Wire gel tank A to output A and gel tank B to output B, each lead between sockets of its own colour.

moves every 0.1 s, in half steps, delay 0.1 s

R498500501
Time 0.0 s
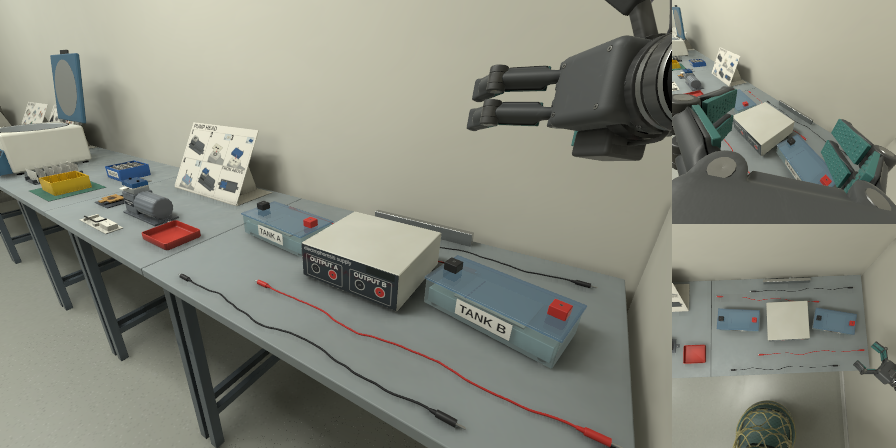C524 R549510351490524597598517506112e463425266

R491508507499498498500
R475520517497494500494
R458536533496490498500
R442550546495486497497e503504536
R431560552493482495500e503506546
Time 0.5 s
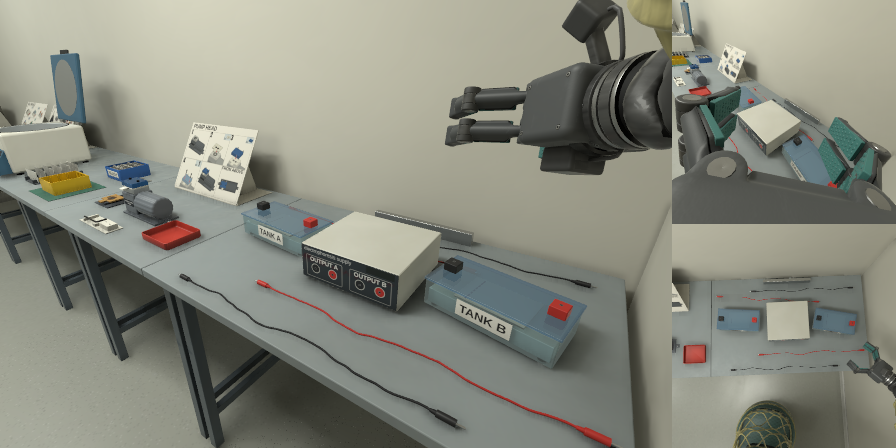C524 R542516356485526595598516511104e463425268

R430564553493482495496e506510546
R428564554493482495500e504510548
R430562553492482496497e504512550
R428562554491480495500e504514553
R428562554492480493496e505516555
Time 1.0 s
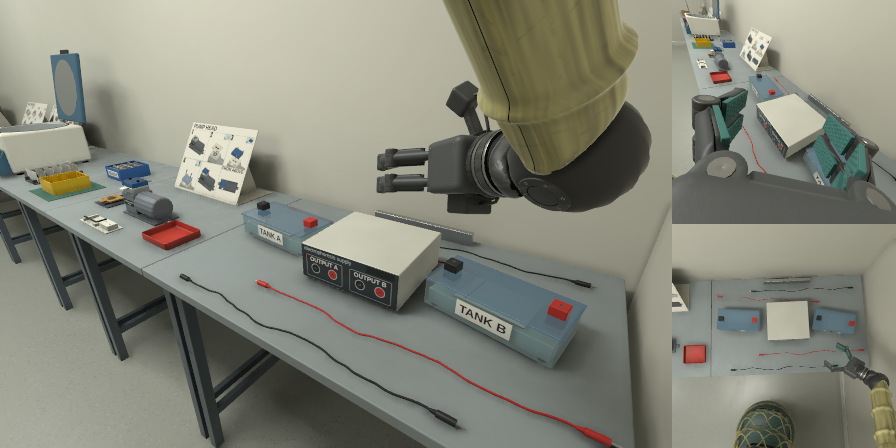C524 R521535371469534589595512528095e465428283

R428564554495482494500e505518558
R428564554493482495496e504520560
R430562553493482495500e501520560
R428562551495482494497e498522562
R430562550495482494500e497524564
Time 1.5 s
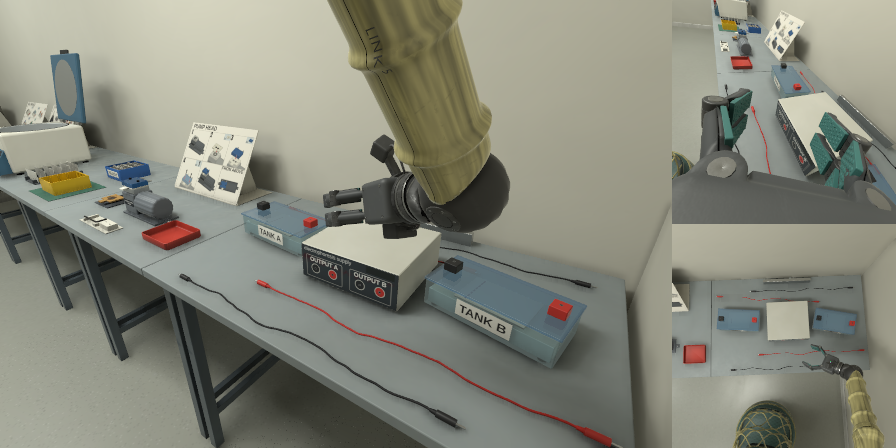C524 R503551385458540581590509543084e465433297

R431562552495480494496
R428564554494480492500
R430562553494482492496e490528569
R427562553495482494500e487530571
R430562553495482494496e486534570
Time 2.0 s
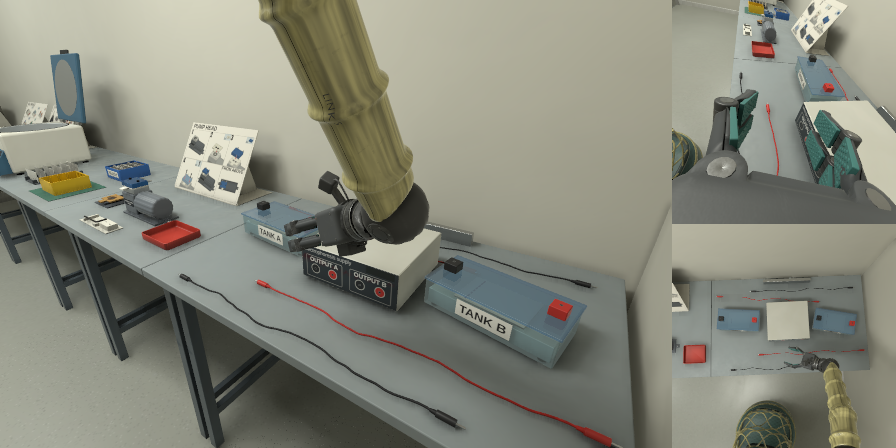C524 R483569399447547570581506558074e464440315

R432564553497482492500e483538569
R432560553497482492496e482538568
R429562556497480492500e479540570
R432562556497480492497e476542570
R438560557497482492500e475544568
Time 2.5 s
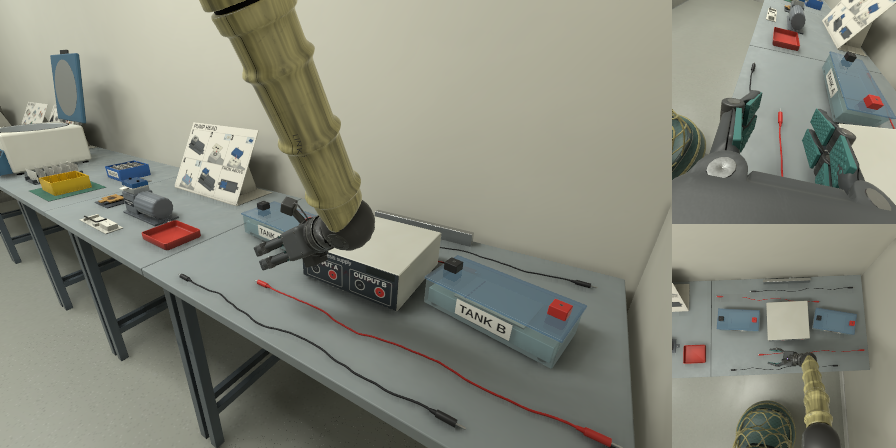C524 R462588415437554556568502573062e458454338

R443556557497482492500e472544565
R454546549497484492500e475540555
R473532537498490494500e481530538
R487518526502494496500e490520523
R493510513502496499497
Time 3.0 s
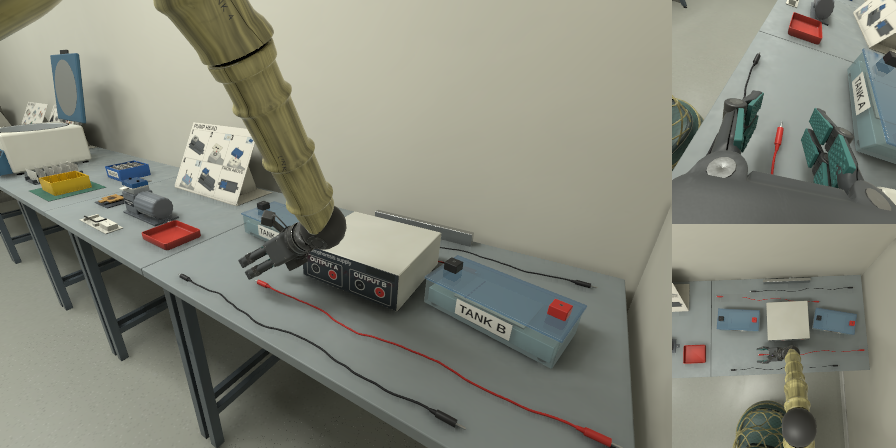C524 R452599427434558547559501581063e453462350

R498504507
R498502504499498498500
hold
R498500501
hold
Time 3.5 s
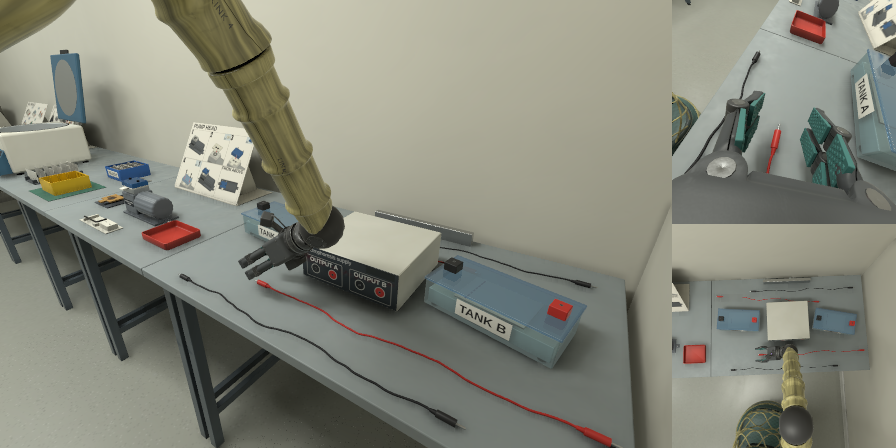C524 R452600428434559546557500582059e451464352

R500500500
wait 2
R504512499500502500478
R506526498500502500466
R506530498501502502500
R503528498501502502492
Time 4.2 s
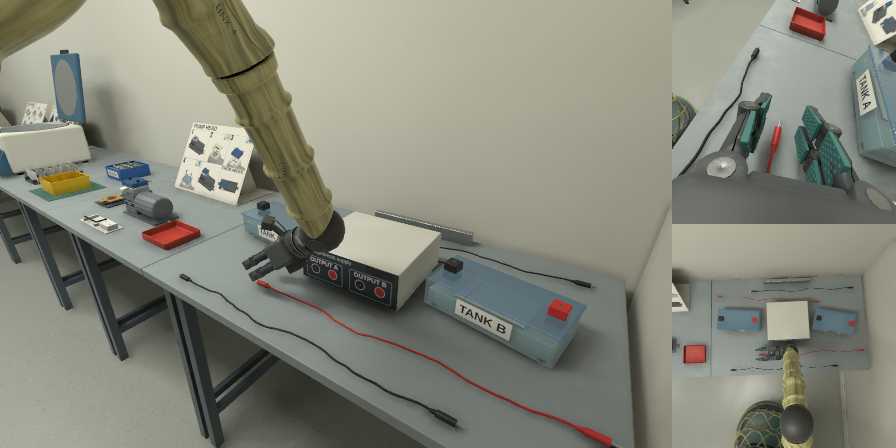C524 R452603428434559546558500582031e453466352

R502520499
R500518500
R500516500
R500514500
R500508500
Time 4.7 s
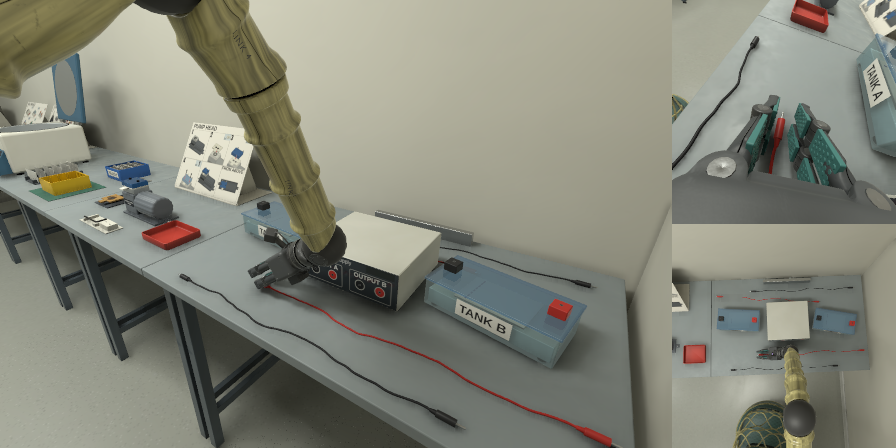C524 R453609428434558547558500581023e456471353

hold
R499502498499500498490
R500502500499500498490e494500505
R500502500500500500481e494500505
hold
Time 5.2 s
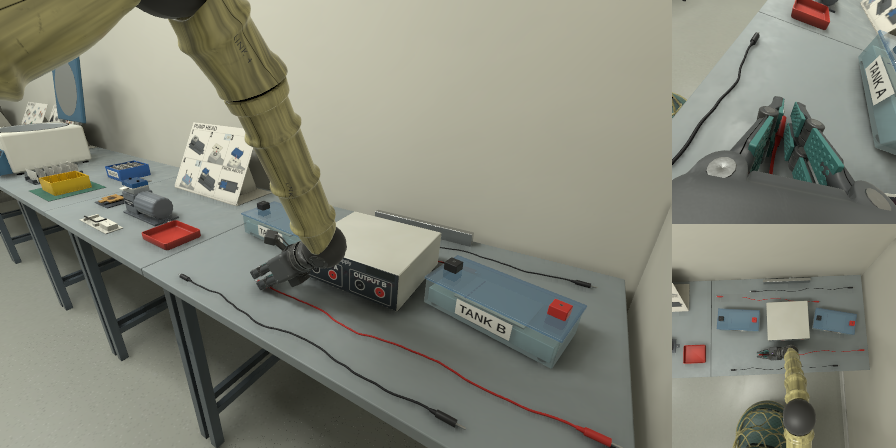C524 R453610428434559547558500581013e456471354

hold
hold
hold
hold
R500480500
R500458500
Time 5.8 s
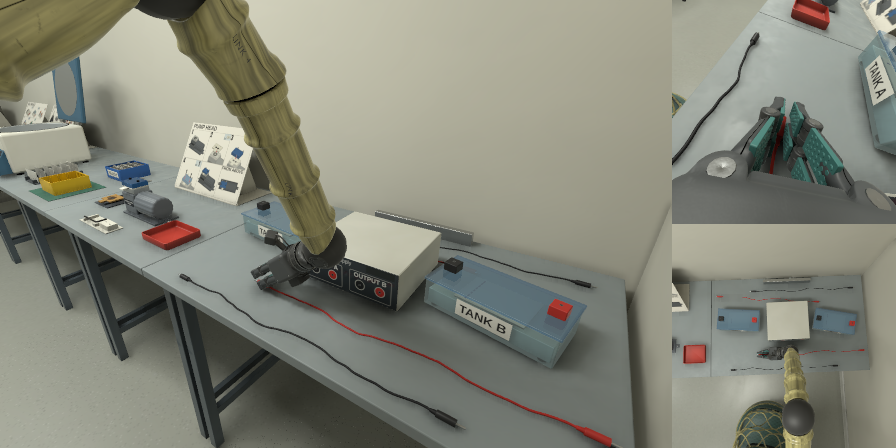C524 R453609428434558547558500581010e456470353

R500438500
R497428500e474448483
R498438501e474456487
R498460501e483472491
R500482500
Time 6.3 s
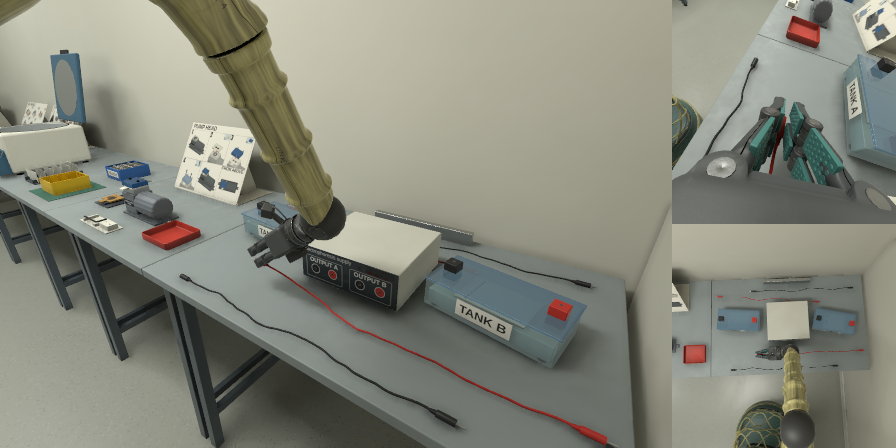C524 R453594428434559547558500581010e451460350

R502494499
hold
hold
R501480504498500497500
R502456506495502494500e482462481
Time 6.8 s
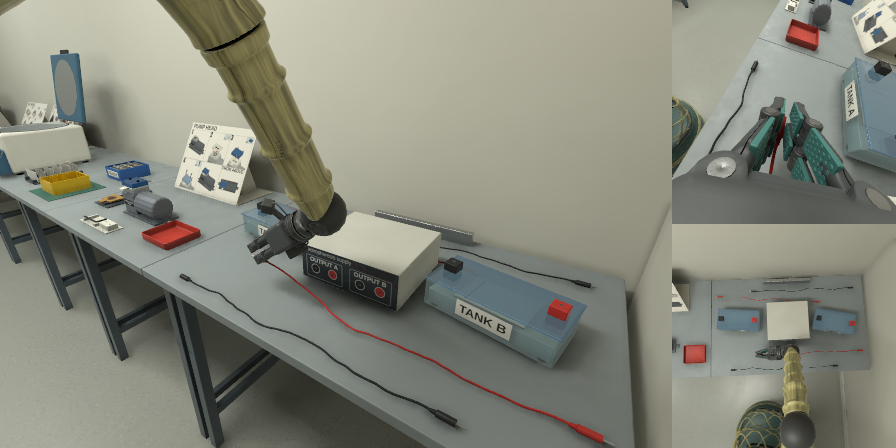C524 R453592428434559547558500581010e450459349

R503428508493502488500e472442468
R509408508490502485500e451432470
R513400510488502484500e450430466
R513400510488502484500e448436467
R525400506488502484500e452442464
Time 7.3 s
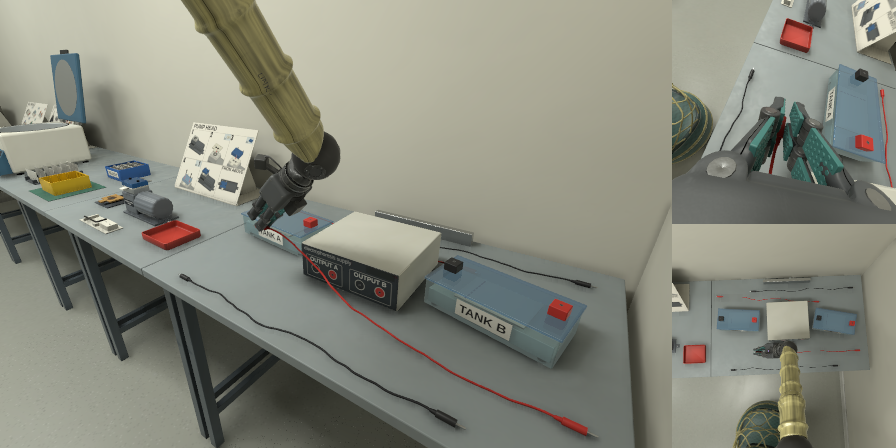C524 R455570430443570543560500580010e440443342

R537404499485502481500e451452470
R555422490484502480500e467464475
R575444482481504476500e479478486
R591472474481504476500e501492489
R596498467481504476500e508508504
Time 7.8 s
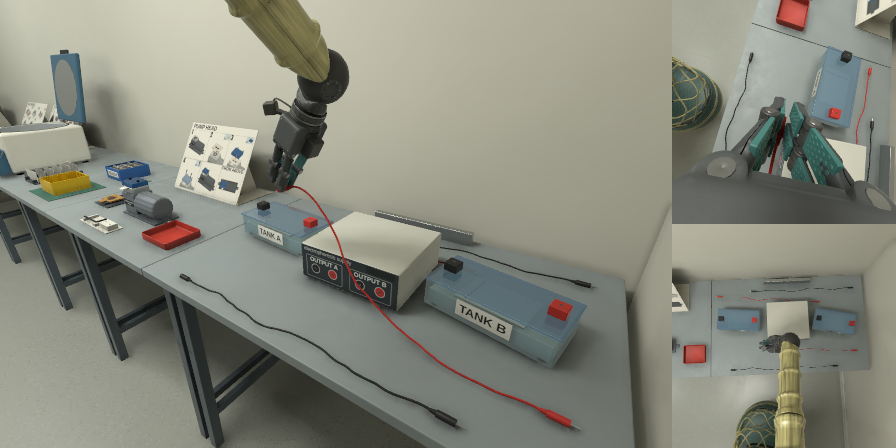C524 R470549428460586532562500578010e430432334

R600514465483504478500e502518522
R597520465481504479500e513520520
R595524466481504479500e526522513
R598526463483504478500e517526522
R598526463483504478500
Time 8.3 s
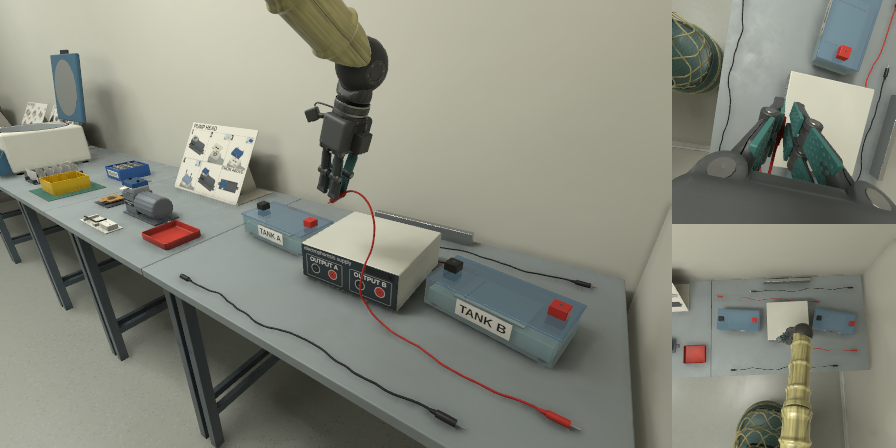C524 R498553418479596518565500576010e434436337

R595524466480504478500e515532526
R594524467480504478500e526534517
R598526463481504479500
R598526463481504479500
R597526465481504479500
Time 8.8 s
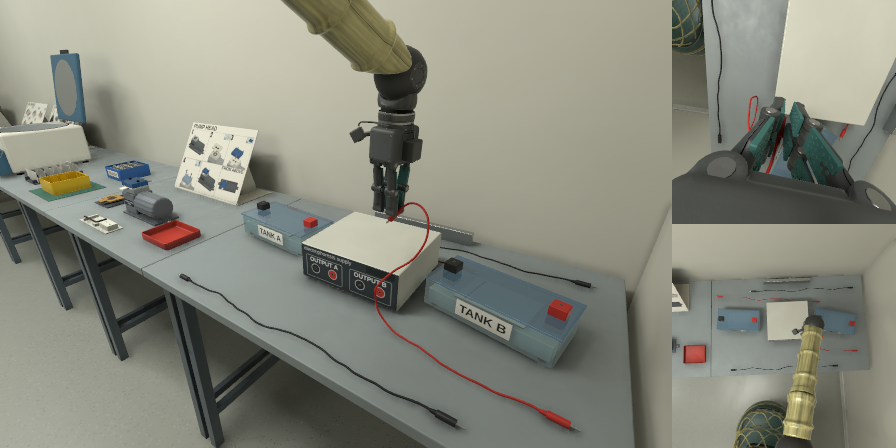C524 R525559408498600501568501573010e440445343

R595526466481504479500
R596526463481502479500
R596528463481502479500
R597528465481504479500
R597526465481504479500
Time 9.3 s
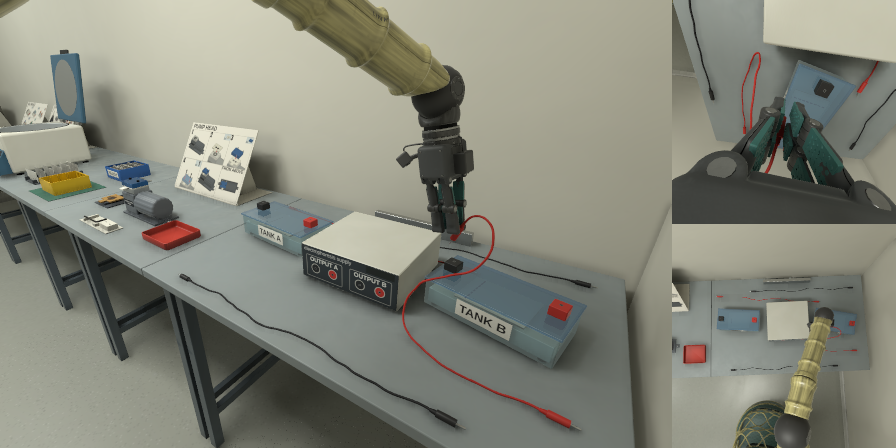C524 R554566398518597482571500570010e449463353

R597526465481504479500
R597526465478502479500
R594528464480502480500
R588528466481502482500
R581524470484502482500
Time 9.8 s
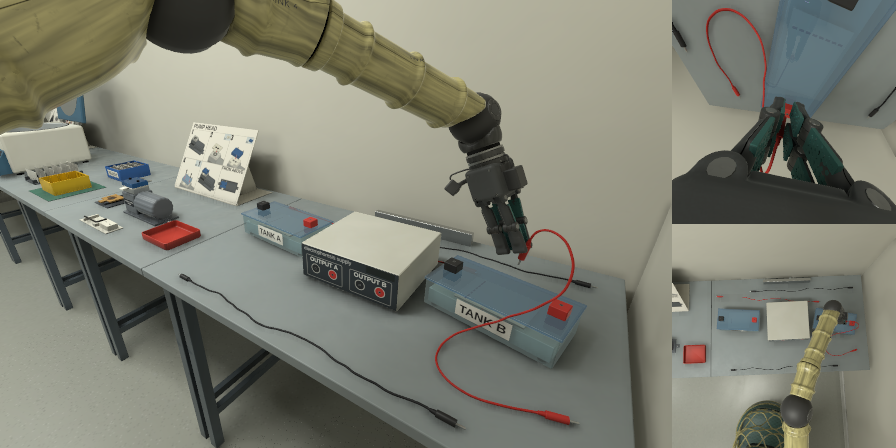C524 R578571389532588465573500568010e457479357

R561518477486502486500
R540514483491500492500
R523510490495500494500
R513504494
R504502499499500498500
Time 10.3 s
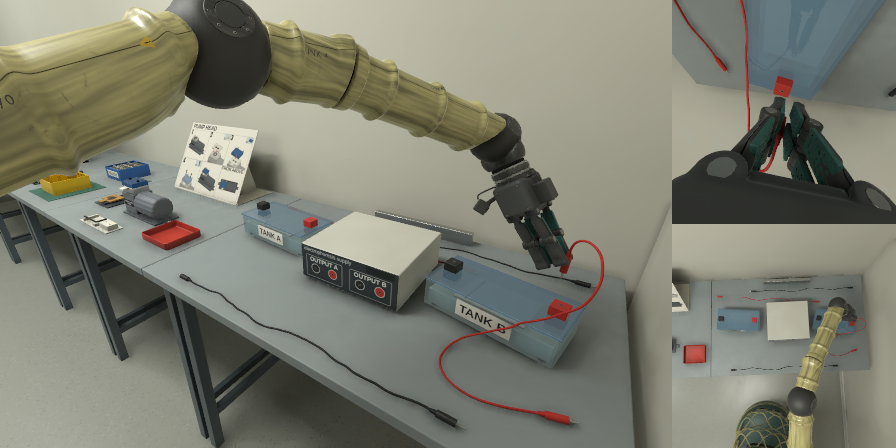C524 R592574385540581457574499567010e466494358

R502502499
R502500499
hold
hold
R498500501
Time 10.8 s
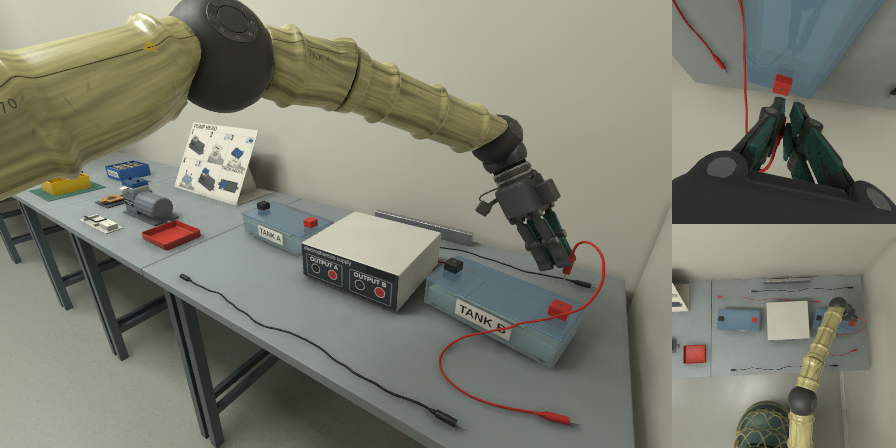C524 R592575384540581457574499567010e466495357

hold
hold
hold
R498514491
R496528485497500500500
R496536485
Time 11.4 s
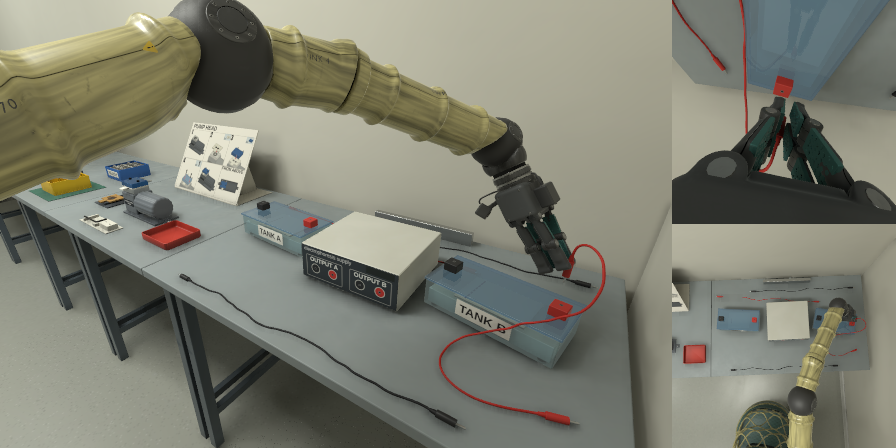C524 R592578383540581456574500567010e466495358

R499534488
R498532491
R498530497
R498526501
R500520500
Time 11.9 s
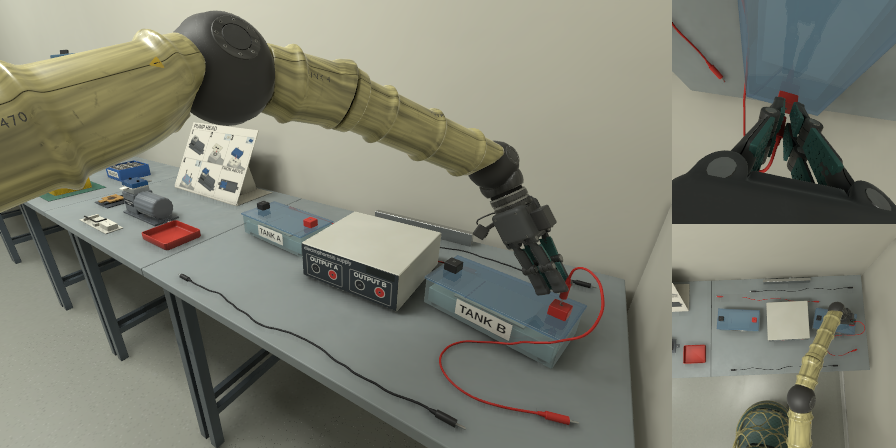C524 R592586381540580456574500567010e466498359

R499518498
R499520498
R497524500
R499528498
hold
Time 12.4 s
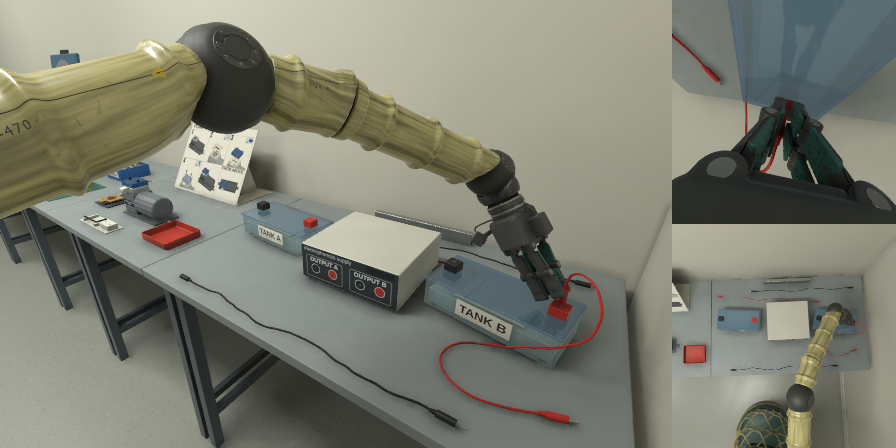C524 R592589381541579455574499567010e466501360

hold
hold
R499512498
R499504498
R499498498
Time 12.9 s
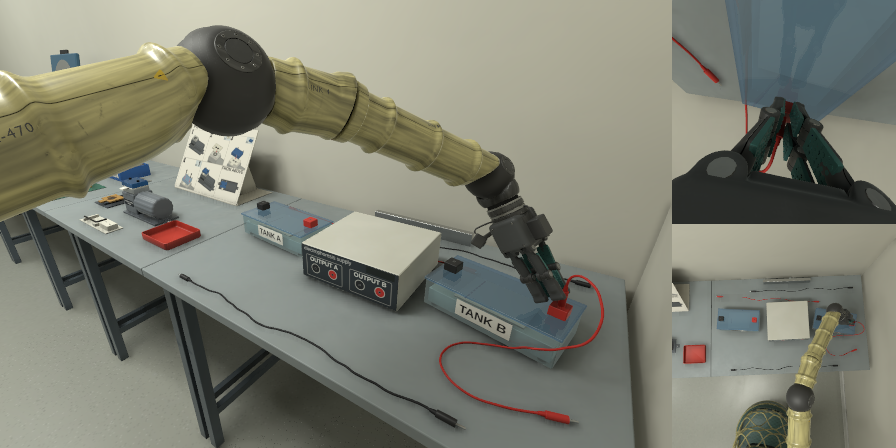C524 R592589381541579455574500567010e466502360

R497494500
R497492500
hold
hold
R497492500500500500520
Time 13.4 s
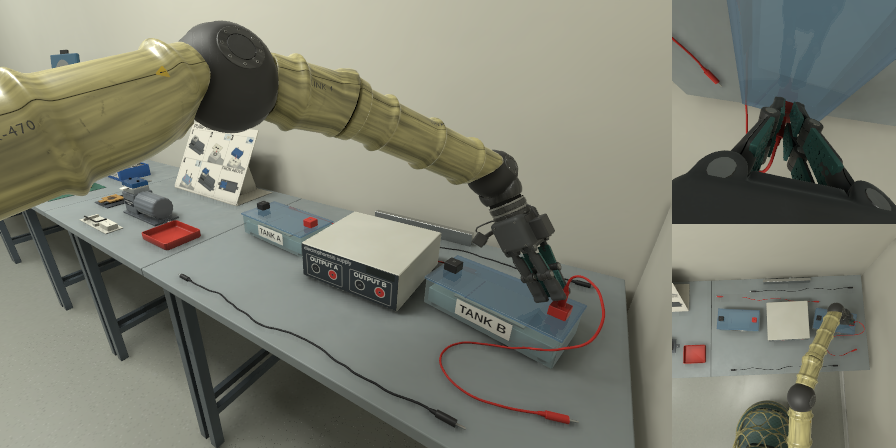C524 R592589381540581456574500567010e466500359

hold
hold
R498498501
hold
hold
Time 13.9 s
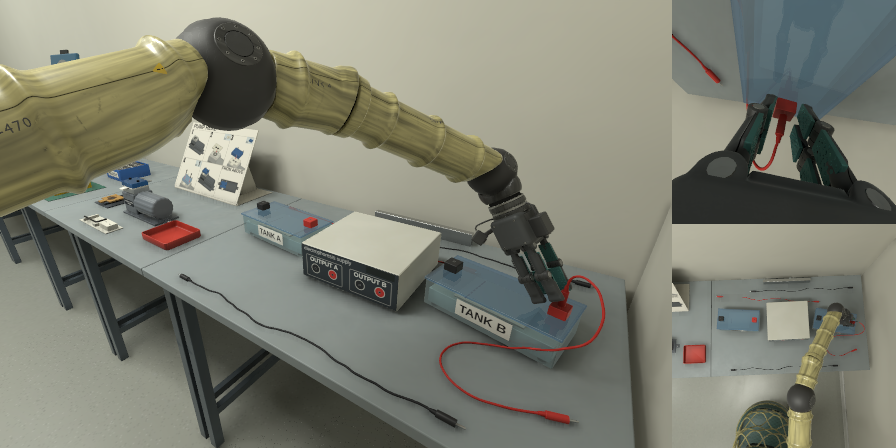C524 R591589381540581456574500567030e466500359

R494492505
R484480518
R474470528
R469464535500502500500
R468460533502508503500
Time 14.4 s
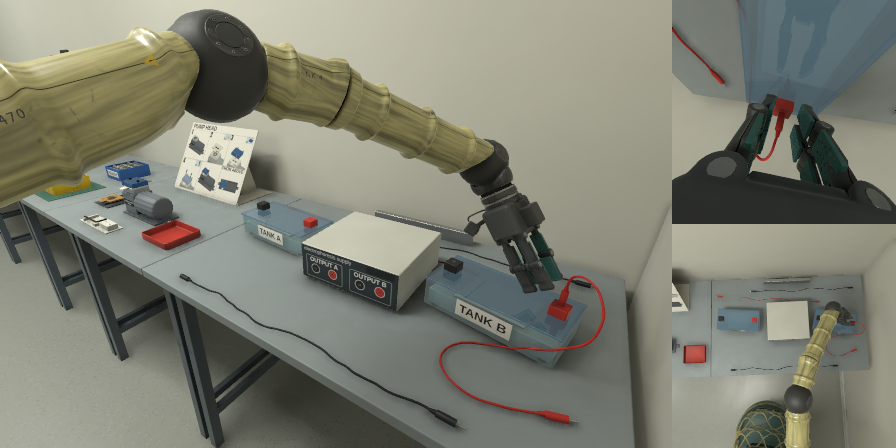C524 R587583386540581456574500567030e462497361

R468458530508516507500
R472456522513524510503
R477456513516530510500
R484460502517532512500
R488464494519532511500
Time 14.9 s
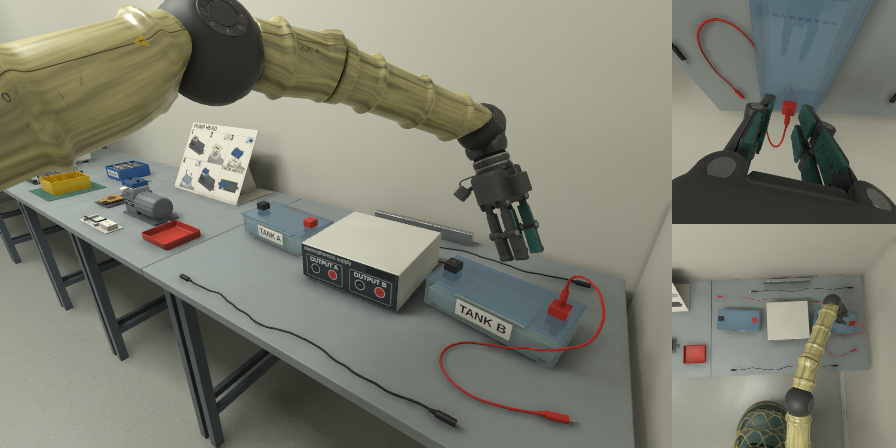C524 R579571392523588459587500548033e465492358

R493466488520532510500
R494468482519532508500
R495474478519530508503
R496480475521530507500
R496484472521532504505
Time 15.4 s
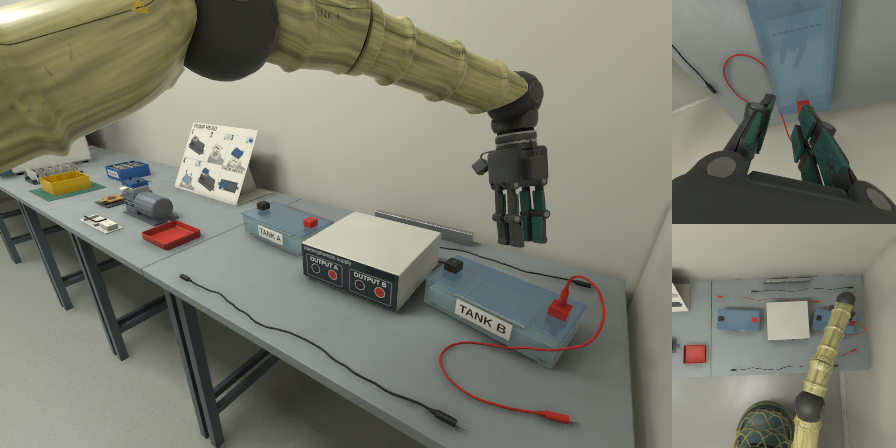C524 R578564387506596472598500521036e470484349

R495486471520532502500
R496488470521530501500
R495492471521530501500
R493494472521530501500
R493496472522530498500
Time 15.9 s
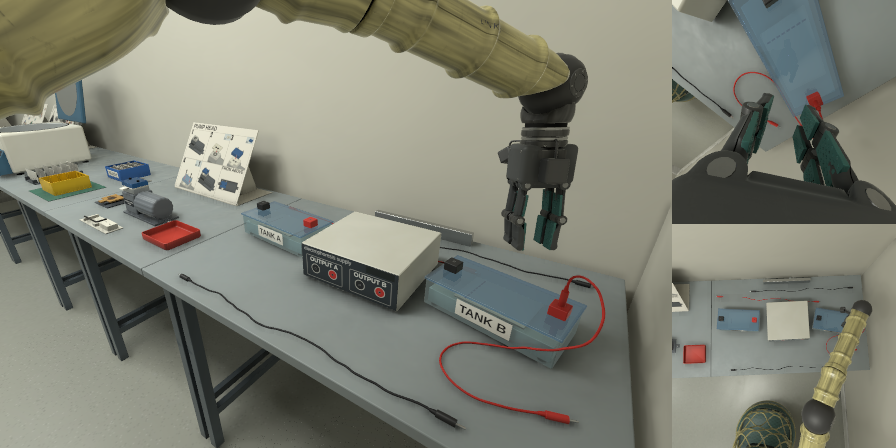C524 R577562380500599488600500494038e470474343

R492498473520530497504
R491500476519530495500
R493502475521530494504
R496506475521530494500
R496508475519530492500
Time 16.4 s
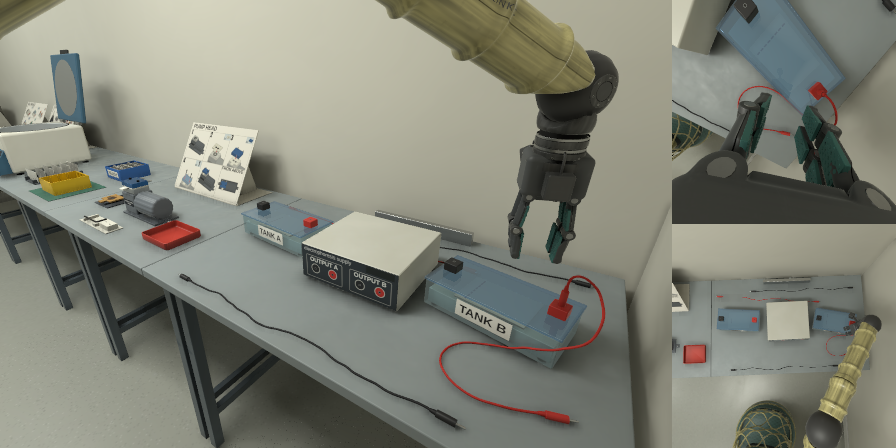C524 R575562373503600508594500466043e467461336

R497512477518530491500
R495512478518530491500
R497516477519530488500
R500518477517530486504
R500520477516530488500
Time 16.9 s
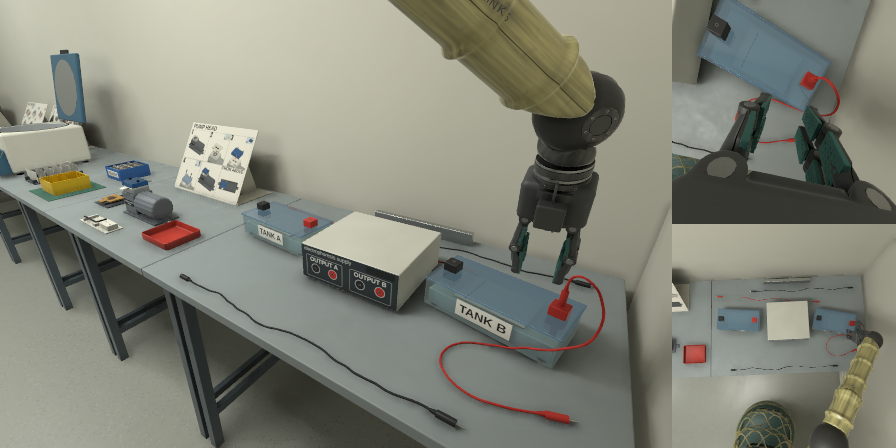C524 R574567366517596523580500440043e464452330

R498522478514530486505
R498526478513530484500
R498528478513530484500
R500528477512530483500
R500530477511530481500
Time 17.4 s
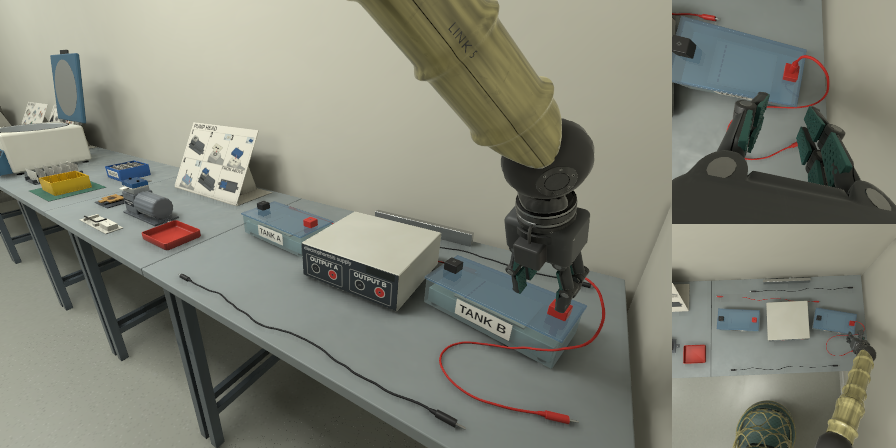C524 R574575360540588527557500418049e463445323

R500530480511530481500
R500530477511532481504
R500532474508532481500
R499530476508530481504
R497528477507530479500
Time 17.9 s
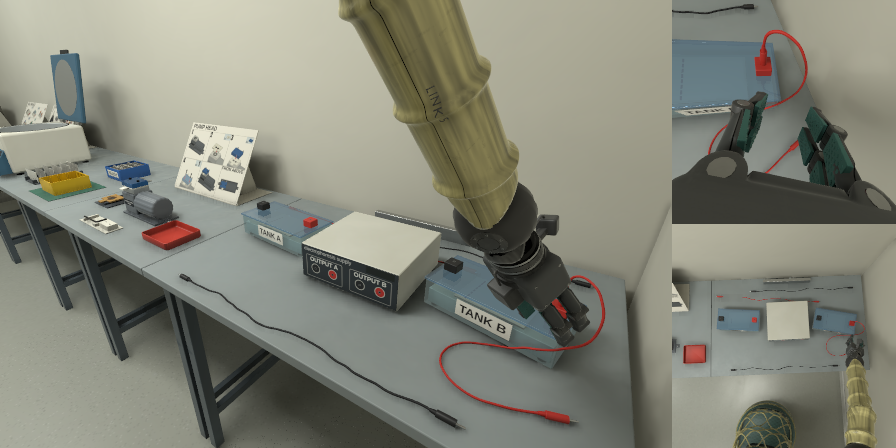C524 R574583354561577519530500405054e476445302

R500526477505530478500e549530449
R498526478504530479500
R497528480502530480503
R497530477501530479500
R499532476500530477500
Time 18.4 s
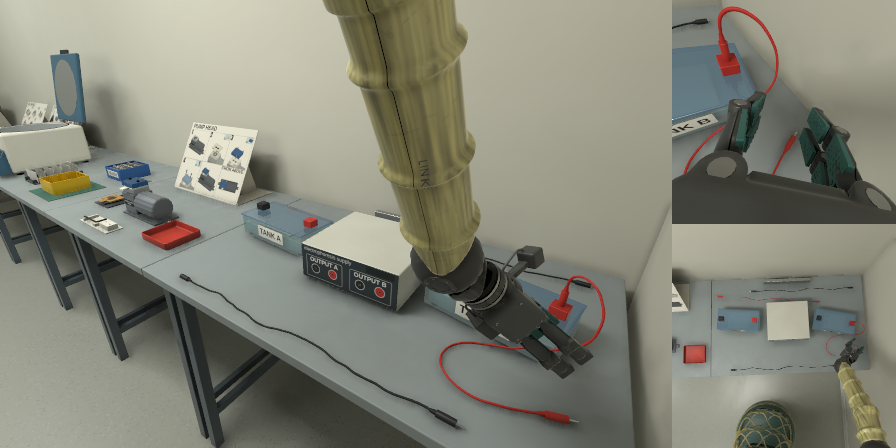C524 R574590348577564504505500400057e484452297

R498530478498530478500
R495528481497530480500e502542564
R496526482497528480500e499542564
R498522484498524484503e500538551
R497516487497516490500
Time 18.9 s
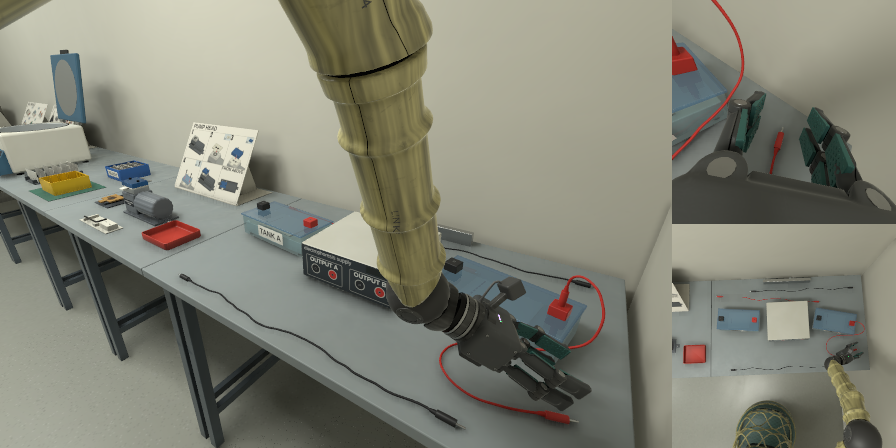C524 R573598342585548480478500403057e487463311

R497508492497510492500
R496504495498506497500
R500502500499504498500
hold
R499500498
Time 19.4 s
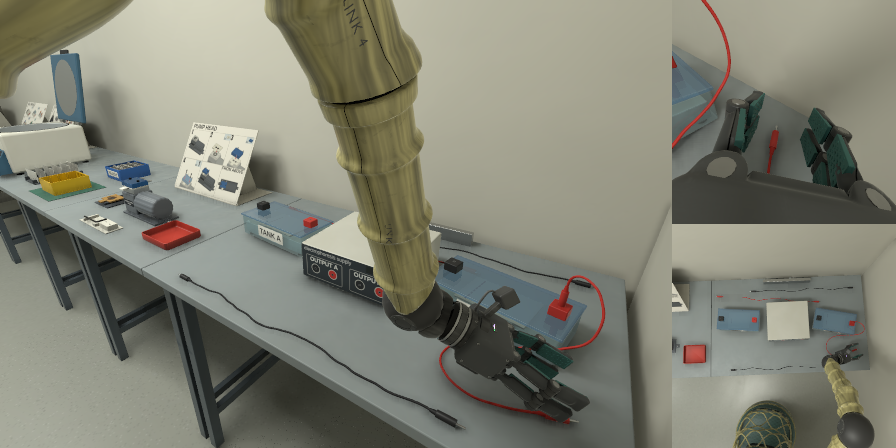C524 R573600340586544473470500405060e486468317

hold
hold
hold
R498516501500500500479
R497530502502500499465
R497534502
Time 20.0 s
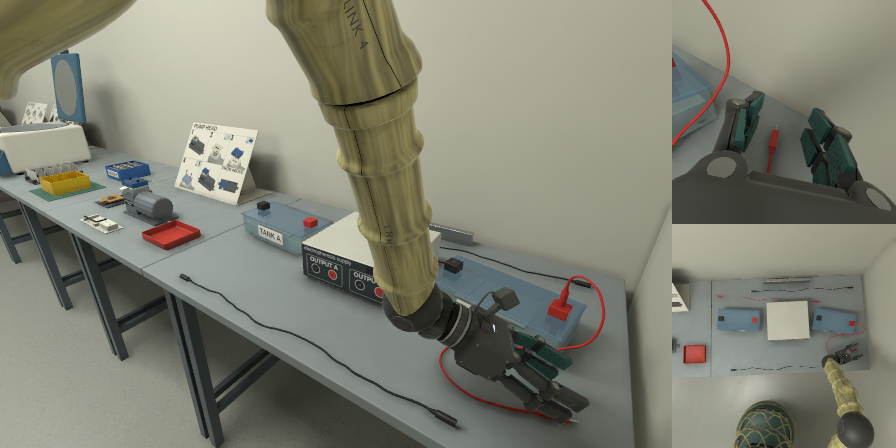C524 R573601340586544473470500405058e487469317

R498528501500500500484
R497522500
R497520500
R500518500
R500514500
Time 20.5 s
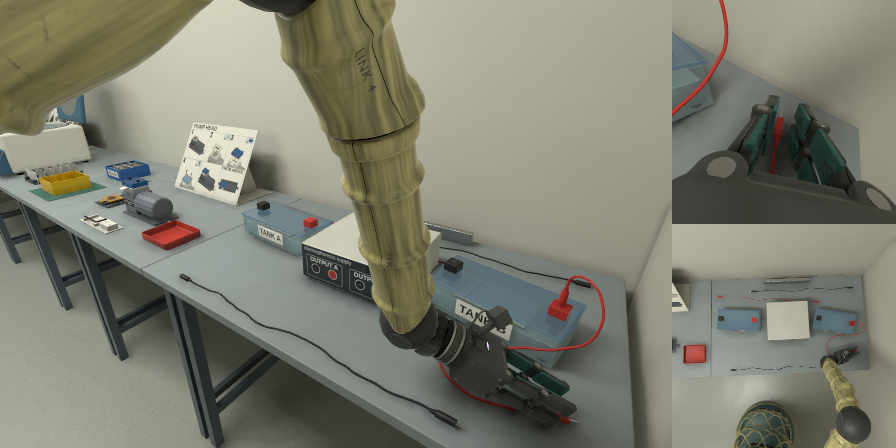C524 R573609341586544473470500405023e489475319

R499508498
R497504500500500500477
hold
hold
hold
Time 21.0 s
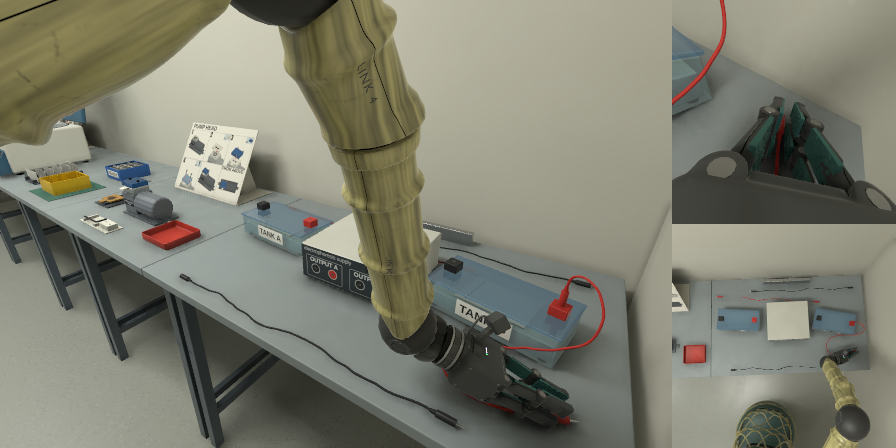C524 R573611340586543473470500405011e490477319

hold
hold
R501484502
R501462502e487468493
R500438500e479450489
R497426500
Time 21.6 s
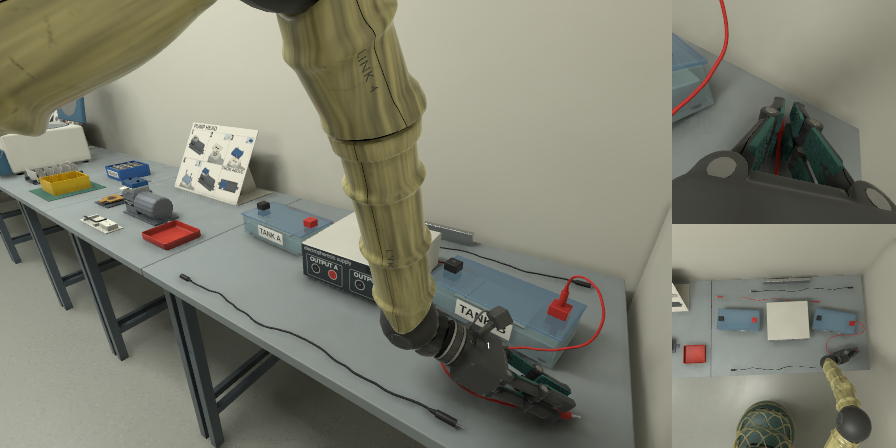C524 R573607341586544473470500405010e489474319

R498438501
R500460500
R500480500
hold
hold
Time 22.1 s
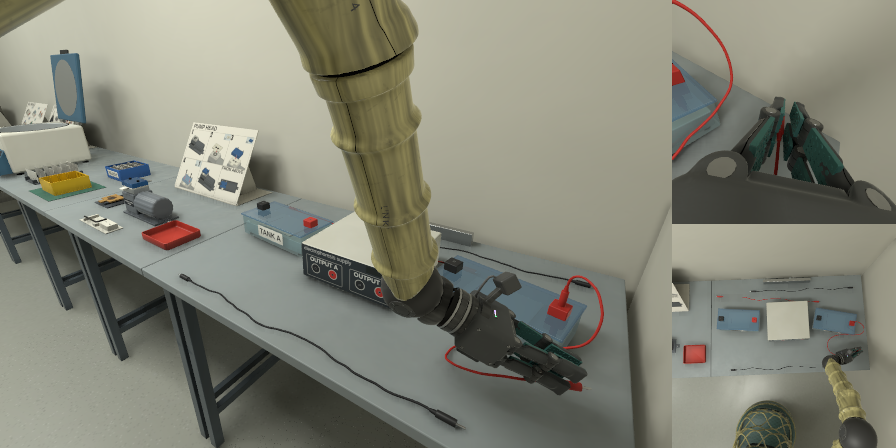C524 R573594340586544473470500405010e484463314

hold
R486500511500492500500
R470500524500484500500
R450498534500476500500
R438498544500470500500e494482487
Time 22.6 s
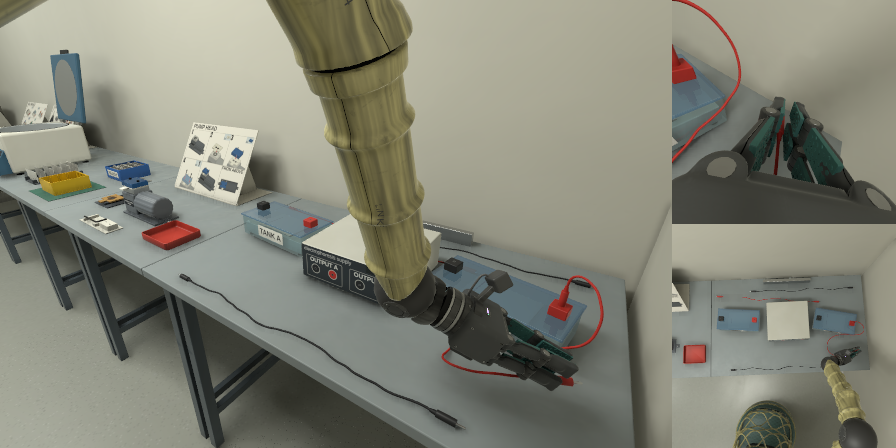C524 R569594343587544478476500403010e483462315

R432500549500466500500e524494446
R430500550500466500500e537502428
R430500547500464500500e539510426
R427498553500464500500e528510442
R425498554502464499500e529516447
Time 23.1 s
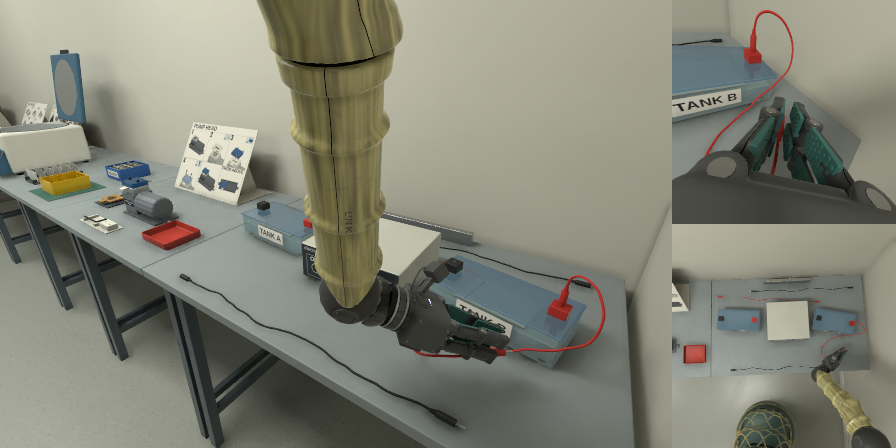C524 R549594357590544509510500400010e490461300

R427500553502464499500e522512463
R428502551500462500500
R430502550500462500500
R427502553500464500500e498500504
R427506550500464500500e511514489
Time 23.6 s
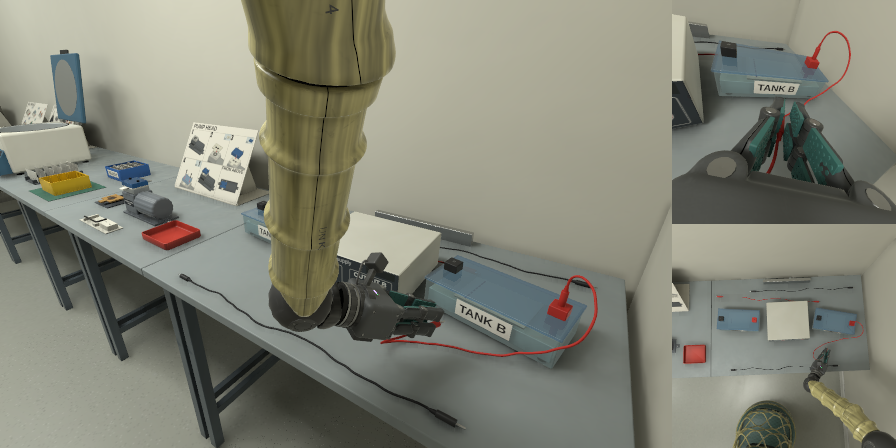C524 R531593370583543536539500408010e492462295

R429512548498464501500e528530471
R435516546500464500500e525532480
R439524543500466500500e517528499
R447528539500470500500e513526507
R463524527500476500500e511520507
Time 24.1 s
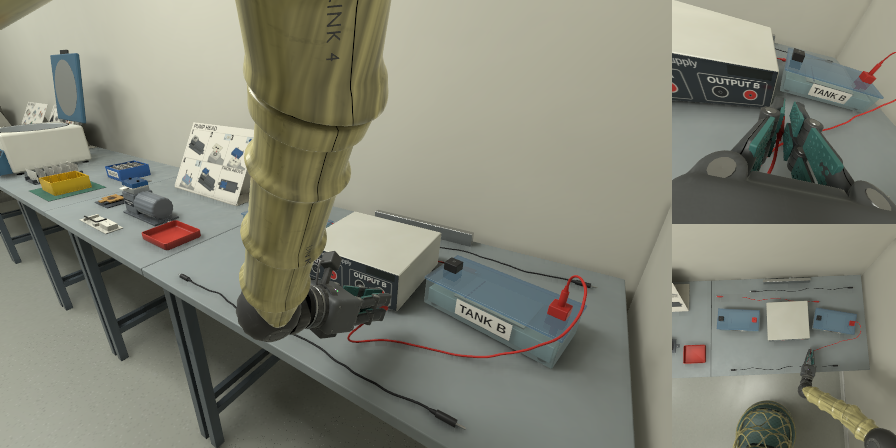C524 R512597382567543560567500425010e496468294

R478518515500484500500
R488510507
R492506506500496500500
R495504504500496500500
R497502502
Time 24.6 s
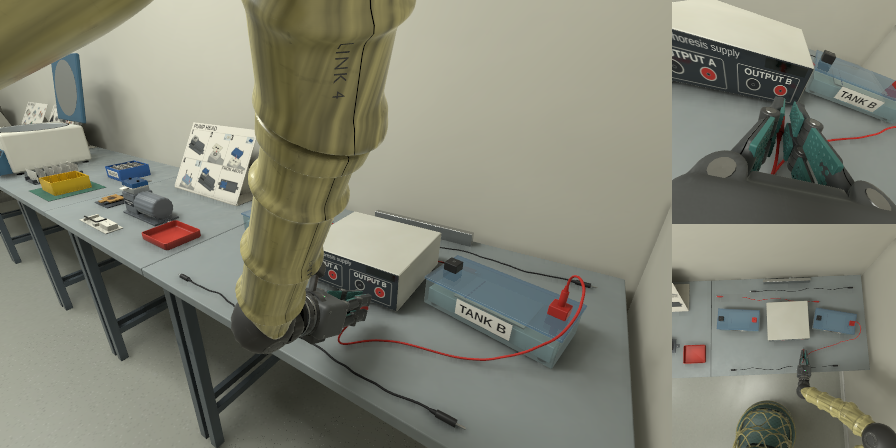C524 R505601387559543569576500435010e498472295

hold
hold
hold
hold
hold
R511500517498498501500
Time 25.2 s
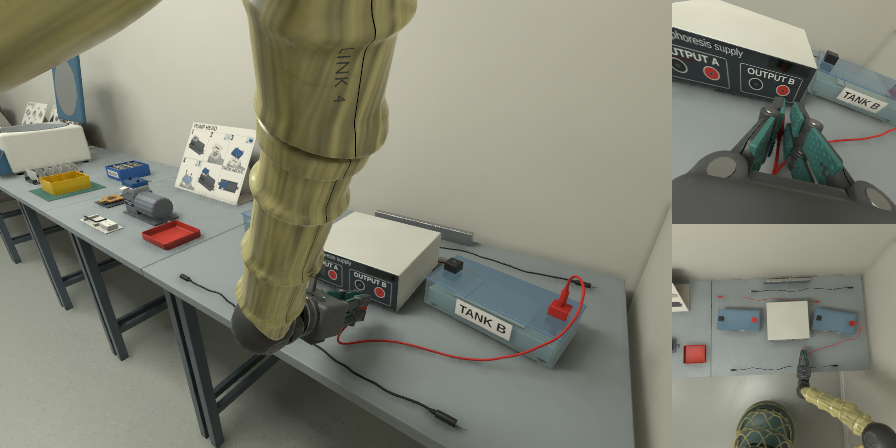C524 R505601387558543569576500436010e498472295

R523500533
R527500537498498501500e494500515
R524500534e494500515
R519498528e497502512
R516498523e499502511
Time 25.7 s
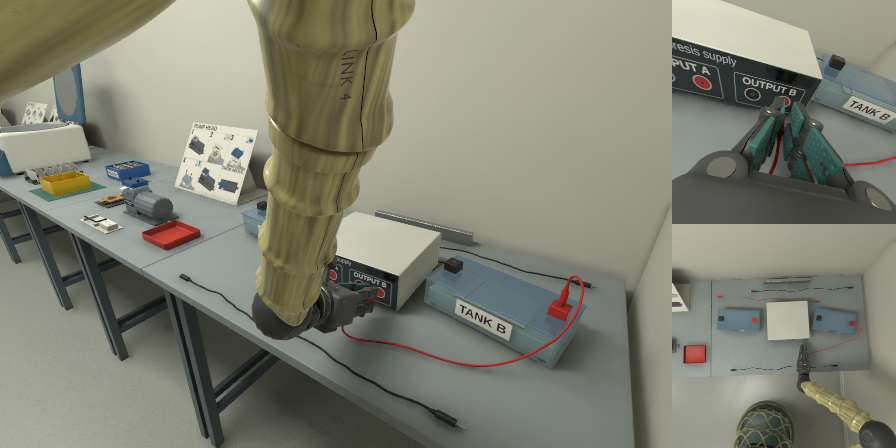C524 R510602395557544569577500437010e497472298

R515500522e499504511
R512500519e499504508
R512500519e499504508
R513500520e499504508
R511500517e499504508
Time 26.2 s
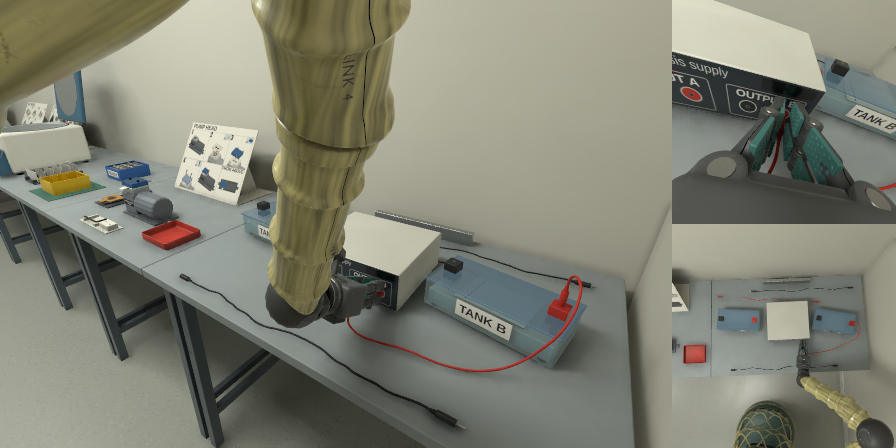C524 R514602399557545569577500437010e496473301

hold
hold
R505500506
R501500502
R499500498
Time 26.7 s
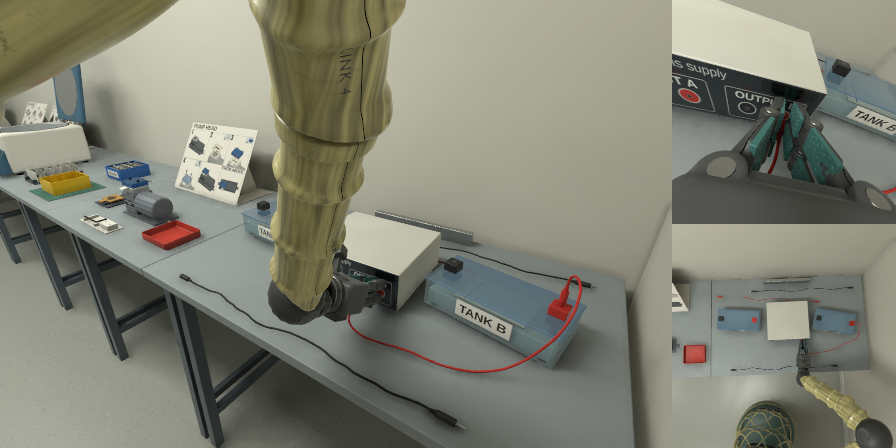C524 R514602400557545569577499437010e496472301

R496500495
hold
hold
R495498497500498500519
hold
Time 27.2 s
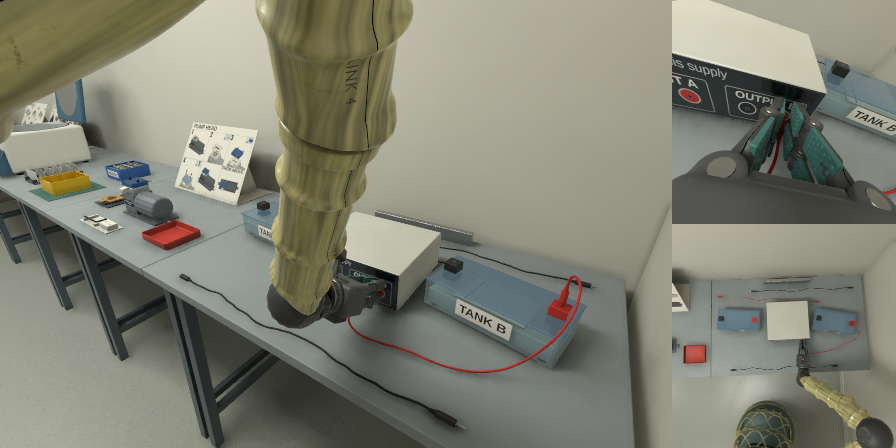C524 R514602400557544569577500437010e497473301

hold
hold
R496494495
R486480483
R478466472e488464479
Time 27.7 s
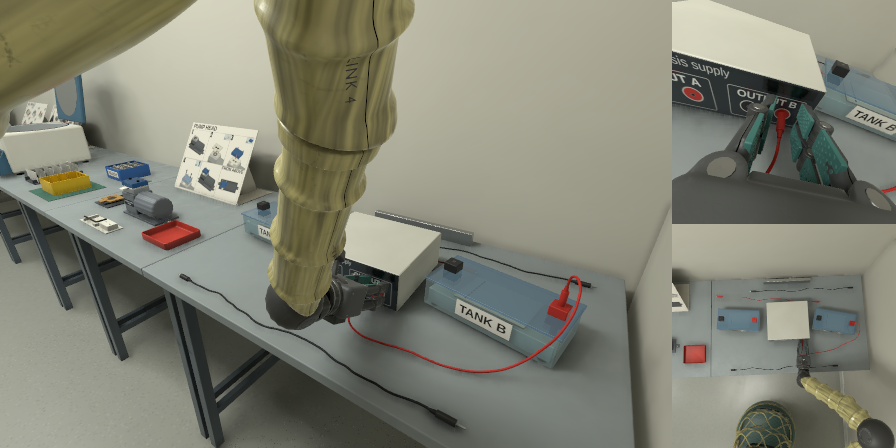C524 R513601399556544570578500437030e497473300

R471458467500502500500
R480462465500510500503
R496476462500522500500
R509488460500532500503e484482515
R515494458500536500500e483486524
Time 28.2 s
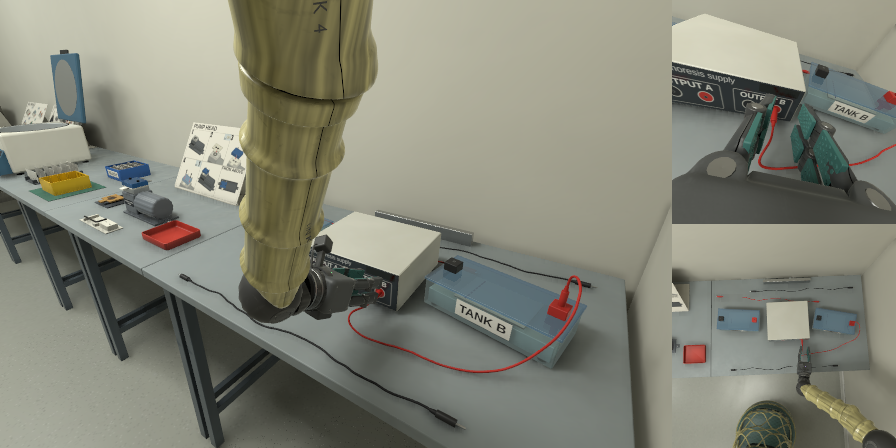C524 R509592389562544565572500431033e493464295

R519496457500538500503e486492524
R524500456500540500500e492498522
R524502456500540500500e493502521
R524504456500540500500e496504518
R524504456500540500505e499508518
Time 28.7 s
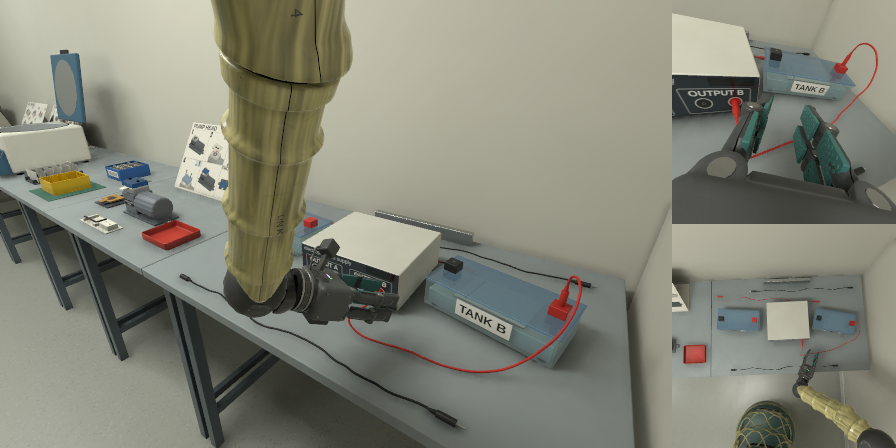C524 R514592377580544540544500410039e490462299

R524504456500540500500
R524506456500540500503
R524506456500538500500
R523508454500538500503
R523508454499540498500e506516511
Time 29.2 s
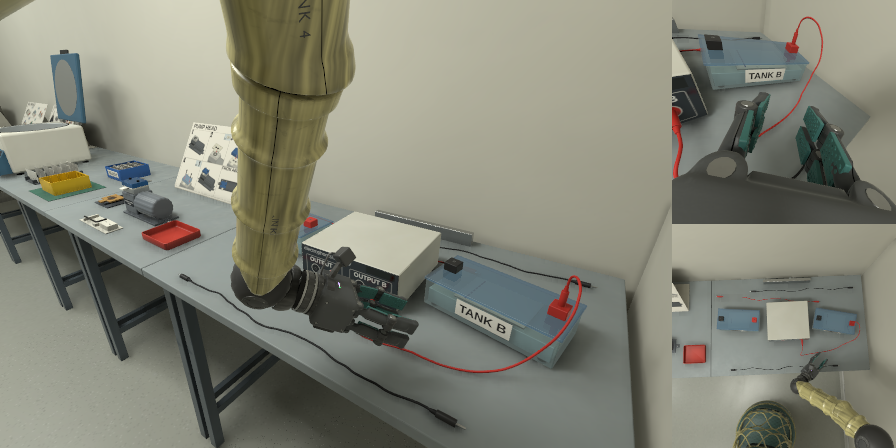C524 R521593365589544509509501400047e491464302

R523508454499540498500e506516511
R521508456500540500503e508518504
R521512456500540500506
R522514457500538500500
R519514460500536500500
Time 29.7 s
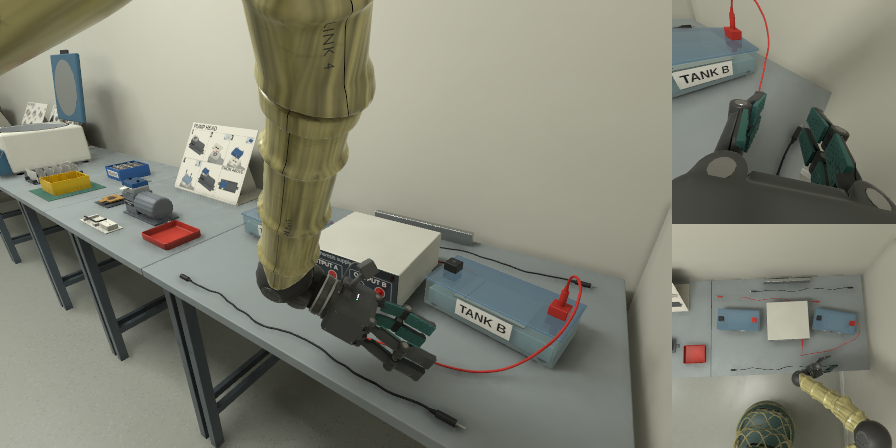C524 R527595352586544475472500404056e494470303

R516518462500536500500
R514516469500530500503
R511514479500522500500
R506508485500514500500
R504504492500508500500
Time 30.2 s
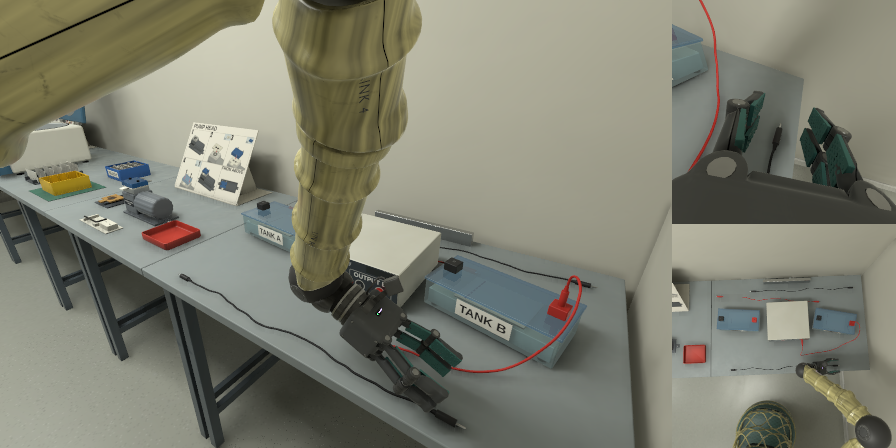C524 R532600343575545451445500416059e498477302

R502502496498504501500
hold
R500500500500502500500
hold
hold
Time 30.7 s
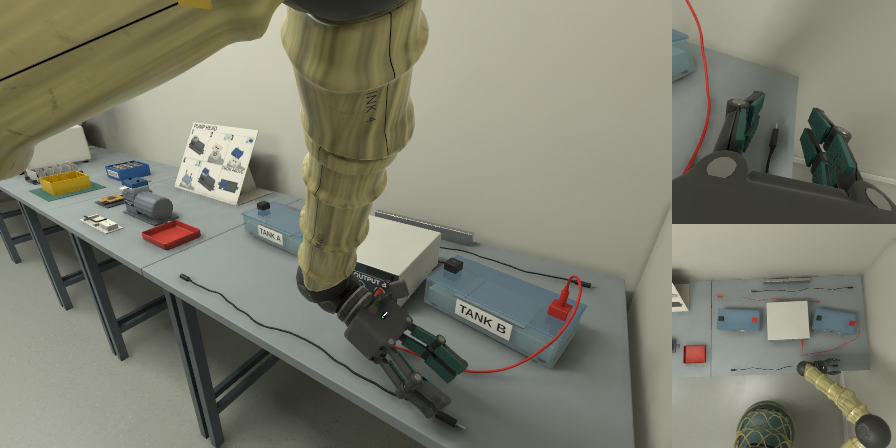C524 R533600342572545447441500419059e498478302

hold
R498514501499500498479
R498528501499500498466
R498532501
R498526501502498499484
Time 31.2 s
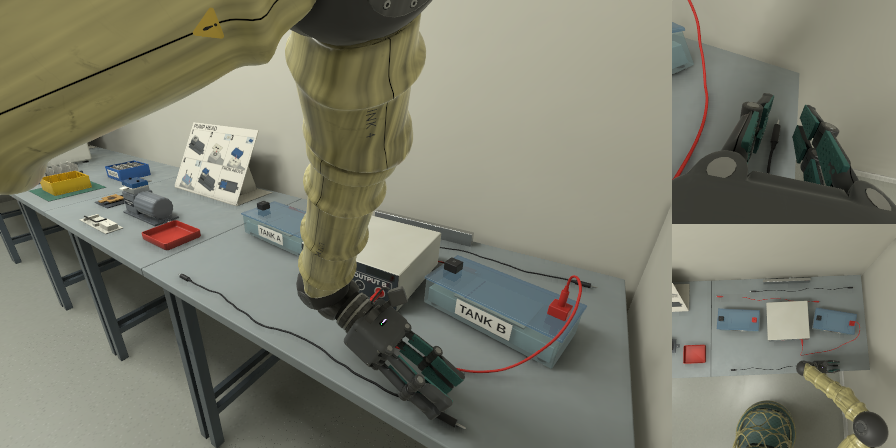C524 R533605342573544447441500419026e499480304

R497522500
R498518501500500500500
R500518500
R500516500
hold
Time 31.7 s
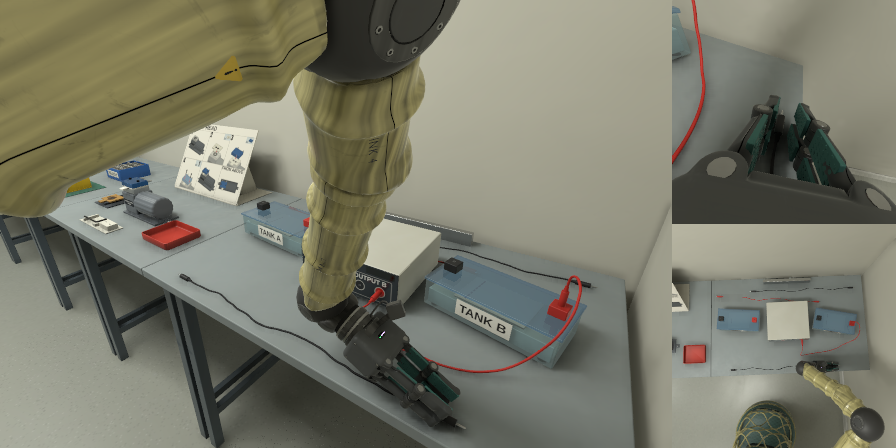C524 R533610342573544447442500419023e500486307

R498504501500500500477
hold
R500504500501500502500
R501504502
hold
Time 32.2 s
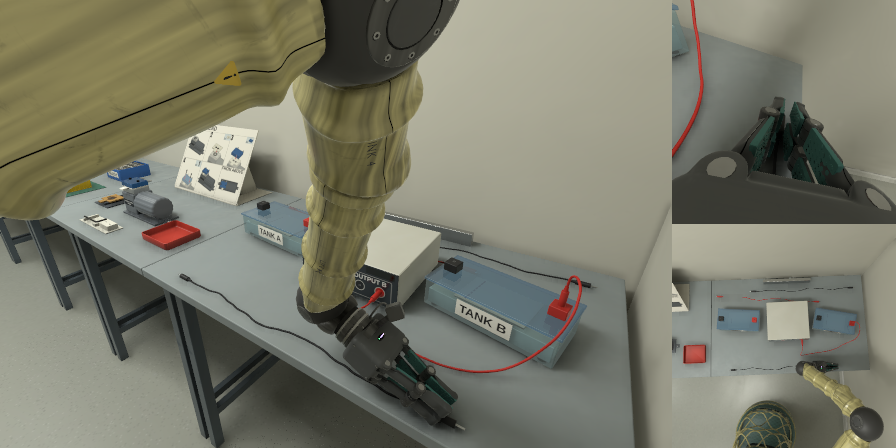C524 R532611342573544447441500419011e500486307

hold
R501484502
R501462502
R500438500
R497426500
R498438501
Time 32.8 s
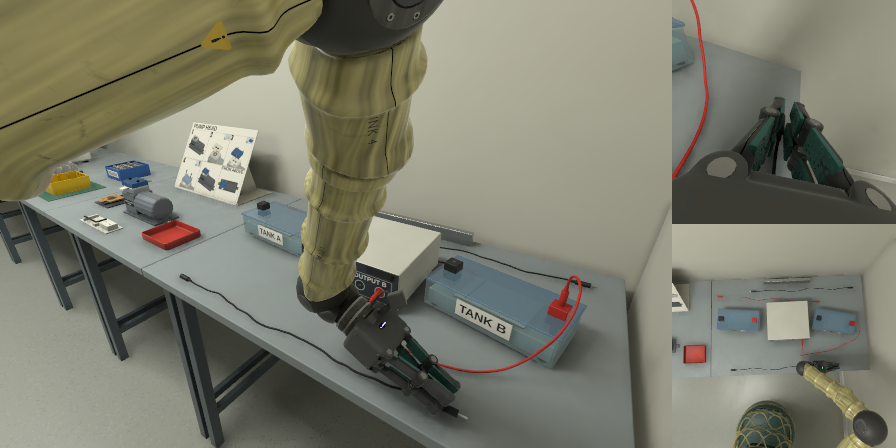C524 R532601342573544448442500419011e498477302

R500460500
R500482500
hold
hold
hold
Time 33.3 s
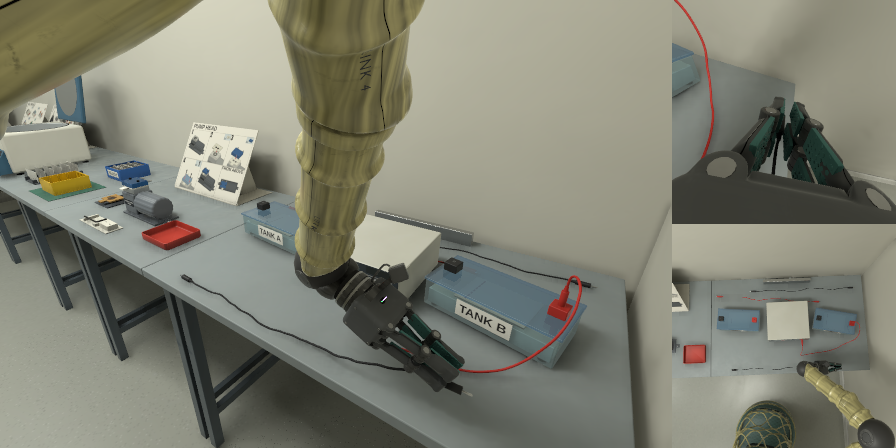C524 R532594342573544448442500419011e497473300

R490498513500492500500
R478498527500484500500
R462498542500476500500
R454500554500468500500
R449500561500464500500
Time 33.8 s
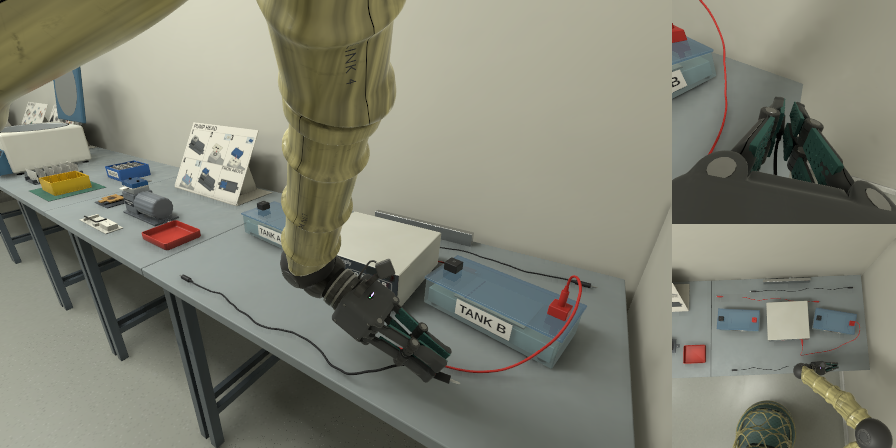C524 R526593349580544458454500411011e494471305

R447500562500462500500
R447500559500464500500
R446500560501464502500
R445498563500462500500e476488534
R447500562500462500500e475486533
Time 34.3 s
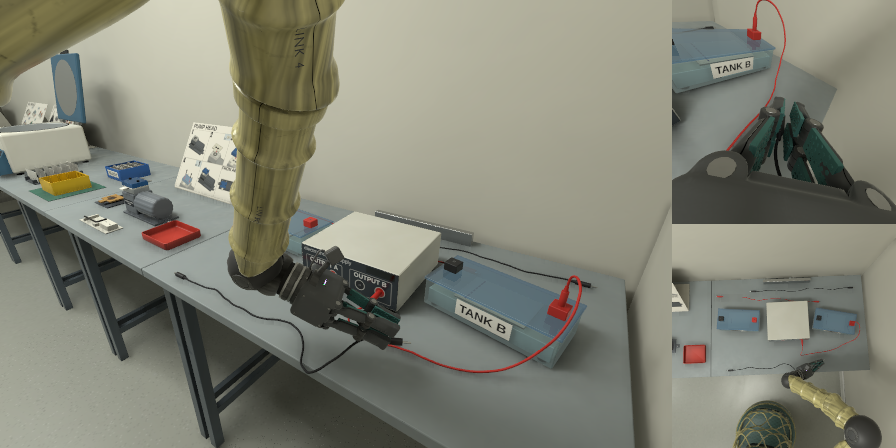C524 R513594364588544485484500401011e489468312

R447500562500462500500e477488529
R449498561500464500500e481490525
R446498560501464502500e480488523
R445500563501462502500
R444500562500462500500
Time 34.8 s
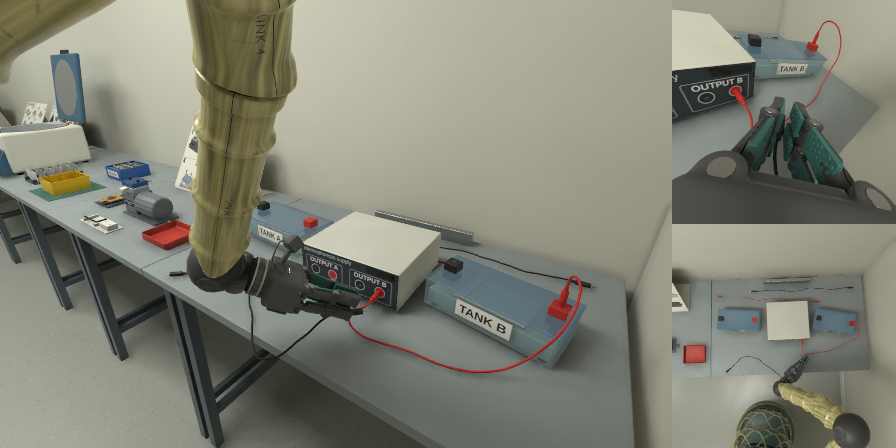C524 R498593381588544517518500402011e483465320

R447502559500462500500
R449504561500462500500
R446504560500462500500e485498520
R447508559500462500500e486500521
R449514558500462500500e494508518
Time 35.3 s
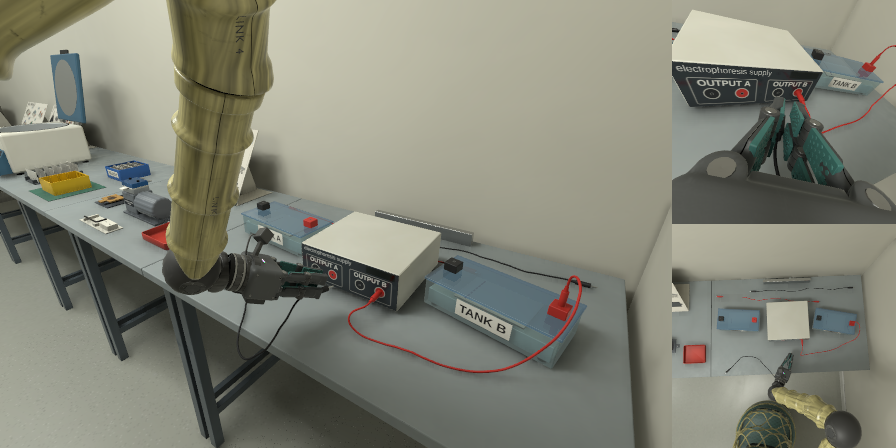C524 R483594397577544546552500414011e478465326

R454522551501464502500e500518516
R461526544501468502500e504522515
R470524533500476500500
R480518520500484500500
R490510513500490500500
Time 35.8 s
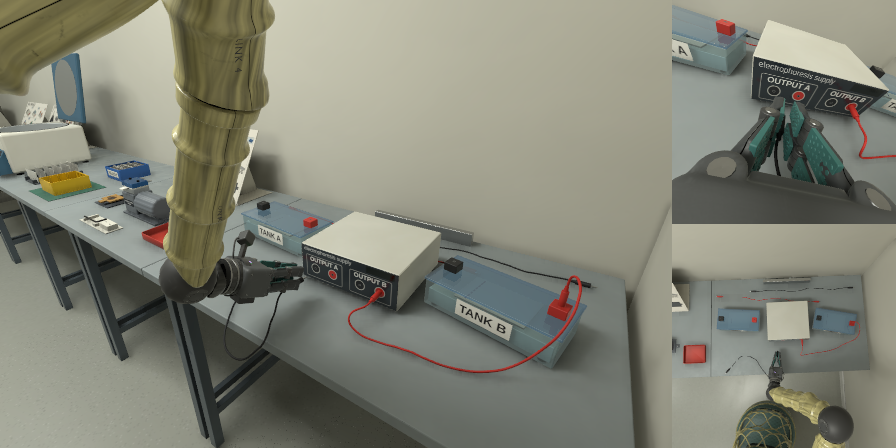C524 R471600410560544567575500434011e477469331

R495506507500494500500
R497504502
R497502502500498500500
hold
hold
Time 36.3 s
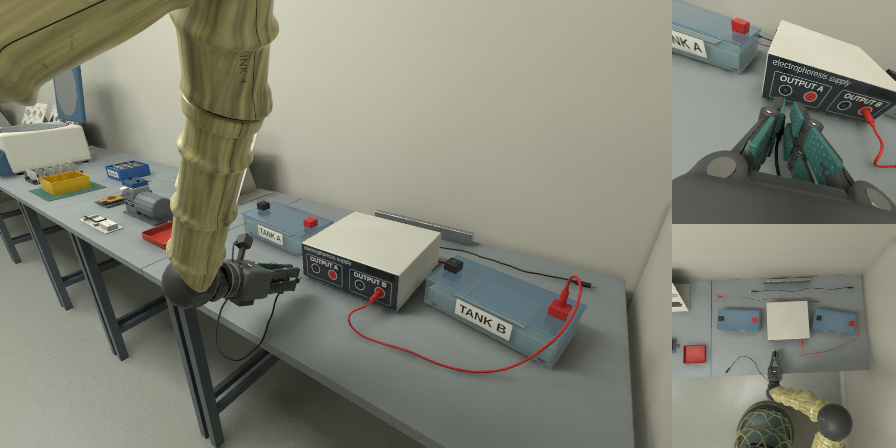C524 R469602412556544570579500438011e478471332

hold
hold
hold
R514500514498498501500
R528500529498496501500e502496493
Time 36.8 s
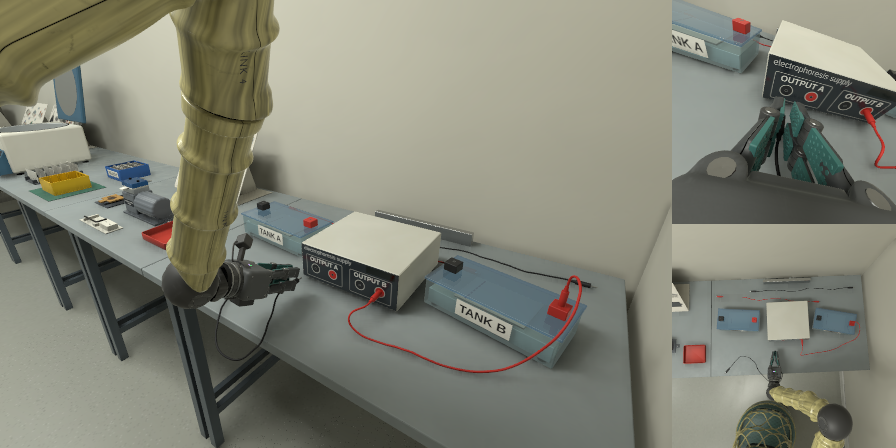C524 R469602412555544571579500438011e478471332

R532500534e500498497
R528498532498498501500e502500499
R521498527e500500500
R517500525e500504503
R515500522e498502504
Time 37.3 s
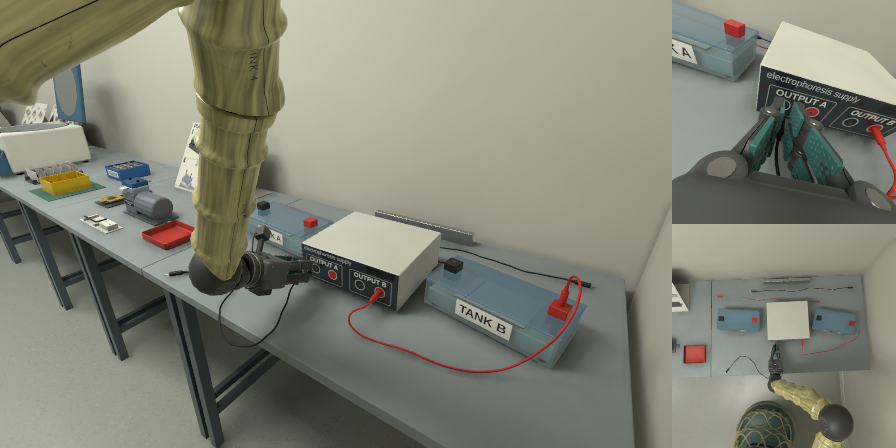C524 R476602420553546571580500440011e478470331

R512498519
R513498520502500499500
R513498520
R514500517
R512500516
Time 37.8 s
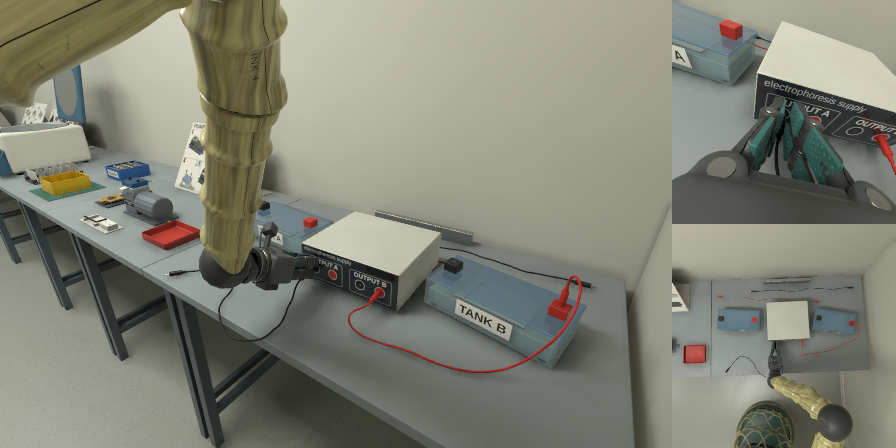C524 R479602424553547571580500440011e478471332

hold
hold
R502500503
R498500497
R496500495
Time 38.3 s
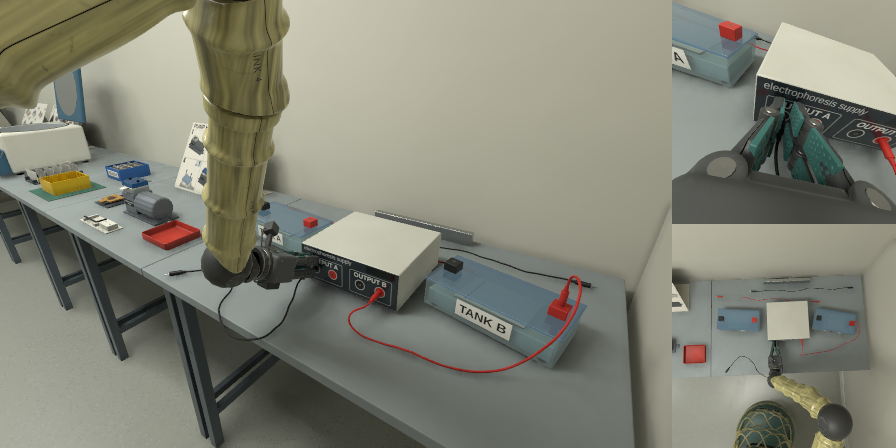C524 R479602425553546571580500440011e478471332

hold
hold
R496498495498500501519
hold
R498498497500500500500
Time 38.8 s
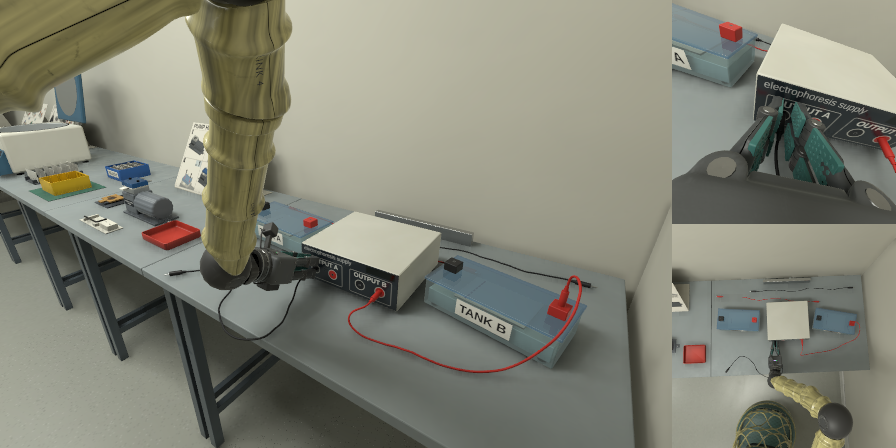C524 R479602424553546571580500440023e479472332

hold
R496494495
R489482486e491480495
R481472476
R478466472
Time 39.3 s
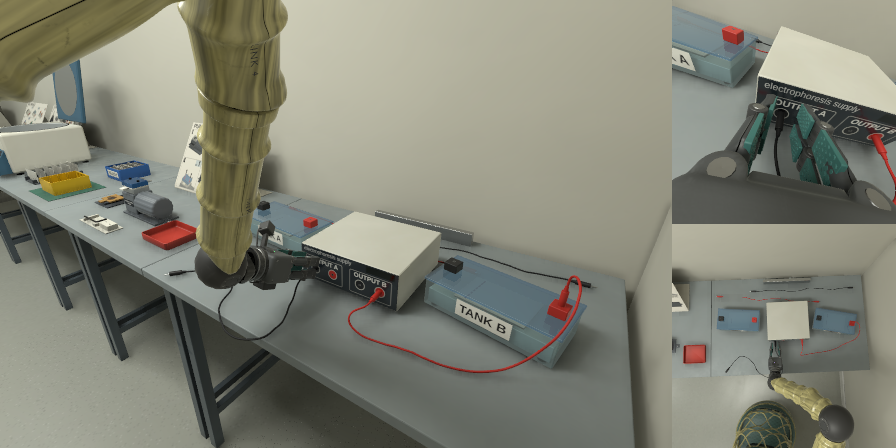C524 R477599422553545571580500440030e478470331

R480458475500500500503
R484448480e482450474
R489436486500500500505e475440469
R496426495e473438463
R500432500
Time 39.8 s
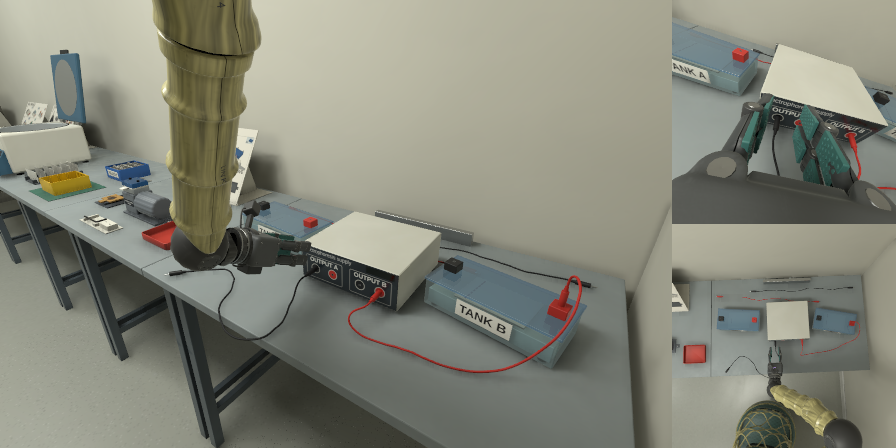C524 R473585416553545572580500440037e474457324

R501446502
R500468503
hold
R501498502500500500503
hold
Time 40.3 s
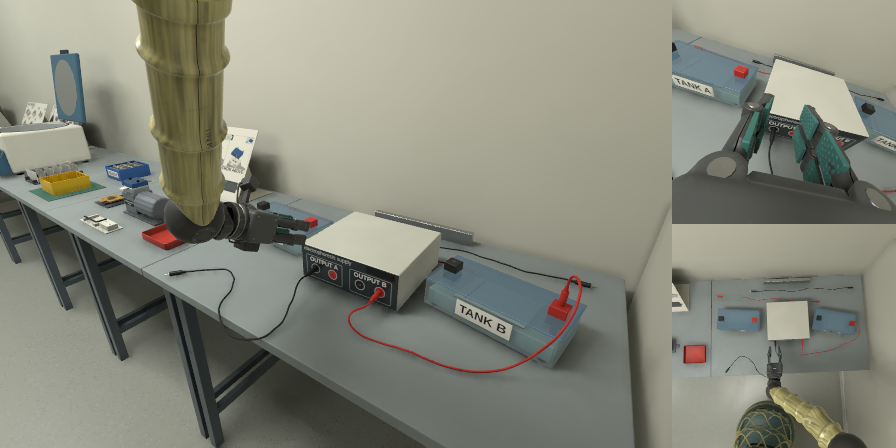C524 R473575417553546571580500440037e470448317

hold
hold
hold
hold
hold
hold
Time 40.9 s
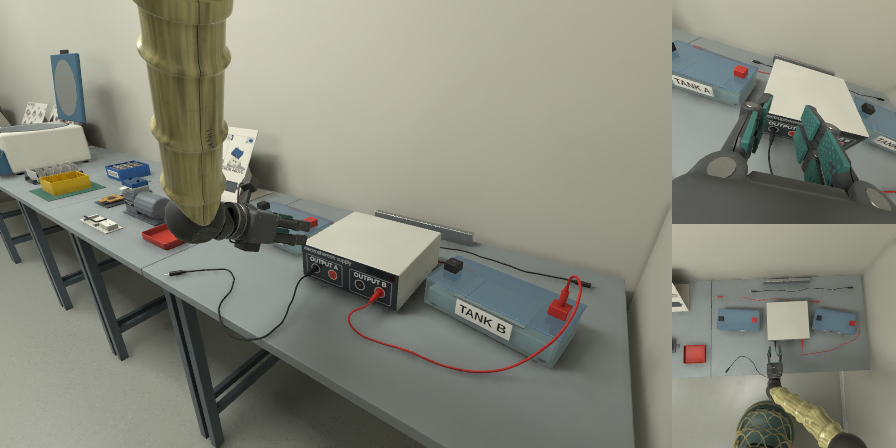C524 R473575417553546571580500440040e470448317

B503500502
B512500507
B524500515
B536501522
R501504504 B546501528
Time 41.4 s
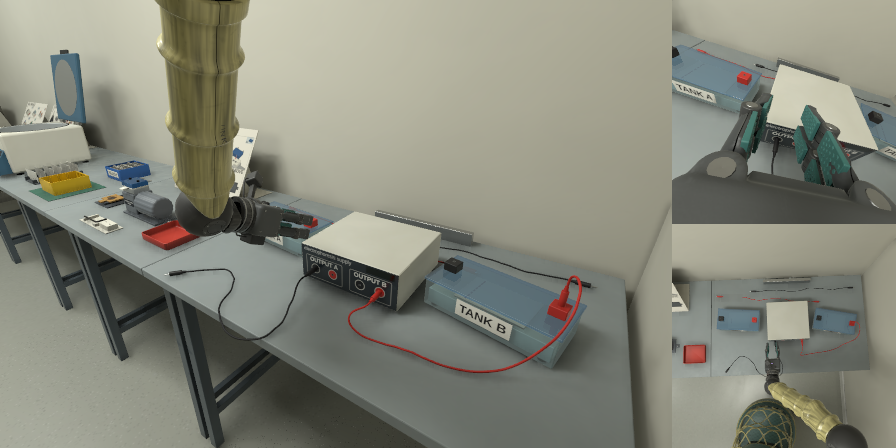C524 R474575425551545573582500443040e474448323

R498502504 B554501531
B559502535
B561502537
B561502536
B556502533
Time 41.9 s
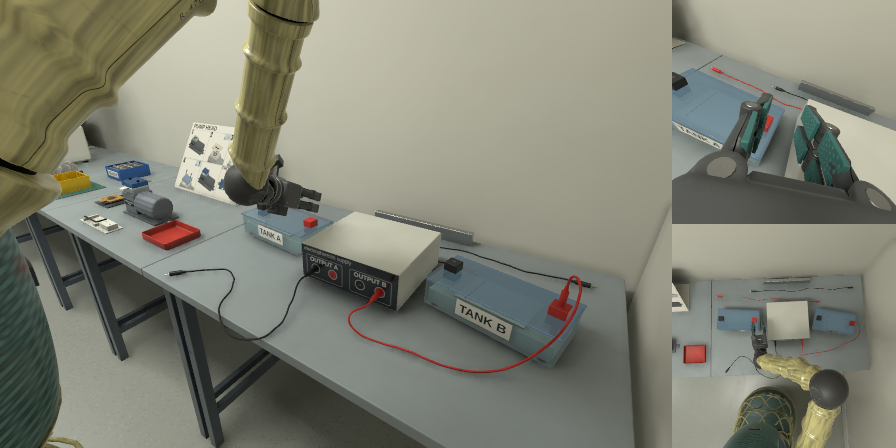C524 R478575465541546579589500454040e489448362

B550502529
B541501523
B529501516
R501496494 B516500510
hold
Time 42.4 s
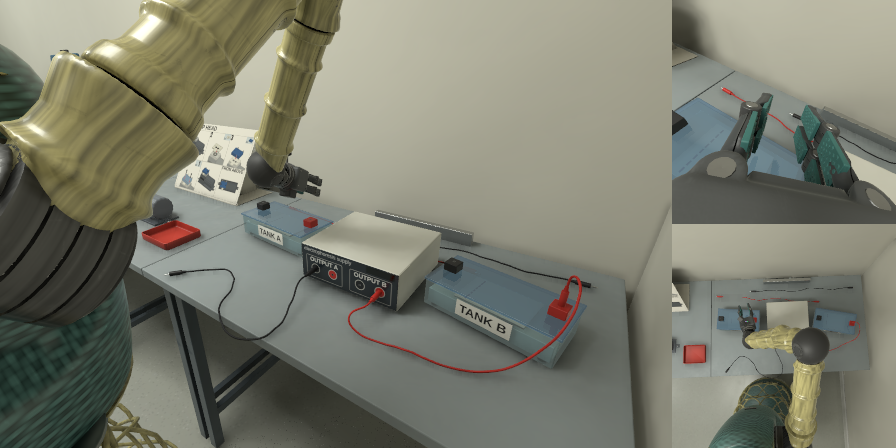C524 R477576493533546582593500462040e499448396

hold
hold
hold
hold
hold
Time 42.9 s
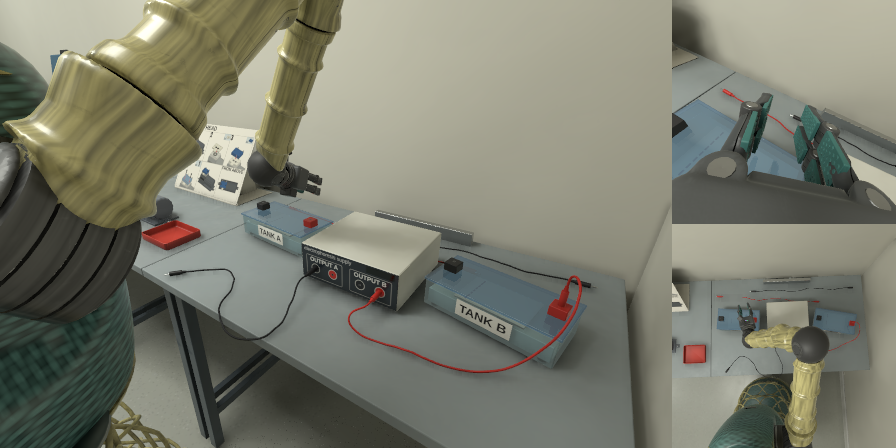C524 R477575493533546582593500462040e499448396

hold
hold
R500502500
Re503500508
Re503496510
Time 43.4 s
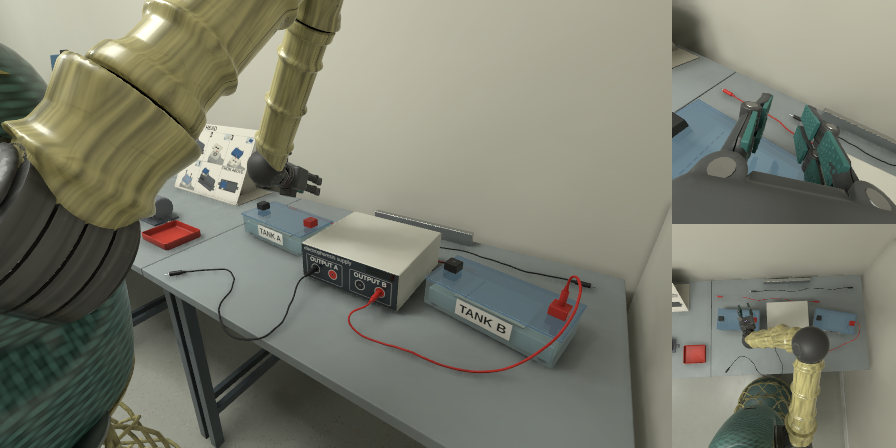C524 R477575493533546583593500462040e499448396

Re504496512
Re506498513
Re505496516
Re506496518
Re506496518
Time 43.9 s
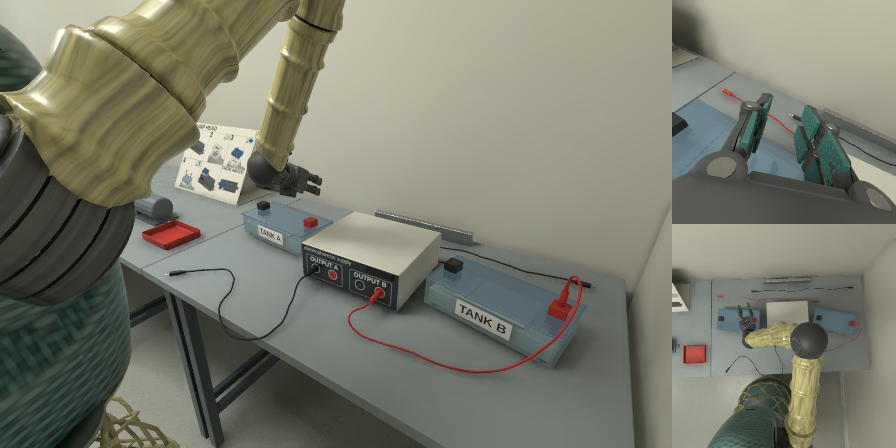C524 R477575493533546583593500462040e500447399

Re506496521
R500502500e507496522
Re507496522
Re507496522
Re507494522
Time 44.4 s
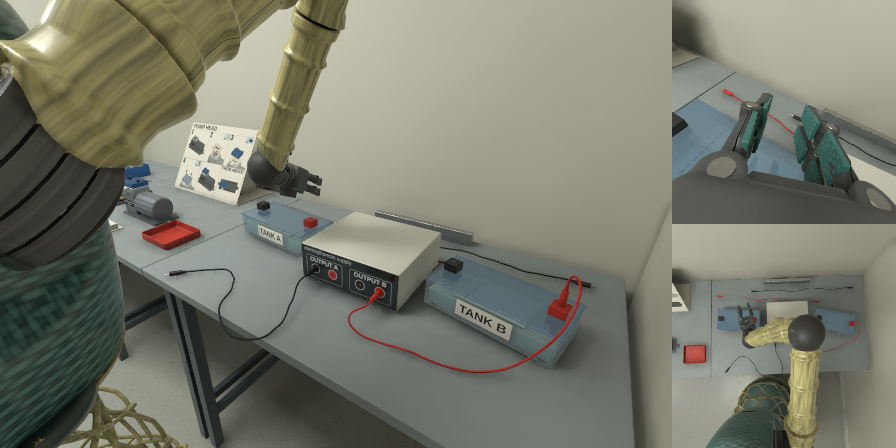C524 R477575493533546583593500462040e503445406

Re506494523
Re506496523
Re506496521
Re505496519
Re505496519
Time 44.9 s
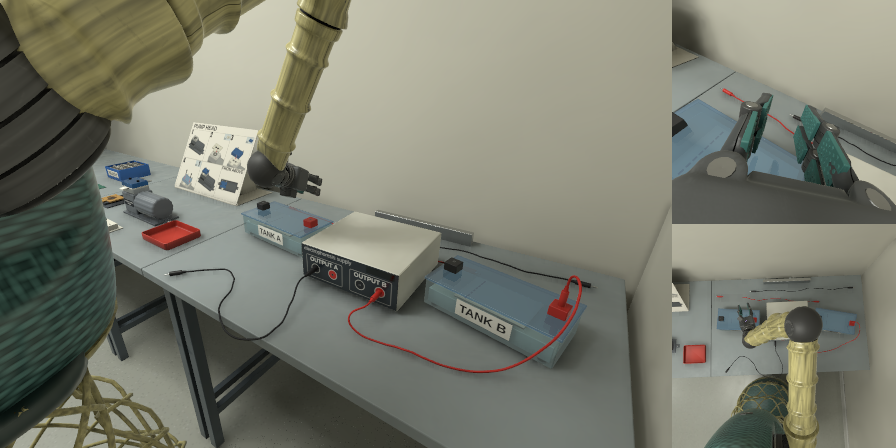C524 R477576493533546583593500462040e504444411

Re505496519
Re505498519
Re504498518
R499500498e504498518
Re502496516
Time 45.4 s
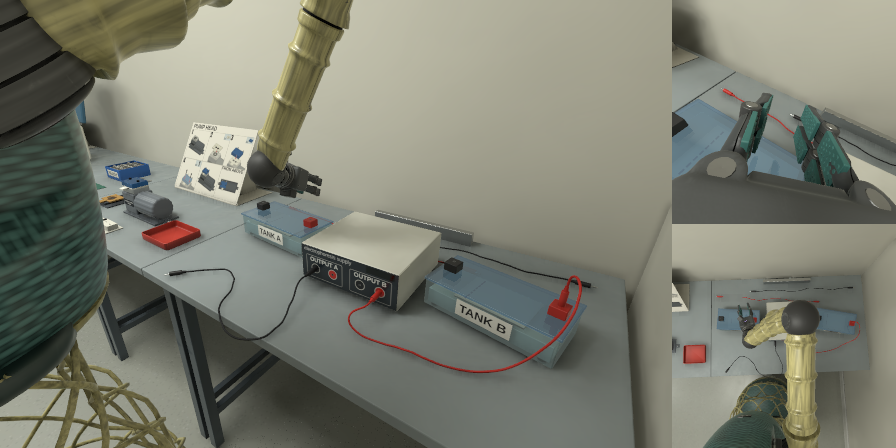C524 R477575493533546583593500462040e505443416

Re502496516
R497500500e501496517
Re500496516
Re500496513
Re500498510
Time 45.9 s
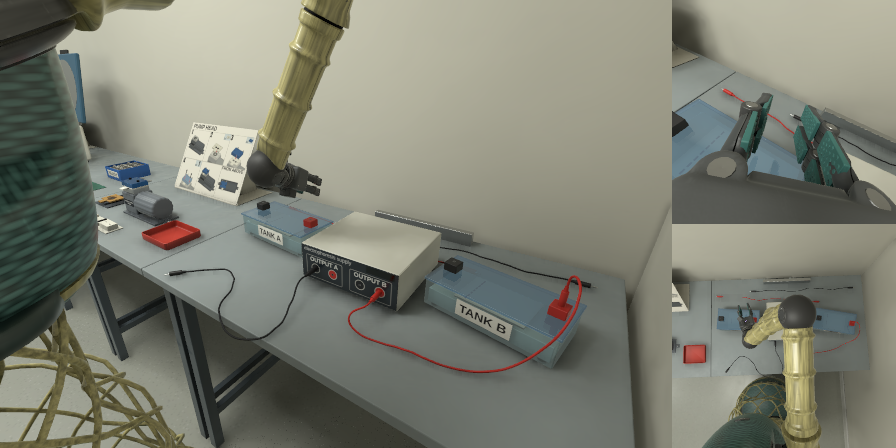C524 R477576493533546582593500462040e505442420

Re502496509
Re501498507
R500498500e499496506
Re501498504
hold
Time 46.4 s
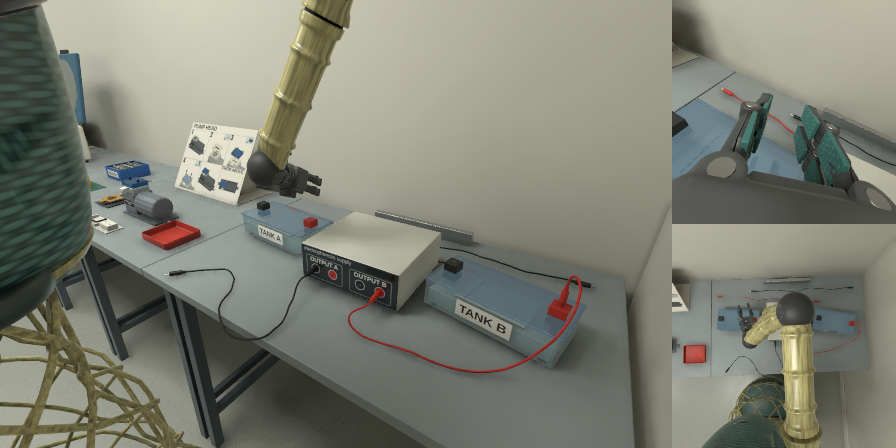C524 R477575493533546582593500462040e505442423

Re500498503
hold
hold
hold
hold
R490498497497492502500e514498489
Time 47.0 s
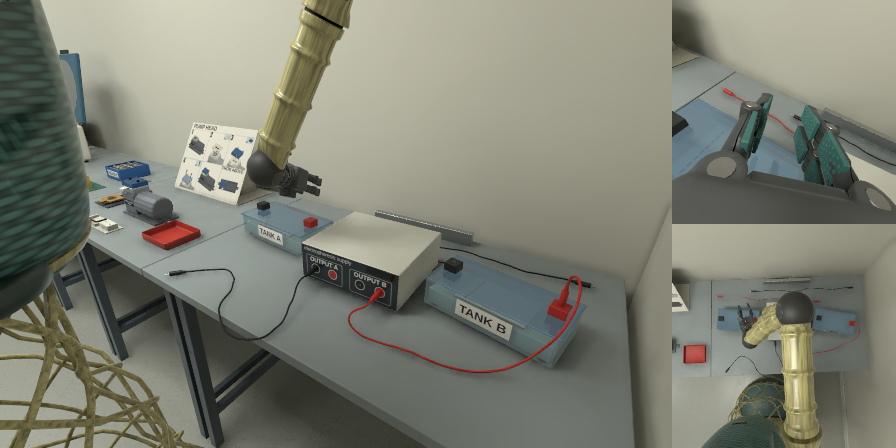C524 R477575493533546582593500462040e505442423

R477498493494484502500e524496481
R466498489490476503500
R458500485487470503503
R452500484487466503500
R451502483487464503500e500474490
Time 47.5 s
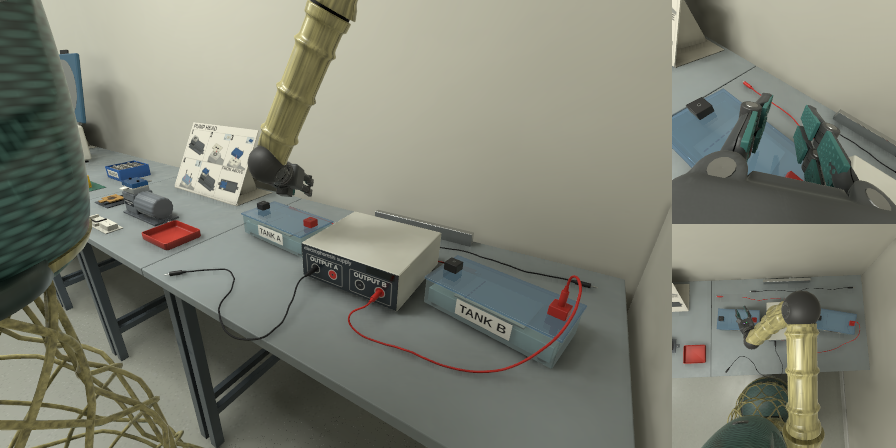C524 R470575490518552583598500478043e508439420

R452504482488464501500
R452504482490464500500
R451506480490462500500
R451506477490462500503
R454506477492462499500e511494489
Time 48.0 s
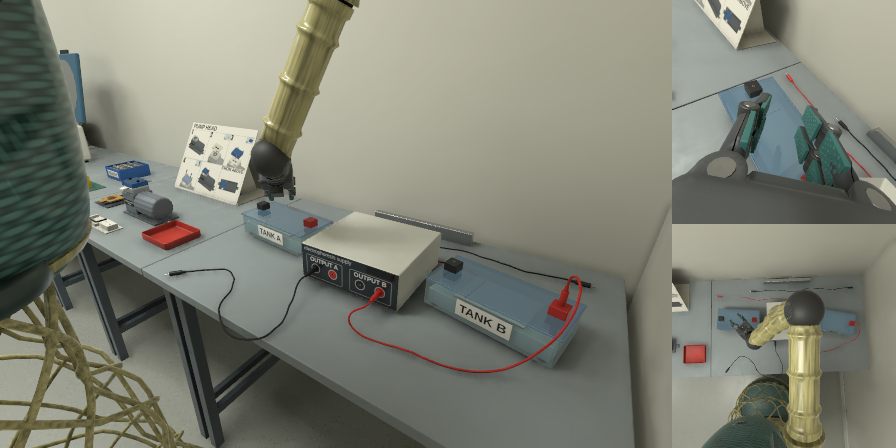C524 R455577484487561578599500516043e510434417

R454506477494462499505e513500490
R454508477494462499500
R453510476494460499500
R456510476497460500500
R459510477498462501500
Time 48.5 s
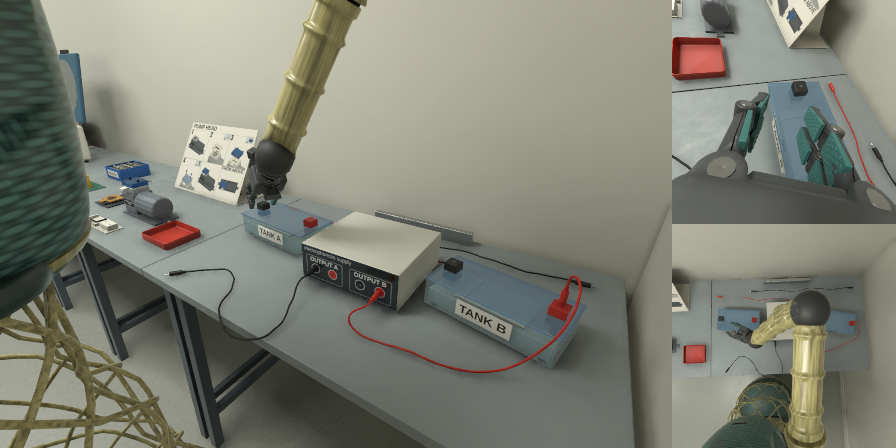C524 R444579478464565567588501547049e513435415

R459512477498462501500e541540475
R456512476498460501503
R453514473500460503500
R454516470501462502504
R462514471502468503500
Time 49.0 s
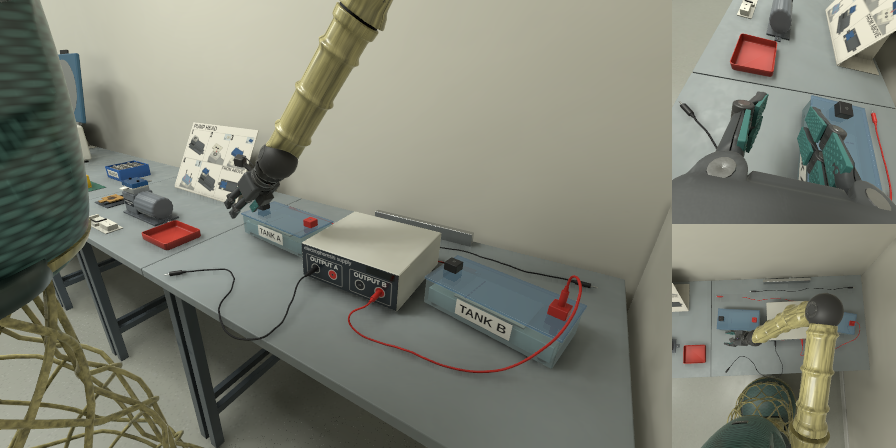C524 R431582471442566549565502576051e525447408

R462512474501474504500
R465514474500476503500
R466514476502478503500
R467514475502478503500
R466516473501476504503e524622440
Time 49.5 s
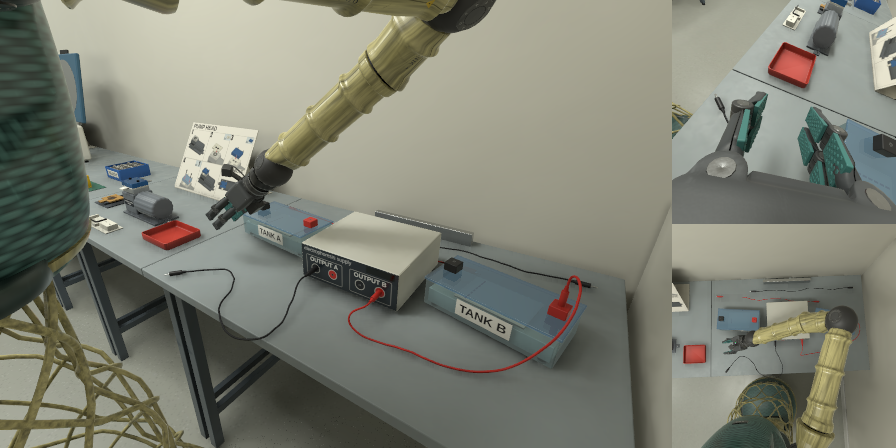C524 R421586464430564533544501590053e540476393

R461518470503472508500e510610454
R454522465503468510503e497608464
R453522463504466512500e488608469
R453524463503464513500
R457526465503464513500
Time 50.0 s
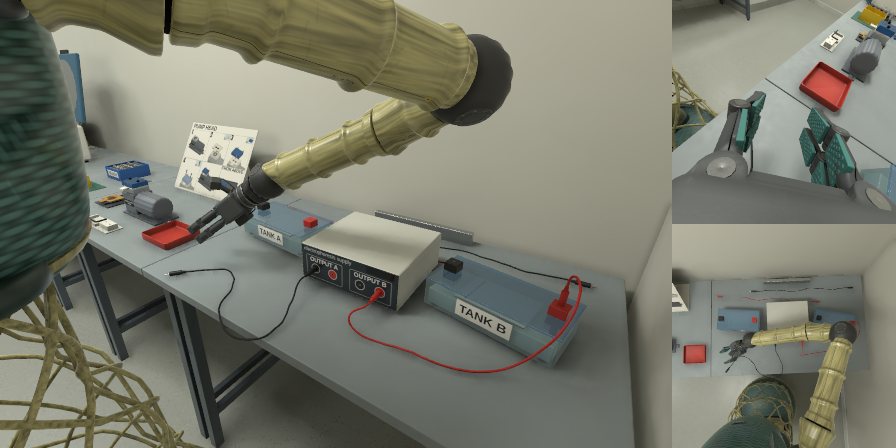C524 R410591455420558513517501599057e542506381

R458526469501464514500
R462526471500466513500e465568507
R462524471499468511503e464556516
R470520475499474508500e468540518
R479514483499482506500e476526514
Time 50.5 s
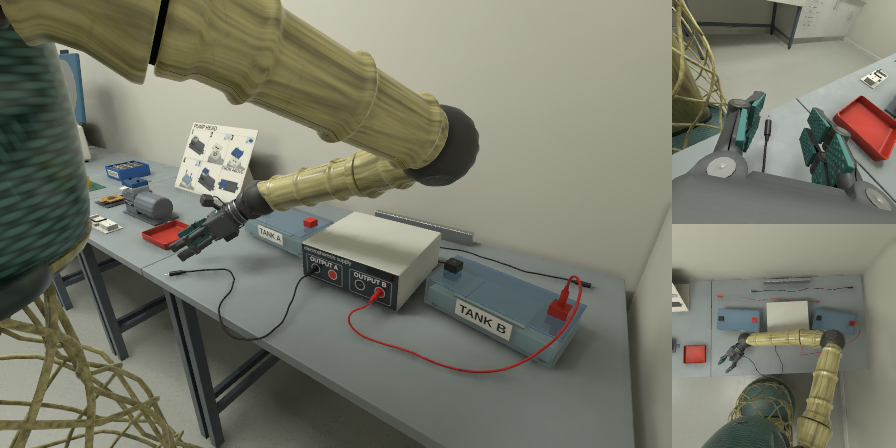C524 R400598446413547485483500599060e533526381

R488508491500488503500
R491506495500494503500
R495502497498496501500
R499502498500498500500
hold
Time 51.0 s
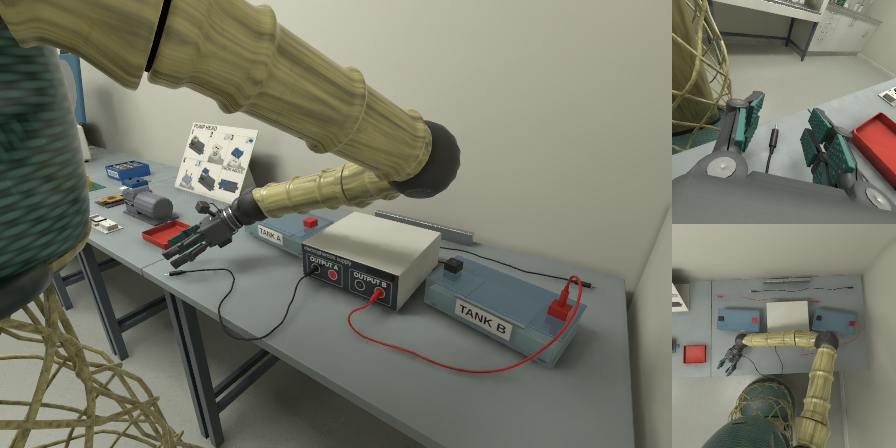C524 R396600443414544475472500596060e529530384

hold
hold
R502514499500498500477
R503526500500498500465
R503530500
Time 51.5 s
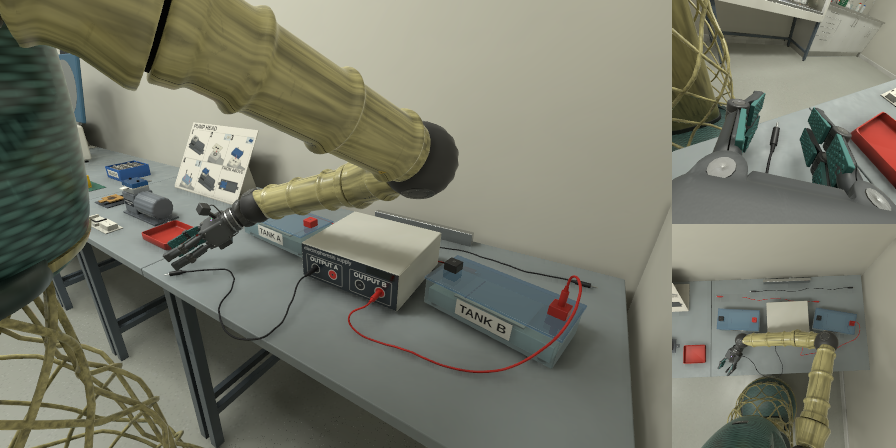C524 R397602443414544474471500596052e529531384

R503526498500498500481e492518496
R502522499
R500518500
R500516500
R500514500
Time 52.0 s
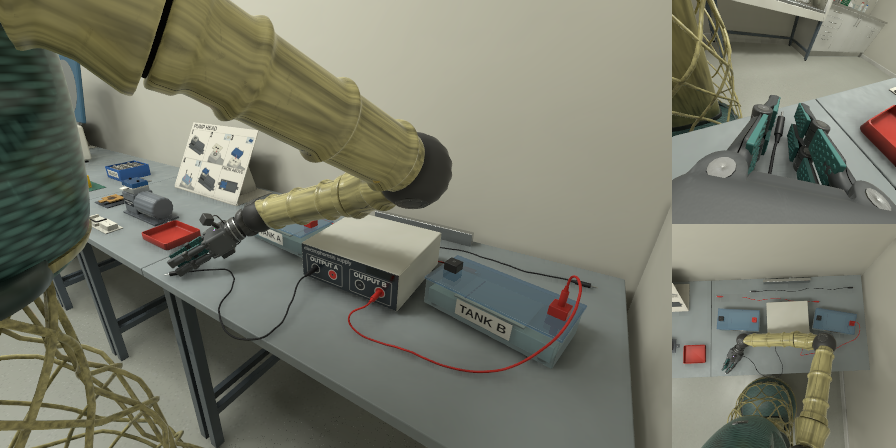C524 R398609443414544474471500596023e527535383

R498508501
hold
R500506500499500498490
R500506500499500498490
R500506500499500498477
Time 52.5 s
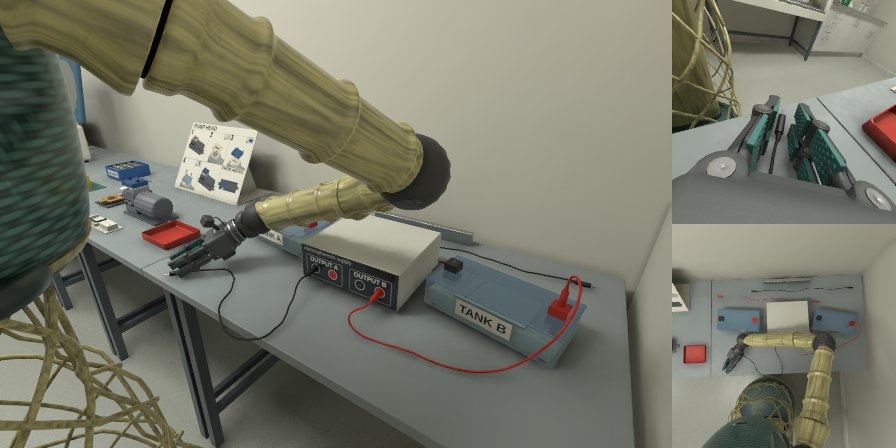C524 R398609444414544474470500596019e526535384

hold
hold
hold
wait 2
R500486497
R500464497e513480500
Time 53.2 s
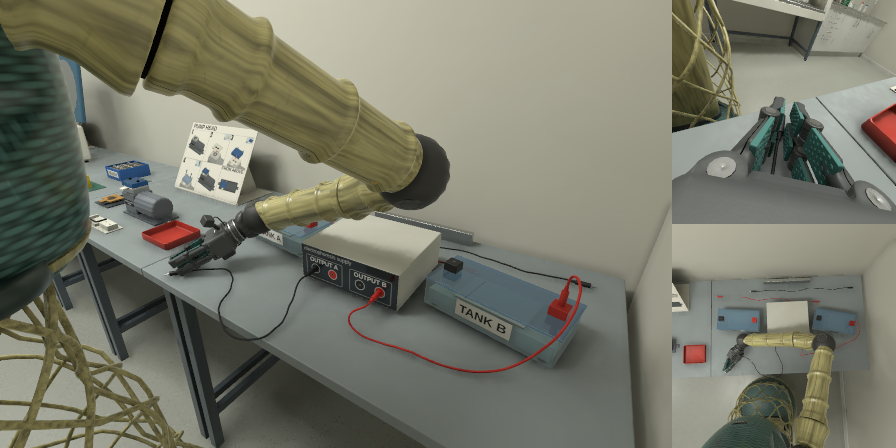C524 R398609444414543474471500596010e526535384

R498440501e518470501
R497430500e520464502
R500440500e517468502
R501458502
R498480501
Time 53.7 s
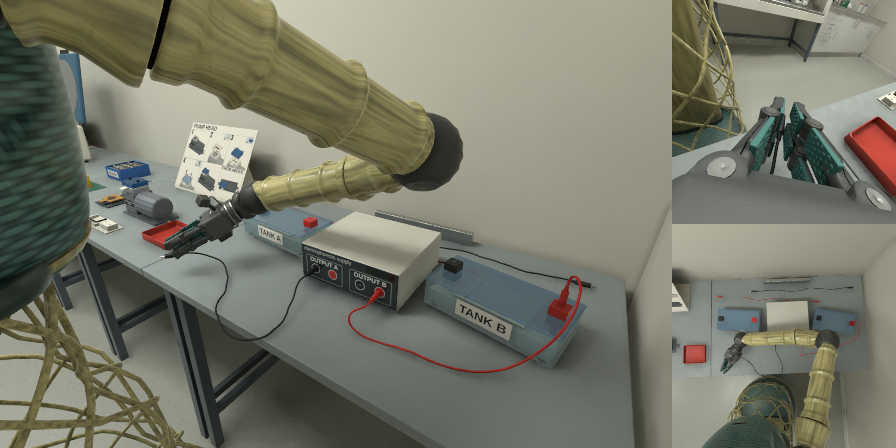C524 R398595443414545474471500596010e531527384

hold
hold
R500498500
hold
R500500500
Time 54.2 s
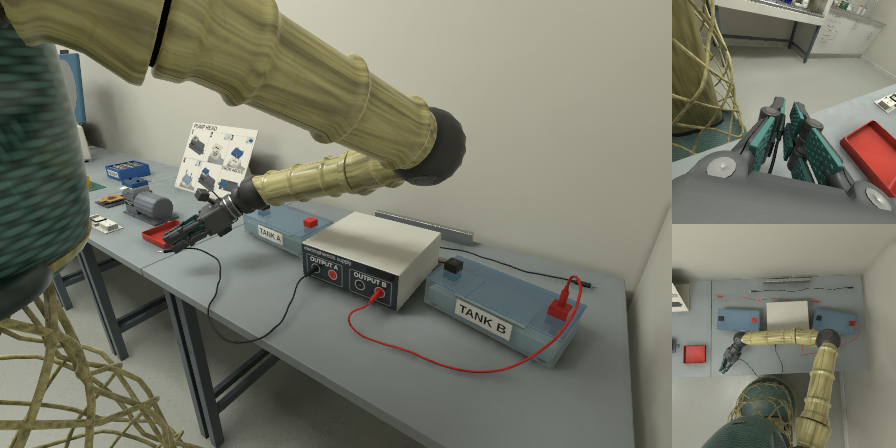C524 R397593443414544473470500596010e531526385

hold
R501498504500500497500
R508494514503498490500
R515490526506494482500
R521486537507492474500e495434552
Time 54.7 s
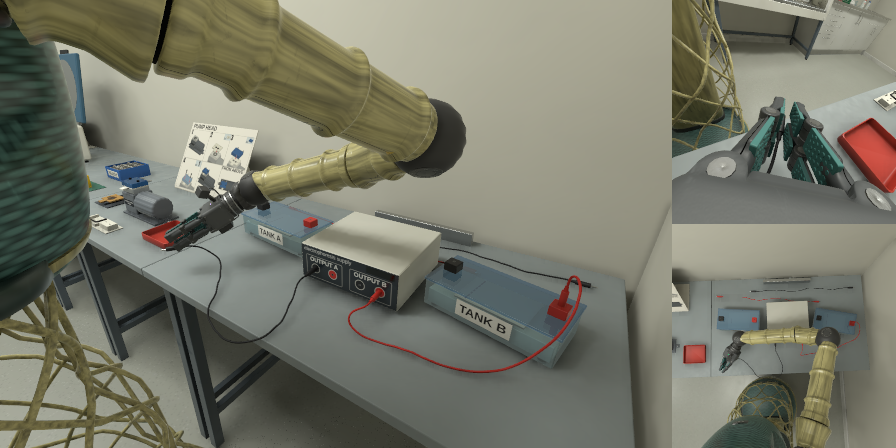C524 R399591446418550473469500595010e531520389

R525484544508490468500e491420560
R527482547510488467500e485412565
R528482549511488466500e483408562
R528480549514490466500
R528480549514490466500
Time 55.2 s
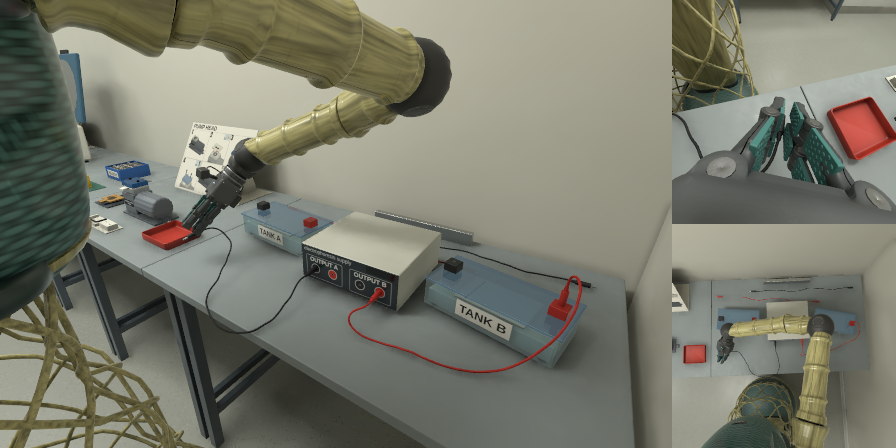C524 R406588458437573472461501592010e528502402

R529482546514490466500e470414552
R528480549515490468500e469422545
R527480547515490468500e467424542
R527480547515490468500
R528480549518490468500
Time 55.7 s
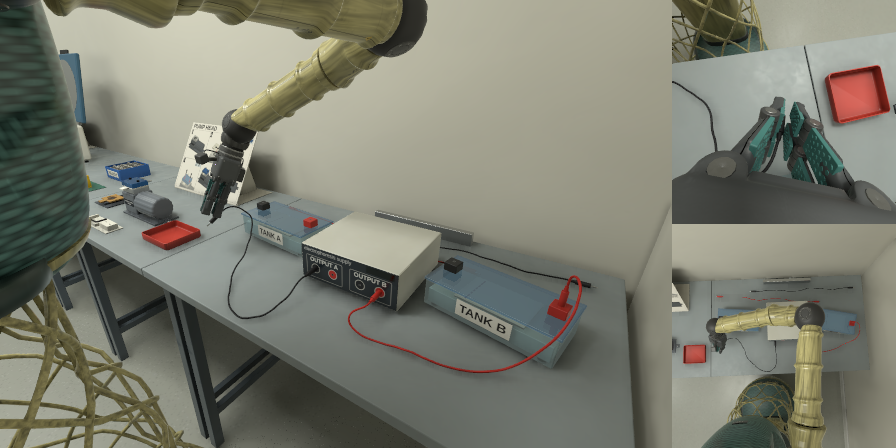C524 R415582473468593480452502588010e518475418

R528480549519490470500e460430534
R528480549519490470500e458432531
R528480549519492470500e458436528
R528480549521492471500
R528478549521490471500
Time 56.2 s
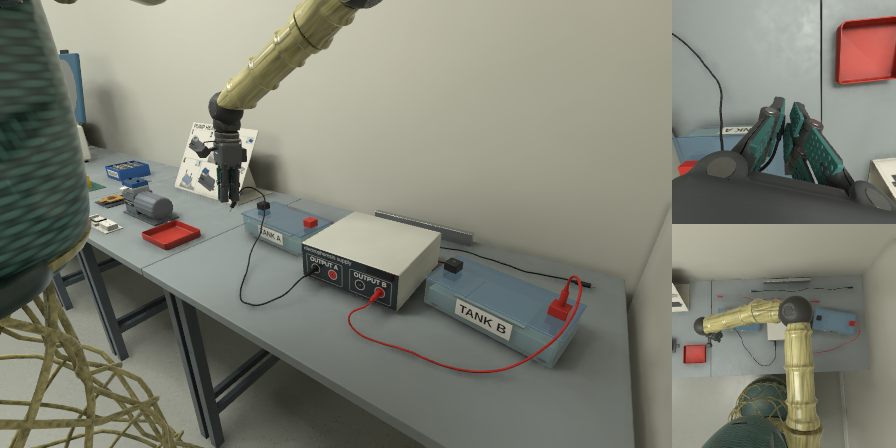C524 R422577485494600495445500584010e509460425

R526480546521490471500e455444520
R527478547523490471500e460454517
R528478549525490473500
R527480547524490476500
R523482543523492477500
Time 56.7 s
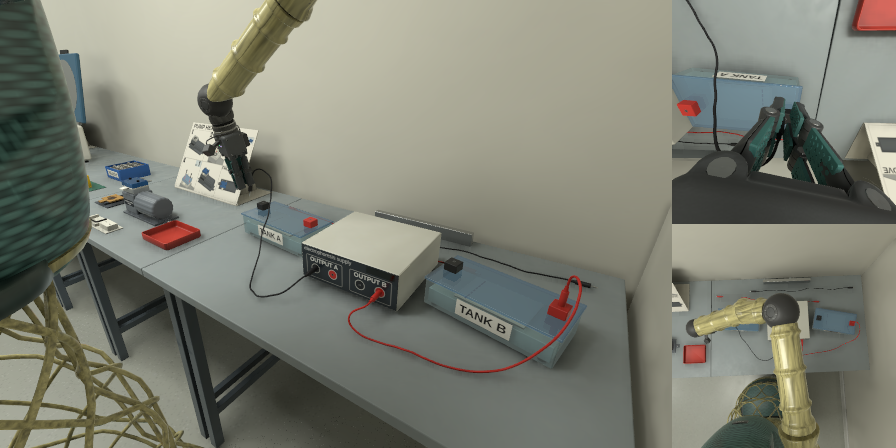C524 R430572499518597517437498578010e497446430

R518486532518494481500
R513488523513496487500
R508494514508496491500e492498503
R506496508e498502501
R502500503503500498500
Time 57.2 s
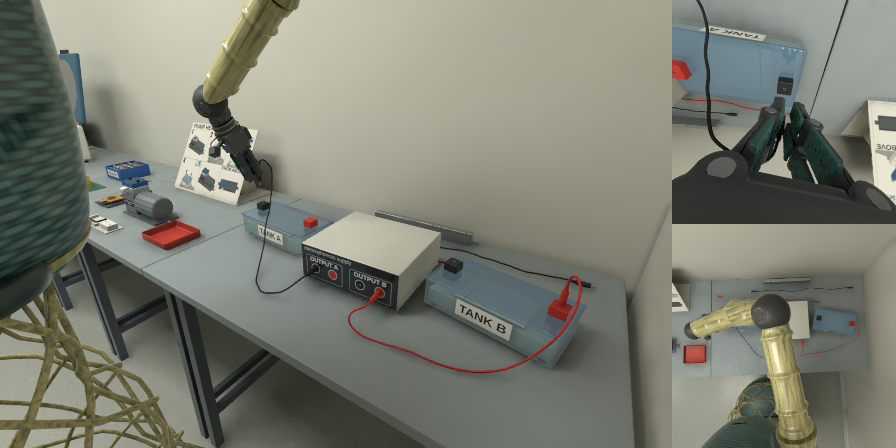C524 R434569506530590531433497574010e490440432

R501500502
hold
R500498500
hold
hold
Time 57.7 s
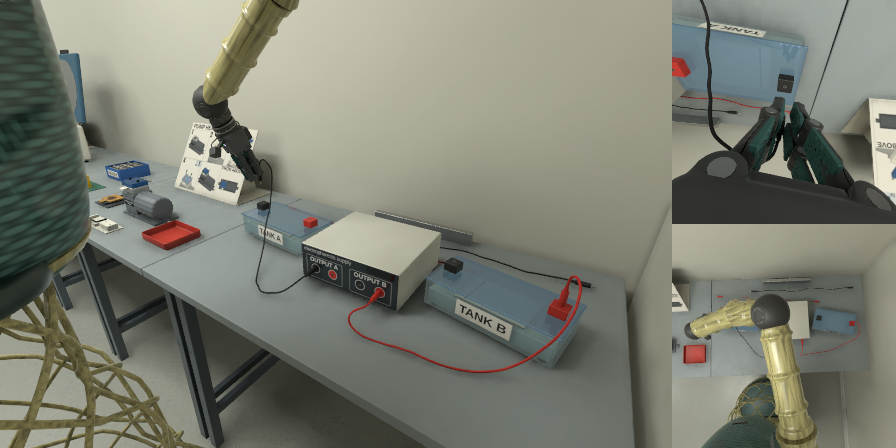C524 R435568507530590532433496574010e490440432

R498500501
hold
hold
hold
R502518499
R502538499
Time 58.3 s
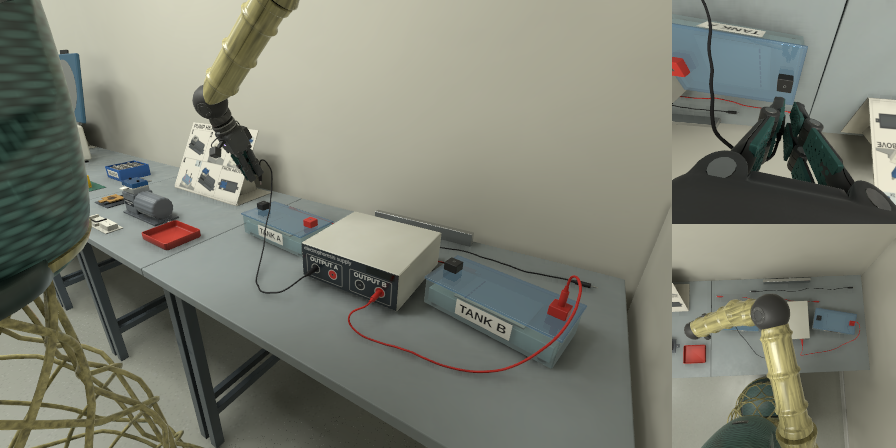C524 R435569507530590532433496574010e490440432

R500546500
R501544502e497534510
R500540500e499534508
R502536499
R502528499
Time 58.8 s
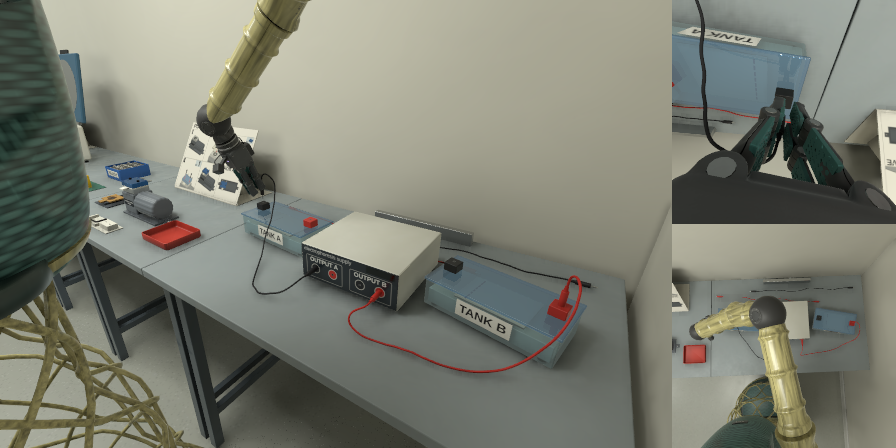C524 R435581507530590532433496574010e488448435

R500524500
R498520501
R500520500
R500524500
R500528500
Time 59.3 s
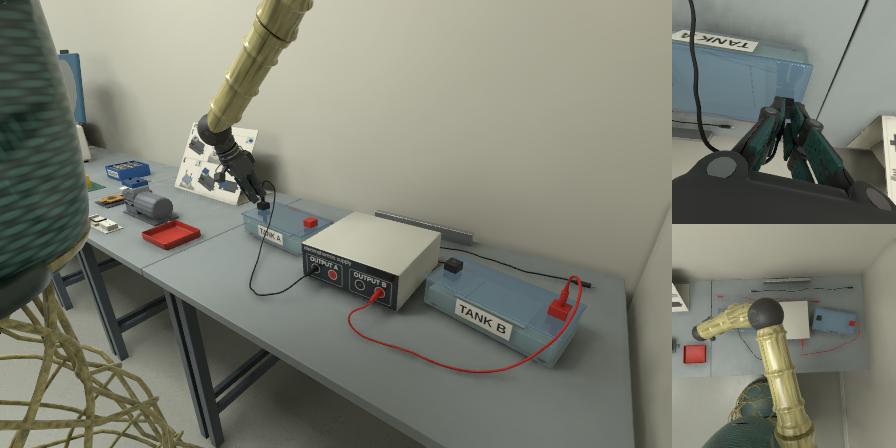C524 R435586507531589533433496574011e487452437

R500524500
hold
hold
R500512500
R500504500
R500498500e515504493
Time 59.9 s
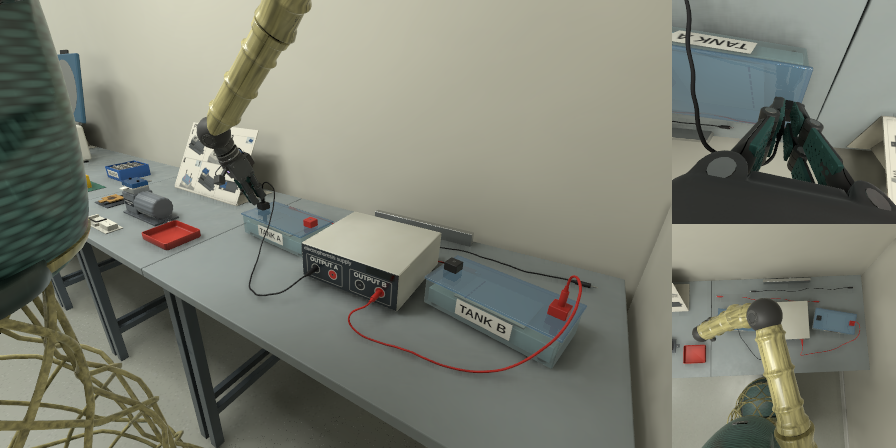C524 R435587507531589533433496575010e486452437

R500494500e509500495
Re503496498
R500494500
hold
hold
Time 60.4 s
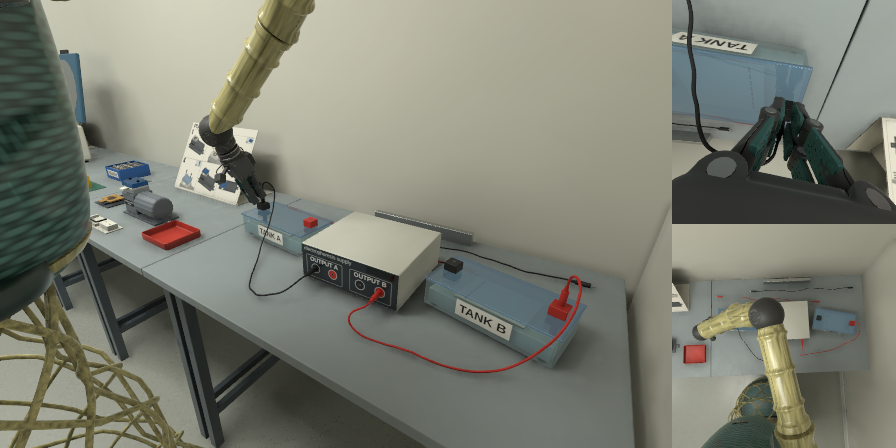C524 R435587507530590531433496574010e488453436

R500494500502500499519
hold
hold
hold
R493494495
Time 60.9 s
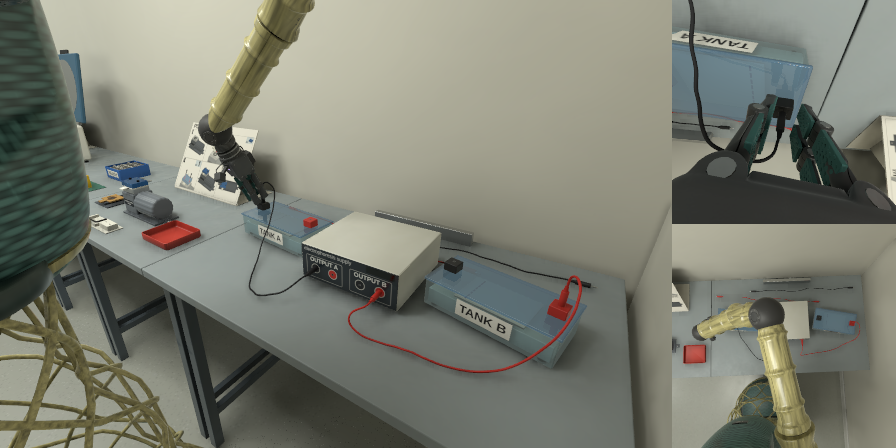C524 R435586507530590532433496574030e487452436

R485478484
R476462476
R472454471498498501500
R487450467495492504503e521462481
R513442462489484509500e553454461
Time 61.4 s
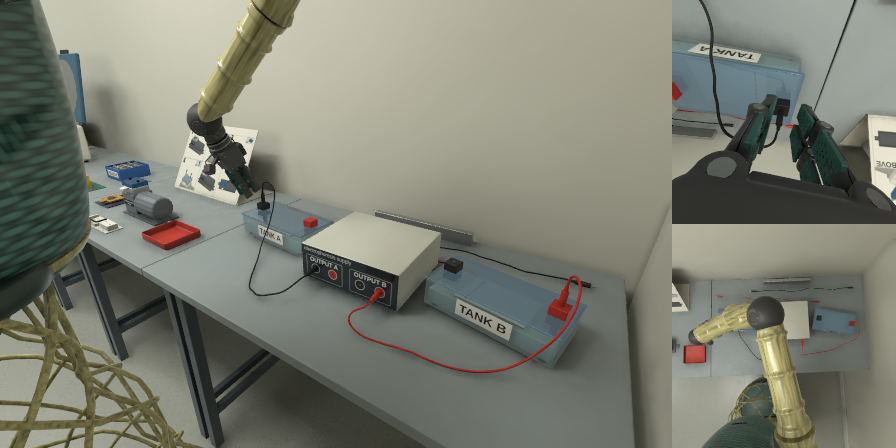C524 R430577501529590532432496573030e487446435

R545442457484480512500e578450441
R570444453481476515500e596454425
R585456453480474513503e597464419
R593468457479474512500e595480417
R599484460479474512500e592502420
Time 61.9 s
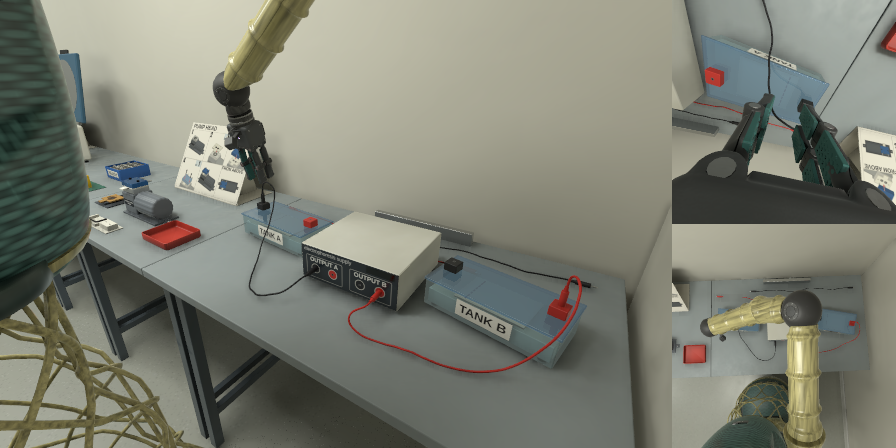C524 R448562488512597520417499556036e512433415

R603498462479474512500e585514423
R606506463477476510504e574526432
R604510464478476507500e566528435
R605512466479476506500e555532444
R602512465478476505500e549530446
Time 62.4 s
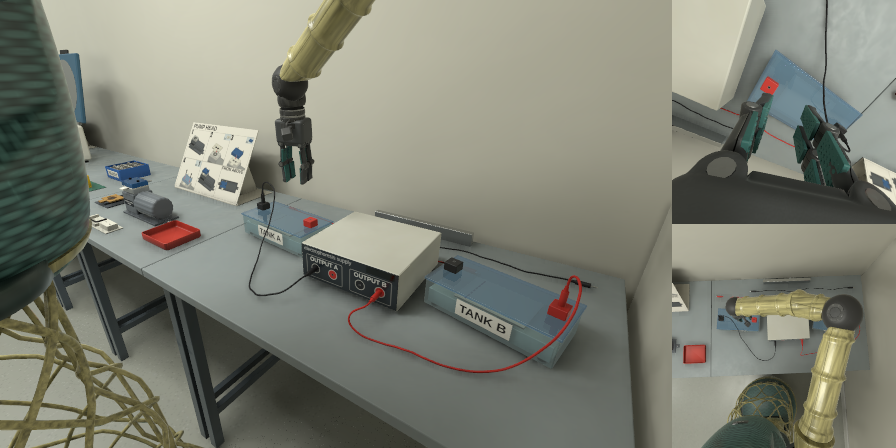C524 R474563479501600504407500537040e530437399

R603512462478476505503e539530456
R604510464478476505500e532524462
R604510464478476502500e527522466
R601512464478476502500e522522473
R600512465477476500504e515522483
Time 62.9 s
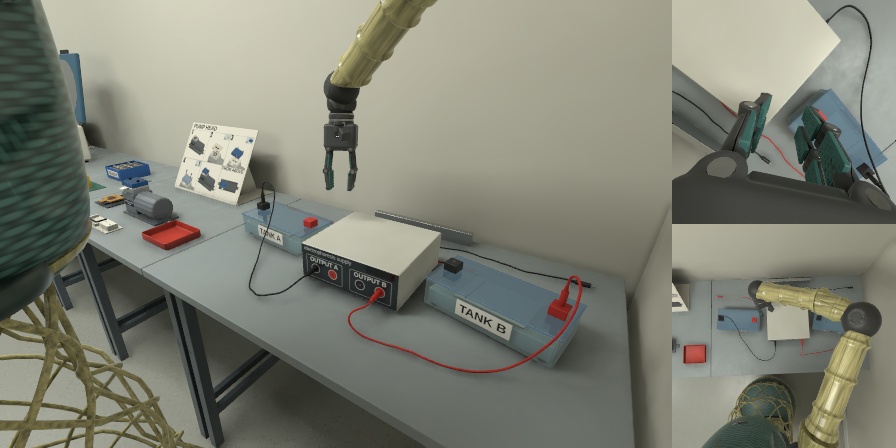C524 R502566469498599483401500515043e541445386

R601510466479476499500e512516486
R601512464479476499500e508514491
R603512462478476497500e505514496
R603514462479476496503e503514500
R601512464479476496500e501512502
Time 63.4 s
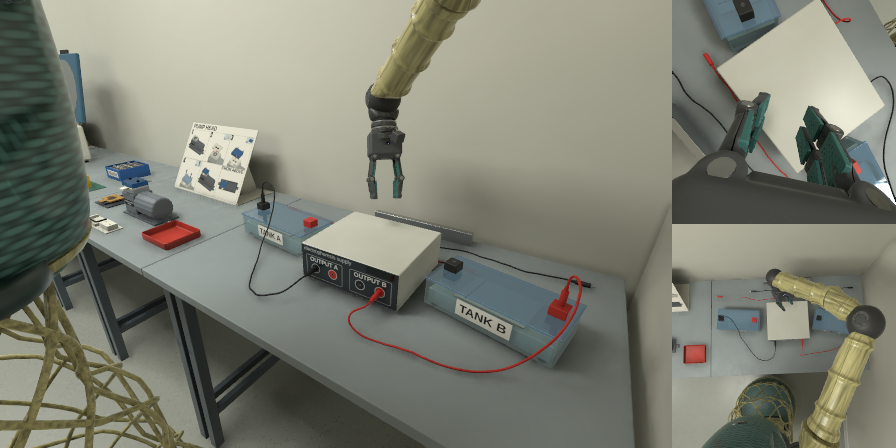C524 R533570459504592462401500490050e545451382

R601512464479476493500e499512506
R600514465479476493500e499516506
R600514462479476493504e499516506
R598516463481476492500e500516503
R598520463481474492500e497518510
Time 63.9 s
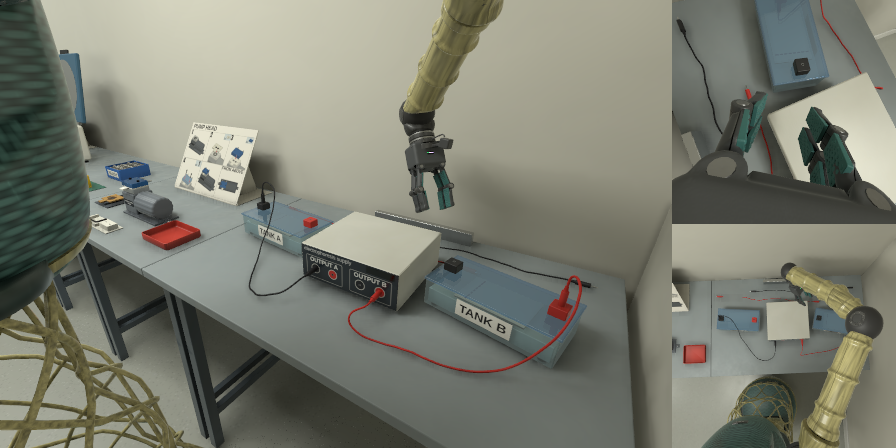C524 R559574449516584449404500471054e545454382

R600526465480474490500e494522515
R592540471479476489503e488536527
R585556479476478486500e481558540
R563570493475482484500e469578560
R533580507474490483500e453598576
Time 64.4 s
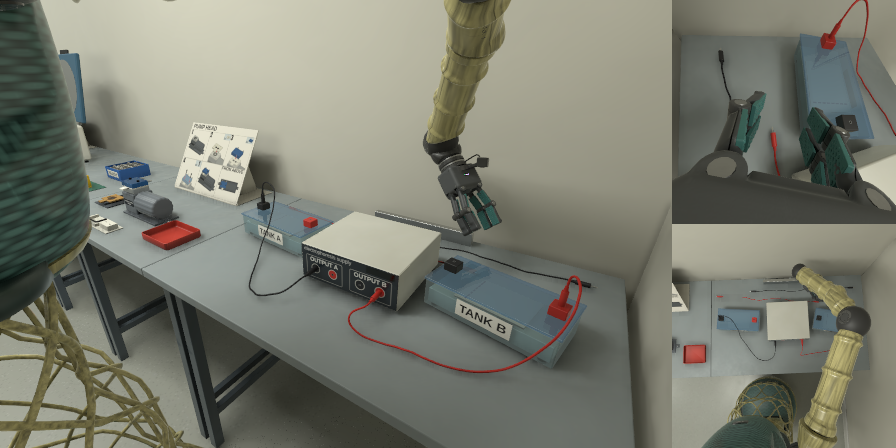C524 R585587441535568436413498451057e541469391

R507572515475498481503e444600575
R488550517482502486500
R486526514490502490500
R489514509495502494500
R492508503
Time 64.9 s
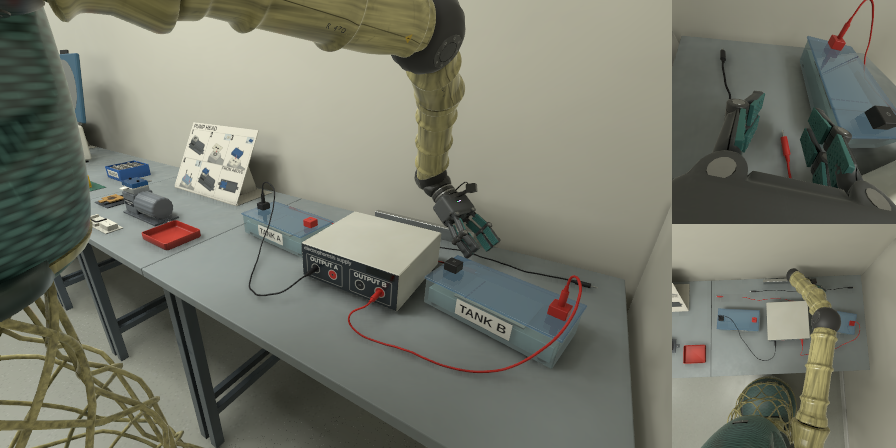C524 R585599444540554426412499452060e532486403

R495504504499500498500
R497502502499500498500
hold
hold
hold
hold
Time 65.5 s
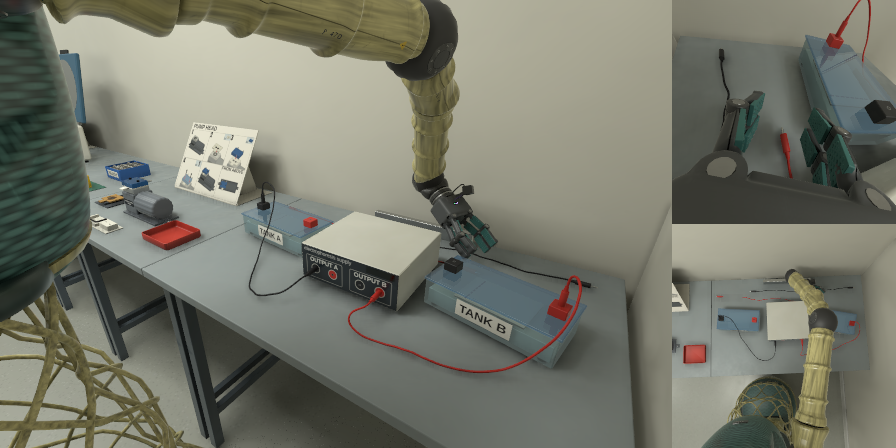C524 R584600444540553425412500452060e530488405

R494512502
R491526505
R491530502499498498500
R493526501499498498497
R496520501
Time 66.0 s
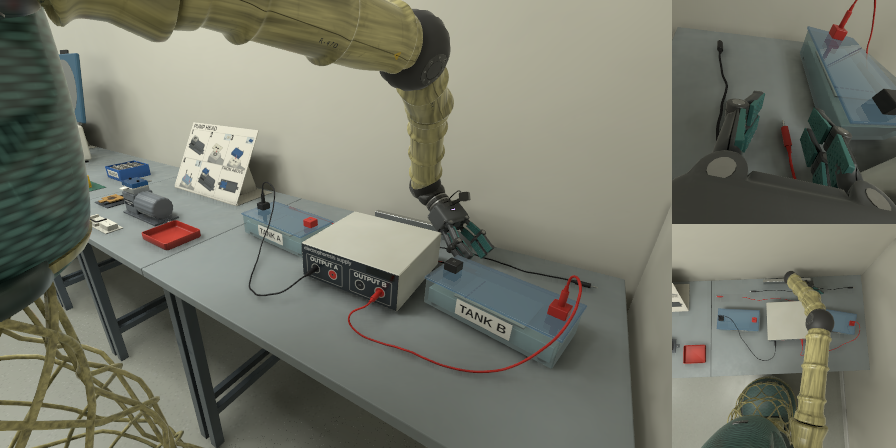C524 R583605445541552425412500452059e528492406

R497516502
R497516500
R499516498
R500508500
hold
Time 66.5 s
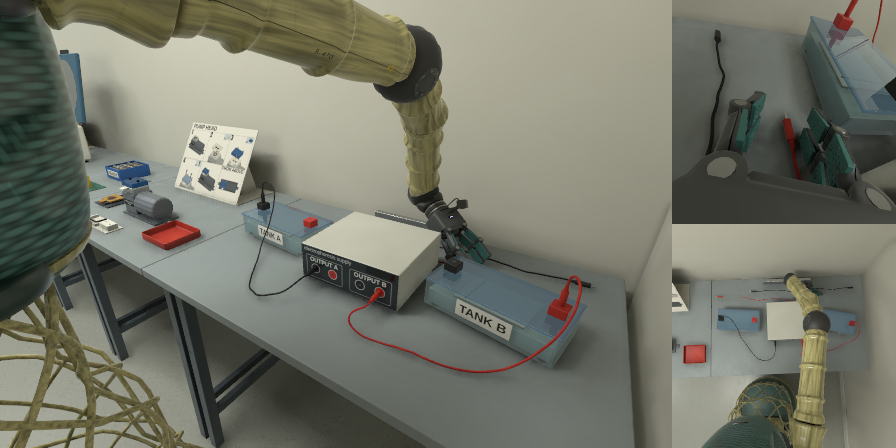C524 R583610445541552425412500452057e526497407

R500500500500500500460
R500500500500500500460
R500500500502500499460
R502502499502500499465
hold
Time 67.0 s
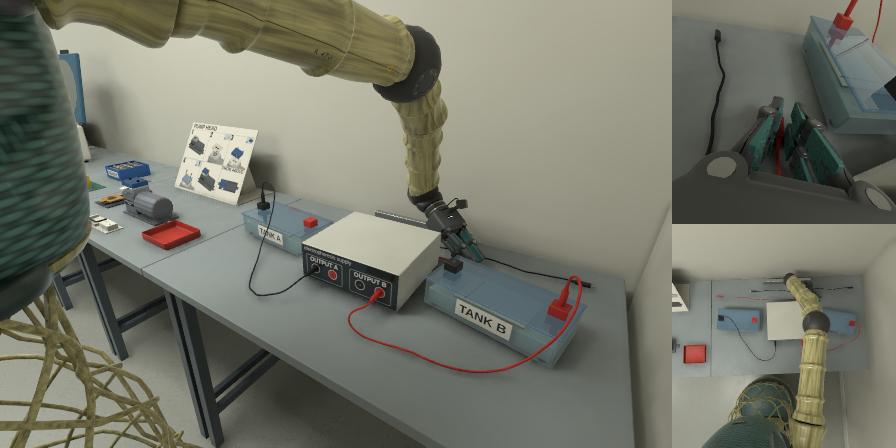C524 R582610445541553426412500452012e525497407

hold
hold
hold
R500482500e511486491
R500460500
R500436500
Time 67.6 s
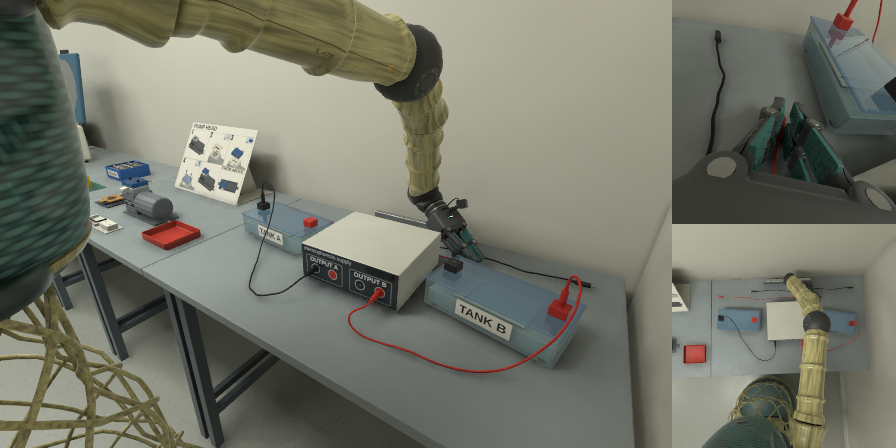C524 R582609445541553426412500452010e526496406

R497428500
R500438500
R500460500e513472490
R498482501
R500494500
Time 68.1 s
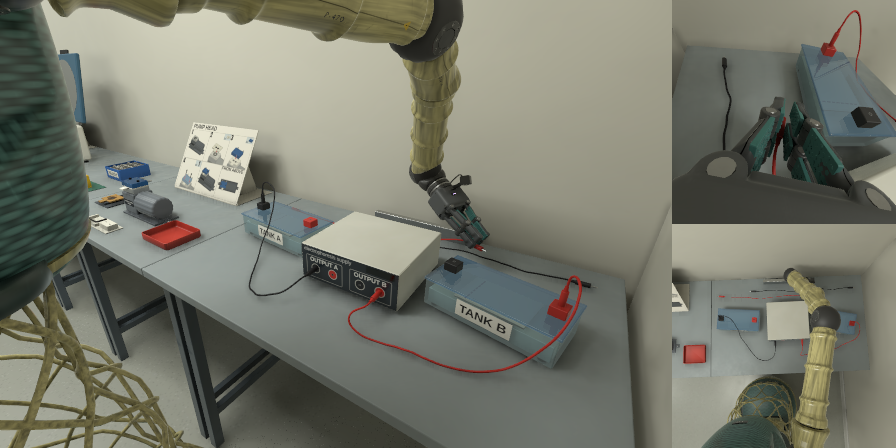C524 R582593445541553426413501452010e531482404

hold
hold
hold
hold
R496484501507498505500
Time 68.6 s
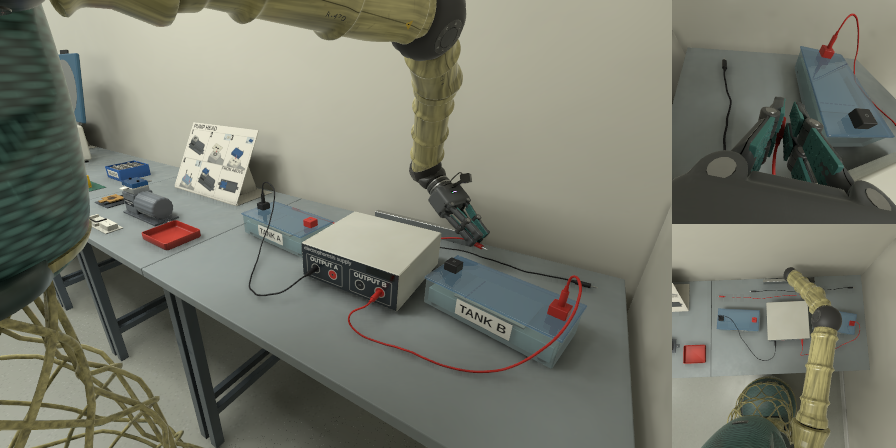C524 R583592445541553426412501452010e532481404

R487464506515496509500
R472442509523496513500
R453432514528494516500e540404441
R438434521530494519500e538410435
R426444523532494521500e532422437
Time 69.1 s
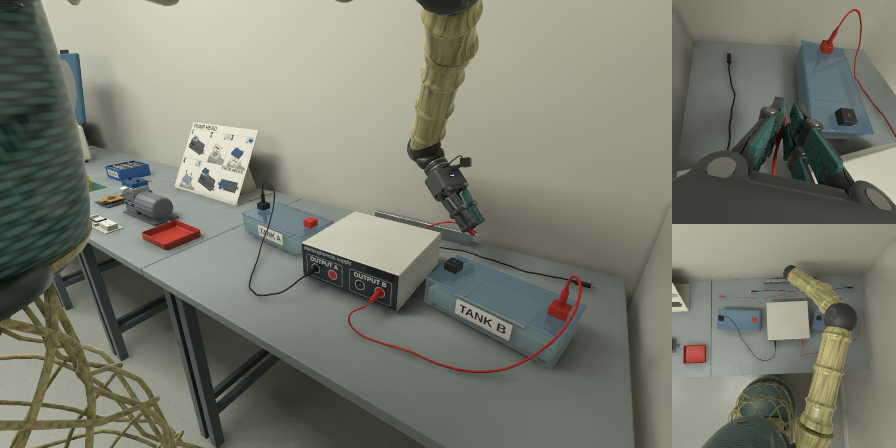C524 R575580448539569439415501447010e540459391

R416456526532496521500e527438438
R410468525532496521500e527462441
R410480525531496524500e525476445
R411492526531496524500e522484450
R410498528531496524500e521496453
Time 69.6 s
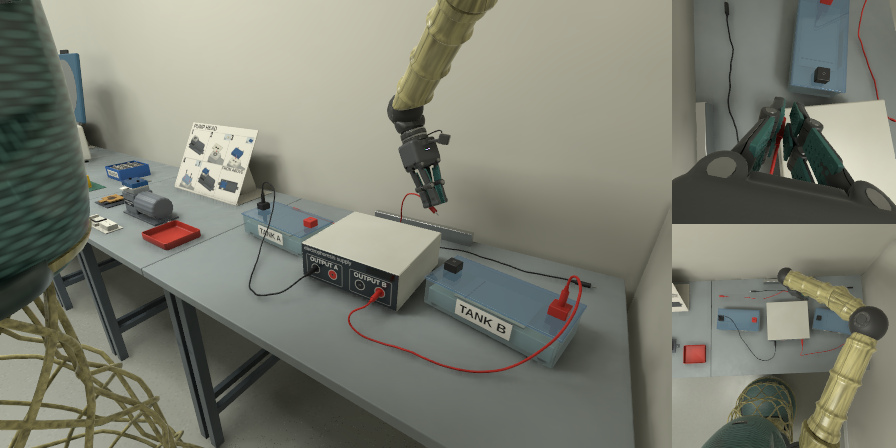C524 R554571453527589462418501443010e546449379

R409498526531496524500e521502453
R409500526531496524500e521510456
R410500525531496524500e519514460
R409500526531494524500e519520460
R409500526531494526500
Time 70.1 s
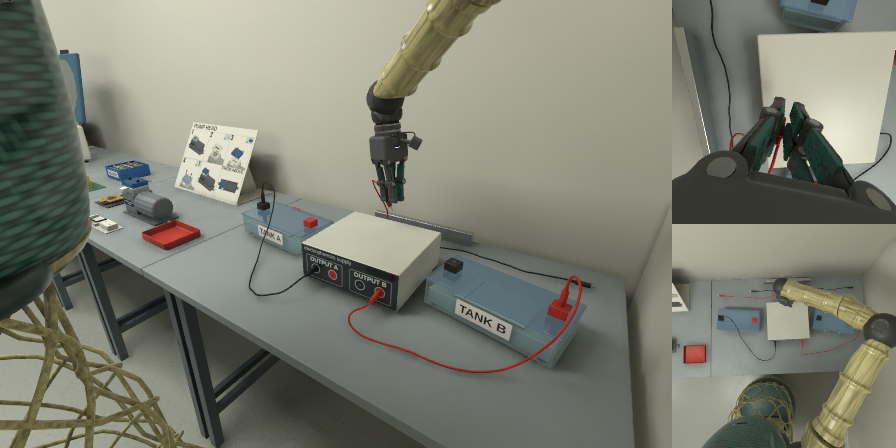C524 R529571460508599491420501440010e551449368

R409504526531496526500
R410504525530496525500e515532470
R407504525530494525500e513540477
R410506525531494526500e511542479
R413508525530496525500e509546485
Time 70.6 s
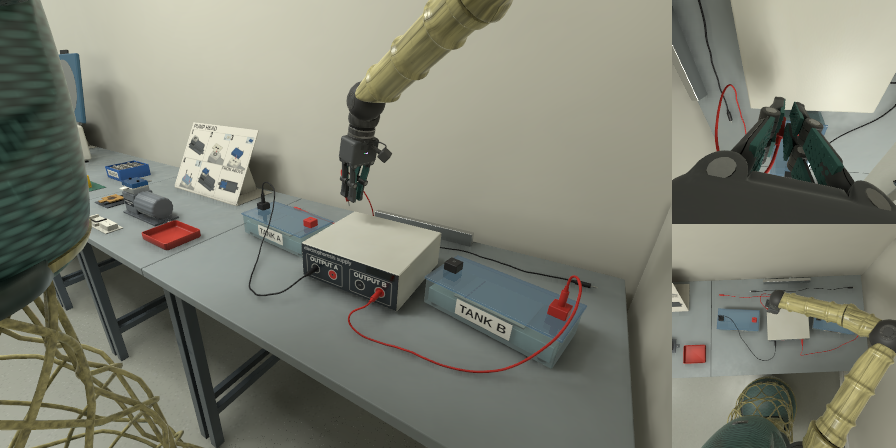C524 R502571467482596521423500436010e555458360

R418508522526496523500e507550489
R437506517520496520500e505538491
R456506512517498515500
R473504508510498510500
R485504504
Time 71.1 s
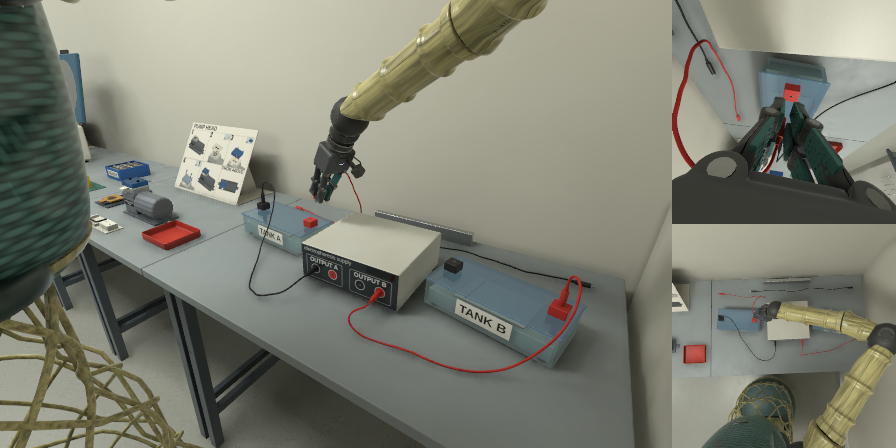C524 R485572472466587537425499433010e556466358

R491502502501500502500
R493500501501500502500
R496500501
hold
hold
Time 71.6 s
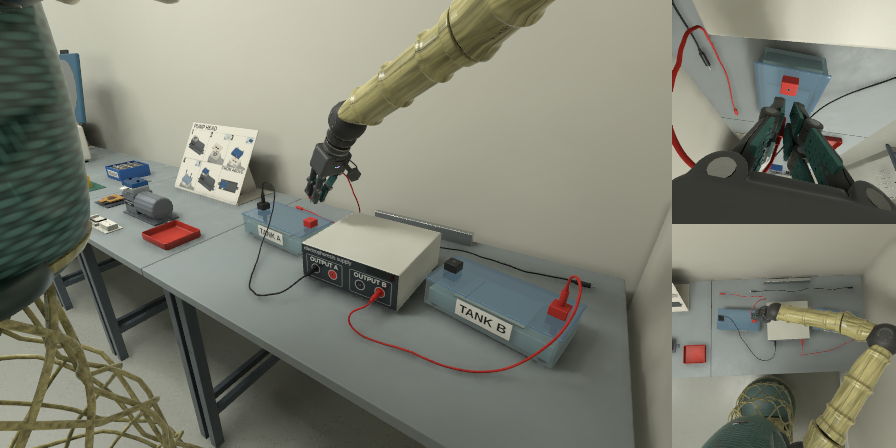C524 R483573472464585538426499433010e556468358

hold
hold
R497516500
R496532498
R496540498503500500500e499526506
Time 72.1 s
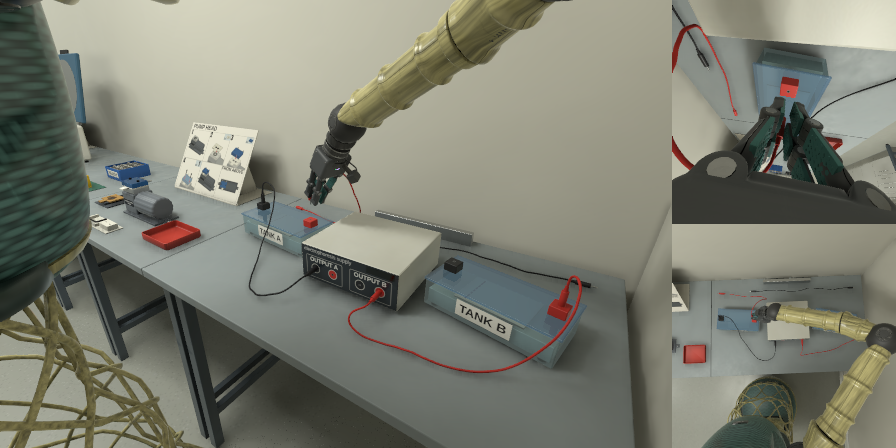C524 R482575472464585538426499433010e556468359

R497538500e500524503
R499536498e498520507
R500530500e498516507
R497524500e498512507
R497520500
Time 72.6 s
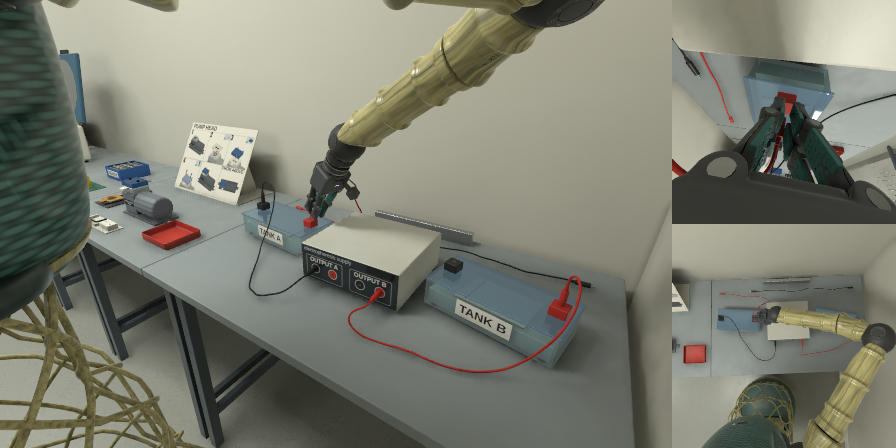C524 R482585472464584539426499433010e556474361

R500518500
R500520500
R500524500
R500526500
hold
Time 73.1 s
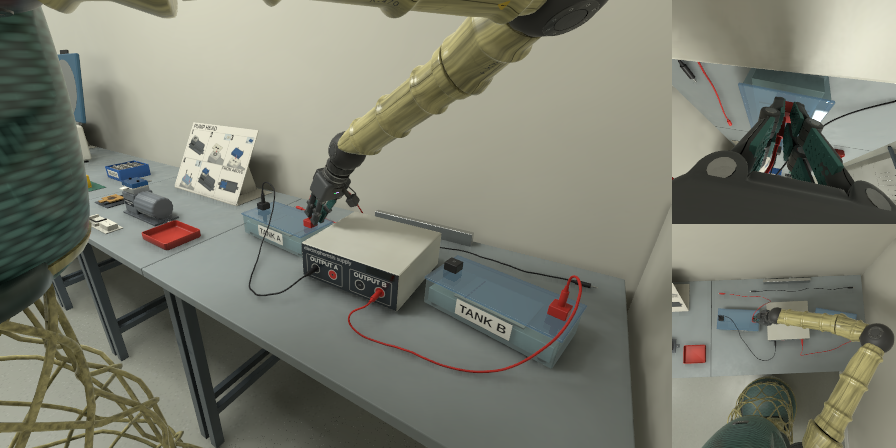C524 R482589472463583541426500433010e555477362

hold
R500510500e498502507
R500504500e498498507
R500498500e498494507
R498494501e500492503
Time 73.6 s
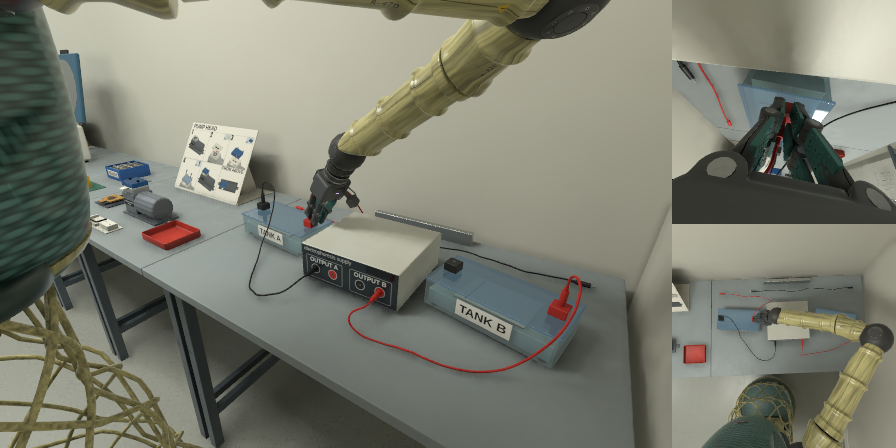C524 R482589472463584540426499433010e555477362

R498492501e500496500
hold
R500494500
hold
R500494500501500502520
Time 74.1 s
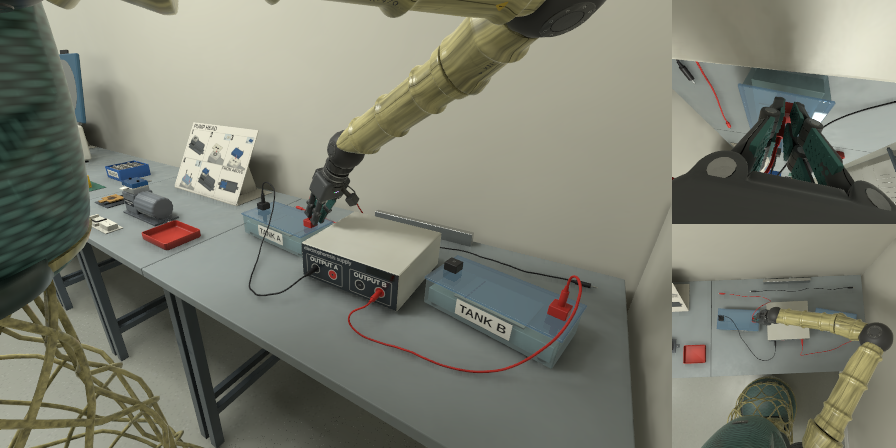C524 R482589472464585539426499433010e555476363

hold
hold
hold
R500500497
R509488488
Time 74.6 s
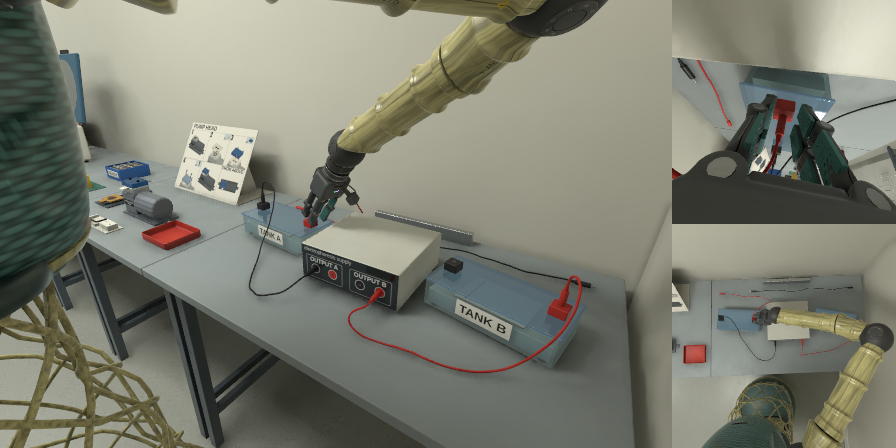C524 R482588472463584539426499433030e555476362

R518474478
R526464469499502498500
R530458467499504498500
R529454472495512497500e509468460
R527450479489520493503e505462473
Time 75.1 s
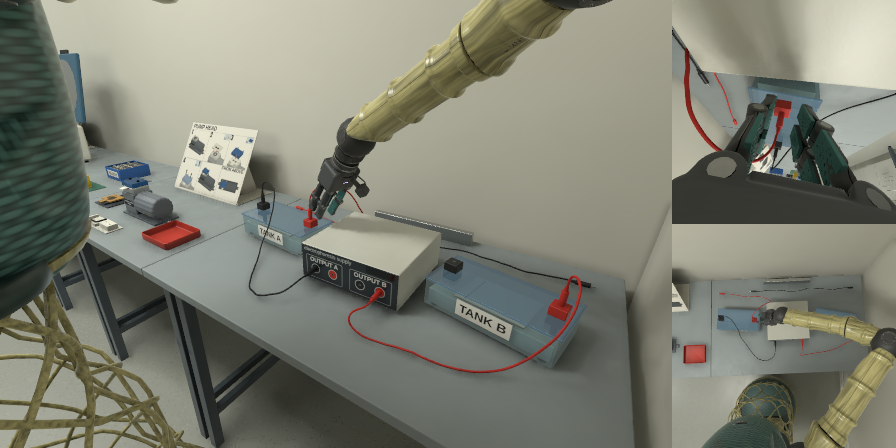C524 R489579465465585540424499435030e558470353

R519448495487526490503e499456496
R510448510484532490500
R500454520483534491500
R496456531484534492500
R493464536482532494500
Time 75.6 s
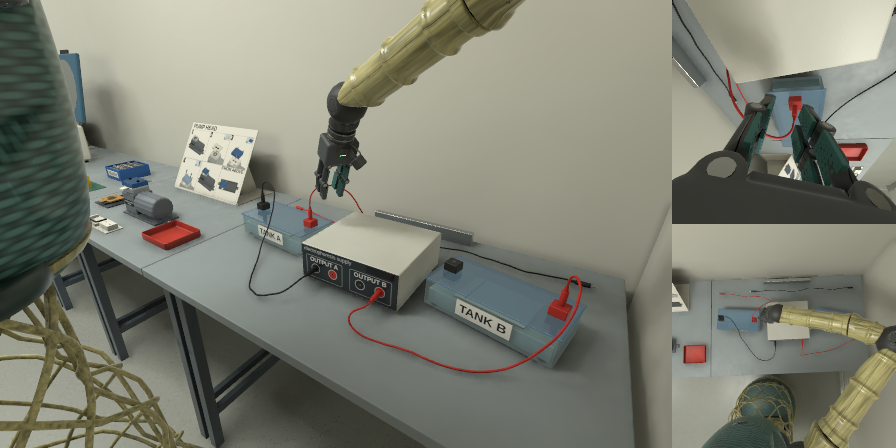C524 R492566466483592535409499459033e557459353

R491472537482532494503e473468569
R488480540482532494500e472476571
R487488538482534496500e472486568
R487494538483534498500
R490500539483532498500
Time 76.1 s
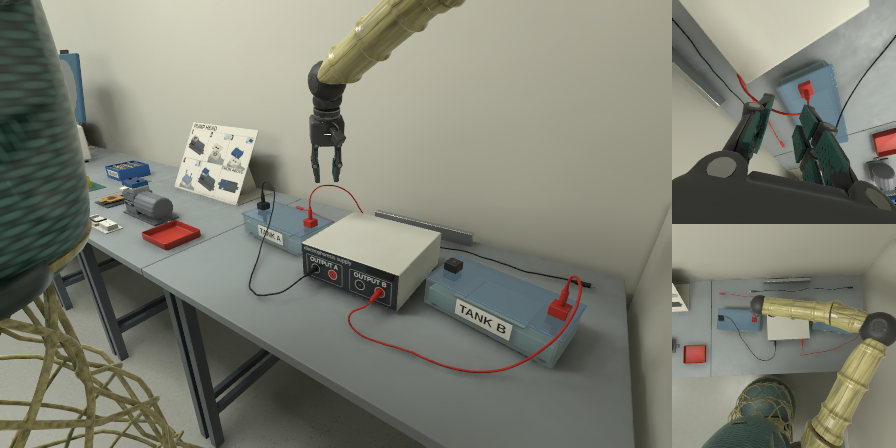C524 R490560476497598522401499489036e550451371

R490504539482532499500
R488506537481534502503
R488506537483532501500e467510559
R488506537484532502500e469516555
R487508538484534505500e470520552
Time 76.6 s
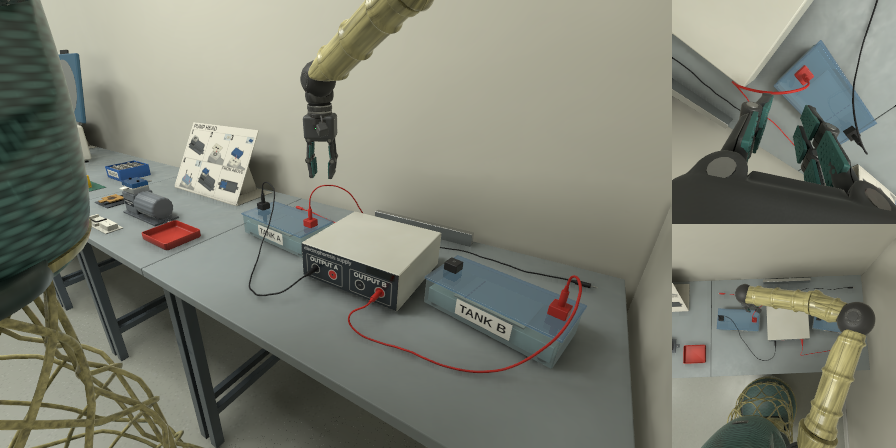C524 R487561487501600505402500520039e541451389

R488506540484534505503
R488508537484532505500
R488506537483532508500
R488508537485532510500
R488510537487532510500e476532534
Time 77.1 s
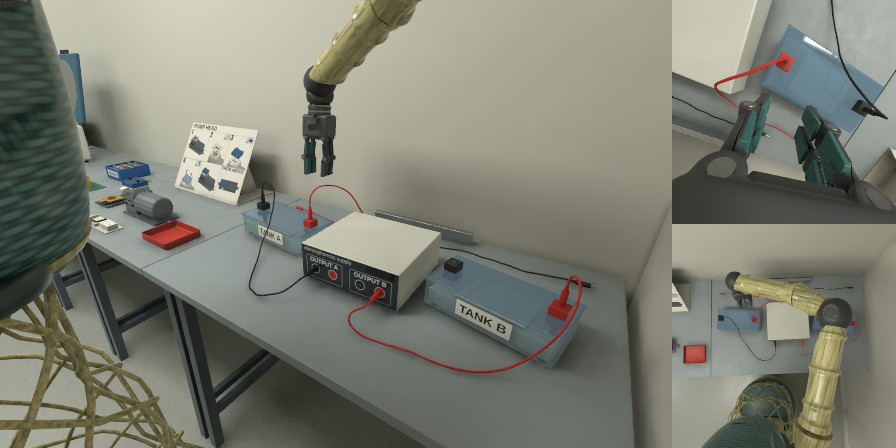C524 R484563497494599489413500550042e532456402

R487512536487532510500e478536530
R489514534486532511503e478540527
R488516533487532513500
R488516530490534513504
R485518530490534513500
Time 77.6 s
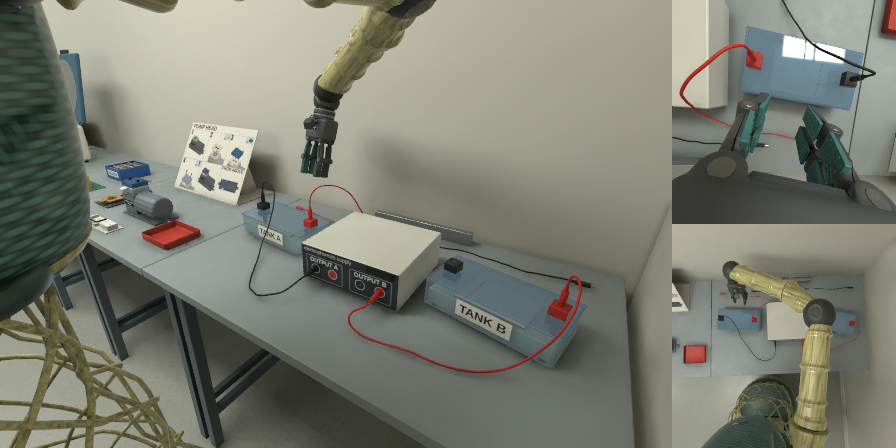C524 R480567508477595480436500577047e524468412

R485520527490532513500
R481522525491532515500e491544507
R480522523494534515500e497544502
R482522519494534515500e499538498
R481522518495534517504e502538496
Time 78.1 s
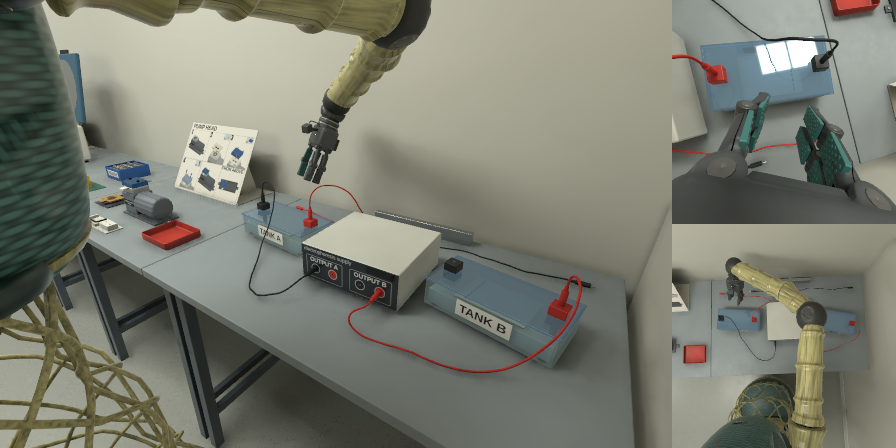C524 R476573514460590482460501592047e521477415

R479522519498534517500e505536493
R480524520498534517504e505540493
R482522522498534517500e505538491
R483524524499534518500e505542491
R484522528501532517500e504544486
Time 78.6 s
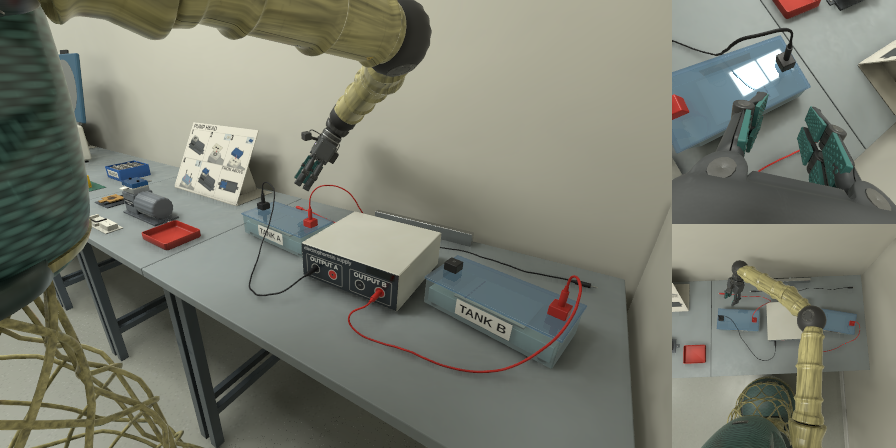C524 R470579520442581494491501600051e522487413

R486522531502532519503e503546488
R489524534502532519500e500546487
R493524539505532519500
R492526542505532519500
R495528542506534518500
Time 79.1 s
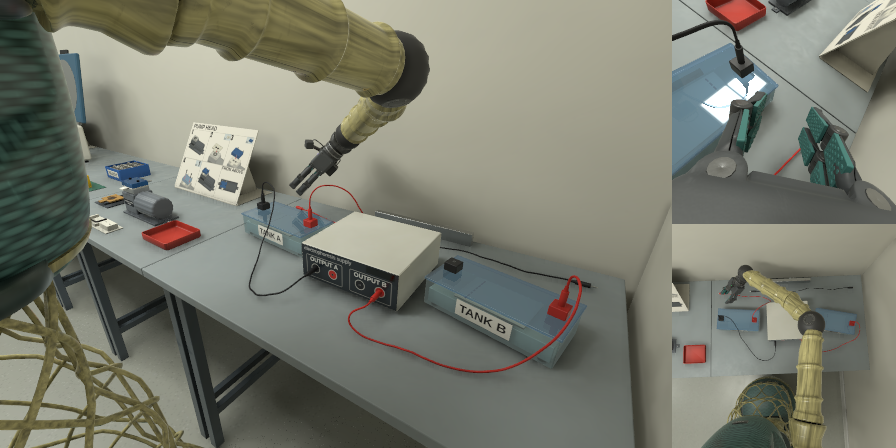C524 R467585529430570515521501598054e522499410

R495528542508534519500
R498530542510532520504
R496532544511532517500
R495534542511532517505
R495532539512530516500
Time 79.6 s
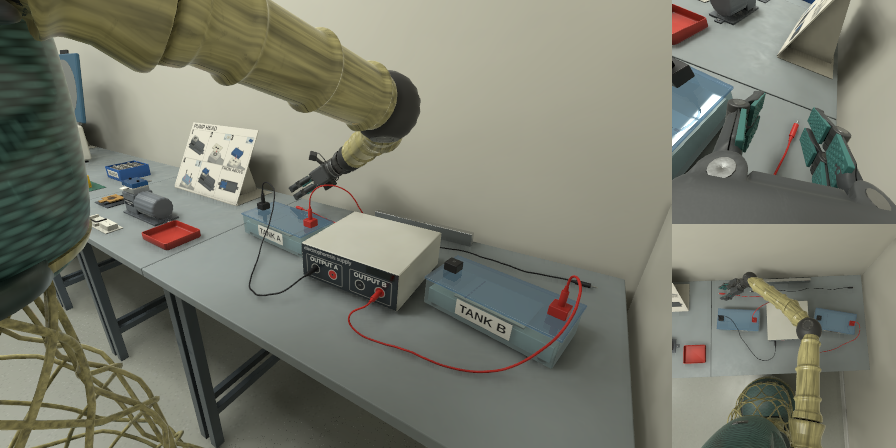C524 R466593542427555541550501587059e519514408

R496530537513528513500
R497522528510522510500e483552485
R498514517508516507500e489542486
R499508511505510503500
R499504506
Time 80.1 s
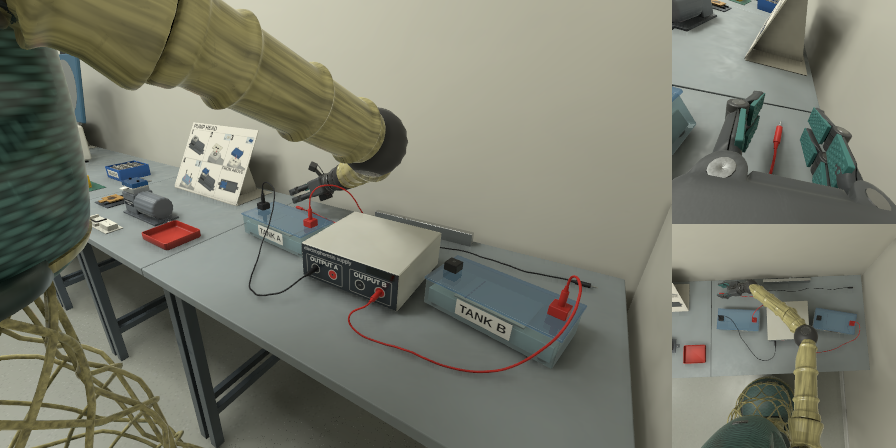C524 R465600549432544559566500575059e514528405

R498502504503502500500
hold
hold
hold
hold
R497514502498500501479
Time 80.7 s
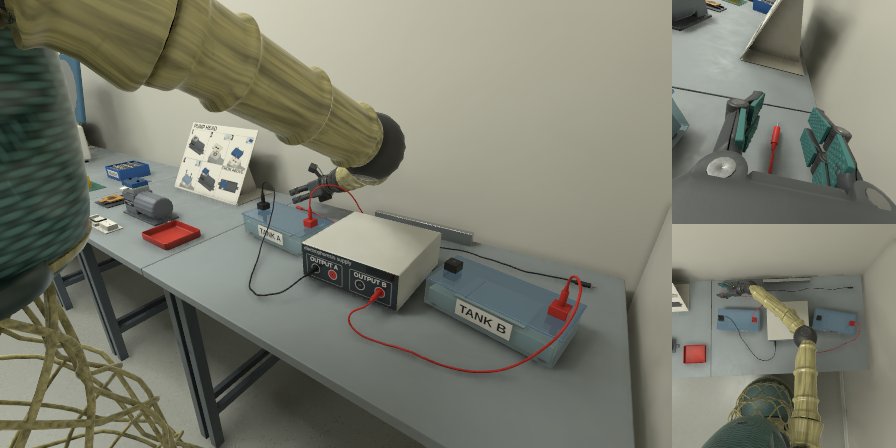C524 R465600550433542561567499574059e513530404

R495528504498500501466
R495530504
R497524502500500500475
R498520501
R498518501
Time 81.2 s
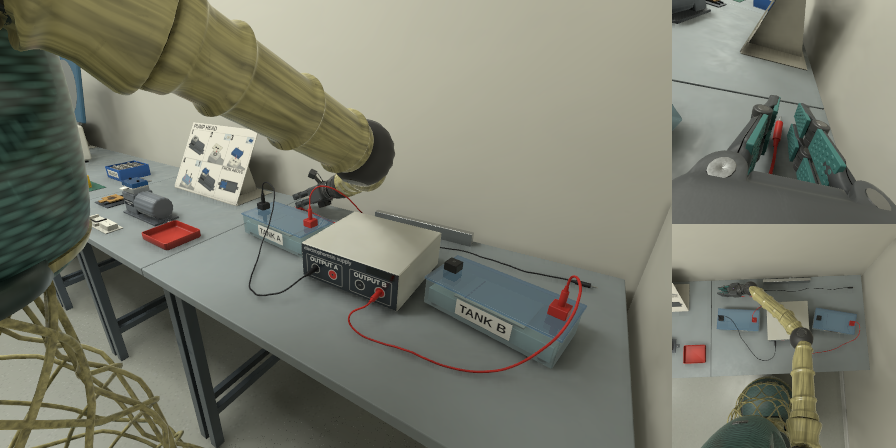C524 R465607551433542561567501574023e508533406

R498518501
R500516500
R499508498
hold
R500508500499500498477
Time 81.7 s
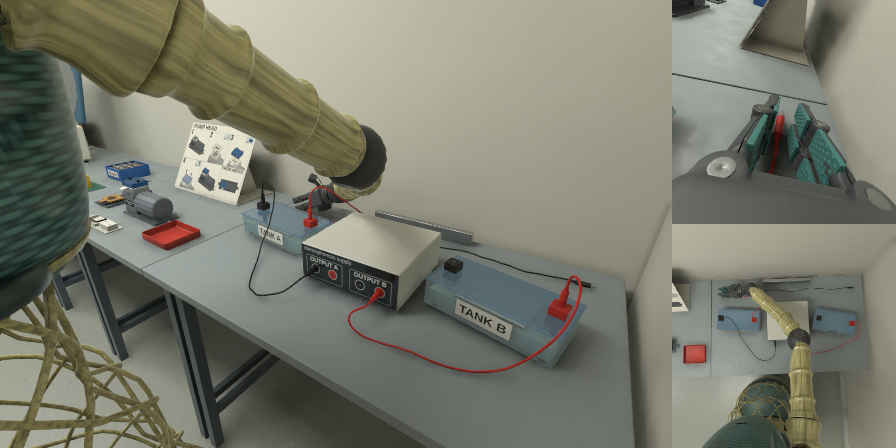C524 R464609551433542561567500574023e506535407

hold
hold
R498508497
hold
hold
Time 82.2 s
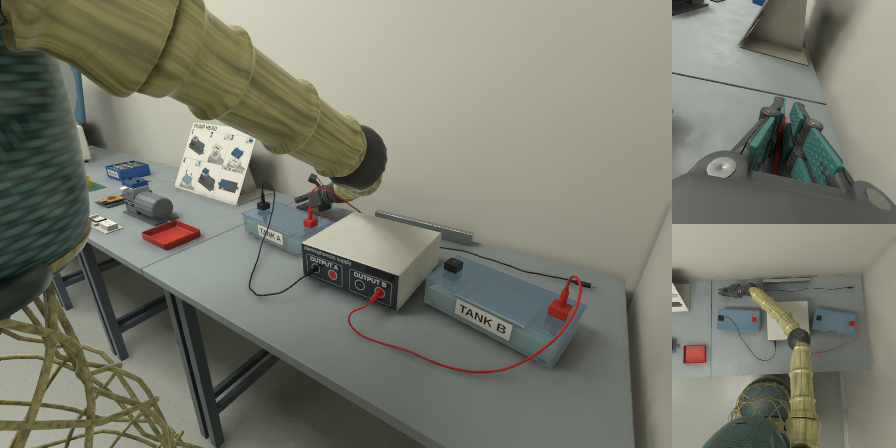C524 R465609551433542561567500574010e506535407

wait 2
R498488497
R499466498
R501438502
R500428500e538462490
R500438500
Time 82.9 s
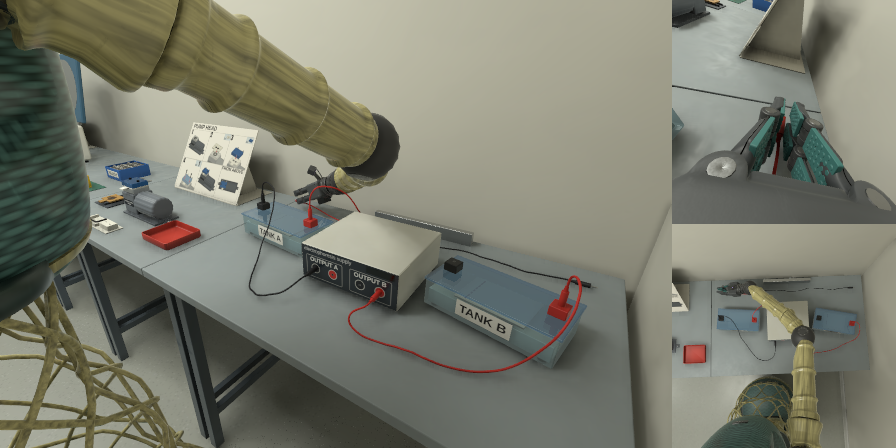C524 R464598551433543561567500574010e513528405

R498458501
R500480500
hold
hold
hold
R499484486500504500500
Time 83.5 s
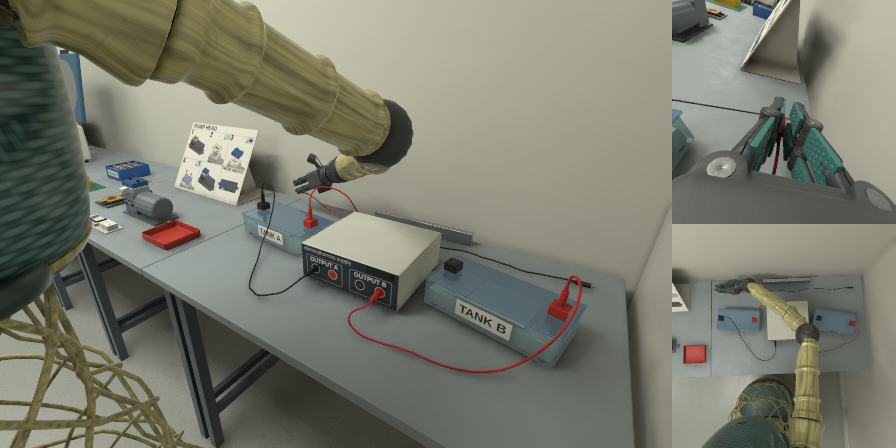C524 R464593551433543561567500574010e516524405

R500466467500510500500
R502444448500516500500
R499432434500520500500
R497428426500522500500
R497432421500522500500
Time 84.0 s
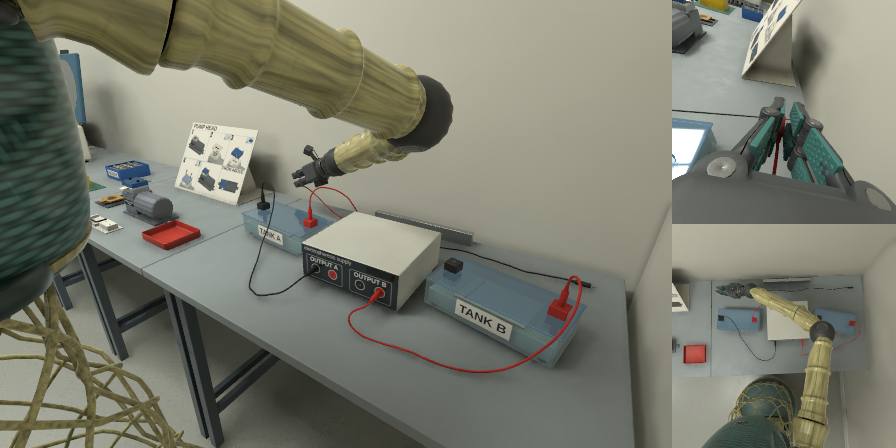C524 R465582540441543569576500565010e531513394

R498436417500524500500
R499444412501524502500
R500452406501524502500e538406458
R500458403502524503500e533424454
R502468402504524502500
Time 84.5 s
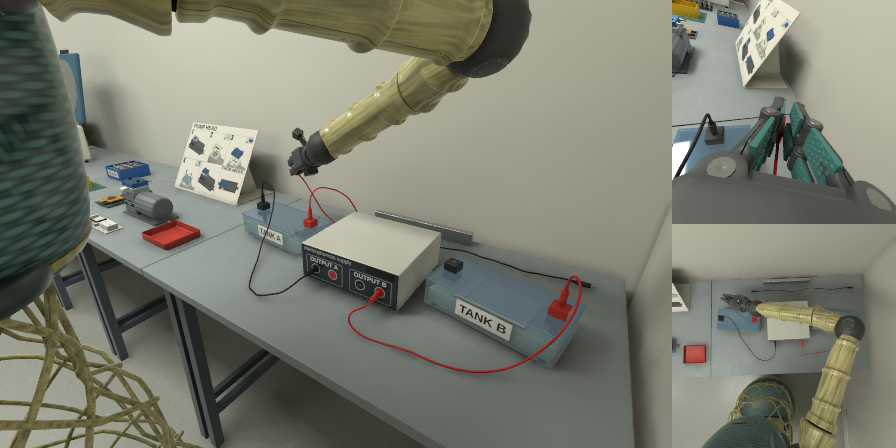C524 R465565513461541582590500543010e548480379

R501476398504524502500
R501482398504526502500
R501488398506526501500
R500494396507524499500
R500500396507524499500e519530440
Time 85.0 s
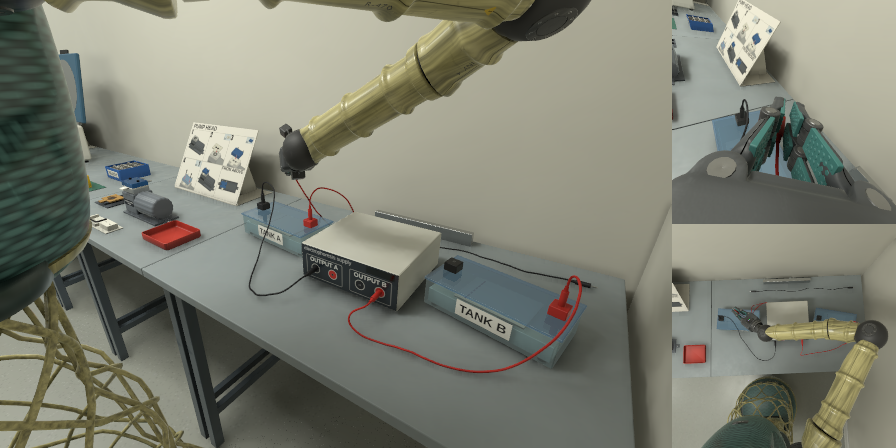C524 R466559487479538590597501523010e554477365

R501506395506526501500e514538443
R501514395506526501500e508552445
R502524399507526499500e506562447
R506534401507526499500
R509544401506526498500
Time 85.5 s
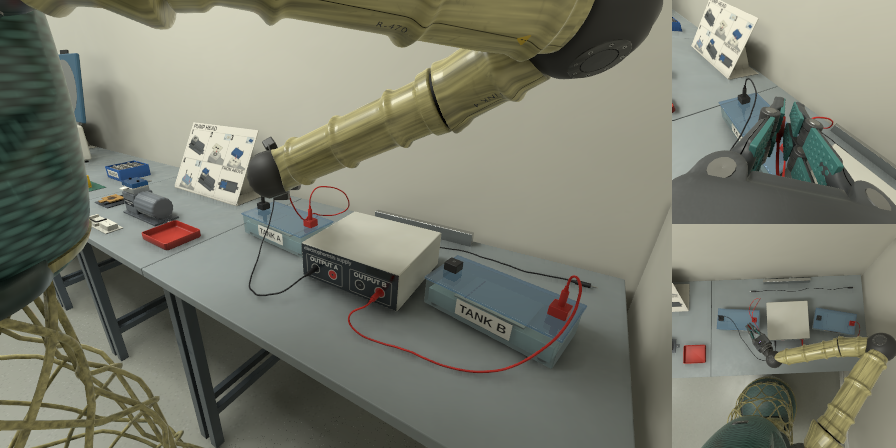C524 R467562456503532595600501496010e558492346

R510548403506526498500
R510548406503526498500
R510550403502526499500
R513550403502526499500
R515552406499526498500
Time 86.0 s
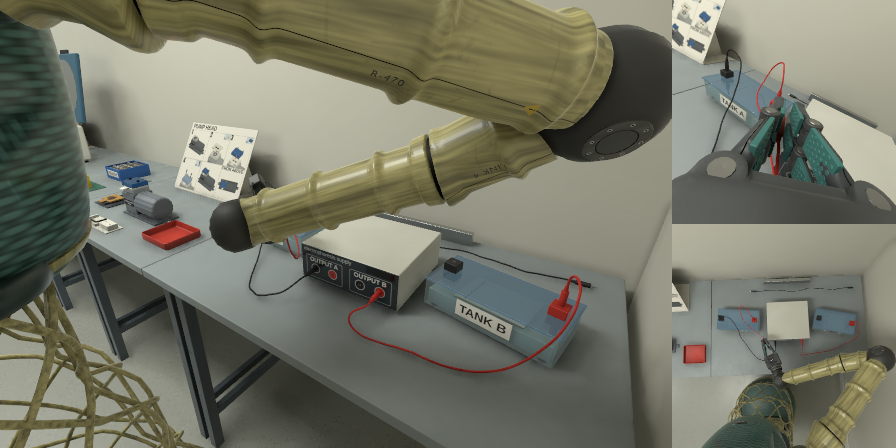C524 R470574429526529592596501472010e556509333

R522558411496526501500
R529564421492528503500
R533574436488528504500
R531576455485526507500
R521566475487520506500
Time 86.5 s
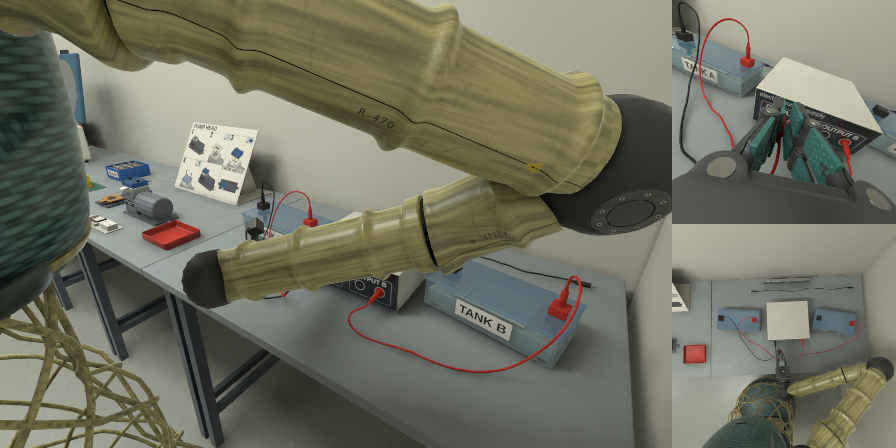C524 R477588409546534582587501451010e553519324

R508550491491512505500
R502530499495508504500
R500516500
R498508501498502501500
R498506501
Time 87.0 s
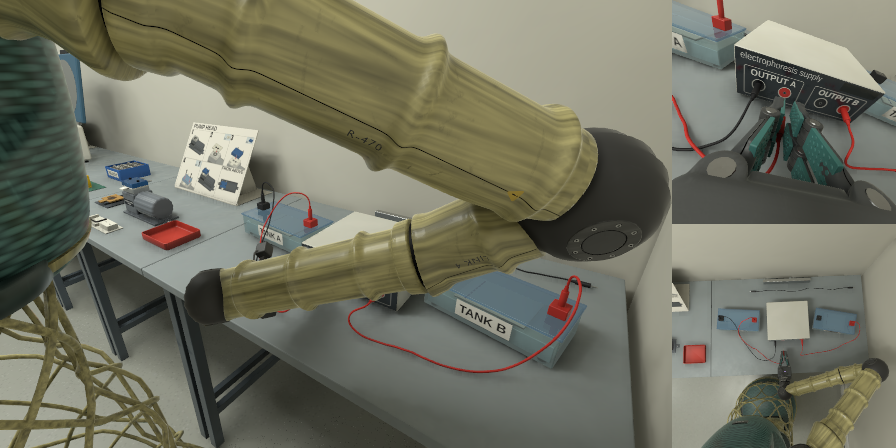C524 R481600405553541574581500442010e551524325

hold
hold
hold
hold
hold
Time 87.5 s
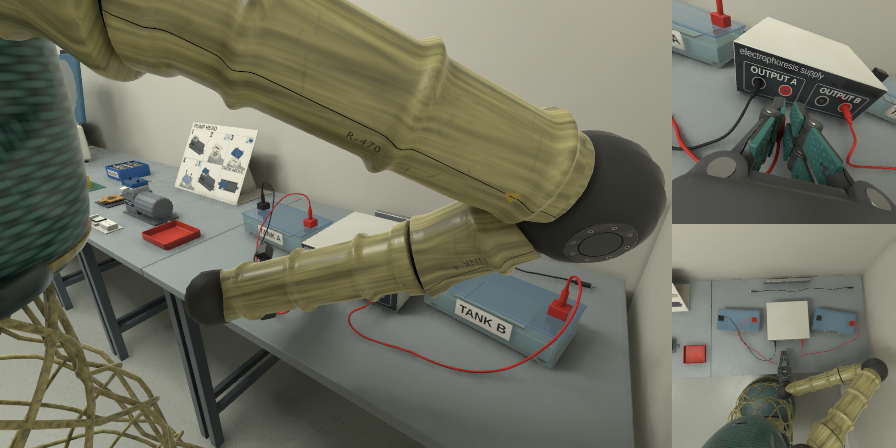C524 R480601406553542574581500441010e551525326

hold
R508498514
R517498528498498501500
R522498534
R523498533
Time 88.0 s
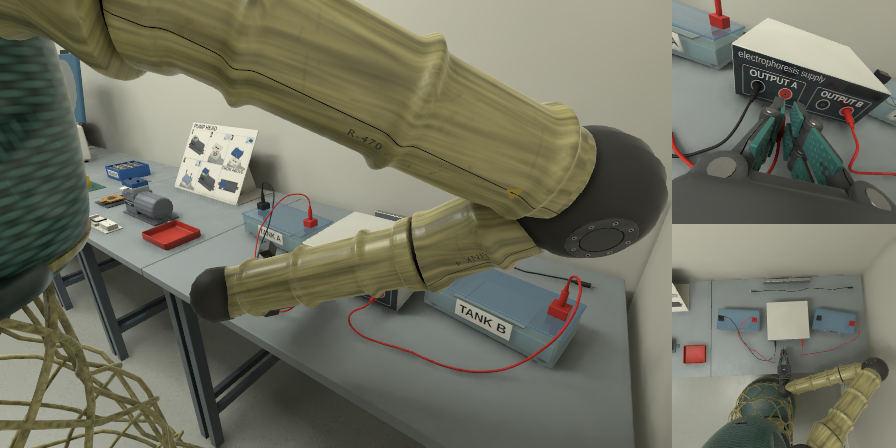C524 R482601408553542574581500442010e551523326

R521498530
R517498528
R513498520
R511500517
R511500517
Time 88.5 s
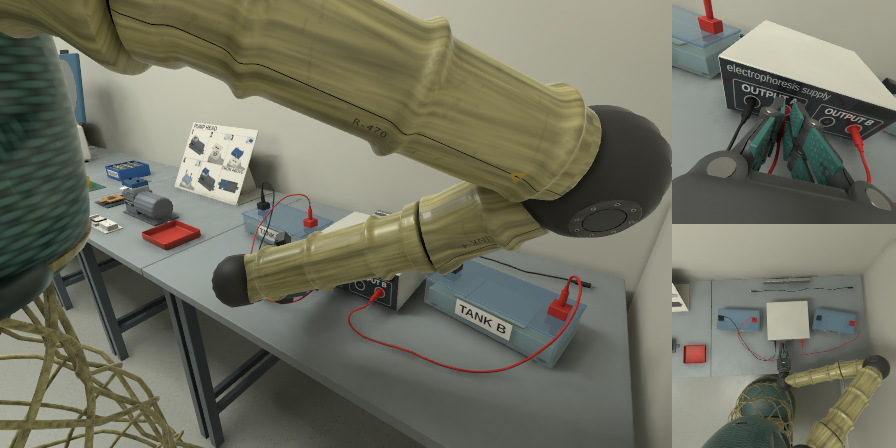C524 R487601416552543574581500442010e553520328

R511498517
R512498519
R512500519500500500500
R511500517
hold
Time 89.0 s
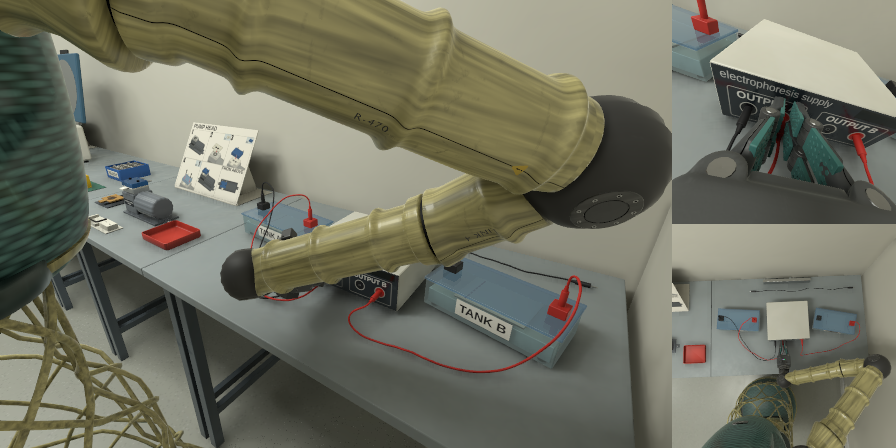C524 R489601419552544573581500442010e553518329

hold
R501500504
R498500497
R496500495
hold
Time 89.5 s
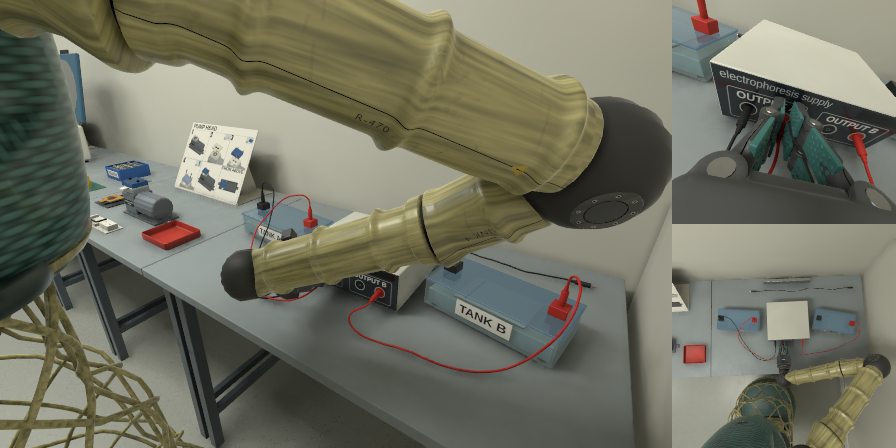C524 R489601419552543574581500442010e553518329

R495498497
hold
R495498497500500500520
hold
hold
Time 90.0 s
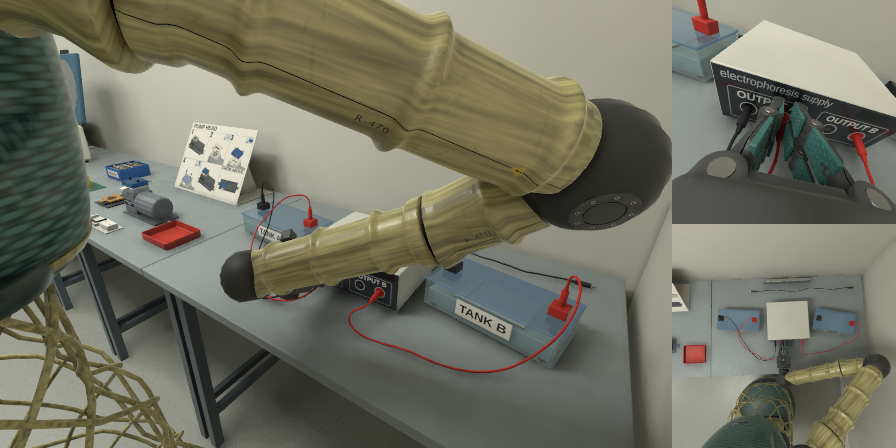C524 R489601419552543574581500442020e553519329

hold
R499498498
R491488489
R483474478
R476464470
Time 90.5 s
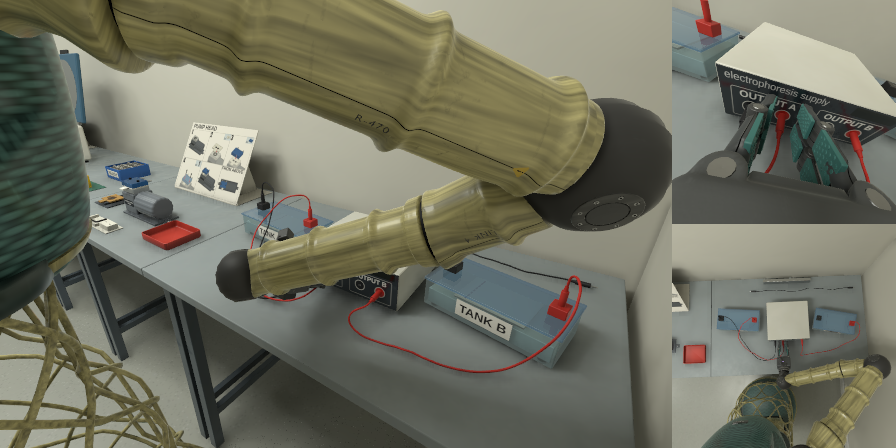C524 R488599417552543574581500442030e553519329

R475456471502498499503
R480442498502490496500e508480484
R488430527505482493500
R498426555508478494500
R508430575506476495504
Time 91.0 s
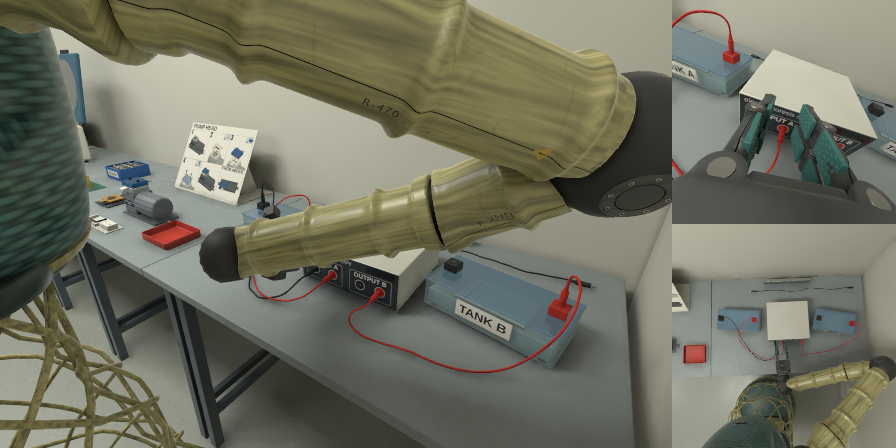C524 R483583416546539579586499450033e555514325

R515442587503474498500
R519452592500474500500
R524458595497474502500
R530464596497474502504
R533464596497472502500
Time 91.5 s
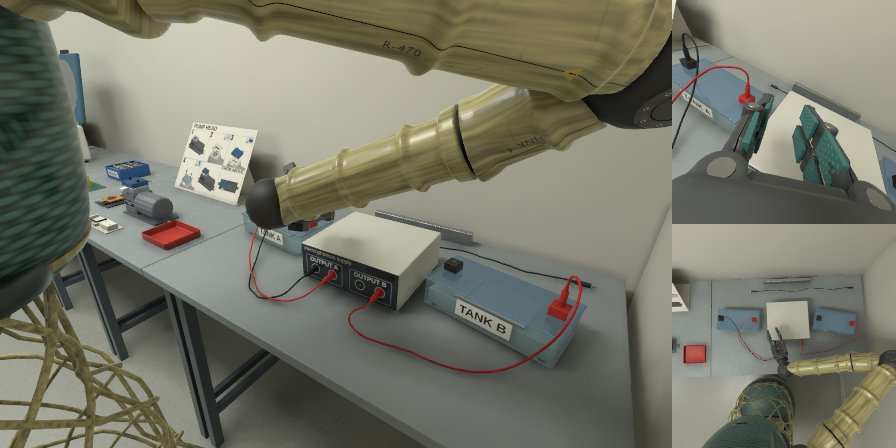C524 R488568443524538589597499474041e560492329

R536466594495472504503
R539466594494472502500
R539470594494470502500
R537478596494468502500
R535490597494468502505
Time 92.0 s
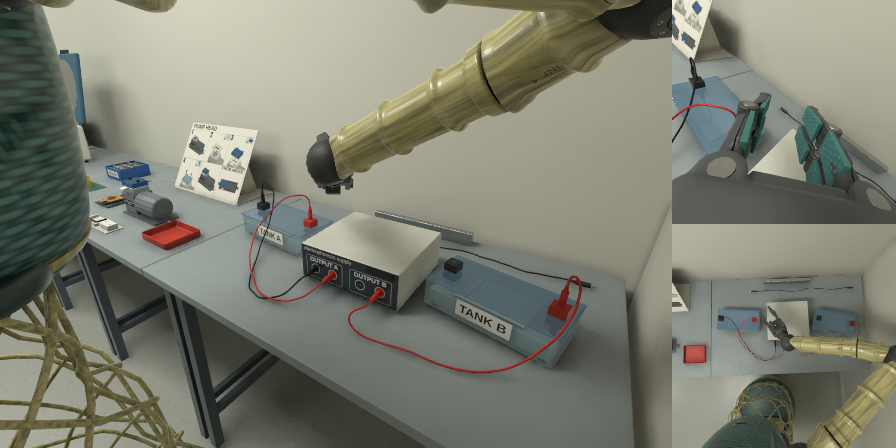C524 R497561467501542591600500499044e562479332

R531508598493468501500
R528526597493468501500
R523544591494468499500
R520558586493468498505
R515566580493468498500
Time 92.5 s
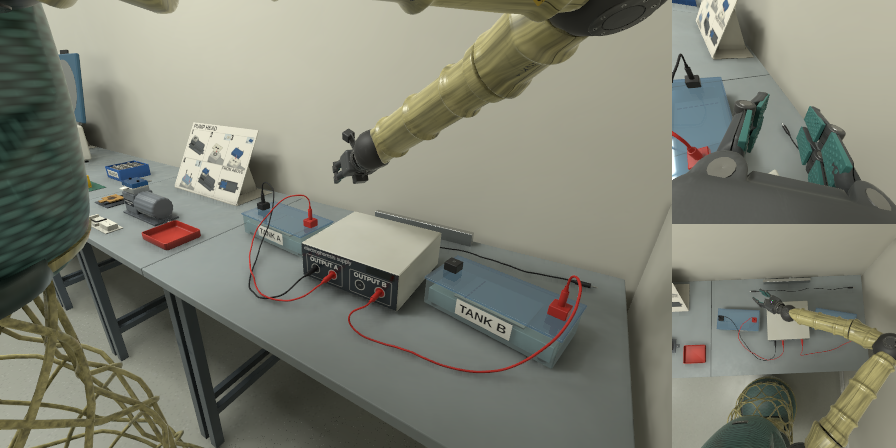C524 R504567493474547584596501529053e559477347

R513572579496470498500
R513578574496470498500
R510582568495472497504
R508582562496474498500
R505576552498476497500
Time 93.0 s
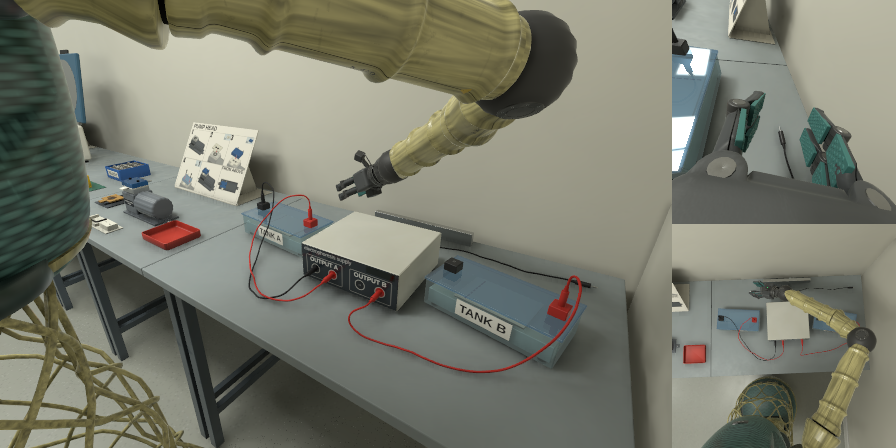C524 R508588515450552570582501558058e549503369

R503562536498482497500
R503542523499488498500
R501526512e482528519
R501514507500498497500e491518507
R501506504e495510504
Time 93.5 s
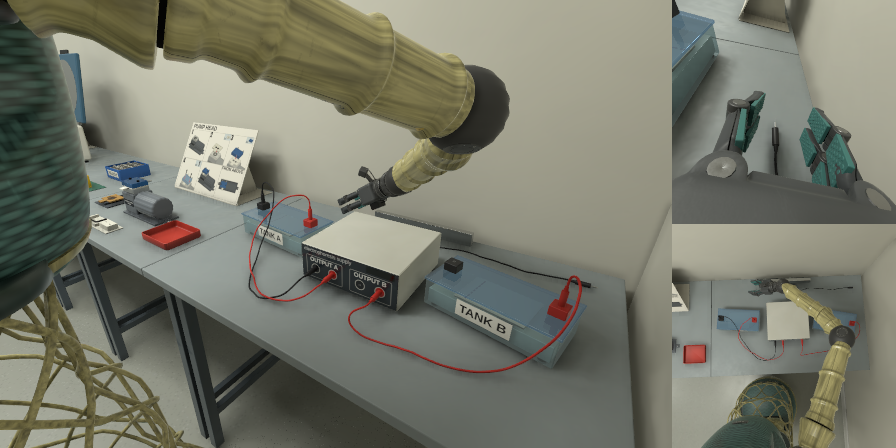C524 R509599521444553564575500566058e541512378

R498504501500498500500e497504505
hold
R498500501
hold
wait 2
R498514501500500500481
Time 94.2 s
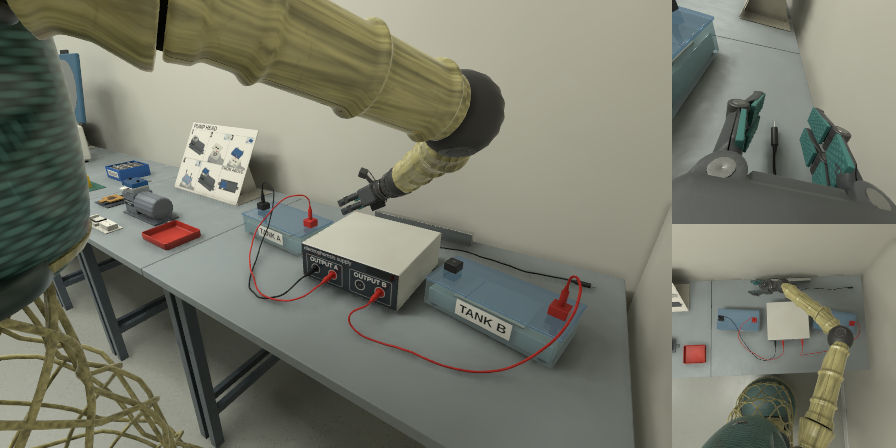C524 R509600522443553563574500567058e540513379

R497528502500500500469
R497532502
R498528501500498500487
R498524501
R497518502
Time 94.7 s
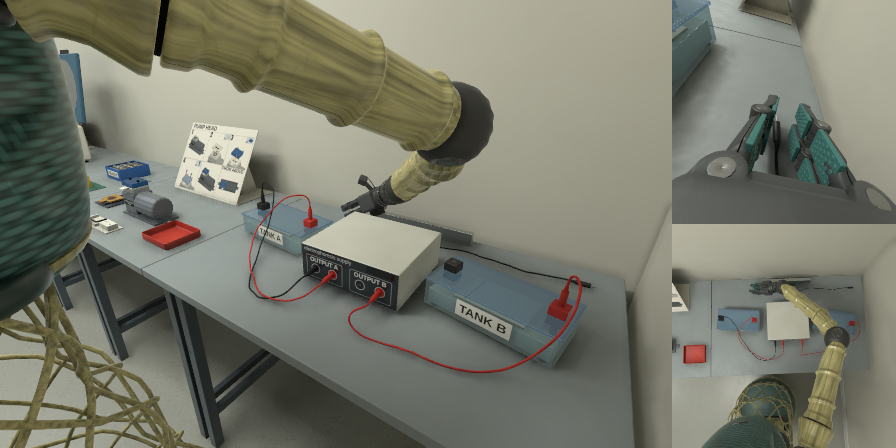C524 R508607522442553562573500568025e537519381

R498514501
R499514498
R502510499
hold
R500510500497500500490
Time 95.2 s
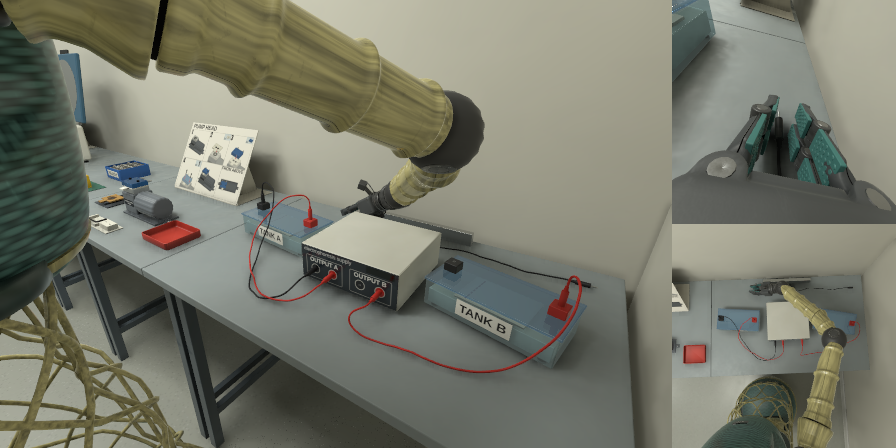C524 R508609522442552562573500568025e536520382

R500510500497500500490
R499510498499500498476
hold
hold
hold
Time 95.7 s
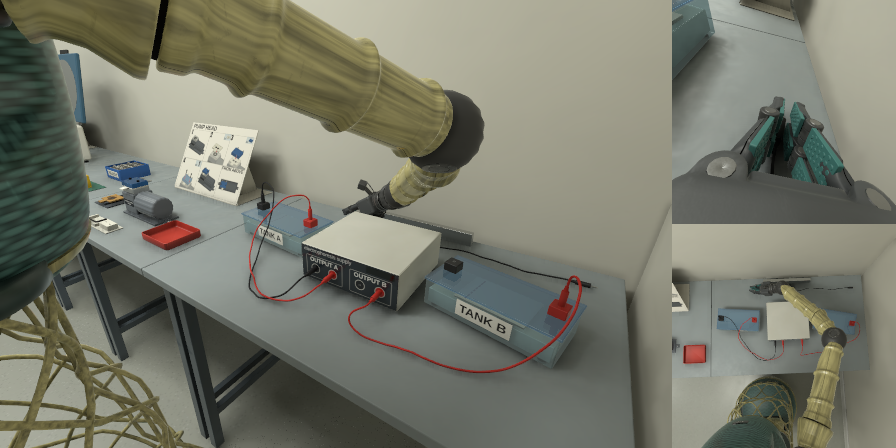C524 R508609522442553563573499568011e536520382

hold
hold
R499488498
R499466498
R500438500e523462487
R499428498
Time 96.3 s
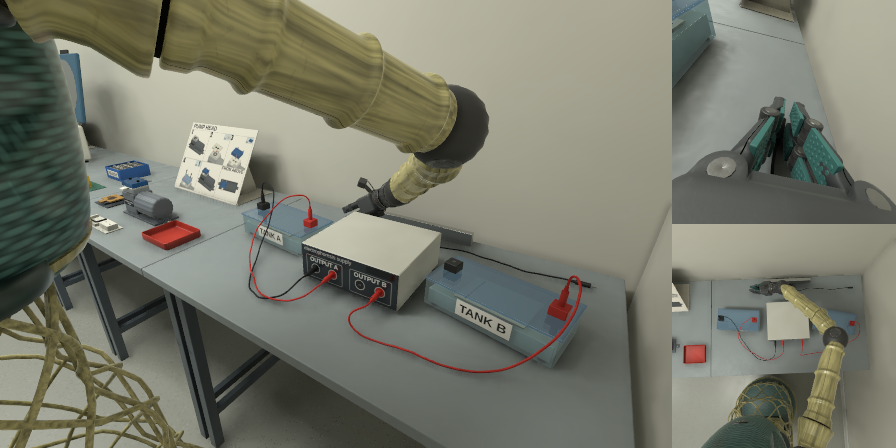C524 R508605522443553562573500568010e539515380

R500438500
R501460502
R498480501
R498494501
hold
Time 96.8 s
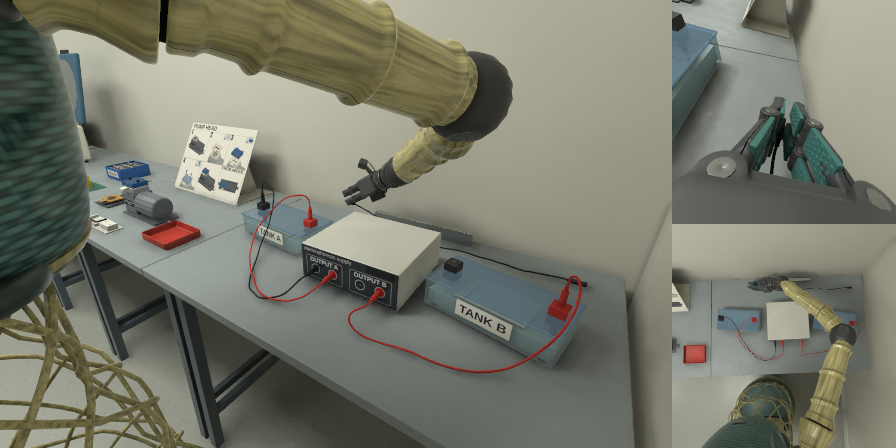C524 R508593522442553562573500568010e542508379

hold
R501480494495500497500
R503456488491500492500e520436497
R505432481487500487500e524406499
R507422477482500484500e521378504
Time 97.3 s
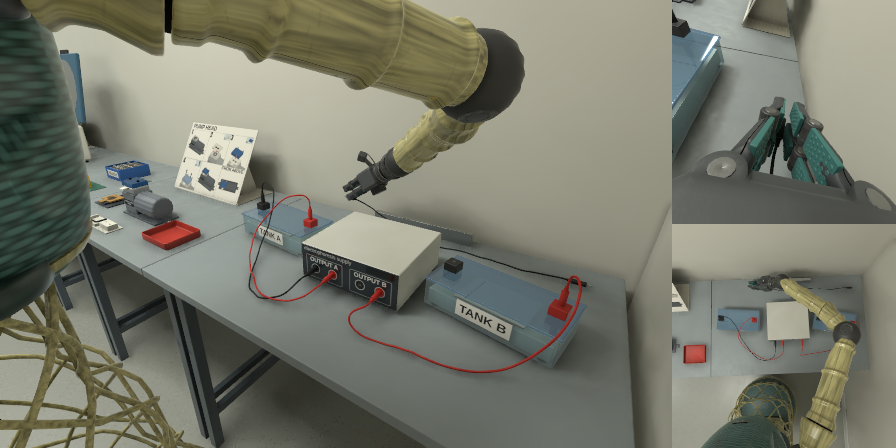C524 R509587520445558560573500568010e544501379

R509416475478500482500e513358513
R508422471478500482500e504360515
R511424466477498480500e495358509
R517432454474498477500
R524450440471500477500
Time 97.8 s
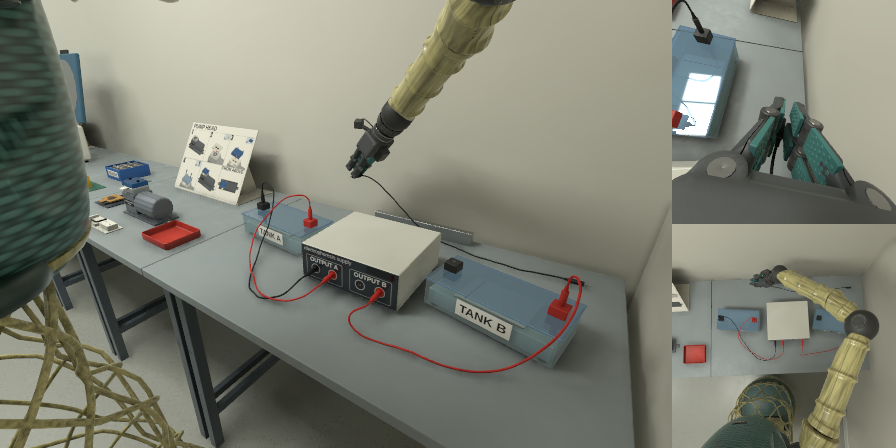C524 R512566511457577547574499568010e547466380

R533474428470500475500
R537504420470500475500e473408511
R540524415470500475500e473426511
R544532410471500477500e471436515
R544532407471500477500e466440522
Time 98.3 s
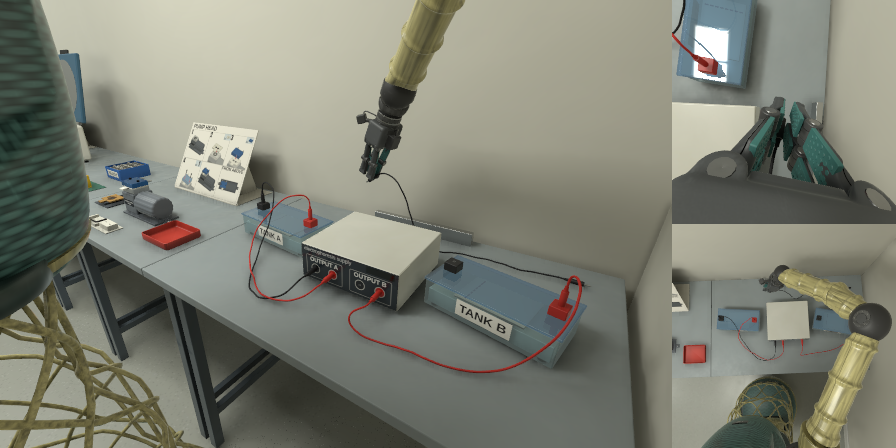C524 R522565490477594526574499567010e541437382

R544526407470500475500e465444523
R541518407470500475500e461446525
R544512407470500475500e460448527
R547510404470500475500e457452529
R546508403470500475500e455456533
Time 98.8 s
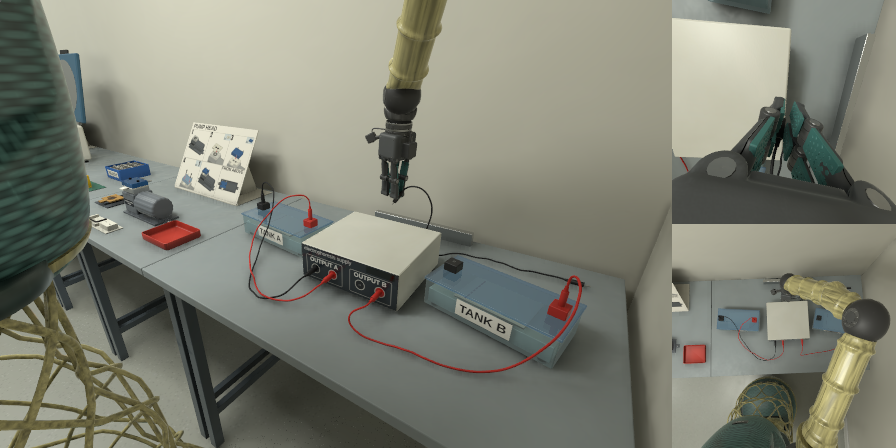C524 R534571464499600501574500567010e533422386

R545504406472500474500e454462536
R545502406470500475500
R544504404470500475500
R545506409471500477500e452486546
R540506412473500478500e459498542
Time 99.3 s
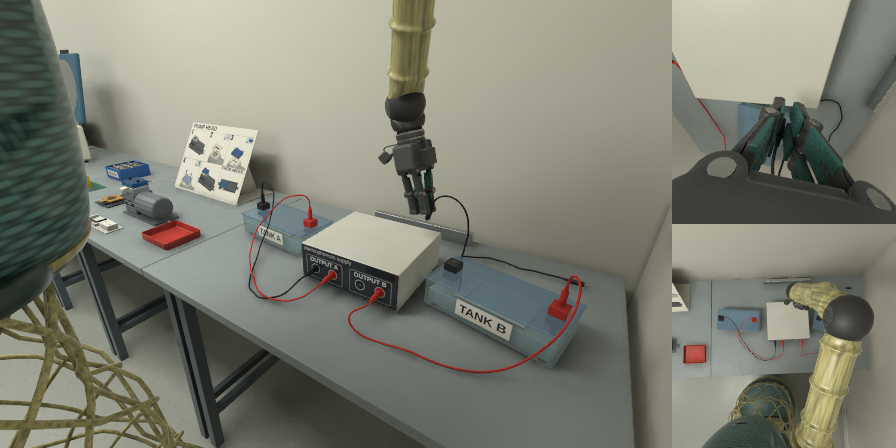C524 R548572438522595476574500567010e521413395

R535504424477500480500e465504540
R525504445482500484500e472506535
R516502465487500490500e481508525
R510502480492500493500
R504502489
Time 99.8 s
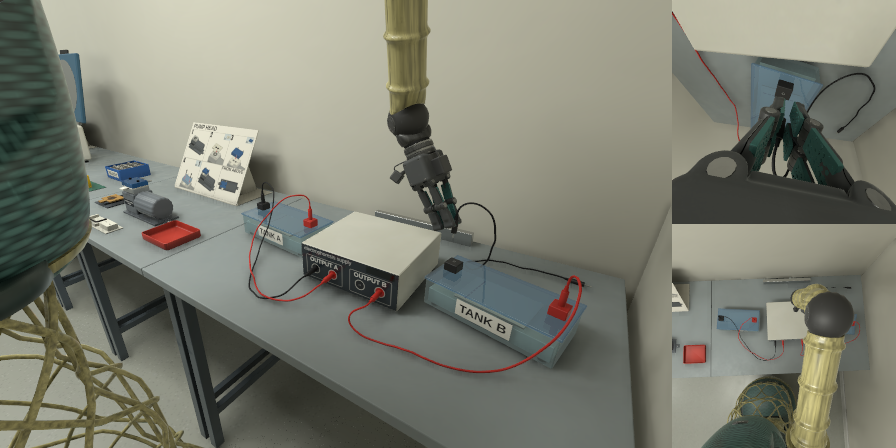C524 R555573423534586462575500567010e513413403

R502500493
R502500496497500500500
hold
hold
hold
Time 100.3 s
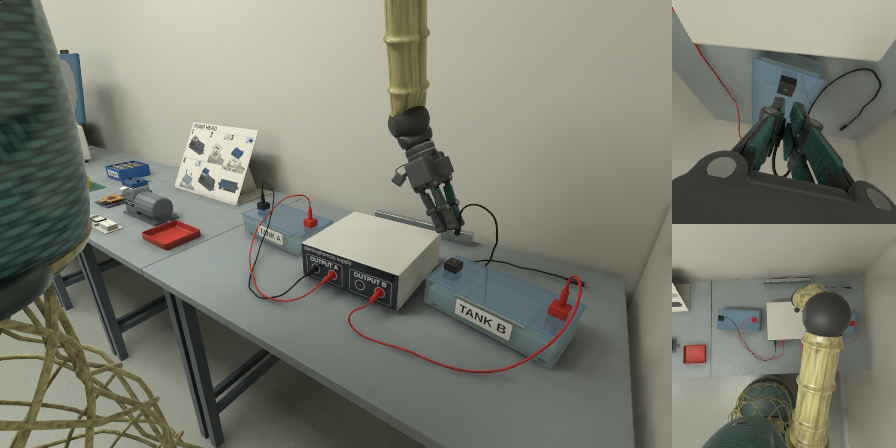C524 R556573421535585460575501567010e512414405

hold
hold
R498516497
R498534494
R499540493502498499500e504530518
R502536496e506528513
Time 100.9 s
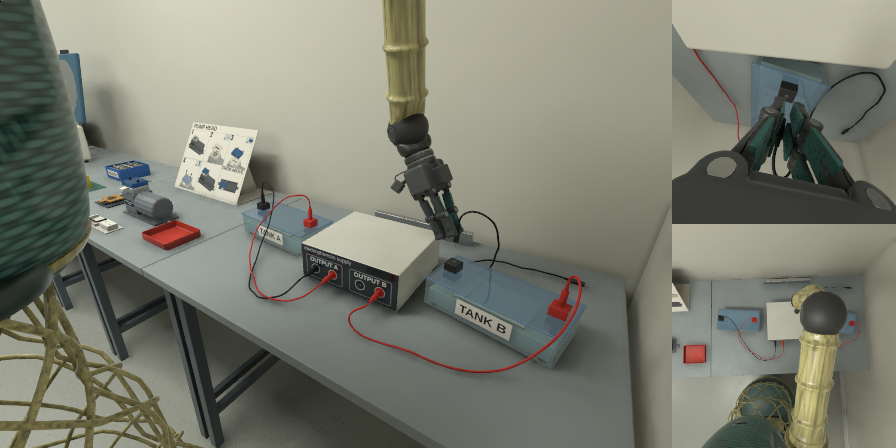C524 R556578420535585460574501567010e512417407

R499534496e504532515
R499530498e503528513
R497526500
R498520501
R498518501
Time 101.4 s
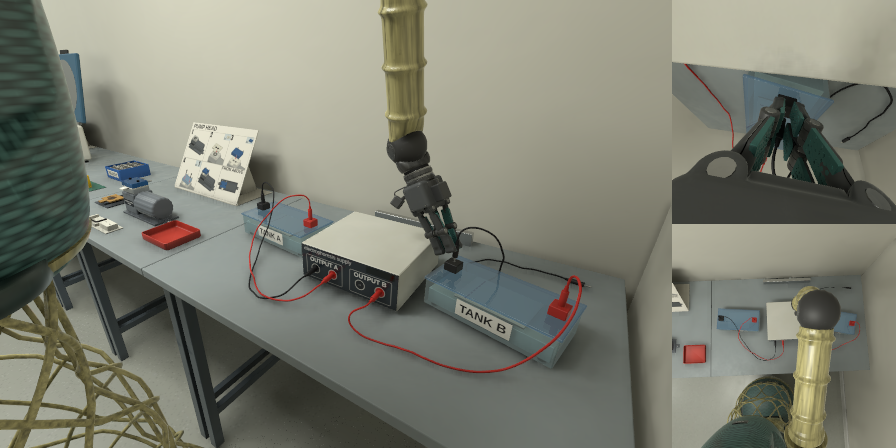C524 R556587420536585461574500567010e513425411

R497522500
R497522500
R499526498
hold
hold
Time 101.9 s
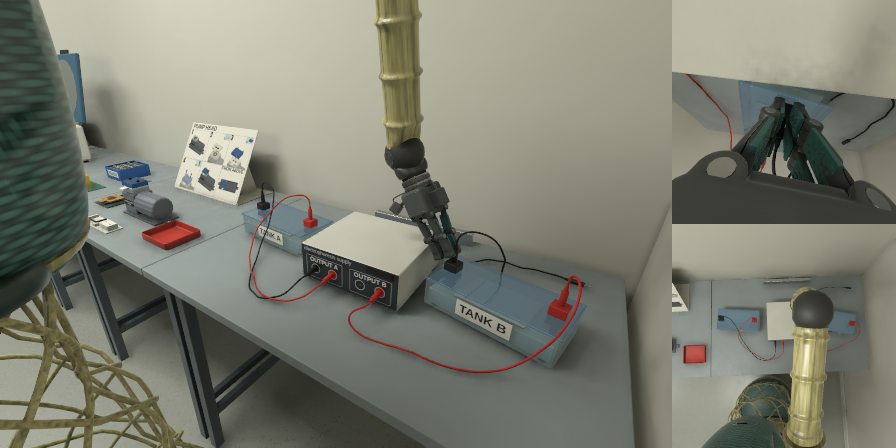C524 R556589420537584460574499567010e512428413

R499510498
R499504498
R499498498502502503500e515494483
R499494498
hold
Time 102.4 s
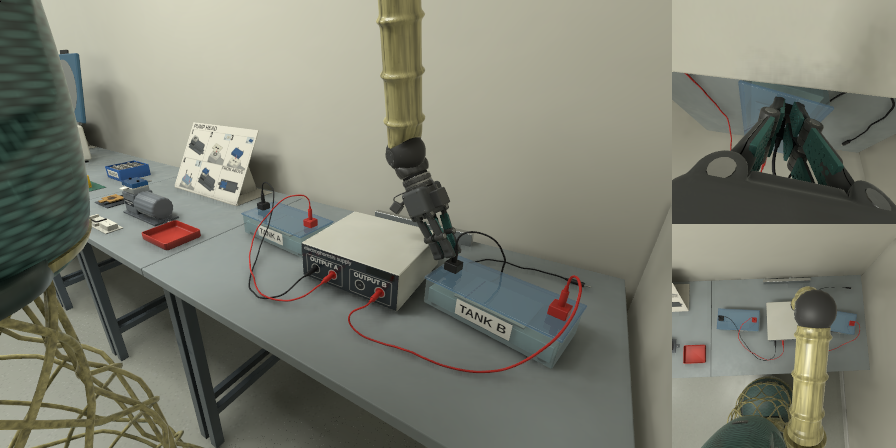C524 R556589420536585461574500567010e513427412

hold
R497494500500500500519
hold
hold
hold
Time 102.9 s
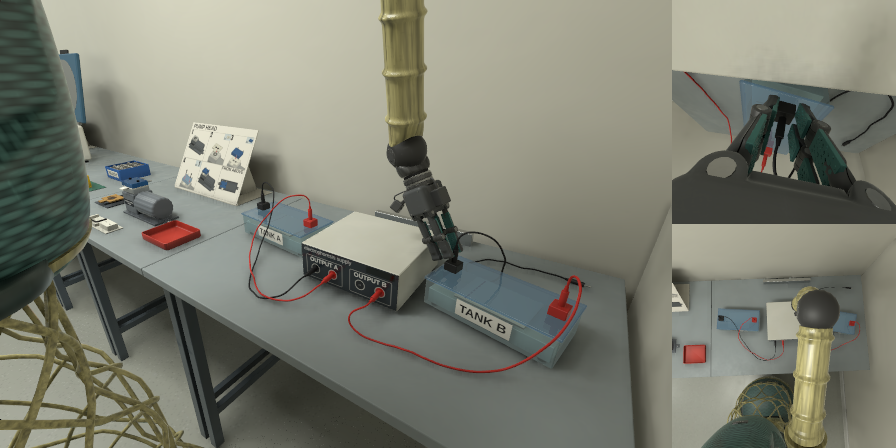C524 R556588420535585461574500567029e514426411

R495492507
R485480517
R475468527
R469462532
R470458533501492502500e484464492
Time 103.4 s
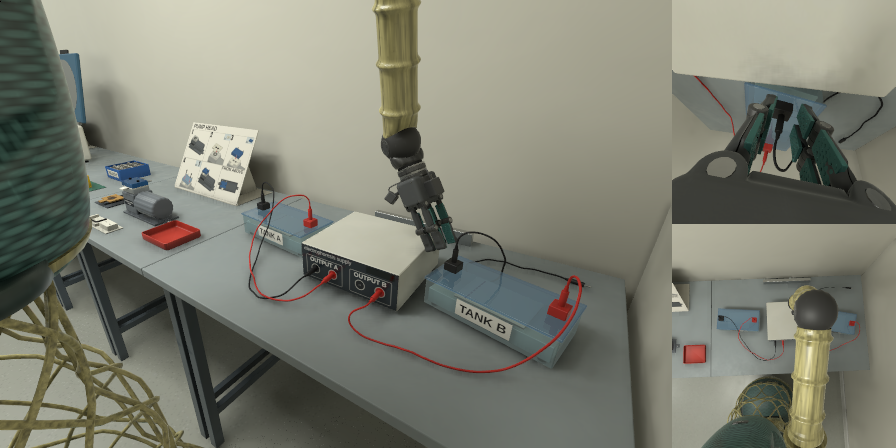C524 R552584424535585461574500567030e511423411

R476456534505482506500
R484458528509474511503
R490458523510470513500
R498460517510468513500
R507462512510466513500e533460438
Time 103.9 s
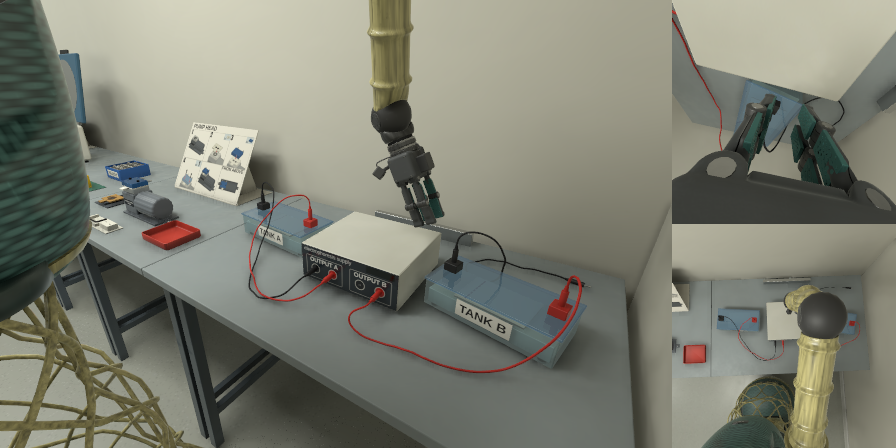C524 R548571432535591476556500583033e510408403

R515468506510466515500e547468424
R521472501508466517500e552478421
R523474500507466515503e556488415
R526476500504468515500e562498411
R527482499504468515504e565510408
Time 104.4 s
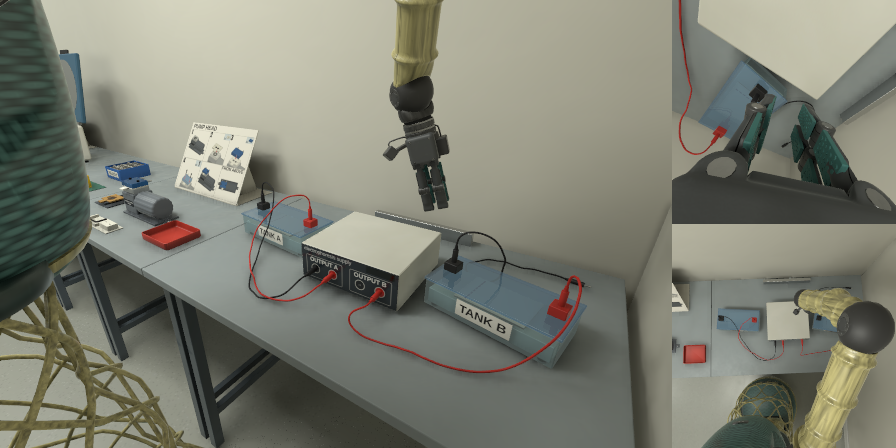C524 R552564433527596492529500596035e521403386

R529486498504466515500e568520406
R532490495502466516500
R532492495501466517500
R532496495500466516500
R532498495500468516503
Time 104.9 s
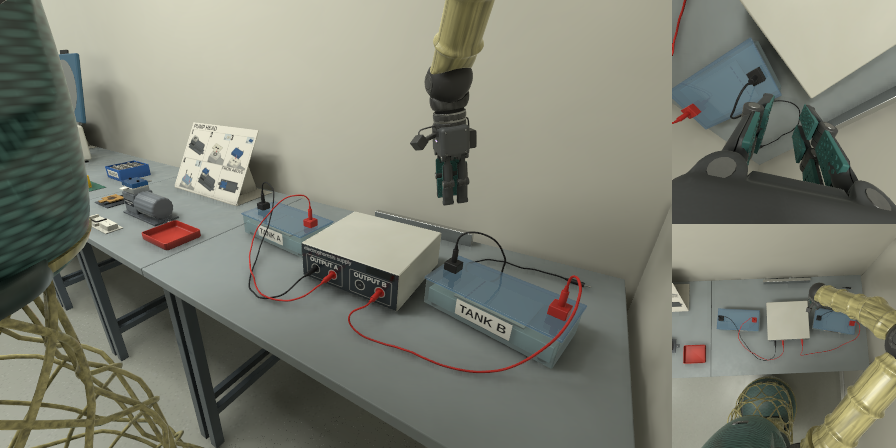C524 R561561433512599501494500600037e542412356

R532502495498468514500e545556434
R532504495497466515500
R532506492497466515500
R532508492496466514500
R531510494493466513500
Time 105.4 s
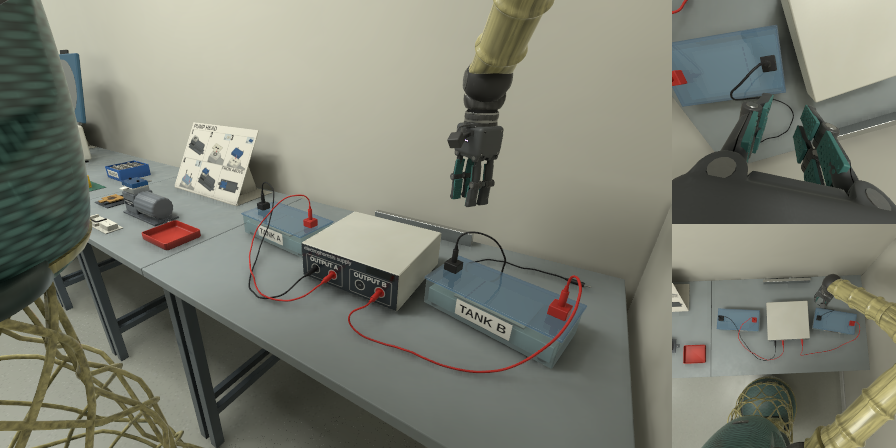C524 R570562431498600500466500594040e551424344

R529510495493466513503
R531512494493466513504e516548500
R531514494491466512500e513546510
R529516492490466513500
R528518493489466511500
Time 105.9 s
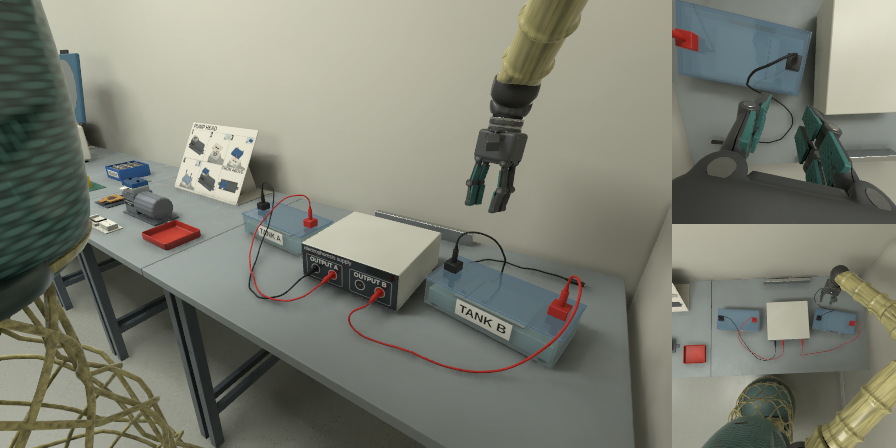C524 R579565429485598488435500576044e556439345

R528518493487466510500
R528518493489466509500
R527520492489468509503
R527520489486468508500
R525520490485466507504e495534539
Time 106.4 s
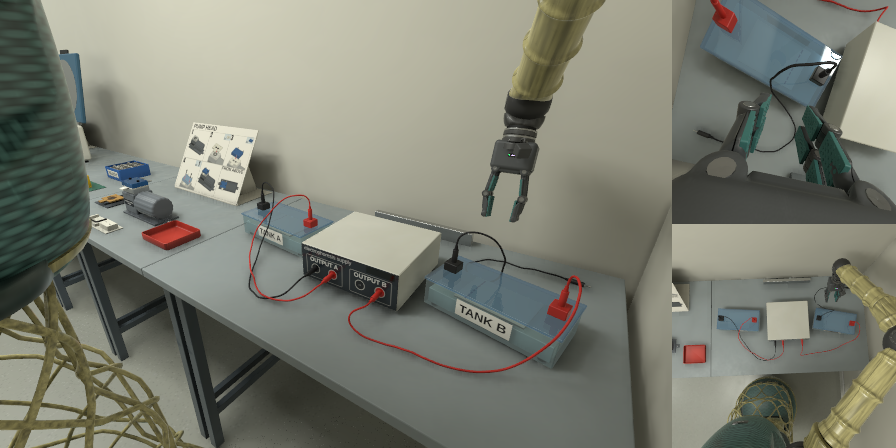C524 R587570427482595473416499554047e556446353

R525520490487466506500
R524520489485466504500
R526518487485466504500
R524518489484466502500
R524518489484466502500
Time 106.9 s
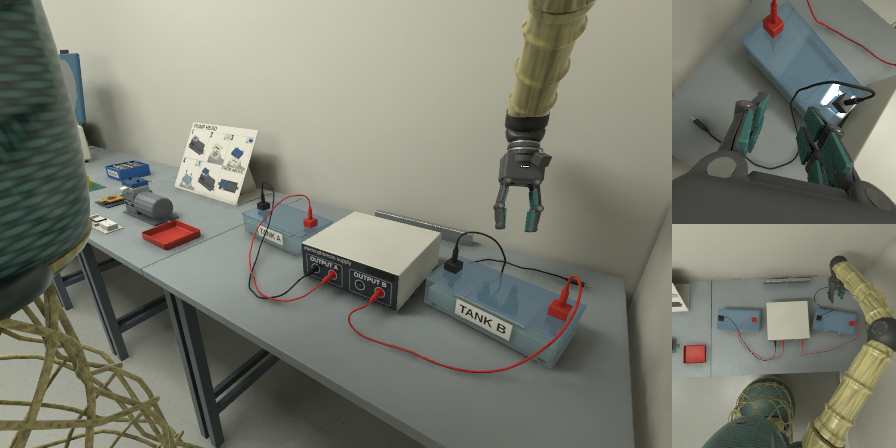C524 R595577424490588454402500521048e553455366

R524518489486466501503
R527518486484464500500e492524529
R528516491483464498504
R528518491485466497500
R529518495485466497500
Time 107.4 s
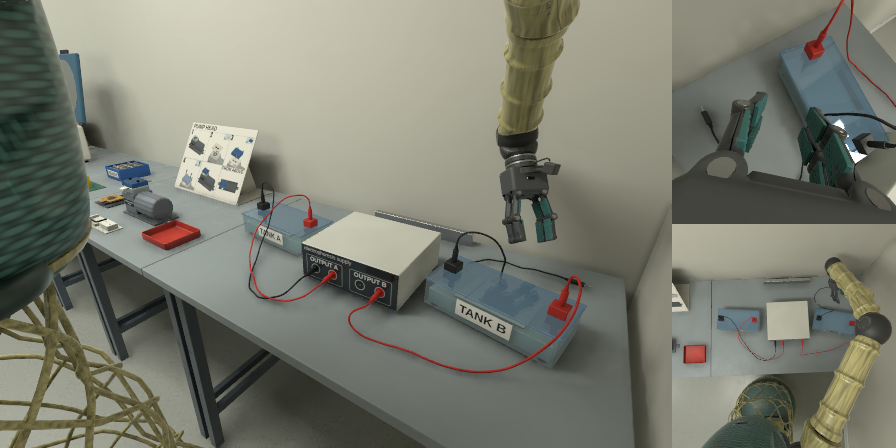C524 R603582421507581441401500488052e550461375

R532518495485466497500
R534520498485466494500
R536520500484466492500
R538520503484466492503e485524527
R539518507485466491500e487524526
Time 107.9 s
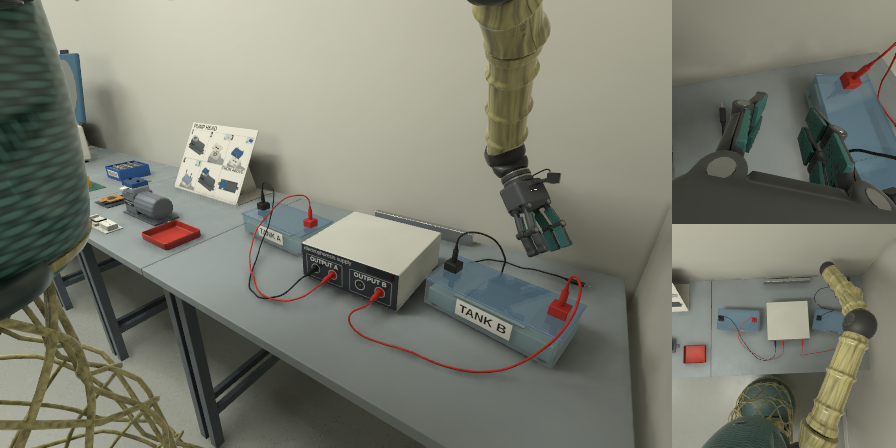C524 R612587420528571436408499460053e546466382

R543520509484466490500e484530531
R544522514484466490500
R548522518486466488503
R547522521486466486500
R546522520488468484500
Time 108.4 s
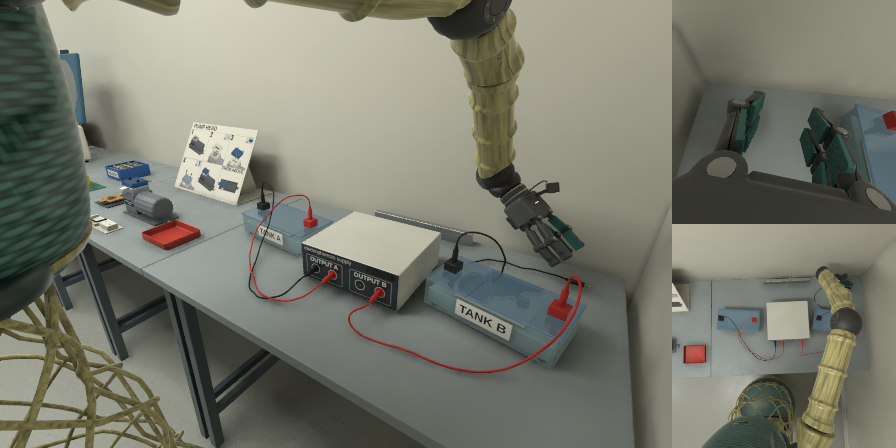C524 R625593424553558439425499434059e542475390

R544524521488470484500
R538522519490474487500
R527518515494480489500
R517510509497488492500e494522502
R508504504499492496500
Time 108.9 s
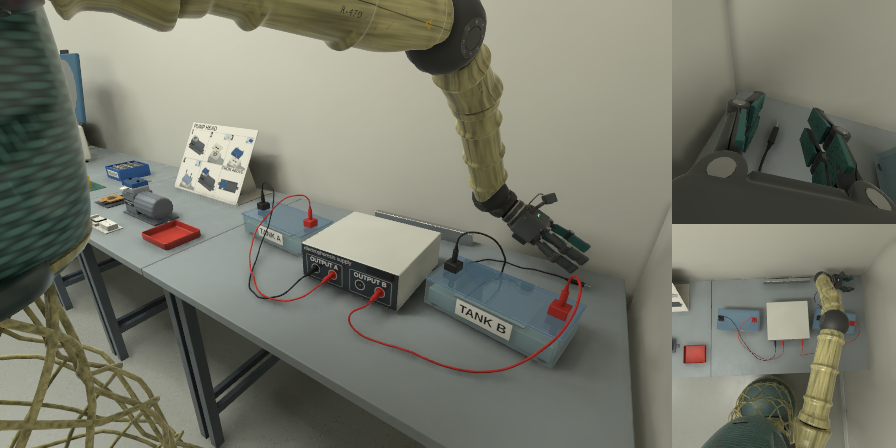C524 R635599429572546448442500419059e537486396

R504502502
hold
hold
R500498500
hold
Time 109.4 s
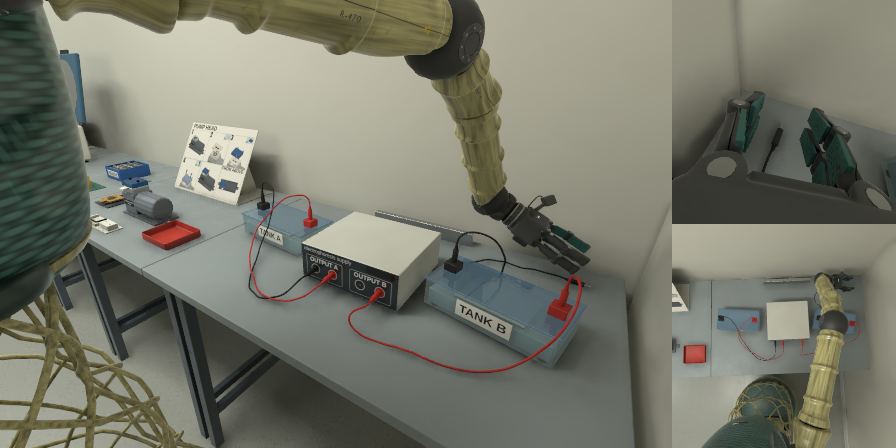C524 R636600429574545450444500417059e536488396

hold
hold
R499514498499498498482
R500528497499498498469
R500532497
R499528498500500500480
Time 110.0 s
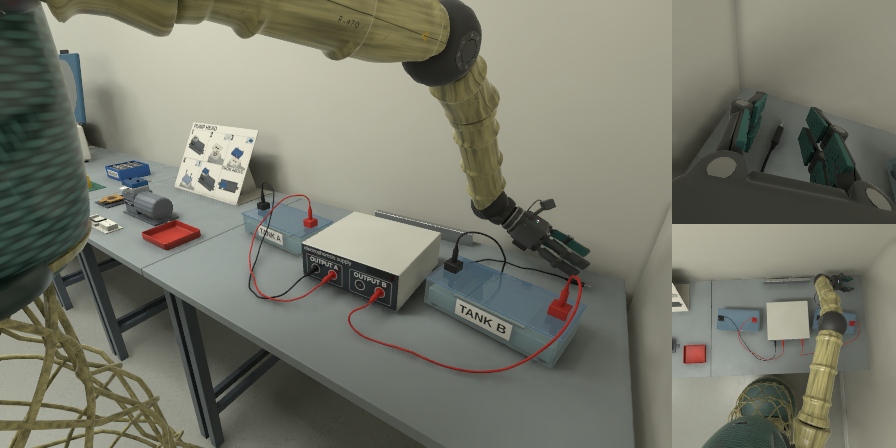C524 R636604429575544450445500417033e535493397

R496524498
R497518500
R500514500
R500512500
R497508500
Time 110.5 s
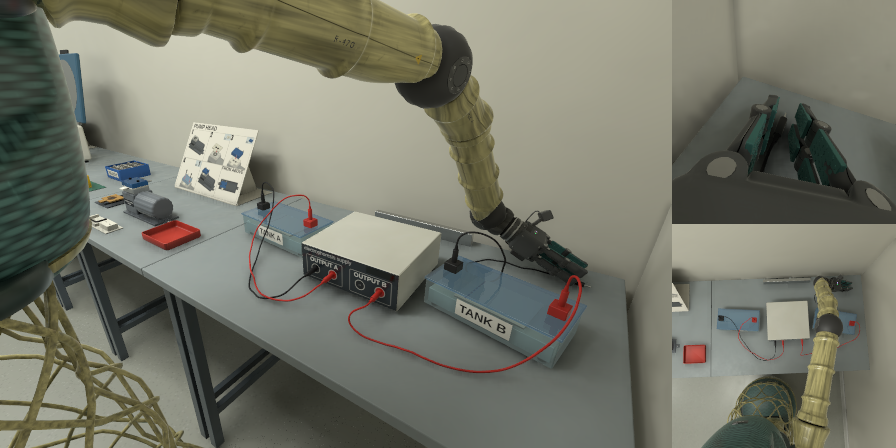C524 R636609428575544450444500417025e534499397

hold
R498502501500500500475
hold
hold
R500502500
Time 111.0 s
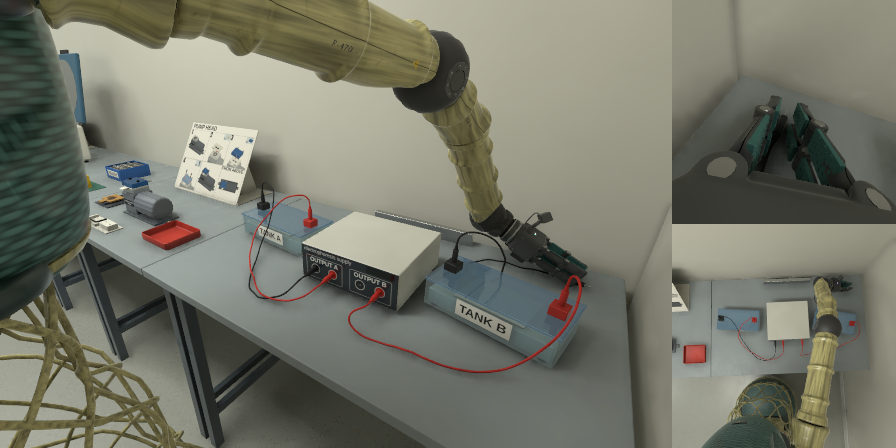C524 R636610428575544450444500417011e533500397

hold
hold
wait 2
R500482500
R500460500e516452495
R500436500e521430491
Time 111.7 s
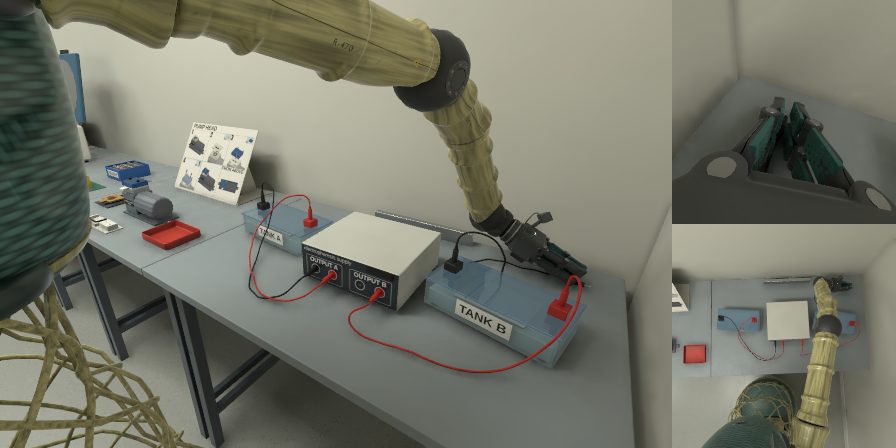C524 R636608428575544450445500417010e535495397

R497426500e518422494
R500436500e512436496
R498458501e509462495
R500482500e502482499
Re498496501
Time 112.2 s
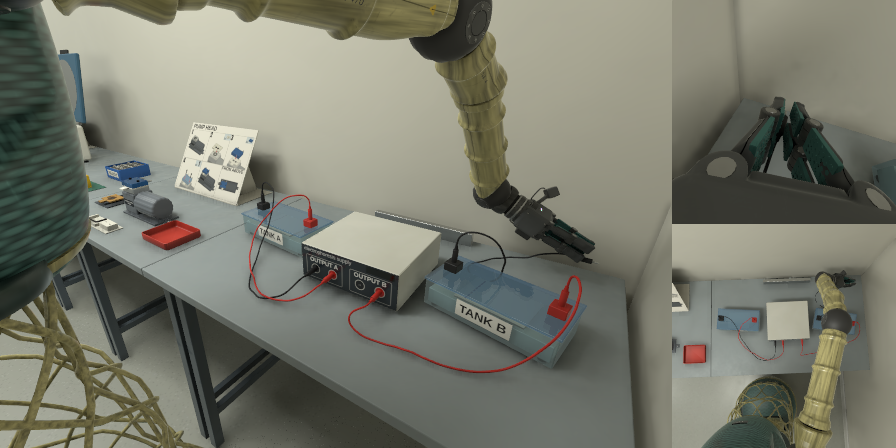C524 R636594428575544451445500417010e538481395

hold
hold
R498496501
hold
R498496501
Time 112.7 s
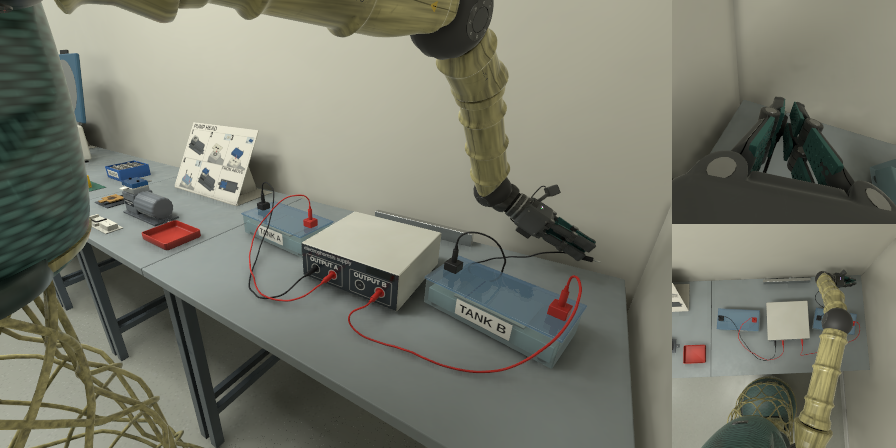C524 R636593428575544450445500417010e538481396

R498496501
hold
hold
hold
R485486494498494501500
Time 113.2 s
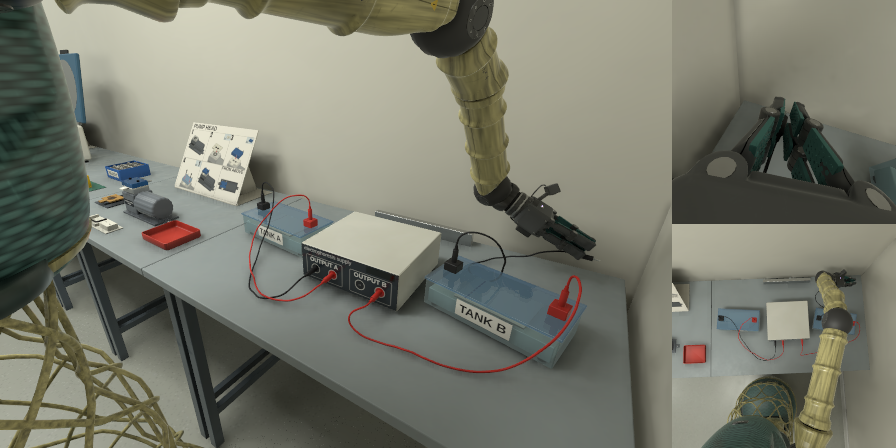C524 R636593429575544450444500417010e538480396

R468470485495488504500
R452450474494484505500
R438440467491480505500e508386478
R430436463489476506500
R429438462489476506500
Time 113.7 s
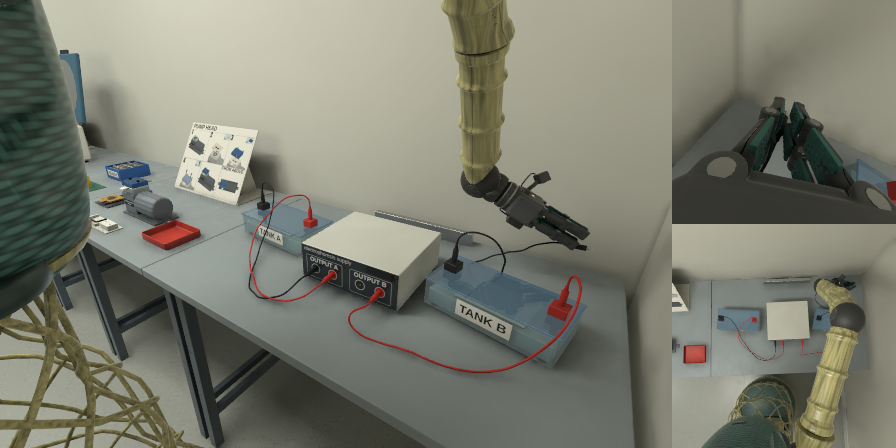C524 R625582423580544460458494409010e539459393

R425440463488476504500e488394479
R422444462488476504500
R419448459490476503500
R417452459488474501500e477422487
R414460458487474500500e479434489
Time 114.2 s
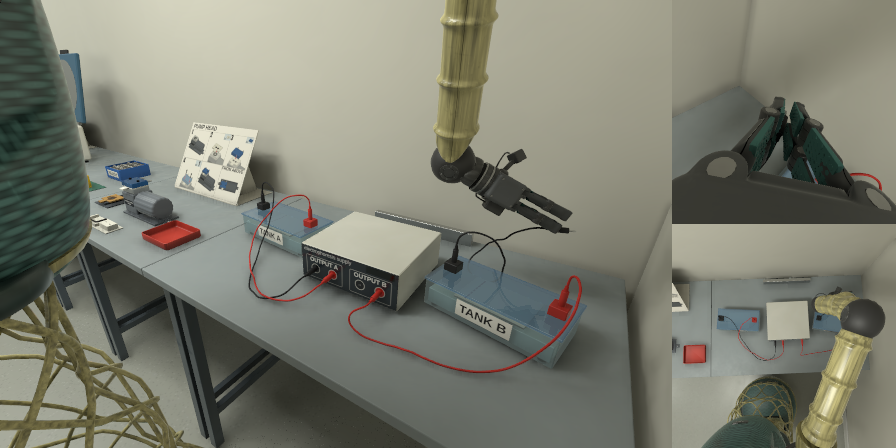C524 R604567411587544477482484403010e536431388

R413464457487476500500e476444496
R411470458489476499500e476454501
R408478463488474497500e476466509
R403486467488474497500e476482519
R401496471488474497500e478496527
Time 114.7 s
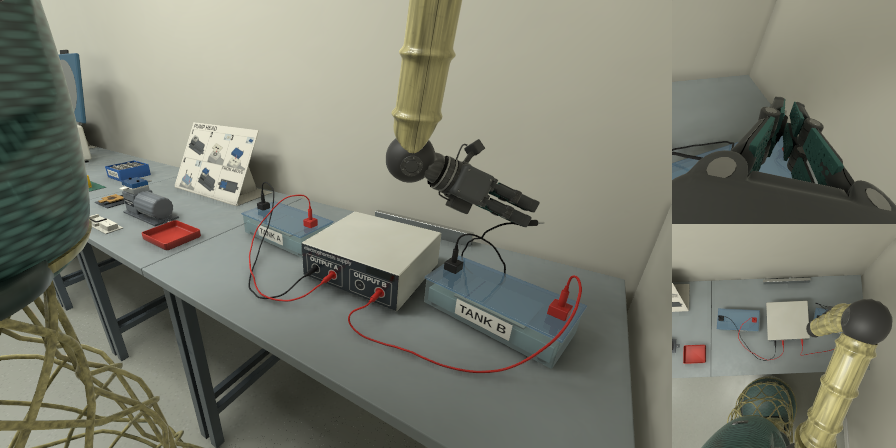C524 R579558400591542495507473404010e530416386

R400506477488476497500e478514540
R400516482489476496500e478530553
R399526488489476496500e477548561
R400532492489476496500e475560568
R402536495491476495500e474572571
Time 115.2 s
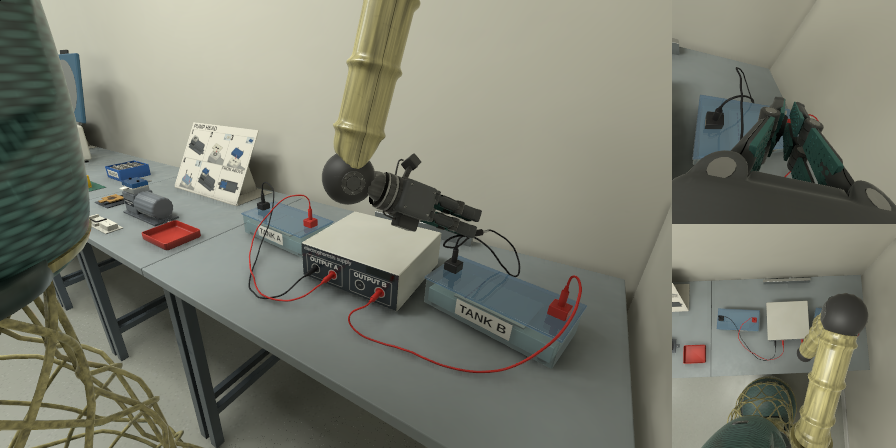C524 R552562394591539512527463411010e523421398

R402540495491476495500e473586569
R404542497491478495500e468592569
R403542500492478496500e460592569
R403540500492476496500e455596566
R403540500492474496500e450598562
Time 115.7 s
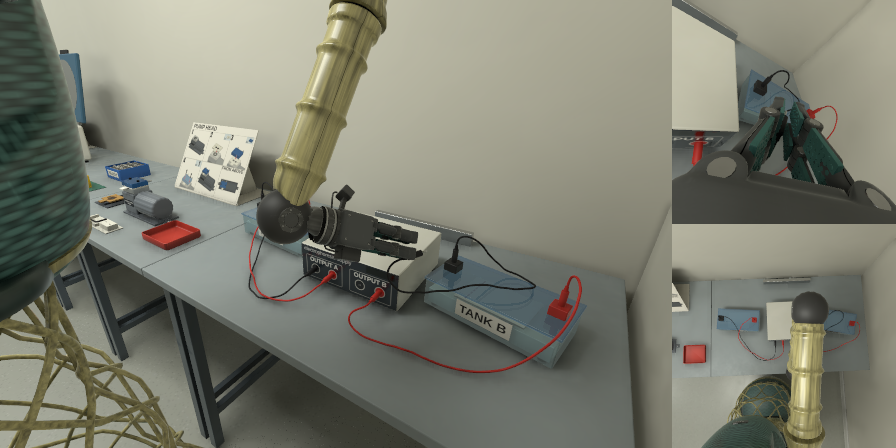C524 R525572393588537529544454423010e514443417

R406544503490474497500e443598557
R408546506488474497500e437596552
R413554512488470497500e430592553
R422560518489468499500e417588550
R440566517489468499500e391582555
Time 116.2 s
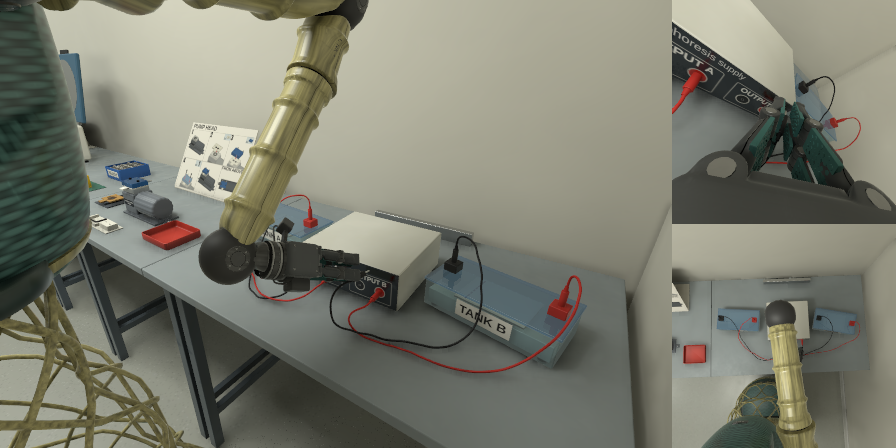C524 R500586395579538547561445443010e498470433

R457566513489470499500e398572545
R474554505492478499500e435558524
R489538499494486499500
R499526496497492500500
R500514497497496500500
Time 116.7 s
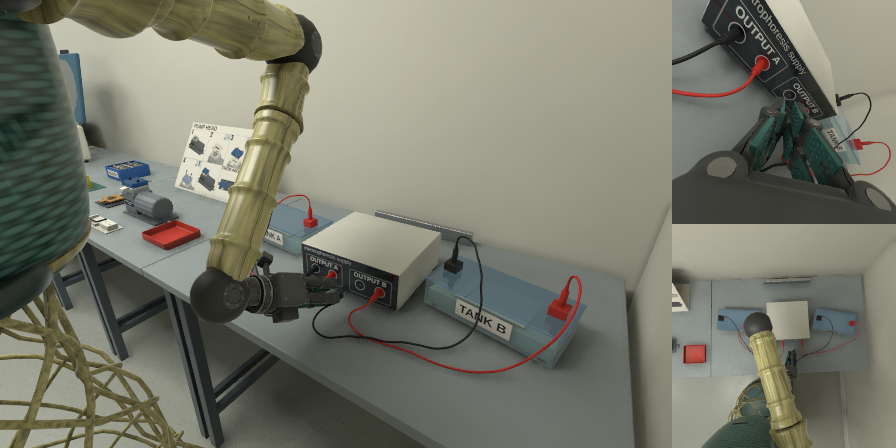C524 R492600397568541561570440461010e477488441

R499506498
R499504498500498500500
hold
hold
hold
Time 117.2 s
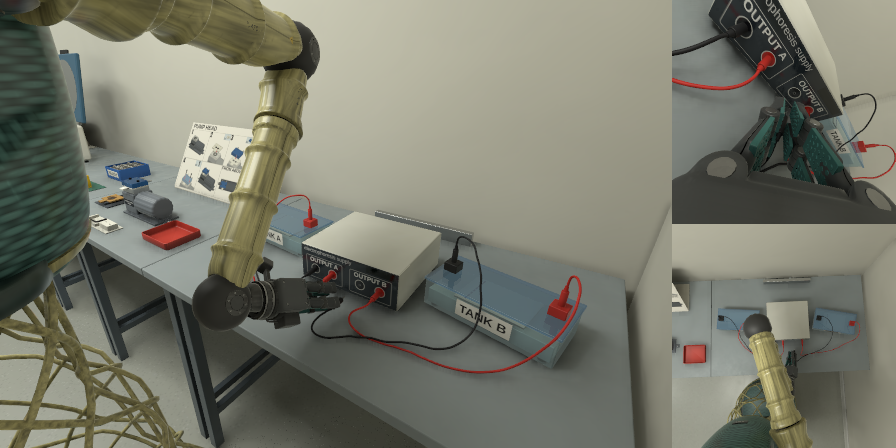C524 R492602397567541562571440463010e475491441

hold
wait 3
R500500500
R500502500
hold
hold
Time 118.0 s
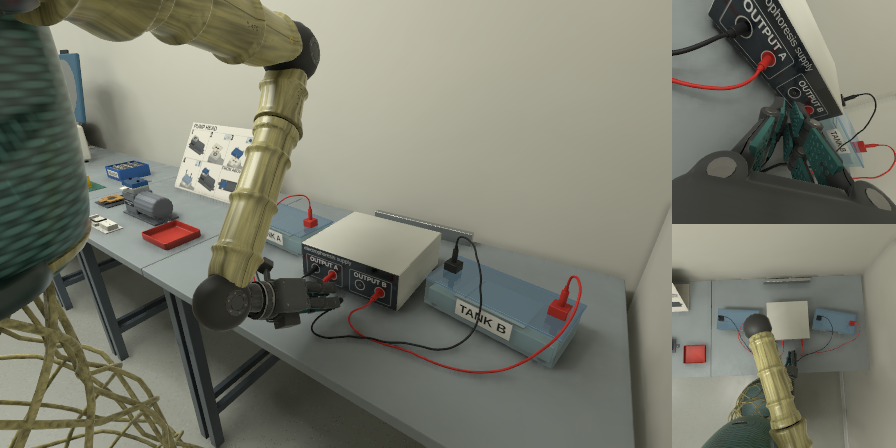C524 R492602397567541562571440463010e475492441

hold
R511500511
R523498523
R528498529498500501500e507466502
R526496530e507464502
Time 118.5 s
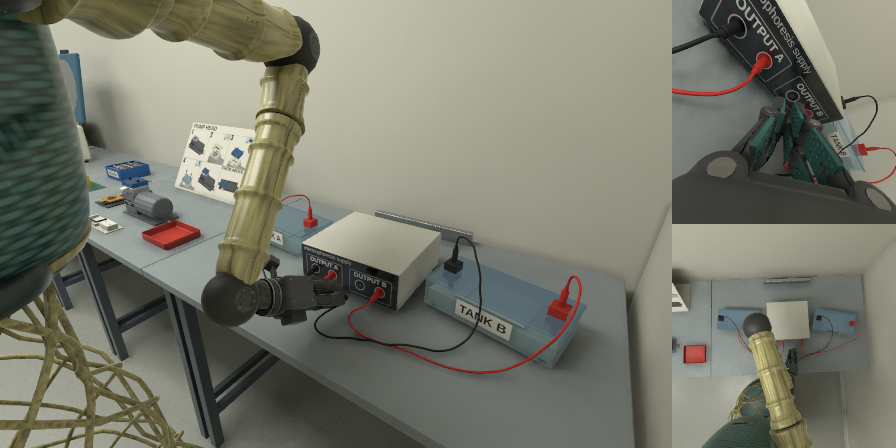C524 R496602401567542561571440463010e476487442

R524498527e506472501
R520498525e503478500
R515500522e501482502
R512500519e501484502
R511498517500498500500e503486500
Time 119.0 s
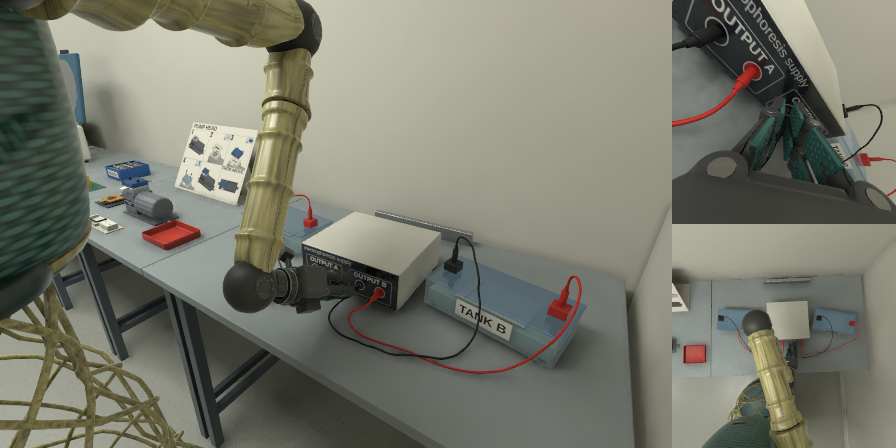C524 R501602407567542561571440463010e477482442

R515498522
R514502517
R512502519
hold
hold
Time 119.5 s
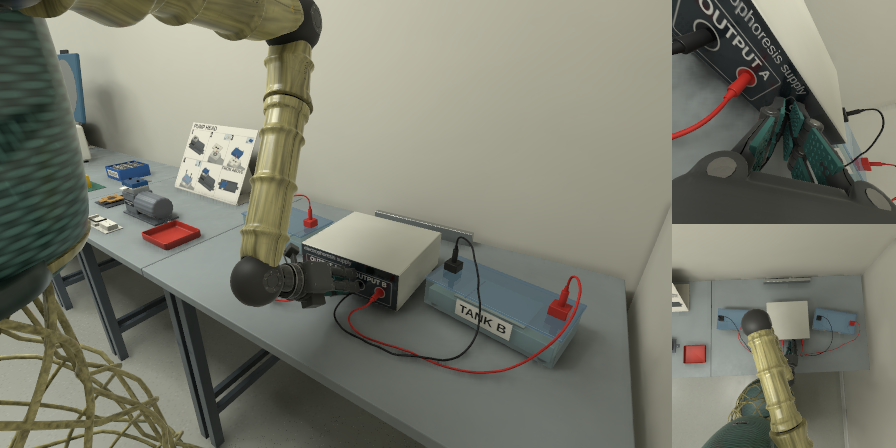C524 R503602409567543561571440463010e477479442

hold
R502502503
R496502495
R495500494
hold
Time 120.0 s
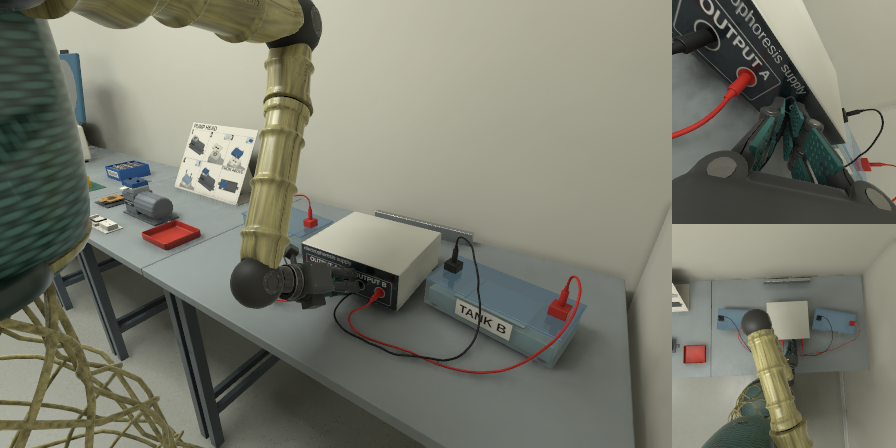C524 R503602409567542562571440463010e477480442

R495500497
hold
R495500497498500501519
hold
hold
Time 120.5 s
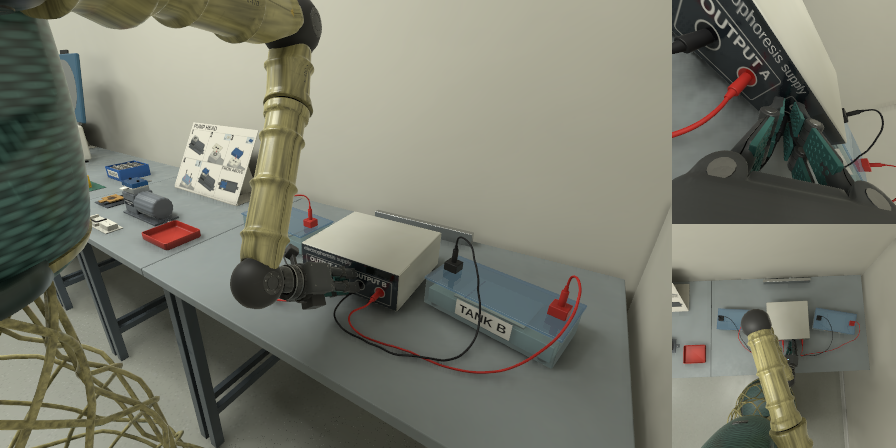C524 R502602409566542562572440464027e476480442

hold
R499498498
R487488493
R472478484
R461470480e491496502
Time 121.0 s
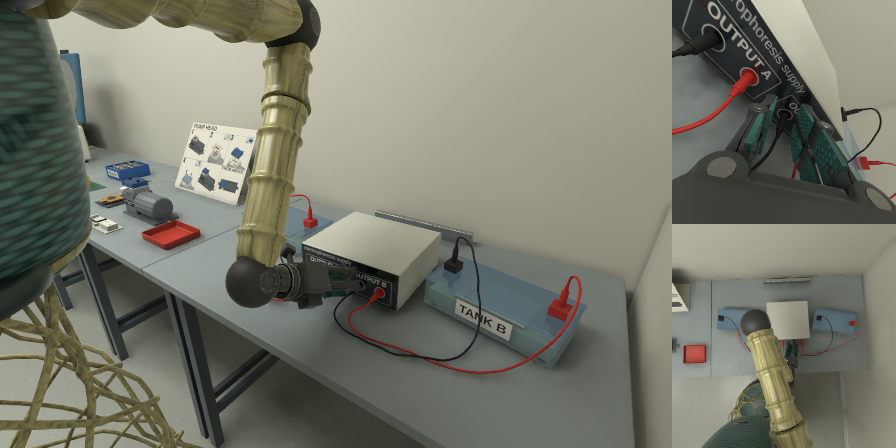C524 R500600407566543562572440464030e476480442

R457464481502502499517e494492502
R449458484500510500500
R437452491500518500534
R425450508500524500500
R419450526500528500529e493440501
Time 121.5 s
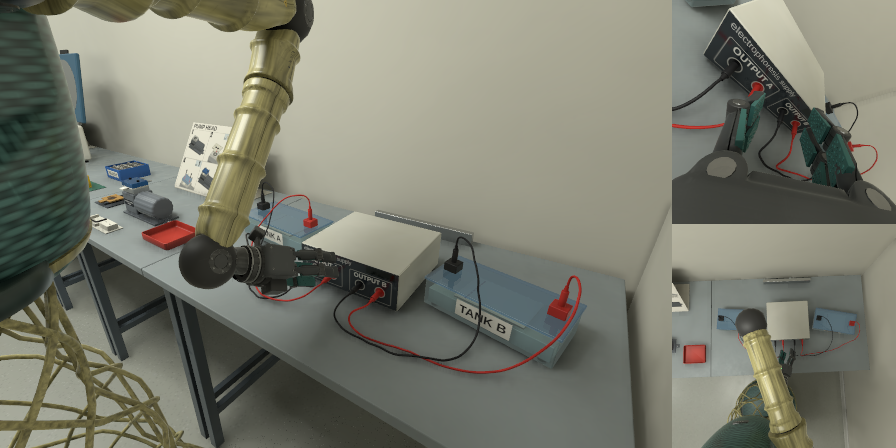C524 R486589403572543555568440457068e473474444

R417454537500528500500e499442498
R421458542501526502526e492448499
R422462543500522500500e486458501
R427468543502520499514e486474501
R444476532502516499500
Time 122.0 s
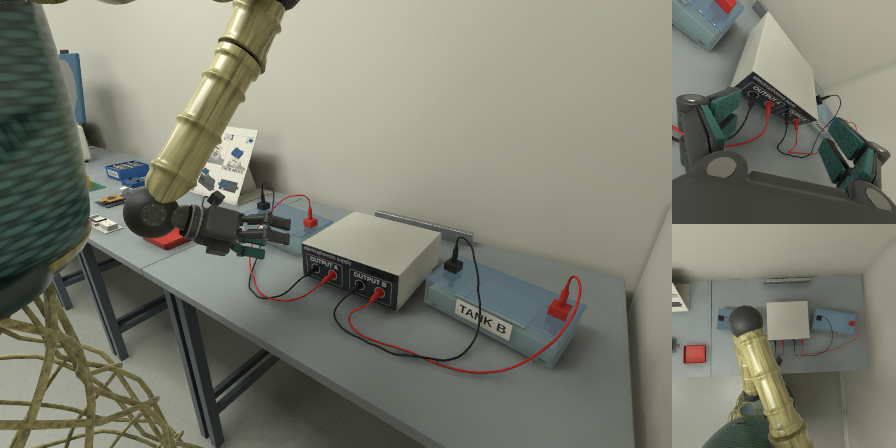C524 R462576414584542534554440441112e469458444

R465484520500510500500
R485492510
hold
R500500500
hold
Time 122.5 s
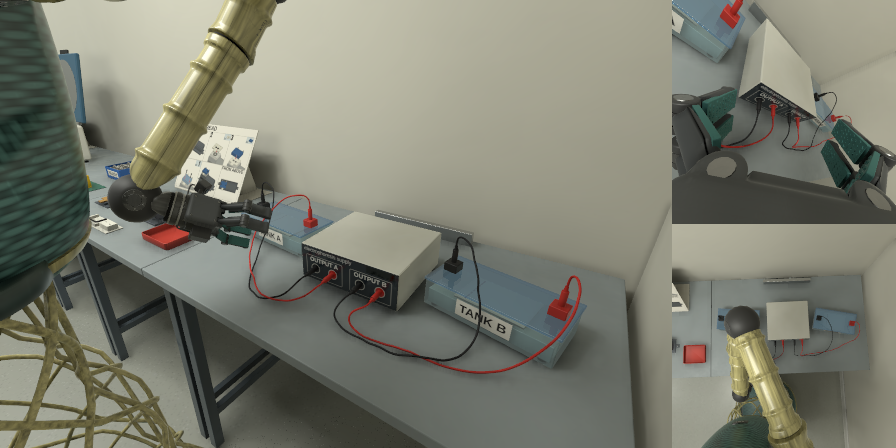C524 R457574417585542531552440439112e468456444

hold
hold
hold
hold
hold
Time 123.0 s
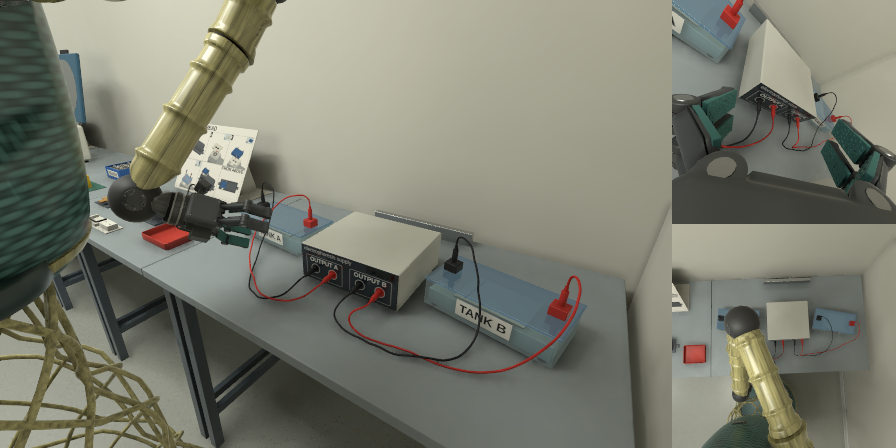C524 R457574417585542531552440439112e468456444

done
